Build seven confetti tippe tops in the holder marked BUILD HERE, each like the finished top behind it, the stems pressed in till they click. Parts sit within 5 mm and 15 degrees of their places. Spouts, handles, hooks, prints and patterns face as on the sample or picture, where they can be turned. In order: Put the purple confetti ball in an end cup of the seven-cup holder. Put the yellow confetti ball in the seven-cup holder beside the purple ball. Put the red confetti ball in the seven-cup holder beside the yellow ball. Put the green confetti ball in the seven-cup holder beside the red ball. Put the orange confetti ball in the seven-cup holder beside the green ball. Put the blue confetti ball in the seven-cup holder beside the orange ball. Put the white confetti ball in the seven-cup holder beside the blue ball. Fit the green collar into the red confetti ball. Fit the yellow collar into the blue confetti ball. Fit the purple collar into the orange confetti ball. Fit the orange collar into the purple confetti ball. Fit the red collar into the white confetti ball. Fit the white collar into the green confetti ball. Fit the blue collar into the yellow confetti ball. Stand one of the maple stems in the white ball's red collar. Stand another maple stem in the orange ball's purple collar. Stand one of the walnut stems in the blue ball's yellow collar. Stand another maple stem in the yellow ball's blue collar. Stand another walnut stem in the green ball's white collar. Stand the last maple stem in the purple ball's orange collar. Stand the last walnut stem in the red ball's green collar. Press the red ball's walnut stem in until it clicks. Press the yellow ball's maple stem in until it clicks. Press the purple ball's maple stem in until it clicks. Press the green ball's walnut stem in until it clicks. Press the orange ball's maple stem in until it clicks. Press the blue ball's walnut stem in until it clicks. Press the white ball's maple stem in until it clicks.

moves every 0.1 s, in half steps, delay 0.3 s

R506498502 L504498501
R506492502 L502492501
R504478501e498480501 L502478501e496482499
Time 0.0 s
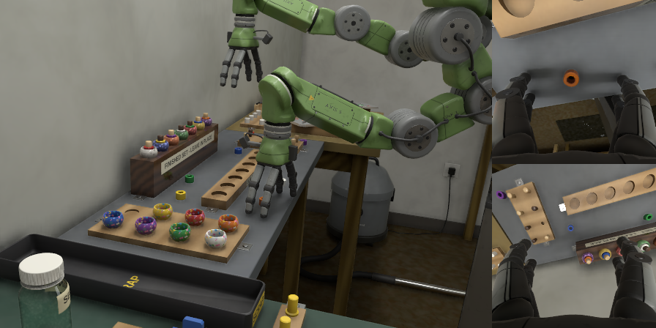C518 R499545591500600500449500414126t518426647i518574647m482574647r482426647e574501588 L520599493500600500551500586126t518574647i518426647m482426647r482574647e594557499

R504462501e498464501 L504462501e498466499
R504450499e498454499 L504450501e498454499
R506452500e500454500 L504452501e498454499
R506462502e500462500 L504460501e498460499
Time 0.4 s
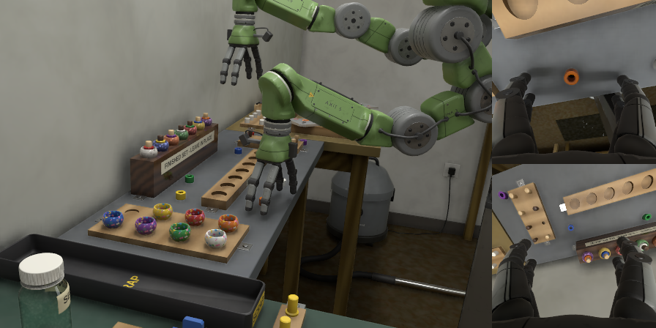C518 R499540591500600500449500414126t518426647i518574647m482574647r482426647e574497588 L520593493500600500551500586126t518574647i518426647m482426647r482574647e594553499

R506480502e499478502 L504478501e498476499
L502492501
hold
hold
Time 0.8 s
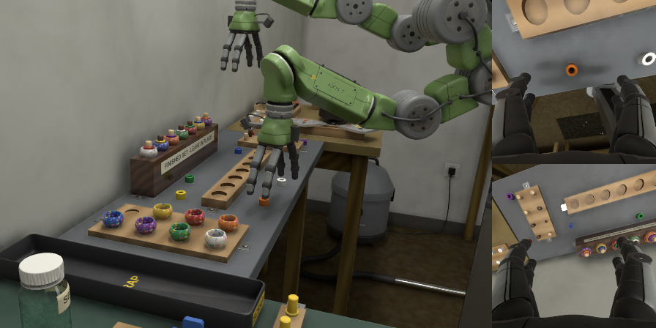C518 R499533591500600500449500414126t518426647i518574647m482574647r482426647e574489588 L520587493500600500551500586126t518574647i518426647m482426647r482574647e594545499

hold
hold
hold
hold
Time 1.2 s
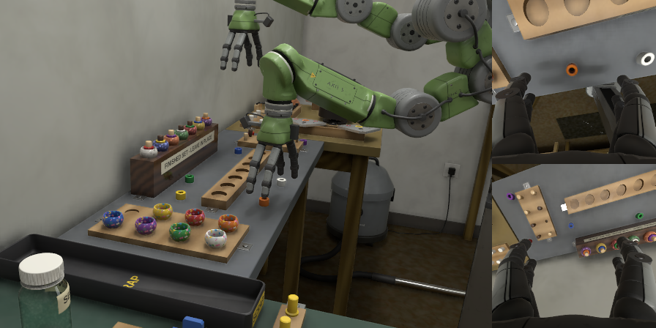C518 R499533591500600500449500414126t518426647i518574647m482574647r482426647e574489588 L520587493500600500551500586126t518574647i518426647m482426647r482574647e594545499

hold
hold
hold
hold
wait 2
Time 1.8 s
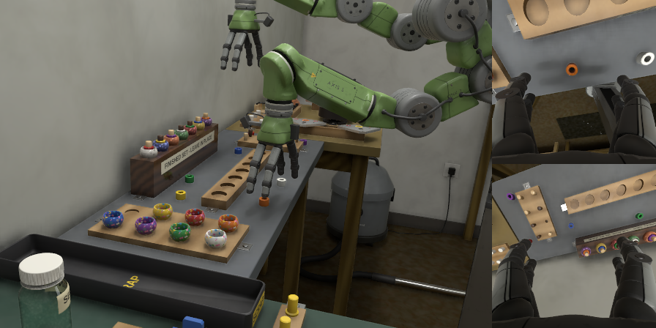C518 R499533591500600500449500414126t518426647i518574647m482574647r482426647e574489588 L520587493500600500551500586126t518574647i518426647m482426647r482574647e594545499

R514502508t500501500i500499500m500499500r500501500 L503494505500516500500t500499500i500501500m500501500r500499500
R524506519t500507500i500494500m500494500r500506500 L500490508500532500500t500493500i500507500m500507500r500493500
R539514531t500512500i500488500m500488500r500512500 L498484514499540502500t500488500i500512500m500512500r500488500
R555522543t500511500i500489500m500489500r500511500 L497480520499540502500t500489500i500511500m500511500r500489500
R570530556t500508499i500490499m500490499r500510499 L493476527500540500500t500492500i500511500m500511500r500489500
R580536567t500506500i500489500m500489500r500511500 L491474535500540500500t500494500i500511500m500511500r500489500
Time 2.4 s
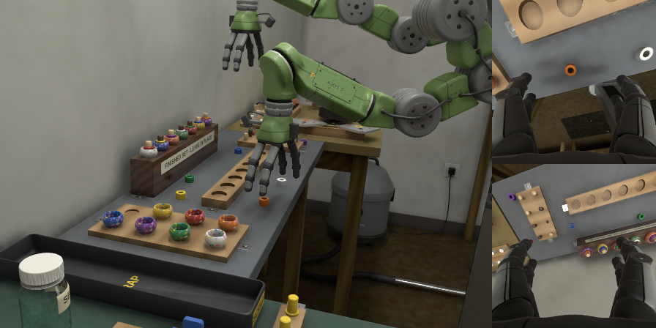C518 R503535594500600500449500414117t518434647i518567647m482567647r482433647e578493590 L519585495500600500565500576117t518566647i518434647m482434647r482566647e594545499

R584542572t500505500i500489500m500489500r500511500 L487472542500540500500t500495500i500511500m500511500r500489500
R586546573t500506500i500488500m500488500r500512500 L485472550500540500500t500495500i500511500m500511500r500489500
R584546572t500507500i500489496m500489496r500511496 L481474557500540500500t500493500i500511500m500511500r500489500
R585548570t500508500i500488491m500488491r500511491 L480478561500540500500t500492500i500511500m500511500r500489500
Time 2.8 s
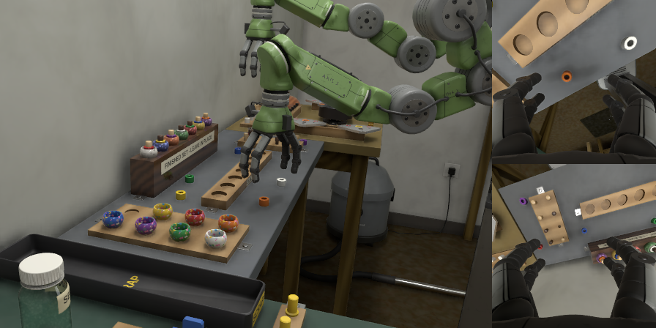C518 R515541605499600500449500414096t518443647i518554647m482554647r482446647e591503595 L517581500500600500582500557096t518557647i518446647m482446647r482554647e590542500

R585550570t500508500i500487485m500487485r500513485 L478482560502540501500t500491500i500511500m500511500r500489500
R583554570t500509496i500489488m500489488r500512488e534522513 L480486559502540501500t500491500i500511500m500511500r500489500e466500518
R576554566t500509492i500490493m500490493r500511493 L481490555502540501500t500491500i500505500m500505500r500495500
R570550558t500509489i500490498m500490498r500510498 L483494549499540502500t500491500i500505500m500505500r500495500
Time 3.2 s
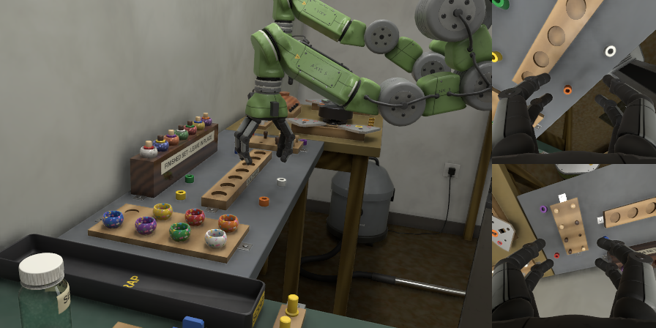C518 R532551620499600500449499414071t518452647i518538640m482538640r482461640e605513600 L513576512500600499595500531074t518549647i518459647m482459647r482541647e584539502

R558544546t500512488i500494499m500494499r500506499 L487496542499540502500i500501500m500501500r500499500
R545536535t500510492i500495500m500495500r500505500 L491498535500540500500t500492499i500515497m500515497r500485497
R529524522t500508496i500497500m500497500r500503500 L491498525502540501500t500498500i500501500m500501500r500499500
R515516512t500507499 L493498519502536501500t500495499i500505499m500505499r500495499
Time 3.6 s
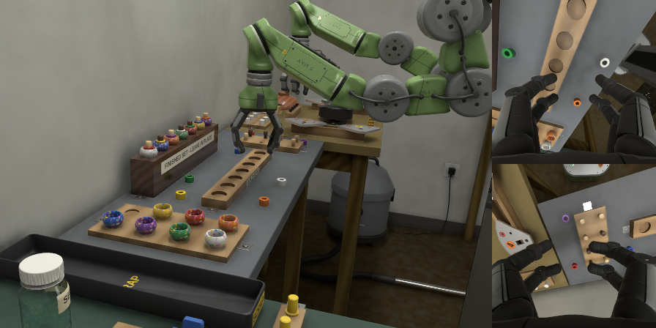C518 R547561632500600500449499414045t518465637i518525631m482525631r482475631e616519602 L508575523500600499600500503054t518537647i518467647m482467647r482533647e578540506

R507506504t500504499i500498499m500498499r500502499 L497500512502528501500t500499500i500495501m500495501r500505501e495496505
R504502501t500508497i500490495m500490495r500510495 L500500508500524500500t500499500e497494503
Rt500503500i500499500m500499500r500501500 L501498502499550502500e498496501
Rt500504499i500494498m500494498r500505498 L502498501499582502500i500498500m500498500r500502500
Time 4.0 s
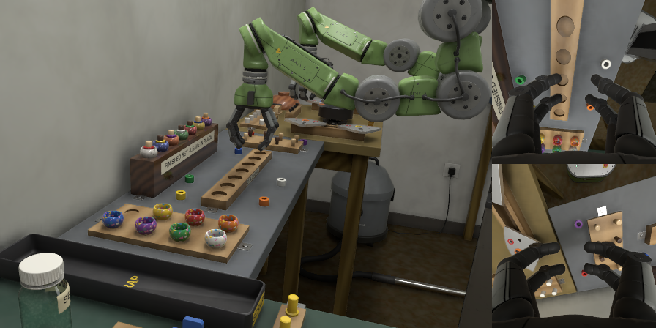C518 R552566637500600500449500414030t518476631i518521631m482521631r482479631e619522603 L506575528500600500597500476043t518531646i518473646m482473646r482527646e576539508

Rt500499501i500505502m500505502r500495502 L502498499500602500500e498500501
R502498499 L502500499500606500500
Rt500498501 L502498499500608500500
Ri500502501m500502501r500498501 L502498499500608500500
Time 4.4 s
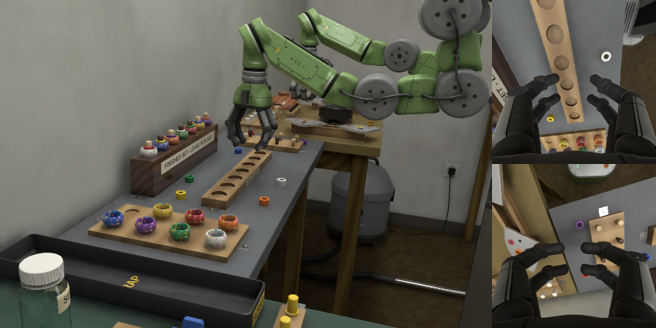C518 R552566637500600500449500414019t518481630i518516629m482516629r482484629e619522603 L506575529499600500578500438046t518531646i518469647m482469647r482531647e576539508

L502498501500608500500
Re490534506 L502500499498608499500e504486501
L502498499500608500500
L502498499500600500500e500496500
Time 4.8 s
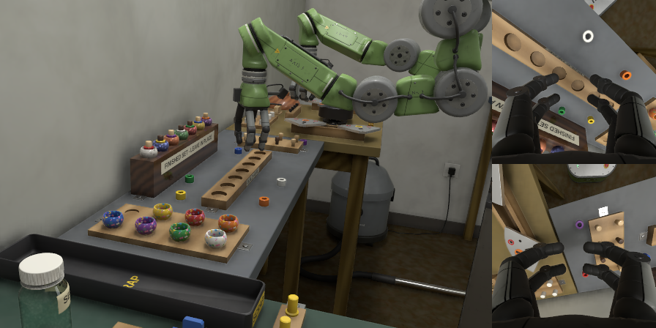C518 R552566637500600500449500414026t518479631i518521630m482521630r482479630e619522603 L506575529500600500503500400047t518531646i518469647m482469647r482531647e575541508

L502496501499566502500
hold
hold
L502498499500500500500
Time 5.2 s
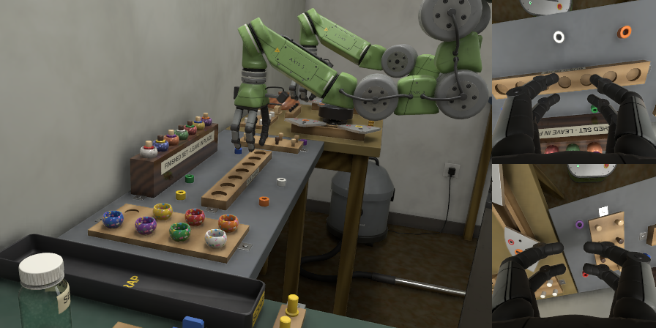C518 R552566637500600500449500414026t518479631i518521631m482521631r482479631e618526603 L506575529500600500444500417047t518531646i518469647m482469647r482531647e576539508

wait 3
R504498499 L504498499
hold
R504498499
hold
hold
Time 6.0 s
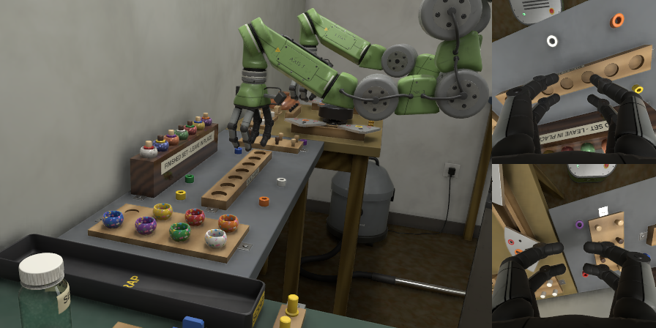C518 R552566637500600500449500414026t518479631i518521631m482521631r482479631e618526603 L506575529500600500440500420047t518531646i518469647m482469647r482531647e576539508

B501503503
B504512513
B508525527
B511538541
B513547551
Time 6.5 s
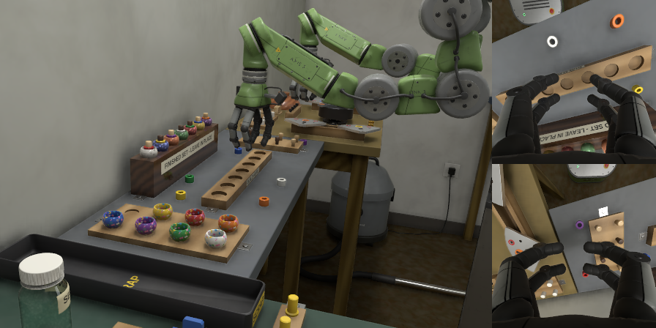C518 R551566636500600500450500413026t518479631i518521631m482521631r482479631e616526602 L506575528499600500440499420047t518531646i518469647m482469647r482531647e575539506

B515554559
B516557562
B515556561
B513551555
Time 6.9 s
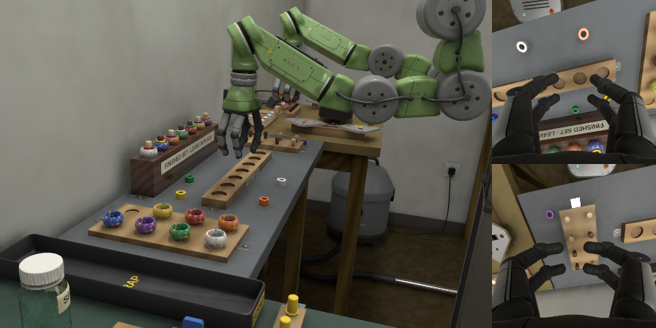C518 R527567612500600500461500408026t518479631i518521631m482521631r482479631e593526583 L496575499500600499451499413047t518531646i518469647m482469647r482531647e566539483

B511543547
B509532535
B506519521
hold
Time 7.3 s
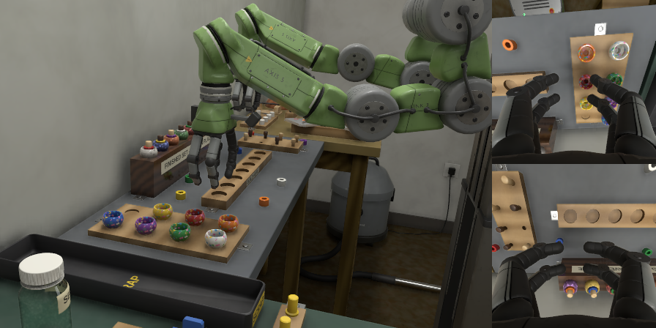C518 R499566573501600500477501403026t518479631i518521631m482521631r482479631e571526558 L487575456500600500466500406047t518531646i518469647m482469647r482531647e560539455

hold
hold
hold
hold
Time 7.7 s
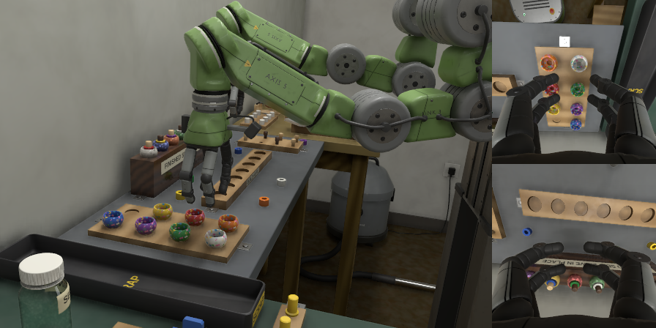C518 R492566560500600501482501402026t518479631i518521631m482521631r482479631e566526552 L486575443500600500471500404047t518531646i518469647m482469647r482531647e559539448

hold
hold
hold
hold
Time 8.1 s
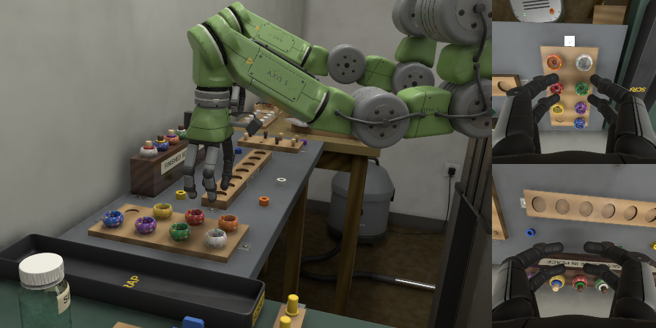C518 R493566562500600500482500402026t518479631i518521631m482521631r482479631e566526552 L486575445500600499471499404047t518531646i518469647m482469647r482531647e559539448

hold
R507500514 L495500505
R508500525 L481506503
R508502539e498510516 L460514504e465494501
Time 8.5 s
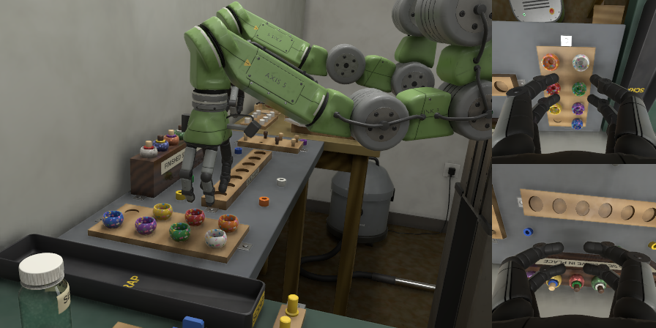C518 R492566561500600500482500402026t518479631i518521631m482521631r482479631e566526552 L486575444500600500471500404047t518531646i518469647m482469647r482531647e559539448

R512502557 L445520506e454488502
R514504578 L427526510e439484503
R519504594e501496519 L415528515e425490503
R522506603 L412526518
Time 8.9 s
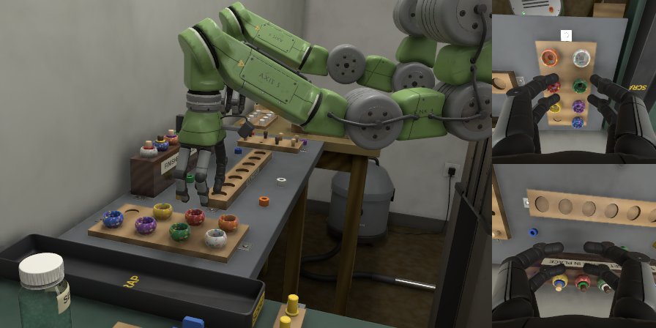C518 R494567569500600500482500402026t518479631i518521631m482521631r482479631e566527555 L479578445500600500471500404047t518531646i518469647m482469647r482531647e552538448

R523504608 L419522518
R523502609 L434518514
R523504608 L450516509
R523504608 L467512506
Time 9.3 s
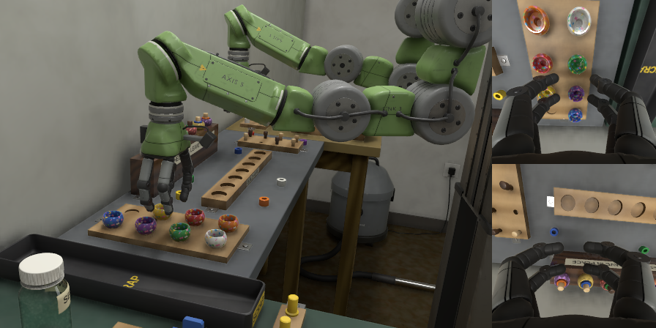C518 R497568587500600500482500402026t518479631i518521631m482521631r482479631e567526562 L463583447501600500471500404047t518531646i518469647m482469647r482531647e537536449

R524504606 L482508504
R523506608e490486553
R523508608 L500500500
R523506608
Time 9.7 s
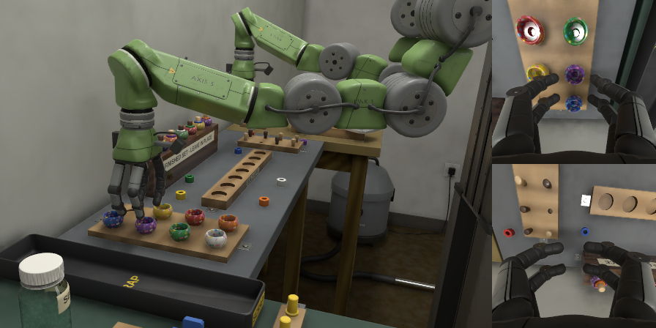C518 R502569612500600499482499402026t518479631i518521631m482521631r482479631e565525573 L453587449500600500471500404047t518531646i518469647m482469647r482531647e530534450

R523508608
R522508605
R520510603
R520510596
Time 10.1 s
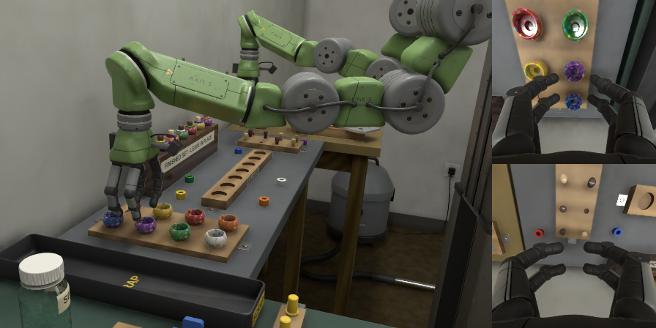C518 R506571634501600499482499402026t518479631i518521631m482521631r482479631e563522585 L452587450500600500471500404047t518531646i518469647m482469647r482531647e530534450

R517512583
R514510566
R509508550
R508506531e494504523 Le496496501
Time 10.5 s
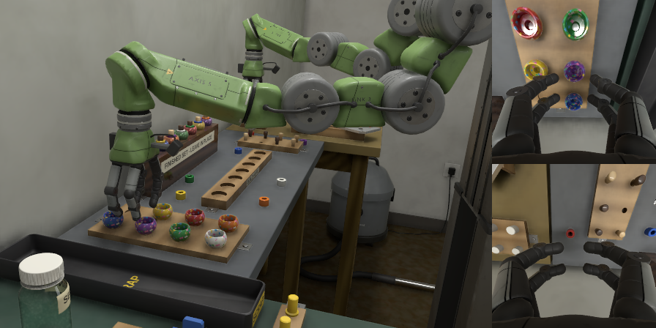C518 R510573653501600499482499402026t518479631i518521631m482521631r482479631e561518598 L452587450500600500471500404047t518531646i518469647m482469647r482531647e530534450

R506504516e494512513 Le496494501
R503500505
hold
hold
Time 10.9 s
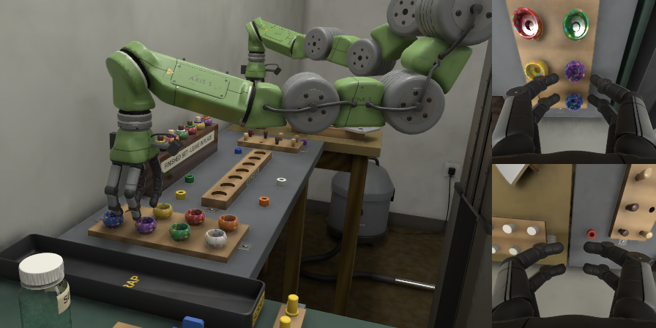C518 R511576663500600499482499402026t518479631i518521631m482521631r482479631e560518603 L452587450500600500471499404047t518531646i518469647m482469647r482531647e530534450

hold
R503498497
hold
R502498494 L503500497
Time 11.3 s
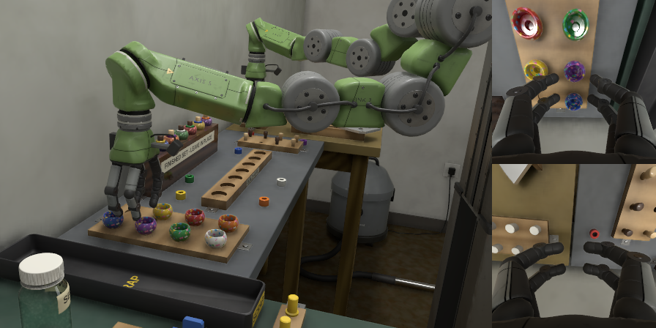C518 R511576663500600500482500402026t518479631i518521631m482521631r482479631e560518603 L452587450500600500471499404047t518531646i518469647m482469647r482531647e530533450

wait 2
R503496495 L503498497
hold
R503498497 L503502497
L503514497
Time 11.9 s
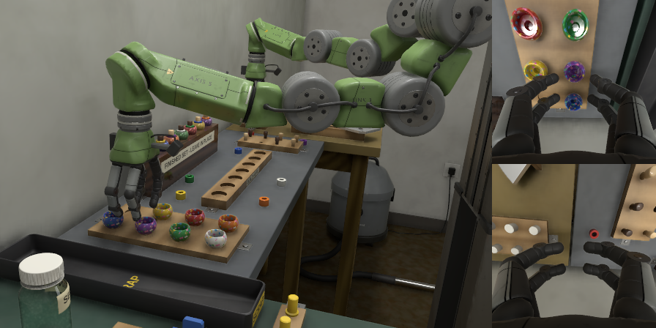C518 R511576663500600500482500402026t518479631i518521631m482521631r482479631e560519603 L453587450500600500471499404047t518531646i518469647m482469647r482531647e530534450

L503528495
L503532497
L503526497
L502516499
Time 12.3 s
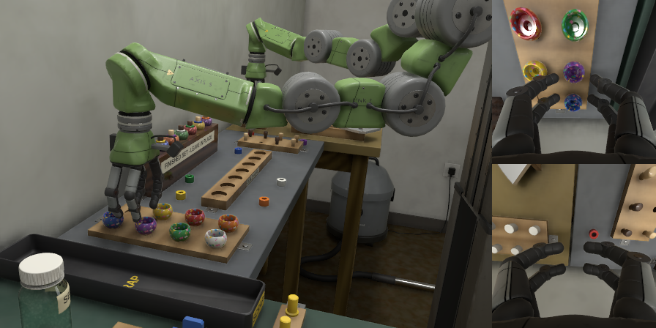C518 R511576663500600500482500402026t518479631i518521631m482521631r482479631e560519603 L453590449500600500471500404047t518531646i518469647m482469647r482531647e530535449

hold
hold
hold
Lt500495500i500505500m500505500r500495500
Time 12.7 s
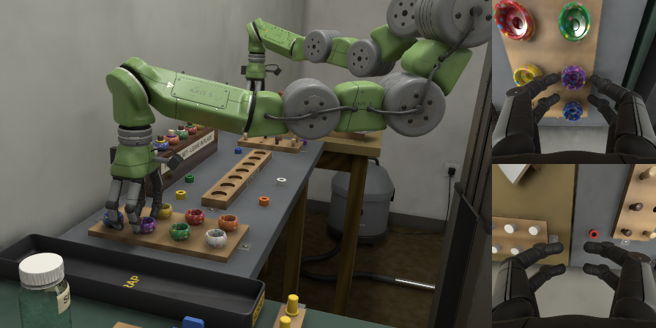C518 R511576663500600500482500402026t518479631i518521631m482521631r482479631e560519603 L453594449500600500471500404047t518531646i518469647m482469647r482531647e530537449

L501500496
Lt500495500i500505500m500505500r500495500
L502496499t500495500i500505500m500505500r500495500
L502486499t500495500i500501500m500505500r500495500
L504474501t500497499i500505499m500504499r500496499
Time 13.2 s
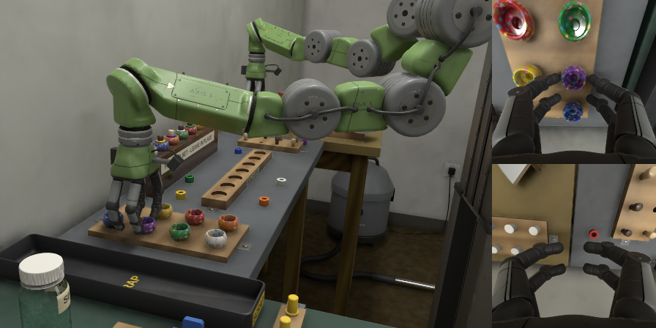C518 R511576663500600500482500402026t518479631i518521631m482521631r482479631e560519603 L453594449500600500471500404039t518527646i518472647m482473647r482527647e530537449

Re498496501 L512460518t500494498i500511497m500508498r500493498e500492508
L523454539i500513497m500507498r500493498e507492519
L532454566t500492498i500513497m500507498r500493498e515492529
Re495506503 L541462587
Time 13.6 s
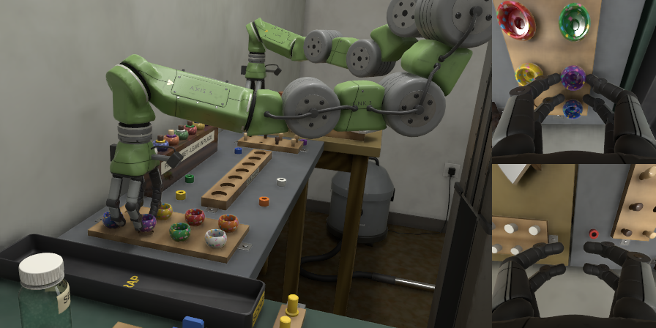C518 R511576663500600500482500402026t518479631i518521631m482521631r482479631e560518603 L453590450500600500471499404037t518525647i518472647m482478646r482522646e531536450

L548472600t500491498
L549478604
L548482606
L548486606
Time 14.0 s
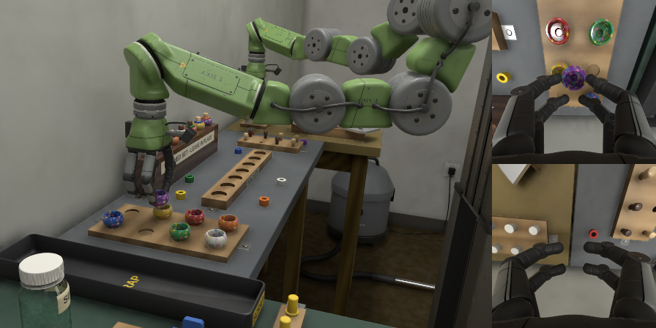C518 R511576663500600500482500402026t518479631i518521631m482521631r482479631e560519603 L459582464499600499471499404035t518525647i518474647m482486644r482514644e537535457

L550488606
L550492606
L550494606
L550494606
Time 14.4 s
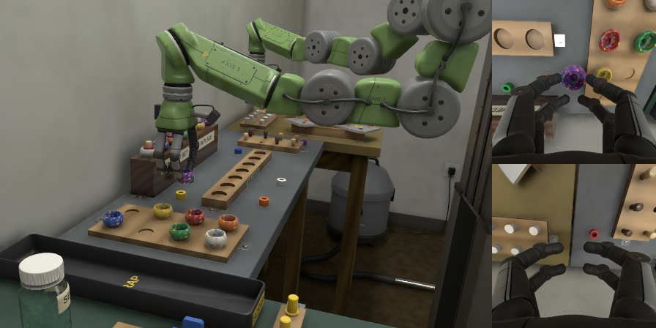C518 R511576663500600500482500402026t518479631i518521631m482521631r482479631e560519603 L469578487499600499471499404035t518525647i518474647m482486644r482514644e543533465

L550496606
L549498604
L549500604
L548500606
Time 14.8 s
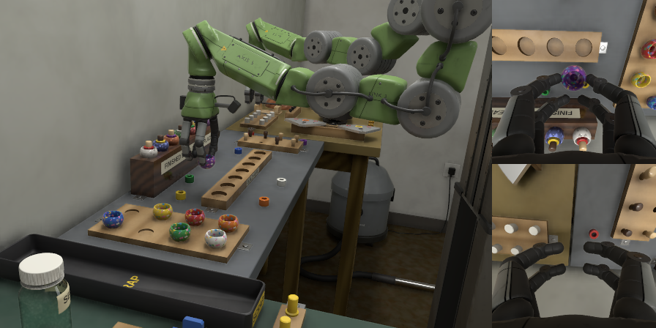C518 R511576663500600500482500402026t518479631i518521631m482521631r482479631e560519603 L479577509499600499471499404035t518525647i518474647m482486644r482514644e547530474

L551502605
L550502606e504490557
Re497500503 L550504606e503492561
L549508604
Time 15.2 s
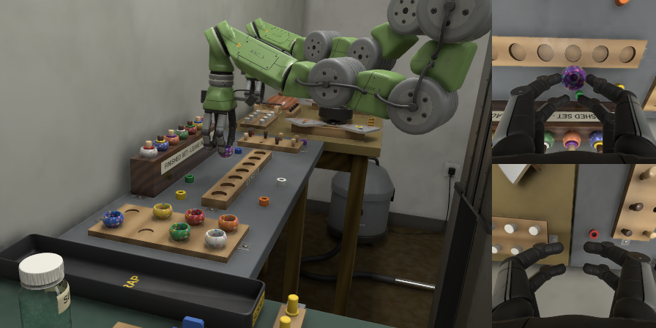C518 R511576663500600500482500402026t518479631i518521631m482521631r482479631e560519603 L489578532499600499471499404035t518525647i518474647m482486644r482514644e549528485

L549510604
L549512602
L547516597
L541516587
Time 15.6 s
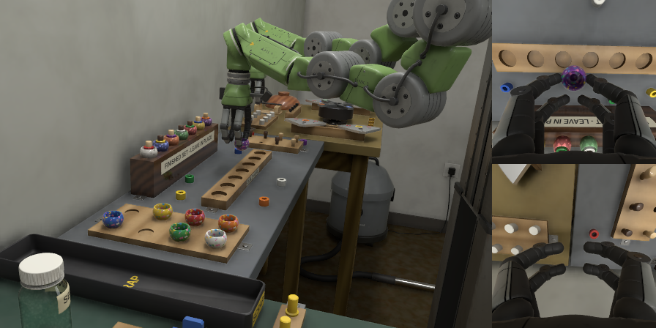C518 R511576663500600500482500402026t518479631i518521631m482521631r482479631e560519603 L500580557500600499471499404035t518525647i518474647m482486644r482514644e550525498

L533518571
L527516553
L518512532
L510508517
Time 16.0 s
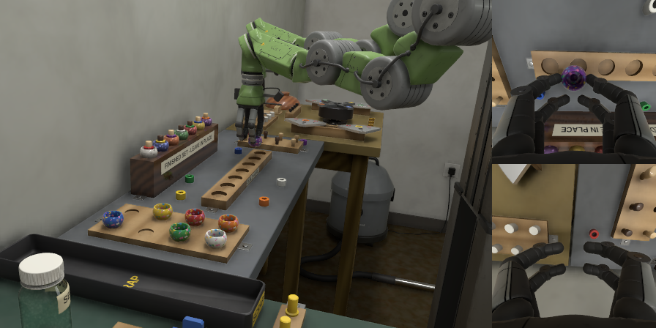C518 R511576663500600500482500402026t518479631i518521631m482521631r482479631e560520603 L508583574500600499471499404035t518525647i518474647m482486644r482514644e550520511

L505504505
hold
hold
hold
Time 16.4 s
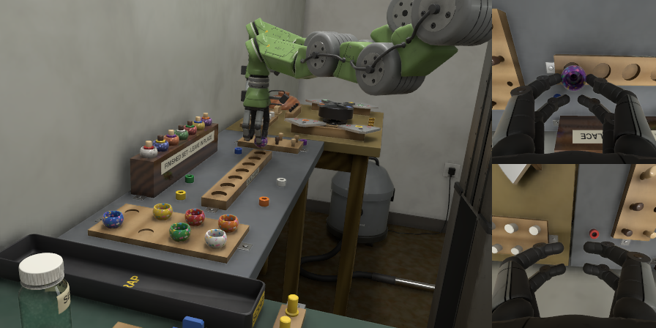C518 R511576663500600500482500402026t518479631i518521631m482521631r482479631e560520603 L511586581500600499471499404035t518525647i518474647m482486644r482514644e551518515

hold
hold
L502496494
hold
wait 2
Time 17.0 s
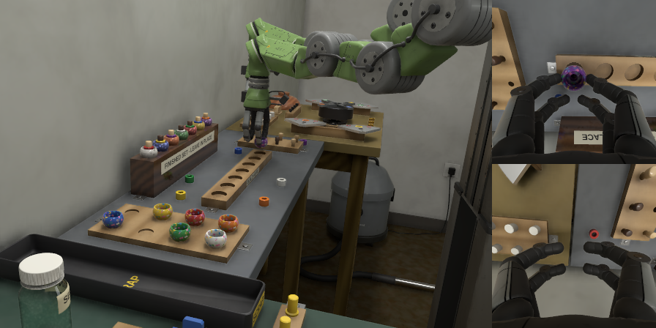C518 R511576663500600500482500402026t518479631i518521631m482521631r482479631e560519603 L511586582500600500471499404035t518525647i518474647m482486644r482514644e551518515

L502508494
L502520494
L502526494
L503524497
L503518497
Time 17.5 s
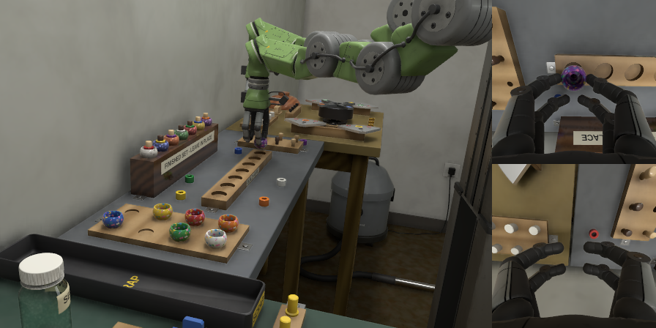C518 R511576663500600500482500402026t518479631i518521631m482521631r482479631e560519603 L511588581500600499471499404035t518525647i518474647m482486644r482514644e551519514

L503510495
L503502495
L503500495
hold
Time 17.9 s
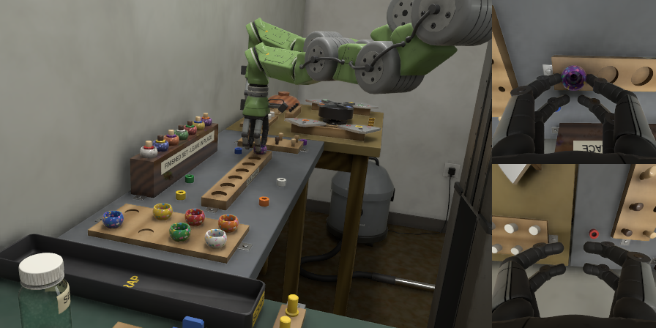C518 R511576663500600500482500402026t518479631i518521631m482521631r482479631e560519603 L511592581500600500471499404035t518525647i518474647m482486644r482514644e550521515

hold
L502500494t500496499i500506499
Lt500501500i500501500
Li500499500m500499500r500501500
L503498495t500502500i500499500m500498500r500502500
Lt500502500i500498500m500497500r500503500
L503494497t500503500i500498500m500496500r500504500
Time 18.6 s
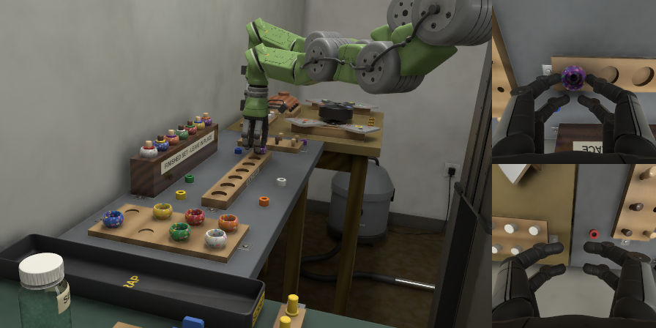C518 R511576663500600500482500402026t518479631i518521631m482521631r482479631e560519603 L511592581500600500471500404038t518526647i518472647m482486644r482514644e550521515

L503484497t500505500i500494500m500488502r500512502
L502472494i500496499m500487502r500512502
L497464481t500502500i500499500r500510502
L489462464m500494501r500506501
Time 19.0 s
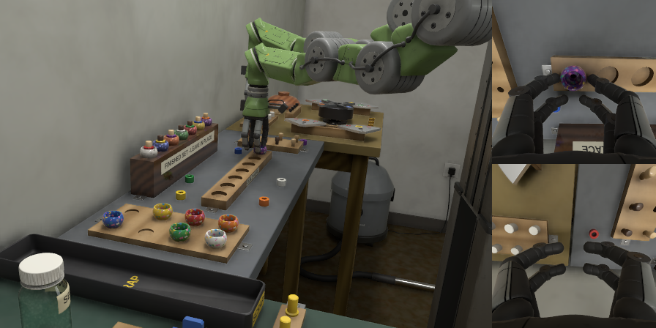C518 R511576663500600500482500402026t518479631i518521631m482521631r482479631e560519603 L511591581500600500471499404044t518529647i518469647m482480644r482520644e550520515

L476472436i500502500
L463484412
L455494395
L455496391
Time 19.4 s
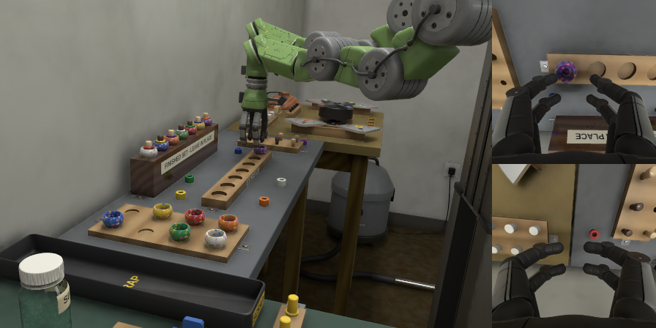C518 R511576663500600500482500402026t518479631i518521631m482521631r482479631e560519603 L507584572499600500471500404047t518532647i518468647m482470646r482530646e551521509

L454496393
L454496393
L454498393
L454500393
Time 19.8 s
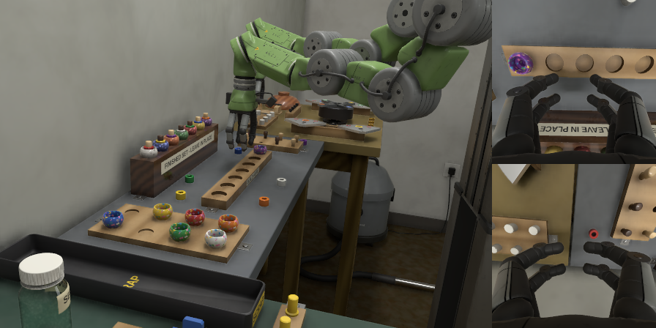C518 R511576663500600500482500402026t518479631i518521631m482521631r482479631e560519603 L498584554499600500471500404047t518532647i518469647m482470646r482530646e550527495

L454500393
L454500393
L454500393
L454500393
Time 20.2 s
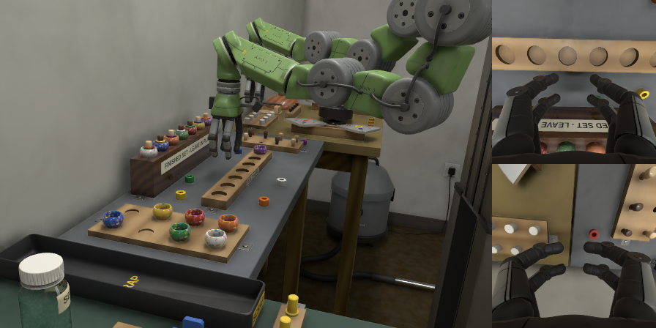C518 R511576663500600500482500402026t518479631i518521631m482521631r482479631e560519603 L488583532500600500471500404047t518532647i518469647m482470646r482530646e548530483

L455500395
L455502395
L455502395
L453502395
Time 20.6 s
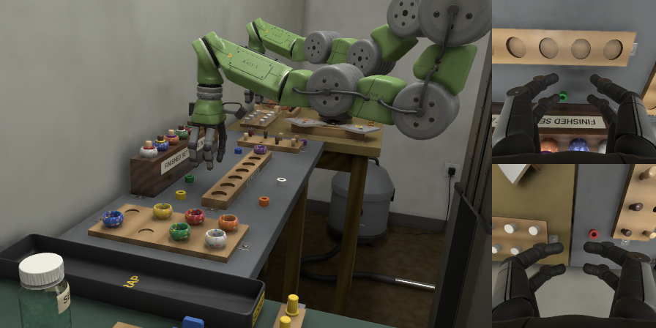C518 R511576663500600500482500402026t518479631i518521631m482521631r482479631e560519603 L478584510500600500471500404047t518532647i518469647m482470646r482530646e546532473

L453504395
L455504395
L458504402
L463504412
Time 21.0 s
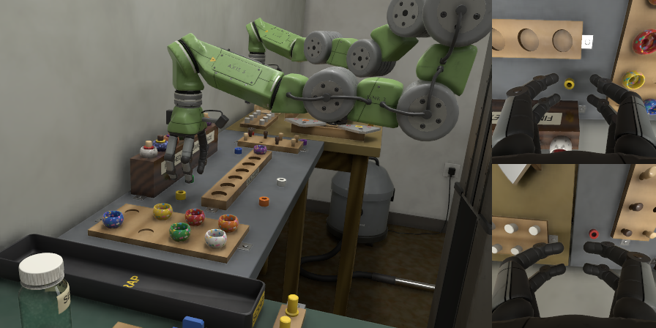C518 R511576663500600500482500402026t518479631i518521631m482521631r482479631e560519603 L468585489500600500471500404047t518532647i518469647m482470646r482530646e541533465

L471506428
L478506442
L486504461
L492502477
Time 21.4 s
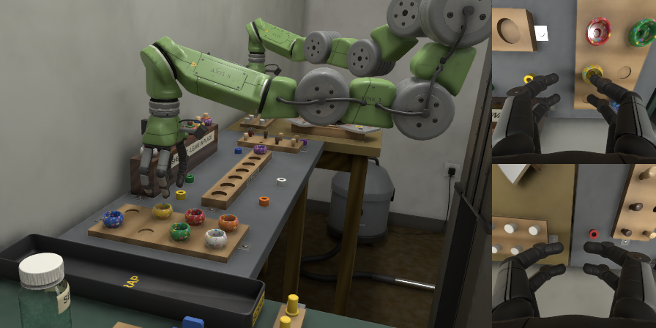C518 R511576663500600500482500402026t518479631i518521631m482521631r482479631e560519603 L460586471500600500471500404047t518532647i518469647m482470646r482530646e536533458

L499500489
hold
hold
hold
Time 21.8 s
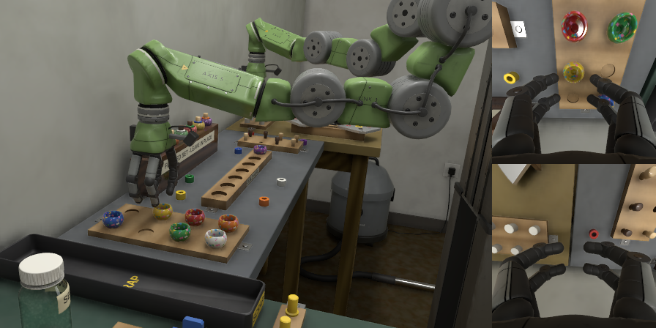C518 R511576663500600500482500402026t518479631i518521631m482521631r482479631e560519603 L458587466500600500471500404047t518532647i518469647m482470646r482530646e534533456

hold
hold
hold
L502500499
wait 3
L502514499
L502530501
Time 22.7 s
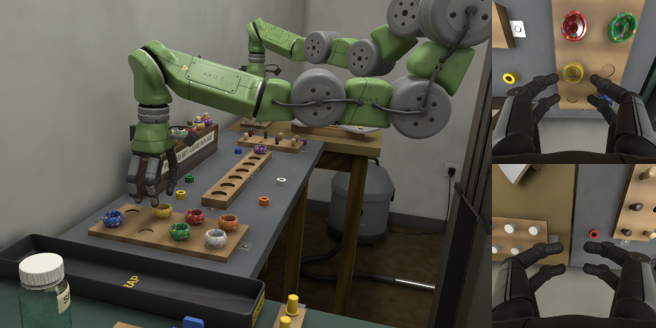C518 R511576663500600500482500402026t518479631i518521631m482521631r482479631e560519603 L458587466500600500471499404047t518532647i518469647m482470646r482530646e535533456

L502536499
L501526498
L501514496
hold
L503500497
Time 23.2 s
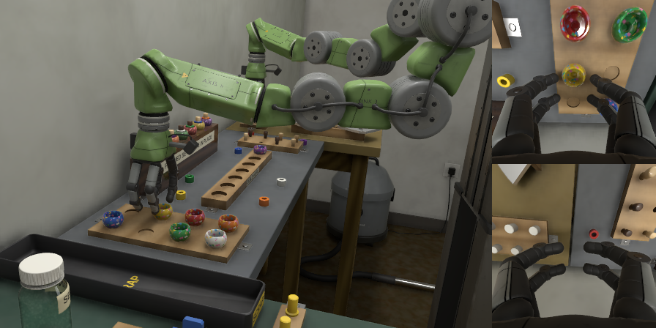C518 R511576663500600500482500402026t518479631i518521631m482521631r482479631e560519603 L458592466500600500471500404047t518532647i518469647m482470646r482530646e535536456

hold
hold
hold
L502500499t500494500i500505500m500504501r500496501
hold
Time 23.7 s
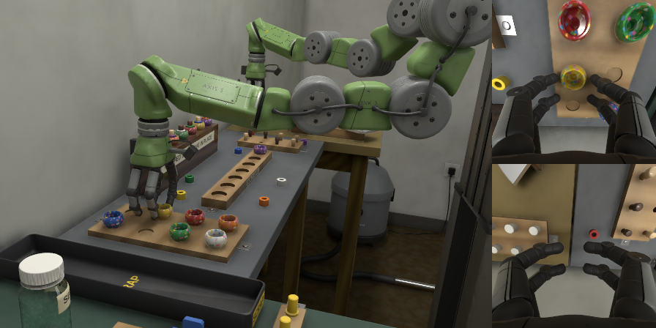C518 R511576663500600500482500402026t518479631i518521631m482521631r482479631e560519603 L458594466500600500471499404046t518531647i518469647m482470646r482530646e535536456

Lt500494500i500505500m500505500r500495500
L503496497t500495500i500505500m500506500r500494500
L502486499500498500500t500496499i500505499m500504499r500496499
L505476503500496500500t500494497i500510497m500508497r500492497
L515468523500494500500t500493497i500512496m500508497r500492497
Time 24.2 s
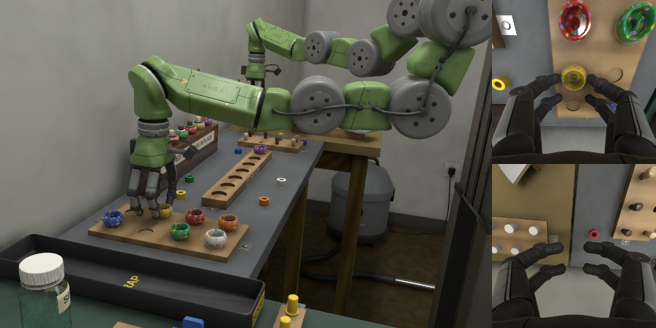C518 R511576663500600500482500402026t518479631i518521631m482521631r482479631e560519603 L458594466500600500471499404037t518526647i518472647m482475647r482525647e535536456

L527468546500490500500t500491498i500513497m500508498r500492498
L539474572500486500500i500512497
L549480589501486498500m500502500r500498500
L552484599502486499500
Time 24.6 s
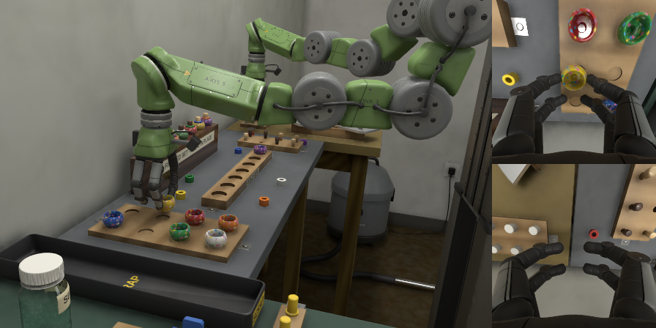C518 R511576663500600500482500402026t518479631i518521631m482521631r482479631e560519603 L460588471499600499475499403035t518525646i518474646m482484644r482516644e537534458

L554486601502486501500
L555492604500486500500
L555494604501486498500
L553494603502486499500
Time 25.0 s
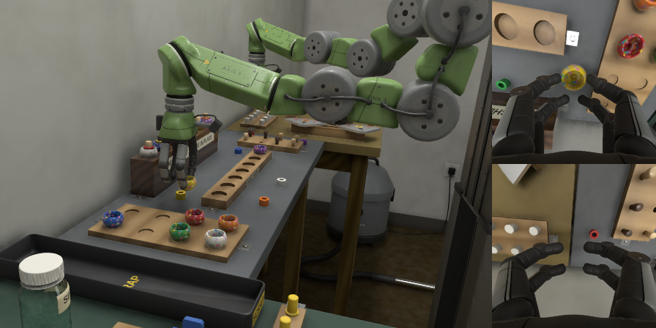C518 R511576663500600500482500402026t518479631i518521631m482521631r482479631e560519603 L471585494499600499487499401035t518525647i518474647m482486644r482514644e543532466

L553494603502486499500
L553496603502486499500
L555498604500486500500
Re498496501 L556500602500488500500e508496550
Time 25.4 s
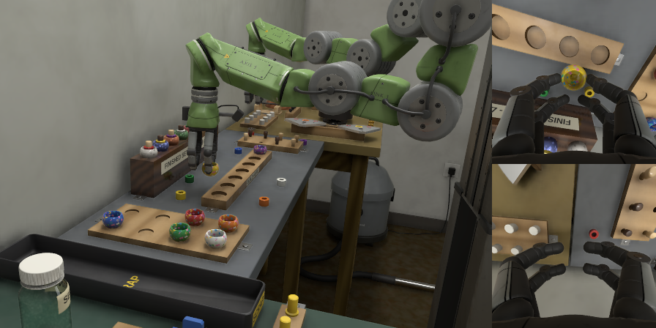C518 R511576663500600500482500402026t518479631i518521631m482521631r482479631e560519603 L481584513500600499496499400035t518525647i518474647m482486644r482515644e548529474

L553498603502488501500
L553500603502486499500
L554500601502486499500
L552502594502486501500
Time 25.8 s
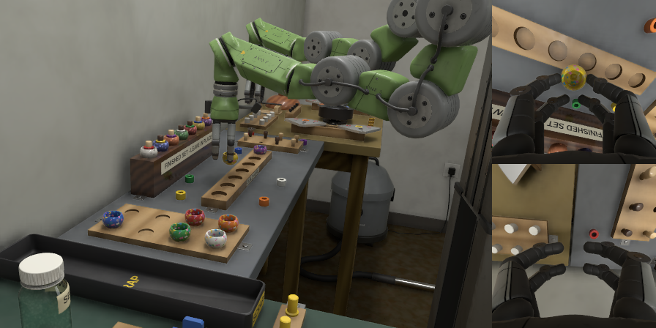C518 R511576663500600500482500402026t518479631i518521631m482521631r482479631e560519603 L493584538500600499506499400035t518525647i518474647m482486644r482515644e550528484

L547502587502486501500
L539504570502486501500
L531504554502488501500
L520504534502490501500
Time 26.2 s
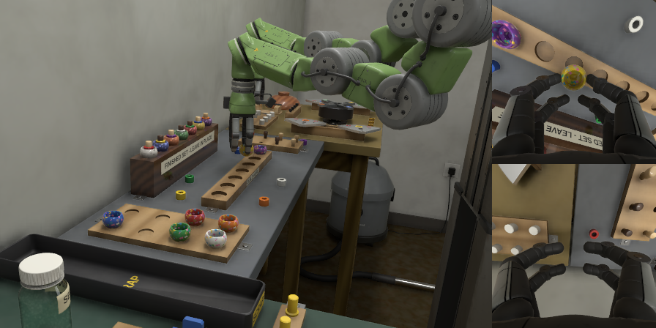C518 R511576663500600500482500402026t518479631i518521631m482521631r482479631e560519603 L502585555500600499515499401035t518525647i518474647m482486644r482515644e551524496

L511500520
L507500506
hold
hold
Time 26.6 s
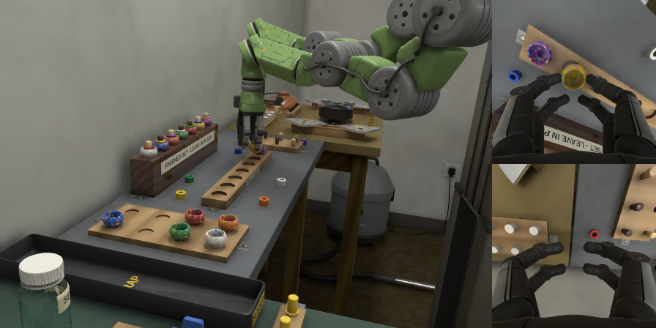C518 R511576663500600500482500402026t518479631i518521631m482521631r482479631e560519603 L507586565500600499522499403035t518525647i518474647m482486644r482515644e552521501

hold
L501508496
Re497496503 L499520496e495518503
L499526496
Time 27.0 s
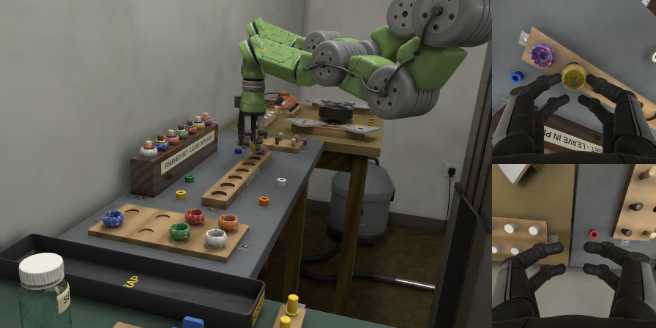C518 R511576663500600500482500402026t518479631i518521631m482521631r482479631e560519603 L507586565500600500522500402035t518525647i518474647m482486644r482515644e552522501

L499524496
L501516496
L501510496
L503504497
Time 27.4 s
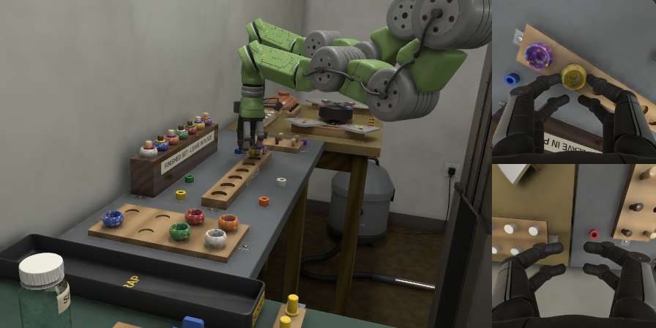C518 R511576663500600500482500402026t518479631i518521631m482521631r482479631e560519603 L506591565500600500522500402035t518525647i518474647m482486644r482515644e552525502

hold
hold
hold
Lt500496499i500506499
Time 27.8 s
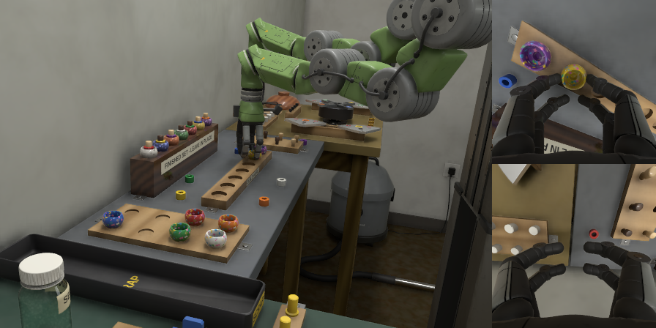C518 R511576663500600500482500402026t518479631i518521631m482521631r482479631e560519603 L506592565500600500522500402035t518525647i518474647m482486644r482515644e552526501

Lt500500501i500501500
Lt500501500i500499500m500499500r500501500
Lt500501500i500498500m500498500r500502500
L503496497t500502499i500498500m500497500r500503500
L501494496t500503499i500497499m500496500r500504500
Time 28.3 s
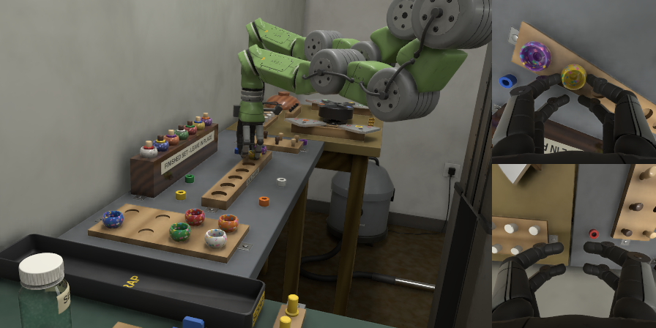C518 R511576663500600500482500402026t518479631i518521631m482521631r482479631e560519603 L506592565500600500522500402037t518526648i518473647m482486644r482515644e552526501

L501486496t500506500i500494500m500488502r500512502
L502476494t500504500i500496500m500488502r500512502
L498466483t500502500i500499500m500490502r500510502
L494464467500502500500i500502500
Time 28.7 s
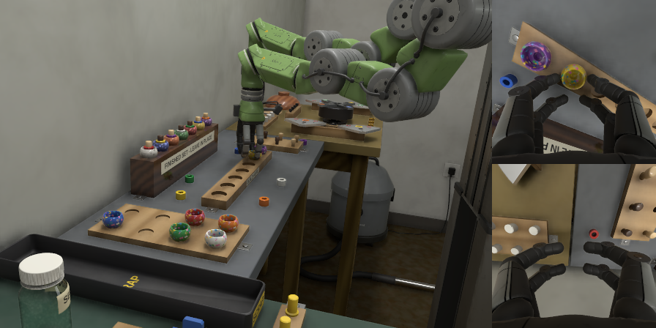C518 R511576663500600500482500402026t518479631i518521631m482521631r482479631e560519603 L506592565500600500522500402043t518529647i518470646m482482644r482518644e552525501

L485472438
L477484413500504500500i500501500m500498500r500502500
L472492395500504500500
L471494391498504499500
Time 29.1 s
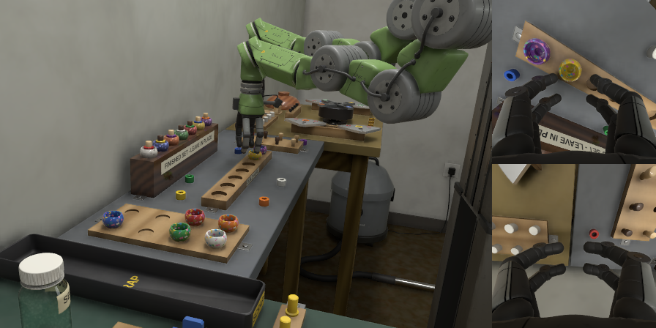C518 R511576663500600500482500402026t518479631i518521631m482521631r482479631e560519603 L505585561500600500521500402048t518532647i518468647m482470646r482530646e552524497

L471496391498504499500
L469498390498506499500
L469500390
L470500393500504500500
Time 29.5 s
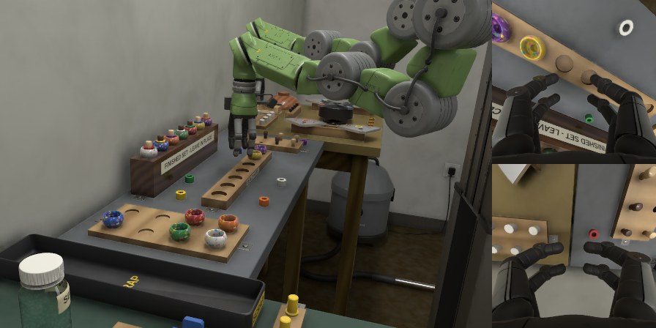C518 R511576663500600500482500402026t518479631i518521631m482521631r482479631e560519603 L499583540500600500519500402047t518532647i518469647m482469646r482531646e554527483

L471500391498504499500
L469500390498506499500
L469500392
L471502391498504499500
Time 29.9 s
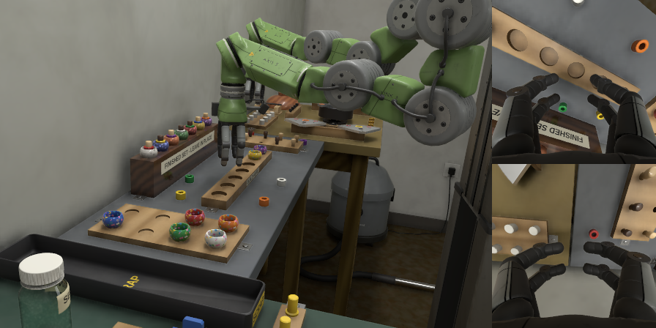C518 R511576663500600500482500402026t518479631i518521631m482521631r482479631e560519603 L492584518500600501515501401047t518532647i518469647m482469646r482531646e556530472

L471502391498504501500
L470504393499504502500
L470504393500504500500
L472506395498504499500
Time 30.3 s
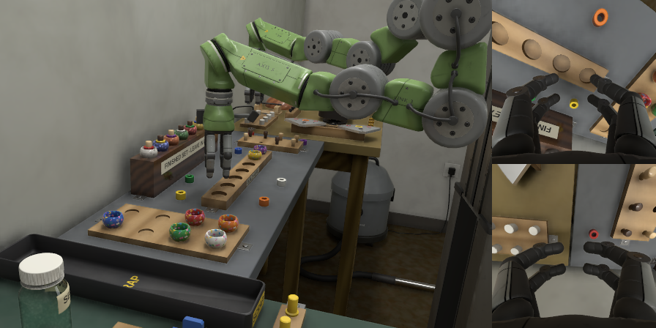C518 R511576663500600500482500402026t518479631i518521631m482521631r482479631e560519603 L486584496500600500512500401047t518532647i518469647m482469646r482531646e556531463

L472506402498504499500
L476506411499504502500
L482506429499506502500
L488506445
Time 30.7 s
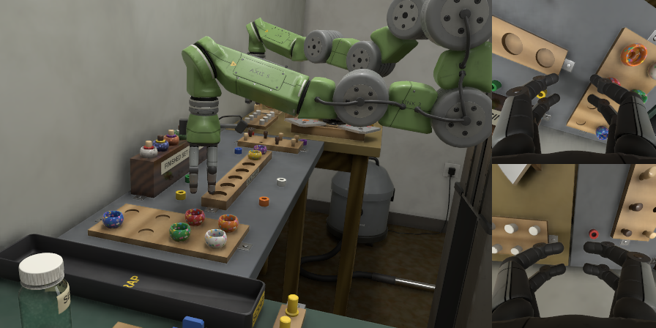C518 R511576663500600500482500402026t518479631i518521631m482521631r482479631e560519603 L479585475500600500509500400047t518532647i518469647m482469646r482531646e553533457

L491504464
L495502478498502499500
L499500489
L502500494
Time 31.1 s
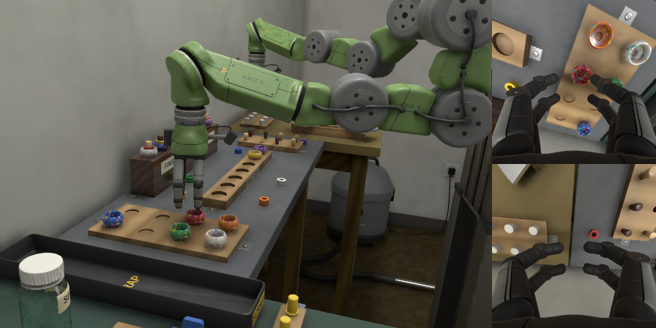C518 R511576663500600500482500402026t518479631i518521631m482521631r482479631e560519603 L475587461500600500506500400047t518532647i518469647m482469646r482531646e552534453

hold
hold
L502514499
L502530499
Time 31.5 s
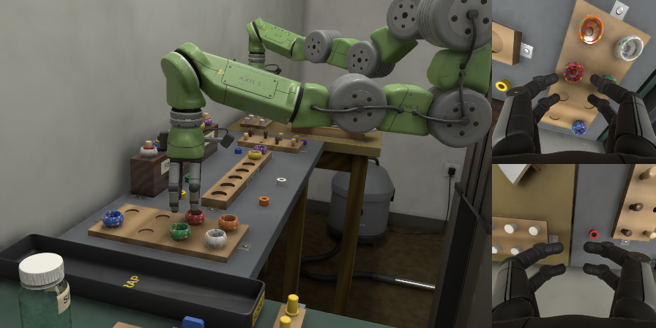C518 R511576663500600500482500402026t518479631i518521631m482521631r482479631e560519603 L474587459500600499505499400047t518532647i518469647m482469646r482531646e551534453

L502534499
L501526498
L501516498
L502506499
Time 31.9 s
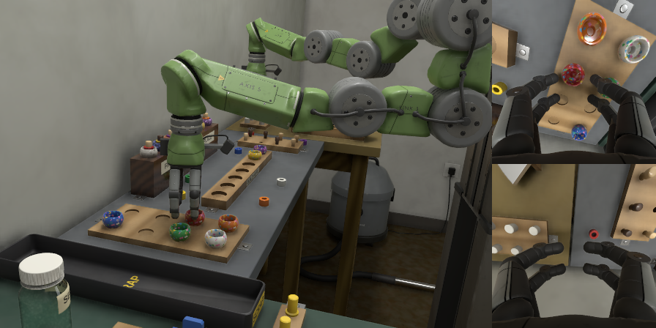C518 R511576663500600500482500402026t518479631i518521631m482521631r482479631e560519603 L475592459500600499505499400047t518532647i518469647m482469646r482531646e551536453

hold
hold
hold
Lt500495500i500505500m500505500r500495500
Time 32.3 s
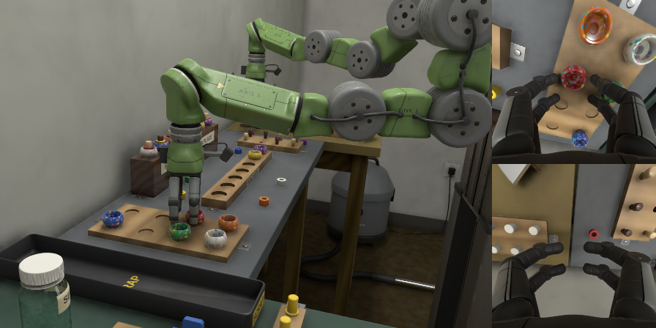C518 R511576663500600500482500402026t518479631i518521631m482521631r482479631e560519603 L474594459500600499505499400047t518532647i518469647m482469646r482531646e551537453

L501500498
Lt500495500i500505500m500505500r500495500
L503496497t500495500i500505500m500505500r500495500
L503486497t500499500i500501500m500505500r500495500
L503476503t500497499i500504499m500503499r500497499
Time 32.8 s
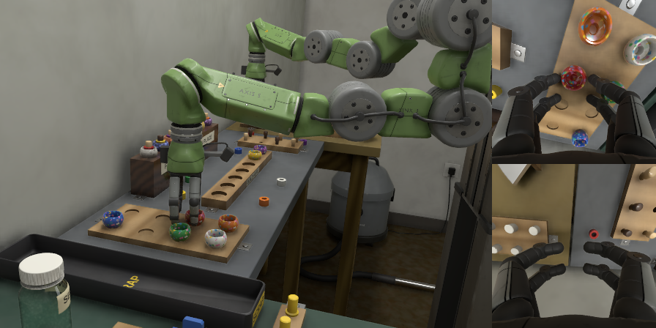C518 R511576663500600500482500402026t518479631i518521631m482521631r482479631e560519603 L474594460500600499505499400039t518527647i518473647m482473646r482527646e551537453

L510470523502496501500t500494498i500510497m500506498r500494498e500494508
L518468548t500492498i500511497m500507498r500493498e506498516
L526472573500494500500t500492498i500512497m500507498r500493498
L529476593500494500500t500491498
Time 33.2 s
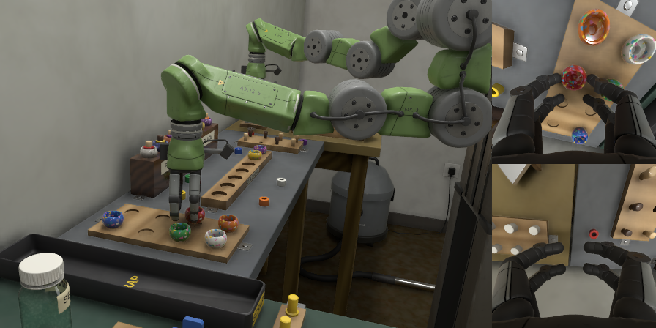C518 R511576663500600500482500402026t518479631i518521631m482521631r482479631e560519603 L475591460500600500506500400037t518526647i518473647m482478646r482522646e552536453

L535484602500494500500
L536488607t500492498
L536492607502496499500
L533492608502494499500
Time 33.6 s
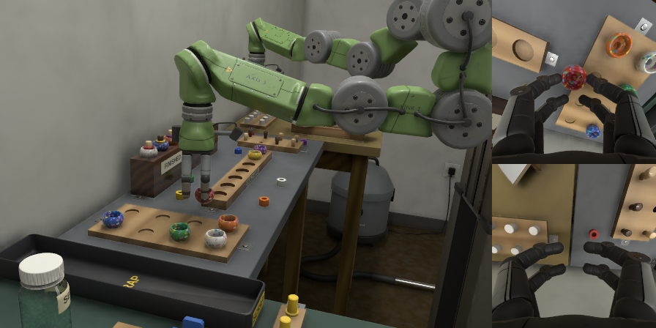C518 R511576663500600500482500402026t518479631i518521631m482521631r482479631e560519603 L480585477500600499510499400035t518525647i518474646m482485644r482515644e555534459

L535496609502494499500
L535496609502496501500
L535498609502496501500
L535498609502494501500
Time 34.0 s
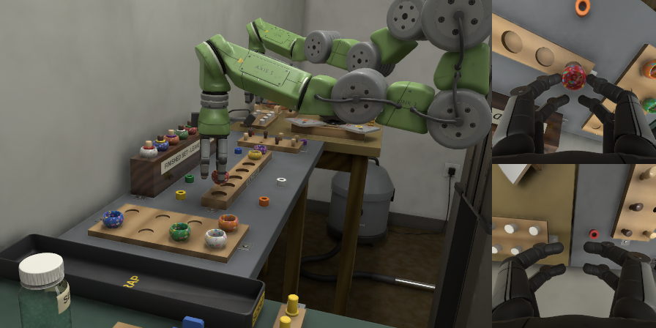C518 R511576663500600500482500402026t518479631i518521631m482521631r482479631e560519603 L487584500500600499513499401035t518525647i518474646m482485644r482515644e556531467

L538500607
L536500607502496501500
L533502600502494501500
L530504591502494501500
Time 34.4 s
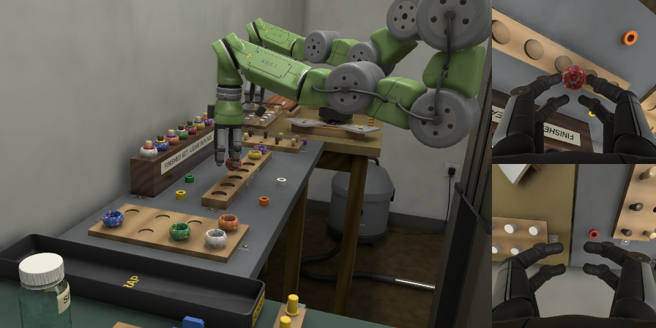C518 R511576663500600500482500402026t518479631i518521631m482521631r482479631e560519603 L494584523500600499517499401035t518525647i518474646m482485644r482515644e555529477

L524504573502494501500
L519504555
L514504535502496499500
L509502519
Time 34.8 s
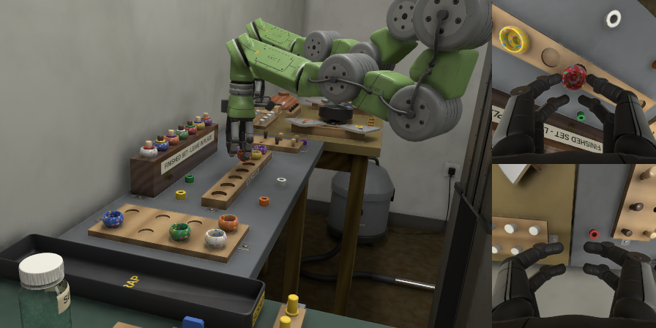C518 R511576663500600500482500402026t518479631i518521631m482521631r482479631e560519603 L500585543500600499520499402035t518525647i518474646m482485644r482515644e553526488

hold
hold
L503498497
hold
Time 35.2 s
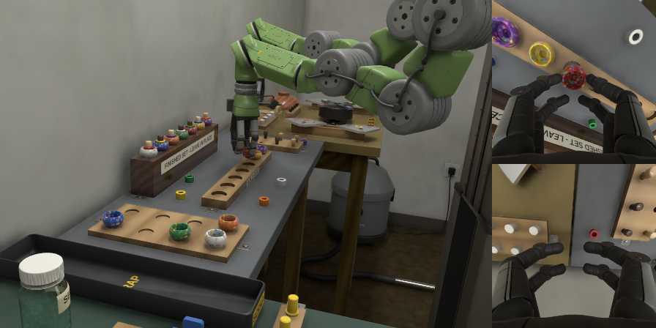C518 R511576663500600500482500402026t518479631i518521631m482521631r482479631e560519603 L502586551500600500523500403035t518525647i518474646m482485644r482515644e553525492

L502500499
L501510498
L501520498
L501526496
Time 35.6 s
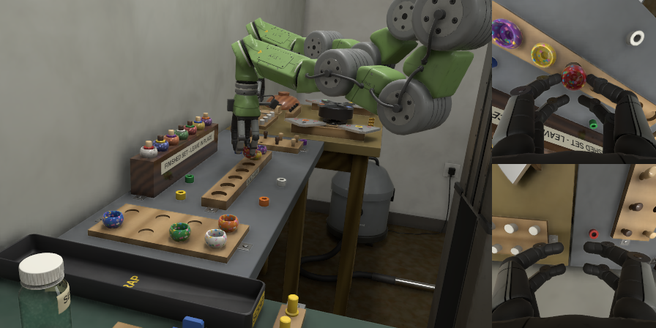C518 R511576663500600500482500402026t518479631i518521631m482521631r482479631e560519603 L502586551500600500523500403035t518525647i518474646m482485644r482515644e553525491

L501526496
L501518496
L501510498
L502504499
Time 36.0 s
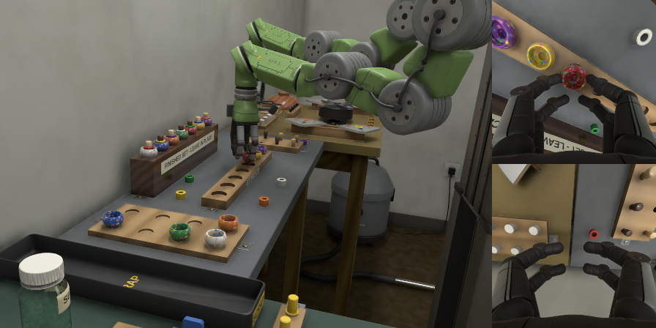C518 R511576663500600500482500402026t518479631i518521631m482521631r482479631e560519603 L502591551500600500523500403035t518525647i518474646m482485644r482515644e553527492

hold
hold
hold
L503500497t500496499i500506499
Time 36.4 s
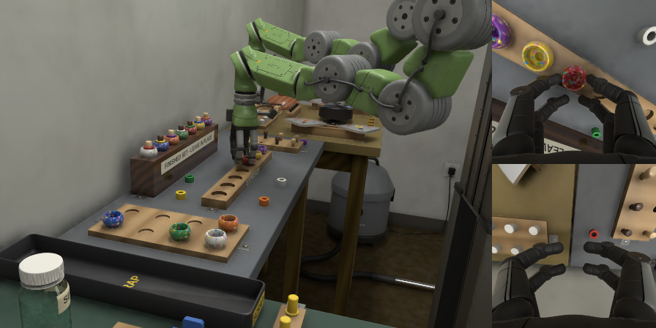C518 R511576663500600500482500402026t518479631i518521631m482521631r482479631e560519603 L502592551500600500523500403035t518525647i518474646m482485644r482515644e553528492

Re497496503 Lt500500499i500501500e497510503
Lt500501500i500499500m500499500r500501500
L501498496t500501500i500498500m500498500r500502500
L501496496t500502500i500498500m500497500r500503500
L501494496t500503500i500497500m500496500r500504500
L503486497t500505500i500495500m500489502r500511502
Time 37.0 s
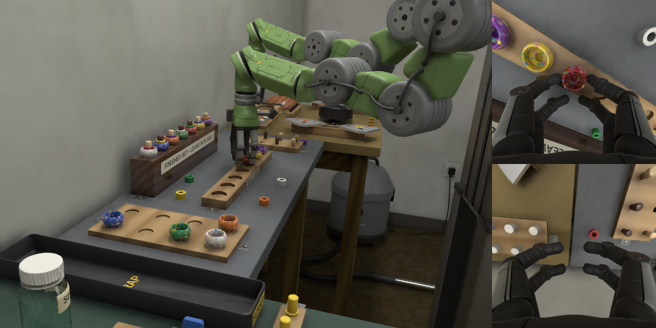C518 R511576663500600500482500402026t518479631i518521631m482521631r482479631e560519603 L502592551500600500523500403038t518527647i518472647m482485644r482515644e553529492

L502474494t500503500i500497500m500488502r500512502
L498466483i500499500m500490502r500510502
L493464465m500494501
L482472435m500497501r500503501
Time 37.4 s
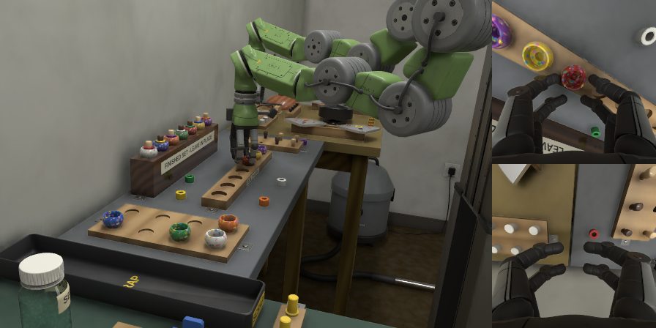C518 R511576663500600500482500402026t518479631i518521631m482521631r482479631e560519603 L502591551500600500523500403046t518531647i518469647m482477645r482523645e553528491

L475484408
L470492393
L472494389
L470496388
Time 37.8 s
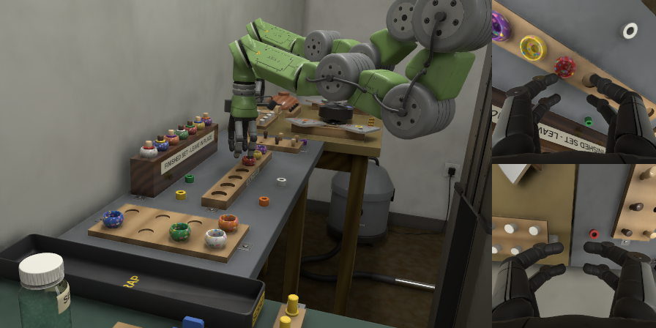C518 R511576663500600500482500402026t518479631i518521631m482521631r482479631e560519603 L499585542500600500523500403047t518531647i518468647m482470646r482530646e554527484

L470498388
L469498390
L471498391
L470500388498500501500
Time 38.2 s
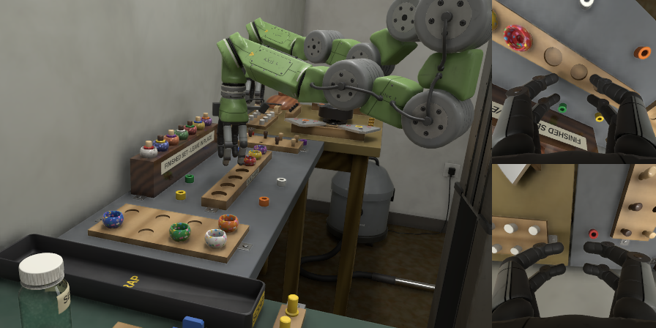C518 R511576663500600500482500402026t518479631i518521631m482521631r482479631e560519603 L493584519500600501523501403047t518531647i518468647m482469647r482531647e555529472

L470500387
L470500388
L469500390
L469504390
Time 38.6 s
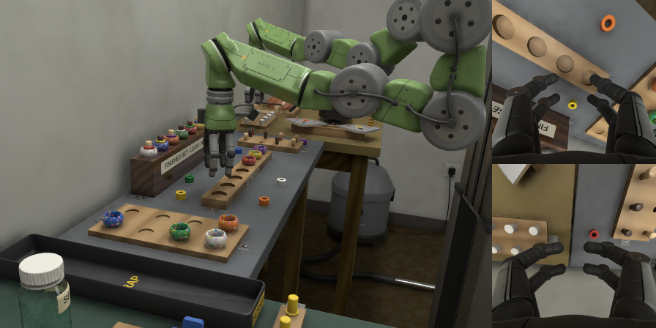C518 R511576663500600500482500402026t518479631i518521631m482521631r482479631e560519603 L486584497500600500523500403047t518531647i518468647m482469647r482531647e556531463

L470504388
L472504389
L471504391
L473504400
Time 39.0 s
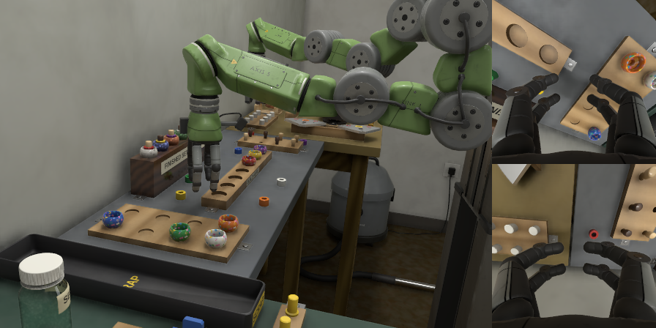C518 R511576663500600500482500402026t518479631i518521631m482521631r482479631e560519603 L479584474500600500523500403047t518531647i518468647m482469647r482531647e554532456

L475506408
L481506425
L486506443
L491506463
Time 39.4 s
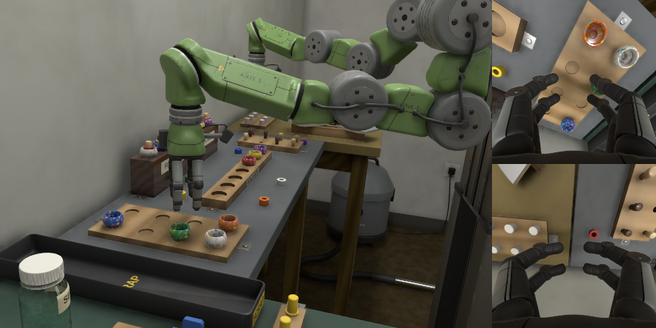C518 R511576663500600500482500402026t518479631i518521631m482521631r482479631e560519603 L473585453500600500523500403047t518531647i518468647m482469647r482531647e549533450

L494502476
hold
hold
L502500499
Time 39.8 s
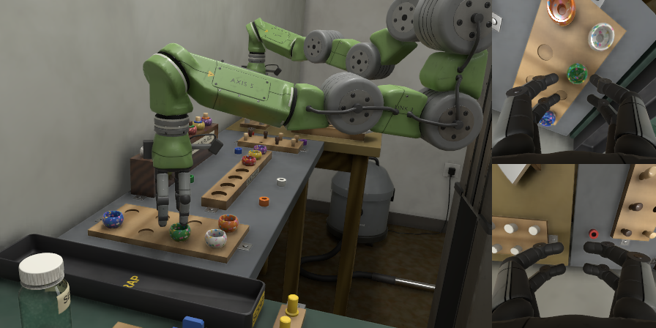C518 R511576663500600500482500402026t518479631i518521631m482521631r482479631e560519603 L470587442500600500523500403047t518531647i518468647m482469647r482531647e546533447

hold
L502502499
L502516499
L502530499
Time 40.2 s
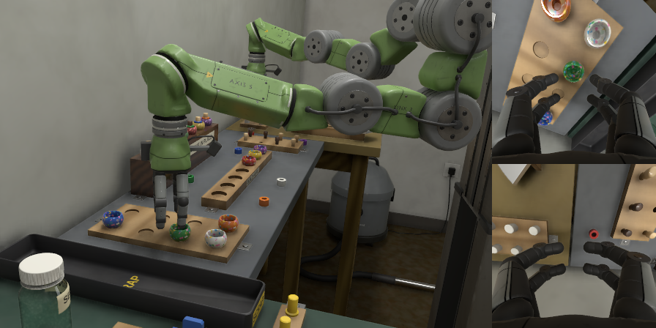C518 R511576663500600500482500402026t518479631i518521631m482521631r482479631e560519603 L469587442500600500523500403047t518531647i518468647m482469647r482531647e546533447

L502534499
L502528499
L502518499
hold
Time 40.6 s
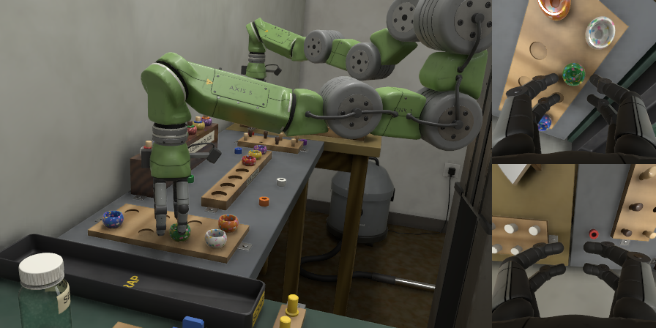C518 R511576663500600500482500402026t518479631i518521631m482521631r482479631e560519603 L469592442500600500523500403047t518531647i518468647m482469647r482531647e547535447

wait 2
Lt500495500i500505500m500505500r500495500
L503500497
Lt500495500i500505500m500505500r500495500
L502496499t500495500i500505500m500505500r500495500
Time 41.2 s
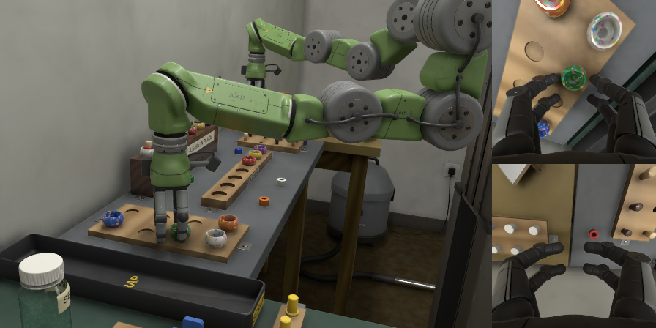C518 R511576663500600500482500402026t518479631i518521631m482521631r482479631e560519603 L469594442500600500523500403045t518530647i518469647m482470647r482530647e547537447

L502486499t500499500i500501500m500502500r500499500
L503476503t500497499i500506498m500504499r500496499
L510468525t500493497i500512496m500509497r500491497
L517468552t500493498i500511497e509490519
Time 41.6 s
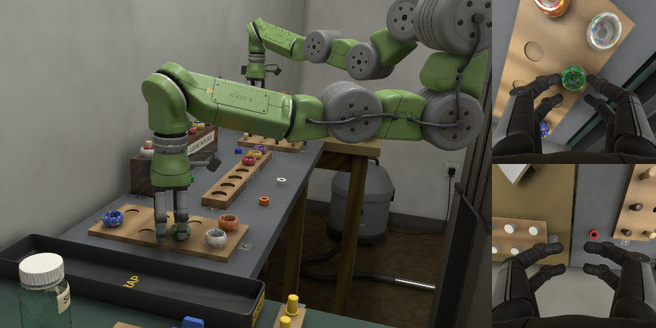C518 R511576663500600500482500402026t518479631i518521631m482521631r482479631e560519603 L469594442500600500523500403037t518526647i518473647m482476647r482524647e547536447

L527472579t500492498i500511497m500506498r500493498
L533478596i500511498
L536484607m500501500r500499500
L535488611
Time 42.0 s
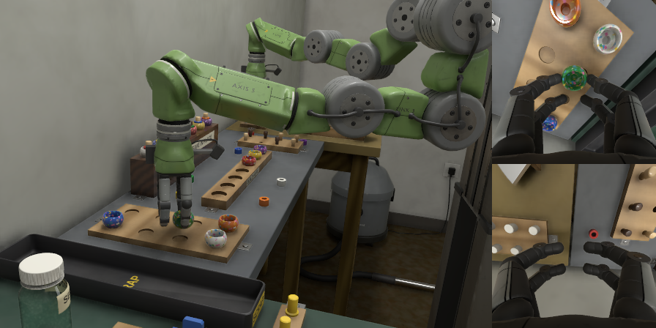C518 R511576663500600500482500402026t518479631i518521631m482521631r482479631e560519603 L471588449499600499523500403035t518525646i518474646m482484644r482516644e550534450

L536492613
L536492613
L537496611
L535496611
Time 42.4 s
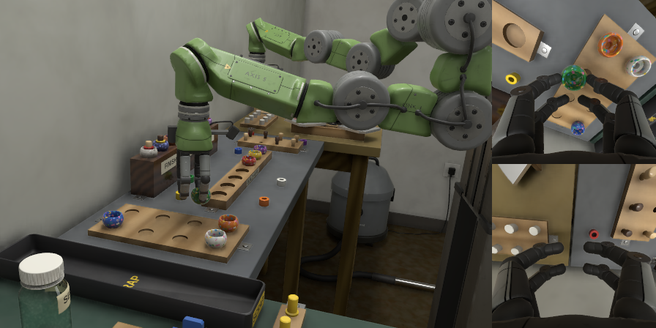C518 R511576663500600500482500402026t518479631i518521631m482521631r482479631e560519603 L478584472499600499523499403035t518525646i518474647m482485644r482514644e555532458

L537498611
L537498611
L537500611
L535500611
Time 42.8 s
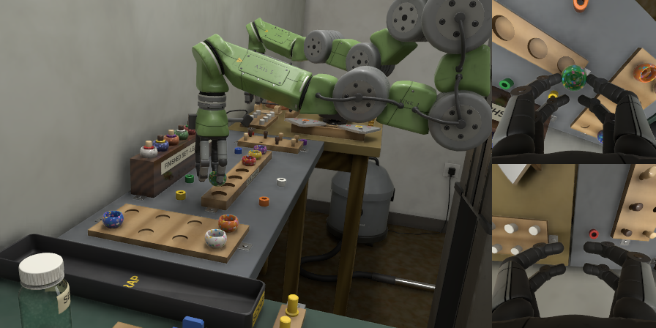C518 R511576663500600500482500402026t518479631i518521631m482521631r482479631e560519603 L485584495499600499523499403035t518525646i518474647m482485644r482515644e556530465

L532502604
L531504593
L527504578
L521504559
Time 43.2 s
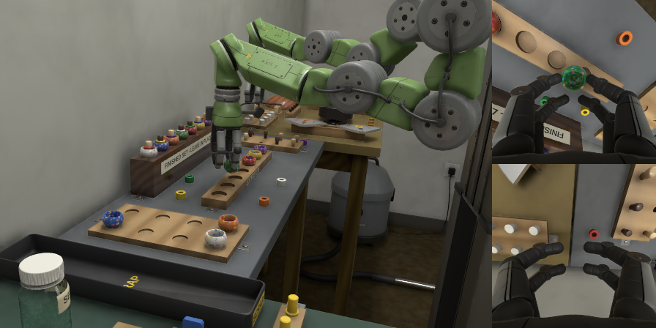C518 R511576663500600500482500402026t518479631i518521631m482521631r482479631e560519603 L493584519500600499523499403035t518525646i518474647m482485644r482515644e555528475

L513502539
L509502521
hold
L504500499
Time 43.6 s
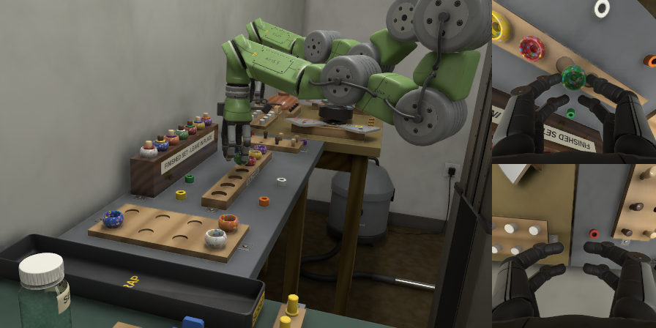C518 R511576663500600500482500402026t518479631i518521631m482521631r482479631e560519603 L497585534500600499523499403035t518525646i518474647m482485644r482515644e554527482

hold
hold
L501508498
L499520498
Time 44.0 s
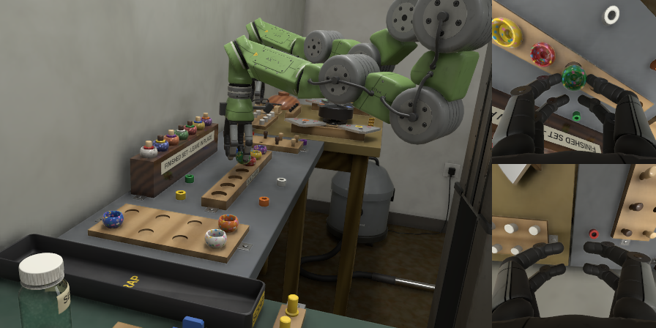C518 R511576663500600500482500402026t518479631i518521631m482521631r482479631e560519603 L498586536500600499523499403035t518525646i518474647m482485644r482515644e554527483

L499528498
L501526496
L503520497
L503512497
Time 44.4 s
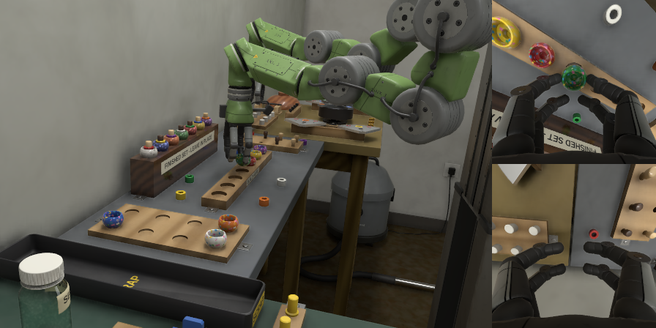C518 R511576663500600500482500402026t518479631i518521631m482521631r482479631e560519603 L498588536500600500523500403035t518525646i518474647m482485644r482515644e554529483

hold
hold
hold
L502500499t500496499i500506499
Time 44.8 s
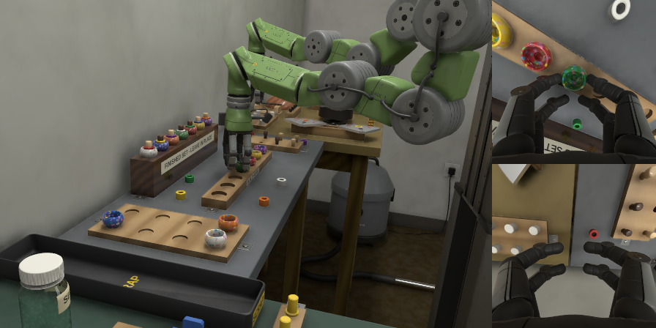C518 R511576663500600500482500402026t518479631i518521631m482521631r482479631e560519603 L498592536500600500523500403035t518525646i518474647m482485644r482515644e554530483

Lt500499500i500501500
Re498496501 Lt500501500i500499500m500499500r500501500e497512503
L501498496t500502500i500498500m500498500r500502500
L503496497t500502500i500498500m500497500r500503500
L503492497t500503500i500497500m500496500r500504500
L503486497t500504500i500496500m500489502r500511502
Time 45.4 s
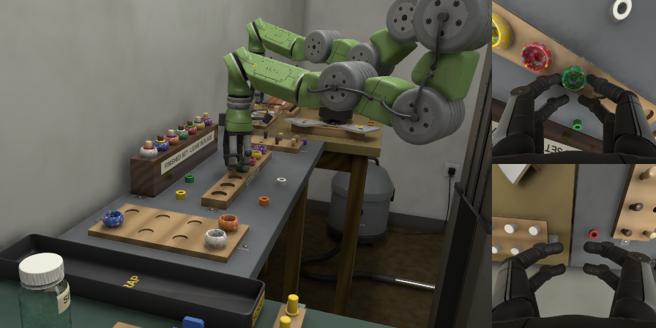C518 R511576663500600500482500402026t518479631i518521631m482521631r482479631e560519603 L498593537500600500523500403038t518526647i518473647m482485644r482515644e554532483

L502474494t500503500i500498500m500489502r500512502
L499464479500502500500m500490502r500510502
L499464458500504500500r500506501
L497472427500504500500m500497501
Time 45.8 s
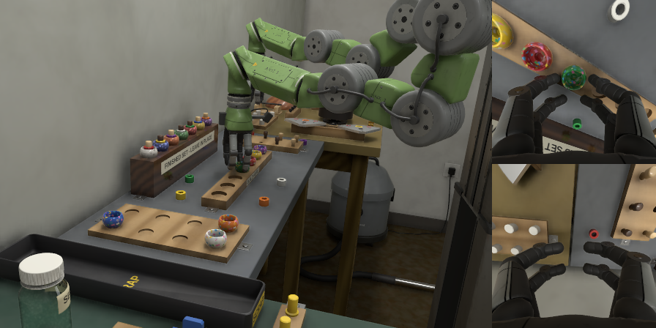C518 R511576663500600500482500402026t518479631i518521631m482521631r482479631e560518603 L498591536500600500523500403045t518530647i518469647m482477645r482523645e554531483

L495484401500506500500
L493492384501506498500m500499500
L492496380500506500500
L492498380498506499500
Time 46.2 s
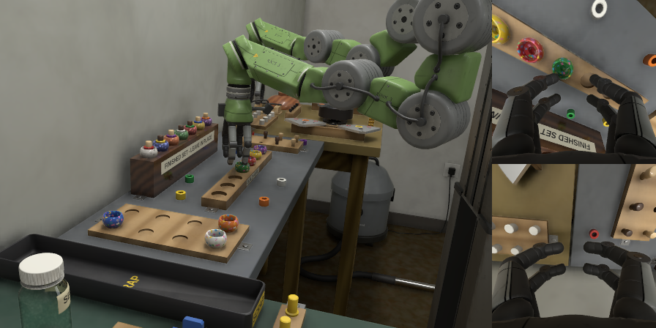C518 R511576663500600500482500402026t518479631i518521631m482521631r482479631e560518603 L497584526499600500520500402046t518531647i518469647m482470646r482530646e557530475

L494500381498506499500
L492502380498506499500
L493504378498506499500
L493504378498506499500
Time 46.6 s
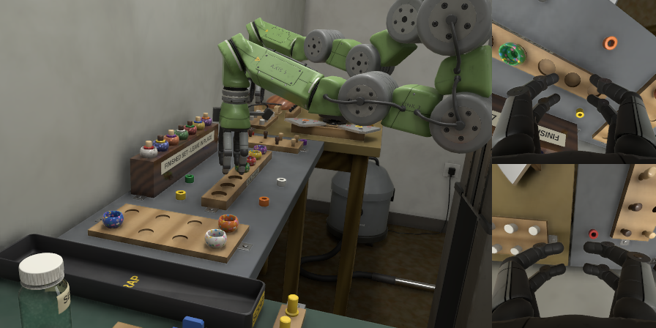C518 R511576663500600500482500402026t518479631i518521631m482521631r482479631e560518603 L495583502499600500516501401046t518531647i518469647m482469646r482530646e562536464

L494506381498506499500
L495508387498506499500
L494510397498506499500
L495508416498506499500
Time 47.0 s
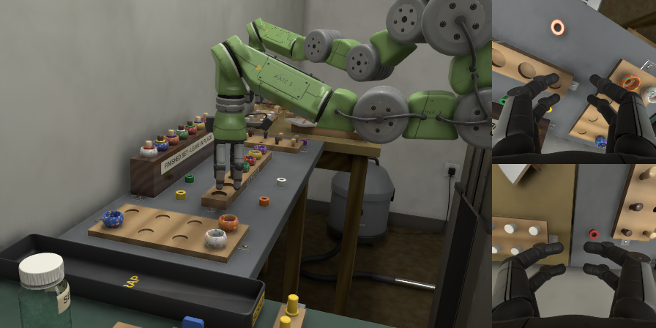C518 R511576663500600500482500402026t518479631i518521631m482521631r482479631e560518603 L493584478499600500511501401046t518531647i518469647m482469646r482530646e566541456

L497508435498506499500
L499508458
L499504473
hold
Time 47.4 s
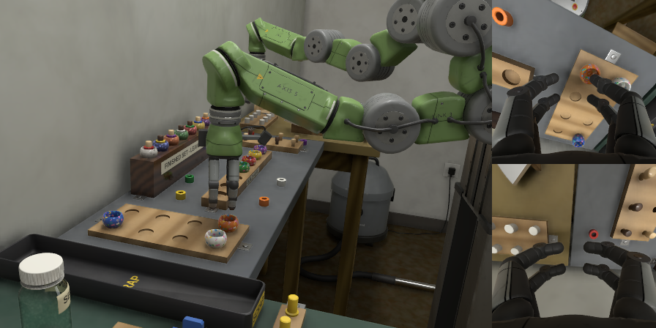C518 R511576663500600500482500402026t518479631i518521631m482521631r482479631e560518603 L492586459500600500507500400046t518531647i518469647m482469646r482530646e566543451

L502500494500502500500
hold
hold
L502516499
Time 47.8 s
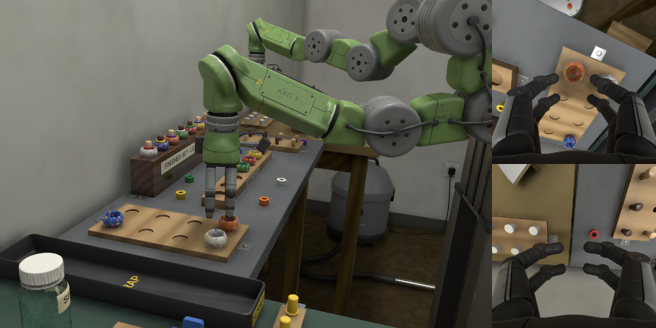C518 R511576663500600500482500402026t518479631i518521631m482521631r482479631e560518603 L491587454500600500506500400046t518531647i518469647m482469646r482530646e566543451

L502532499
L502536499
L501526498
L501514496
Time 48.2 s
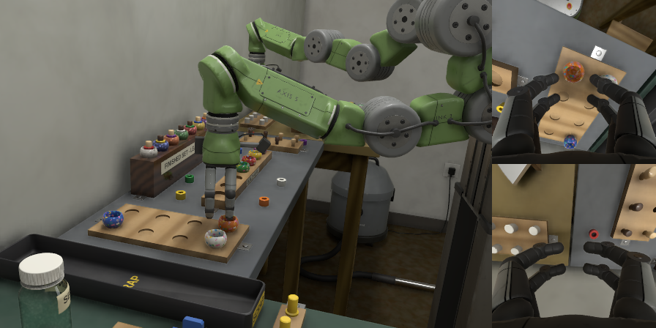C518 R511576663500600500482500402026t518479631i518521631m482521631r482479631e560518603 L492589454500600500505500400046t518531647i518469647m482469646r482530646e566545451

hold
L502502499
hold
hold
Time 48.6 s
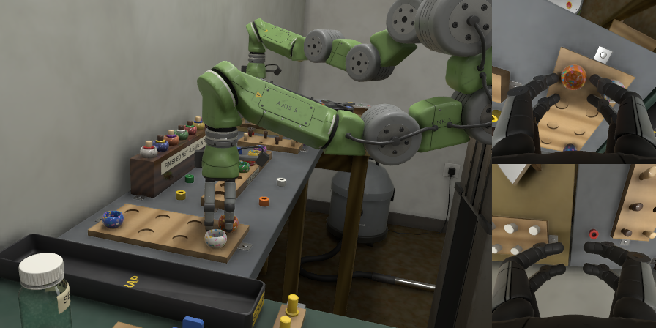C518 R511576663500600500482500402026t518479631i518521631m482521631r482479631e560518603 L491594454500600500505500400046t518531647i518469647m482469646r482530646e567547451

hold
Lt500495500i500506499m500505500r500496500
L503500497
Lt500495500i500505500r500496500
L503496497t500495500i500505500m500505500r500496500
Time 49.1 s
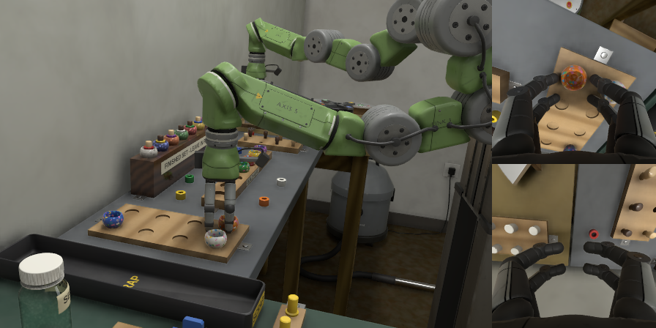C518 R511576663500600500482500402026t518479631i518521631m482521631r482479631e560518603 L491594454500600500505500400044t518530647i518470647m482470646r482530646e567547451

L501486498t500500499i500499500r500496500e496502501
L501476502500498500500t500501499m500504500r500496500e493500502
L503468521500496500500t500495499i500507498m500503499r500497499e492494506
L503466542500494500500t500491499i500513497m500507498r500493498e491488512
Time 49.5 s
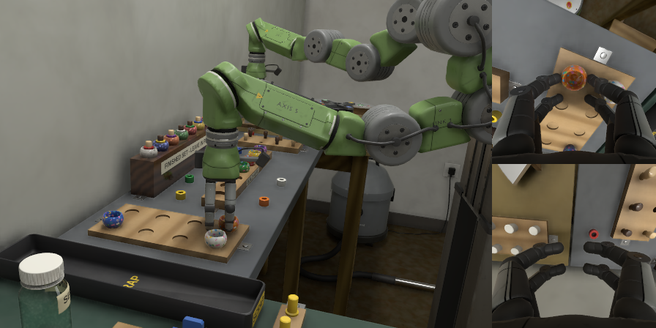C518 R511576663500600500482500402026t518479631i518521631m482521631r482479631e560519603 L491593454500600500505500400038t518526647i518473647m482476646r482525646e567547451

L504470569500494500500t500491498m500507498r500493498e491490518
L505476590500494500500i500512497m500506498e485490525
L505482605500494500500e482490530
L506488609502494501500t500492498
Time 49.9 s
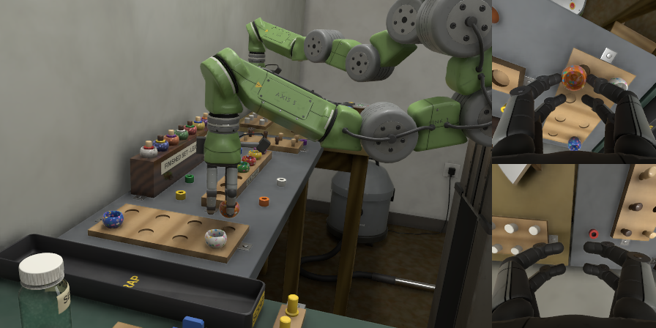C518 R511576663500600500482500402026t518479631i518521631m482521631r482479631e560518603 L492587463500600499509499400035t518525647i518474646m482483645r482518645e565546453

L504492611502494501500
L504494609502494501500
L506496609502494501500
L507500607502492501500
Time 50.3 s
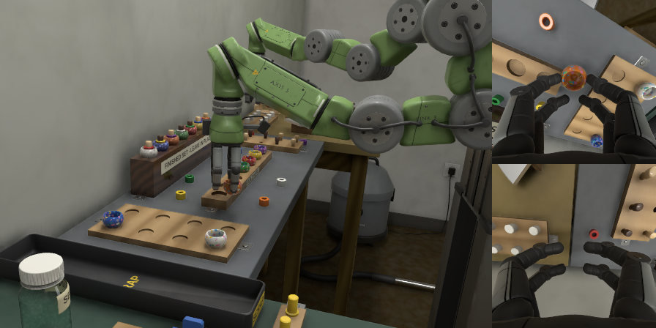C518 R511576663500600500482500402026t518479631i518521631m482521631r482479631e560518603 L492584486500600499513499401035t518525647i518474646m482485644r482516644e562543460

L506502601502492501500
L505504590502494501500
L504504571502494501500
L504506555502494501500
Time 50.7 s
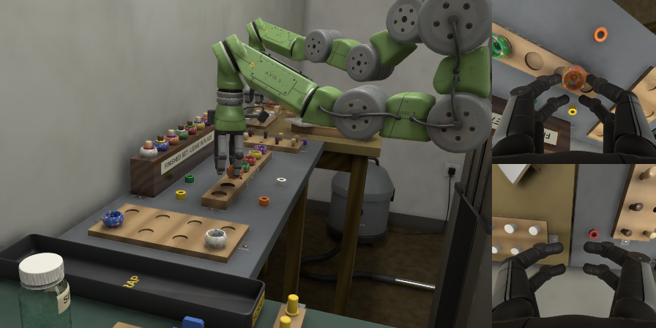C518 R511576663500600500482500402026t518479631i518521631m482521631r482479631e560518603 L493584508500600499518499402035t518525647i518474646m482485644r482516644e557540469

L503504534
L503502519502498501500
L502500507
hold
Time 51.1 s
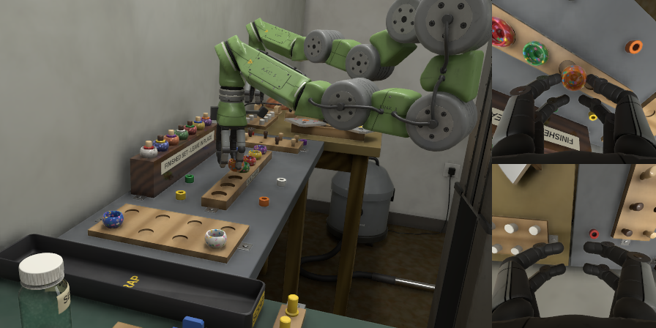C518 R511576663500600500482500402026t518479631i518521631m482521631r482479631e560518603 L494586521500600499522499402035t518525647i518474646m482485644r482516644e554538475

L501500496502500501500
L501498496
L501500496
L501510498
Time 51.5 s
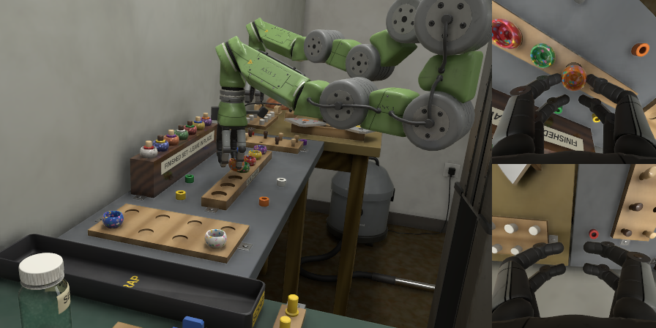C518 R511576663500600500482500402026t518479631i518521631m482521631r482479631e560518603 L494586522500600499522500403035t518525647i518474646m482485644r482516644e554538476

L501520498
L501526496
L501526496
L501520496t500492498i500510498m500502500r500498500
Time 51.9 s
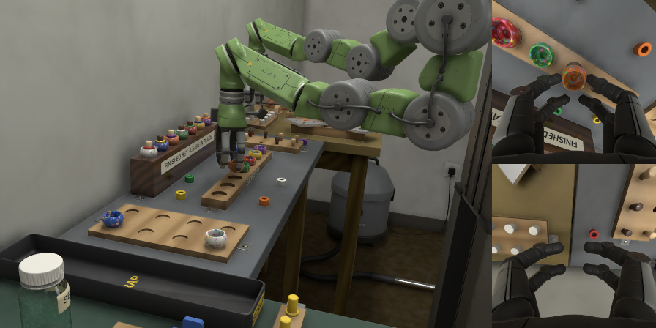C518 R511576663500600500482500402026t518479631i518521631m482521631r482479631e560518603 L493588522500600500522500403035t518525647i518474646m482485644r482516644e554539476

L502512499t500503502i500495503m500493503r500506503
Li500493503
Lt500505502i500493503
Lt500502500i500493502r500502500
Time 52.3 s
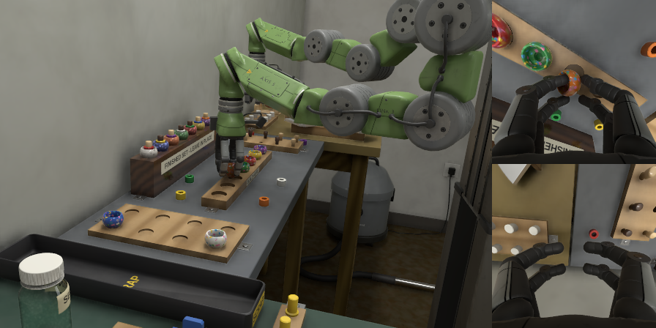C518 R511576663500600500482500402026t518479631i518521631m482521631r482479631e560518603 L493592522500600500522500403018t518518645i518484645m482485644r482516645e554542476

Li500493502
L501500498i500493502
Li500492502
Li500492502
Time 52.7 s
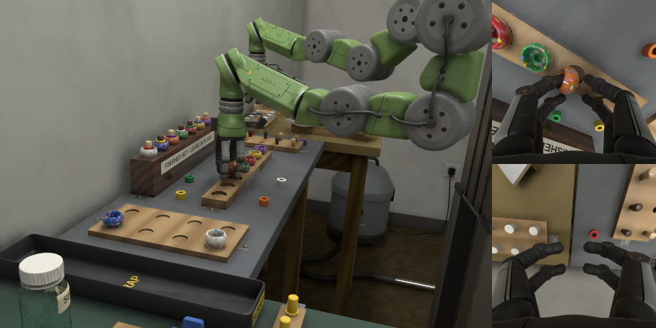C518 R511576663500600500482500402026t518479631i518521631m482521631r482479631e560518603 L494592522500600500522500403025t518522647i518482646m482479646r482521647e554542476

Li500492502
hold
hold
hold
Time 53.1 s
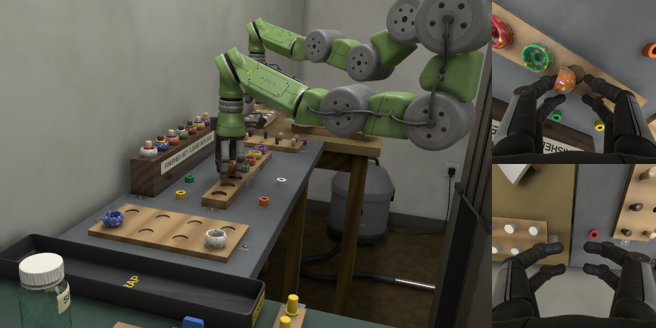C518 R511576663500600500482500402026t518479631i518521631m482521631r482479631e560518603 L493592522500600500522500403029t518522646i518477646m482479646r482521646e554541476

Li500497502
hold
Li500498501
L504502493i500499501
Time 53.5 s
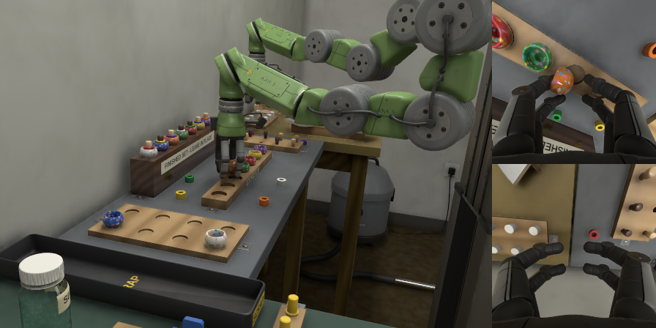C518 R511576663500600500482500402026t518479631i518521631m482521631r482479631e560518603 L493592522500600500522500403031t518522646i518476647m482479646r482521646e554541476

L505502489
L506504485
L507504481i500501500
L508506479i500503499
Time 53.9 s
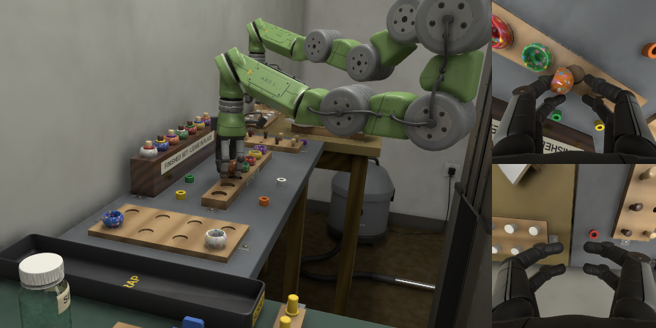C518 R511576663500600500482500402026t518479631i518521631m482521631r482479631e560518603 L494592522500600500522500403031t518522646i518475648m482479646r482521646e555542475

L506506479i500504499
L505500483i500503499
L506498487
hold
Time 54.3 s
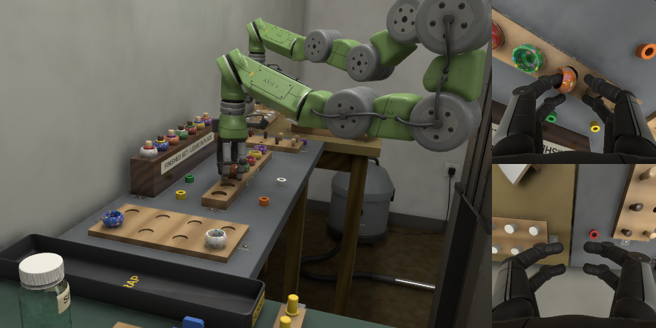C518 R511576663500600500482500402026t518479631i518521631m482521631r482479631e560518603 L495593518500600500522500403030t518522646i518477647m482479646r482521646e556543473

hold
Li500502500
Li500503500
hold
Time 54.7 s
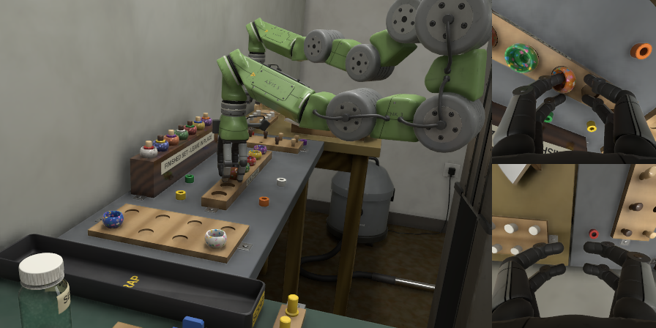C518 R511576663500600500482500402026t518479631i518521631m482521631r482479631e560518603 L495592517500600500522500403029t518522646i518477647m482479646r482521646e557543472

L501494496
L501488496
L500486494i500502499
L501490490i500500499
L501496488i500499500
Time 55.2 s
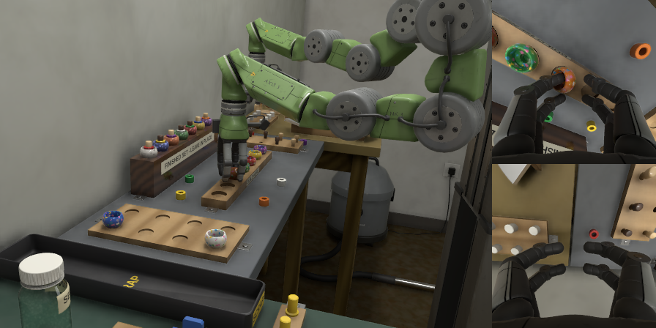C518 R511576663500600500482500402026t518479631i518521631m482521631r482479631e560518603 L495591517500600500522500403027t518522646i518479647m482479646r482521646e557542472

L499498487
L499500489
L500500492
L501496496
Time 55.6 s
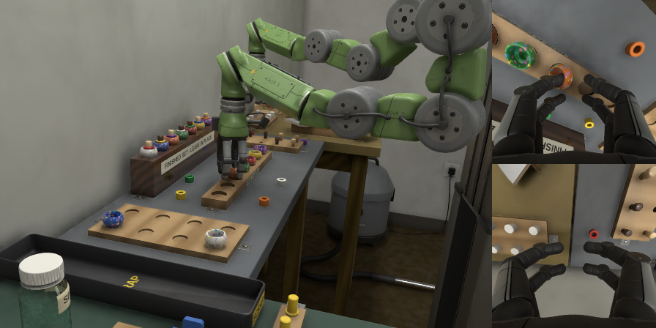C518 R511576663500600500482500402026t518479631i518521631m482521631r482479631e560518603 L494590515500600500522500403028t518522646i518479647m482479646r482521646e557542472

L502488501
L504478507
L507472514
L507476514
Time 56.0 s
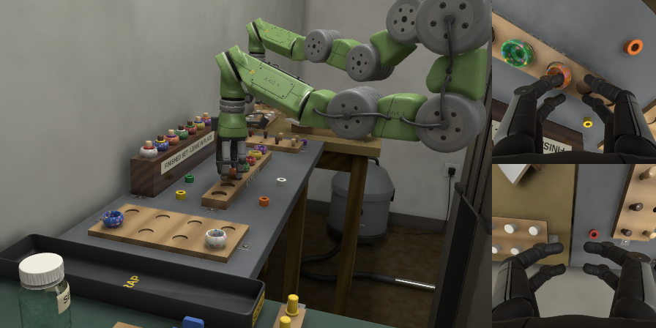C518 R511576663500600500482500402026t518479631i518521631m482521631r482479631e560518603 L494590515500600500522500403028t518522646i518479647m482479646r482521646e557541472

L506486508
L504494501
hold
hold
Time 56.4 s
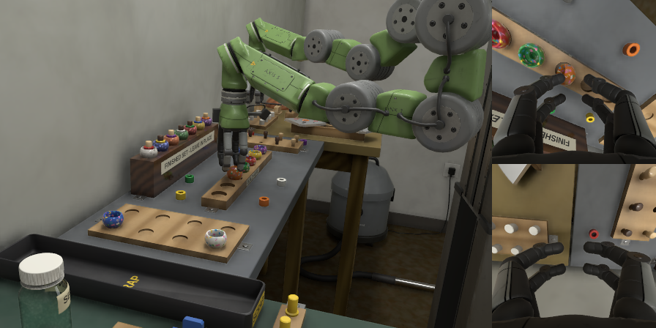C518 R511576663500600500482500402026t518479631i518521631m482521631r482479631e560518603 L495585518500600500522500403028t518522646i518479647m482479646r482521646e557539473

hold
hold
hold
hold
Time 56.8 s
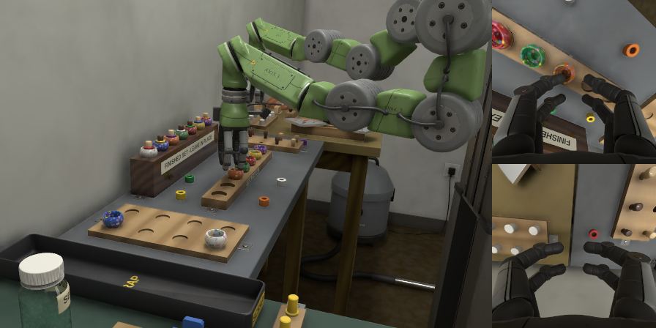C518 R511576663500600500482500402026t518479631i518521631m482521631r482479631e560518603 L495585518500600500522500403028t518522646i518479647m482479646r482521646e557538473

L501508488
L499518479
L499520479
L502514486
L503508490
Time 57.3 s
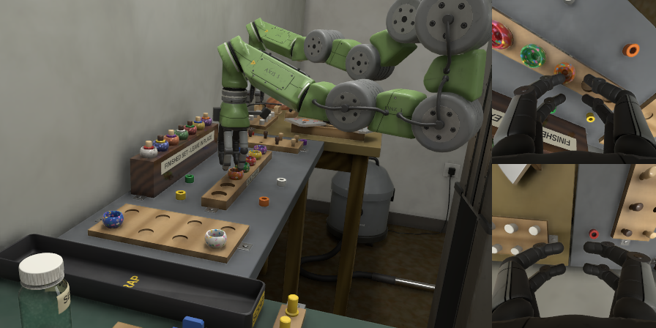C518 R511576663500600500482500402026t518479631i518521631m482521631r482479631e560518603 L495586517500600500522500403028t518522646i518479647m482479646r482521646e557540472

L504504493
L503502495
hold
L501496498
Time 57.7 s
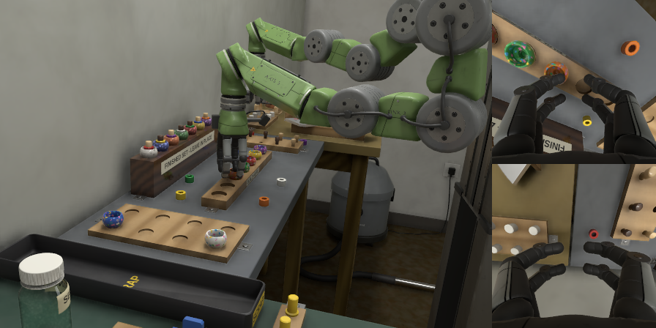C518 R511576663500600500482500402026t518479631i518521631m482521631r482479631e560518603 L495589514500600500522500403028t518522646i518479647m482479646r482521646e558541471

L501490502
L501482504
L501480504
L501484502
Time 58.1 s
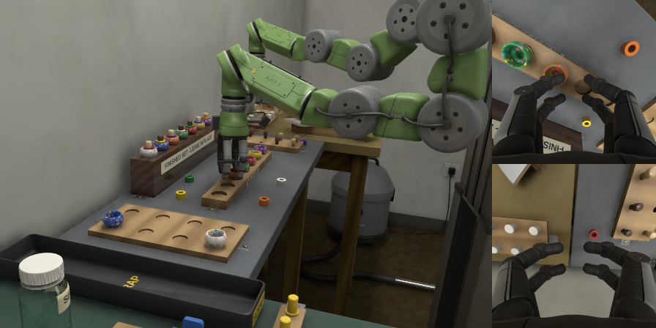C518 R511576663500600500482500402026t518479631i518521631m482521631r482479631e560518603 L495589515500600500522500403028t518522646i518479647m482479646r482521646e558541471

hold
L502496499
hold
hold
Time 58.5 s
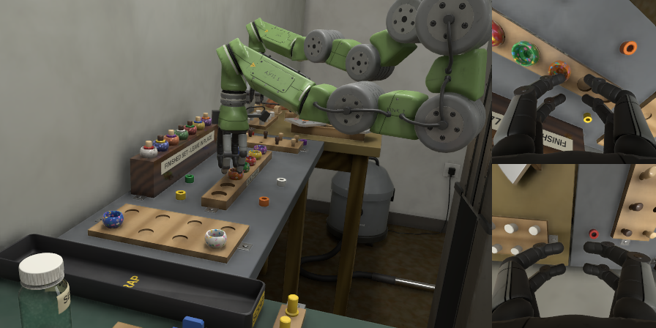C518 R511576663500600500482500402026t518479631i518521631m482521631r482479631e560518603 L495586516500600500522500403028t518522646i518479647m482479646r482521646e557539472

hold
L495496488t500506500i500494500m500494500r500506500
L485496477t500509500i500490500m500490500r500510500
L470496463
L458496449
L443494433
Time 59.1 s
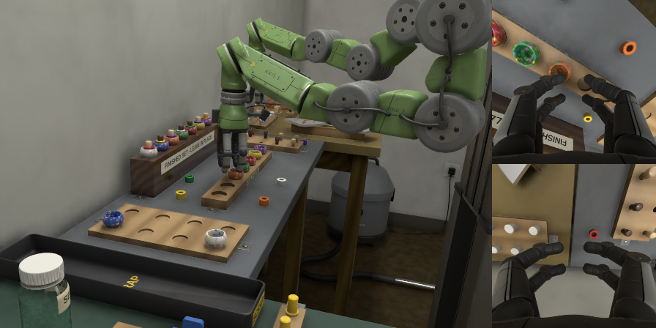C518 R511576663500600500482500402026t518479631i518521631m482521631r482479631e560518603 L494586515500600500522500403034t518526646i518476647m482476647r482524646e556539471

L434494422
L427494416
L424494414
L424494412
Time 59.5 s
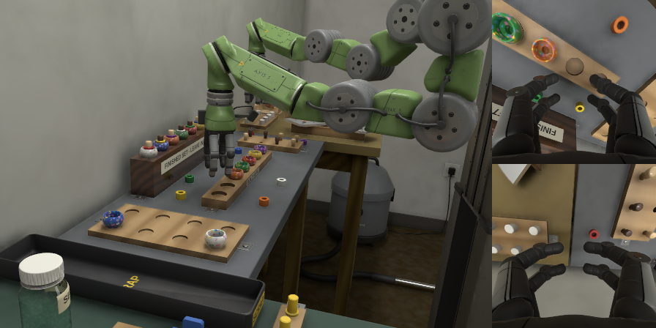C518 R511576663500600500482500402026t518479631i518521631m482521631r482479631e560518603 L482585502500600500522500403046t518531646i518469647m482469647r482531647e550538468

L424498412
L424500414
L424500414
L424500414
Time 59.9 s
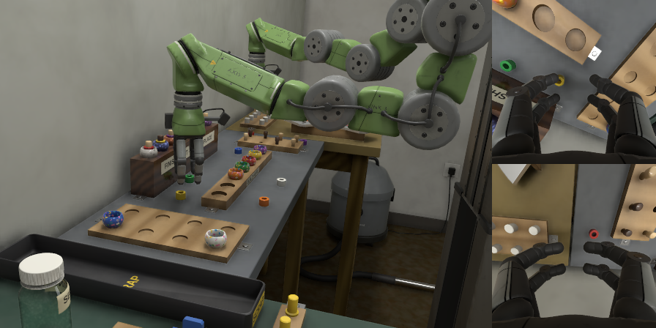C518 R511576663500600500482500402026t518479631i518521631m482521631r482479631e560518603 L468584486501600500522500403046t518531646i518469647m482469647r482531647e539536463

L424502414
L429504417
L437506425
L449508441
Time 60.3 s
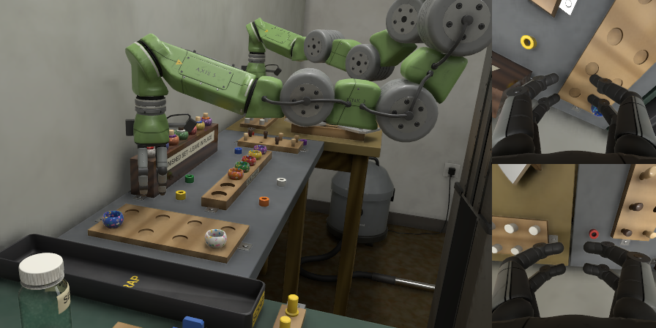C518 R511576663500600500482500402026t518479631i518521631m482521631r482479631e560519603 L451585469501600500522500403047t518531646i518469647m482469647r482531647e525531457

L462508455499498502500
L475506471
L486504482
L496502493
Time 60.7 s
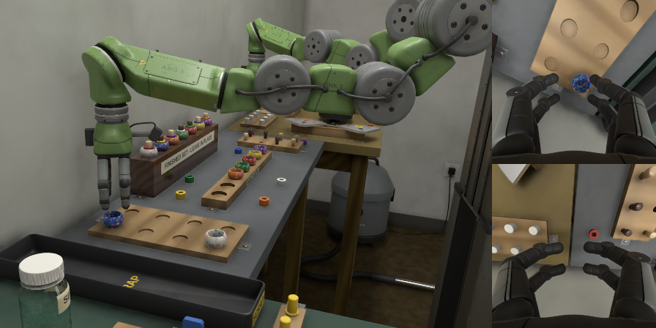C518 R511576663500600500482500402026t518479631i518521631m482521631r482479631e561519603 L439586455501600500522500403047t518531646i518469647m482469647r482531647e515525452

hold
hold
hold
hold
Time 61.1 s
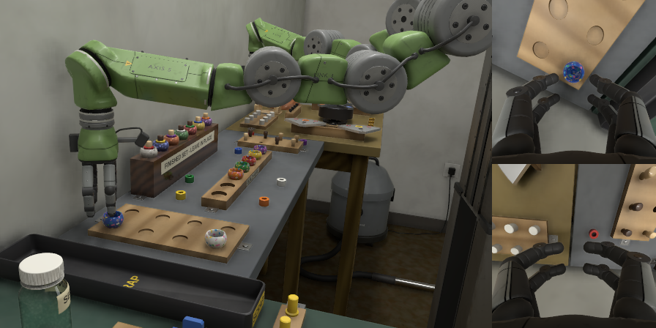C518 R511576663500600500482500402026t518479631i518521631m482521631r482479631e561518603 L435587452500600500523500403047t518531646i518469647m482469647r482531647e513523451

hold
L504498499
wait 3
L504514499e499494502
L507528498
L507532498
L505528497
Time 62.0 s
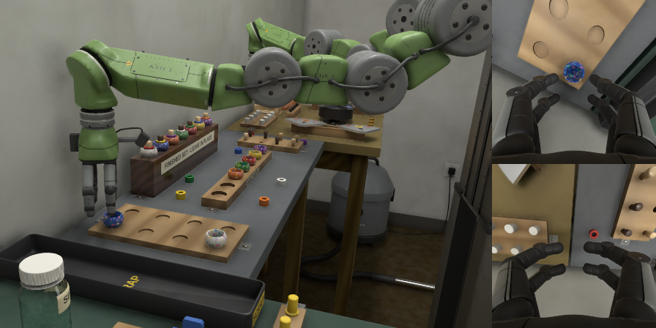C518 R511576663500600500482500402026t518479631i518521631m482521631r482479631e561518603 L435587452500600500523500403047t518531646i518469647m482469647r482531647e513524451

L502514499
hold
hold
hold
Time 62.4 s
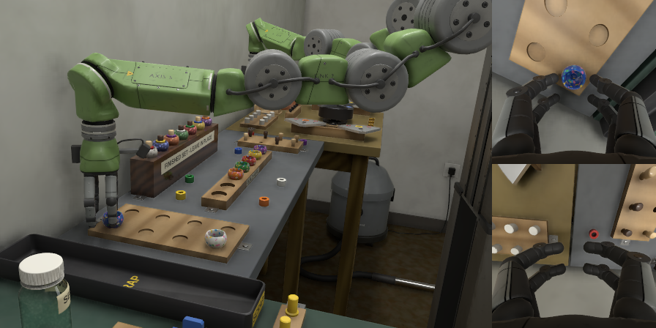C518 R511576663500600500482500402026t518479631i518521631m482521631r482479631e561518603 L436594452500600500523500403047t518531646i518469647m482469647r482531647e513525451

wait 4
Lt500495500i500505500m500505500r500495500
hold
L505498497t500495500i500505500m500505500r500495500
L505496497t500495500i500505500m500505500r500495500
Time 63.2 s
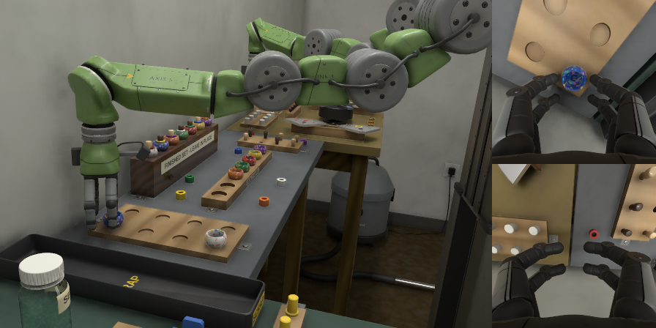C518 R511576663500600500482500402026t518479631i518521631m482521631r482479631e561518603 L436594452500600500523500403046t518531646i518469647m482469647r482531647e513525451

L505486497t500501500i500501500m500505500r500495500
L506476500t500498499i500504498m500503499r500497499
L519470513t500494498i500510497m500506498r500494498
L535468532t500492498i500511498m500507498r500493498
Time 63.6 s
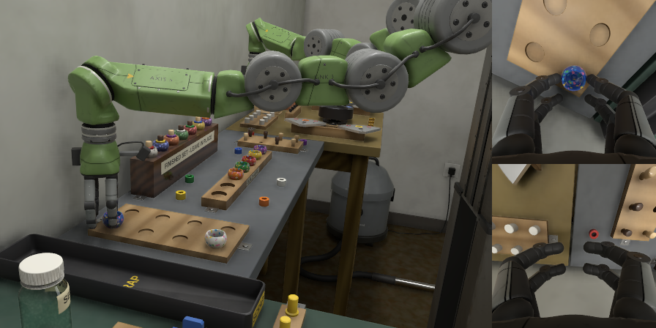C518 R511576663500600500482500402026t518479631i518521631m482521631r482479631e561518603 L436593452500600500523500403037t518526647i518473647m482476647r482525646e514525451

L553470549t500491498i500510498m500506498r500494498
L566476563i500510498m500504499r500496499
L576484574i500511497
L579488577
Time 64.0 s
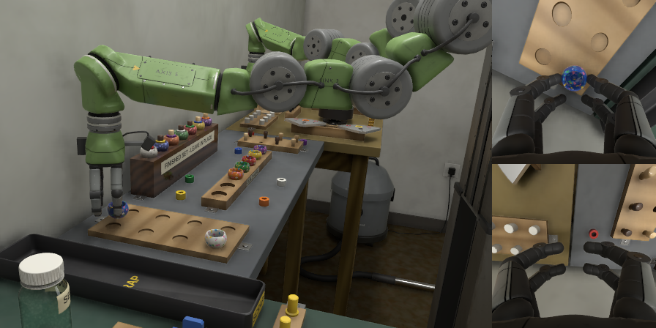C518 R511576663500600500482500402026t518479631i518521631m482521631r482479631e561518603 L440588456500600500523500403035t518526646i518474646m482482645r482518645e520527453

L578492579
L578496579
L578496579
L580498579
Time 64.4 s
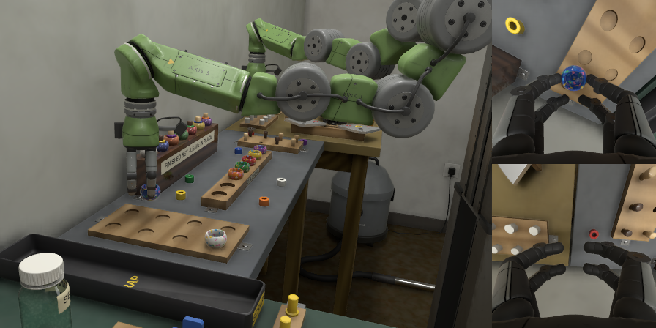C518 R511576663500600500482500402026t518479631i518521631m482521631r482479631e561518603 L455584472499600500523500403035t518525646i518474647m482485644r482515644e533532460

L580500579
L579504577e546510522
L572504571e538510520
L564506563e532508519
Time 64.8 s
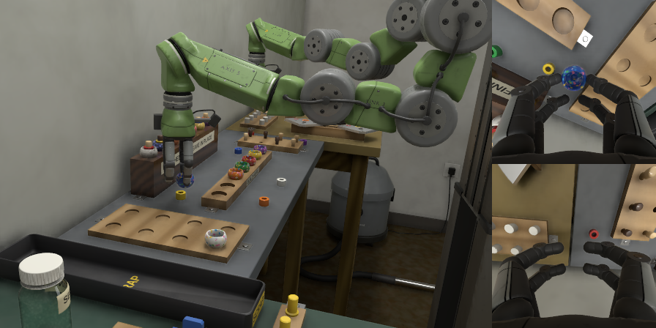C518 R511576663500600500482500402026t518479631i518521631m482521631r482479631e560518603 L471584488499600500523500403035t518525646i518474647m482485644r482515644e545534465

L551506551
L540506537
L527504524
L517504513
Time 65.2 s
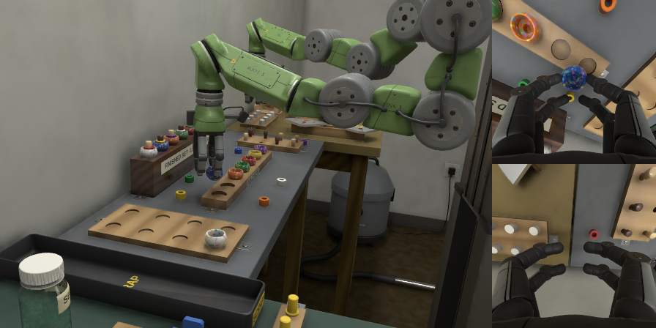C518 R511576663500600500482500402026t518479631i518521631m482521631r482479631e560518603 L485584503499600500523500403035t518525646i518474647m482485644r482515644e553536468

L509502504
hold
hold
hold
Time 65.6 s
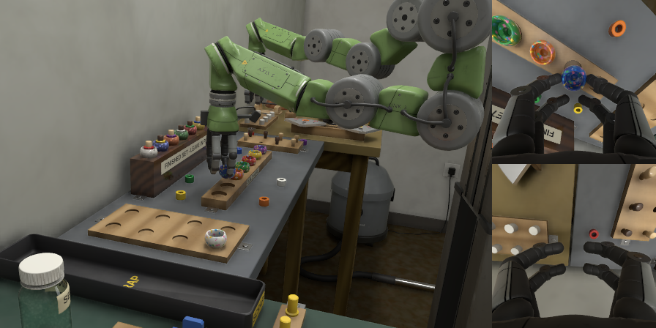C518 R511576663500600500482500402026t518479631i518521631m482521631r482479631e560518603 L489586508500600500523500403035t518525646i518474647m482485644r482515644e555536469

hold
hold
L501500498
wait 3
L503508497
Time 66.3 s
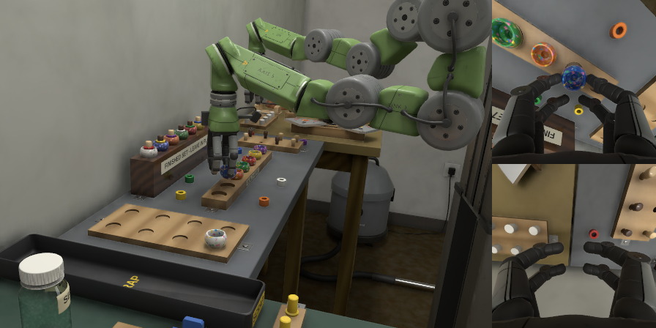C518 R511576663500600500482500402026t518479631i518521631m482521631r482479631e560518603 L489586508500600500523500403035t518525646i518474647m482485644r482515644e555536469

L503520497
L503528497
L501526498
L502518499
L502510499
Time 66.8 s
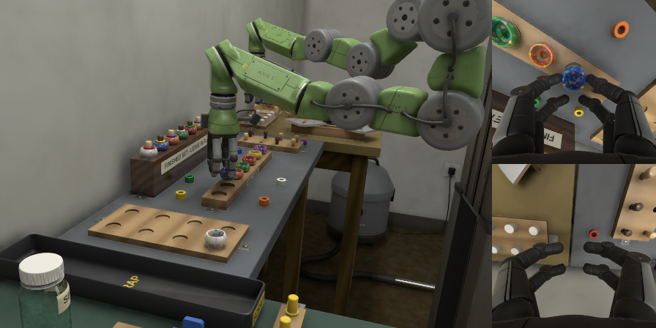C518 R511576663500600500482500402026t518479631i518521631m482521631r482479631e560518603 L489589508500600500523500403035t518525646i518474647m482485644r482515644e555538469

hold
hold
hold
L501500496t500494499i500508498
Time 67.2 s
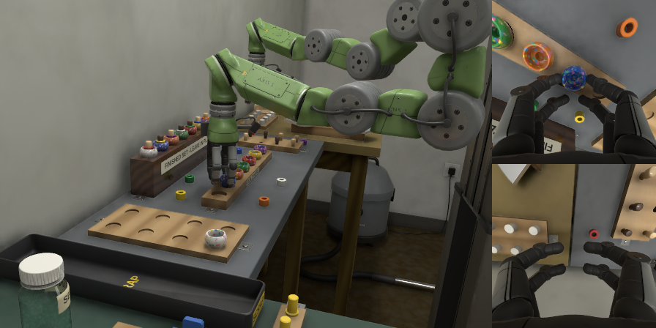C518 R511576663500600500482500402026t518479631i518521631m482521631r482479631e560518603 L489592508500600500523500403035t518525646i518474647m482485644r482515644e556539469

L501502496t500498500i500503500
Lt500501500i500499500m500499500r500501500
L503498497t500501500i500499500m500498500r500502500
Lt500502500i500498500m500497500r500503500
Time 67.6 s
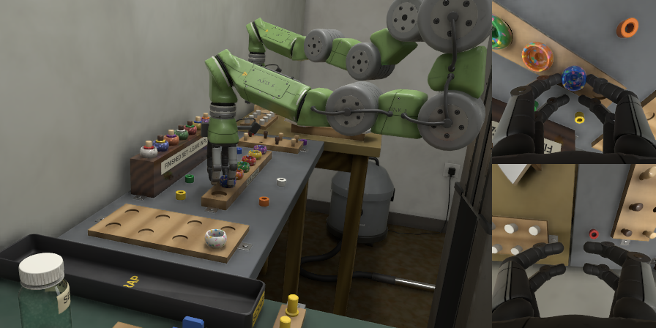C518 R511576663500600500482500402026t518479631i518521631m482521631r482479631e560518603 L489592508500600500523500403035t518525647i518474647m482485644r482515644e556539469

L502494499t500503500i500498500m500497500r500503500
L501484498t500506500i500495500m500492501r500508501
L502474494t500503500i500496500m500489502r500511502
L502464478i500499500m500490502r500510502
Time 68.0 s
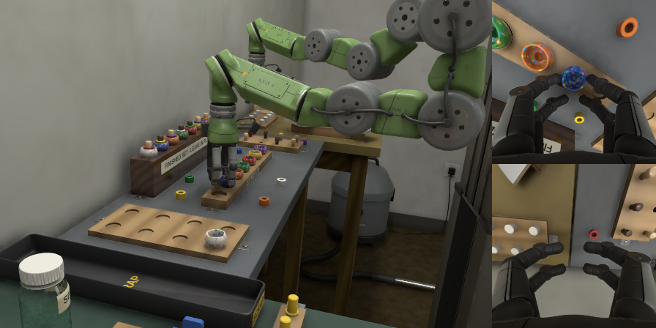C518 R511576663500600500482500402026t518479631i518521631m482521631r482479631e560518603 L489592508500600500523500403040t518527647i518472647m482483644r482517644e556539469

L501462459m500493502r500507502e502492486
Re498498501 L499472425m500496501r500504501e507508473
L498484398
L498492384
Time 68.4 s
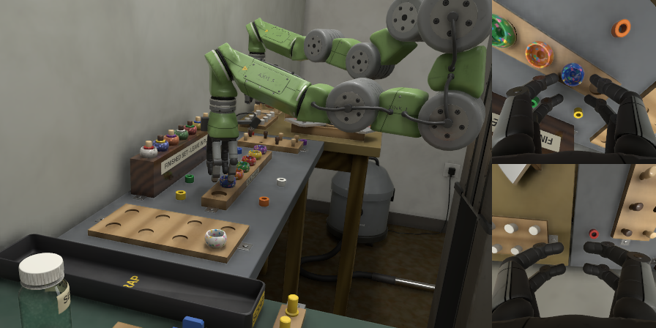C518 R511576663500600500482500402026t518479631i518521631m482521631r482479631e560518603 L489586504500600500523500403047t518531647i518469647m482472646r482529646e556537467

L497496379m500499500r500501500
L497500379
L499502380
L499504380
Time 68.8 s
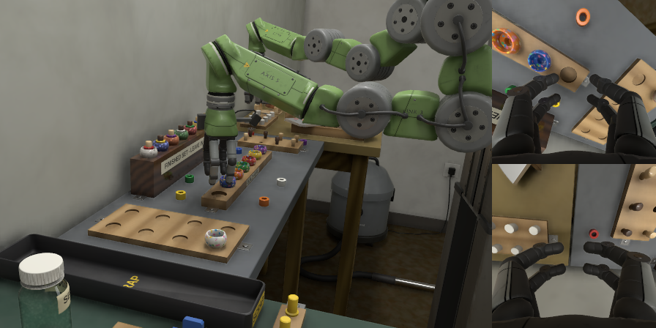C518 R511576663500600500482500402026t518479631i518521631m482521631r482479631e560518603 L488584482500600501523500403046t518531647i518469647m482470647r482531647e560539459

L496504381
L497506387
L499508396
L500510415
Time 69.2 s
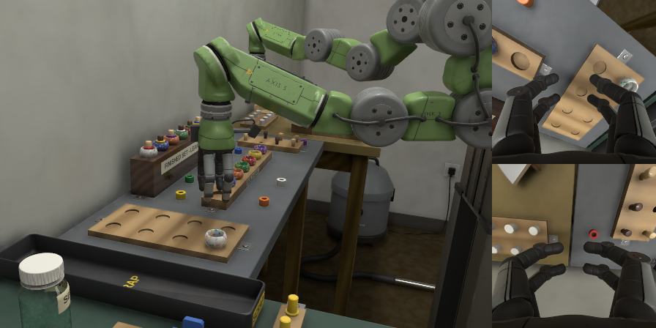C518 R511576663500600500482500402026t518479631i518521631m482521631r482479631e560518603 L487584461500600501523501403046t518531647i518469647m482469647r482531647e562540452

L498508435
L499506456
L501506473
L501502488
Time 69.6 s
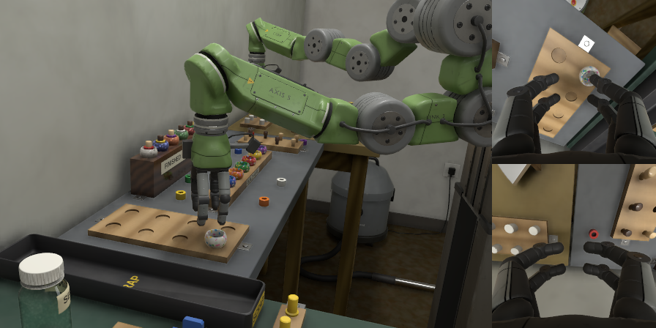C518 R511576663500600500482500402026t518479631i518521631m482521631r482479631e560518603 L487586441500600501523501403046t518531647i518469647m482469647r482531647e561542447

L502500494
hold
hold
L502516499
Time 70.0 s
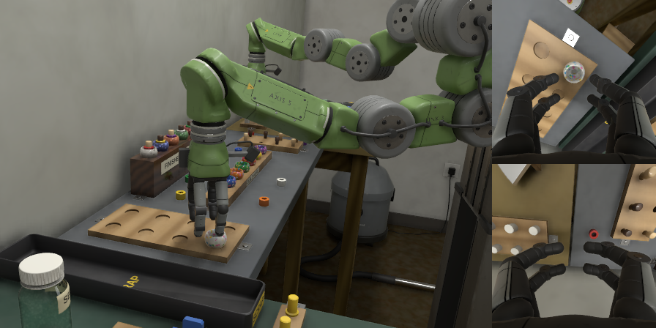C518 R511576663500600500482500402026t518479631i518521631m482521631r482479631e560518603 L486587437500600500523500403046t518531647i518469647m482469647r482531647e561542446

L502532499
L502534499
L502526499
L502516499
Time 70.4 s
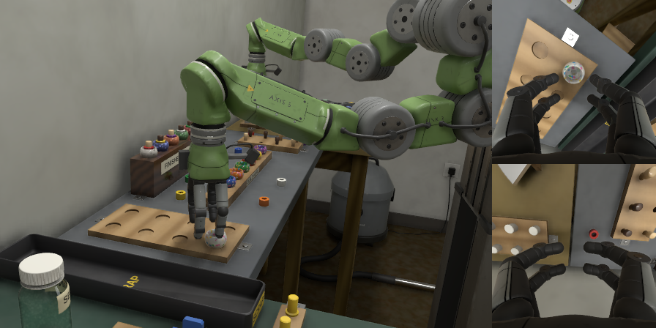C518 R511576663500600500482500402026t518479631i518521631m482521631r482479631e560518603 L486590437500600500523500403046t518531647i518469647m482469647r482531647e561544446

hold
hold
hold
Lt500495500i500506500m500505500r500495500
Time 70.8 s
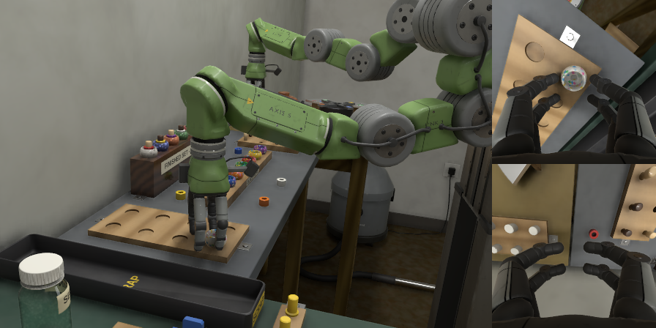C518 R511576663500600500482500402026t518479631i518521631m482521631r482479631e560518603 L487594437500600500523500403046t518531647i518469647m482469647r482531647e562546446

L501502498
L501500498t500494500i500506500m500505500r500495500
L502496499t500498500i500502500m500505500r500495500
L502486499m500501500r500498500
L502478501t500495499i500508498m500504499r500496499
L501468521t500492497i500513496m500509497r500491497e496490507
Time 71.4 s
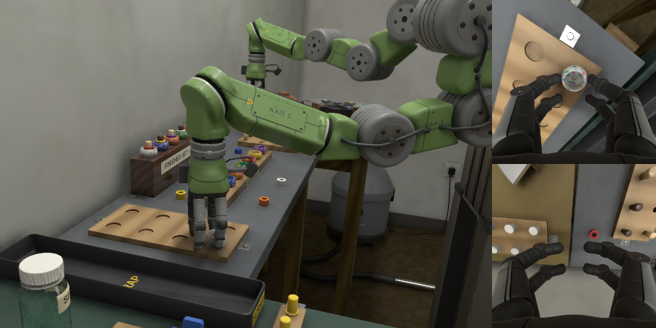C518 R511576663500600500482500402026t518479631i518521631m482521631r482479631e560518603 L486594437500600500523500403037t518526647i518473647m482474647r482526647e562546446

L502466546e494492513
L499470572t500491497m500507498r500494498e492494521
L499478591t500491498i500512497e491494525
L499484605m500501500r500499500e488492530
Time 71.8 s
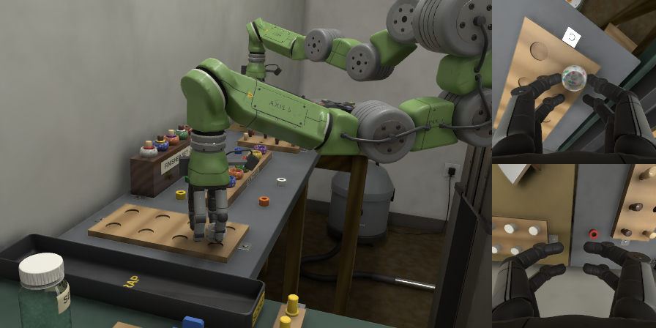C518 R511576663500600500482500402026t518479631i518521631m482521631r482479631e560518603 L486589440500600500523500403035t518526647i518475647m482481645r482519645e561544447

L498488609
L497494611
L498498609
L500500601
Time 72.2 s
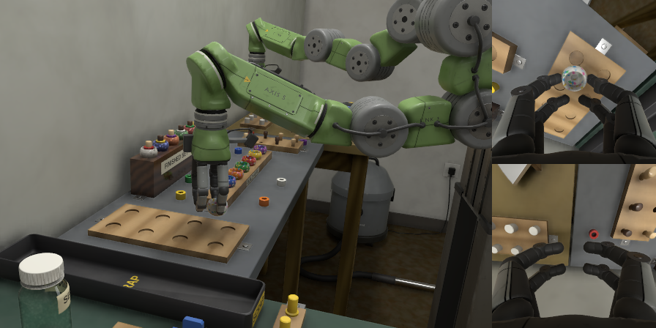C518 R511576663500600500482500402026t518479631i518521631m482521631r482479631e560518603 L486585462500600499523499403035t518525647i518475647m482485644r482515644e560543453

L501502591
L499504572
L500504556
L501504535
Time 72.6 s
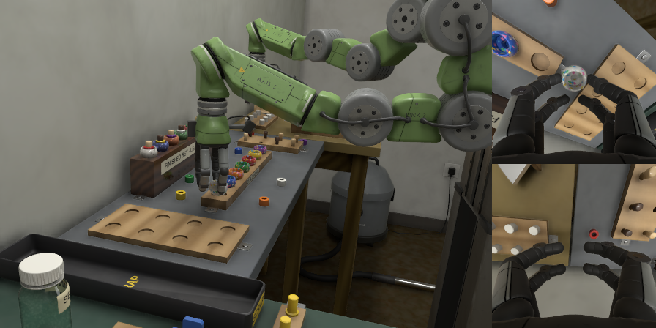C518 R511576663500600500482500402026t518479631i518521631m482521631r482479631e560518603 L485585482500600499523499403035t518525647i518475647m482485644r482515644e556540460

L501502519
L503502505
hold
hold
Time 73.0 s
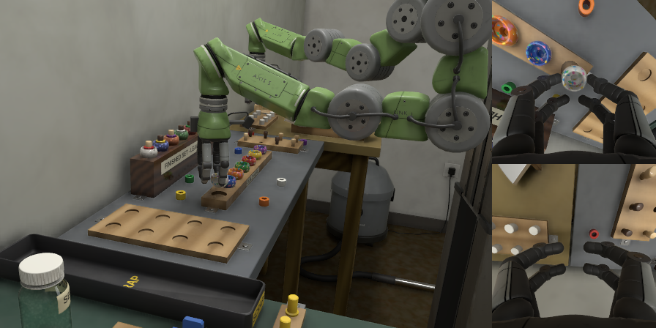C518 R511576663500600500482500402026t518479631i518521631m482521631r482479631e560518603 L485586493500600500523499403035t518525647i518475647m482485644r482515644e555540464

hold
L502510499
L502520501
L502528501
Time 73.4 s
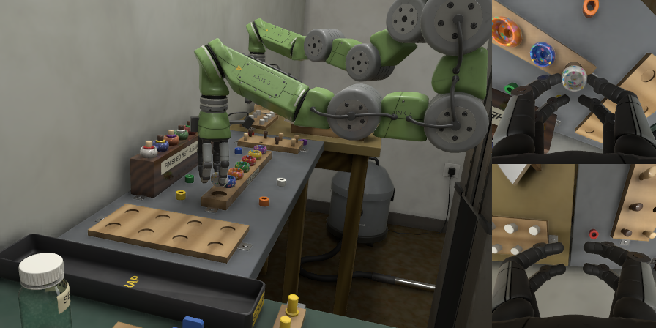C518 R511576663500600500482500402026t518479631i518521631m482521631r482479631e560518603 L485586493500600500523500403035t518525647i518475647m482485644r482515644e555540464

L501526498
L503520497
L503510497
L503504497
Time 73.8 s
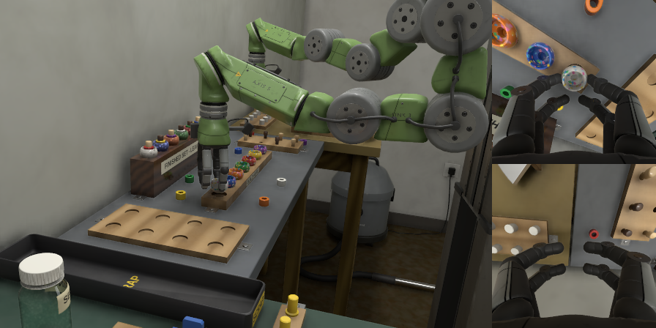C518 R511576663500600500482500402026t518479631i518521631m482521631r482479631e560518603 L485591494500600500523500403035t518525647i518475647m482485644r482515644e555543464

hold
hold
L501500498t500494498i500509498
Lt500498499i500503499
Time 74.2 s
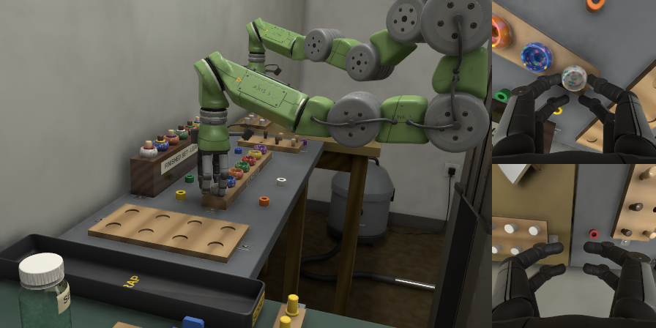C518 R511576663500600500482500402026t518479631i518521631m482521631r482479631e560518603 L485593494500600500523500403035t518525647i518475647m482485644r482515644e555543464

Lt500501500i500499500r500501500
L503498497t500501500i500499500m500498500r500502500
Lt500502500i500498500m500497500r500503500
L502494499t500502500i500498500m500497500r500503500
L502486499t500505500i500495500m500492501r500508501
L501474496t500503500i500497500m500489502r500511502
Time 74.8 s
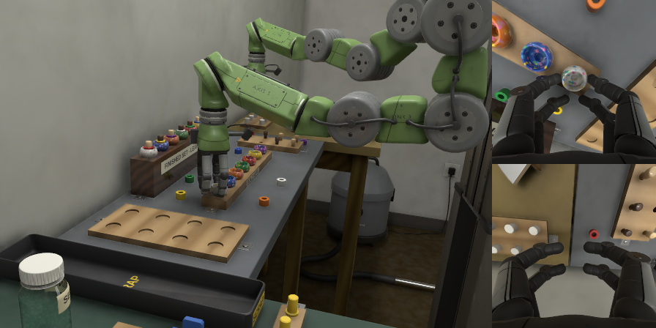C518 R511576663500600500482500402026t518479631i518521631m482521631r482479631e560518603 L485593494500600500523500403039t518527647i518473647m482484644r482516644e555543464

L502456494m500489502r500510502
L498444491m500492502r500507502
L491448481r500504501
L484462473
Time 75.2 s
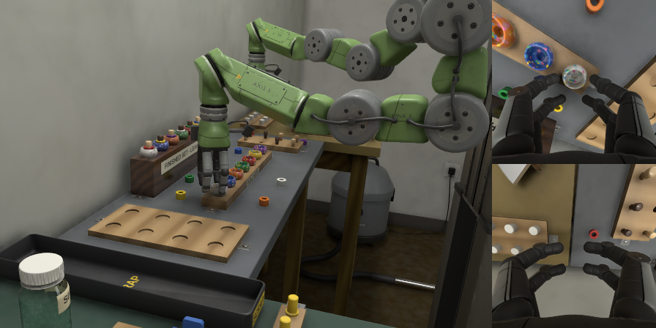C518 R511576663500600500482500402026t518479631i518521631m482521631r482479631e560518603 L485589493500600500523500403046t518531647i518469647m482475645r482525645e555541464

L486478474m500499500
L491490479r500501500
L497498489
hold
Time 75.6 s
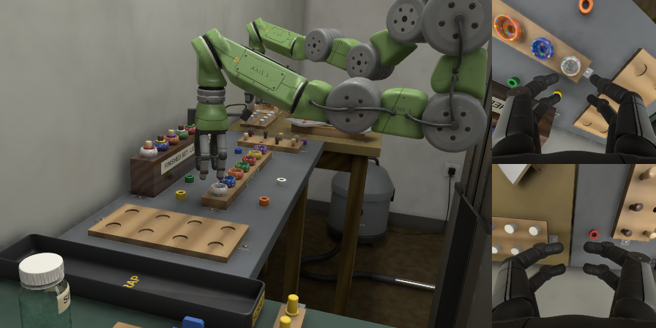C518 R511576663500600500482500402026t518479631i518521631m482521631r482479631e560518603 L482580490500600500523500403046t518531647i518469647m482470647r482530646e552536463

hold
hold
Lt500502501i500497501m500497501r500502501
L501498496t500512503i500487503m500487503r500513503
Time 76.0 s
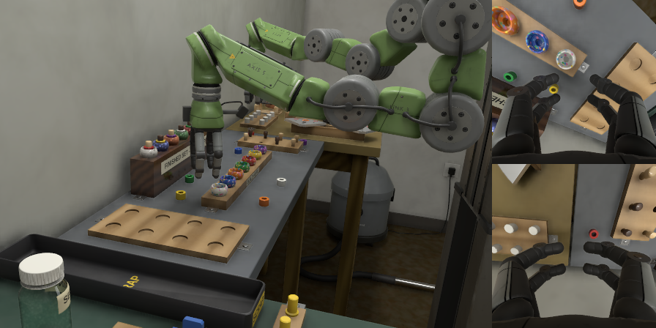C518 R511576663500600500482500402026t518479631i518521631m482521631r482479631e560518603 L481579488500600500523500403046t518531647i518469647m482469647r482531646e552535463

Lt500527503i500472503m500472503r500528503
Lt500533500i500465499m500464499r500536499
Lt500528497i500471497m500471497r500529497
Lt500516497r500517497
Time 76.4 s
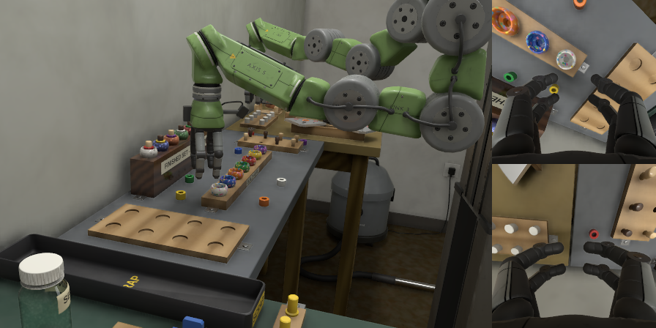C518 R511576663500600500482500402026t518479631i518521631m482521631r482479631e560518603 L481579488500600500523500403063t518540649i518461649m482461649r482539649e552535463

Lt500508498i500493498m500493498
Lt500503499
hold
R501496490500496500500 L500498494500504500500t500489500i500505500m500505500r500494500
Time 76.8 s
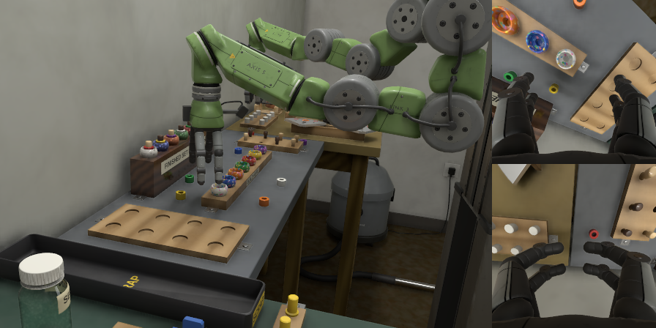C518 R511576663500600500482500402026t518479631i518521631m482521631r482479631e560518603 L481579488500600500523500403126t518573647i518427647m482427647r482574647e552535463

R497496479500490500500 L497494489500510500500t500487500i500511500m500511500r500488500
R494494461500484500500 L490490477500514500500t500489500i500511500m500512500
R489492441500482500500 L483486464500514500500t500493499i500510499m500511499r500490499
R482490419500484500500 L473486454500514500500t500494500i500510500m500511500r500490500
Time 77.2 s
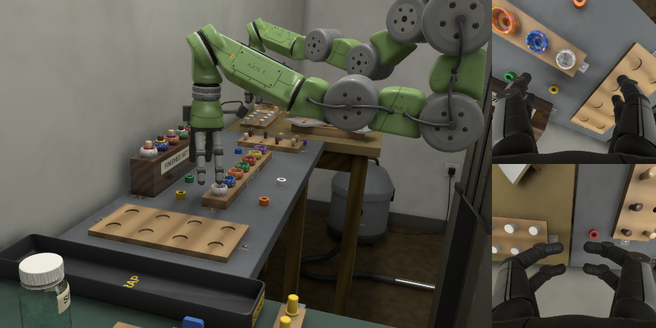C518 R511576662500600500484500401026t518479631i518521631m482521631r482479631e561518602 L481579488500600500521500402122t518568647i518430647m482430647r482570647e552535463

R479490401500484500500 L469490446500514500500t500495500i500511500m500511500r500489500
R476492388500482500500 L469496446502516501500t500495500i500511500m500512500r500489500
R473494383500482500500 L474498456501516502500t500494500i500511499m500512497r500489499
R473496383498482499500 L483498469499512502500t500493500i500511494m500512492r500489494
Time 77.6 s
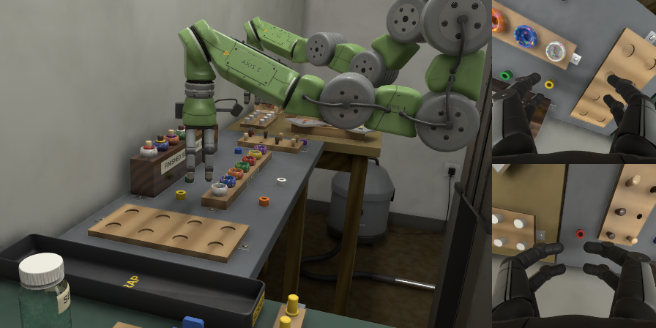C518 R508574649500600500495500400026t518479631i518521631m482521631r482479631e562522592 L476577481501600500511500401097t518557647i518444647m482445647r482556647e547534460

R473498383498482499500 L493500481498508501500t500492500i500512488m500513485r500488488
R474502388498484499500 L497500489t500491497i500512486m500511488r500488486
R476506394498484499500 Lt500491493i500511490m500510492r500489490
R479508408498484499500 Lt500491490i500510495m500510497r500490495
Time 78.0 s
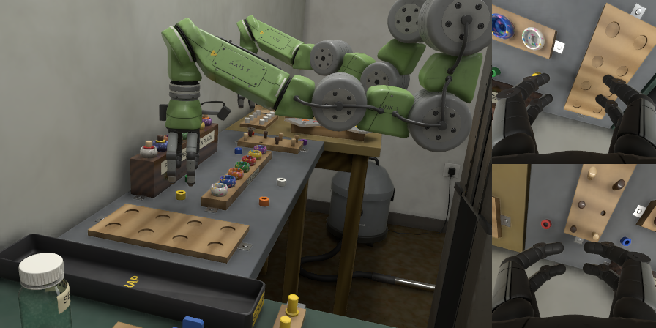C518 R502573626500600501508501400026t518479631i518521631m482521631r482479631e563526578 L471576473500600500501500400074t518549647i518459643m482462641r482541643e544534458

R485510426498482499500 Lt500489487i500509498m500506499r500490498
R489508447498486499500 Lt500490491m500505500r500494500
R494508467498490499500 Lt500492495i500504500m500504500r500496500
R498504483 Lt500494498m500503500
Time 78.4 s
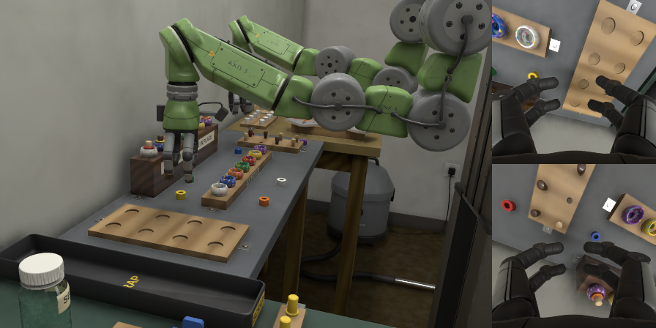C518 R497575606500600501520501402026t518479631i518521631m482521631r482479631e564529569 L471577472500600499500499400047t518536638i518474631m482475631r482527631e544535458

R502502494500498500500 Lt500493500
Lt500497499i500502499m500502499r500497499
Lt500496498i500506497m500505497r500494497
Lt500501500i500501500m500500501r500499500
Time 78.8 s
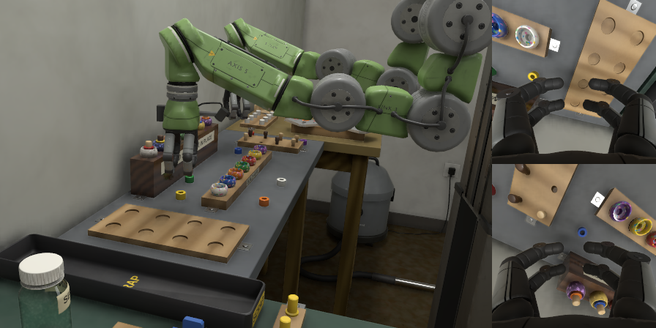C518 R495577600500600500526500403026t518479631i518521631m482521631r482479631e564530567 L471577472500600499500499400030t518524631i518479631m482479631r482521631e544535458

Lt500498500i500502500m500502500r500498500
Lt500499501i500497501m500497501r500503501
Li500498501
R502498501
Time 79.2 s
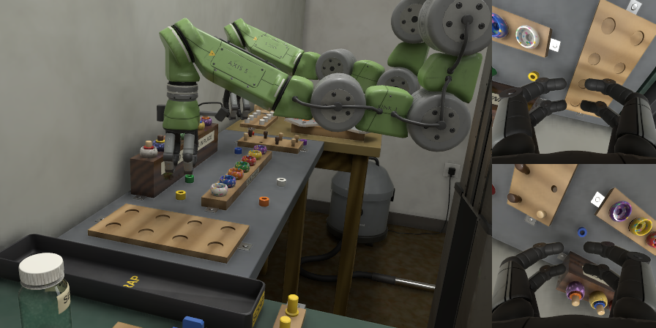C518 R495577600500600500526500404026t518479631i518521631m482521631r482479631e564530567 L471577472500600499500499400024t518521630i518482630m482482630r482518630e544535458

hold
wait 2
B499499496
B497495483
B495489464
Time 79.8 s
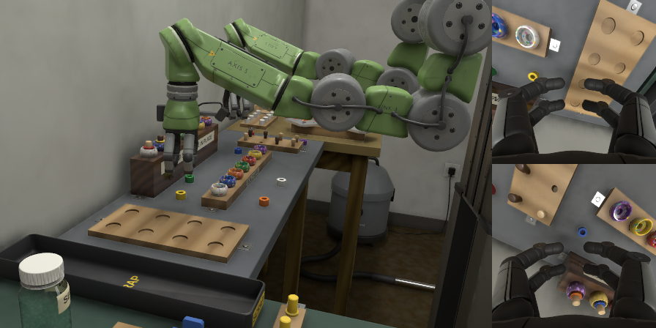C518 R495577600500600500526500404026t518479631i518521631m482521631r482479631e564530567 L471577472500600499500499400025t518521630i518480631m482479630r482521630e544535458

L505496505500500500500 B492485447
B490482437
L508496508 B489481434
B490481438
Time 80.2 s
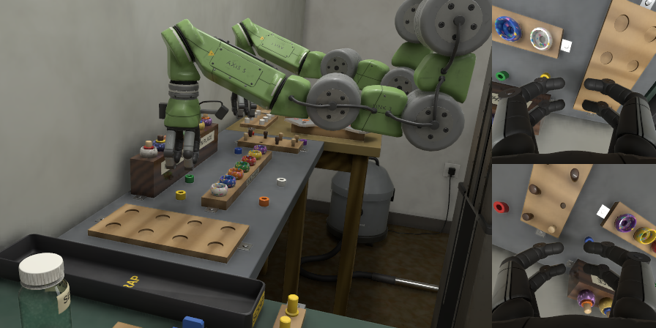C518 R510576616501600501515500401026t518479631i518521631m482521631r482479631e573530575 L472577492500600500489500401025t518521630i518480631m482479630r482521630e544535468

B491485448
B494490464
B497496483
L494502490
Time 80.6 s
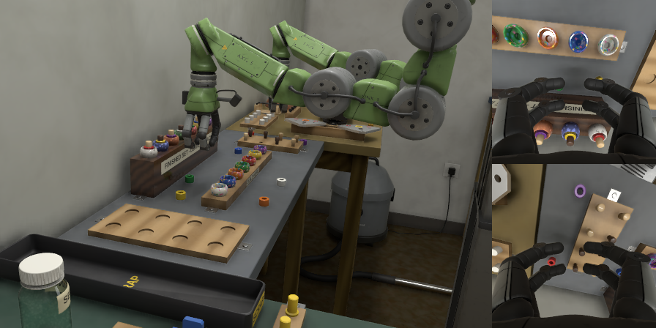C518 R539577640500600499499499400026t518479631i518521631m482521631r482479631e593530588 L480576524500600499473499404025t518521630i518480631m482479630r482521630e546535488

hold
hold
R506500502
hold
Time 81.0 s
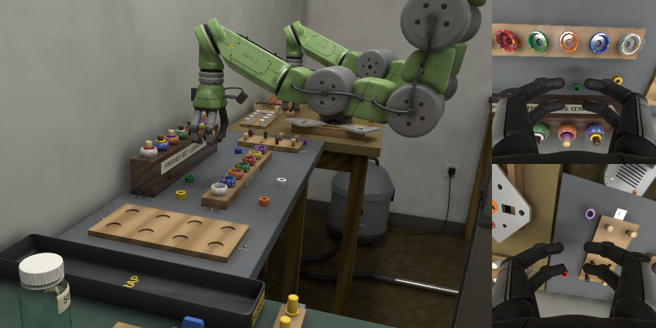C518 R541576640500600500497500400026t518479631i518521631m482521631r482479631e597530589 L480577525500600500472500404025t518521630i518480631m482479630r482521630e546535491

hold
hold
hold
hold
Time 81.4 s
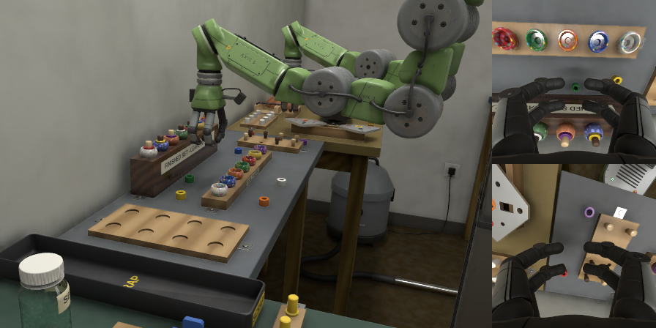C518 R541577640500600500497500400026t518479631i518521631m482521631r482479631e597530589 L481577525500600500471500404025t518521630i518480631m482479630r482521630e547535490

L497506497
L492514498
L488528499
L484540500
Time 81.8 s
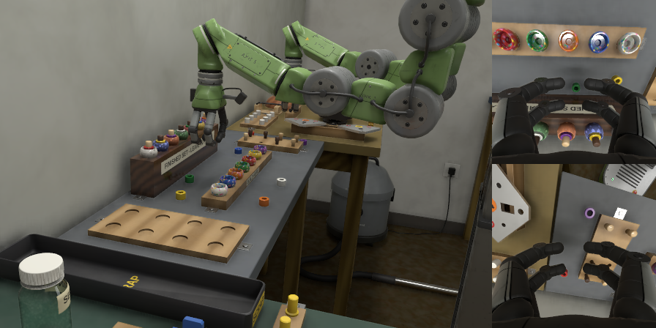C518 R541577640500600500497500400026t518479631i518521631m482521631r482479631e597530589 L480577525500600500471500404025t518521630i518480631m482479630r482521630e546535491

L479550501
L477554500
L482550499
L488538499502502501500
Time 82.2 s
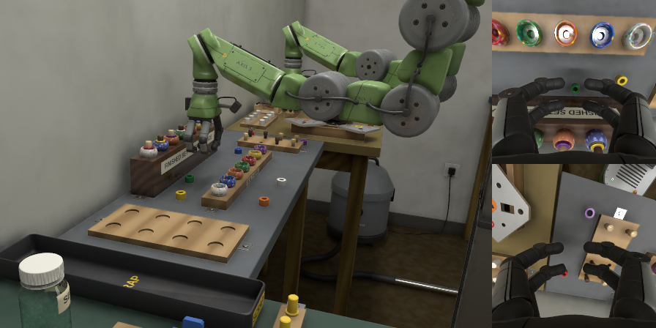C518 R541577640500600500497500400026t518479631i518521631m482521631r482479631e597530589 L476586525501600499471500404025t518521630i518480631m482479630r482521630e544539491

L496524499
L501514498
hold
L501500498
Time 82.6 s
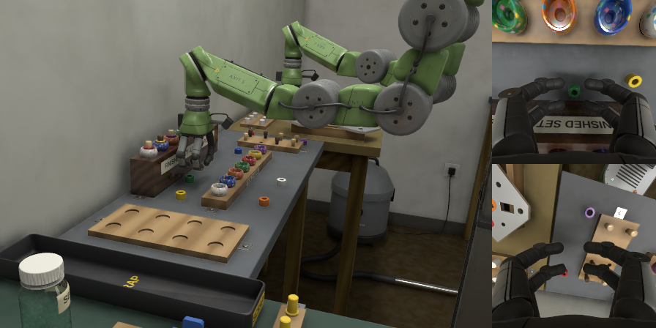C518 R541577640500600500497500400026t518479631i518521631m482521631r482479631e597530589 L473594526501600500471500404025t518521630i518480631m482479630r482521630e542542492

hold
hold
hold
hold
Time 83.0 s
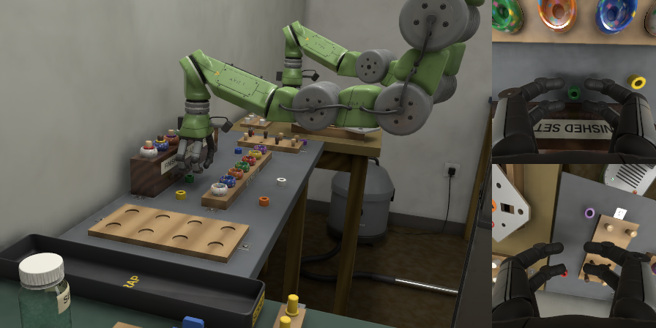C518 R541577640500600500497500400026t518479631i518521631m482521631r482479631e597530589 L473594526500600500471500404025t518521630i518480631m482479630r482521630e542543492

hold
hold
L504498499
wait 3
L502510499e499496502
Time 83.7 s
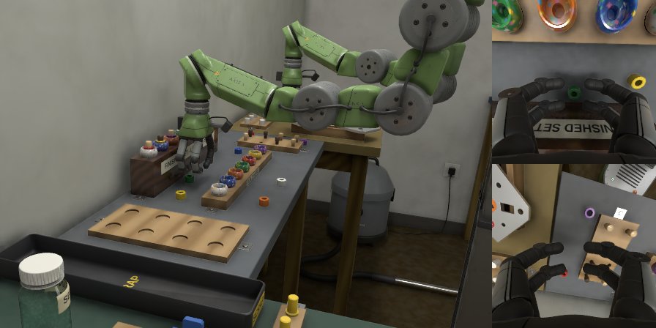C518 R541577640500600500497500400026t518479631i518521631m482521631r482479631e597530589 L473594526500600500471500404025t518521630i518480631m482479630r482521630e542543492

L502524499
L502528499
L502522499
L502510501
hold
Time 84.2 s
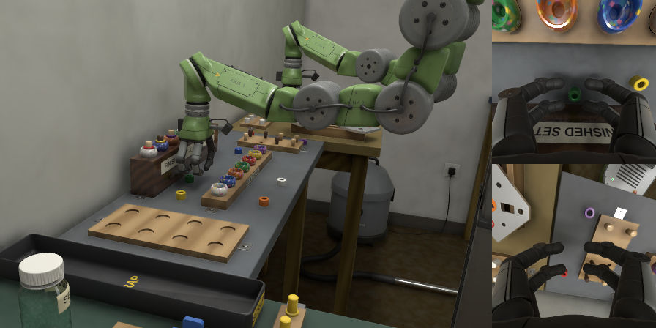C518 R541577640500600500497500400026t518479631i518521631m482521631r482479631e597530589 L473598526501600500471500404025t518521630i518480631m482479630r482521630e542544491

hold
hold
Lt500494500i500505500m500505500r500495500
L501500496
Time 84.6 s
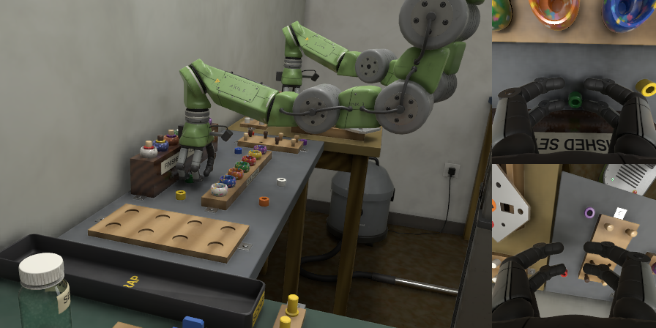C518 R541577640500600500497500400026t518479631i518521631m482521631r482479631e597530589 L473600526500600500471500404025t518521630i518480631m482479630r482521630e542544491

Li500505500
L502496499t500497500i500504500m500505500r500496500
L502486499m500500501r500500501
L506474502t500502500i500502499m500502499r500498499
L518460509t500500499i500504498m500505497r500495497
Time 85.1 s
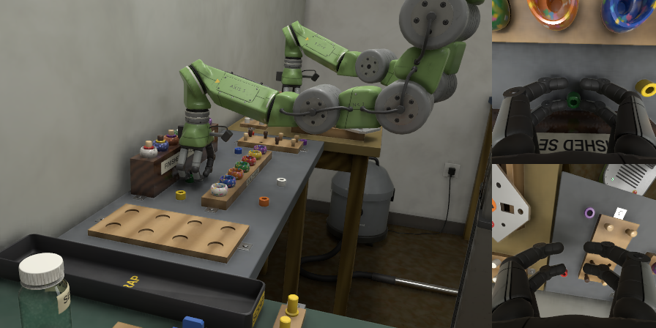C518 R541577640500600500497500400026t518479631i518521631m482521631r482479631e597530589 L473600526500600500471500404013t518515630i518485631m482483631r482517631e542544491

L536450522t500498497i500507496m500508495r500491495
L559454536
L580462550
L592474560t500499500
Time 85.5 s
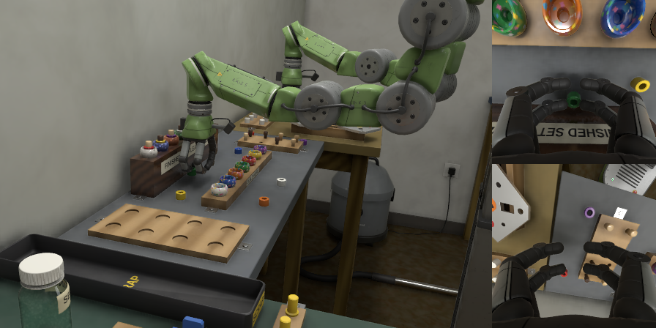C518 R541577640500600500497500400026t518479631i518521631m482521631r482479631e597530589 L476593528500600500471500404008t518514629i518490629m482483631r482517631e544542492

L596482561
L592490560
L585494554
L569500543
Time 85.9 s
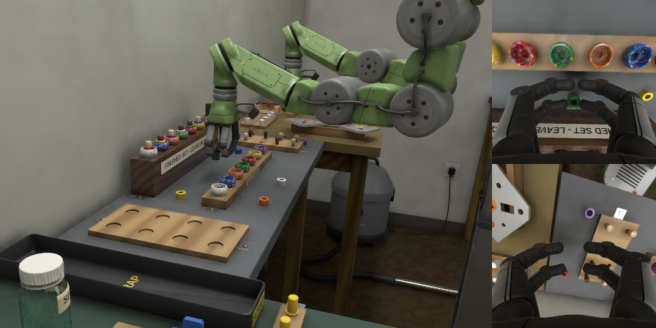C518 R541577640500600500497500400026t518479631i518521631m482521631r482479631e597530589 L494587539500600500471500404003t518512628i518493627m482483631r482517631e555540494

L553502533
L536502522
L524500512
hold
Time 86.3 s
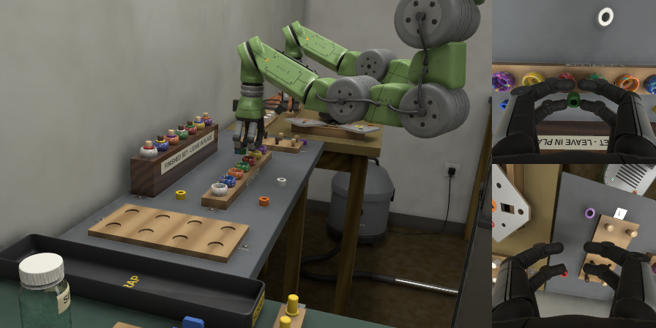C518 R541577640500600500497500400026t518479631i518521631m482521631r482479631e597530589 L508586549500600500471500404002t518512628i518493627m482483631r482517631e562539495

L504500499
hold
hold
hold
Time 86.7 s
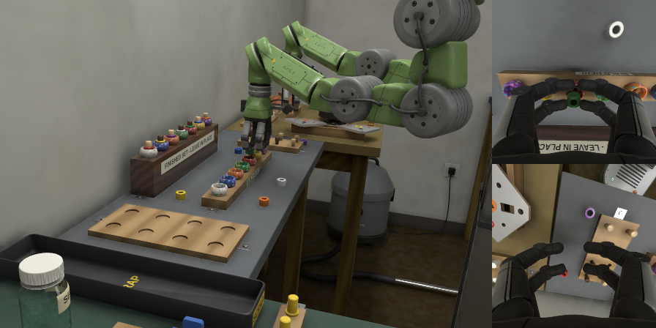C518 R541577640500600500497500400026t518479631i518521631m482521631r482479631e597530589 L511587551500600500471500404002t518512628i518493627m482483631r482517631e563539495

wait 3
L501506496
L503514497
L503522497
L502524499
L501520498
L501514498
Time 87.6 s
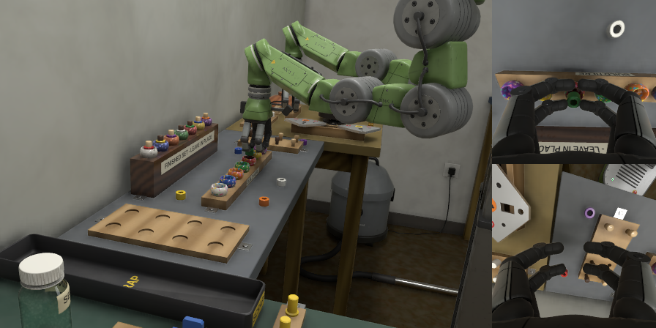C518 R541577640500600500497500400026t518479631i518521631m482521631r482479631e597530589 L511589551500600500471500404002t518512628i518493627m482483631r482517631e563540495

hold
hold
hold
hold
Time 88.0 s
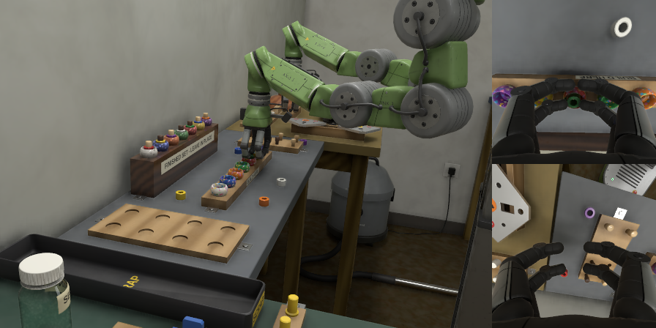C518 R541577640500600500497500400026t518479631i518521631m482521631r482479631e597530589 L511593551500600500471500404002t518512628i518493627m482483631r482516631e563542495

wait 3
Li500499500
L501502496t500502501i500497501m500507497r500494497
Lt500505502i500492503m500501499r500499499
L501498496t500508503i500488504m500497500r500503500
L501490496t500507502i500489503m500496500r500504500
L498480493r500505500
L484480475r500503500
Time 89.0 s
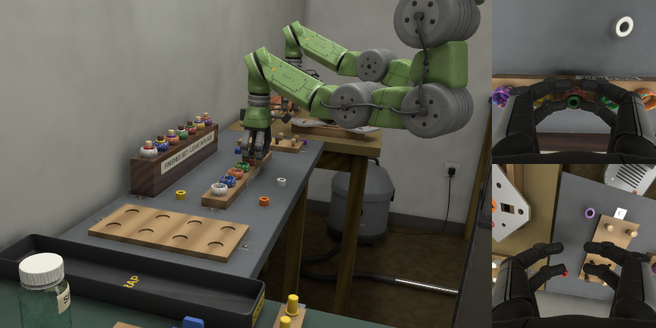C518 R541577640500600500497500400026t518479631i518521631m482521631r482479631e597530589 L511593551500600500471500404011t518515629i518488629m482483630r482517630e563542495

L469486454r500501500
L455492434
L446496424
L438500413
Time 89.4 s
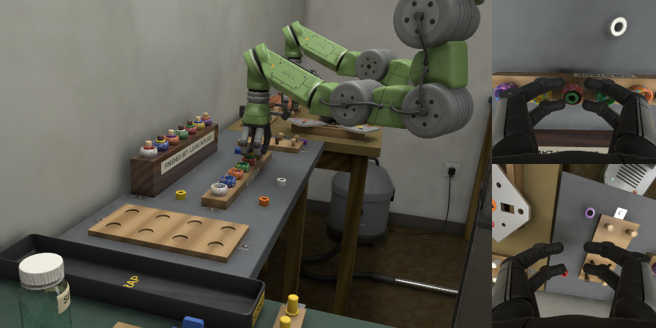C518 R541577641500600500497500400026t518479631i518521631m482521631r482479631e597530589 L509590548500600500471500404025t518521631i518480631m482479631r482521630e562541493

L437502411
L435504410
L435504410
L437508411
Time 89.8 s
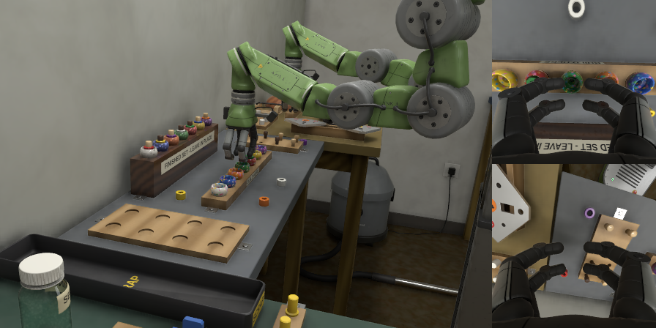C518 R541577640500600500497500400026t518479631i518521631m482521631r482479631e597530589 L496590530501600501471501404026t518521631i518480631m482479631r482521630e559541488

L438508413
L443510419
Re498498501 L449510427e465512483
L460510442
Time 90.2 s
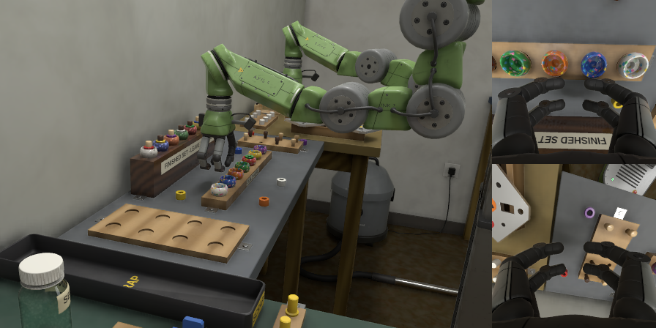C518 R541577640500600500497500400026t518479631i518521631m482521631r482479631e597530589 L484591514501600501471501404026t518521631i518480631m482479631r482521630e552542483

L470510457
L481506472
L492506483
L498502491
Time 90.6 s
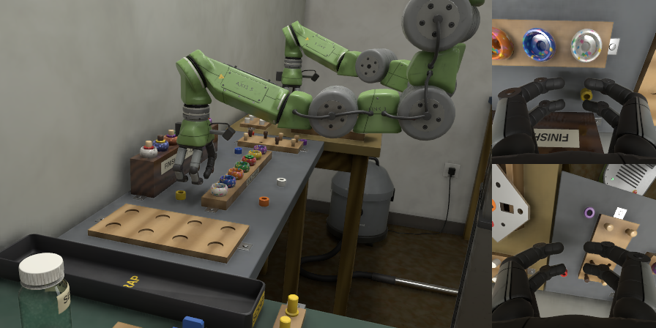C518 R541577640500600500497500400026t518479631i518521631m482521631r482479631e597529589 L473593500501600501471501404026t518521631i518480631m482479631r482521630e546544480

hold
hold
hold
hold
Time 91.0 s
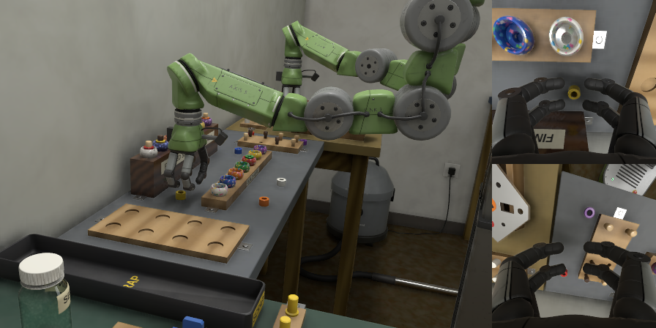C518 R541577640500600500497500400026t518479631i518521631m482521631r482479631e597529589 L471595497501600500471501404026t518521631i518480631m482479631r482521630e545544479

hold
L502498501
hold
L502498501
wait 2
L504512499e502498501
L506524500
L506526500
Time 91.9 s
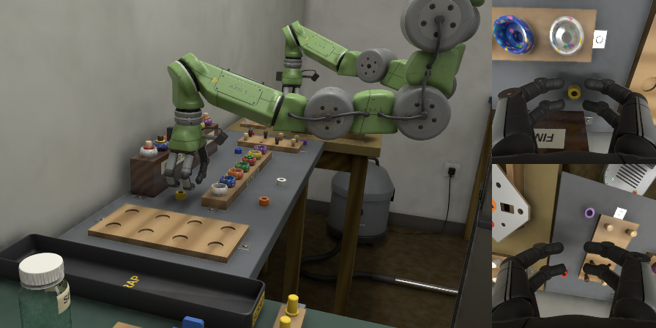C518 R541577640500600500497500400026t518479631i518521631m482521631r482479631e597529589 L471595497500600500471500404026t518521631i518480631m482479631r482521630e545544479

L502520499
L502512501
hold
hold
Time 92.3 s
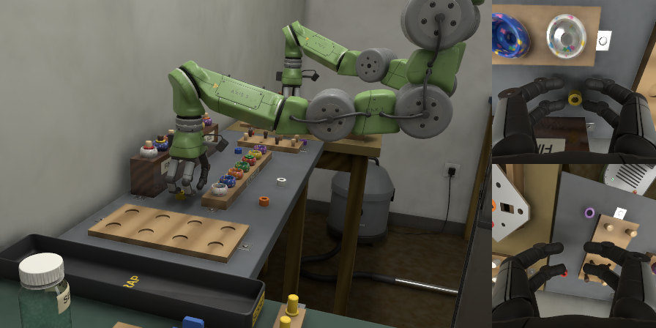C518 R541577640500600500497500400026t518479631i518521631m482521631r482479631e597529589 L472599498501600500471501404026t518521631i518480631m482479631r482521630e546545479

hold
L502500499t500494500i500505500m500505500r500495500
hold
Li500505500m500505500r500495500
L502496499t500497500i500504500m500504500r500495500
L502488499m500500499r500501500
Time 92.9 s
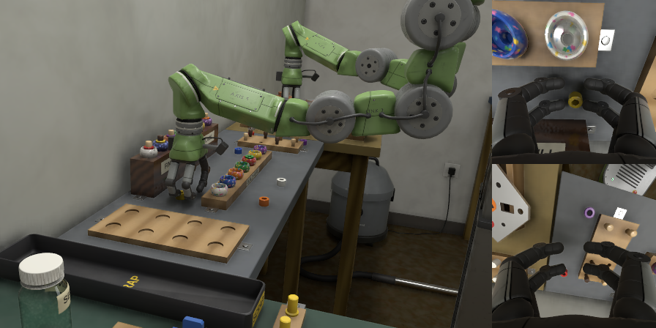C518 R541577640500600500497500400026t518479631i518521631m482521631r482479631e597529589 L472600498500600500471500404020t518518631i518482631m482482631r482519630e546546479

L504476499t500501499i500502499m500503499r500498499
L516462500t500500498i500504497m500506497r500494497
L534454505t500498497i500506496m500508496r500492496
L559456512i500506497m500509496r500491496
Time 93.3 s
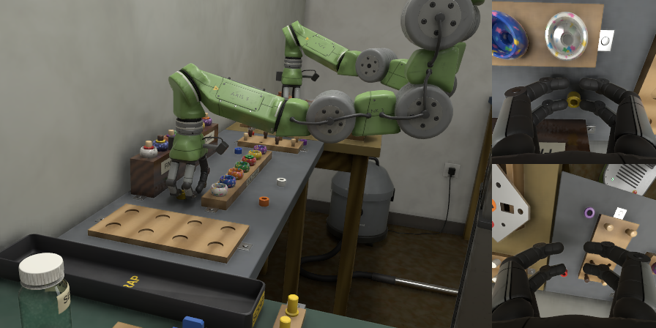C518 R541577640500600500497500400026t518479631i518521631m482521631r482479631e597529589 L472599498500600500471501404012t518514631i518486631m482484631r482517631e546545479

L580462517
L586472525e563502496
Re498500501 L581482530e554514498
L564490531r500491495
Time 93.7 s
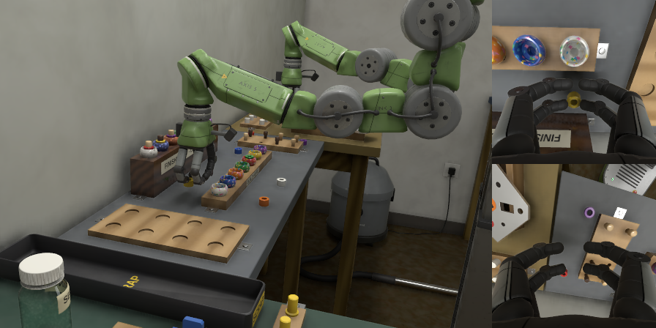C518 R541577640500600500497500400026t518479631i518521631m482521631r482479631e597529589 L482589500500600500471500404004t518512628i518493627m482484631r482517631e555542479

L547496527
L530498520
L519500513
Lm500509495
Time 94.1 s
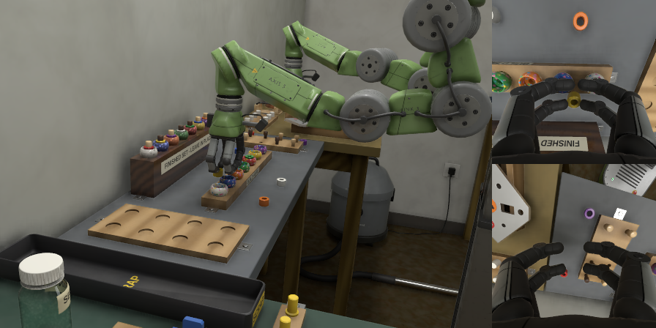C518 R541576640500600500497500400026t518479631i518521631m482521631r482479631e597529589 L495587505499600500471500404003t518512628i518493627m482484631r482517631e565544478

hold
L502500499
hold
hold
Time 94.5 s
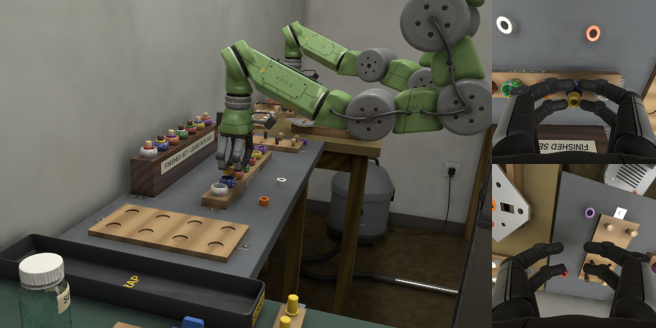C518 R541577640500600500497500400026t518479631i518521631m482521631r482479631e597529589 L498587508500600500471500404003t518512628i518493627m482484631r482517631e566544478

L504506499
L506514500
L506522500
L502522499
L502520499
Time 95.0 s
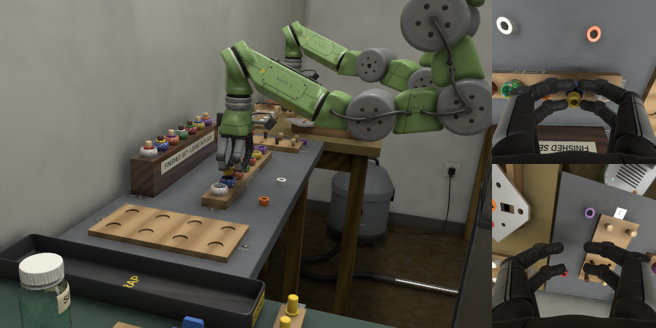C518 R541577640500600500497500400026t518479631i518521631m482521631r482479631e597529589 L498588508501600500471500404003t518512628i518493627m482484631r482517631e567544478

L501512498
L502508499
hold
hold
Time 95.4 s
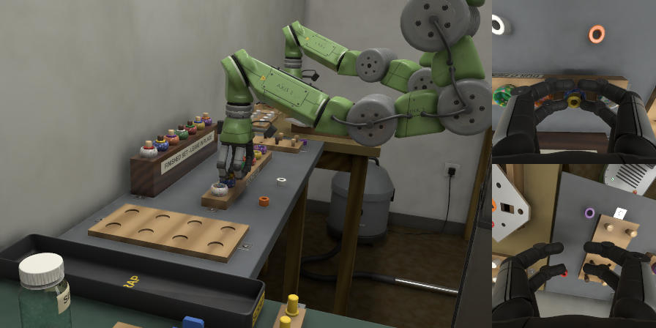C518 R541577640500600500497500400026t518479631i518521631m482521631r482479631e597529589 L498592508501600500471500404003t518512628i518493627m482484631r482517631e567547478

Lr500491496
R505500497500492500500 Lt500501500i500498500m500508496r500492496
R512504495500480500500 Lt500504502i500493502m500503498r500497498
R521512491500470500500 Lt500507503i500488504m500497500r500502500
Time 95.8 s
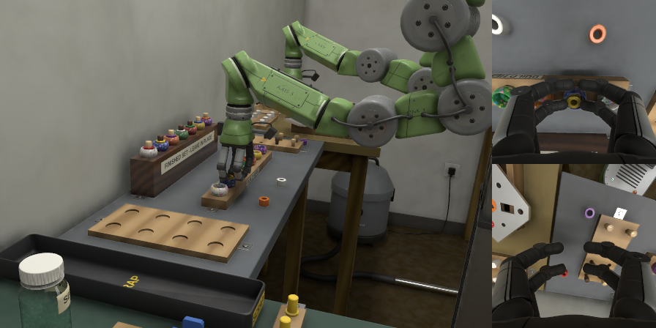C518 R541577640500600500497500400026t518479631i518521631m482521631r482479631e597529589 L498593508500600500471500404003t518512628i518493627m482484631r482517631e567547478

R529520485500466500500 Lt500507502i500488503m500495500r500504500
R538530481500466500500 L502492499t500505501i500492502
R547540479500466500500 L501480498r500503501
R551544478500466500500 L494466490
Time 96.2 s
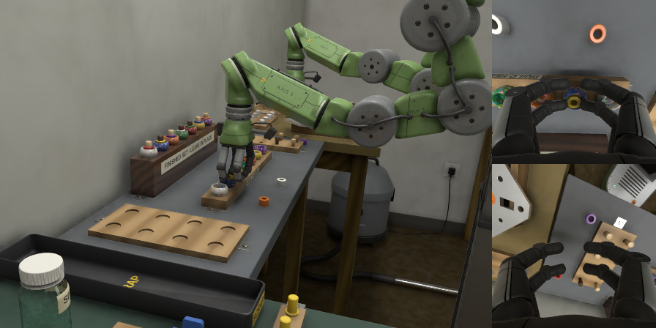C518 R544579639500600500516500401026t518479631i518521631m482521631r482479631e600530587 L498593508500600500471500404020t518519630i518483630m482482630r482518630e568547478

R547546479500464500500 L483454477
R540540484500466500500 L466450458
R528534487500466500500 L449454437
R517524490500472500500 L436464423
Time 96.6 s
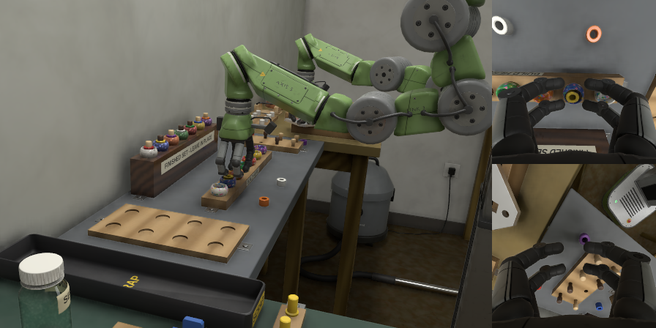C518 R554588635500600500540500408026t518479631i518521631m482521631r482479631e608535581 L497587506500600500471500404026t518521630i518479630m482479631r482521631e566544478

R510516492501480498500 L427470415
R505508495 L427476410
R505502497500496500500 L427482410
L427486410
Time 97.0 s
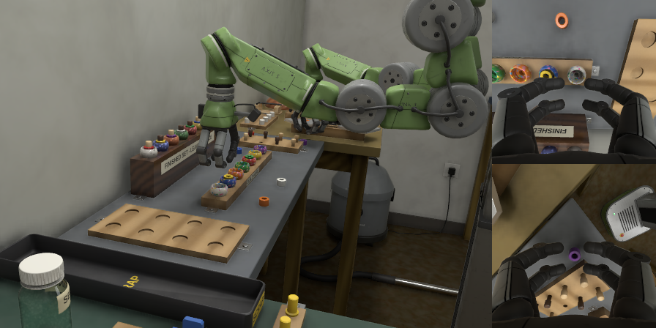C518 R558594633500600500557500418026t518479631i518521631m482521631r482479631e612538578 L484579492501600501471501404026t518521630i518479631m482479631r482521631e556538476

R502498499 L427488410e435478472
L427490410
L427492410
L427496410
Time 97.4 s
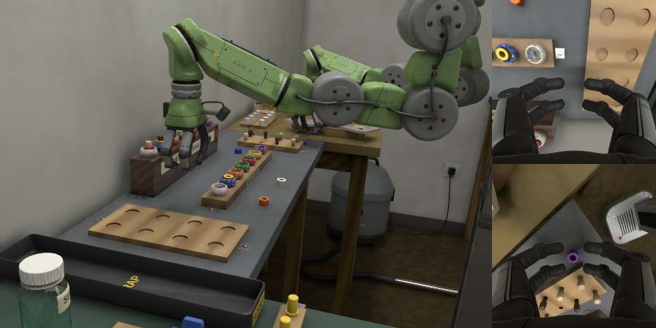C518 R558594633500600500558500419026t518479631i518521631m482521631r482479631e612538577 L467576471502600501471501404026t518521630i518479631m482479631r482521631e542534471

L425496410
L427498415
L434498420
L444500431
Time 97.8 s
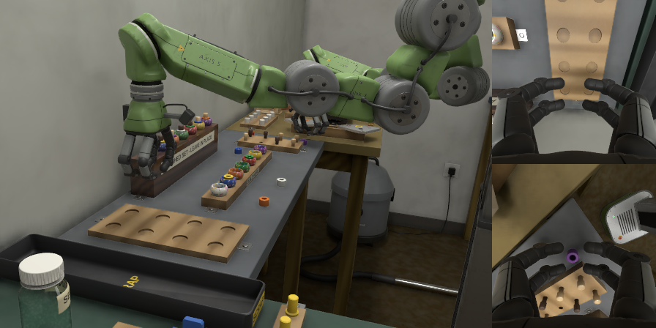C518 R558594633500600500558500419026t518479631i518521631m482521631r482479631e612538577 L453575455502600501471502404026t518521630i518479631m482479631r482521631e527528463

L456500447
L469502463
L481500476
L490500489
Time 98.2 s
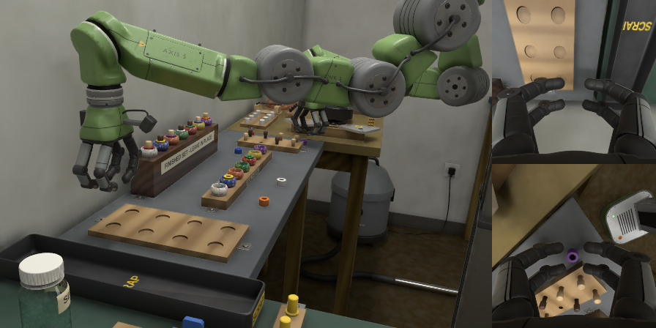C518 R558594632500600500558500419026t518479631i518521631m482521631r482479631e612538577 L441575440502600501471502404026t518521630i518479631m482479631r482521631e515521455

hold
L502498501
hold
L504498501
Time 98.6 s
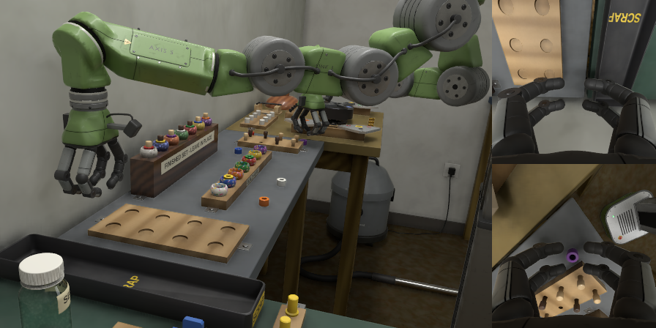C518 R558594633500600500558500419026t518479631i518521631m482521631r482479631e612538577 L437576437501600501471501404026t518521630i518479631m482479631r482521631e513519453

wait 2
R505500503 L503498503
hold
L505496503
hold
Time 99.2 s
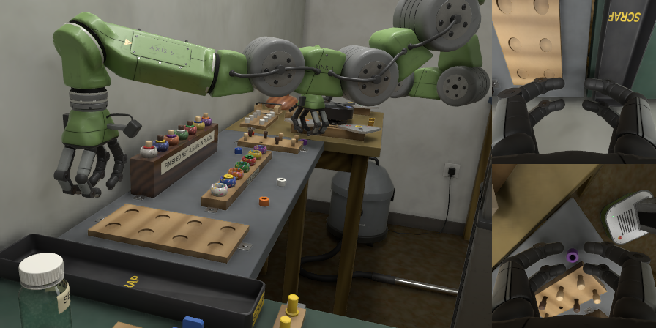C518 R558594633500600500558500419026t518479631i518521631m482521631r482479631e612538577 L438576437501600500471501404026t518521630i518479631m482479631r482521631e513519453

hold
R501512502
R501526504
R501528504
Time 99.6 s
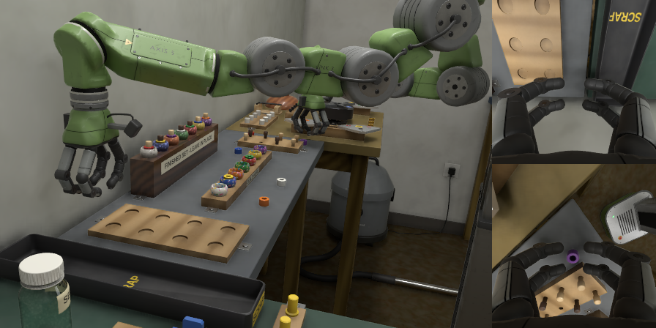C518 R559594633500600500558500419026t518479631i518521631m482521631r482479631e612538578 L438576437501600500471501404026t518521630i518479631m482479631r482521631e513520453

R501522502
R502512501
L504498501
R504500499
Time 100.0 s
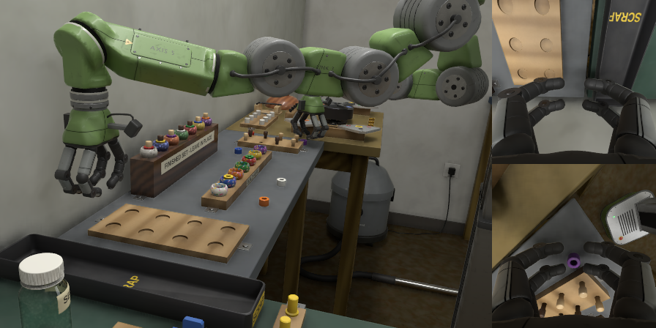C518 R558599634500600500558500419026t518479631i518521631m482521631r482479631e612540578 L438576437501600500471501404026t518521630i518479631m482479631r482521631e513520453

hold
hold
hold
Rt500506500i500495500m500495500r500505500
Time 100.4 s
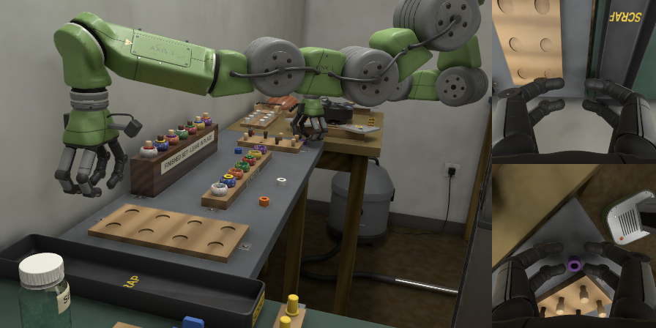C518 R558600633500600500558500419026t518479631i518521631m482521631r482479631e612540578 L438576437501600500471501404026t518521630i518479631m482479631r482521631e513520453

hold
Rt500505500i500495500m500495500r500505500e495510505
R504498501t500503500i500495500m500495500r500504500e497514503 Le498496501
R504488501500502500500m500499500r500501500e495510505
R502474501500506500500t500498499i500499499m500497498r500503498e495502505 Le498496501
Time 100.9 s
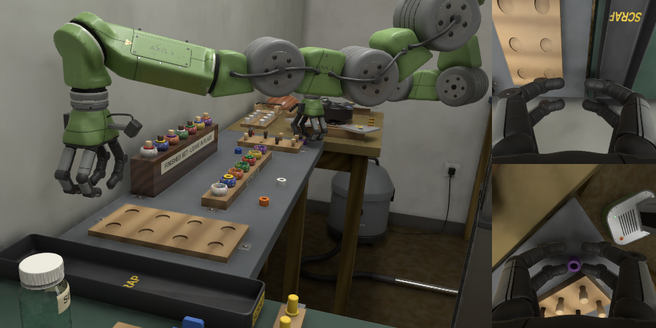C518 R558600633500600500558500419016t518485631i518516631m482517631r482483631e612541578 L438576437501600500471501404026t518521630i518479631m482479631r482521631e513520453

R501454498500512500500t500500498i500497497m500494496r500506496
R497442487500516500500t500502497i500494496m500491495r500509495
R487446455500518500500t500503498
R473460422498520499500
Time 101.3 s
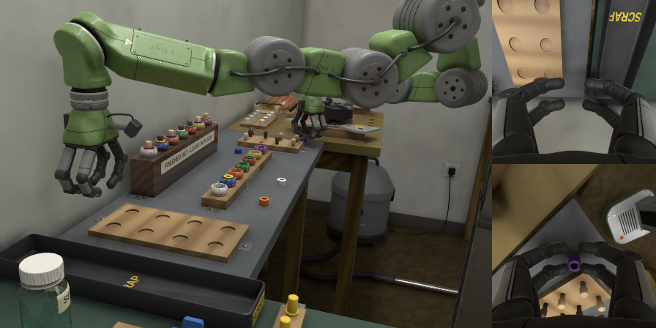C518 R558595633500600501555500416012t518485630i518513629m482516631r482483631e612541578 L438576437501600500471501404026t518521630i518479631m482479631r482521631e513519453

R464474401498522499500i500499500
R460484394498520499500
R458490392498520499500
R458492394498520499500
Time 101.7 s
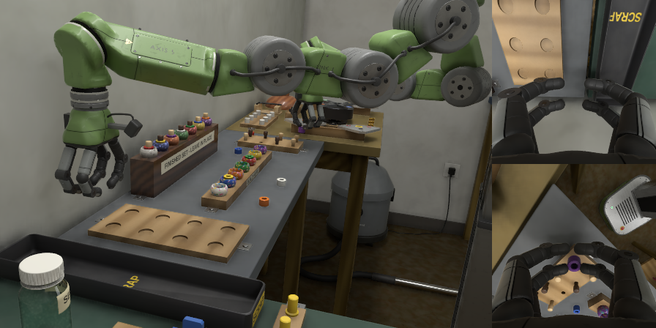C518 R553586620500600501542500409004t518488628i518508627m482516631r482483631e612540573 L438576437501600500471501404026t518521630i518479631m482479631r482521631e513519453

R457494396499520502500
R457494396499520502500
R455496395498520501500
R453498395498520501500
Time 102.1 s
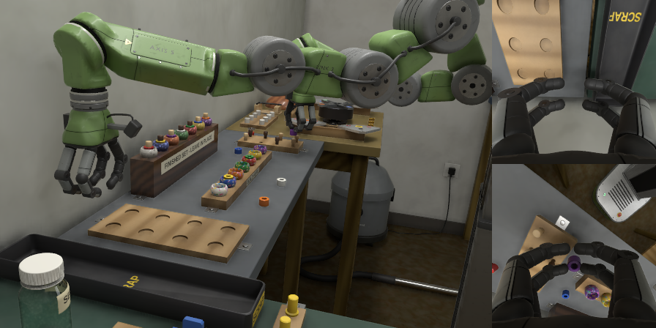C518 R542584595500600501527501404004t518488628i518508627m482516631r482483631e611542567 L438576437501600500471501404026t518521630i518479631m482479631r482521631e513519453

R451498396498520501500
R451498398498520499500
R448498399498522499500
R448500399498522501500e451494473
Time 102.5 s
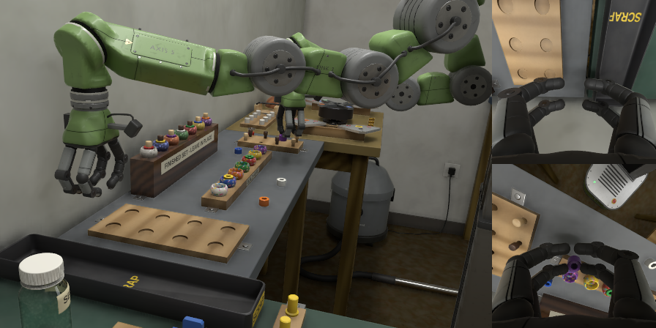C518 R533584576500600501515501401004t518488628i518508627m482516631r482483631e606544562 L438576437501600500471500404026t518521630i518479631m482479631r482521631e513519453

R448502399499520502500
R446502401499520502500
R443504402498520501500
R443504404497520503500
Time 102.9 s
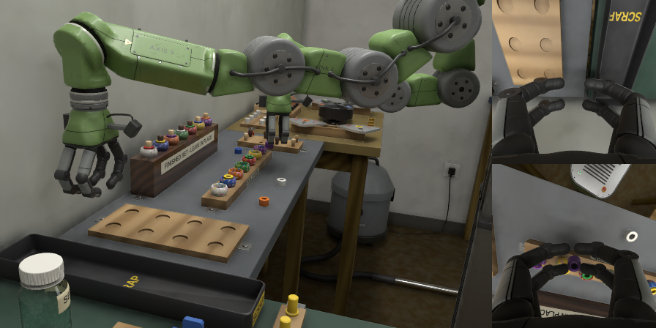C518 R522584555501600501499501400004t518488628i518508627m482516631r482483631e596543556 L437576437500600500471500404026t518521630i518479631m482479631r482521631e513519453

R447504410499520504500
R451504419499520502500
R462506434498520501500
R470506451497518503500
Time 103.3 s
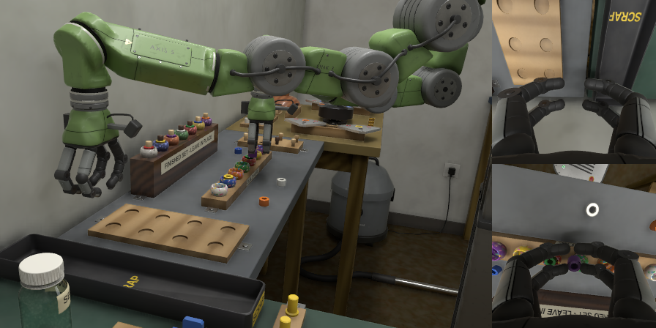C518 R510585534501600501485501401004t518488628i518508627m482516631r482483631e583543548 L437576437500600500471500404026t518521630i518479631m482479631r482521631e513519454

R482504468499514504500
R490502483499508502500
R498500493499504502500
hold
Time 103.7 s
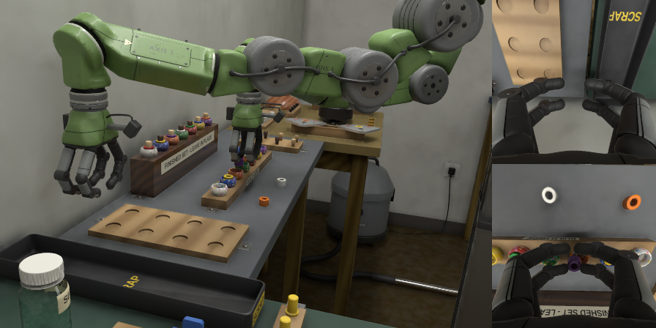C518 R503587523501600501472501404004t518488628i518508627m482516631r482483631e576542542 L437576437501600500471501404026t518521630i518479631m482479631r482521631e513519454

hold
hold
hold
hold
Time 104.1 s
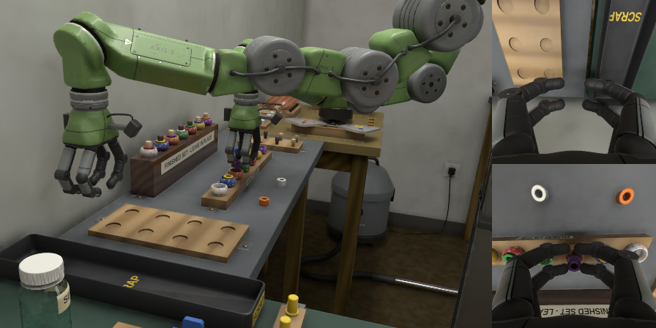C518 R502587522500600500471500404004t518488628i518508627m482516631r482483631e575542542 L438576437501600500471501404026t518521630i518479631m482479631r482521631e513519454

R503498503
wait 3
R504504501
R506512502e502496501
R506520502
R504522501
R504520501
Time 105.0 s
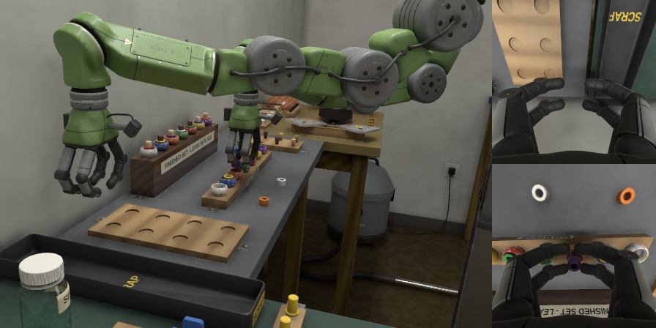C518 R502588522500600501471501404004t518488628i518508627m482516631r482483631e576542542 L438576437501600500471501404026t518521630i518479631m482479631r482521631e513519454

R502510501
hold
R504500501
hold
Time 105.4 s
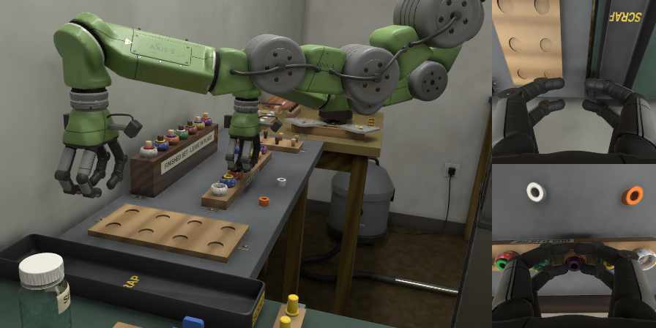C518 R503592522500600500471501404004t518488628i518508627m482516631r482483631e576544542 L438576437501600500471501404026t518521630i518479631m482479631r482521631e513518454

hold
R504500501 L504496501
Rt500498501i500503501m500494497r500506497
Rt500494503i500509503m500500499r500500499
R502498501t500492503i500512504m500504500r500496500
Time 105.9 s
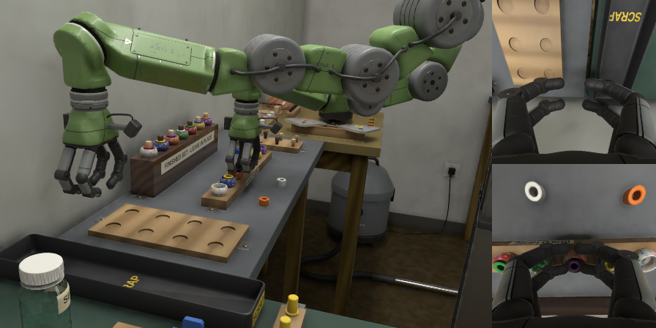C518 R503593522500600500471500404004t518488628i518508627m482516631r482483631e576544542 L437576437501600500471501404026t518521630i518479631m482479631r482521631e513518454

Rm500505500
R504496501r500496500
R506488500m500502500
R510482494i500501500
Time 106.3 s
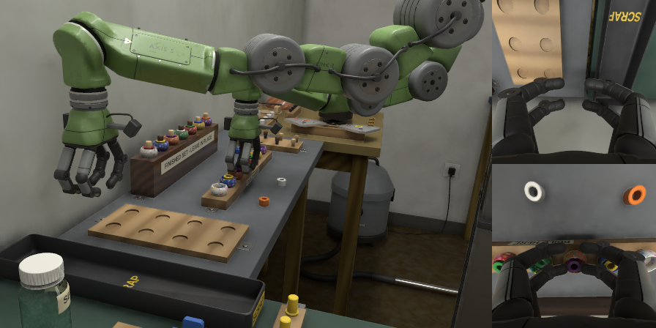C518 R502593522500600500471500404022t518481631i518518631m482519631r482481631e576544542 L437576437501600500471501404026t518521630i518479631m482479631r482521631e513518453

R525486478
R540494459
R553500440
R559504427
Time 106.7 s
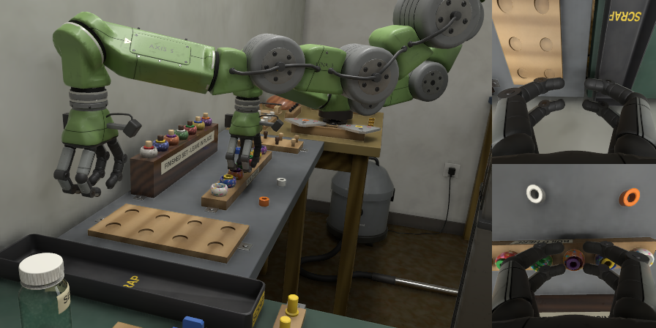C518 R504590520500600500471500404025t518479631i518520631m482521631r482479630e577544541 L437576437501600500471501404026t518521630i518479631m482479631r482521631e513518454

R556510422
R545510425
R531512436
R520510449
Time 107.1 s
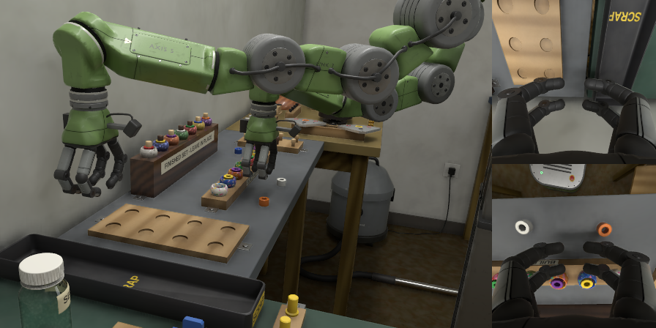C518 R515591506500600501471501404025t518480631i518520631m482521631r482479630e584547536 L438576437501600500471501404026t518521630i518479631m482479631r482521631e513518453

R511508468
R507506481
R506502493498500499500
hold
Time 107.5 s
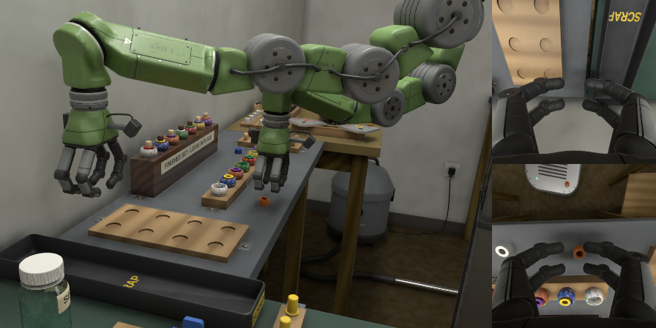C518 R519594494500600501471501404025t518480631i518520631m482521631r482479630e585548531 L437576437501600500471501404026t518521630i518479631m482479631r482521631e513518454

hold
hold
hold
hold
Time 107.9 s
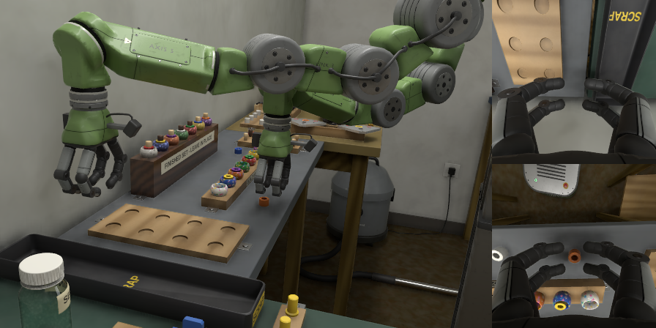C518 R519594494500600500471500404025t518480631i518520631m482521631r482479630e585548531 L437576437501600500471501404026t518521630i518479631m482479631r482521631e513518454

hold
L506496502
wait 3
R504512499e502494501
R504524499
R504526499
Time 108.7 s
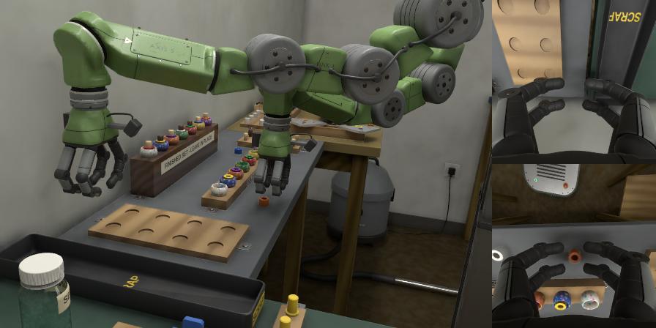C518 R519594494500600500471500404025t518480631i518520631m482521631r482479630e585548531 L438576437501600500471501404026t518521630i518479631m482479631r482521631e513518454

R504520501
R504510501
hold
hold
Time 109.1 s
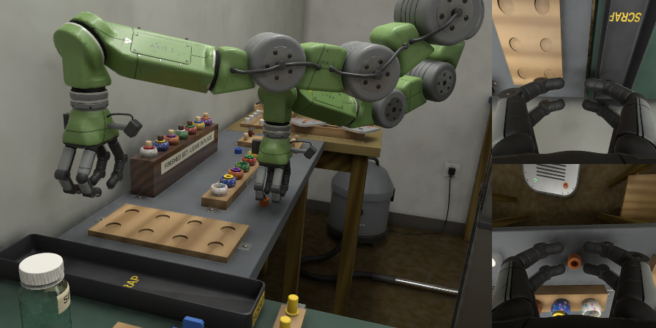C518 R520599493500600500471500404025t518480631i518520631m482521631r482479630e586549531 L438576437501600500471501404026t518521630i518479631m482479631r482521631e513518454

hold
R502500501t500505500i500495500m500495500r500505500
L506498500
Rt500504500i500495500m500495500r500505500
R504496501t500503500i500496500m500495500r500505500
R504486501m500499500r500501500
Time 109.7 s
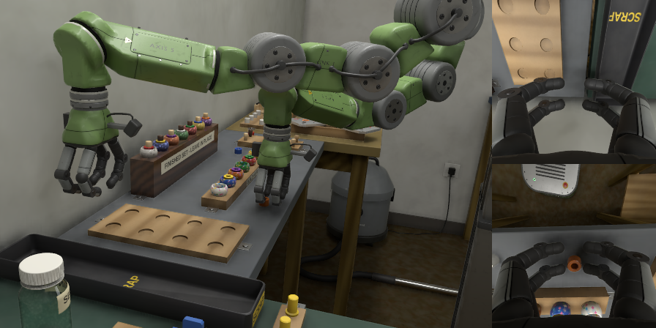C518 R520600493500600500471500404020t518482631i518518631m482519631r482481630e586549531 L438576437501600500471501404026t518521630i518479631m482479631r482521631e513518454

R505476505t500498499i500498499m500498499r500502499
R503464519t500500498i500496497m500495497r500505497
R502458538t500502498i500493496m500491496r500508496
R502460563t500504498m500491495r500509495
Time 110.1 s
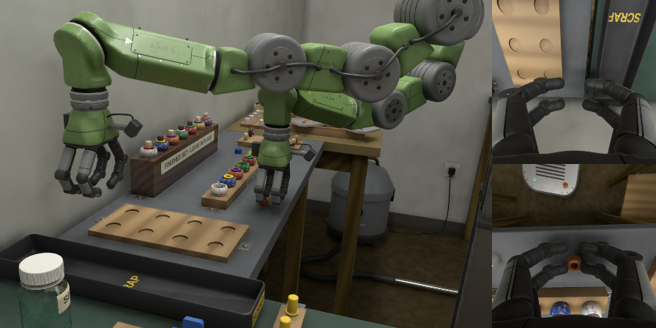C518 R520598493500600500471500404012t518486631i518514631m482517631r482483631e586549531 L438576437501600500471501404026t518521630i518479631m482479631r482521631e513518453

R502466585i500496498
R502474600t500501499
R503478606
R504484611
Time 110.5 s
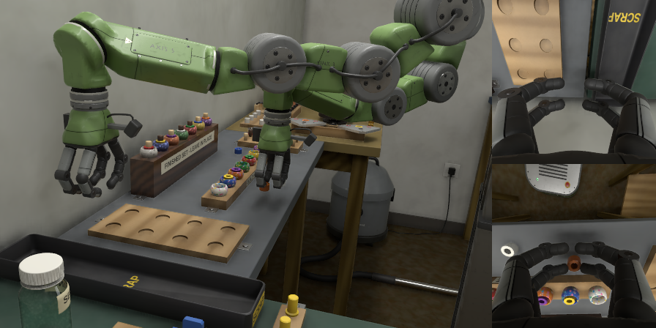C518 R520590505500600500471500404003t518488628i518507627m482517631r482483631e588547537 L438576437501600501471501404026t518521630i518479631m482479631r482521631e513518454

R504488611
R502490610
R502492610
R501494612
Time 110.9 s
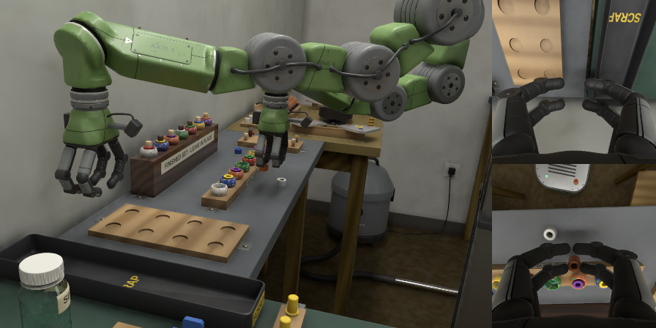C518 R520587524500600499471499404003t518488628i518507627m482517631r482483631e592547547 L438576437501600500471501404026t518521630i518479631m482479631r482521631e513518453

R504498611
R504498611
R502500608
R503500598
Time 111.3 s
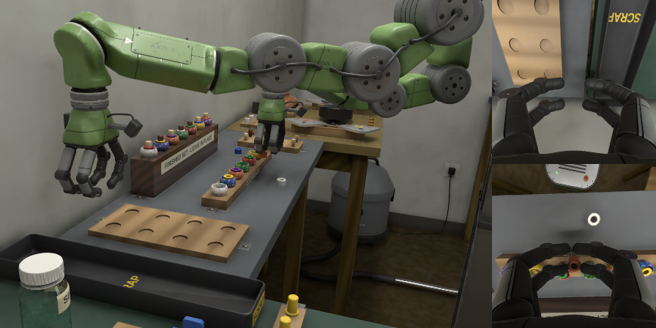C518 R519585547500600499471499404003t518488628i518506627m482517631r482483631e594546555 L438576437501600500471501404026t518521630i518479631m482479631r482521631e513518453

R504502588
R502502571
R502504554
R503502536
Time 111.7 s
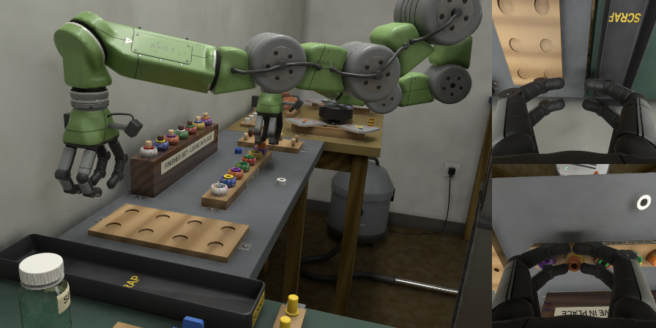C518 R520586568500600499471499404003t518488628i518506627m482517631r482483631e594545562 L438576437501600500471501404026t518521630i518479631m482479631r482521631e513518453

R503500521
R504500509
R503500503
hold
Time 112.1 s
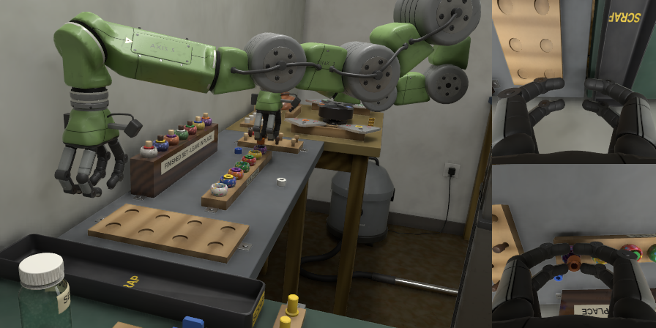C518 R520587578500600500471500404003t518488628i518506627m482517631r482483631e593545565 L438576437501600500471501404026t518521630i518479631m482479631r482521631e513518453

hold
R504506501
R504512501
R504520501
R504522501
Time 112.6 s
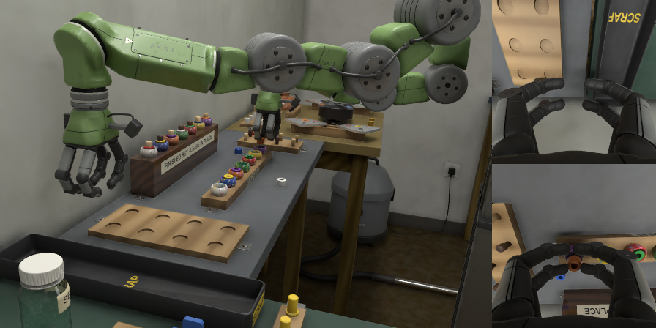C518 R520587579500600500471500404003t518488628i518506627m482517631r482483631e593545565 L438576437501600500471501404026t518521630i518479631m482479631r482521631e513518453

R504520499
R504512501
hold
R502500501
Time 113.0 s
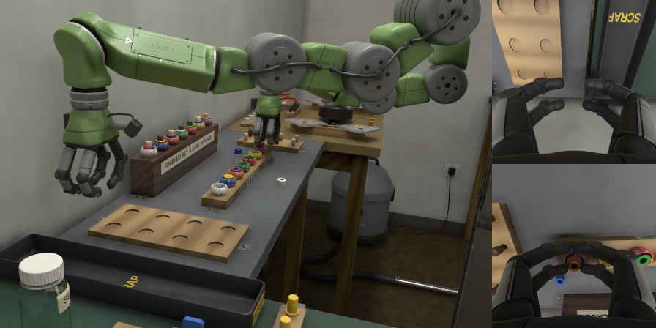C518 R520591579500600500471500404003t518488628i518506627m482517631r482483631e593548565 L438576437501600500471501404026t518521630i518479631m482479631r482521631e513518453

hold
hold
hold
R504500501
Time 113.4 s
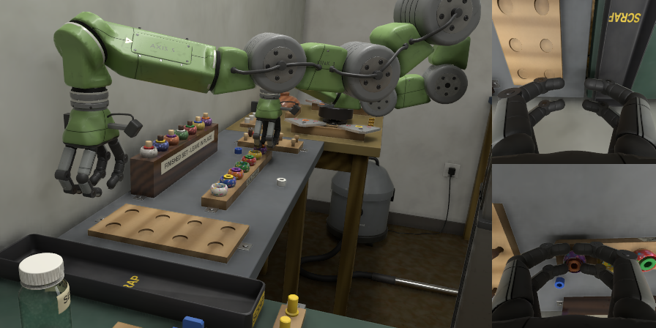C518 R520592579500600500471500404003t518488628i518506627m482517631r482483631e593548565 L438576437501600500471501404026t518521630i518479631m482479631r482521631e513518453

Rt500498501i500504501m500494496r500506496
Rt500494502i500510503m500500498r500500498
R503496503t500492503i500513504m500504500r500496500
R503486503500496500500i500511503m500504500
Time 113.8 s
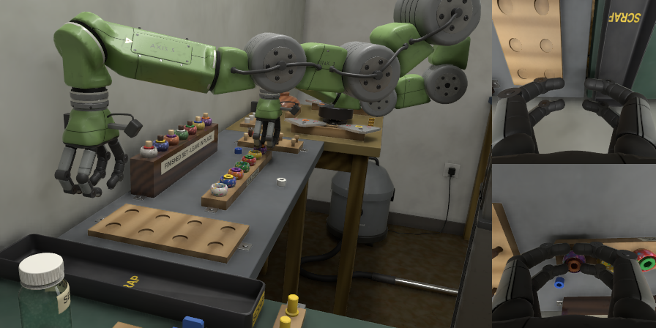C518 R520592579500600500471500404003t518488628i518507627m482517631r482483631e594549565 L438576437501600500471501404026t518521630i518479631m482479631r482521631e513518453

R502476509500490500500
R500476533500482500500
R498480562500476500500t500499500i500501500
R495486588500472500500
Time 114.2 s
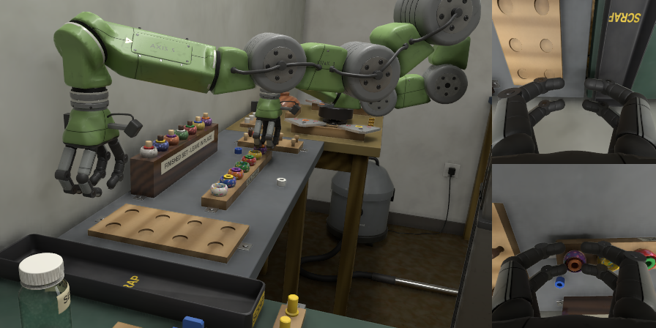C518 R520591579500600500473500404023t518480631i518519630m482520630r482480630e593547565 L438576437501600500471501404026t518521630i518479631m482479631r482521631e513518453

R495492604500472500500
R494496614500472500500e472470551
R493500618500470500500e471470554
R493502618501470502500e470472558
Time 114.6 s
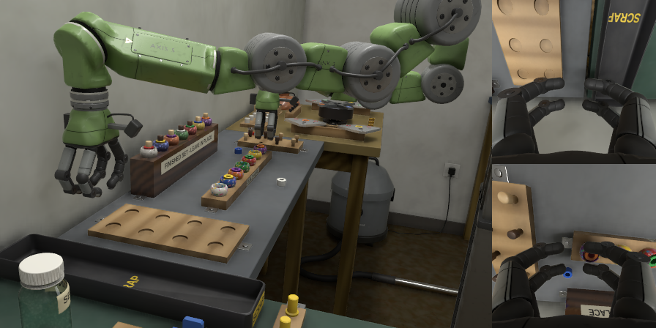C518 R519587593501600500490500401026t518479631i518521631m482521630r482480631e589542572 L438576437501600500471501404026t518521630i518479631m482479631r482521631e513518453

R493506618501472502500
R493506618501472502500
R494510616502472501500
R494514610502472501500
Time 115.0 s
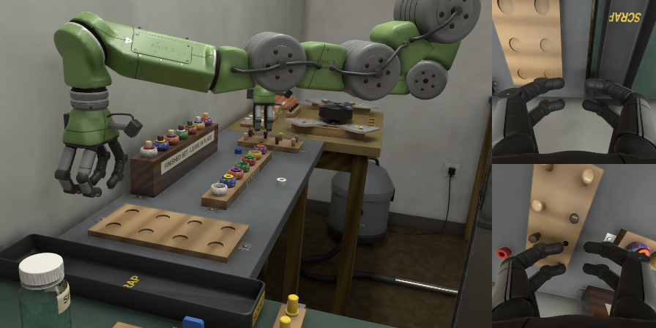C518 R516588620501600499513499401026t518479631i518521631m482521630r482480631e584536584 L438576437501600500471501404026t518521630i518479631m482479631r482521631e513518453

R494516600501472502500
R497516580501472502500
R498516562501472502500
R500512539503480503500
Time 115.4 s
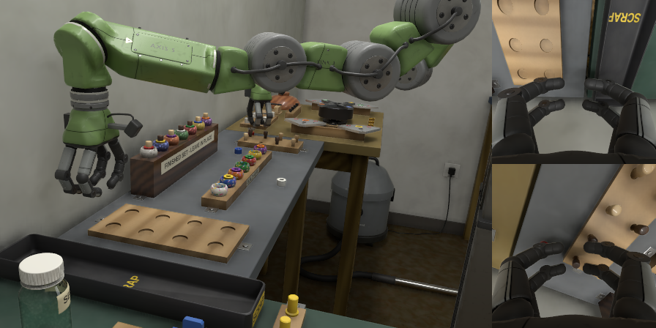C518 R515591640501600499530499405026t518479631i518521631m482521630r482479631e577529598 L438576437500600500471501404026t518521630i518479631m482479631r482521631e513518453

R501508521503488503500
R502504507
hold
R504498499500500500500
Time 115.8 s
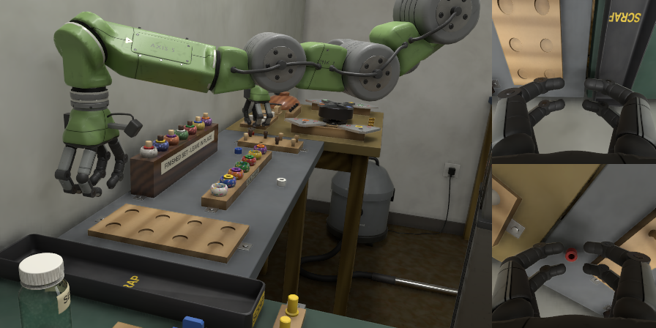C518 R514594652500600500546500411026t518479631i518521631m482521630r482479631e574524604 L438576437501600500471500404026t518521630i518479631m482479631r482521631e513518453

hold
hold
R504500499
hold
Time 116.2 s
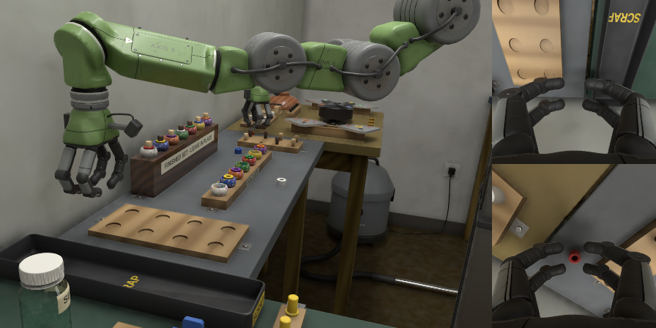C518 R514594653500600500547500412026t518479631i518521631m482521630r482479631e574524604 L438576437501600500471501404026t518521630i518479631m482479631r482521631e513518453

R504506499
R505518497
R505526497
R504524499
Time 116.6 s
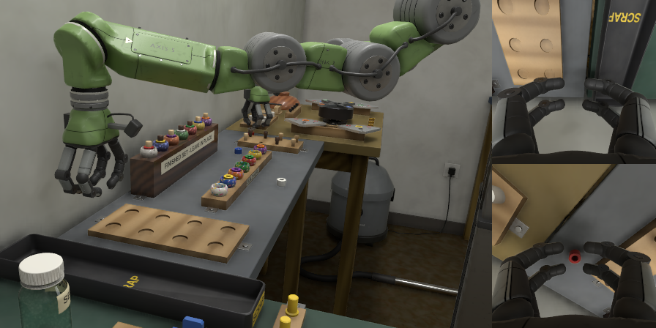C518 R514595653500600500547500412026t518479631i518521631m482521630r482479631e574524604 L438576437501600500471501404026t518521630i518479631m482479631r482521631e513518453

R504516499
R504506501
R504502499
R504498499
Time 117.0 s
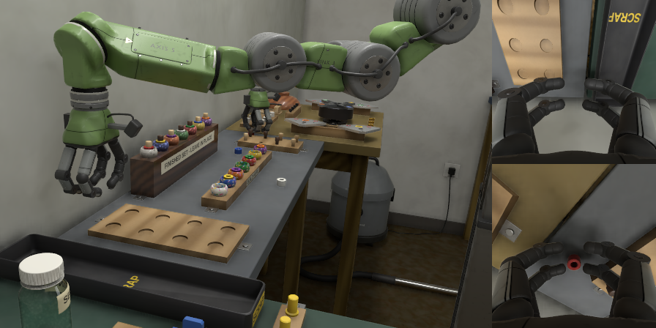C518 R514600652500600500547500412026t518479631i518521631m482521630r482479631e574526604 L438576437501600500471501404026t518521630i518479631m482479631r482521631e513518453

hold
hold
hold
hold
R507498498
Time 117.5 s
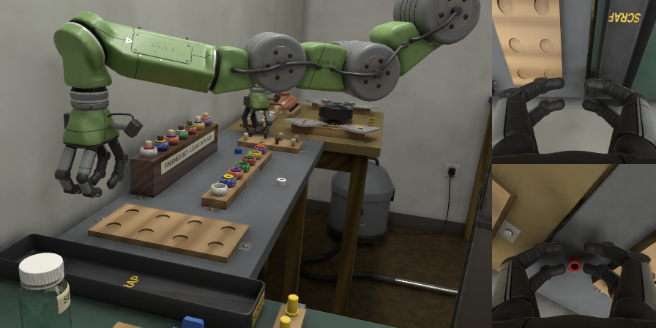C518 R514600653500600500547500412026t518479631i518521631m482521630r482479631e574526604 L438576437501600500471501404026t518521630i518479631m482479631r482521631e513518453

R507498496
hold
hold
hold
R504500499t500503500i500497500m500497500r500503500
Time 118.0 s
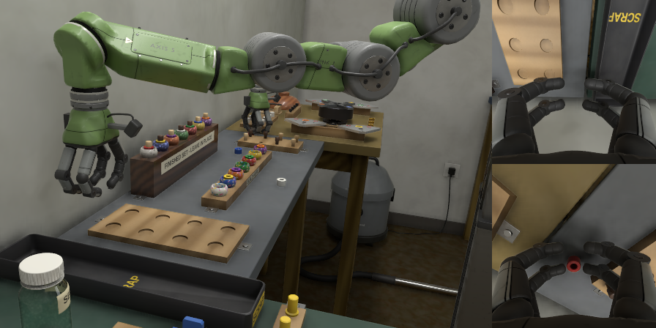C518 R514600652500600500547500412026t518479631i518521631m482521630r482479631e574527604 L438576437501600500471501404026t518521630i518479631m482479631r482521631e513518453

Rt500506500i500495500m500495500r500505500
Ri500495500r500505500
R504496499i500495500m500495500r500505500
R504486499500502500500t500502500i500496500m500499500r500501500
R505474497t500498500i500499500r500502499
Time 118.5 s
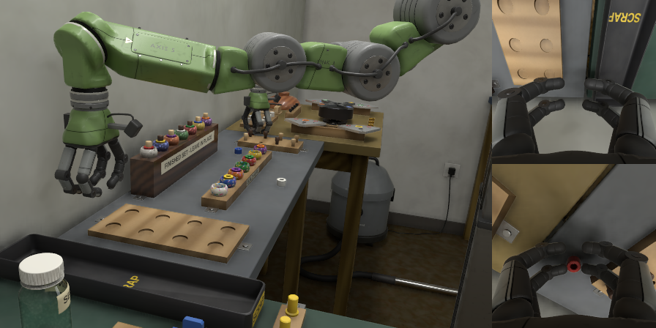C518 R514600652500600500547500412017t518484631i518517631m482517631r482483631e574527604 L438576437501600500471501404026t518521630i518479631m482479631r482521631e513518453

R502458484500506500500t500500498i500497498m500495497r500505497
R500450463500512500500t500502498i500495497m500492496r500508496
R496450437500514500500t500504498i500494496m500491495r500509495
R494454414500514500500
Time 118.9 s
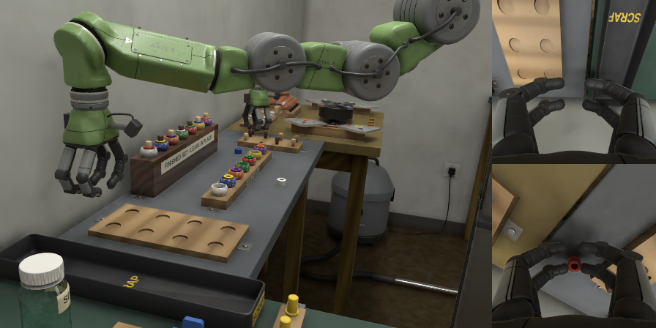C518 R514594650500600500544500410013t518485630i518513630m482517631r482484631e575526603 L438576437501600500471501404026t518521630i518479631m482479631r482521631e513518453

R492462398500514500500i500498499
R489470392498514499500e505506443 Le496500501
R489478387498514499500
R489480387499514498500
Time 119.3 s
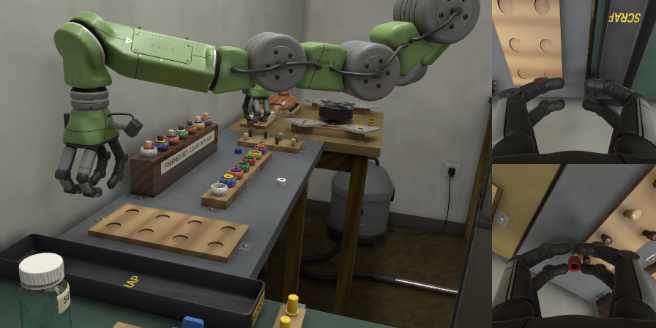C518 R512585632499600501535501406004t518488628i518508627m482517631r482484631e577530593 L438576437501600500471501404026t518521630i518479631m482479631r482521631e513517453

R490486388499514498500
R489484387498514499500
R489488387498514499500
R489490387498514499500
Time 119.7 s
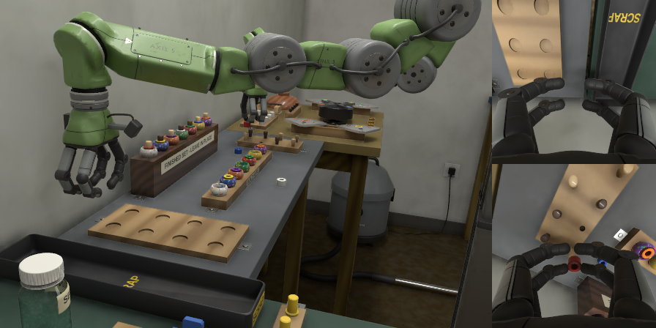C518 R509582612500600501526501404004t518488628i518508627m482517631r482484631e579532581 L438576437501600500471501404026t518521630i518479631m482479631r482521631e513518453

R490492388498514499500
R490494388498514499500
R489496387498514499500
R489498387500514500500
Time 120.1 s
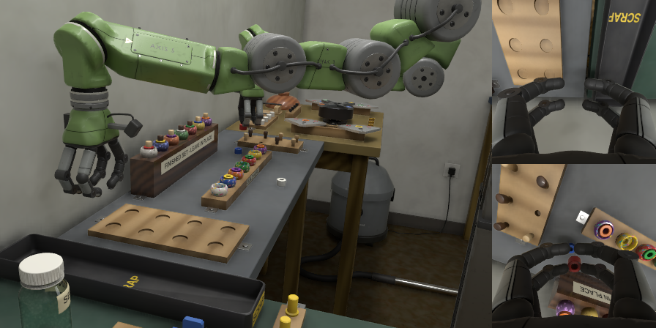C518 R506580588500600501516501401004t518488628i518508627m482517631r482484631e580534570 L438576437501600500471501404026t518521630i518479631m482479631r482521631e513518453

R490498388500514500500
R490496388498514501500
R488498389498514501500
R488500389498514501500
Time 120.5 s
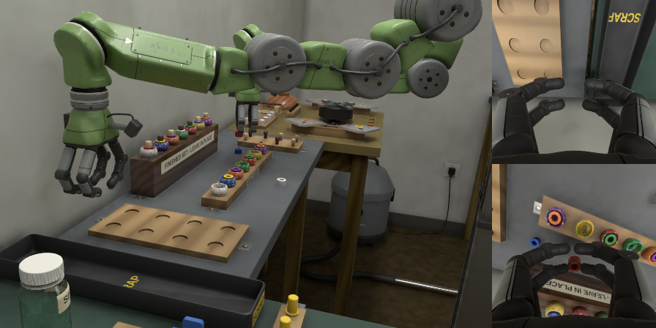C518 R503580565501600501506501400004t518488628i518508627m482517631r482484631e578535560 L438576437501600500471501404026t518521630i518479631m482479631r482521631e513518453

R489502387500514500500e478494451
R490504388500514500500e478490449
R490506388498514501500
R490506390498514501500
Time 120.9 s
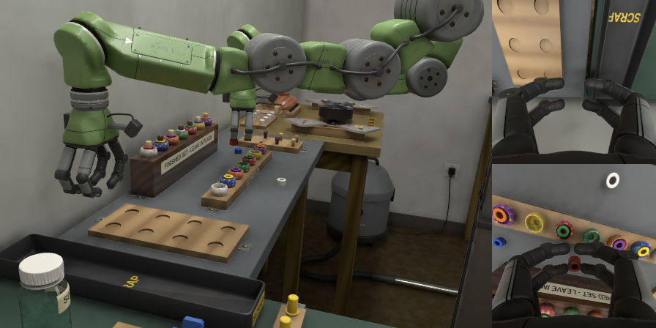C518 R500580541501600501496501400004t518488628i518508627m482517631r482484631e574536550 L438576437500600500471500404026t518521630i518479631m482479631r482521631e513518453

R490508390499514502500
R489510392499514502500
R490514398498514501500
R491514409498514501500
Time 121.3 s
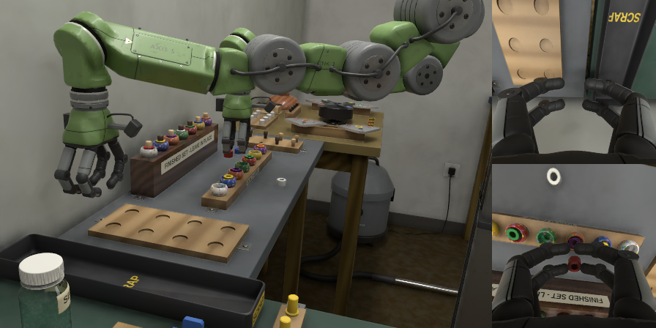C518 R497582518501600501486501401004t518488628i518508627m482517631r482484631e570534539 L438576437500600500471500404026t518521630i518479631m482479631r482521631e513518453

R495514426498514501500
R496512445498514501500
R499510467499510502500
R501506482499506502500
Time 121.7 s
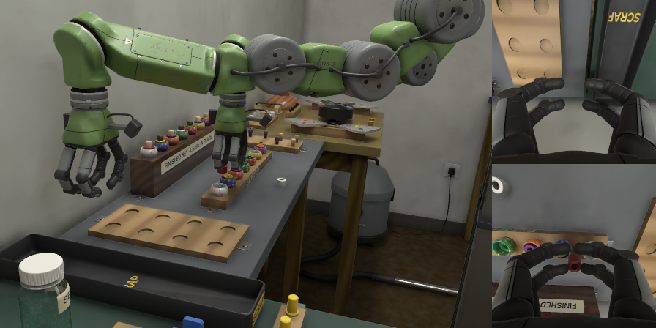C518 R494585497501600501474501403004t518488628i518508627m482517631r482484631e565529529 L438576437500600500471501404026t518521630i518479631m482479631r482521631e513518453

R504502493
hold
hold
hold
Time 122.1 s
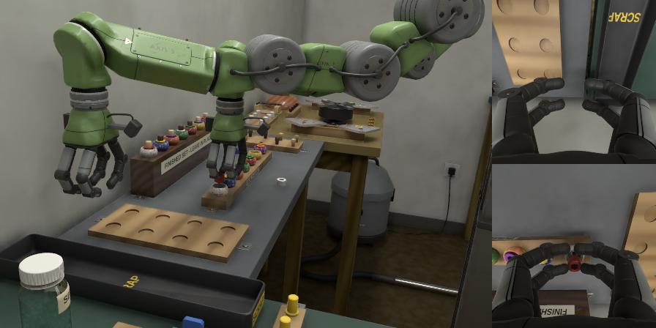C518 R494587493501600501471501404004t518488628i518508627m482517631r482484631e564527526 L438576437501600500471501404026t518521630i518479631m482479631r482521631e513518454

R504498501
R506502502
R507508504
R507516504
R505522503
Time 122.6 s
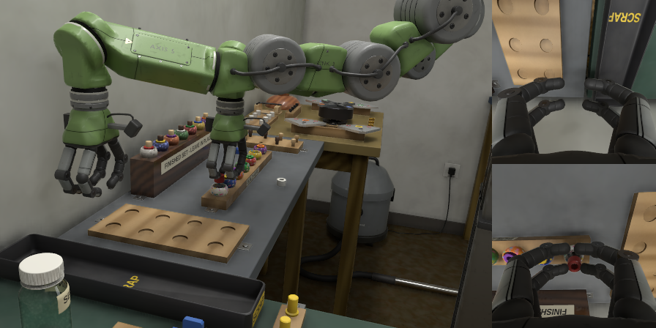C518 R494587493500600500471500404004t518488628i518508627m482517631r482484631e564528526 L438576437501600500471501404026t518521630i518479631m482479631r482521631e513518454

R505522503
R503514503
R504508501
hold
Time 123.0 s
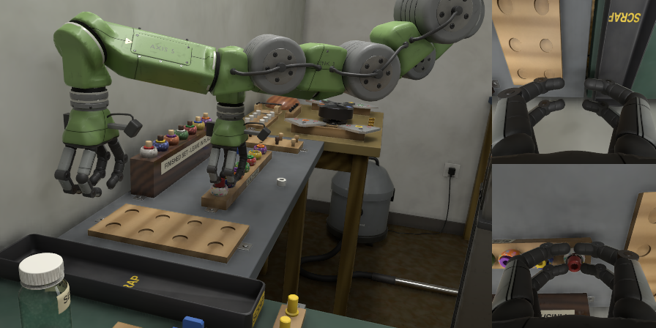C518 R494591493501600500471500404004t518488628i518508627m482517631r482484631e564529526 L438576437501600500471501404026t518521630i518479631m482479631r482521631e513518454

hold
hold
hold
hold
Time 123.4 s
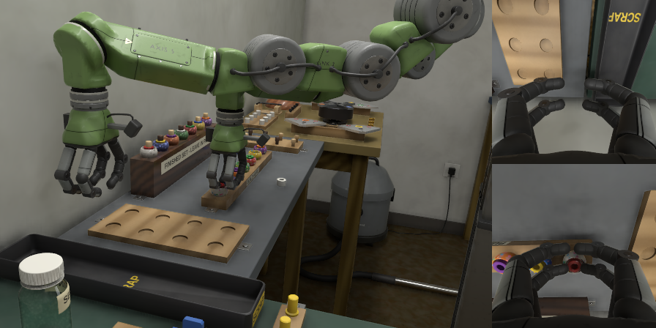C518 R494593493500600500471500404004t518488628i518508627m482517631r482484631e564530526 L438576437501600500471501404026t518521630i518479631m482479631r482521631e513518454

R505498505
hold
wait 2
Rt500499500i500501501m500492496r500508496
R504500501t500496501i500506502m500496498r500503498
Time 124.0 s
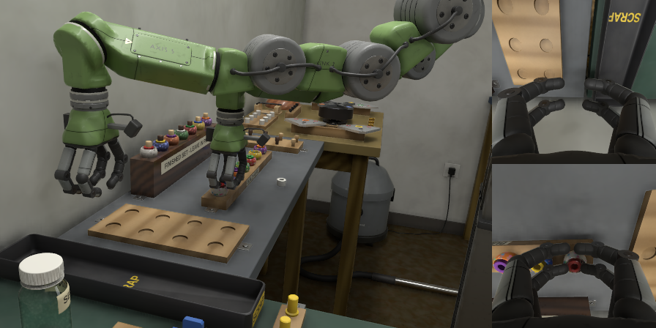C518 R494593494500600500471500404004t518488628i518508627m482517631r482484631e565530526 L438576437501600500471501404026t518521630i518479631m482479631r482521631e513518454

Rt500493502i500511503m500502499r500498499
R505496503t500493502i500511503m500504500r500496500
R507486504m500505500r500495500
R512478509i500504501m500503500r500497500
R531482525t500499500m500501500
R552490545
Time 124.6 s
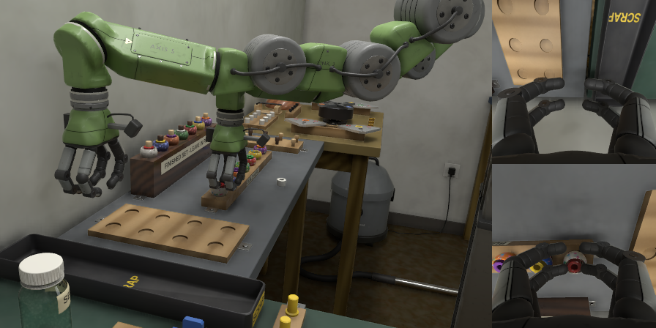C518 R494592494500600500471500404022t518481630i518518630m482519630r482481630e565530526 L438576437501600500471501404026t518521630i518479631m482479631r482521631e513518454

R574498563
R584500574
R591506578
R591508578
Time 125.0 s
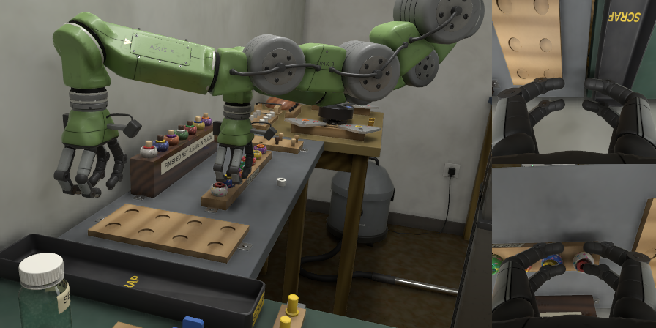C518 R501590500500600500471500404026t518479630i518521630m482521630r482479630e574540532 L438576437501600501471501404026t518521630i518479631m482479631r482521631e513518454

R588512575
R579512569
R566514557
R550512544
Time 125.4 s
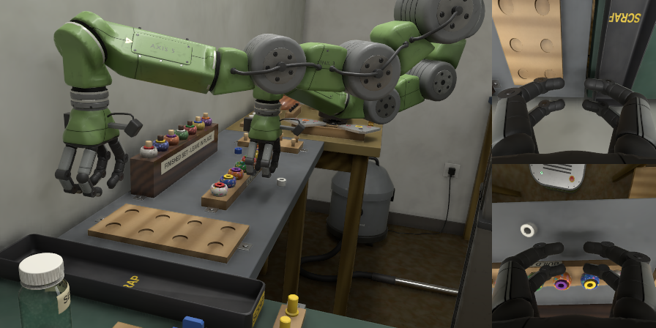C518 R519591515499600499471499404026t518479630i518521630m482521630r482479630e591551543 L438576437501600500471501404026t518521630i518479631m482479631r482521631e513518453

R534510530e531500516 Le498502499
R522508518
R512504509
hold
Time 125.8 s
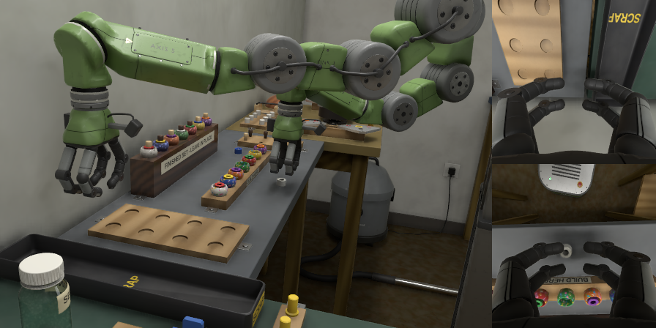C518 R531593526500600500471500404026t518479630i518521630m482521630r482479630e602554548 L438576437501600500471501404026t518521630i518479631m482479631r482521631e513518453

hold
hold
hold
hold
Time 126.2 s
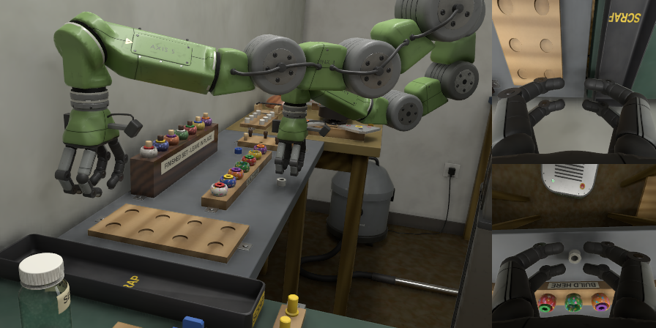C518 R532594527500600500471500404026t518479630i518521630m482521630r482479630e603554549 L438576437501600500471501404026t518521630i518479631m482479631r482521631e513518453

R502500501
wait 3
R504512499 Le496492499
R504524499
R504526499
R502518501
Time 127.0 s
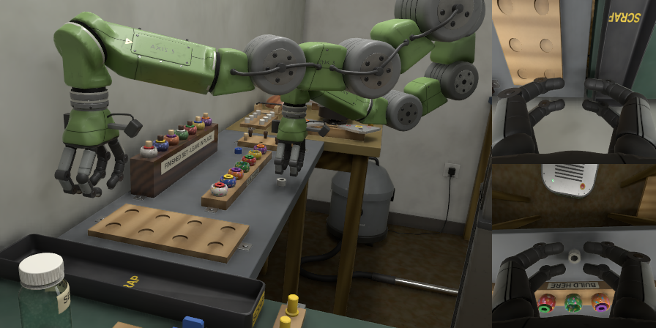C518 R532595527500600500471500404026t518479630i518521630m482521630r482479630e603554549 L438576437501600500471501404026t518521630i518479631m482479631r482521631e513518453

R502512501
hold
hold
hold
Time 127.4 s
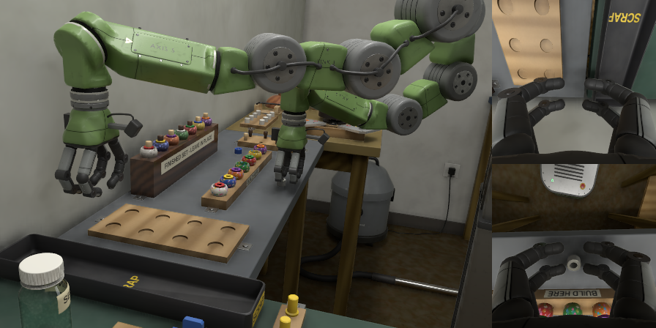C518 R532600527501600500471501404026t518479630i518521630m482521630r482479630e604557549 L438576437501600500471501404026t518521630i518479631m482479631r482521631e513518453

R504500501t500506500i500495500m500495500r500505500
hold
Ri500495500m500495500r500505500
R504496501t500502500i500496500m500495500r500505500
R504488501t500502500i500497500m500500501r500500501
R499478502t500498500i500499500m500498499r500502499
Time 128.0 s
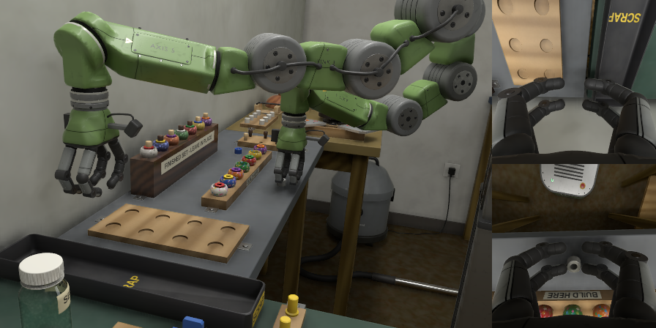C518 R532600527500600500471500404017t518485630i518517631m482517630r482483630e604557549 L438576437501600500471501404026t518521630i518479631m482479631r482521631e513518453

R488464505t500500499i500497498m500495497r500505497
R474456512t500502498i500494496m500492495r500508495
R449458520t500503498i500494496m500491495r500509495
R431464525i500496498
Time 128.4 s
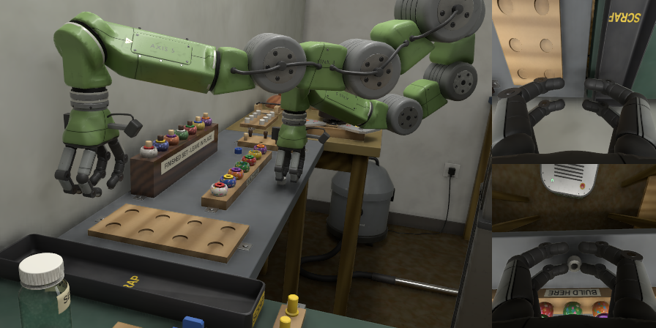C518 R531596527500600500471500404013t518485630i518513630m482517631r482484631e602555549 L438576437501600500471501404026t518521630i518479631m482479631r482521631e513518453

R422472529
R426480528
R439486525
R456490519
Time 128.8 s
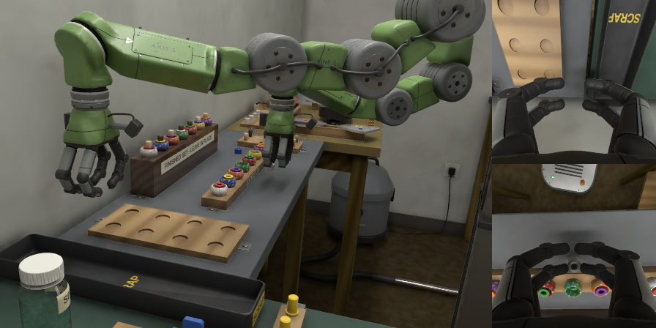C518 R520589531501600500471500404005t518488628i518508627m482517631r482484631e590548548 L438576437500600500471501404026t518521630i518479631m482479631r482521631e513518453

R474494514
R487496509
R497498505
hold
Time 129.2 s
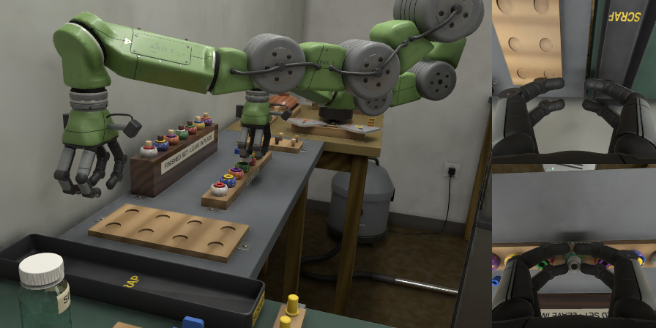C518 R508587536501600500471501404004t518488628i518507627m482517631r482484631e581544549 L438576437501600500471500404026t518521630i518479631m482479631r482521631e513518453

hold
R504504499
R506512500
R506520502
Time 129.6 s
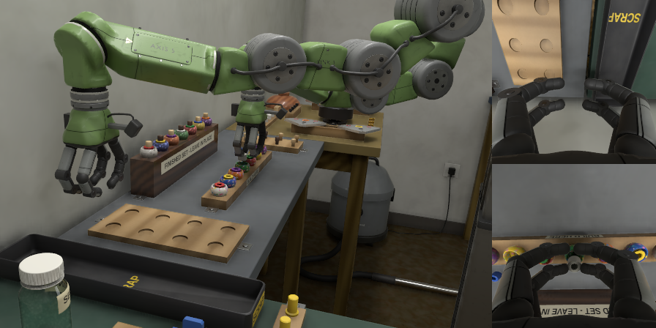C518 R506587536500600500471500404004t518488628i518507627m482517631r482484631e580544549 L438576437501600500471501404026t518521630i518479631m482479631r482521631e513518453

R506524502
R504520501
R504512501
R502504501
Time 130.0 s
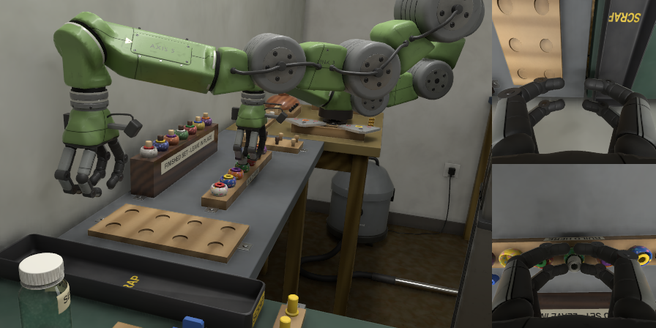C518 R507591536500600500471500404004t518488628i518507627m482517631r482484631e581546549 L438576437501600500471501404026t518521630i518479631m482479631r482521631e513518453

hold
hold
hold
R504500501i500501501m500492496r500508496
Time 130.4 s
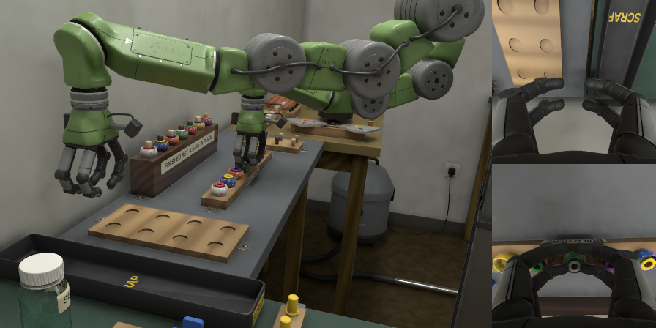C518 R507592536500600500471500404004t518488628i518507627m482517631r482484631e581547549 L438576437501600500471501404026t518521630i518479631m482479631r482521631e513518453

Rt500496501i500506502m500497497r500503497
Rt500493502i500511503m500502499r500498499
R503496503t500492502i500512503m500504500r500496500
R503488505m500505500r500495500
R501480511t500498501m500503501r500497501
R494482531r500499500
R487488557
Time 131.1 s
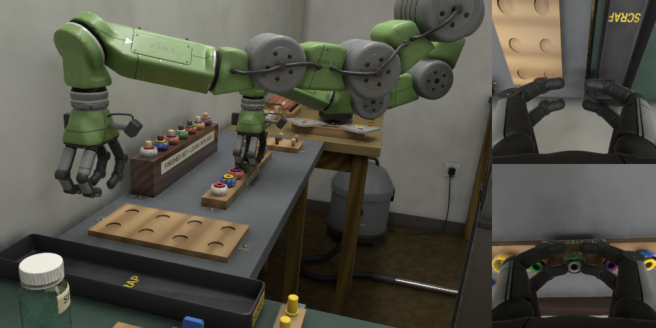C518 R507592537500600500471500404024t518480630i518519630m482520630r482480630e581547549 L438576437501600500471501404026t518521630i518479631m482479631r482521631e513518453

R481494580
R478498598
R481500609
R487502612
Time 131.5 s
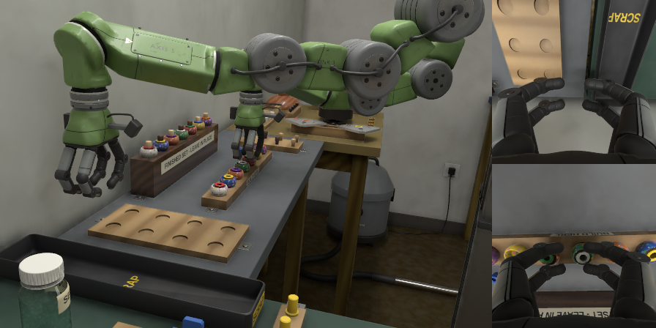C518 R504589547500600500471500404026t518479631i518521630m482521631r482479630e579545553 L438576437501600500471501404026t518521630i518479631m482479631r482521631e513518453

R495504612
R502506610
R510510602
R515510593
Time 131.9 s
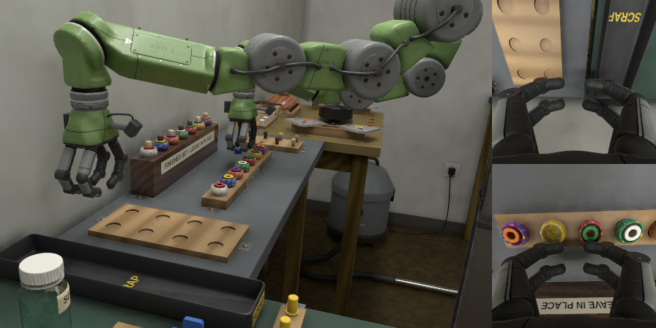C518 R500590566501600500471500404026t518479631i518521630m482521631r482479630e576543563 L438576437501600500471501404026t518521630i518479631m482479631r482521631e513518453

R517512575
R516510558
R511508538
R506506522
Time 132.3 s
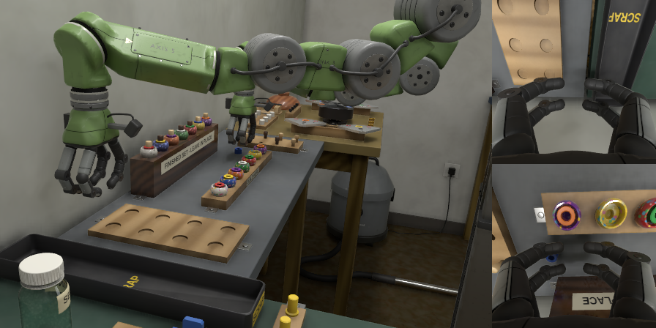C518 R502592587500600500471500404026t518479631i518521630m482521631r482479630e577543571 L438576437501600500471501404026t518521630i518479631m482479631r482521631e513518453

R504502509
hold
R504498501
hold
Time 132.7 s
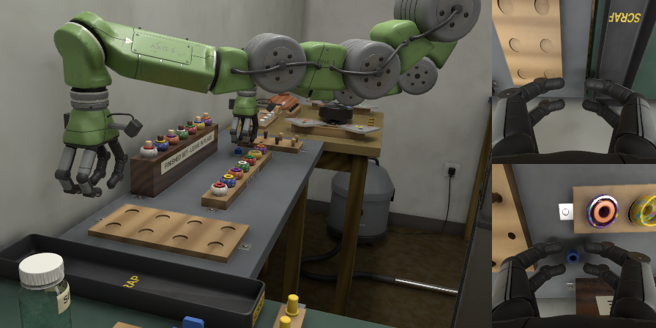C518 R503594594500600500471500404026t518479631i518521630m482521631r482479630e577544573 L438576437501600500471501404026t518521630i518479631m482479631r482521631e513518453

R504500501
R504512499
R506524500
R506526500
R504520501
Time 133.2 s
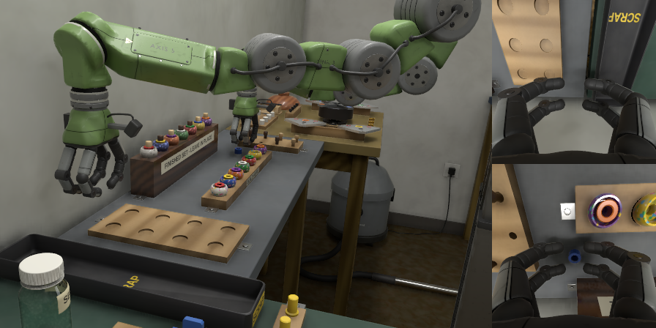C518 R503595594500600500471500404026t518479631i518521630m482521631r482479630e577544573 L438576437501600500471501404026t518521630i518479631m482479631r482521631e513518453

R502512501
hold
hold
hold
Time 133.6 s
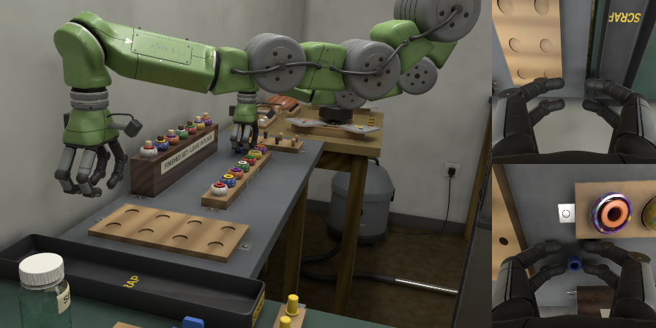C518 R504600594500600500471500404026t518479631i518521630m482521631r482479630e578546573 L438576437501600500471501404026t518521630i518479631m482479631r482521631e513518453

Rt500506499i500495500m500495499r500505500
R504500501
Rt500505500i500495500m500495500r500505500
R504496501i500495500m500495500r500504500
R504484501t500502500m500500501r500501500
R505474497t500498500i500499500m500498499r500502499
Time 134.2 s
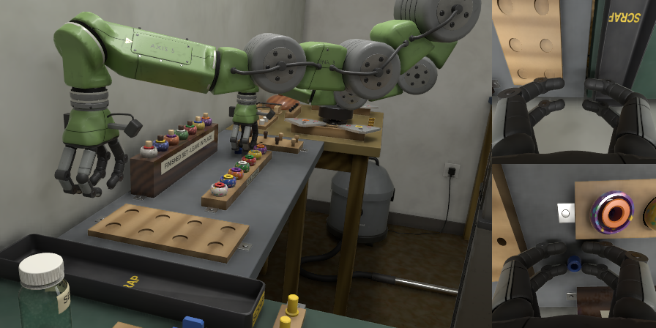C518 R504600594500600500471500404016t518485630i518516630m482517630r482483631e578546573 L438576437501600500471501404026t518521630i518479631m482479631r482521631e513518453

R510460486t500500499i500497498m500495497r500506497
R517452467t500502497i500494496m500491495r500509495
R526452441
R536462420
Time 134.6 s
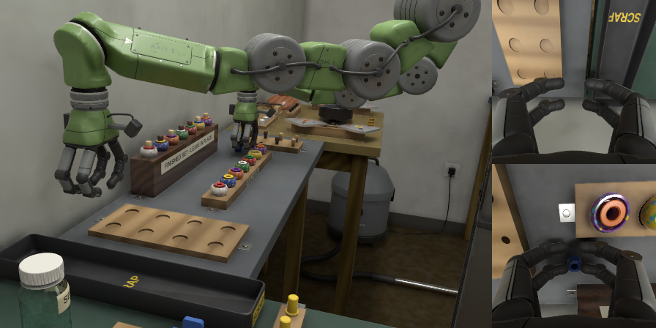C518 R504597593500600500471500404013t518485630i518513630m482517631r482484631e578545572 L438576437501600500471501404026t518521630i518479631m482479631r482521631e513518453

R540474411t500501500
R540486413
R532494428
R525498445
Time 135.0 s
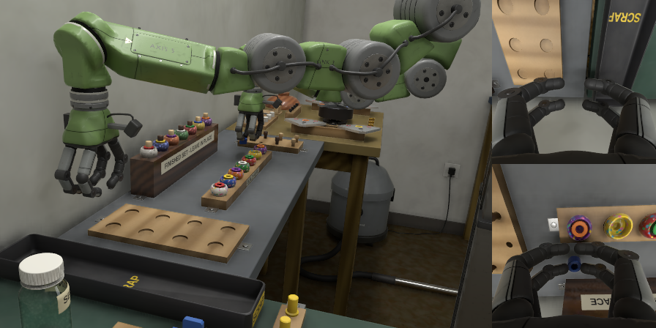C518 R509588581500600501471501404005t518488628i518508627m482517631r482484631e584545566 L438576437501600500471501404026t518521630i518479631m482479631r482521631e513518453

R518500463
R512500478
R506500491
hold
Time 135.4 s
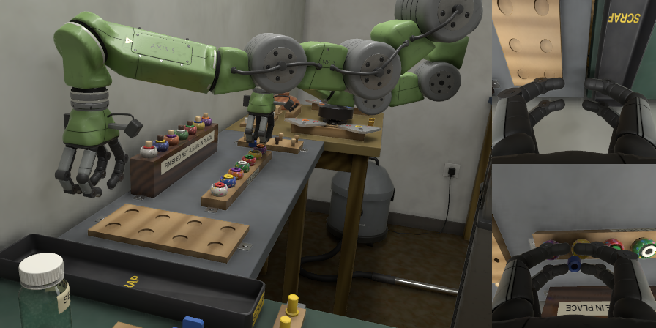C518 R515587566500600501471501404004t518488628i518508627m482517631r482484631e589547561 L438576437501600500471501404026t518521630i518479631m482479631r482521631e513518453

hold
hold
R504504499
R506512500
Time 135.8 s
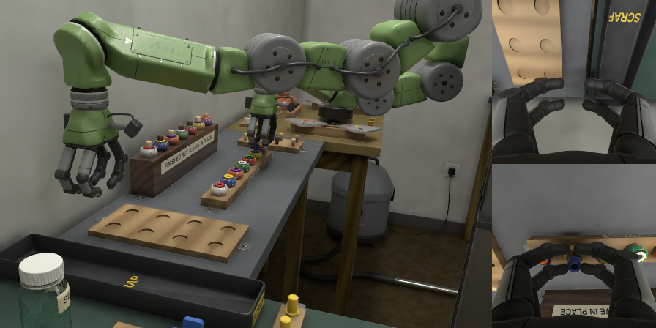C518 R515587565500600500471500404004t518488628i518508627m482517631r482484631e589547560 L438576437501600500471501404026t518521630i518479631m482479631r482521631e513518453

R506520500
R504524501
R502520501
R501512502
R504504501
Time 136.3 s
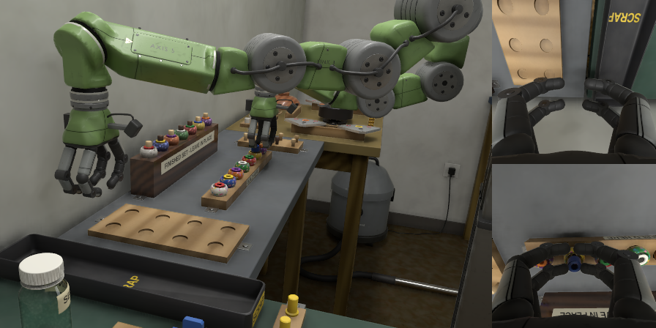C518 R516590565500600500471500404004t518488628i518508627m482517631r482484631e590550560 L438576437501600500471501404026t518521630i518479631m482479631r482521631e513518453

R504500501
hold
hold
hold
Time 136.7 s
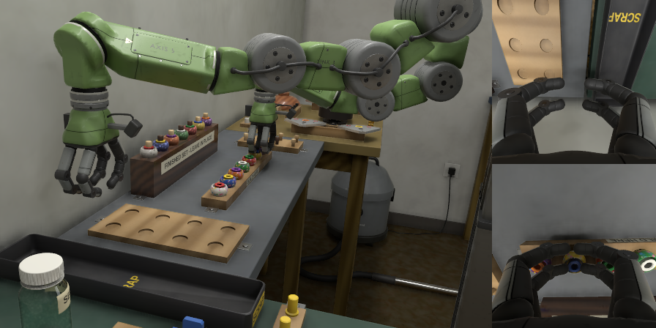C518 R516592565500600500471500404004t518488628i518507627m482517631r482484631e590551560 L438576437501600500471501404026t518521630i518479631m482479631r482521631e513518453

Rt500499501i500501501m500492496r500508496
R504500501t500496501i500506502m500497497r500503497
Rt500493502i500511503m500502499r500498499
R504496501t500493502i500512503m500504500r500496500
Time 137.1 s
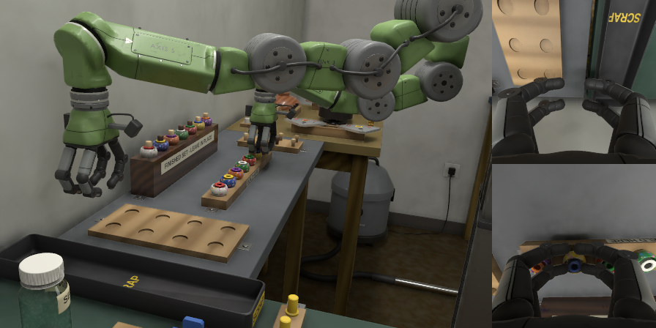C518 R516592565500600500471500404004t518488628i518508627m482517631r482484631e590551560 L438576437501600500471501404026t518521630i518479631m482479631r482521631e513518453

R504488501r500495500
R505480505
R518476519t500499500r500499500
R531476539
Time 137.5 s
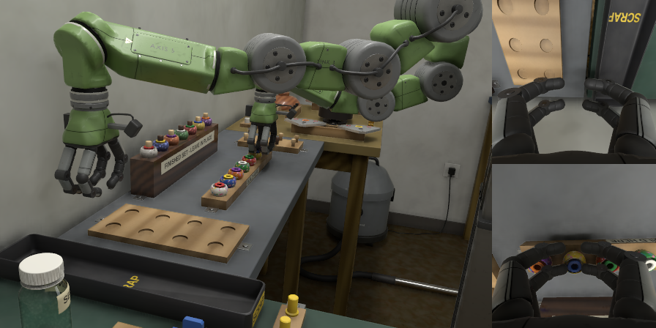C518 R516591565500600500471500404024t518480631i518520630m482520631r482480630e590550560 L438576437501600500471501404026t518521630i518479631m482479631r482521631e513518453

R547482558
R556486571
R564492579
R567494584
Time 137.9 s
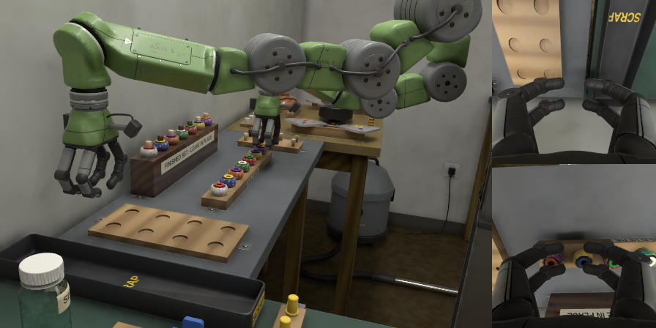C518 R522587573500600500471500404026t518479630i518521630m482521631r482479630e594549562 L438576437501600500471501404026t518521630i518479631m482479631r482521631e513518453

R566498586
R565500583
R561502576
R552504568
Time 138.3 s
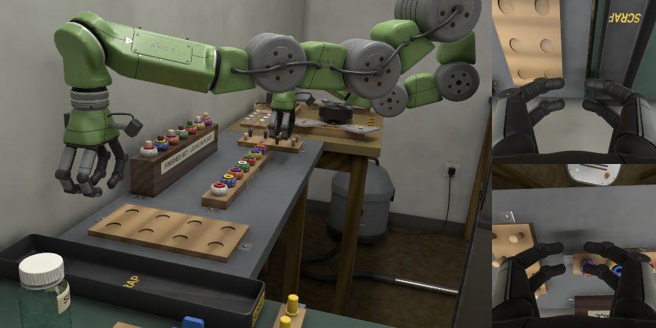C518 R534586588500600500471500404026t518479630i518521630m482521631r482479630e604548566 L438576437501600500471501404026t518521630i518479631m482479631r482521631e513518453

R543506555
R534506542
R524506527
R514504516
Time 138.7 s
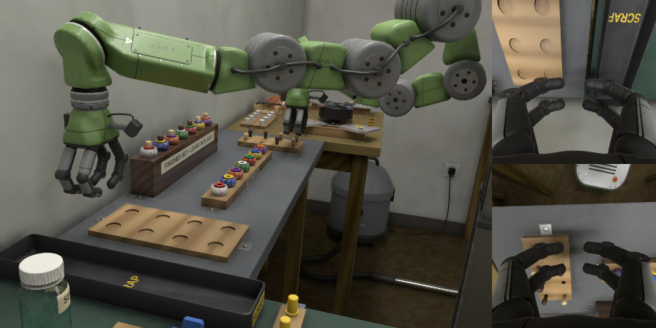C518 R544587602500600500471500404026t518479630i518521630m482521631r482479630e610549569 L438576437501600500471501404026t518521630i518479631m482479631r482521631e513518453

R508502508
hold
hold
hold
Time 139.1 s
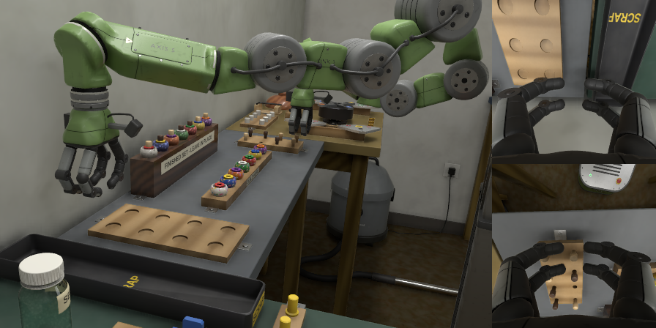C518 R547588606500600500471500404026t518479630i518521630m482521631r482479630e611549569 L438576437501600500471501404026t518521630i518479631m482479631r482521631e513518453

R502512501t500501500i500499500m500499500r500501500
R502522499t500503499i500497499m500496498r500503499e501508498
R502526499t500503500i500498500m500498500r500502500e502508499
R504520501t500501500m500499500r500501500e502506499
R504512501t500502499i500496499m500496499r500504499
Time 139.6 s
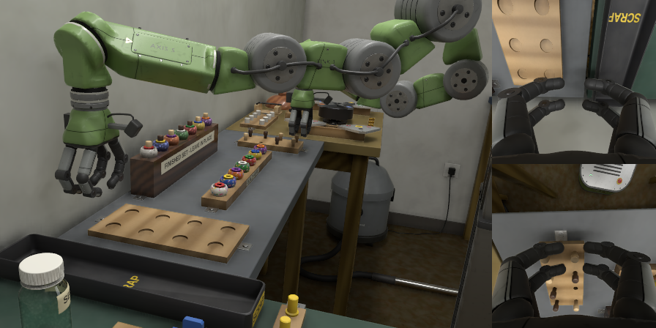C518 R547590606500600500471500404024t518480630i518520630m482519630r482480630e611550569 L438576437501600500471501404026t518521630i518479631m482479631r482521631e513518453

Rt500499500i500499500m500499500r500500501
Rt500501500i500497499m500496499r500503499
Rt500500501i500500501m500501501r500500501
Rt500501500i500498500m500498500r500502500
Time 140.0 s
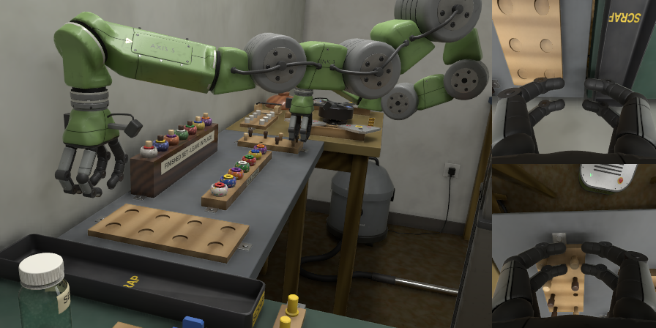C518 R547593606500600500471500404018t518482630i518516630m482516630r482483630e612551569 L438576437501600500471501404026t518521630i518479631m482479631r482521631e513518453

Rt500500501i500501501m500501501r500499501
Rt500502500i500498500m500498500r500502500
R502502501t500505500i500496500m500496500r500504500
Rt500505500m500495500r500505500
Rt500504500i500496500m500496500r500505500
R504496501t500499500i500499500m500499500r500501500
R504486501t500500499i500498499m500497498r500503498
R502474499t500502498i500495497m500493496r500506496
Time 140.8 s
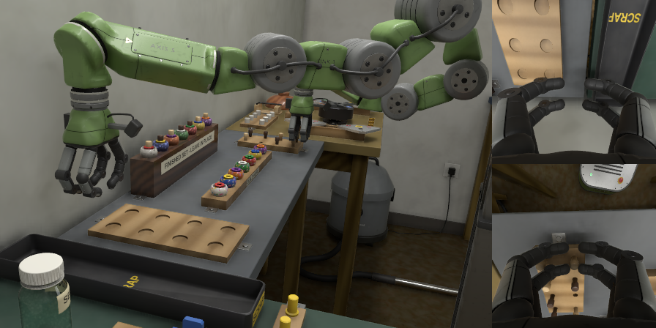C518 R547594606500600500471500404009t518488630i518513630m482512631r482487631e612551569 L438576437501600500471501404026t518521630i518479631m482479631r482521631e513518453

R500458494t500504497i500494496m500492495r500508495
R494450482t500503498
R480454451i500498499
R465468422
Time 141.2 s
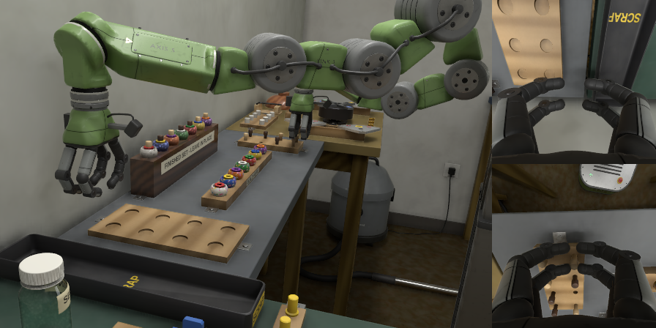C518 R547590606500600500471500404004t518489629i518509628m482512631r482487631e612549569 L438576437501600500471501404026t518521630i518479631m482479631r482521631e513518453

R457480404e481480478 Le498500501
R454484399
R453488396
R455492397
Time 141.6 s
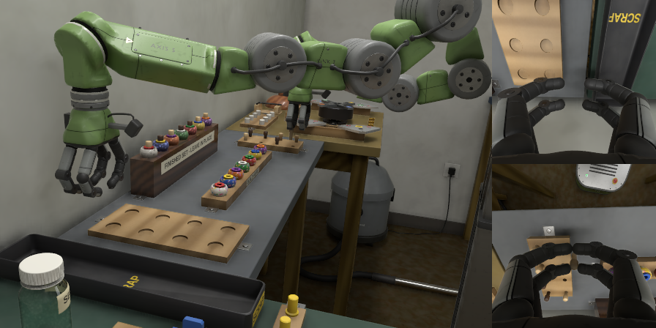C518 R542582594500600501471501404000t518491628i518506627m482512631r482487631e609544566 L438576437501600500471501404026t518521630i518479631m482479631r482521631e513518453

R454494399
R454494399
R453494396
R453494396
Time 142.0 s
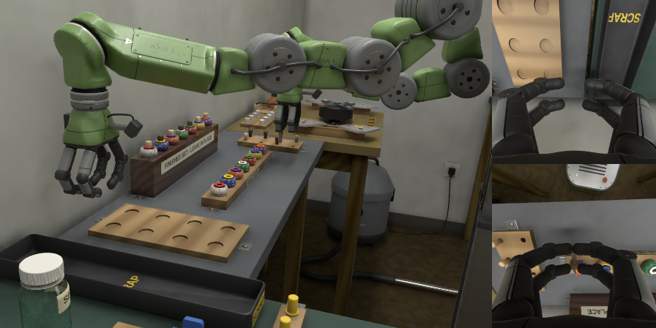C518 R532580573501600501471501404000t518491628i518506627m482512631r482487631e603543561 L438576437501600500471501404026t518521630i518479631m482479631r482521631e513518453

R453496396
R454498399
R454498399
R454498399
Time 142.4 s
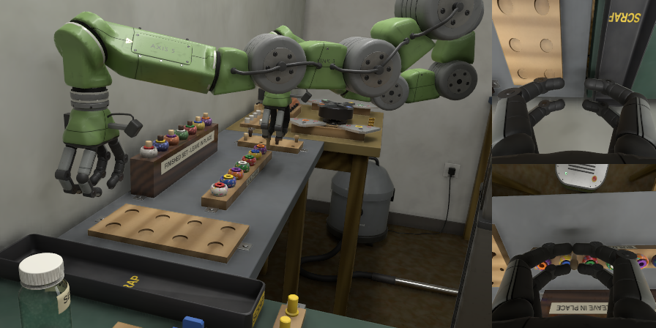C518 R521579551501600501471501404000t518491628i518506627m482512631r482487631e592542554 L438576437500600500471500404026t518521630i518479631m482479631r482521631e513518453

R452498398
R452498398
R452500398
R454502399
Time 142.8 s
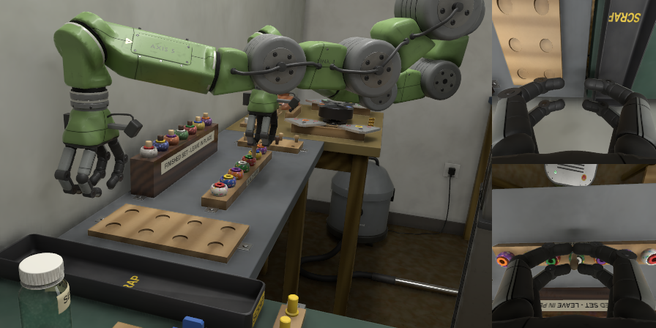C518 R511579530501600501471501404000t518491628i518506627m482512631r482487631e581541545 L438576437500600500471500404026t518521630i518479631m482479631r482521631e513518453

R459502406
R462502416
R468502432
R476502448
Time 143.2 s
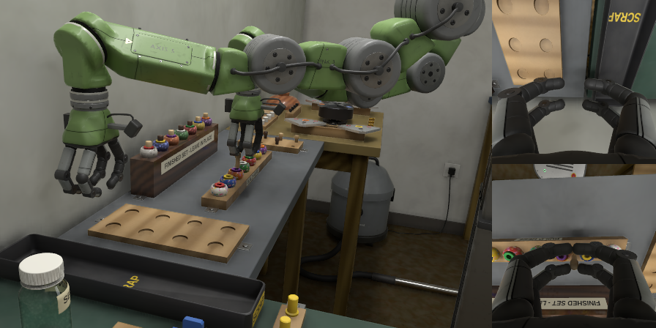C518 R501580509502600501471502404000t518491628i518506627m482512631r482487631e570535533 L438576437500600500471500404026t518521630i518479631m482479631r482521631e513518453

R486502467
R492500483
R498498493
hold
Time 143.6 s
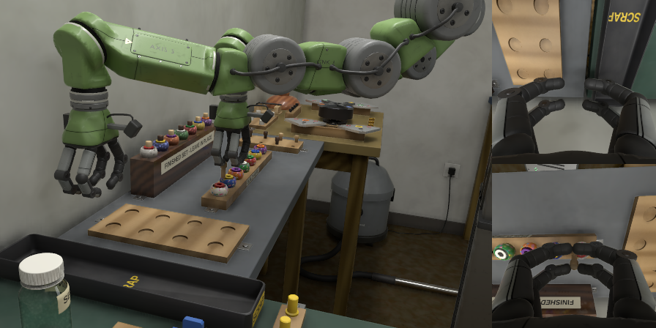C518 R495581495501600501471501404000t518491628i518506627m482512631r482487631e564528526 L438576437500600500471501404026t518521630i518479631m482479631r482521631e513518454

hold
hold
hold
hold
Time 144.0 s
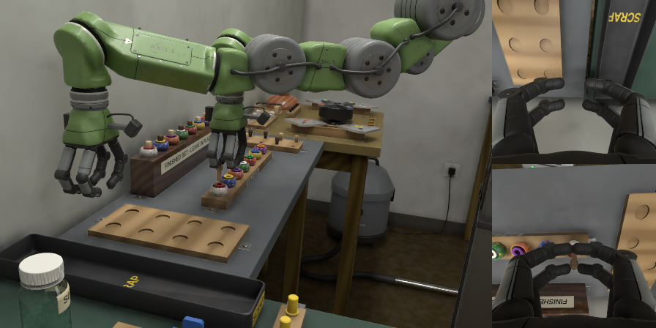C518 R493581493501600500471501404000t518491628i518506627m482512631r482487631e563527525 L438576437501600500471501404026t518521630i518479631m482479631r482521631e513518454

R505498505
hold
hold
hold
R506500500
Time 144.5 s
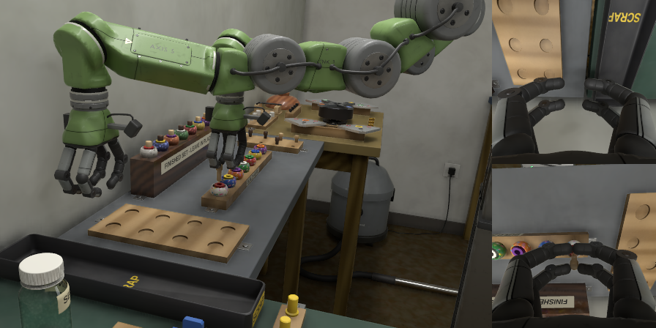C518 R493581494500600500471500404000t518491628i518506627m482512631r482487631e564527526 L438576437501600500471501404026t518521630i518479631m482479631r482521631e513518454

R509506498
R509510498
R506514500
R506518502
R505520503
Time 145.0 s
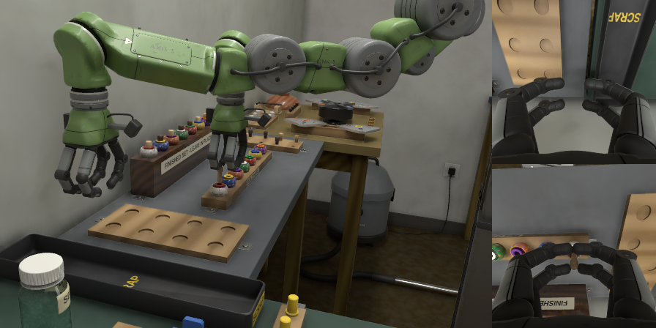C518 R494582493500600500471500404000t518491628i518506627m482512631r482487631e564528526 L438576437501600500471501404026t518521630i518479631m482479631r482521631e513518454

R503518503
R504516501
R506512502
R506508502r500508496
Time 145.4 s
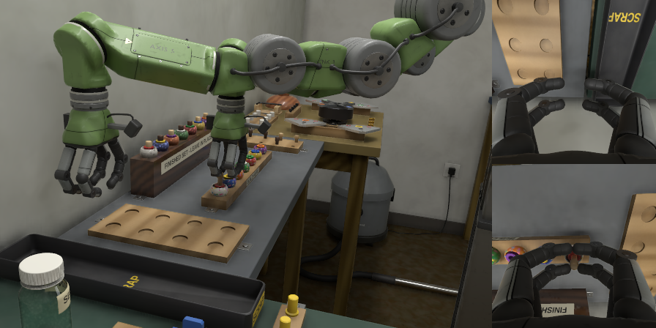C518 R494587493501600500471501404000t518491628i518506627m482512631r482487630e564529526 L438576437501600500471501404026t518521630i518479631m482479631r482521631e513518454

hold
hold
hold
R505506503t500499501i500501501m500493497r500507497
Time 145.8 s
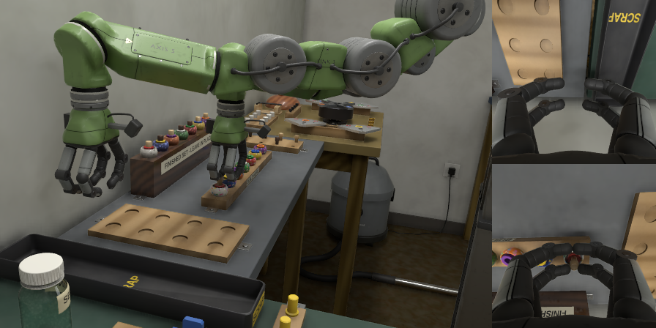C518 R494588493500600500471500404000t518491628i518506627m482513630r482487630e564529526 L438576437500600500471501404026t518521630i518479631m482479631r482521631e513518454

Rt500496502i500505502m500497499r500503499
Rt500493502i500509503m500502500r500498500
R508502502t500493502i500510503m500504501r500496501
R509492504m500505501r500495501
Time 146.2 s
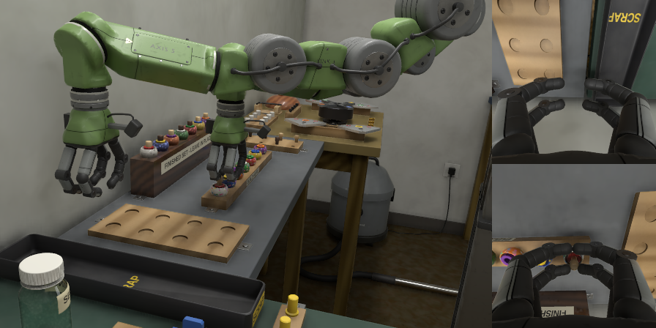C518 R494588493500600500471500404002t518490628i518507627m482513630r482487630e564529526 L438576437501600500471501404026t518521630i518479631m482479631r482521631e513518454

R510482511m500504501
R517480531m500502500r500499500
R529486553
R538490576
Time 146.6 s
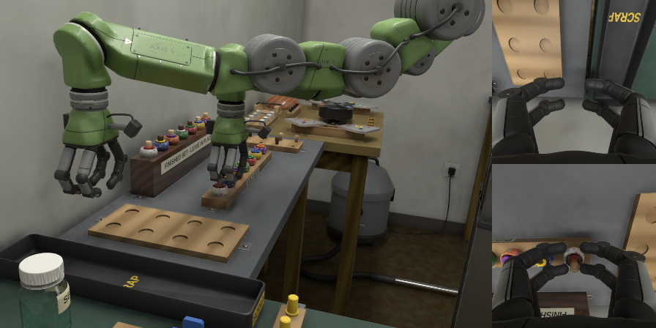C518 R494587494500600500471500404018t518483630i518517630m482517631r482483630e565530526 L438576437501600500471501404026t518521630i518479631m482479631r482521631e513518454

R544492590m500499500
R548494600
R549496604
R549498604
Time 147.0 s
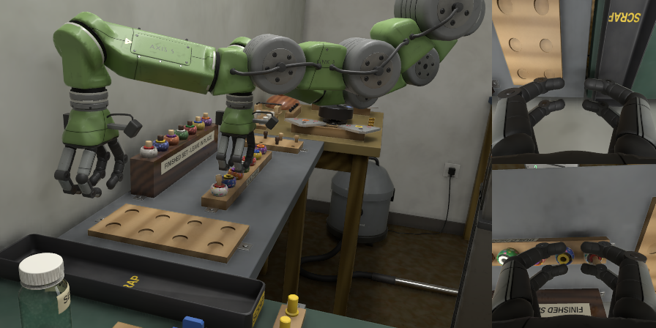C518 R502585510500600500471500404019t518482630i518517630m482517630r482483630e572540534 L438576437501600500471501404026t518521630i518479631m482479631r482521631e513518454

R549498604
R549498604
R549498604
R551500605
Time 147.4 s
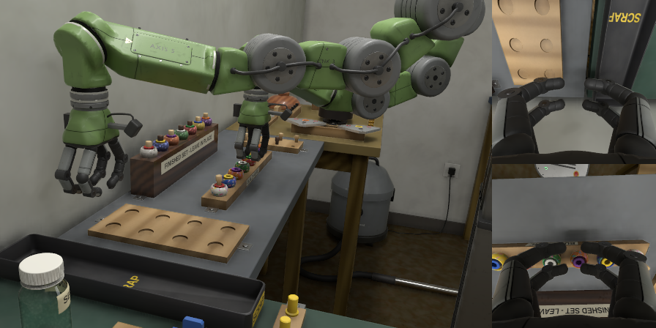C518 R510584528499600500471499404019t518482630i518517630m482517630r482483630e582547545 L438576437501600500471501404026t518521630i518479631m482479631r482521631e513518453

R550500606
R548502606
R549500604
R549502604
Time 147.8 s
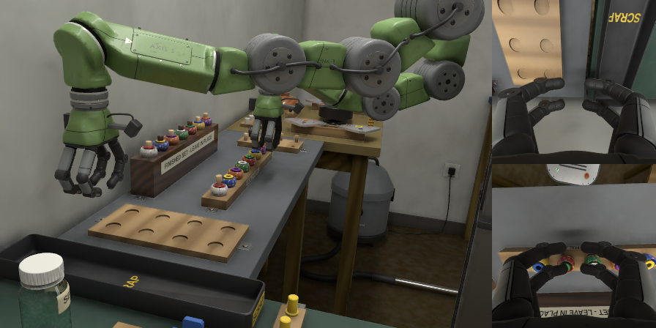C518 R520584549500600500471500404019t518482630i518517630m482517630r482483630e593549555 L438576437501600501471501404026t518521630i518479631m482479631r482521631e513518453

R548502606
R548504606
R549502604
R549504604
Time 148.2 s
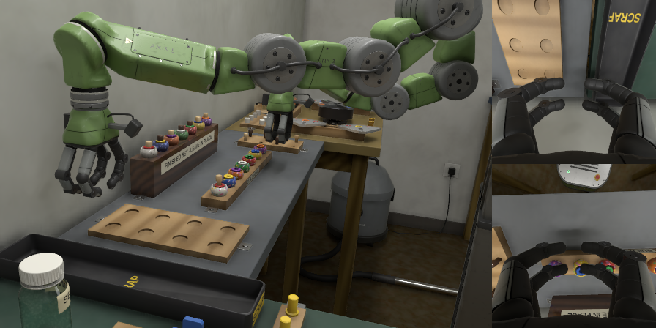C518 R530585573500600500471500404019t518482630i518517630m482517630r482483630e601549561 L438576437501600500471501404026t518521630i518479631m482479631r482521631e513518453

R549504604
R549504604
R548504602
R545506595
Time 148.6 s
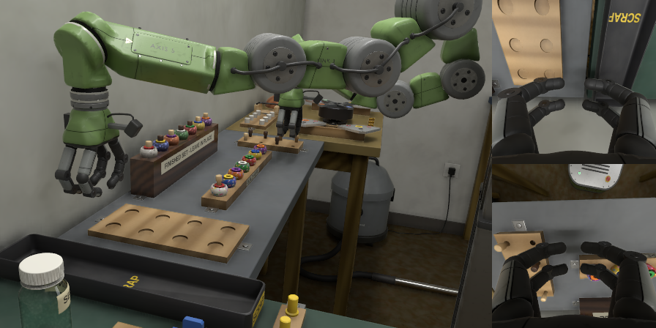C518 R539585592500600500471500404019t518482630i518517630m482517630r482483630e607549567 L438576437501600500471501404026t518521630i518479631m482479631r482521631e513518453

R542506584
R535508569
R527506553
R517504536
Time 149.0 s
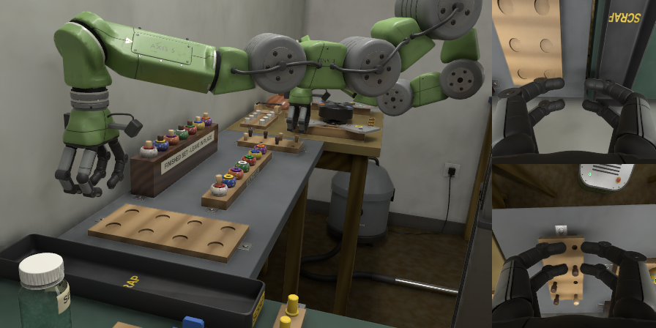C518 R548587611500600500471500404019t518482630i518517630m482517630r482483630e609549572 L438576437501600500471501404026t518521630i518479631m482479631r482521631e513518453

R511502522
R508500510
hold
hold
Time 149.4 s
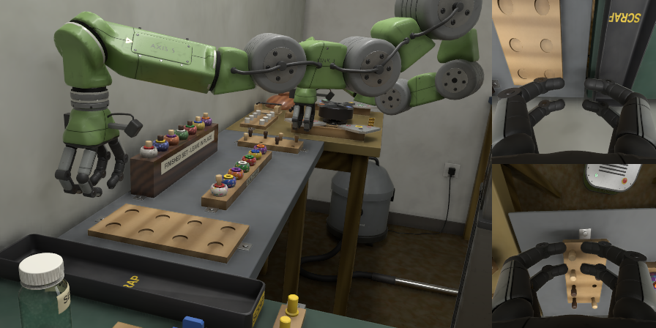C518 R551588619500600500471500404019t518482630i518517630m482517630r482483630e610549575 L438576437501600500471501404026t518521630i518479631m482479631r482521631e513518453

hold
R502500501
R502502501
R502512499
R502524499e502508499
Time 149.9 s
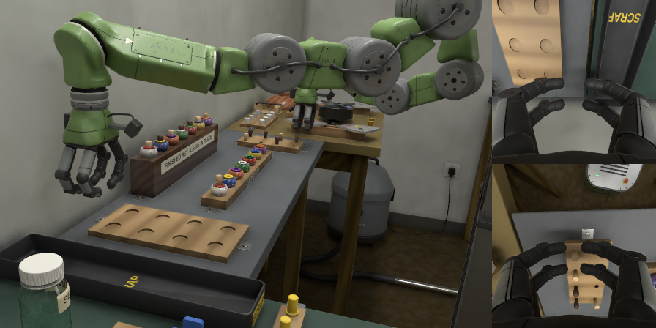C518 R552588620500600500471500404019t518482630i518517630m482517630r482483630e610549575 L438576437501600500471501404026t518521630i518479631m482479631r482521631e513518453

R502526499e502508499
R502522501e502508499
R504512501
R504504501
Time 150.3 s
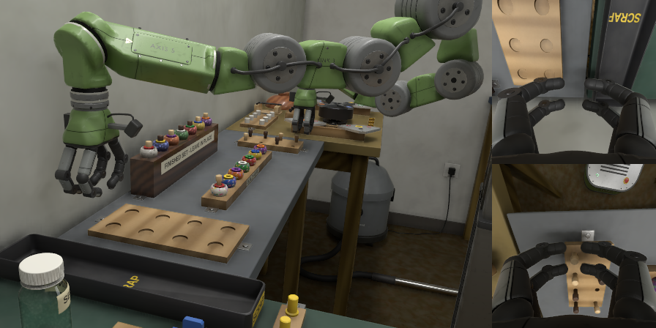C518 R551592619501600500471500404019t518482630i518517630m482517630r482483630e610550574 L438576437501600500471501404026t518521630i518479631m482479631r482521631e513518453

hold
hold
hold
hold
hold
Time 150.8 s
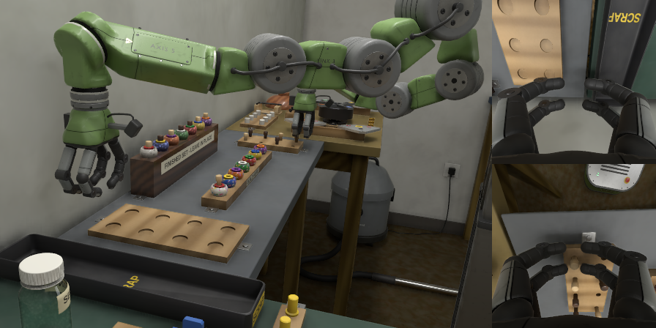C518 R551593619500600500471500404019t518482630i518517630m482517630r482483630e611551574 L438576437501600500471501404026t518521630i518479631m482479631r482521631e513518453

R502500499
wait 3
Rt500505500i500495500m500495500r500505500
R502500501
Rt500504500i500495500m500495500r500505500
R504496501t500503500i500496500m500497500r500504500
R504488501t500499499i500499499m500499499r500501499
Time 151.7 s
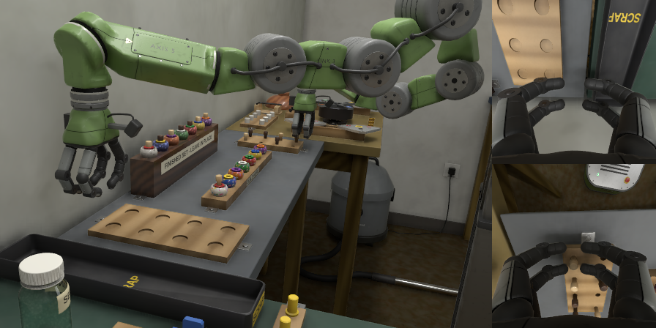C518 R551594619500600500471500404012t518486630i518514630m482513631r482486630e611551574 L438576437501600500471501404026t518521630i518479631m482479631r482521631e513518453

R502476501t500500498i500497498m500495497r500504497
R499460496t500502498i500495497m500492496r500507496
R496448484t500503498i500494497m500492495r500508496
R482452458
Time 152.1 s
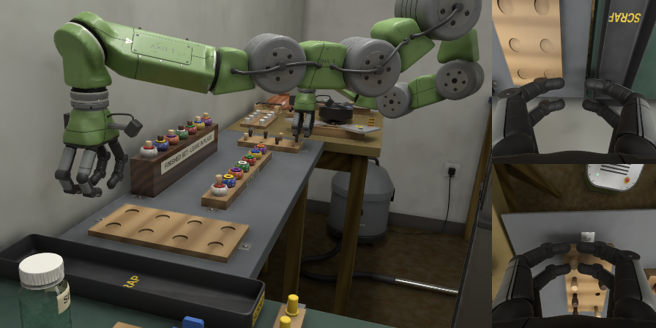C518 R551592619500600500471500404008t518488630i518511630m482513631r482487631e610550574 L438576437501600500471501404026t518521630i518479631m482479631r482521631e513518453

R468466427i500498499
R456478408
R453484403
R453490403
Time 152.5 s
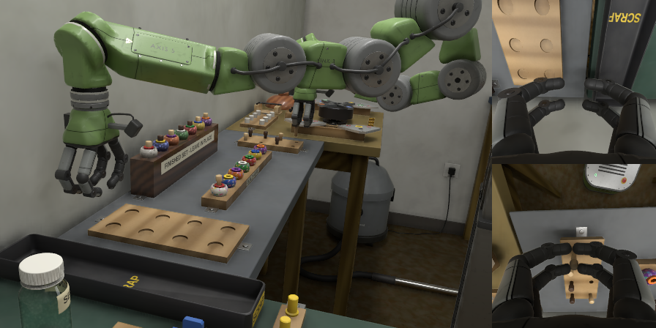C518 R548583613500600501471501404000t518490628i518505627m482512630r482487630e609545572 L438576437501600500471501404026t518521630i518479631m482479631r482521631e513518453

R454492401
R452494400
R454494401
R452494400
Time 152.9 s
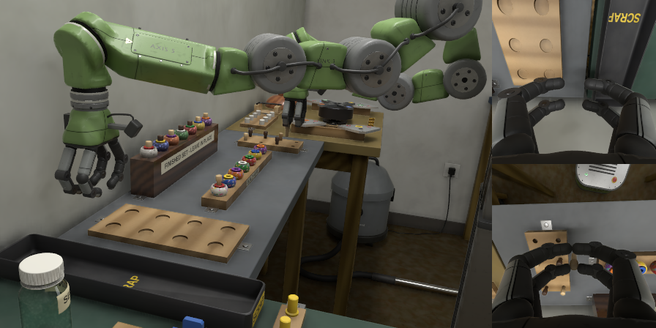C518 R537580590501600501471501404000t518490628i518505627m482512630r482487631e605544567 L438576437501600500471501404026t518521630i518479631m482479631r482521631e513518453

R454496401
R453498403
R453498403
R452498400
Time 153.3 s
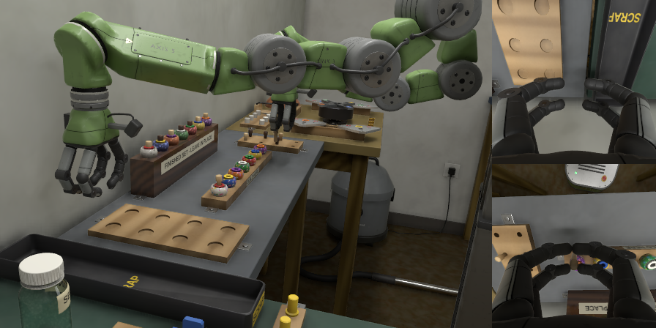C518 R528579572501600501471501404000t518490628i518505627m482512630r482487631e598544561 L438576437500600500471500404026t518521630i518479631m482479631r482521631e513518453

R452498400
R453500403
R455502403
R458502410
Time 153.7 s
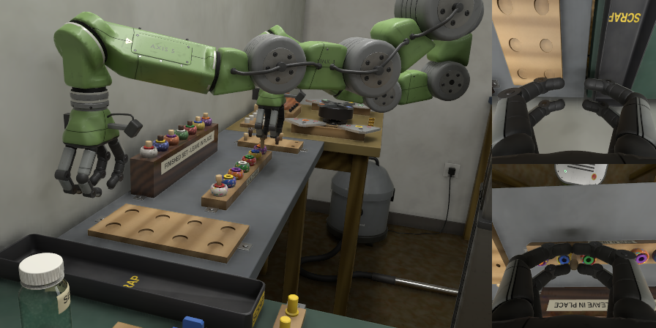C518 R517579551501600501471501404000t518490628i518505627m482512630r482487631e588544554 L438576437500600500471500404026t518521630i518479631m482479631r482521631e513518453

R461502419
R469502436
R477502453
R487502470
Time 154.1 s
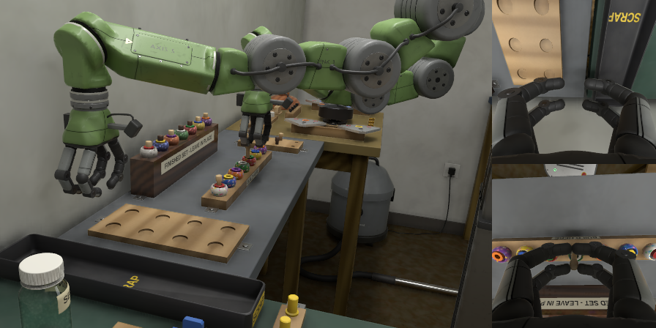C518 R506580530501600501471501404000t518490628i518505627m482512630r482487631e577543545 L438576437500600500471500404026t518521630i518479631m482479631r482521631e513518453

R494500484
R500500494
hold
hold
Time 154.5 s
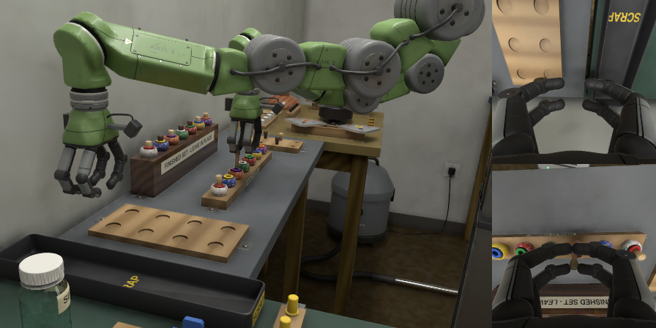C518 R503581522501600501471501404000t518490628i518505627m482512630r482487631e573542541 L438576437501600500471501404026t518521630i518479631m482479631r482521631e513518453

hold
hold
Rm500492496
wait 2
R506502502
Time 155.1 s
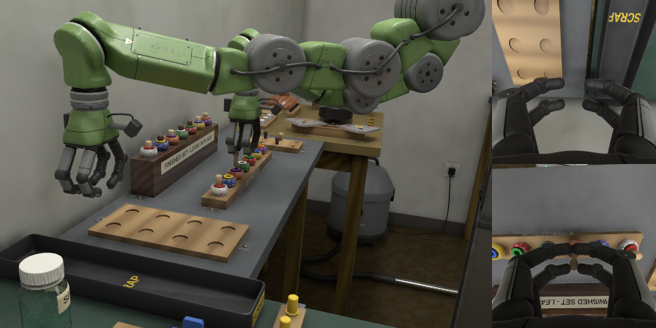C518 R502581522500600500471500404000t518490628i518505627m482512630r482487631e573543541 L438576437501600500471501404026t518521630i518479631m482479631r482521631e513518453

R508506502
R508510500
R506512502
R504518501
R504520501
R504520501
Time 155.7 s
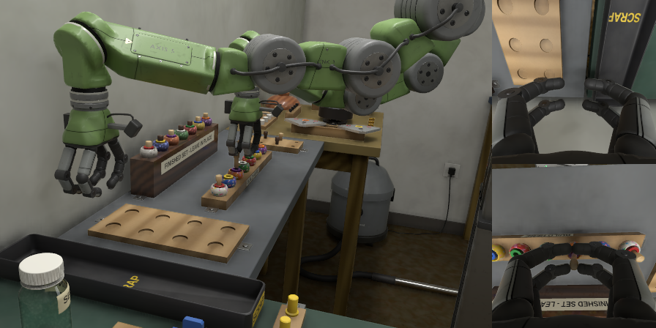C518 R503583522500600500471500404000t518490628i518505627m482512630r482487631e574544541 L438576437501600500471501404026t518521630i518479631m482479631r482521631e513518453

R504518501
R504512501
R504508501
R506508502
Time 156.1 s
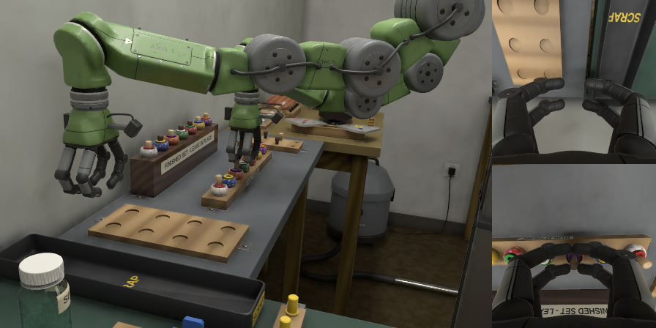C518 R503588522500600500471500404000t518490628i518505627m482512630r482487630e575546541 L438576437501600500471501404026t518521630i518479631m482479631r482521631e513518453

hold
hold
hold
R506508502
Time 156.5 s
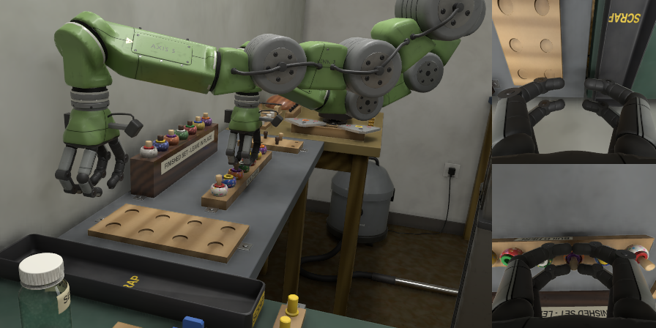C518 R503588522500600500471500404000t518490628i518505627m482512630r482487630e575547541 L438576437500600500471501404026t518521630i518479631m482479631r482521631e513518453

Rt500498501i500503501m500495497r500505497
Rt500495502i500508502m500500499r500500499
R505504503t500493503i500511504m500504501r500497501
R505494505m500505502r500496502
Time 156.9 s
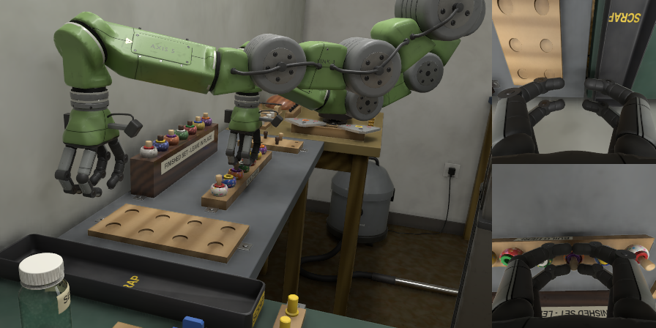C518 R502588522499600500471500404000t518490628i518505627m482512630r482487630e575547541 L438576437501600500471501404026t518521630i518479631m482479631r482521631e513518453

R508482510m500505502r500496502
R515478531
R525484554i500501500m500501500r500499500
R533490579
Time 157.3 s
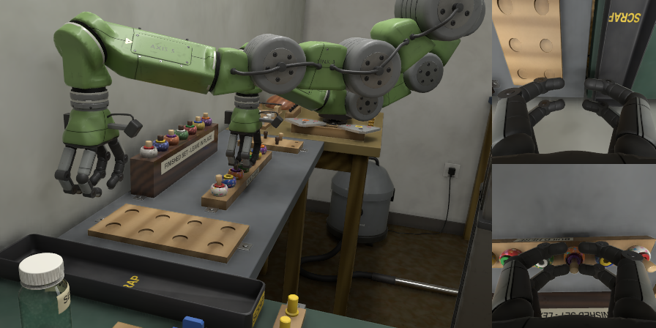C518 R503588522500600500471500404017t518483631i518516631m482516631r482484631e575546542 L438576437501600500471501404026t518521630i518479631m482479631r482521631e513518453

R537492595m500499500
R539494603r500501500
R540496608
R540498608
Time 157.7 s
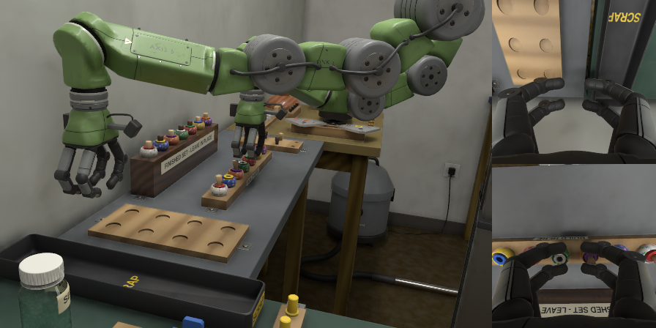C518 R507585534500600500471500404018t518483631i518517631m482518631r482482631e581549549 L438576437501600501471501404026t518521630i518479631m482479631r482521631e513518453

R540498608
R540500608
R542500608
R542502608
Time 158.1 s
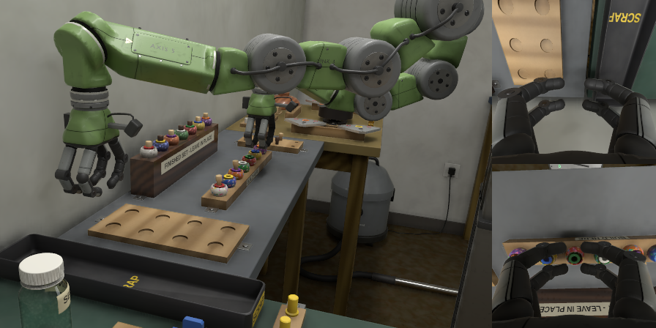C518 R515585556500600500471500404019t518483631i518517631m482517631r482483631e589550558 L438576437501600500471501404026t518521630i518479631m482479631r482521631e513518453

R542502608
R540504608
R540506606
R538508599
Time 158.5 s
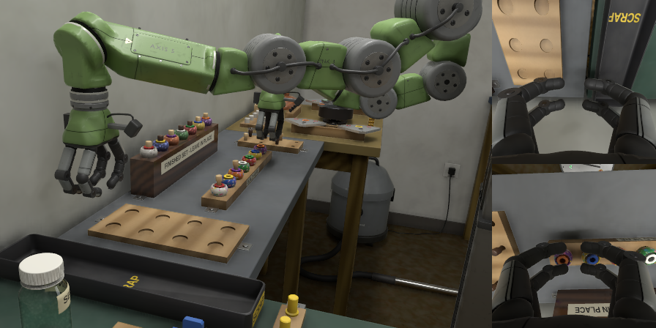C518 R523585578500600500471500404019t518483631i518517631m482517631r482483631e595550566 L438576437501600500471501404026t518521630i518479631m482479631r482521631e513518453

R535506588
R529506572
R522506556
R515506537
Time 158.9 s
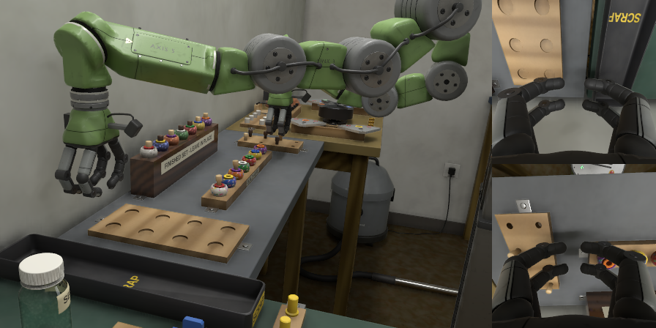C518 R531586601500600500471500404019t518483631i518517631m482517631r482483631e598550572 L438576437501600500471501404026t518521630i518479631m482479631r482521631e513518453

R510504523
hold
hold
hold
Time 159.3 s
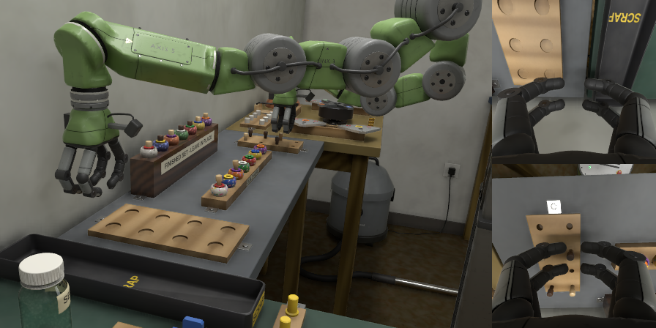C518 R534588609500600500471500404019t518483631i518517631m482517631r482483631e599550575 L438576437501600500471501404026t518521630i518479631m482479631r482521631e513518453

R504510501
R504522501e501510498
R504526499e504508499
R504522499
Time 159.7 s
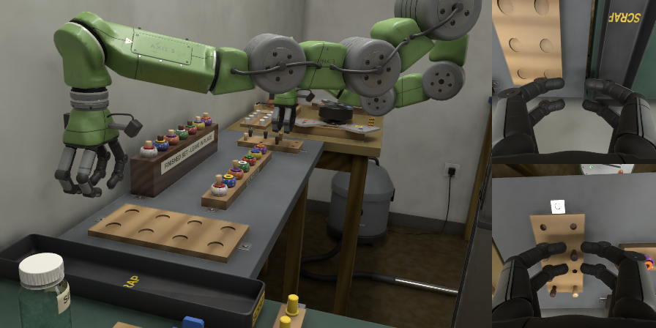C518 R534588610500600500471500404019t518483631i518517631m482517631r482483631e599551575 L438576437501600500471501404026t518521630i518479631m482479631r482521631e513518453

R504512501
hold
hold
hold
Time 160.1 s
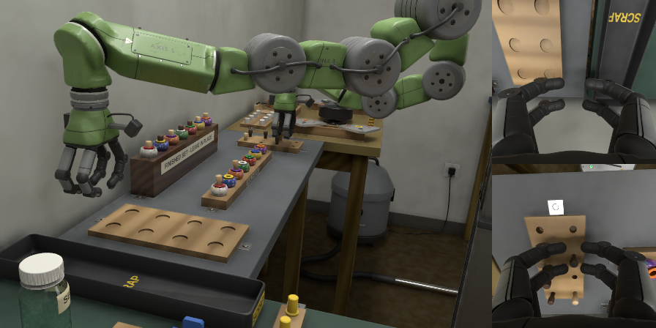C518 R535593610501600500471500404019t518483631i518517631m482517631r482483631e600553575 L438576437501600500471501404026t518521630i518479631m482479631r482521631e513518453

R502500499t500505500i500495500m500495500r500505500
R502502499
R504500501t500504500i500495500m500495500r500505500
R503496503t500503500i500496500m500496500r500503500
R504486501t500500499i500497498m500497498r500503498
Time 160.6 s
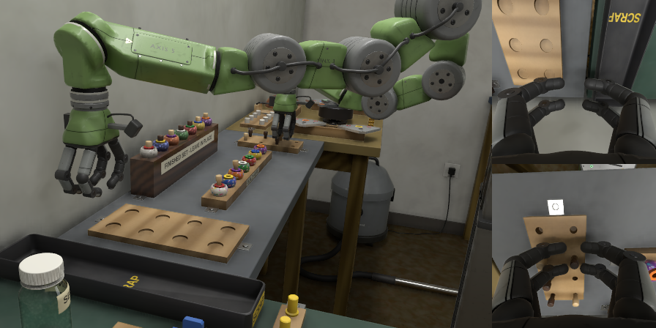C518 R534593610500600500471500404014t518485631i518515631m482515631r482486631e600553575 L438576437501600500471501404026t518521630i518479631m482479631r482521631e513518453

R502474499t500501498i500495497m500494496r500506496
R502458492t500502497i500494496m500491494r500509494
R503448480m500491495
R504454447t500502499
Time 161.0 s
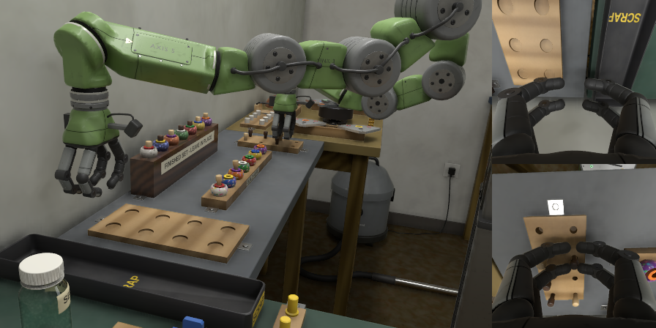C518 R535592610500600500471500404006t518488630i518510630m482513631r482487631e600551575 L438576437501600500471501404026t518521630i518479631m482479631r482521631e513518453

R504466416
R503478395
R499484388
R495490387
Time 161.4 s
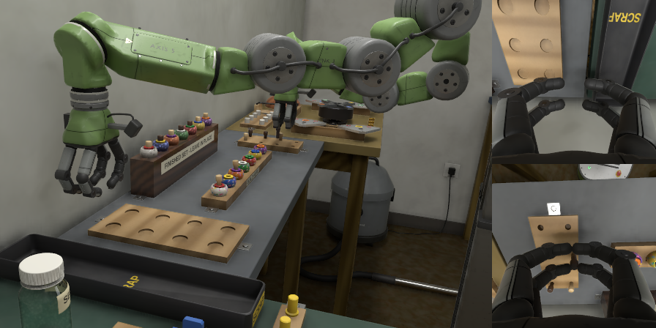C518 R534582600500600501471501404000t518491628i518505627m482513631r482487631e601547571 L438576437501600500471501404026t518521630i518479631m482479631r482521631e513518453

R492492388
R486494389
R480496389
R473496389
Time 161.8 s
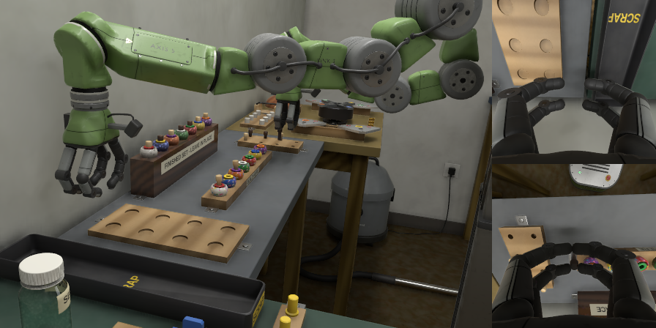C518 R533579577500600501471501404000t518491628i518505627m482513631r482487631e604545563 L438576437501600500471501404026t518521630i518479631m482479631r482521631e513518453

R469496392
R462498395
R455498397
R450498400
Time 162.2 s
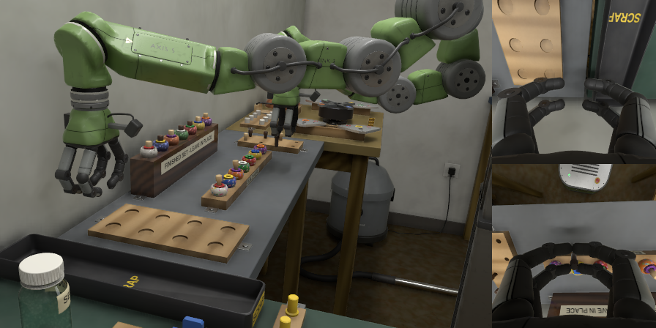C518 R527579554501600501471501404000t518491628i518505627m482513631r482487631e599544556 L438576437501600500471500404026t518521630i518479631m482479631r482521631e513518453

R445498403
R440500407
R437502411
R439502418
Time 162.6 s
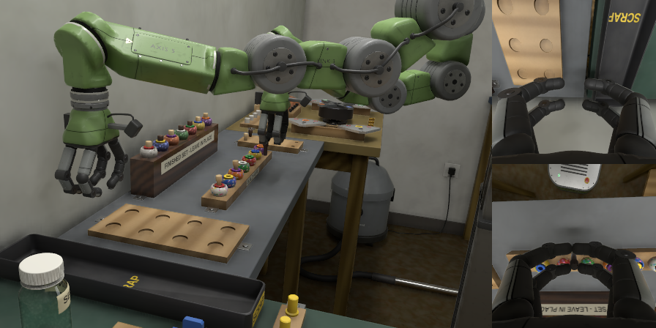C518 R518579535501600501471501404000t518491628i518505627m482513631r482487631e587543548 L438576437500600500471500404026t518521630i518479631m482479631r482521631e513518453

R445502425
R456502441
R466502458
R478500473
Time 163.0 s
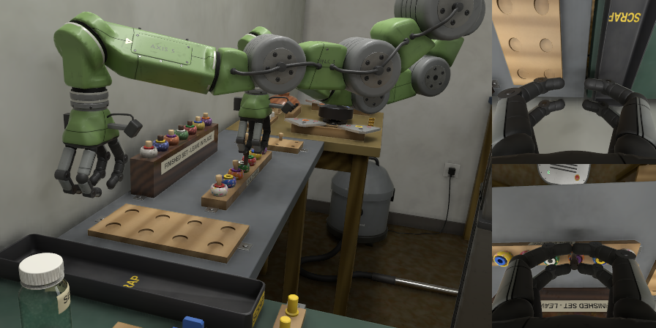C518 R505580517502600501471502404000t518491628i518505627m482513631r482487631e574540538 L438576437500600500471500404026t518521630i518479631m482479631r482521631e513518453

R487500486
R495500495
hold
hold
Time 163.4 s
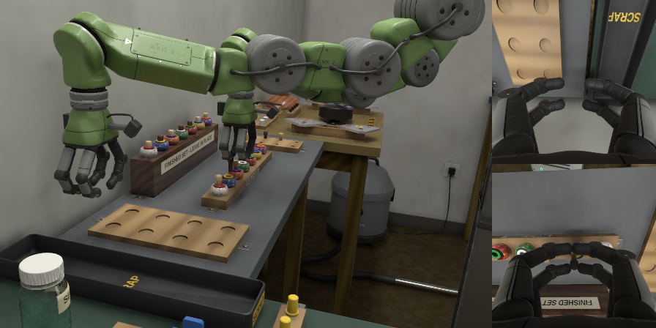C518 R498581508501600501471501404000t518491628i518505627m482513631r482487631e568537534 L438576437500600500471501404026t518521630i518479631m482479631r482521631e513518454

hold
hold
hold
R503496503
hold
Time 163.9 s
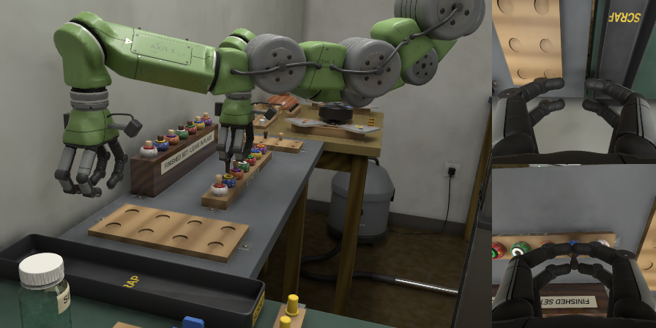C518 R498581507500600500471500404000t518491628i518505627m482513631r482487631e568537534 L438576437501600500471501404026t518521630i518479631m482479631r482521631e513518453

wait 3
R508502502
R510506503
R508512502
R506514502
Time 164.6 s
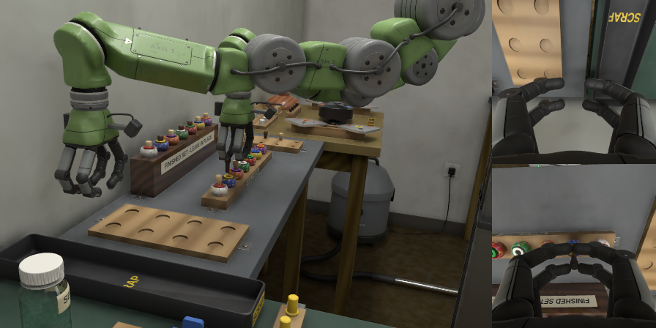C518 R498581508500600500471500404000t518491628i518505627m482513631r482487631e568537534 L438576437501600500471501404026t518521630i518479631m482479631r482521631e513518453

R506518502
R504520501
R504522501
R504518501
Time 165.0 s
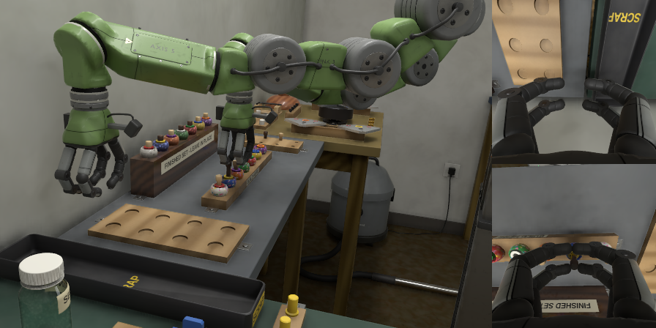C518 R498584508500600500471500404000t518491628i518505627m482513631r482487631e569539534 L438576437501600500471501404026t518521630i518479631m482479631r482521631e513518453

R504512501
R506508502
R506508502m500491495
hold
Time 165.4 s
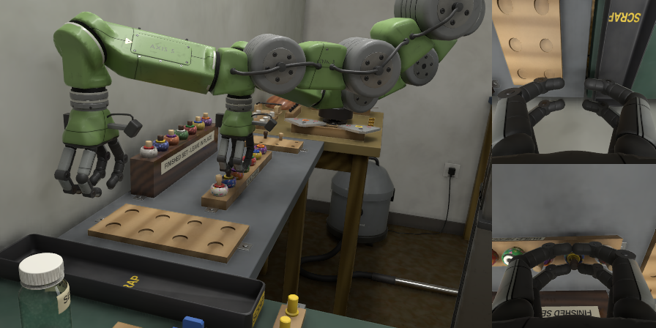C518 R498588508500600500471500404000t518491628i518505627m482513631r482487630e570540534 L438576437501600500471501404026t518521630i518479631m482479631r482521631e513518453

Rr500508496
hold
Rr500508497
R505506503t500498501i500503501m500494497r500505498
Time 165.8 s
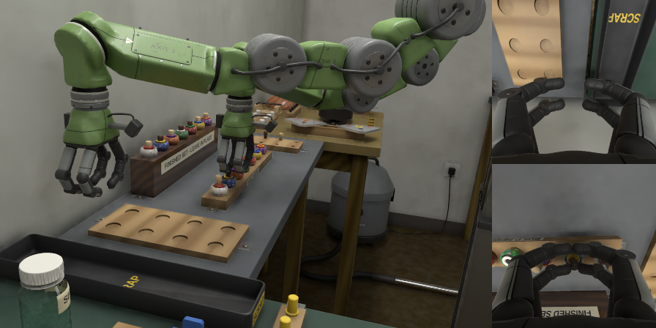C518 R498588507500600500471500404000t518491628i518505627m482513631r482488629e570541534 L438576437501600500471501404026t518521630i518479631m482479631r482521631e513518453

Rt500495502i500508503m500499499r500499500
Rt500493502i500511503m500503500r500496501
R505502503i500509503m500504501r500495502
R507490506t500497501m500505501r500495502
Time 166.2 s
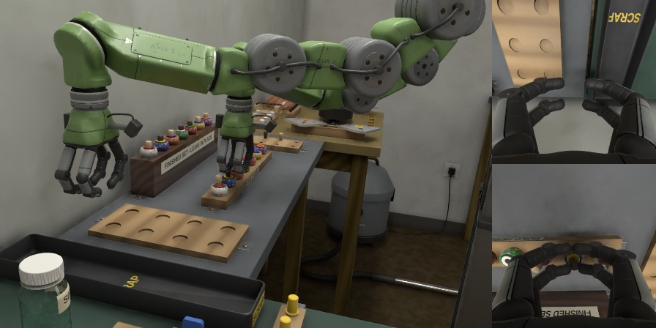C518 R498588507500600500471500404004t518489629i518508628m482513630r482487629e570541534 L438576437501600500471501404026t518521630i518479631m482479631r482521631e513518453

R508476510m500502501r500498501
R514474533i500501500
R524478558
R532484583
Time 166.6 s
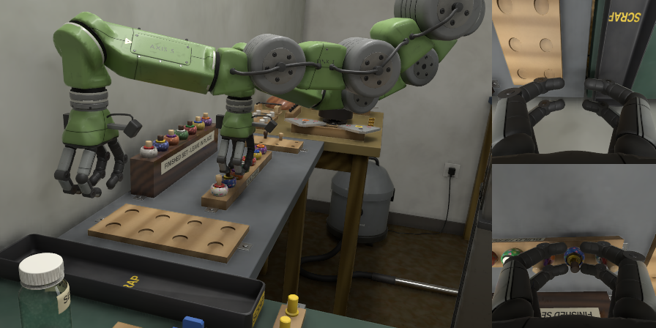C518 R499587508500600500471500404018t518483631i518517631m482518631r482483631e570541534 L438576437501600500471501404026t518521630i518479631m482479631r482521631e513518453

R538486599
R541490610
R541494612
R541496612
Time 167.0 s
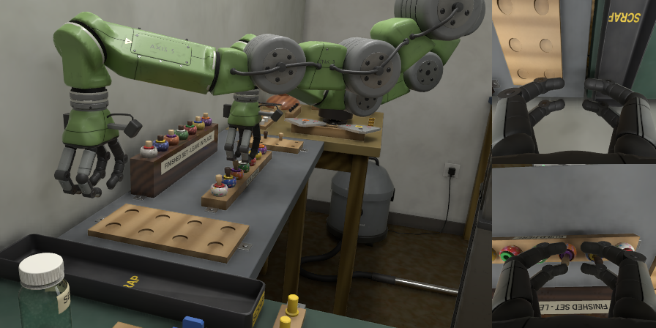C518 R504583523500600500471500404018t518483631i518517631m482517631r482483631e576545542 L438576437501600501471501404026t518521630i518479631m482479631r482521631e513518453

R543496613
R542498615
R542498615
R540500614
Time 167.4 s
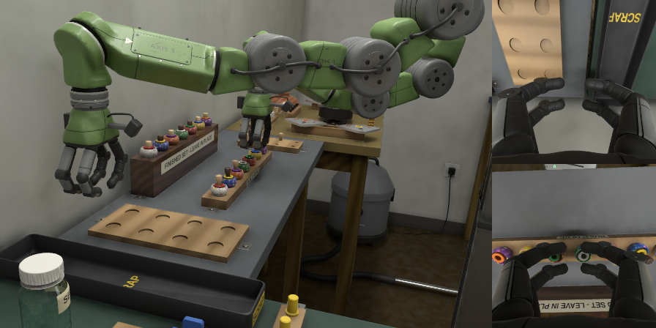C518 R513582549500600500471500404018t518483631i518517631m482517631r482483631e584547553 L438576437501600500471501404026t518521630i518479631m482479631r482521631e513518453

R540502614
R541502612
R543502613
R543504613
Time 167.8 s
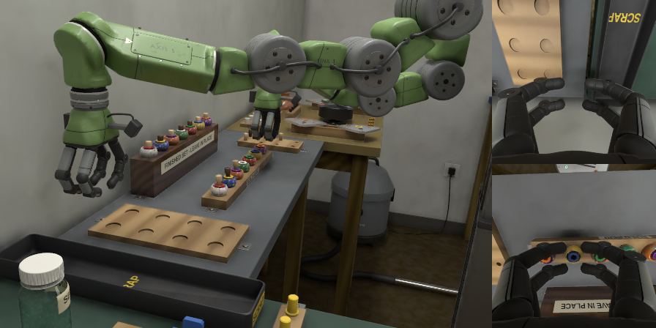C518 R520583569500600500471500404018t518483631i518517631m482517631r482483631e592548562 L438576437501600500471501404026t518521630i518479631m482479631r482521631e513518453

R541506612
R541506612
R541508610
R538510605
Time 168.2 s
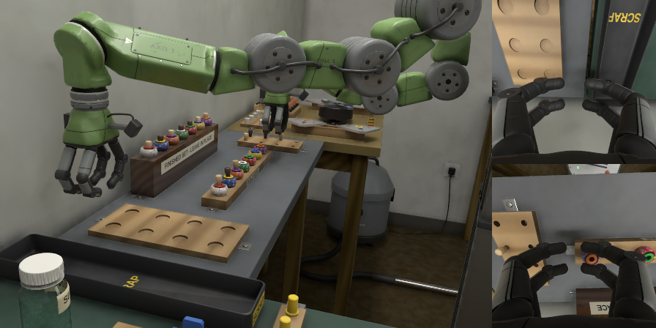C518 R528584592500600500471500404018t518483631i518517631m482517631r482483631e597548569 L438576437501600500471501404026t518521630i518479631m482479631r482521631e513518453

R535512594
R529510578
R523510560
R516508540
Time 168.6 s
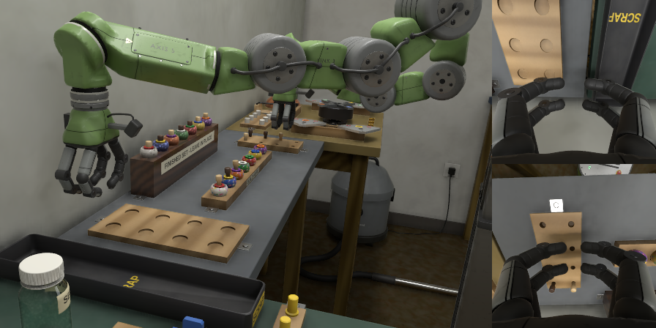C518 R535586614500600499471500404018t518483631i518517631m482517631r482483631e598548577 L438576437501600500471501404026t518521630i518479631m482479631r482521631e513518453

R512504524
hold
hold
hold
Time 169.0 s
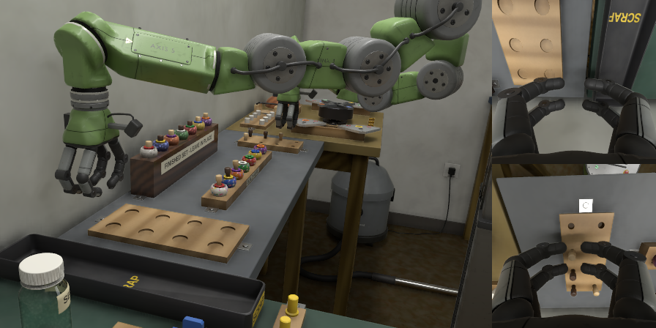C518 R538588623500600500471500404018t518483631i518517631m482517631r482483631e599549581 L438576437501600500471501404026t518521630i518479631m482479631r482521631e513518453

hold
hold
hold
R502500501
hold
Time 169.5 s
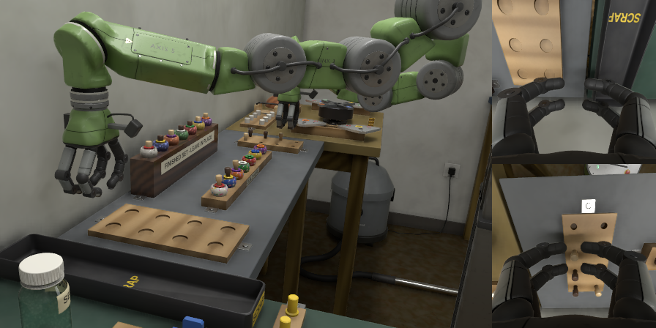C518 R538588623500600500471500404018t518483631i518517631m482517631r482483631e599549581 L438576437501600500471501404026t518521630i518479631m482479631r482521631e513518453

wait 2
R504512499
R504524499
R504528499
R504520501
R504512501
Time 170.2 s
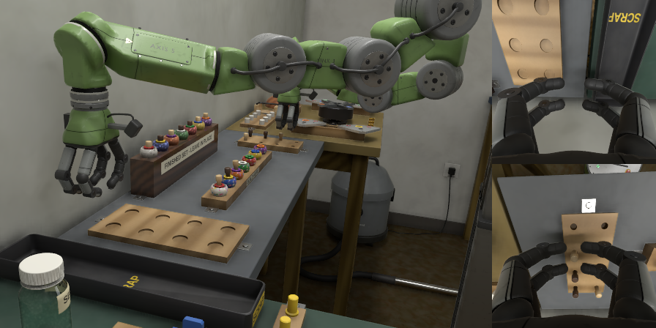C518 R539590623500600500471500404018t518483631i518517631m482517631r482483631e599550581 L438576437501600500471501404026t518521630i518479631m482479631r482521631e513518453

hold
hold
hold
Rt500505500i500495500m500494500r500506500
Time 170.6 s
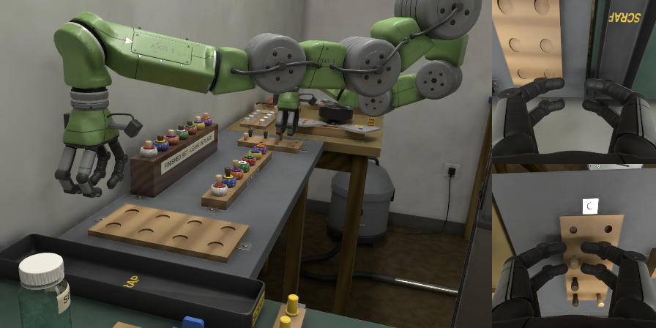C518 R539593623500600500471500404018t518483631i518517631m482517631r482483631e599552580 L438576437501600500471501404026t518521630i518479631m482479631r482521631e513518453

R504500501
Rt500505500i500495500m500494499r500506499
R504496501t500499500i500499500m500499499r500501499
R502486501t500500498i500497498m500496497r500504497
R502474499t500502498i500494497m500493496r500507496
R501458496t500504497i500493496m500491495r500509495
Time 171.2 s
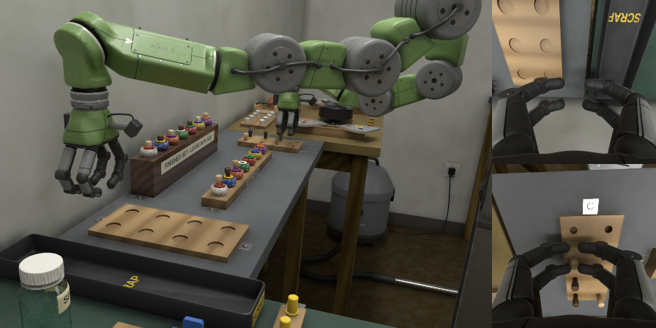C518 R539593623500600500471500404008t518488631i518512631m482513631r482487631e599552580 L438576437501600500471501404026t518521630i518479631m482479631r482521631e513518453

R498446485
R485450457t500501499
R472462424
R465476404
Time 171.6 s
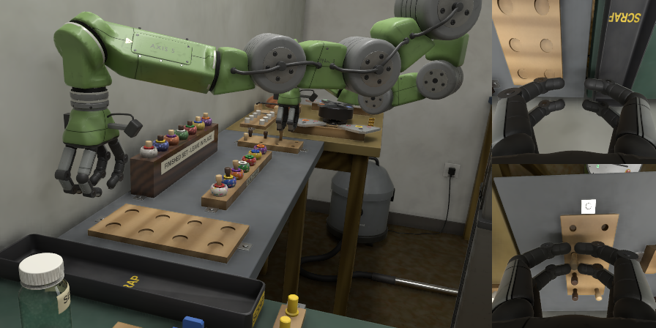C518 R538585622500600500471500404000t518491628i518506627m482513631r482487631e599548580 L438576437501600500471501404026t518521630i518479631m482479631r482521631e513518453

R461484397
R461490397
R461494397
R463498397
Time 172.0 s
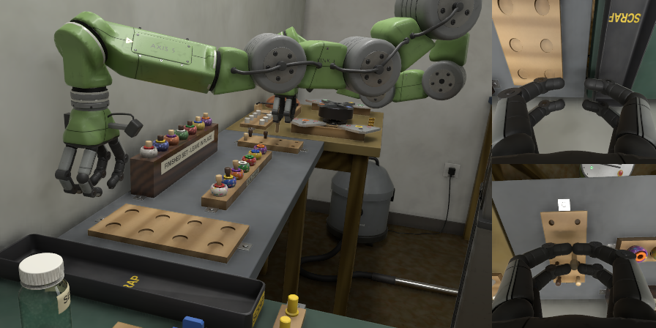C518 R532580607500600501471501404000t518491628i518505627m482513631r482487631e597545574 L438576437501600500471501404026t518521630i518479631m482479631r482521631e513518453

R463500399
R465500406
R469502415
R477504430
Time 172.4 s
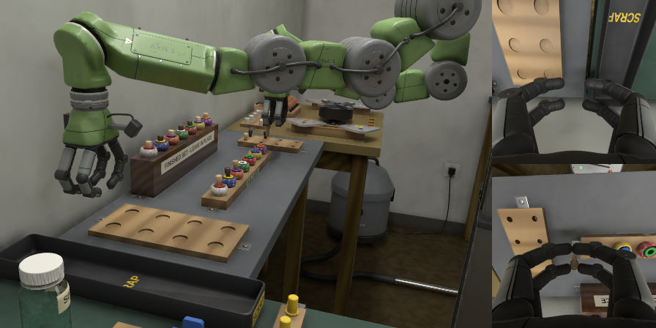C518 R523579585501600501471501404000t518491628i518505627m482513631r482487631e593544566 L438576437501600500471501404026t518521630i518479631m482479631r482521631e513518453

R483506448
R490504466
R495502480
hold
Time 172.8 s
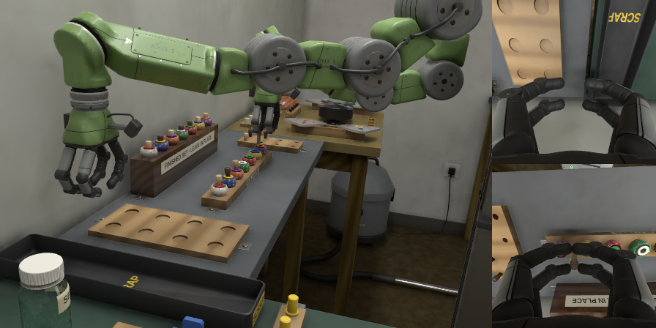C518 R517580568501600501471501404000t518491628i518505627m482513631r482487631e588545561 L438576437501600500471501404026t518521630i518479631m482479631r482521631e513518453

hold
hold
hold
hold
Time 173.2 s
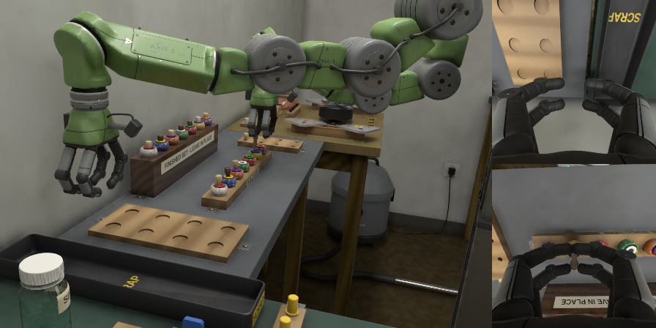C518 R515581565500600500471501404000t518491628i518505627m482513631r482487631e587546560 L438576437501600500471501404026t518521630i518479631m482479631r482521631e513518453

R504502501
R506508500
R506512500
R506514502e500506500
R504518501e500504500
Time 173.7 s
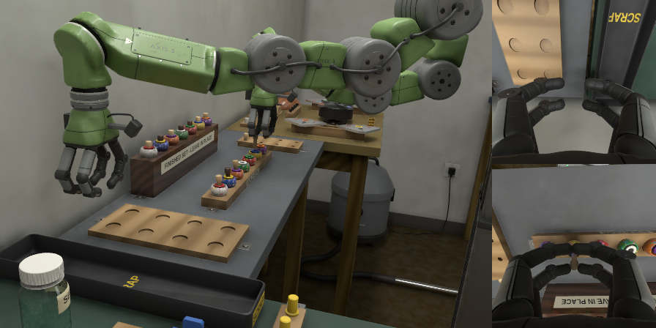C518 R515582565500600500471500404000t518491628i518505627m482513631r482487631e588547560 L438576437501600500471501404026t518521630i518479631m482479631r482521631e513518453

R504522501e502508501
R504522501e502508501
R502518501e502506501
R504512501
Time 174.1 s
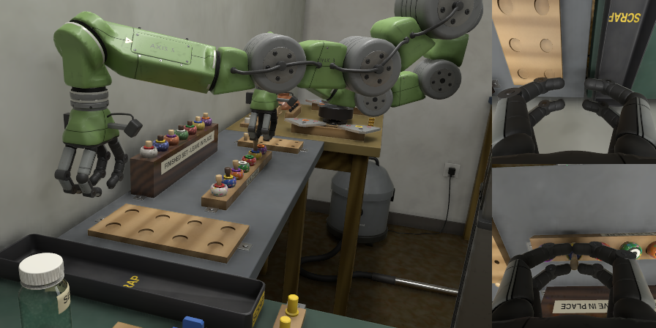C518 R516585564501600500471500404000t518491628i518505627m482513631r482487631e589548560 L438576437501600500471501404026t518521630i518479631m482479631r482521631e513518453

R504510501
Rr500509496
hold
hold
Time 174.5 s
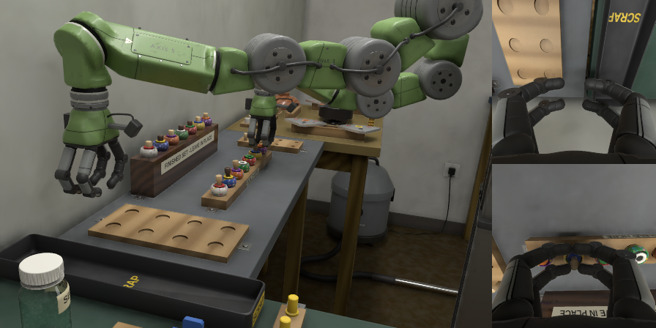C518 R515588565500600500471500404000t518491628i518505627m482513630r482487630e589549560 L438576437501600500471501404026t518521630i518479631m482479631r482521631e513518453

R506508502i500501500m500492496r500508496
Rt500497501i500505502m500497498r500503498
Rt500494503i500510504m500502500r500498500
R506504502t500493503i500510504m500504501r500496501
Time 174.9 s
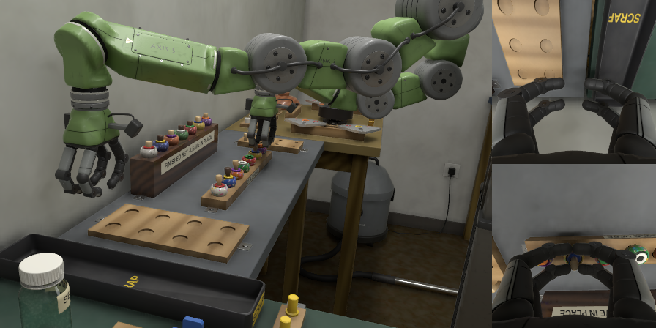C518 R515588565499600501471500404000t518491628i518505627m482513630r482487630e589549560 L438576437501600500471501404026t518521630i518479631m482479631r482521631e513518453

R505492503i500507502m500505502r500495502
R505480512
R509478536m500501500r500499500
R513484561
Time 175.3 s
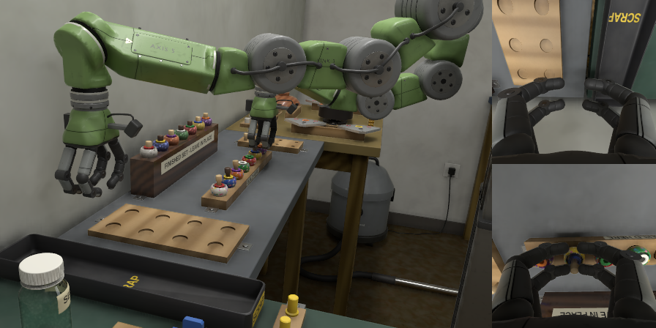C518 R516589565500600500471500404015t518484630i518515630m482515630r482485630e589549560 L438576437501600500471501404026t518521630i518479631m482479631r482521631e513518453

R516488589
R519492607
R521496615
R523498618
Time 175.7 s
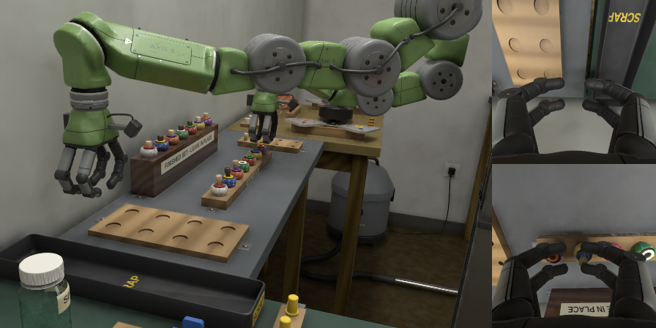C518 R517585573500600500471500404018t518483631i518517631m482517631r482483631e590547564 L438576437501600500471501404026t518521630i518479631m482479631r482521631e513518453

R523500618
R521504617
R520506611
R518506602
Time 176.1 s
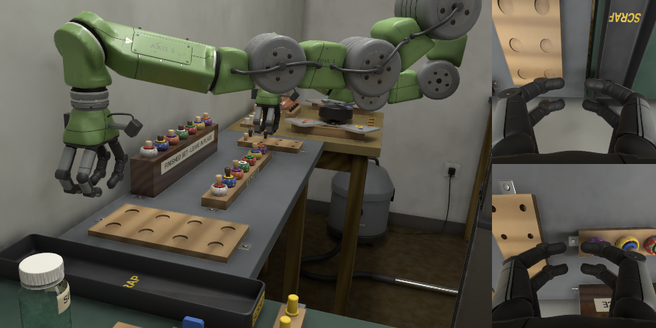C518 R521585600500600500471500404018t518483631i518517631m482517631r482483630e590545574 L438576437501600500471501404026t518521630i518479631m482479631r482521631e513518453

R517508583
R514508566
R510508542
R508504525
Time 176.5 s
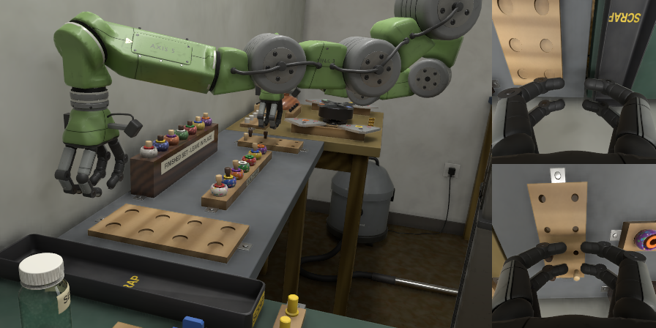C518 R525587621501600500471500404018t518483631i518517631m482517631r482483630e589544583 L438576437501600500471501404026t518521630i518479631m482479631r482521631e513518453

R506502510
hold
hold
hold
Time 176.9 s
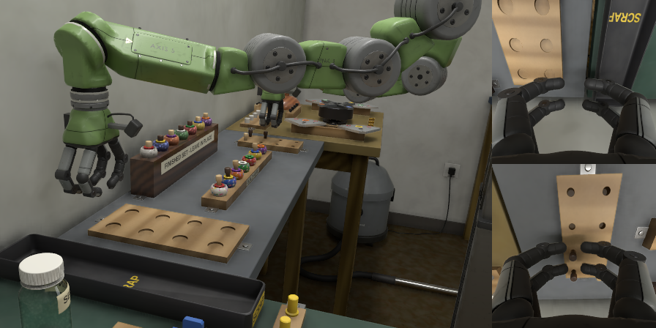C518 R526588627500600500471500404018t518483631i518517631m482517631r482483630e589544586 L438576437501600500471501404026t518521630i518479631m482479631r482521631e513518453

R502510501
R504522499
R504526499
R504522499
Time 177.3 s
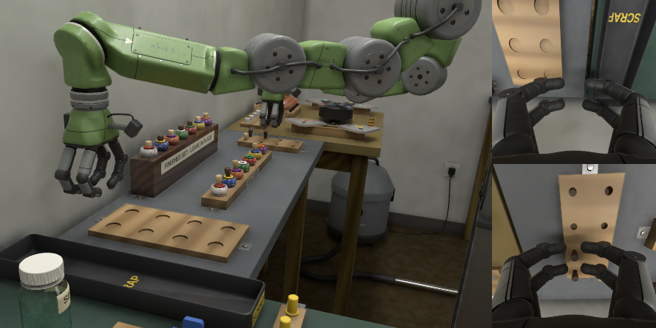C518 R526589627500600500471500404018t518483631i518517631m482517631r482483630e589544586 L438576437501600500471501404026t518521630i518479631m482479631r482521631e513518453

hold
R504504501
hold
hold
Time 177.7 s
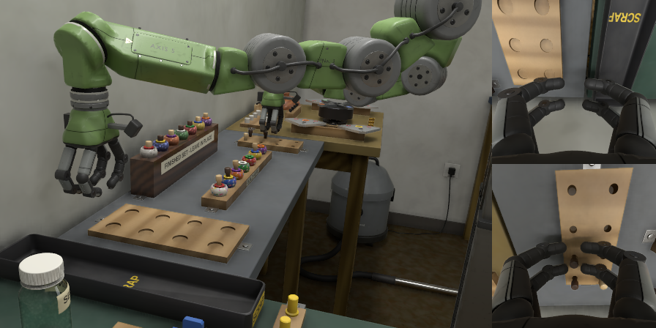C518 R526593627500600500471500404018t518483631i518517631m482517631r482483630e589546585 L438576437501600500471501404026t518521630i518479631m482479631r482521631e513518453

hold
Rt500506500i500495500m500495500r500505500
R502500501
Ri500495500m500495500r500505500
R504496501t500499499i500499499m500499499r500501499
R504484501t500501499i500496498m500496498r500504498
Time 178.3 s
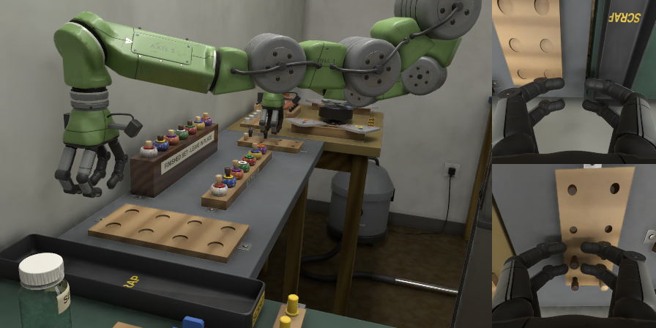C518 R526593627500600500471500404013t518486631i518515631m482515631r482485631e589547586 L438576437501600500471501404026t518521630i518479631m482479631r482521631e513518453

R502472499t500503497i500494496m500493496r500507496
R500456492t500504498i500493497m500492496r500508496
R494446476
R481452445
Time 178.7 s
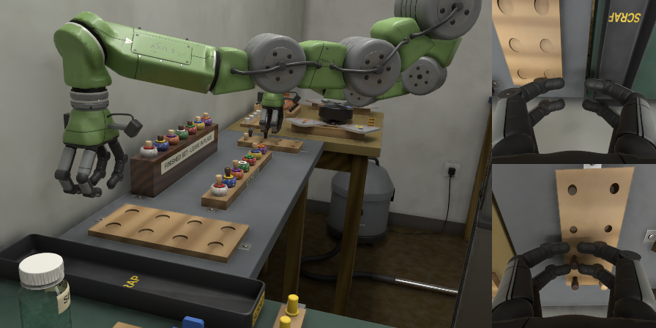C518 R526592627500600500471500404006t518488630i518510629m482513630r482487630e589545586 L438576437501600500471501404026t518521630i518479631m482479631r482521631e513518453

R471466416
R463478397e484484459 Le498500501
R463484391
R466490387
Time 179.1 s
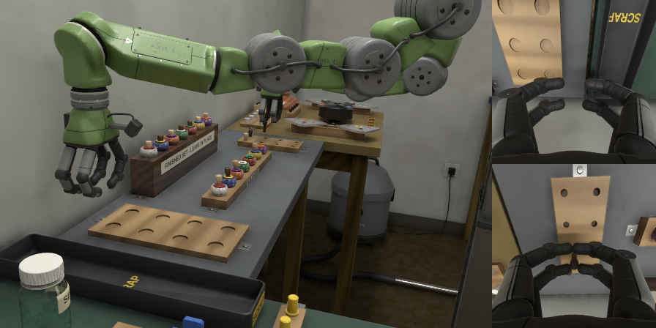C518 R523582619500600500471500404000t518491628i518505627m482513630r482487630e587542581 L438576437501600500471501404026t518521630i518479631m482479631r482521631e513518453

R470494387
R472494387
R476494388
R481498385
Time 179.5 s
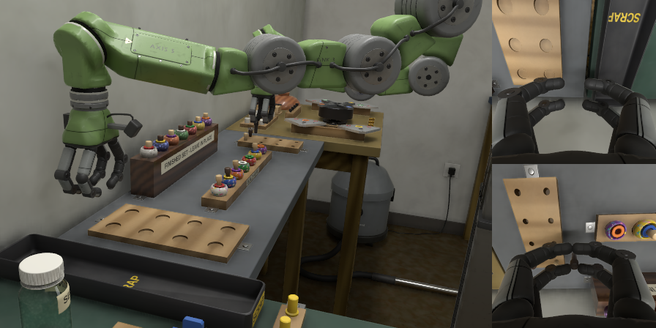C518 R515580597501600501471501404000t518491628i518505627m482513630r482487630e584540572 L438576437501600500471501404026t518521630i518479631m482479631r482521631e513518453

R485498384
R488500383
R491500384
R494502391
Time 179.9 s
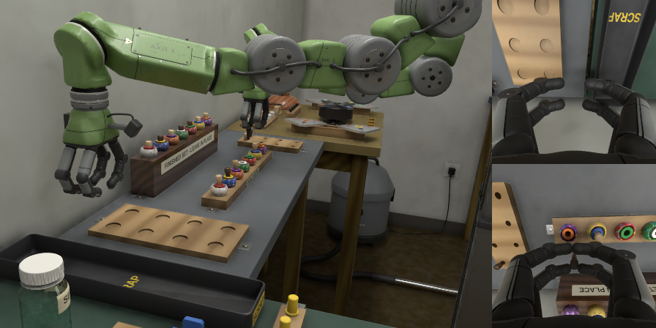C518 R509579573501600501471501404000t518491628i518505627m482513630r482487630e582541562 L438576437501600500471501404026t518521630i518479631m482479631r482521631e513518453

R498504400
R499504419
R500504438
R503504459
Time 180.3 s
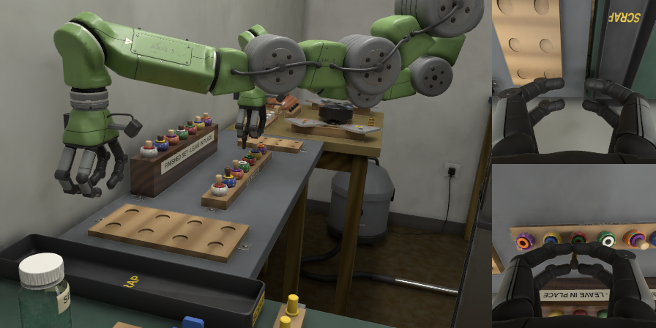C518 R507580549501600501471501404000t518491628i518505627m482513630r482487630e580542553 L438576437501600500471501404026t518521630i518479631m482479631r482521631e513518453

R502502476
hold
hold
hold
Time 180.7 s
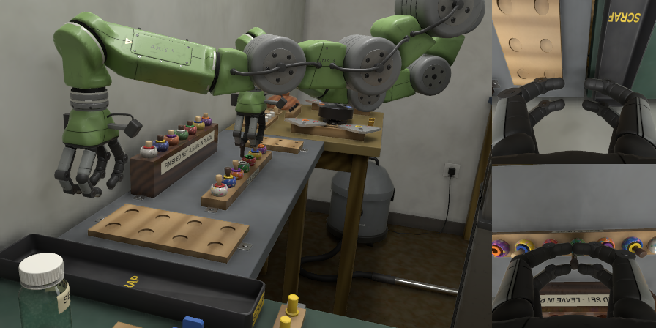C518 R506581537501600501471501404000t518491628i518505627m482513630r482487630e579543549 L438576437501600500471501404026t518521630i518479631m482479631r482521631e513518453

hold
R506502502
R508508500
R508512500
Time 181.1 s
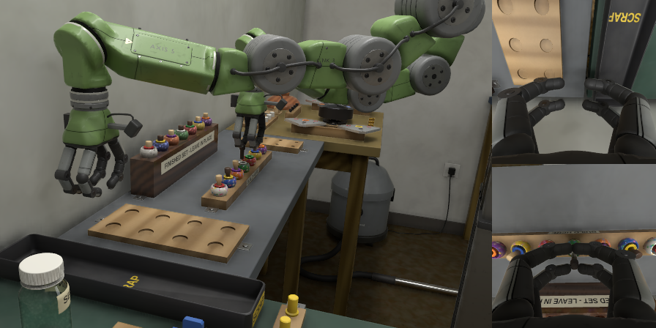C518 R506581536500600500471500404000t518491628i518505627m482513630r482487630e578543548 L438576437501600500471501404026t518521630i518479631m482479631r482521631e513518453

R506514502e500502500
R504516501e500504500
R504520501e502508501
R504522501e500510500
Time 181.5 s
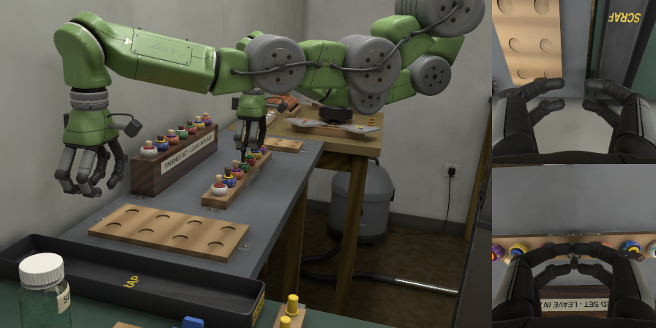C518 R507583536501600500471500404000t518491628i518505627m482513630r482487630e579544549 L438576437501600500471501404026t518521630i518479631m482479631r482521631e513518453

R502516501
R504512501
R504508501
hold
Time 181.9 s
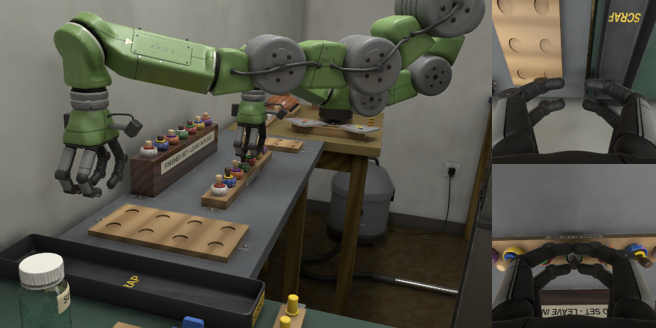C518 R507588536500600500471500404000t518491628i518505627m482513630r482487630e580546549 L438576437501600500471501404026t518521630i518479631m482479631r482521631e513518453

R503508503
hold
hold
hold
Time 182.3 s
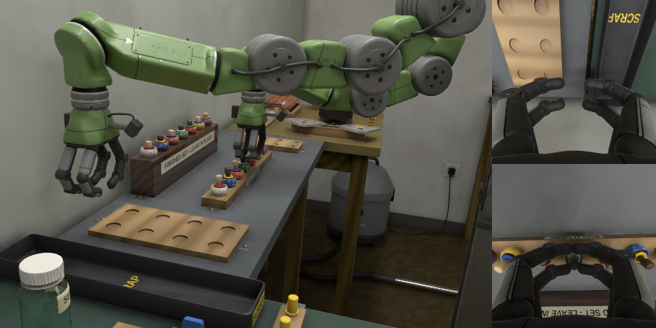C518 R506588536500600500471500404000t518491628i518505627m482513630r482487630e580546549 L438576437500600500471501404026t518521630i518479631m482479631r482521631e513518453

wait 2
R506506502t500499501i500502501m500494498r500505498
Rt500495502i500508503m500500499r500500499
R506502502t500492502i500511503m500503501r500496501
R505492503m500504501r500495501
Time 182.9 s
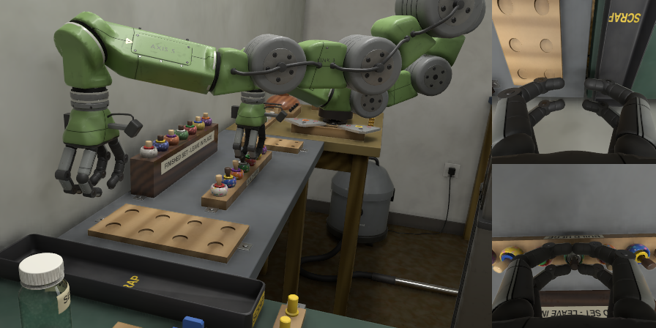C518 R506588536500600500471500404000t518491628i518505627m482513630r482487630e580546549 L438576437501600500471501404026t518521630i518479631m482479631r482521631e513518453

R504482507m500505502r500495502
R504474530m500502501r500498501
R506476555
R507480583
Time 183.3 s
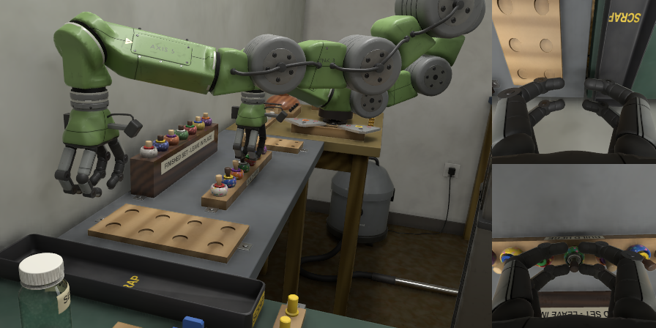C518 R507588537500600500471500404016t518484630i518516630m482516630r482484630e580546549 L438576437501600500471501404026t518521630i518479631m482479631r482521631e513518453

R507486599
R508492610
R508494612
R507496614
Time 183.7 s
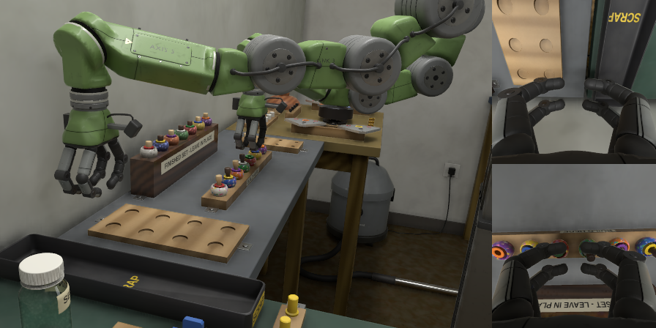C518 R507583549500600500471500404018t518483630i518517630m482517631r482482631e581544555 L438576437501600500471501404026t518521630i518479631m482479631r482521631e513518453

R507498614
R507502614
R507504614
R507504616
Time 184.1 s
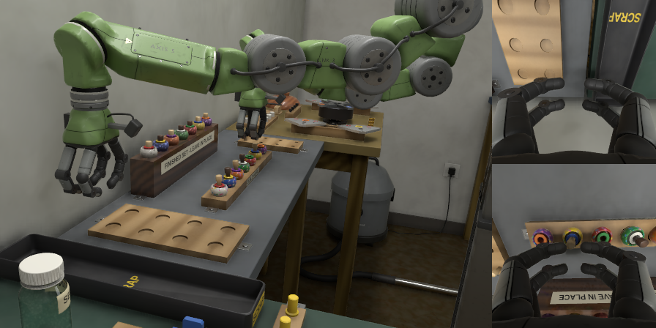C518 R508583572500600500471500404018t518483630i518517630m482517631r482482631e581543565 L438576437501600500471501404026t518521630i518479631m482479631r482521631e513518453

R507508614
R508510603
R506512593
R505512574
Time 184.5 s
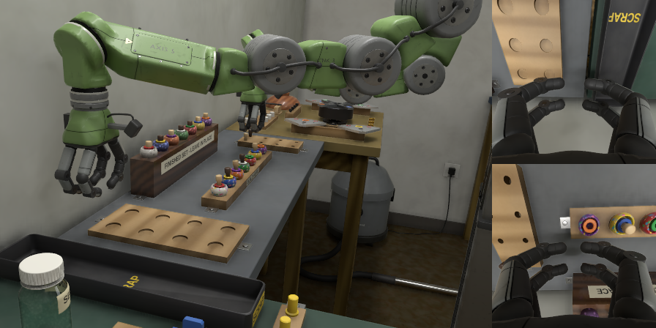C518 R509584596501600500471500404018t518483630i518517630m482517631r482482631e580541575 L438576437501600500471501404026t518521630i518479631m482479631r482521631e513518453

R505512557
R505508536
R505506522
R504502509
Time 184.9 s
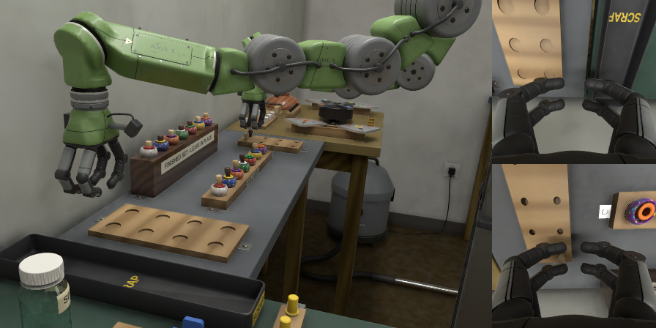C518 R509587615501600500471500404018t518483630i518517630m482517631r482482631e578540583 L438576437501600500471501404026t518521630i518479631m482479631r482521631e513518453

hold
hold
hold
R502510501e493512502
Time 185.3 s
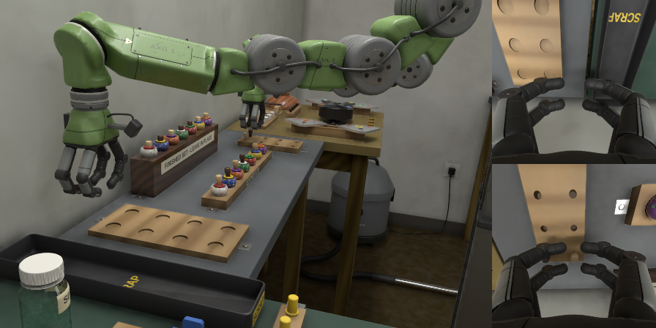C518 R510588618500600500471500404018t518483630i518517630m482517631r482482631e578540584 L438576437501600500471501404026t518521630i518479631m482479631r482521631e513518453

R499522502e493514502
R500526500
R500518500
hold
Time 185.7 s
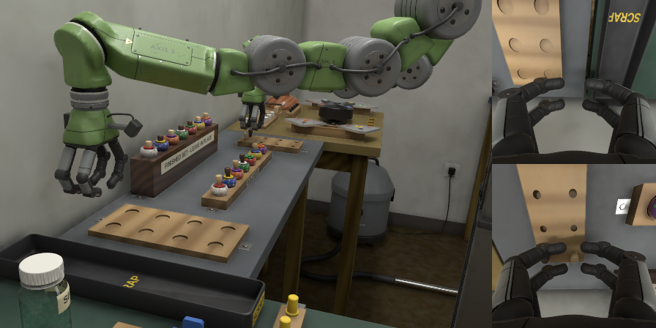C518 R509591618501600500471500404018t518483630i518517630m482517631r482482631e578542584 L438576437501600500471501404026t518521630i518479631m482479631r482521631e513520453

R504504501
R504498501
hold
hold
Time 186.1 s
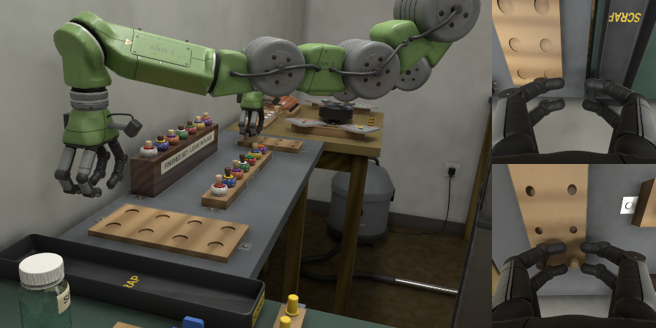C518 R509593618500600500471500404018t518483630i518517630m482517631r482482631e578543584 L438576437501600500471501404026t518521630i518479631m482479631r482521631e513519453

hold
R504500501t500506500i500495500m500494499r500505499
R504502501
R504500501i500495500m500495500r500505500
R504494501t500498500i500499500m500499500r500501500
R504484501t500500499i500497498m500497498r500503498
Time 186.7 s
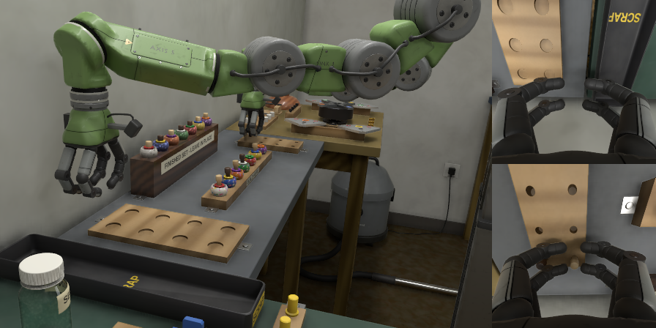C518 R509593618500600500471500404013t518486630i518514631m482514631r482485630e578543584 L438576437501600500471501404026t518521630i518479631m482479631r482521631e513519453

R504474499t500502498i500495497m500494496r500506496
R503458495t500504498i500493496m500492496r500508496
R508446484t500503498m500492496
R517448453
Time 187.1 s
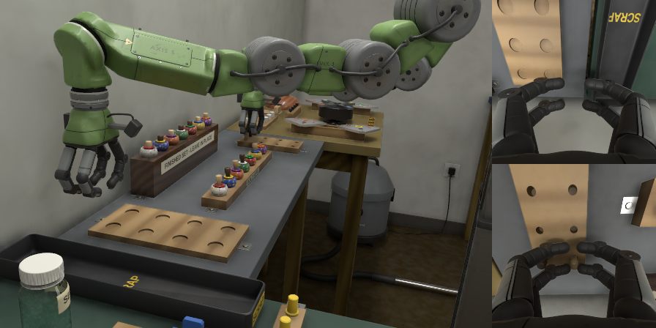C518 R509592618500600500471500404007t518488630i518511629m482512630r482487630e578542584 L438576437501600500471501404026t518521630i518479631m482479631r482521631e513519453

R527462420i500499500
R533478399
R535488393
R533496399
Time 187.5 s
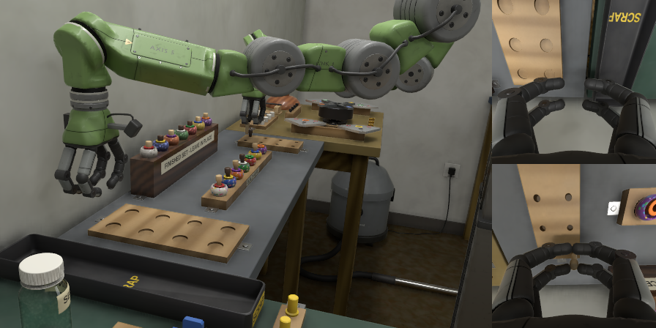C518 R511582611500600501471500404000t518491628i518505627m482512630r482487630e580540579 L438576437501600500471501404026t518521630i518479631m482479631r482521631e513519453

R530500409
R524502426
R519504443
R514504464
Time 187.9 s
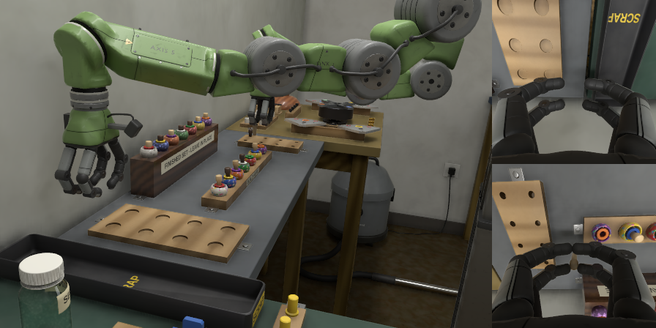C518 R517580590500600501471501404000t518491628i518505627m482512630r482487630e588544569 L438576437501600501471501404026t518521630i518479631m482479631r482521631e513519453

R510502478
R507502489
hold
hold
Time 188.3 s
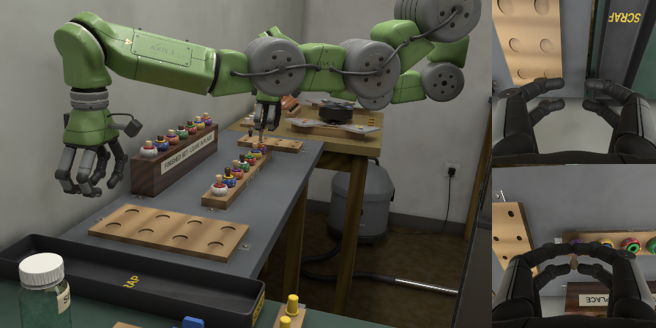C518 R520581579500600501471501404000t518491628i518505627m482512630r482487630e591545565 L438576437501600500471501404026t518521630i518479631m482479631r482521631e513519453

hold
hold
hold
hold
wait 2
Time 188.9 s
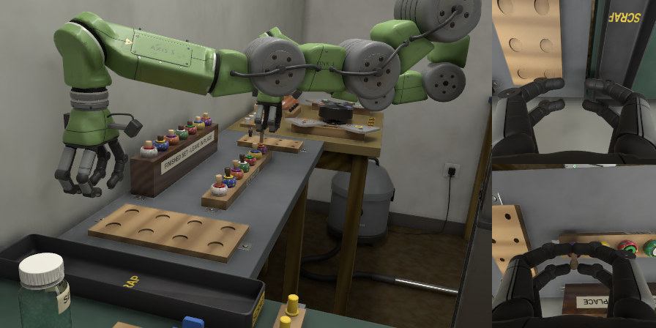C518 R520581579500600500471500404000t518491628i518505627m482512630r482487630e592545565 L438576437501600500471501404026t518521630i518479631m482479631r482521631e513519453

R502502501
R502506501
R502512501
R502514501e498506499
R504518501e500506500
R504522501e502508499
R504522501e502508501
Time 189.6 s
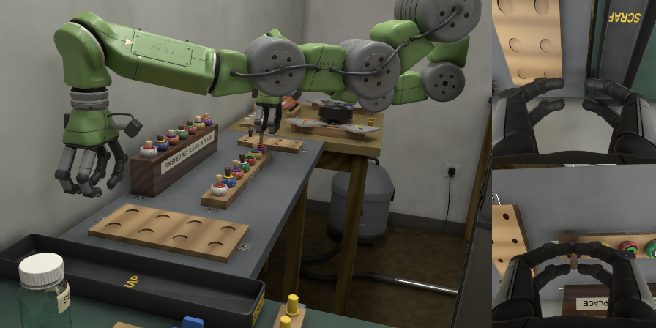C518 R520583579500600500471500404000t518491628i518505627m482512630r482487630e592546565 L438576437501600500471501404026t518521630i518479631m482479631r482521631e513519453

R504518501e502506501
R504512501e500504500
R504508501
R504508501
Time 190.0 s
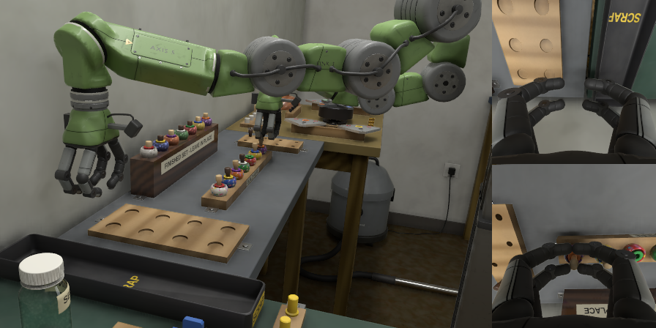C518 R520587579501600500471500404000t518491628i518505627m482512630r482487630e593548565 L438576437501600500471501404026t518521630i518479631m482479631r482521631e513519453

hold
hold
Ri500501500m500493496r500507496
R504508501t500497502i500505502m500498499r500503499
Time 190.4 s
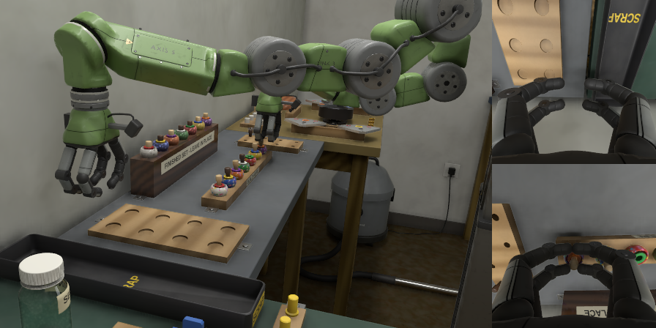C518 R520588579500600501471500404000t518491628i518505627m482512630r482487630e593548565 L438576437500600500471501404026t518521630i518479631m482479631r482521631e513519453

Rt500493502i500510503m500503500r500498500
R504502501t500493502i500510503m500505501r500497501
R506494502r500496501
R502482507t500498501r500497501
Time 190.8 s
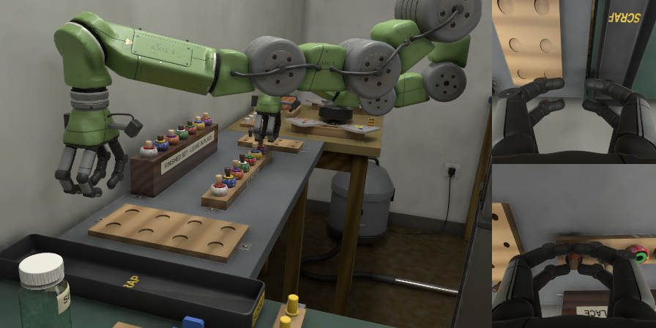C518 R520588579500600501471500404003t518489629i518508628m482512629r482486629e593548565 L438576437501600500471501404026t518521630i518479631m482479631r482521631e513519453

R501480527
R497484549
R495490573
R493494589
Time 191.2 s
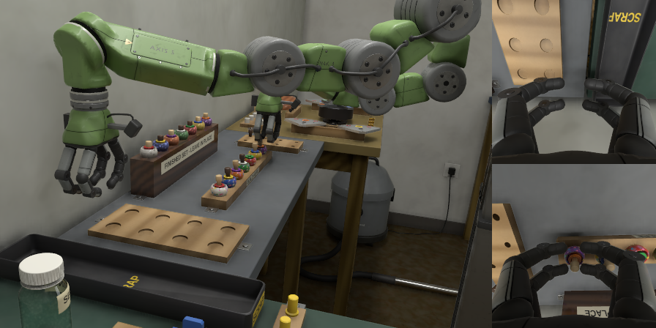C518 R520587580500600500471500404017t518483630i518516630m482517630r482483630e592546566 L438576437501600500471501404026t518521630i518479631m482479631r482521631e513519453

R490496601
R491500603
R491502605
R491502603
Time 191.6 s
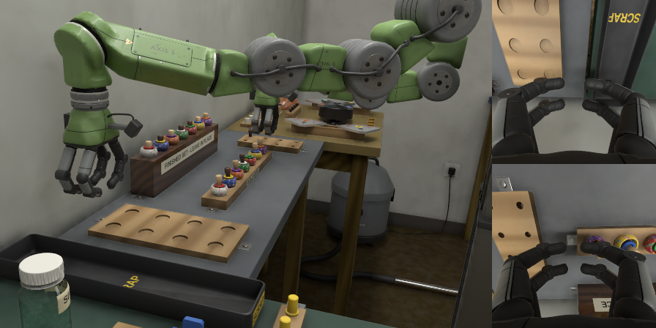C518 R518585595501600500471500404018t518483631i518516630m482517630r482483630e588543573 L438576437501600500471501404026t518521630i518479631m482479631r482521631e513519453

R491504595
R493506583
R495506565
R497506549
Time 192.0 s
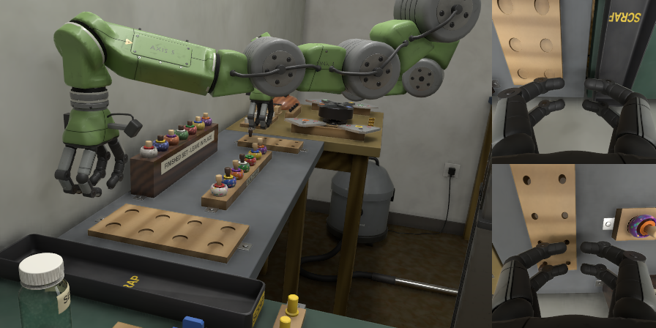C518 R515586617501600500471500404018t518483631i518516630m482517630r482483630e582540584 L438576437501600500471501404026t518521630i518479631m482479631r482521631e513519453

R500506533
R501504519
hold
hold
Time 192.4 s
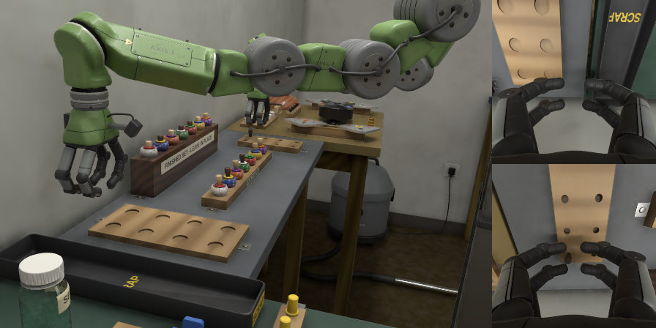C518 R514588629501600500471500404018t518483631i518516630m482517630r482483630e579537590 L438576437501600500471501404026t518521630i518479631m482479631r482521631e513519453

R504498501
hold
R504502501
R502512501
R500522500
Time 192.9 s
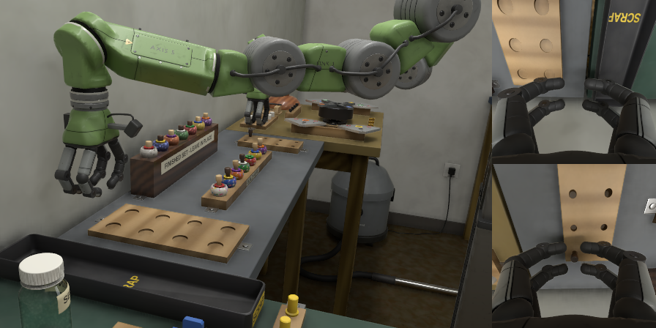C518 R514588631500600500471500404018t518483631i518516630m482517630r482483630e579537591 L438576437501600500471501404026t518521630i518479631m482479631r482521631e513519453

R500524500
R502520501
R504512501
hold
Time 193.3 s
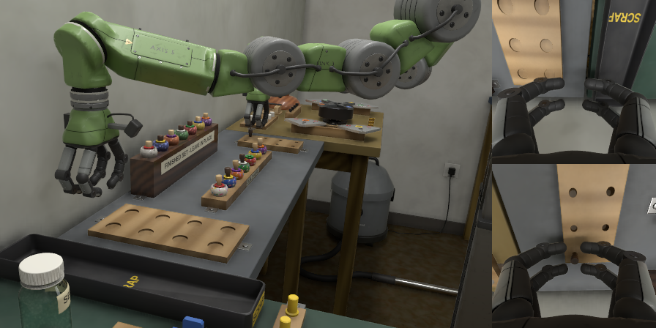C518 R513591631501600500471500404018t518483631i518516630m482517630r482483630e578538591 L438576437501600500471501404026t518521630i518479631m482479631r482521631e513519453

hold
hold
Rt500506500i500495500m500495500r500505500
R504500501
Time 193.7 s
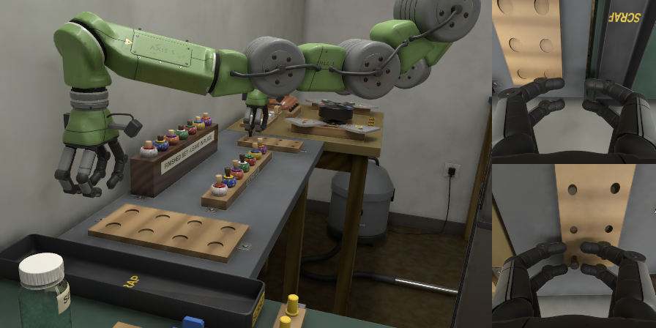C518 R513593631500600500471500404018t518483631i518516630m482517630r482483630e579539590 L438576437501600500471501404026t518521630i518479631m482479631r482521631e513519453

Rt500505500i500495500m500495500r500505500
R504496501t500499500i500499500m500499500r500501500
R502484501t500501498i500497498m500497498r500504498
R502472499t500503497i500494496m500494496r500507496
R501454490t500505497i500493496m500492495r500508495
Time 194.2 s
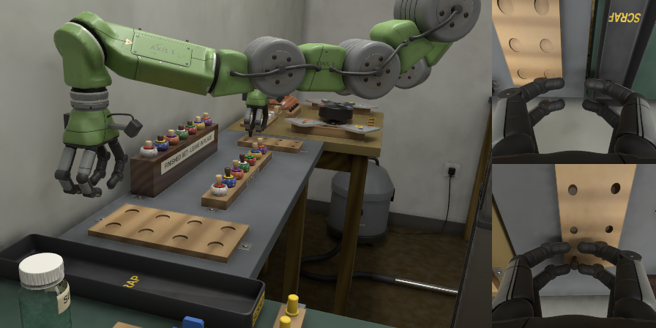C518 R513594631500600500471500404007t518489631i518512630m482513630r482487631e579539591 L438576437501600500471501404026t518521630i518479631m482479631r482521631e513519453

R500444475t500503499i500495498m500492496
R492450444
R486466412i500499500
R484478390t500499500i500501501m500495497r500506497
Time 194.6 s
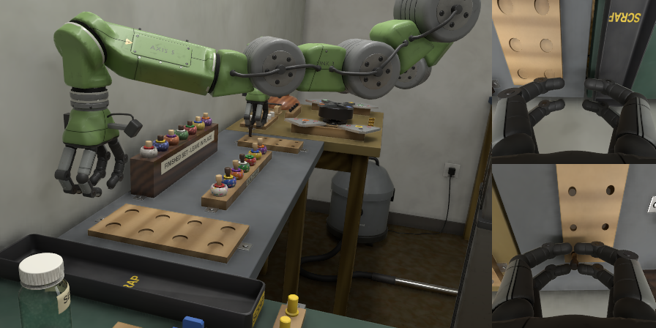C518 R513587630500600501471501404000t518492628i518506627m482513630r482487630e578536590 L438576437501600500471501404026t518521630i518479631m482479631r482521631e513519453

R485484384t500497501i500504502m500497499r500503499
R490490381t500499500i500501500m500495497r500505497
R494492383t500502500i500498499m500492496r500508496e504502447 Le498500501
R500496384t500503499i500497498e506502448 Le498502501
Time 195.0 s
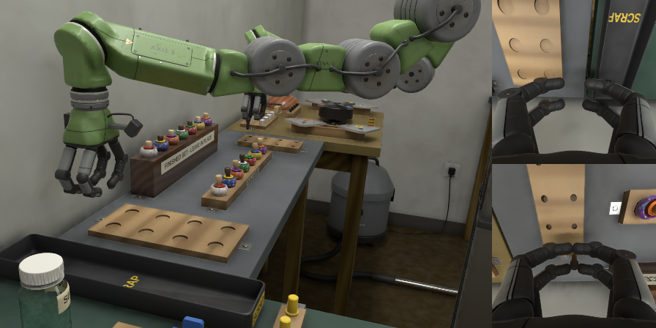C518 R509580608500600501471501404000t518491628i518507628m482513630r482487630e578537579 L438576437501600500471501404026t518521630i518479631m482479631r482521631e513519453

R504498383t500502499
R508502382
R512502383
R515502390
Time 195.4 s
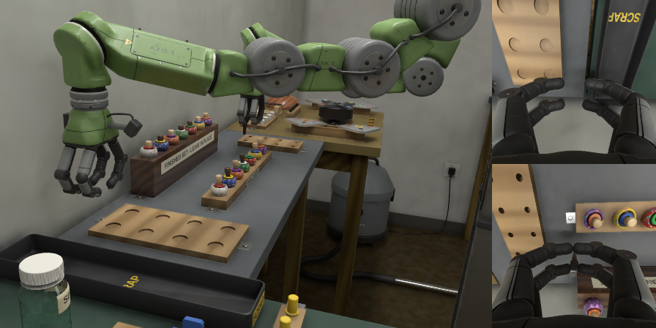C518 R508579587500600501471501404000t518492628i518506627m482513630r482487630e580539568 L438576437500600500471501404026t518521630i518479631m482479631r482521631e513520453

R516504401t500499501i500501501m500495497r500505497
R515504419t500497502i500504502m500497499r500503499
R514506438t500499500i500501500m500495497r500505497
R511504459t500502499i500497499m500492496r500508496
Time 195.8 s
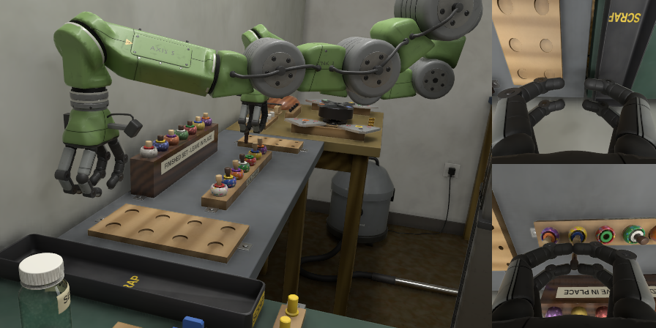C518 R509580563500600501471501404000t518492628i518506627m482513630r482487630e583541559 L438576437501600500471501404026t518521630i518479631m482479631r482521631e513520453

R508504477
R504500491
hold
Rt500497502i500504502m500497499r500503499
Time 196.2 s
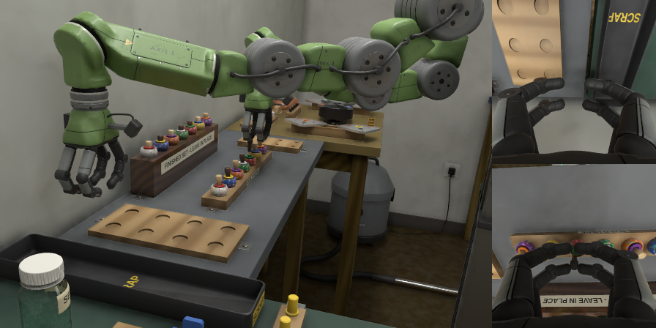C518 R511581551500600501471501404000t518492628i518506627m482513630r482487630e585543555 L438576437501600500471501404026t518521630i518479631m482479631r482521631e513520453

R504500501
Rt500499500i500502501m500496498r500504498
Rt500502498i500497498m500493496r500507496
Ri500496497m500492495r500508495
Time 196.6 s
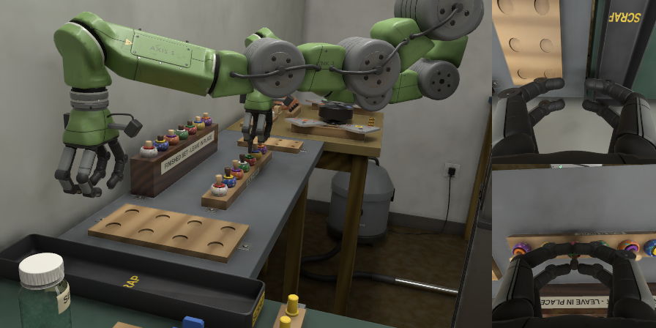C518 R511581551500600500471500404003t518490630i518508629m482513630r482487631e585543555 L438576437501600500471501404026t518521630i518479631m482479631r482521631e513520453

R502502501t500502499m500492496
R501506502i500498499
R501510502
R502514501e500502500
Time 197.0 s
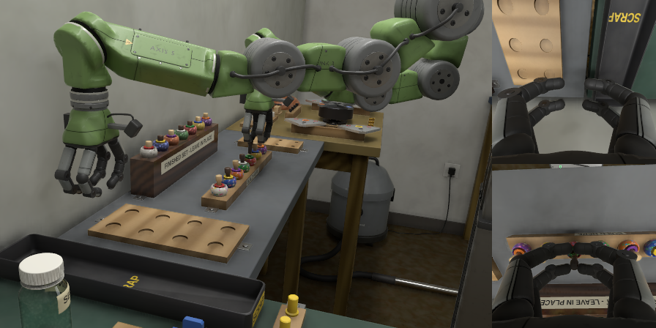C518 R511581551500600500471500404000t518491628i518506627m482513630r482487630e585543555 L438576437501600500471501404026t518521630i518479631m482479631r482521631e513520453

R504518501e500506500
R504520501e502508501
R504522501
R504516501
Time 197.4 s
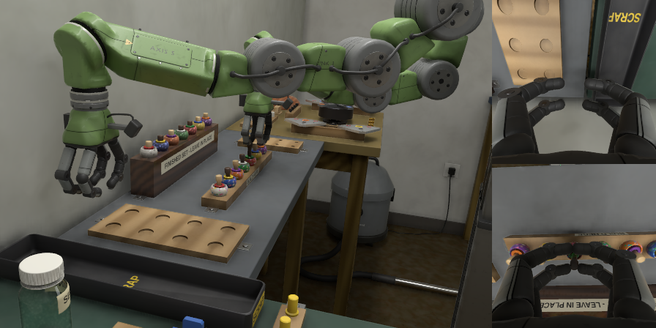C518 R511584551500600500471500404000t518492628i518506627m482513630r482487630e585544555 L438576437501600500471501404026t518521630i518479631m482479631r482521631e513519453

R504514501
R504510501r500508496
hold
hold
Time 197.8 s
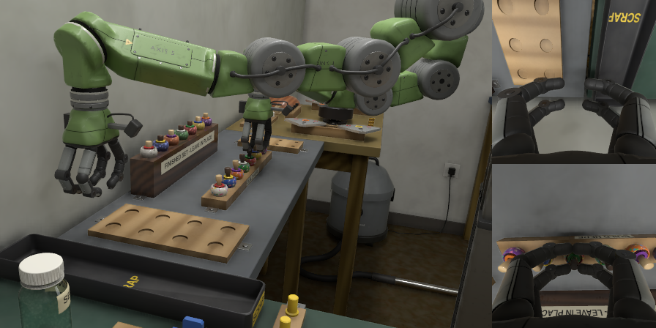C518 R511588551500600500471500404000t518492628i518506627m482513630r482487630e586546555 L438576437501600500471501404026t518521630i518479631m482479631r482521631e513520453

hold
Rt500499500i500501500m500493497r500507497
R506508502t500496501i500505502m500497498r500503499
Rt500493502i500509503m500502500r500498500
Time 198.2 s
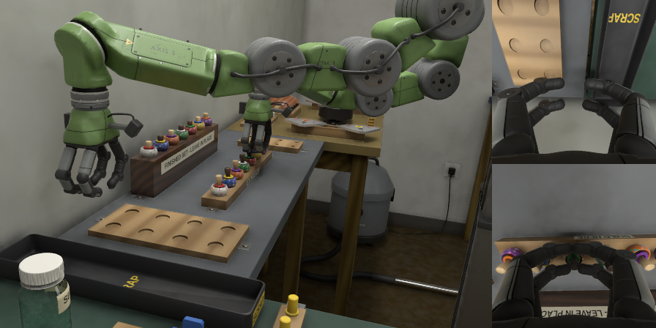C518 R511588551500600500471500404000t518492628i518506627m482513630r482487630e586547555 L438576437500600500471501404026t518521630i518479631m482479631r482521631e513520453

R506504502t500493502i500510503m500504501r500496501
R504496501m500505502r500495502
R502486501m500504501
R502476501m500501500r500499500
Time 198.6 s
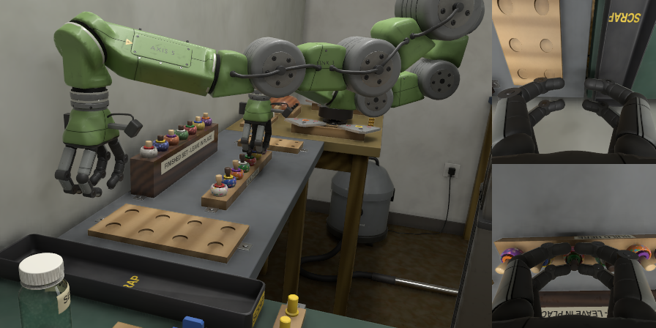C518 R511589551500600500471500404010t518486630i518512629m482514629r482487629e586547555 L438576437501600500471501404026t518521630i518479631m482479631r482521631e513520453

R502472501
R502476501
R501484502
hold
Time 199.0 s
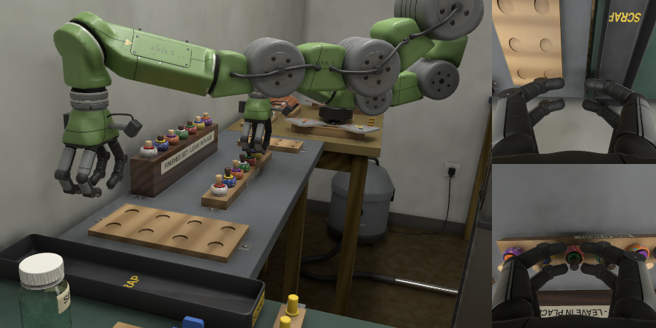C518 R511586551500600500471500404018t518483631i518517630m482518631r482483631e585545555 L438576437501600500471501404026t518521630i518479631m482479631r482521631e513520453

hold
hold
Rt500505500i500495500m500495500r500505500
hold
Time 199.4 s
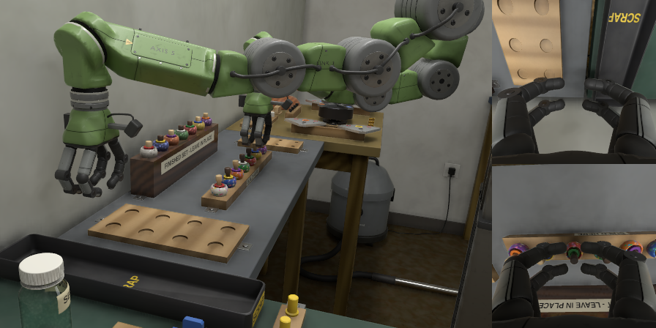C518 R511583551500600500471500404018t518483631i518517630m482517631r482483630e585543555 L438576437501600500471501404026t518521630i518479631m482479631r482521631e513520453

Rt500505500i500495500m500495500r500505500
Rt500503500i500495500m500495500r500505500
Rt500503500i500495500m500495500r500505500
Rt500503500i500495500m500495500r500505500
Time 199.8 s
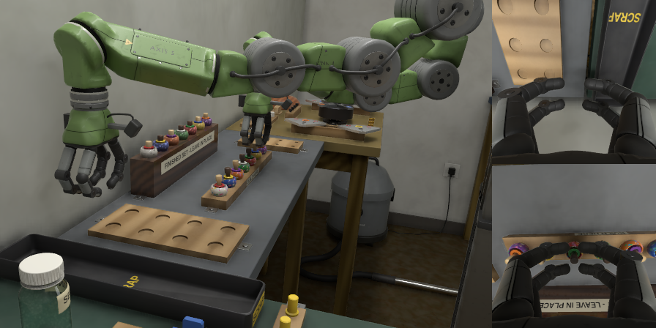C518 R511583551500600500471500404008t518488630i518512630m482513631r482488630e585543555 L438576437501600500471501404026t518521630i518479631m482479631r482521631e513520453

Rt500504500i500495500m500495500r500505500
Rt500504500i500496500m500496500r500504500
R504504501t500499500i500499500m500499500r500501500
R504514501t500502498i500496497m500495497r500504497
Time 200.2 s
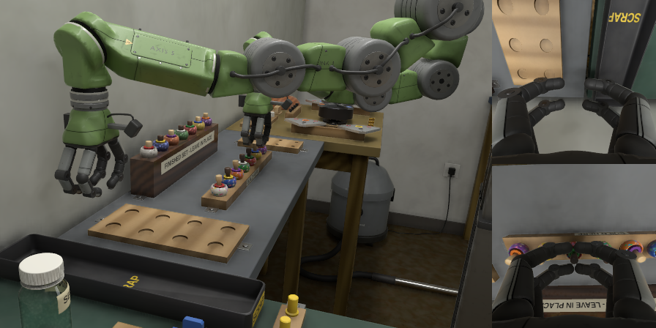C518 R511583551500600500471500404000t518493631i518506631m482507631r482493631e585543555 L438576437501600500471501404026t518521630i518479631m482479631r482521631e513520453

R504528499r500505497
R508542500t500509495i500487492m500486491r500514492
R510546501t500505497i500491496m500491495r500509495
R514554502t500501499i500497499m500497499r500503500
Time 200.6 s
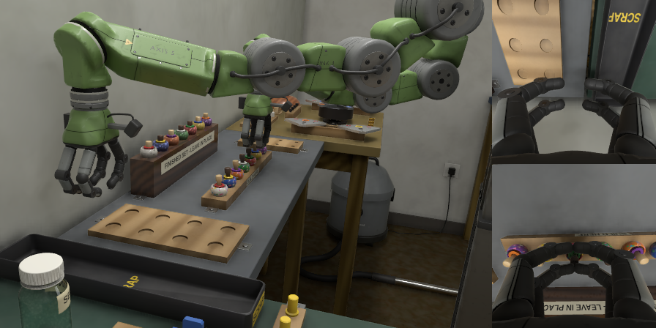C518 R511586551500600500471500404000t518493630i518505630m482506631r482494631e585545555 L438576437501600500471501404026t518521630i518479631m482479631r482521631e513520453

R514554502i500498499r500502501
R512544503t500501499m500498502r500502502
R508528502r500502503
R503500503t500501499i500498498m500498503
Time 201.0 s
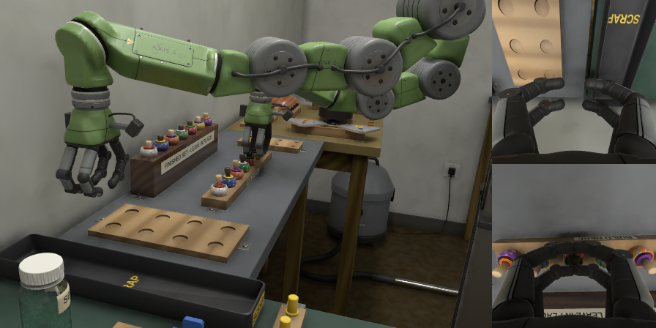C518 R511590550496600501471500404000t518493630i518505630m482506626r482494625e587549555 L439575437500600500471501404026t518521630i518479631m482479631r482521631e513520453

R501476502r500501503
R502456501m500499502r500501502
R504454499i500498499
R506472500m500498499
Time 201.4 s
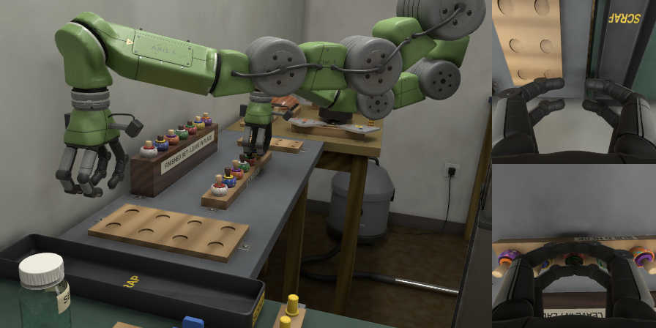C518 R511589551499600501471500404000t518492630i518505630m482507629r482494629e586548555 L438576437501600500471501404026t518521630i518479631m482479631r482521631e513520453

hold
hold
hold
hold
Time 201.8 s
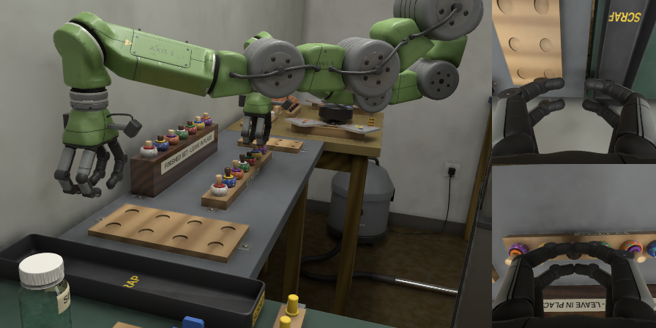C518 R511583551500600500471500404000t518492630i518505630m482507630r482493630e585544555 L438576437500600500471501404026t518521630i518479631m482479631r482521631e513520453

hold
hold
R504498501r500503499
hold
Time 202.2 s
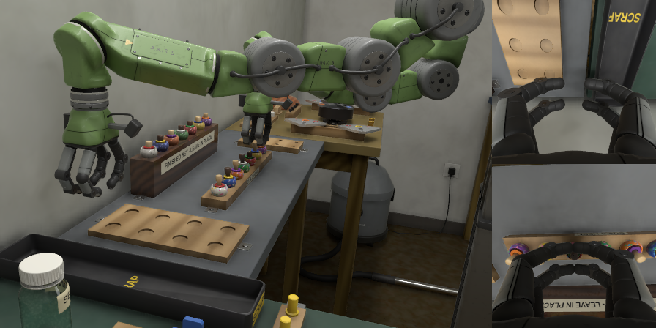C518 R511583551500600500471500404000t518492630i518505630m482507630r482493630e585544555 L438576437501600500471501404026t518521630i518479631m482479631r482521631e513520453

Rm500497499
hold
R503498503r500502499
R505498512
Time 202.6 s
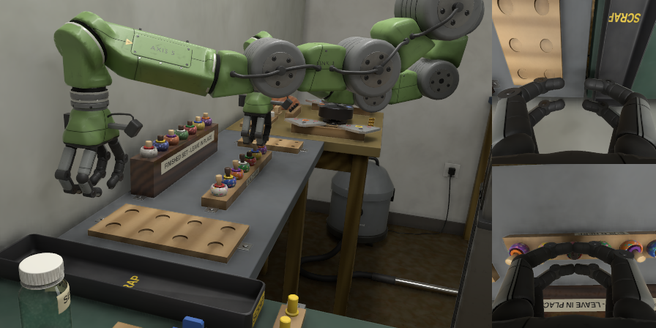C518 R511583551500600500471500404000t518492630i518505630m482507630r482494630e585544555 L438576437500600500471501404026t518521630i518479631m482479631r482521631e513520453

R509498521e504492509 Le498500499
R514496539
R517498552
R519500555
R516502548m500498499
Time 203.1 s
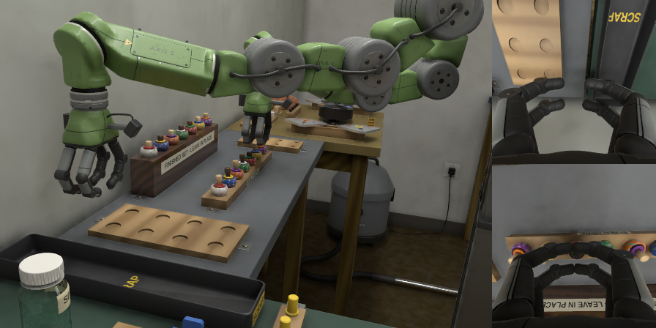C518 R511583553500600500471500404000t518492630i518505630m482506630r482494630e586543556 L438576437501600500471501404026t518521630i518479631m482479631r482521631e513520453

R512502534
R507502519
R504500509
hold
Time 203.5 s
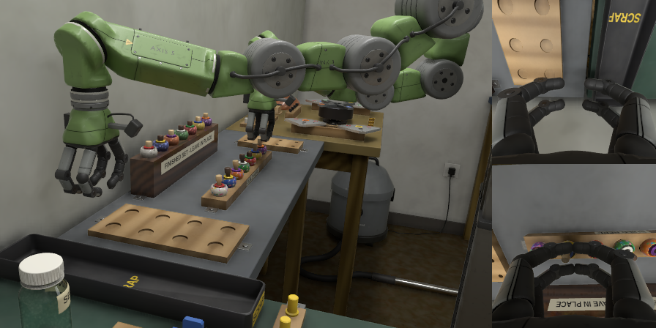C518 R515583564500600500471500404000t518492630i518505630m482506630r482494630e588543560 L438576437501600500471501404026t518521630i518479631m482479631r482521631e513520453

R504498501
hold
R504500501
R504510501
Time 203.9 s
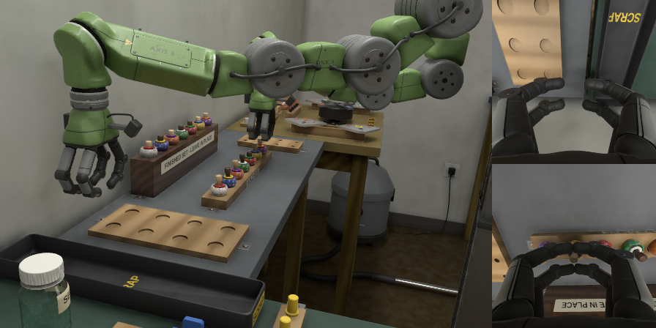C518 R515584565500600500471500404000t518492630i518505630m482506630r482494630e589543560 L438576437501600500471501404026t518521630i518479631m482479631r482521631e513520453

R504522501
R507536498
R509544496
R511548497r500502499
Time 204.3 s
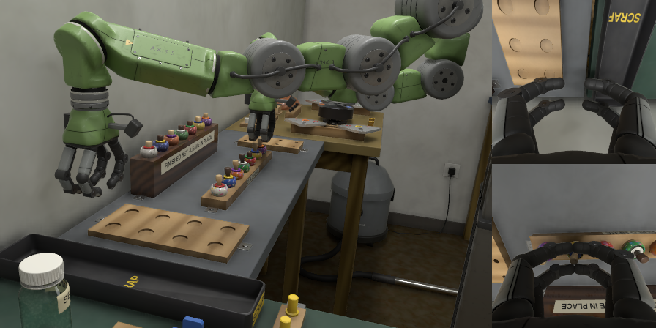C518 R515586565500600500471500404000t518492630i518505630m482506630r482494630e589545560 L438576437501600500471501404026t518521630i518479631m482479631r482521631e513520453

R515554500m500499501
R515552500r500502502
R510538503m500500504
R506514502
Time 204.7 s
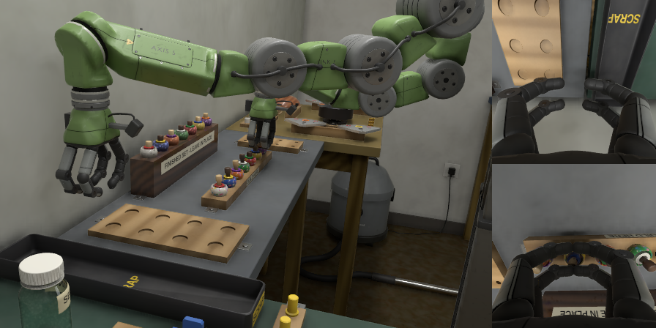C518 R515590565497600501471500404000t518492630i518505630m482506625r482493626e591549560 L439575437500600501471501404026t518521630i518479631m482479631r482521631e513520453

R501488502
R499466502
R502452507
R512458526
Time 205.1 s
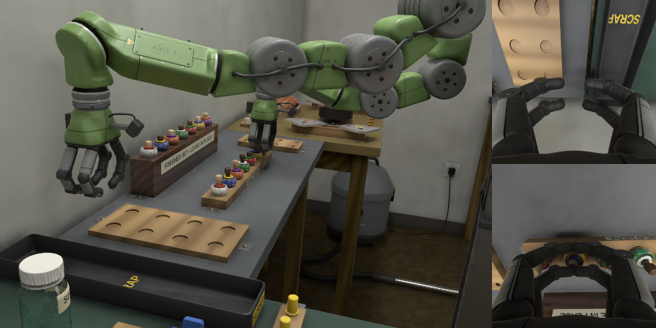C518 R515590565499600501471501404000t518492630i518505630m482506627r482493627e590548560 L438576437501600500471501404026t518521630i518479631m482479631r482521631e513520453

R522476549m500498499
R526494565
R522506566
R511518544
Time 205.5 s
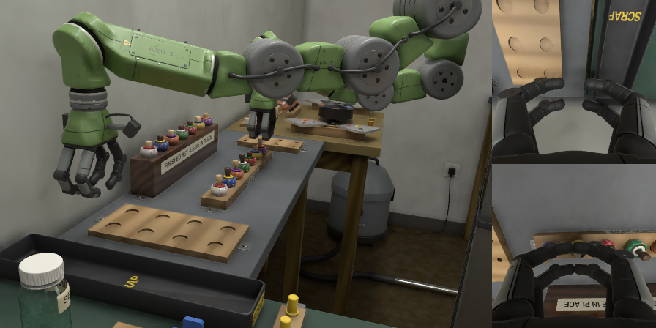C518 R516583570500600500471500404000t518492630i518505630m482507630r482493629e590543562 L438576437501600500471501404026t518521630i518479631m482479631r482521631e513520453

R506526518
R506536502
R511544497m500498499r500502499
R513548497r500502500
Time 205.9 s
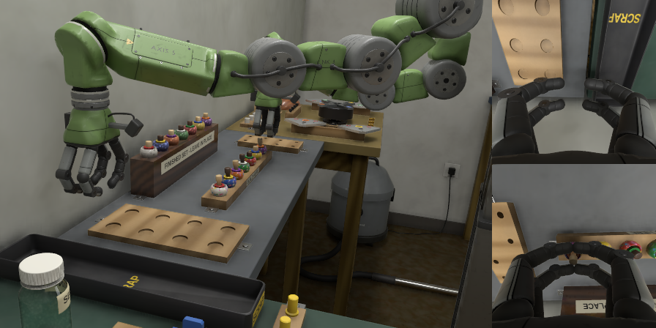C518 R519586579500600500471500404000t518492630i518505630m482507630r482493629e592545565 L438576437501600500471501404026t518521630i518479631m482479631r482521631e513520453

R516554500
R514552502r500501503
R510538503m500498503
R503514503
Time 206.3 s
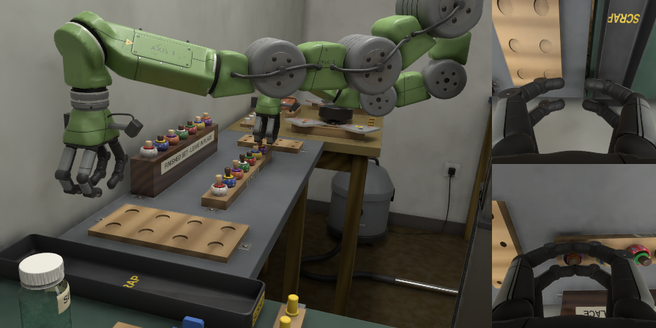C518 R520591579497600501471500404000t518492630i518505630m482507625r482494625e594549565 L439575436500600501471501404026t518521630i518479631m482479631r482521631e513520453

R499486502
R499466502
R499450496
R495458465
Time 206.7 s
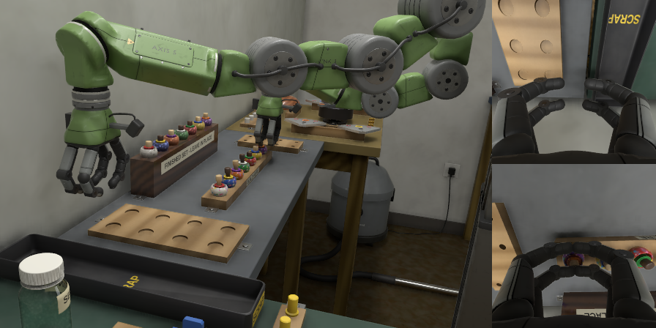C518 R520590579499600501471500404000t518492630i518505630m482507628r482494627e593549565 L438576437501600500471501404026t518521630i518479631m482479631r482521631e513520453

R488476435
R481490416
R477496415
R475500417
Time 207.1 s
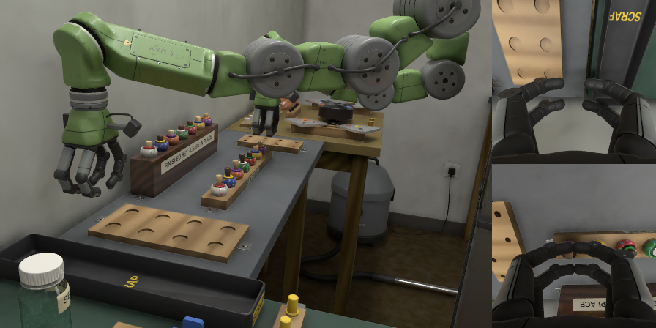C518 R517583573500600500471500404000t518492630i518505630m482507630r482493629e590544563 L438576437500600500471500404026t518521630i518479631m482479631r482521631e513520453

R476502419m500497499r500502499
R478500420
R480498418
R480502418
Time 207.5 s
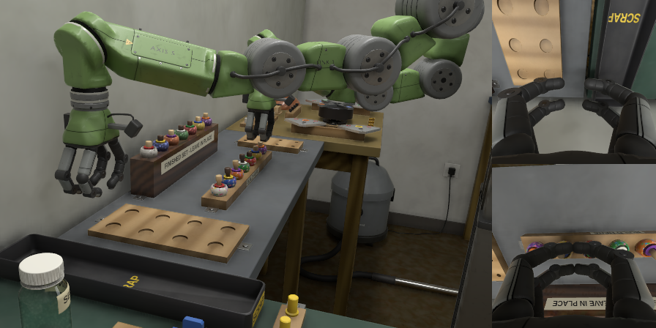C518 R512582555501600501471501404000t518492630i518505630m482507630r482493629e585543556 L438576437501600500471501404026t518521630i518479631m482479631r482521631e513520453

R481506423
R488516451
R498524483
R505536503
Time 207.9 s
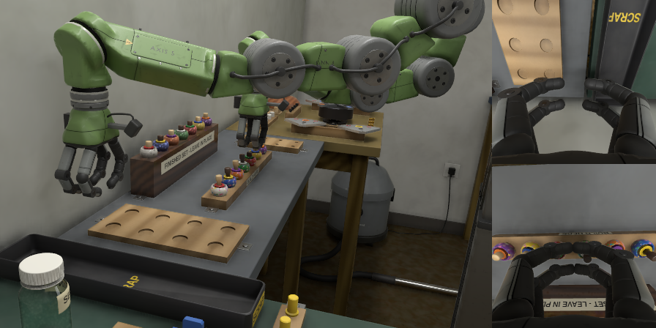C518 R507583538501600501471501404000t518492630i518505630m482506630r482493629e580543549 L438576437500600500471500404026t518521630i518479631m482479631r482521631e513520453

R508542508
R513548507r500502500
R515554504
R514552502m500499502
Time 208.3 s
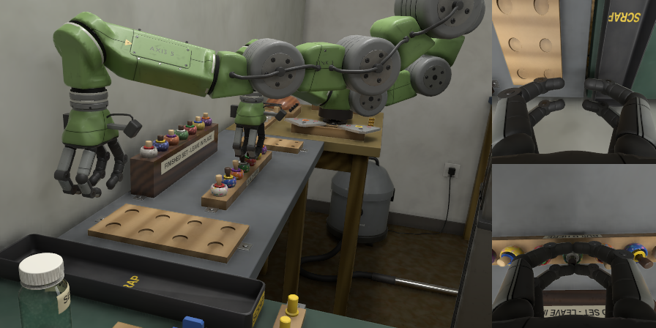C518 R506588536499600500471500404000t518492630i518505630m482506628r482493628e580546549 L438576437501600500471501404026t518521630i518479631m482479631r482521631e513520453

R510538503
R505514503m500499504r500502504
R501488502
R499466502
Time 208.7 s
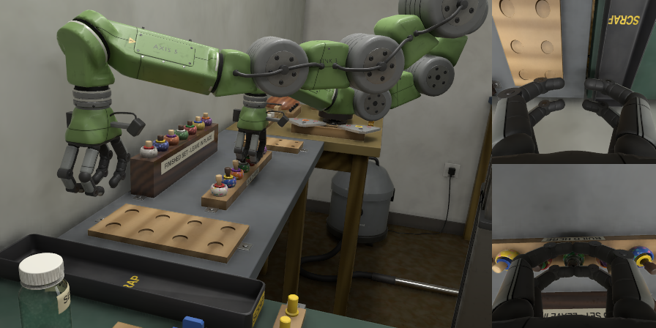C518 R507591536497600501471500404000t518492630i518505630m482506625r482493625e581548549 L439575437500600500471501404026t518521630i518479631m482479631r482521631e513520453

R501452502m500499501r500501501
R506460502
Rr500502499
hold
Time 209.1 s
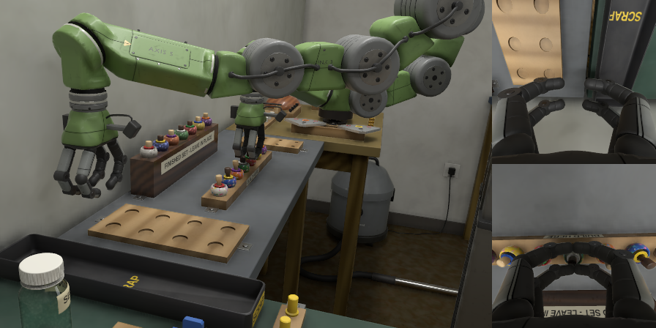C518 R505585536500600500471500404000t518492630i518505630m482507630r482493630e580545548 L437576437501600500471501404026t518521630i518479631m482479631r482521631e513520453

hold
R492496475
R485494448
R481496433t500502499m500498499
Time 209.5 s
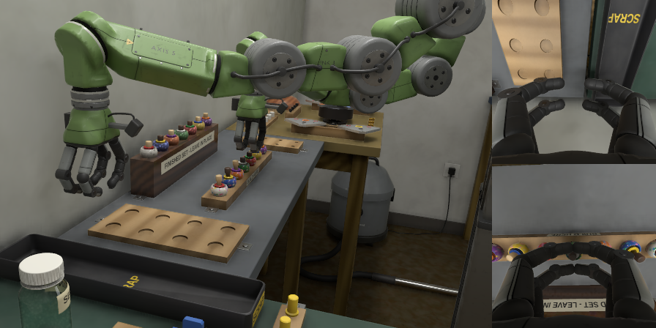C518 R506583536500600500471500404000t518492630i518505630m482507630r482493630e579543548 L438576437500600500471501404026t518521630i518479631m482479631r482521631e513520453

R484504436
R492514459
R502524486
R508536502
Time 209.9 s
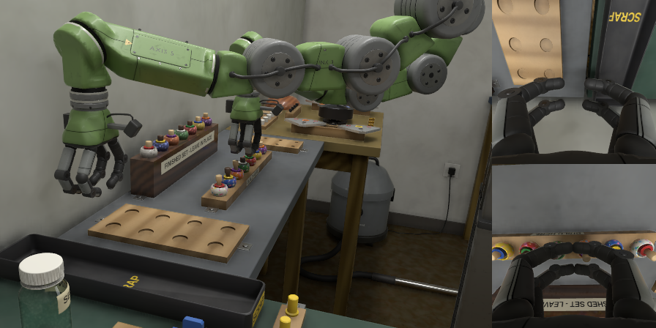C518 R502583524501600501471501404000t518492630i518505630m482507630r482493630e574541543 L438576437501600500471501404026t518521630i518479631m482479631r482521631e513520453

R511544505
R514548504m500498500
R516554502
R514552502t500501499
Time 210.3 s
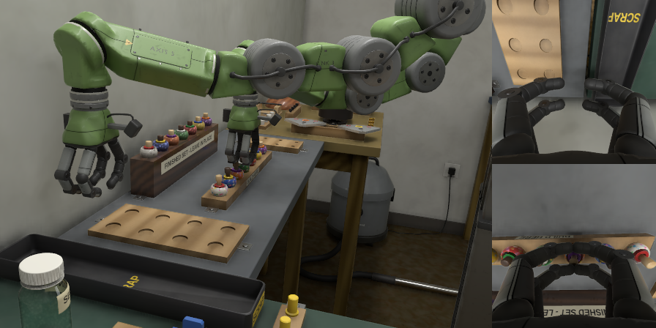C518 R502588522499600500471500404000t518492630i518505630m482506628r482493628e575544542 L438575437500600500471500404026t518521630i518479631m482479631r482521631e513520453

R508538502
R505514503
R501486502m500499505
R501466502
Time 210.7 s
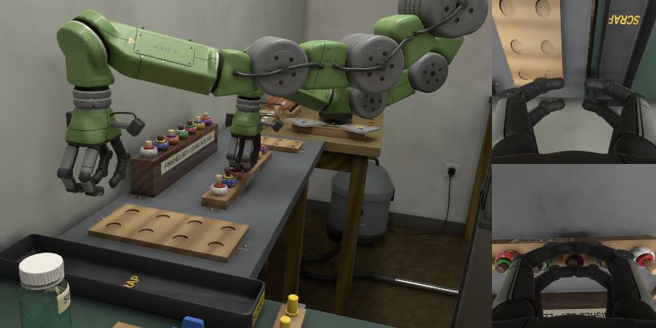C518 R502591522497600501471500404000t518492630i518505630m482506624r482493625e576546542 L439575437500600501471501404026t518521630i518479631m482479631r482521631e513520453

R501452498
R497458472
R490476446
R484494429
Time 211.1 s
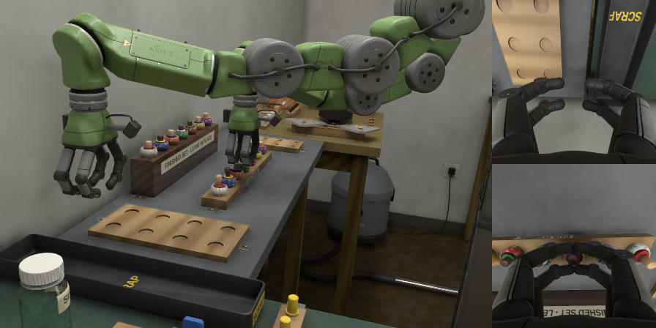C518 R501584522500600500471500404000t518492630i518505630m482506630r482493630e575542542 L437576437501600500471501404026t518521630i518479631m482479631r482521631e513520453

R481506433m500498499
R486516459
R497526487
R507536504
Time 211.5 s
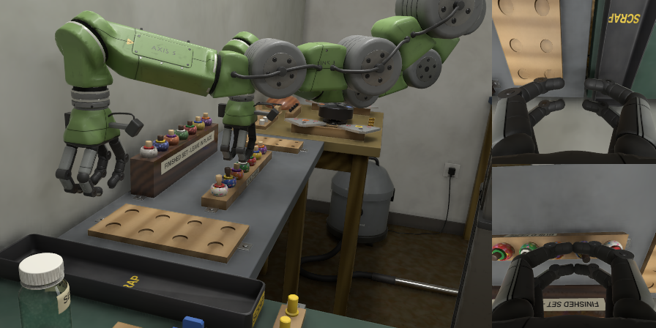C518 R498583509501600501471501404000t518492630i518505630m482506630r482493630e569536535 L438576437500600500471501404026t518521630i518479631m482479631r482521631e513520453

R513544507
R515548506
R517554507
R515554506
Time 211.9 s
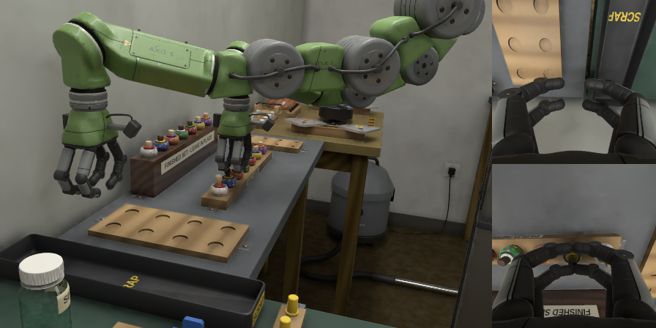C518 R497589507499600500471500404000t518492630i518505630m482506628r482494627e569538534 L438576437501600500471500404026t518521630i518479631m482479631r482521631e513520454

R509538504
R507514504
R503488503m500499504
R501466502
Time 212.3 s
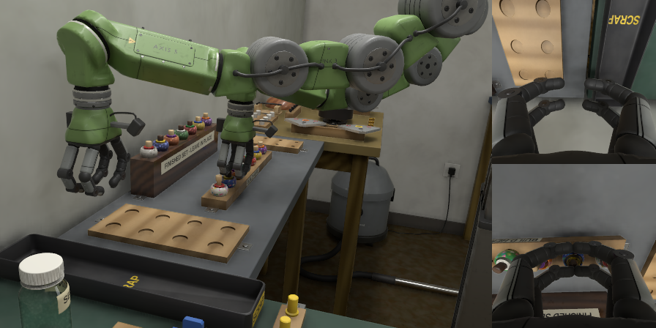C518 R498591507497600500471499404000t518492630i518505630m482506625r482493625e570540534 L439575437500600500471501404026t518521630i518479631m482479631r482521631e513520453

R501452498
R497456472t500502499m500498499
R492474446
R487492430
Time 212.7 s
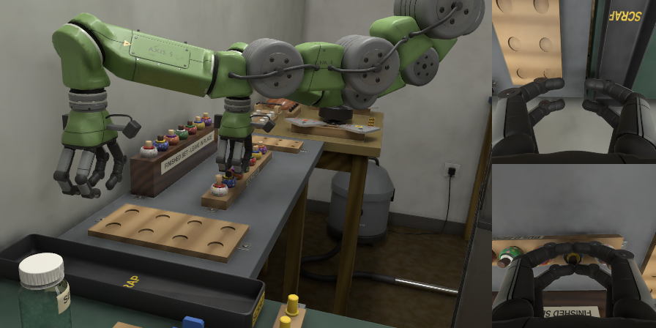C518 R497586507500600500471500404000t518492630i518505630m482507630r482493629e569537534 L437576437501600500471501404026t518521630i518479631m482479631r482521631e513520453

R484504434
R488516458e482476475
R496524484e494498492
R507538504m500497499
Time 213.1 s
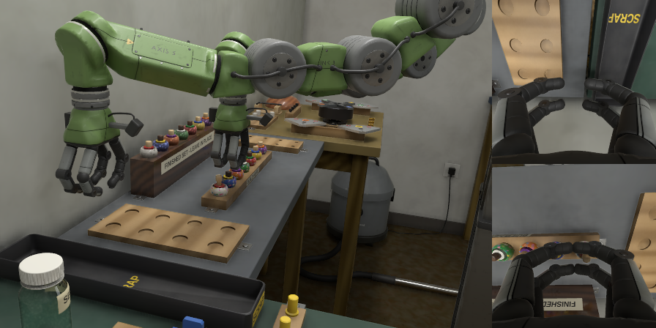C518 R494583495501600501471501404000t518492630i518505630m482507630r482493629e564528526 L438576437500600500471500404026t518521630i518479631m482479631r482521631e513520453

R509540506
R514548508r500502500
R517554507m500498501
R517552507
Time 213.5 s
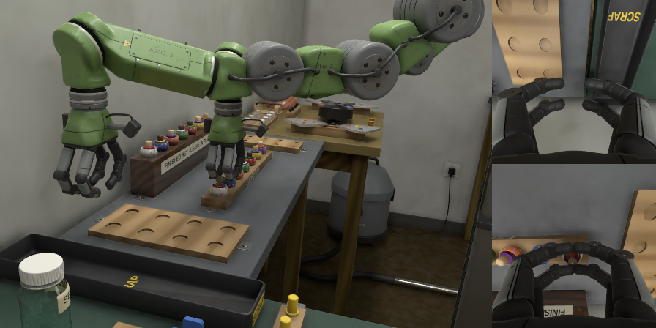C518 R493588493500600500471500404000t518492630i518505630m482506628r482494628e564529526 L438576437501600500471501404026t518521630i518479631m482479631r482521631e513521454

R511536505
R507514504
R503488503m500499503
R503466503
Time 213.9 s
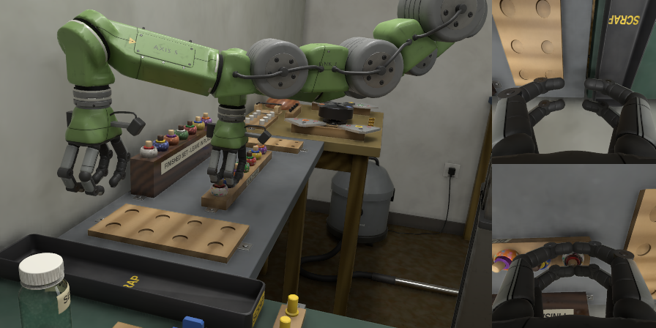C518 R493590493497600500471499404000t518492630i518505630m482506626r482493626e564531526 L439575437500600500471501404026t518521630i518479631m482479631r482521631e513521453

R503452503
R508460502t500501499m500498499
hold
hold
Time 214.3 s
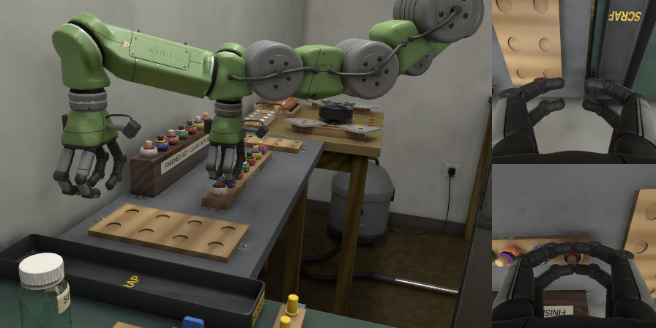C518 R492584493500600500471500404000t518492630i518505630m482507630r482494630e564529525 L437576437501600500471501404026t518521630i518479631m482479631r482521631e513521453

hold
hold
hold
R505518503
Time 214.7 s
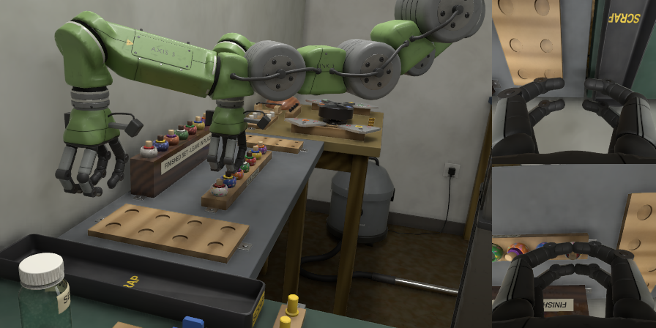C518 R493583493500600500471500404000t518492630i518505630m482507630r482494630e563528525 L438575437500600500471501404026t518521630i518479631m482479631r482521631e513521453

R507536504m500497499
R509548504
R508546502
R510544503
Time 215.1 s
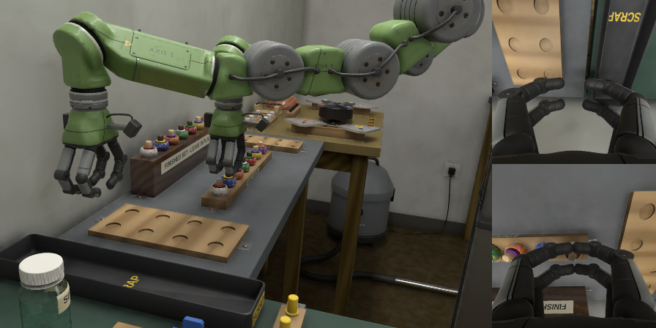C518 R493587493501600500471501404000t518492630i518505630m482507630r482494630e564529526 L438576437501600500471501404026t518521630i518479631m482479631r482521631e513521453

R513554506
R514552508m500499502
R514550508
hold
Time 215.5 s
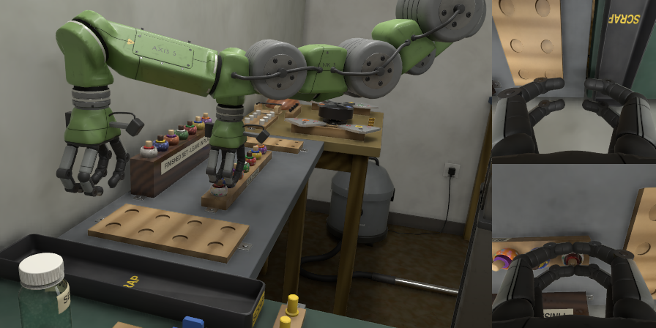C518 R493591493497600500471499404000t518492630i518505630m482506625r482493624e564530526 L439575437500600500471500404026t518521630i518479631m482479631r482521631e513521453

hold
R511516505
R509486504
R505470503r500501504
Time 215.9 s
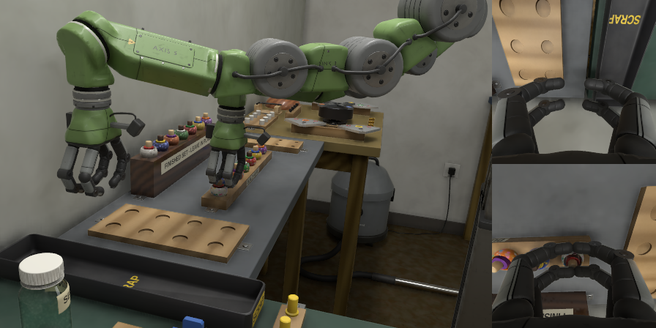C518 R493591493496600500471499404000t518492630i518505630m482507625r482494624e564531526 L439575437500600500471500404026t518521630i518479631m482479631r482521631e513521453

R506464508m500498501
R518470540
R532484573
R532498575
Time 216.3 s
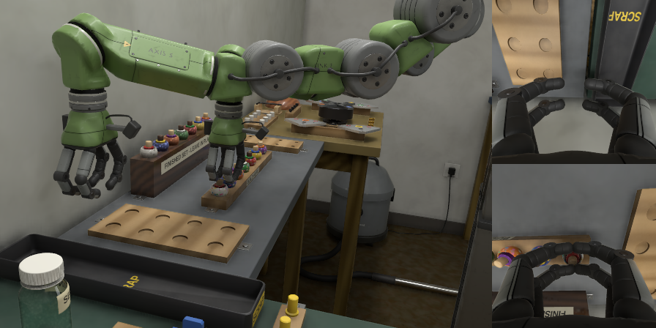C518 R492587493500600501471500404000t518492630i518505630m482507630r482494629e564529526 L437576437501600500471501404026t518521630i518479631m482479631r482521631e513521453

R523506560
R512512534
R505514514r500502500
R501516502m500497499
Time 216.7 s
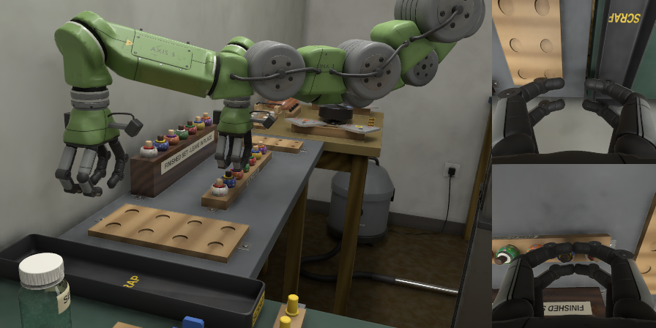C518 R498585506500600500471500404000t518492630i518505630m482507630r482494629e569538533 L438575437500600500471500404026t518521630i518479631m482479631r482521631e513521453

R504520501t500502499r500502499
R508528502
R510534503r500502499
R514544504m500498500
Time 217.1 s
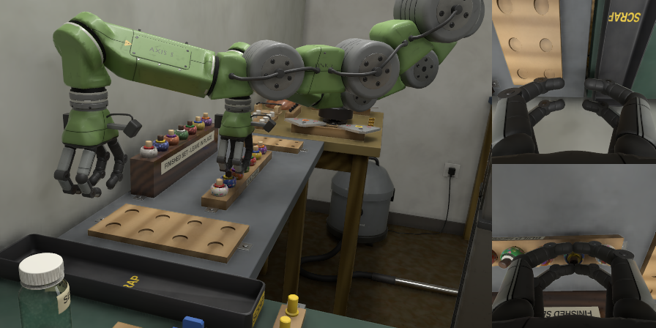C518 R498589508500600500471500404000t518492630i518505630m482507630r482494630e570540534 L438576437501600500471501404026t518521630i518479631m482479631r482521631e513521453

R514552504
R514552504
R514544504
R510518503
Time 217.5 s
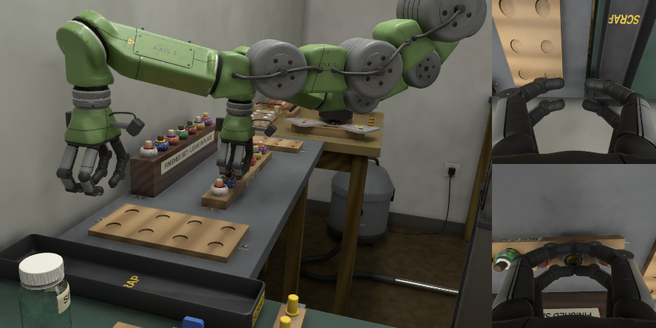C518 R497591508497600500471499404000t518492630i518505630m482507626r482493625e570541534 L439575437500600500471500404026t518521630i518479631m482479631r482521631e513521453

R506490502m500497504r500503505
R504474501r500503504
R506466508m500497501
R519468538r500503499
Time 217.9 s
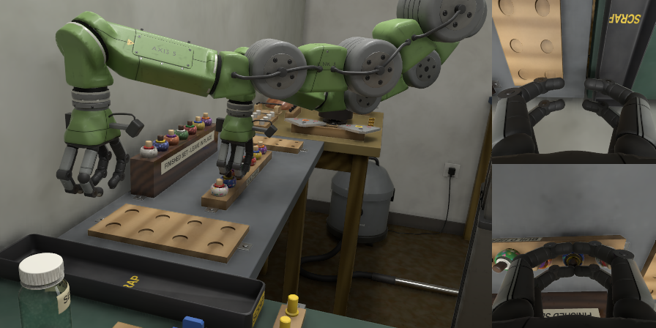C518 R497589508499600501471500404000t518492630i518505630m482507629r482494629e570541534 L438576437501600500471501404026t518521630i518479631m482479631r482521631e513521453

R531482570
R532496575
R522506558
R512512534
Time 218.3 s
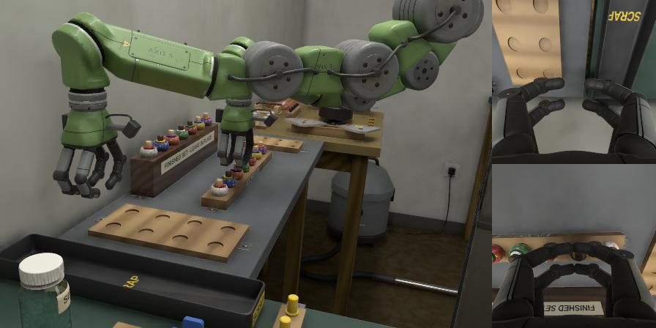C518 R500585514500600500471500404000t518492630i518505630m482507630r482494630e572542538 L438576437501600501471501404026t518521630i518479631m482479631r482521631e513521453

R504514516
R501518502
R504522499
R509528498
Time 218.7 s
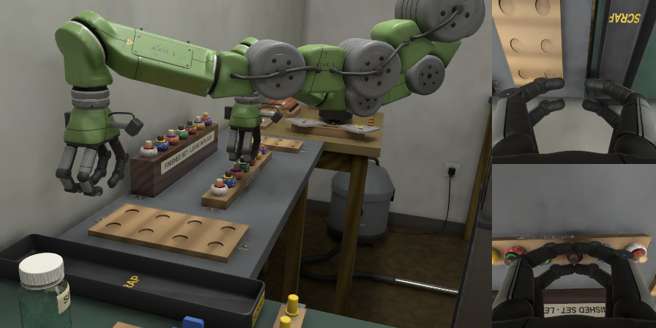C518 R502587523500600500471500404000t518492630i518505630m482507630r482494630e575545542 L438576437501600500471501404026t518521630i518479631m482479631r482521631e513521453

R510534501m500498499r500502499
R512544501
R514552504
R512552503
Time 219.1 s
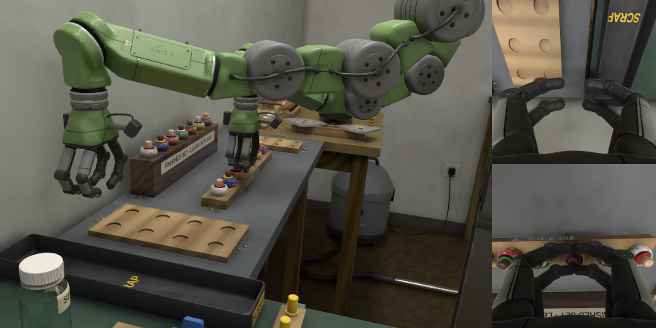C518 R502590522499600500471500404000t518492630i518505630m482506628r482494628e575547542 L438575437500600500471501404026t518521630i518479631m482479631r482521631e513521453

R512544503
R508516502
R505488503
R503472503
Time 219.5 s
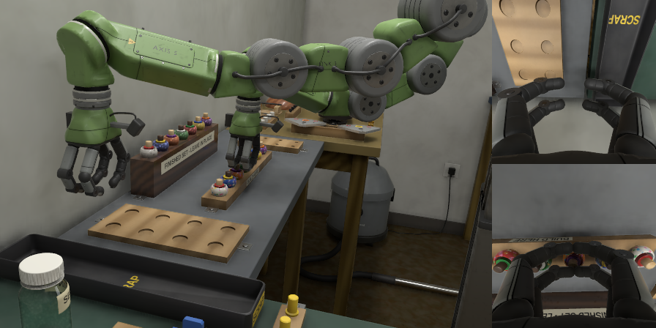C518 R502591522496600501471499404000t518492630i518505630m482507625r482494624e576548542 L439575437500600501471501404026t518521630i518479631m482479631r482521631e513521453

R506464508
R517470538t500501500
R527484569
R528498574
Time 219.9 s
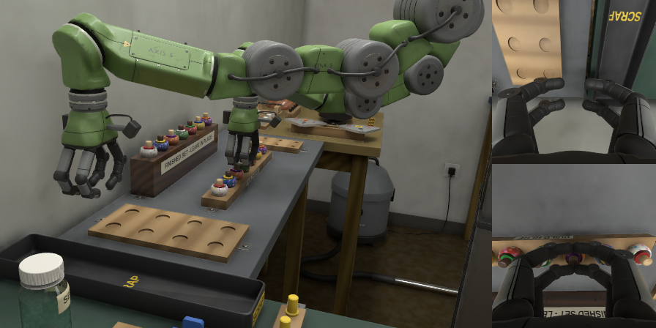C518 R502587522500600500471500404000t518492630i518505630m482507630r482494630e574545542 L437576437501600500471501404026t518521630i518479631m482479631r482521631e513521453

R520506557
R510512532
R505514514
R503518503
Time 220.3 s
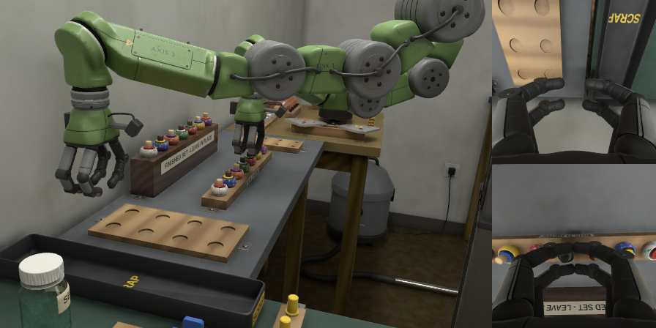C518 R507586536500600500471500404000t518492630i518505630m482507630r482494630e579547548 L438575437500600500471500404026t518521630i518479631m482479631r482521631e513521453

R504522499
R506526500
R510532501
R512544501
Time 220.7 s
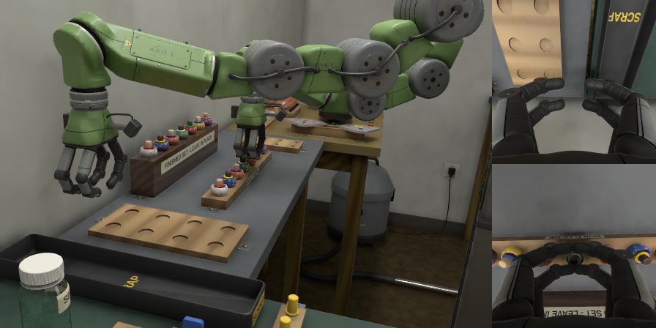C518 R506589536500600500471500404000t518492630i518505630m482506629r482494630e580549549 L438576437501600500471501404026t518521630i518479631m482479631r482521631e513521453

R512552501
R512552503t500502499
R512544503r500503504
R508516502
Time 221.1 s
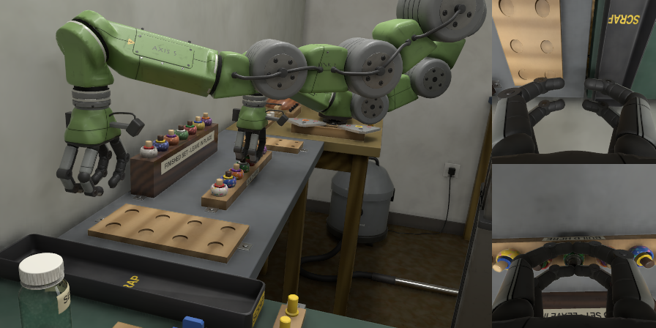C518 R506591536497600501471500404000t518492630i518505630m482507625r482493625e581551549 L439575437500600500471501404026t518521630i518479631m482479631r482521631e513521453

R504488501m500496504
R501472502
R501466502r500503501
R504472499
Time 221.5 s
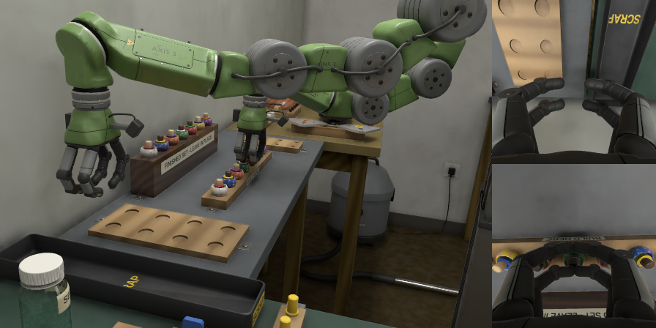C518 R506590536499600501471500404000t518492630i518505630m482507628r482494628e580550548 L438576437501600500471501404026t518521630i518479631m482479631r482521631e513521453

R509486498
hold
hold
R514498549t500501499
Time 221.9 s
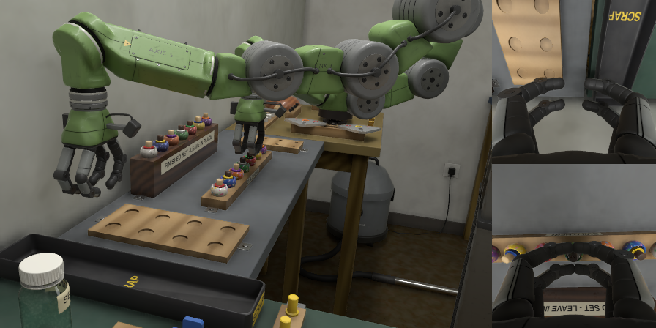C518 R506585536500600500471500404000t518492630i518505630m482506630r482494630e579547548 L438576437501600500471501404026t518521630i518479631m482479631r482521631e513521453

R529496595
R539498618
R540498614
R532502591
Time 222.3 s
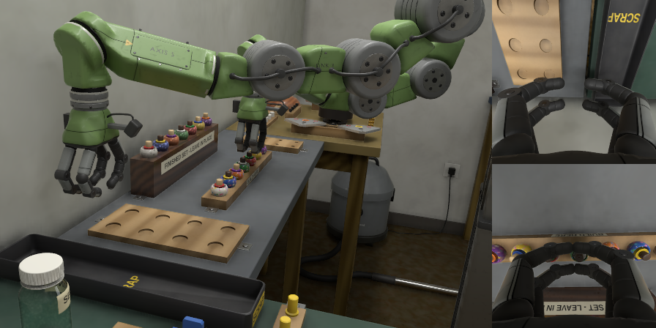C518 R510585548500600500471500404000t518492630i518505630m482507630r482494630e582548552 L437576437501600501471501404026t518521630i518479631m482479631r482521631e513521453

R521506559r500502499
R511512530
R505514512
R503518503
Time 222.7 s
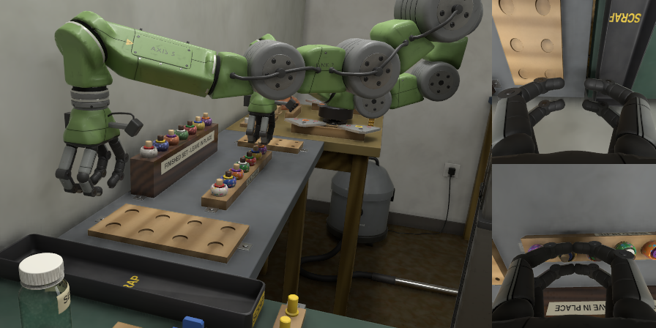C518 R515586565500600500471500404000t518492630i518505630m482507630r482494630e588549560 L438575437500600500471500404026t518521630i518479631m482479631r482521631e513521453

R504522501
R506528500m500498499
R509534498
R513546499
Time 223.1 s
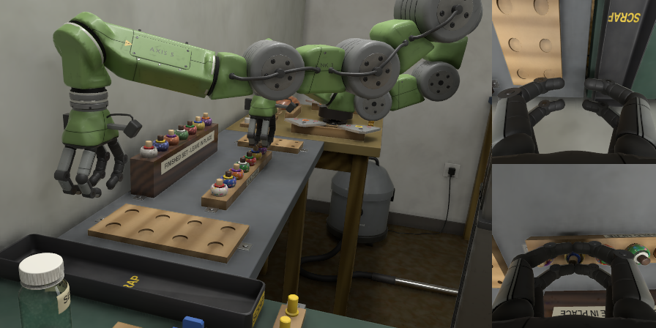C518 R515589565500600500471500404000t518492630i518505630m482506630r482494630e588551560 L438576437501600500471501404026t518521630i518479631m482479631r482521631e513521453

R513554499
R512552501
R512544501
R508516502t500502499m500497504
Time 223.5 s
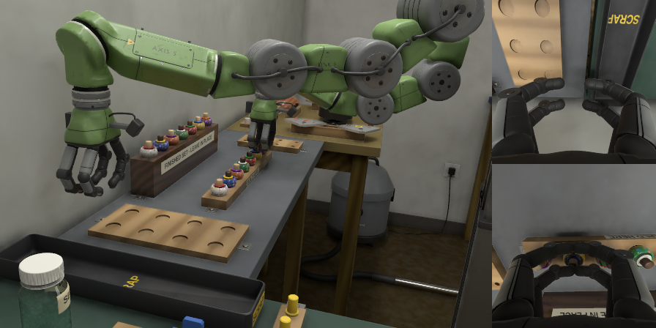C518 R515591565496600501471500404000t518492630i518505630m482507625r482493625e589554560 L439575436500600501471501404026t518521630i518479631m482479631r482521631e513521453

R503488503m500496504r500503505
R501472502
R504466507m500497501
R516470533
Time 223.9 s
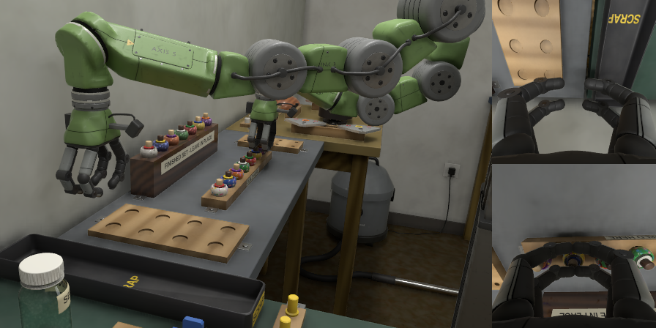C518 R515590565499600501471501404000t518492630i518505630m482507628r482494627e589553560 L438576437501600500471501404026t518521630i518479631m482479631r482521631e513521453

R527482561
R528496567
R521508555
R510512534
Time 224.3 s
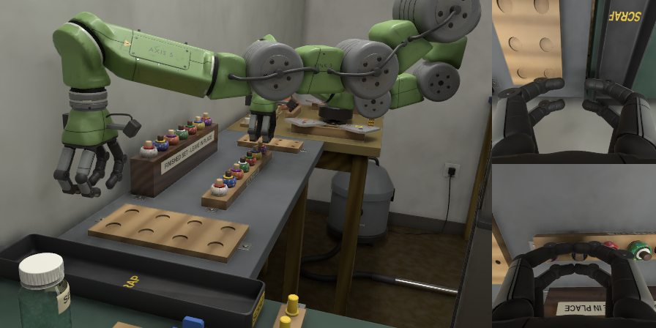C518 R517585571500600500471500404000t518492630i518505630m482507630r482494630e589549563 L438576437501600500471501404026t518521630i518479631m482479631r482521631e513521453

R505514514
R503516505
R506520502
R510528501
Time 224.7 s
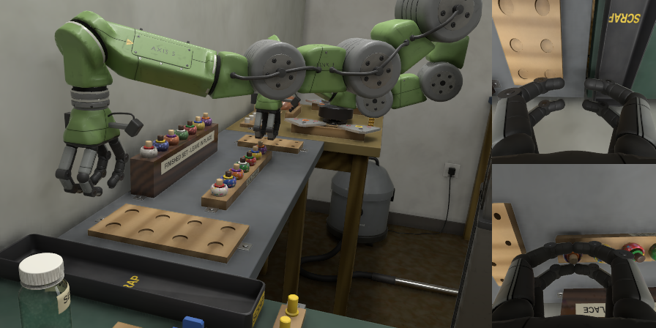C518 R519587579500600500471500404000t518492630i518505630m482507630r482494630e591550565 L438576437501600500471500404026t518521630i518479631m482479631r482521631e513521453

R510534503r500502499
R512544503
R512552501t500501499m500498501
R512550501
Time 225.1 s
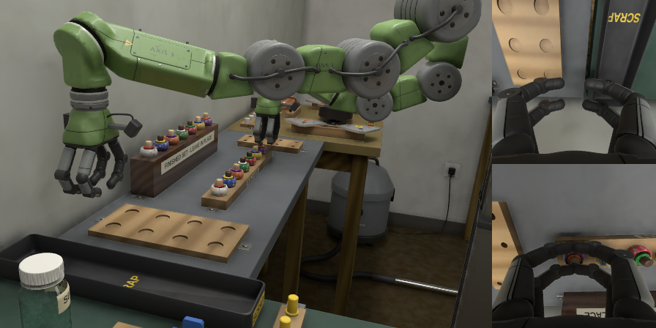C518 R519590579499600501471500404000t518492630i518505630m482506628r482494628e592553565 L438575436500600501471501404026t518521630i518479631m482479631r482521631e513521453

R510542501r500502504
R506514502m500499505
R502486501
R500470500m500500504r500501504
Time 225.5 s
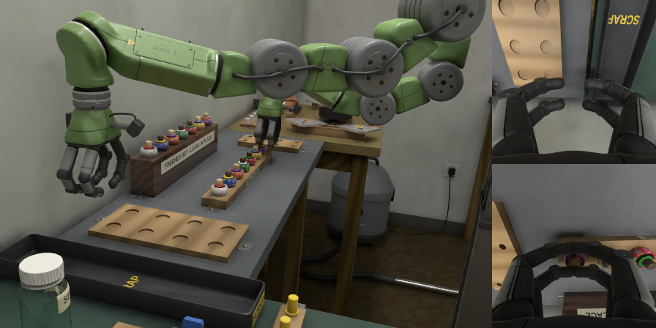C518 R520591579496600501471500404000t518492630i518505630m482506624r482493624e593555565 L439576437500600501471501404026t518521630i518479631m482479631r482521631e513521453

R500464500r500501501
R504474499m500498499r500502499
R509488498
hold
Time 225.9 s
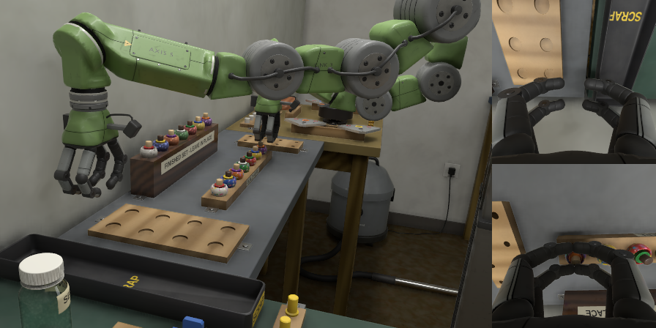C518 R519586580500600500471500404000t518492630i518505630m482507629r482493630e591550565 L437576437501600500471500404026t518521630i518479631m482479631r482521631e513521453

hold
R501488504
R500474508t500495501i500505501m500505501r500495501
R502456515t500483503i500519503m500519503r500481503
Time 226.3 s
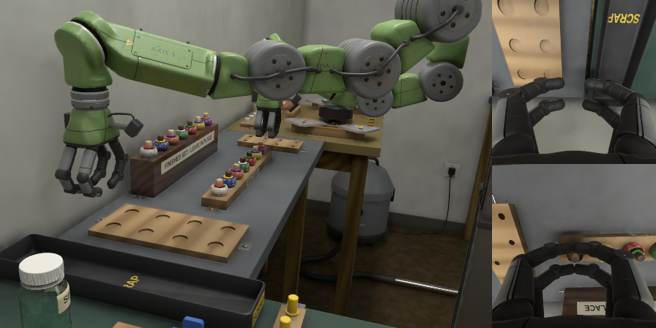C518 R520585579500600500471500404000t518492630i518505630m482507629r482493630e591549565 L438575437500600500471501404026t518521630i518479631m482479631r482521631e513521453

R505440522t500476503i500527502m500527502r500473502
R505428535t500480502i500523501m500522501r500478501
R506428547m500512500
R505446553t500497500i500505500r500496500
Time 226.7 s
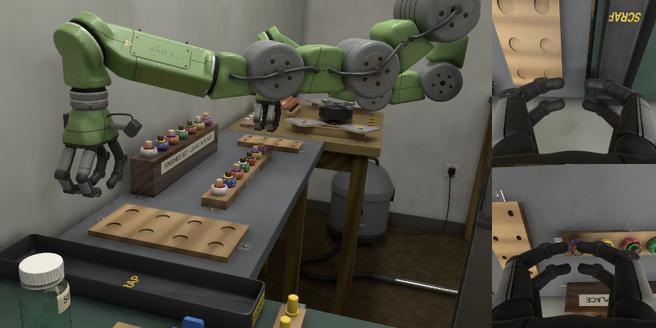C518 R519575583500600500471500404037t518472633i518525633m482527632r482473632e590542567 L438576437501600500471501404026t518521630i518479631m482479631r482521631e513521453

R503466550t500500499m500501500
R502484538
R502494523
R505498512m500499500r500501500
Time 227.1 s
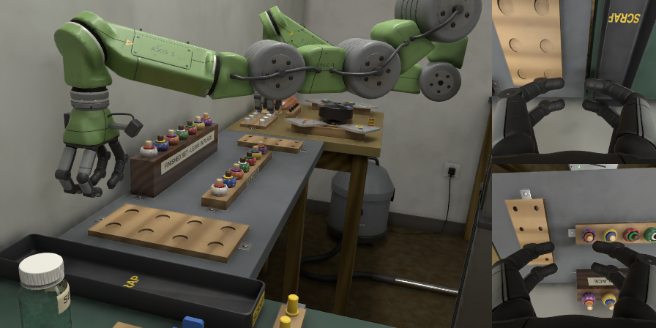C518 R520566592500600500471500404052t518466633i518533632m482534632r482466632e589531571 L438576437501600500471501404026t518521630i518479631m482479631r482521631e513521453

R505498503
hold
hold
hold
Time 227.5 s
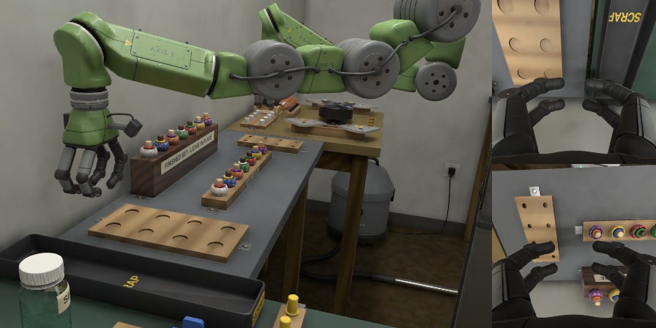C518 R520565595500600500471500404051t518467632i518533633m482533632r482467632e588530572 L438576437501600500471501404026t518521630i518479631m482479631r482521631e513521453

hold
hold
R504498499
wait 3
R504500501
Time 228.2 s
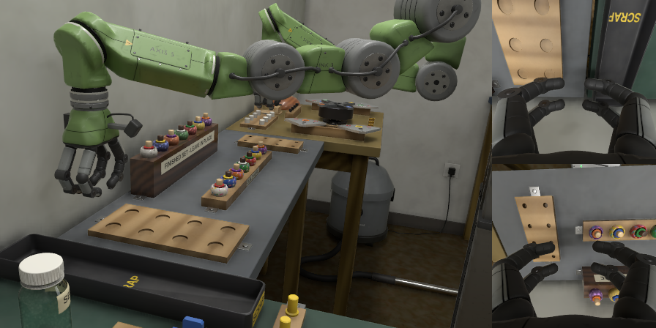C518 R520565595500600500471500404051t518467632i518533633m482533632r482467632e589530572 L438576437501600500471501404026t518521630i518479631m482479631r482521631e513521453

hold
hold
hold
hold
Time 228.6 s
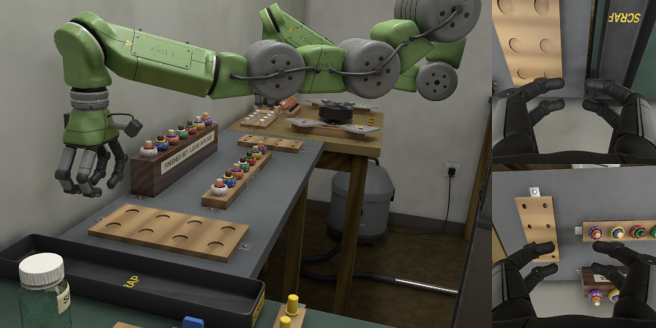C518 R520565595500600500471500404051t518467632i518533633m482533632r482467632e589530572 L438576437501600500471501404026t518521630i518479631m482479631r482521631e513521453

hold
hold
hold
hold
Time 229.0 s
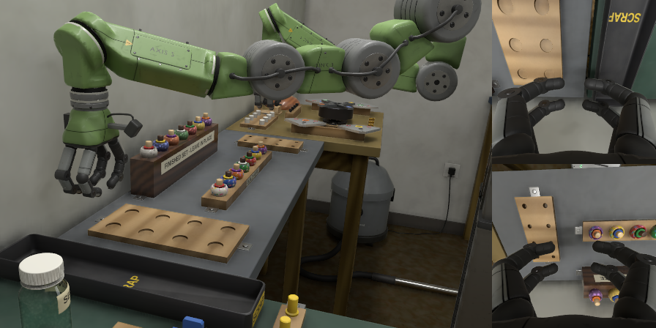C518 R520565595500600500471500404051t518467632i518533633m482533632r482467632e589530572 L438576437501600500471501404026t518521630i518479631m482479631r482521631e513521453

done
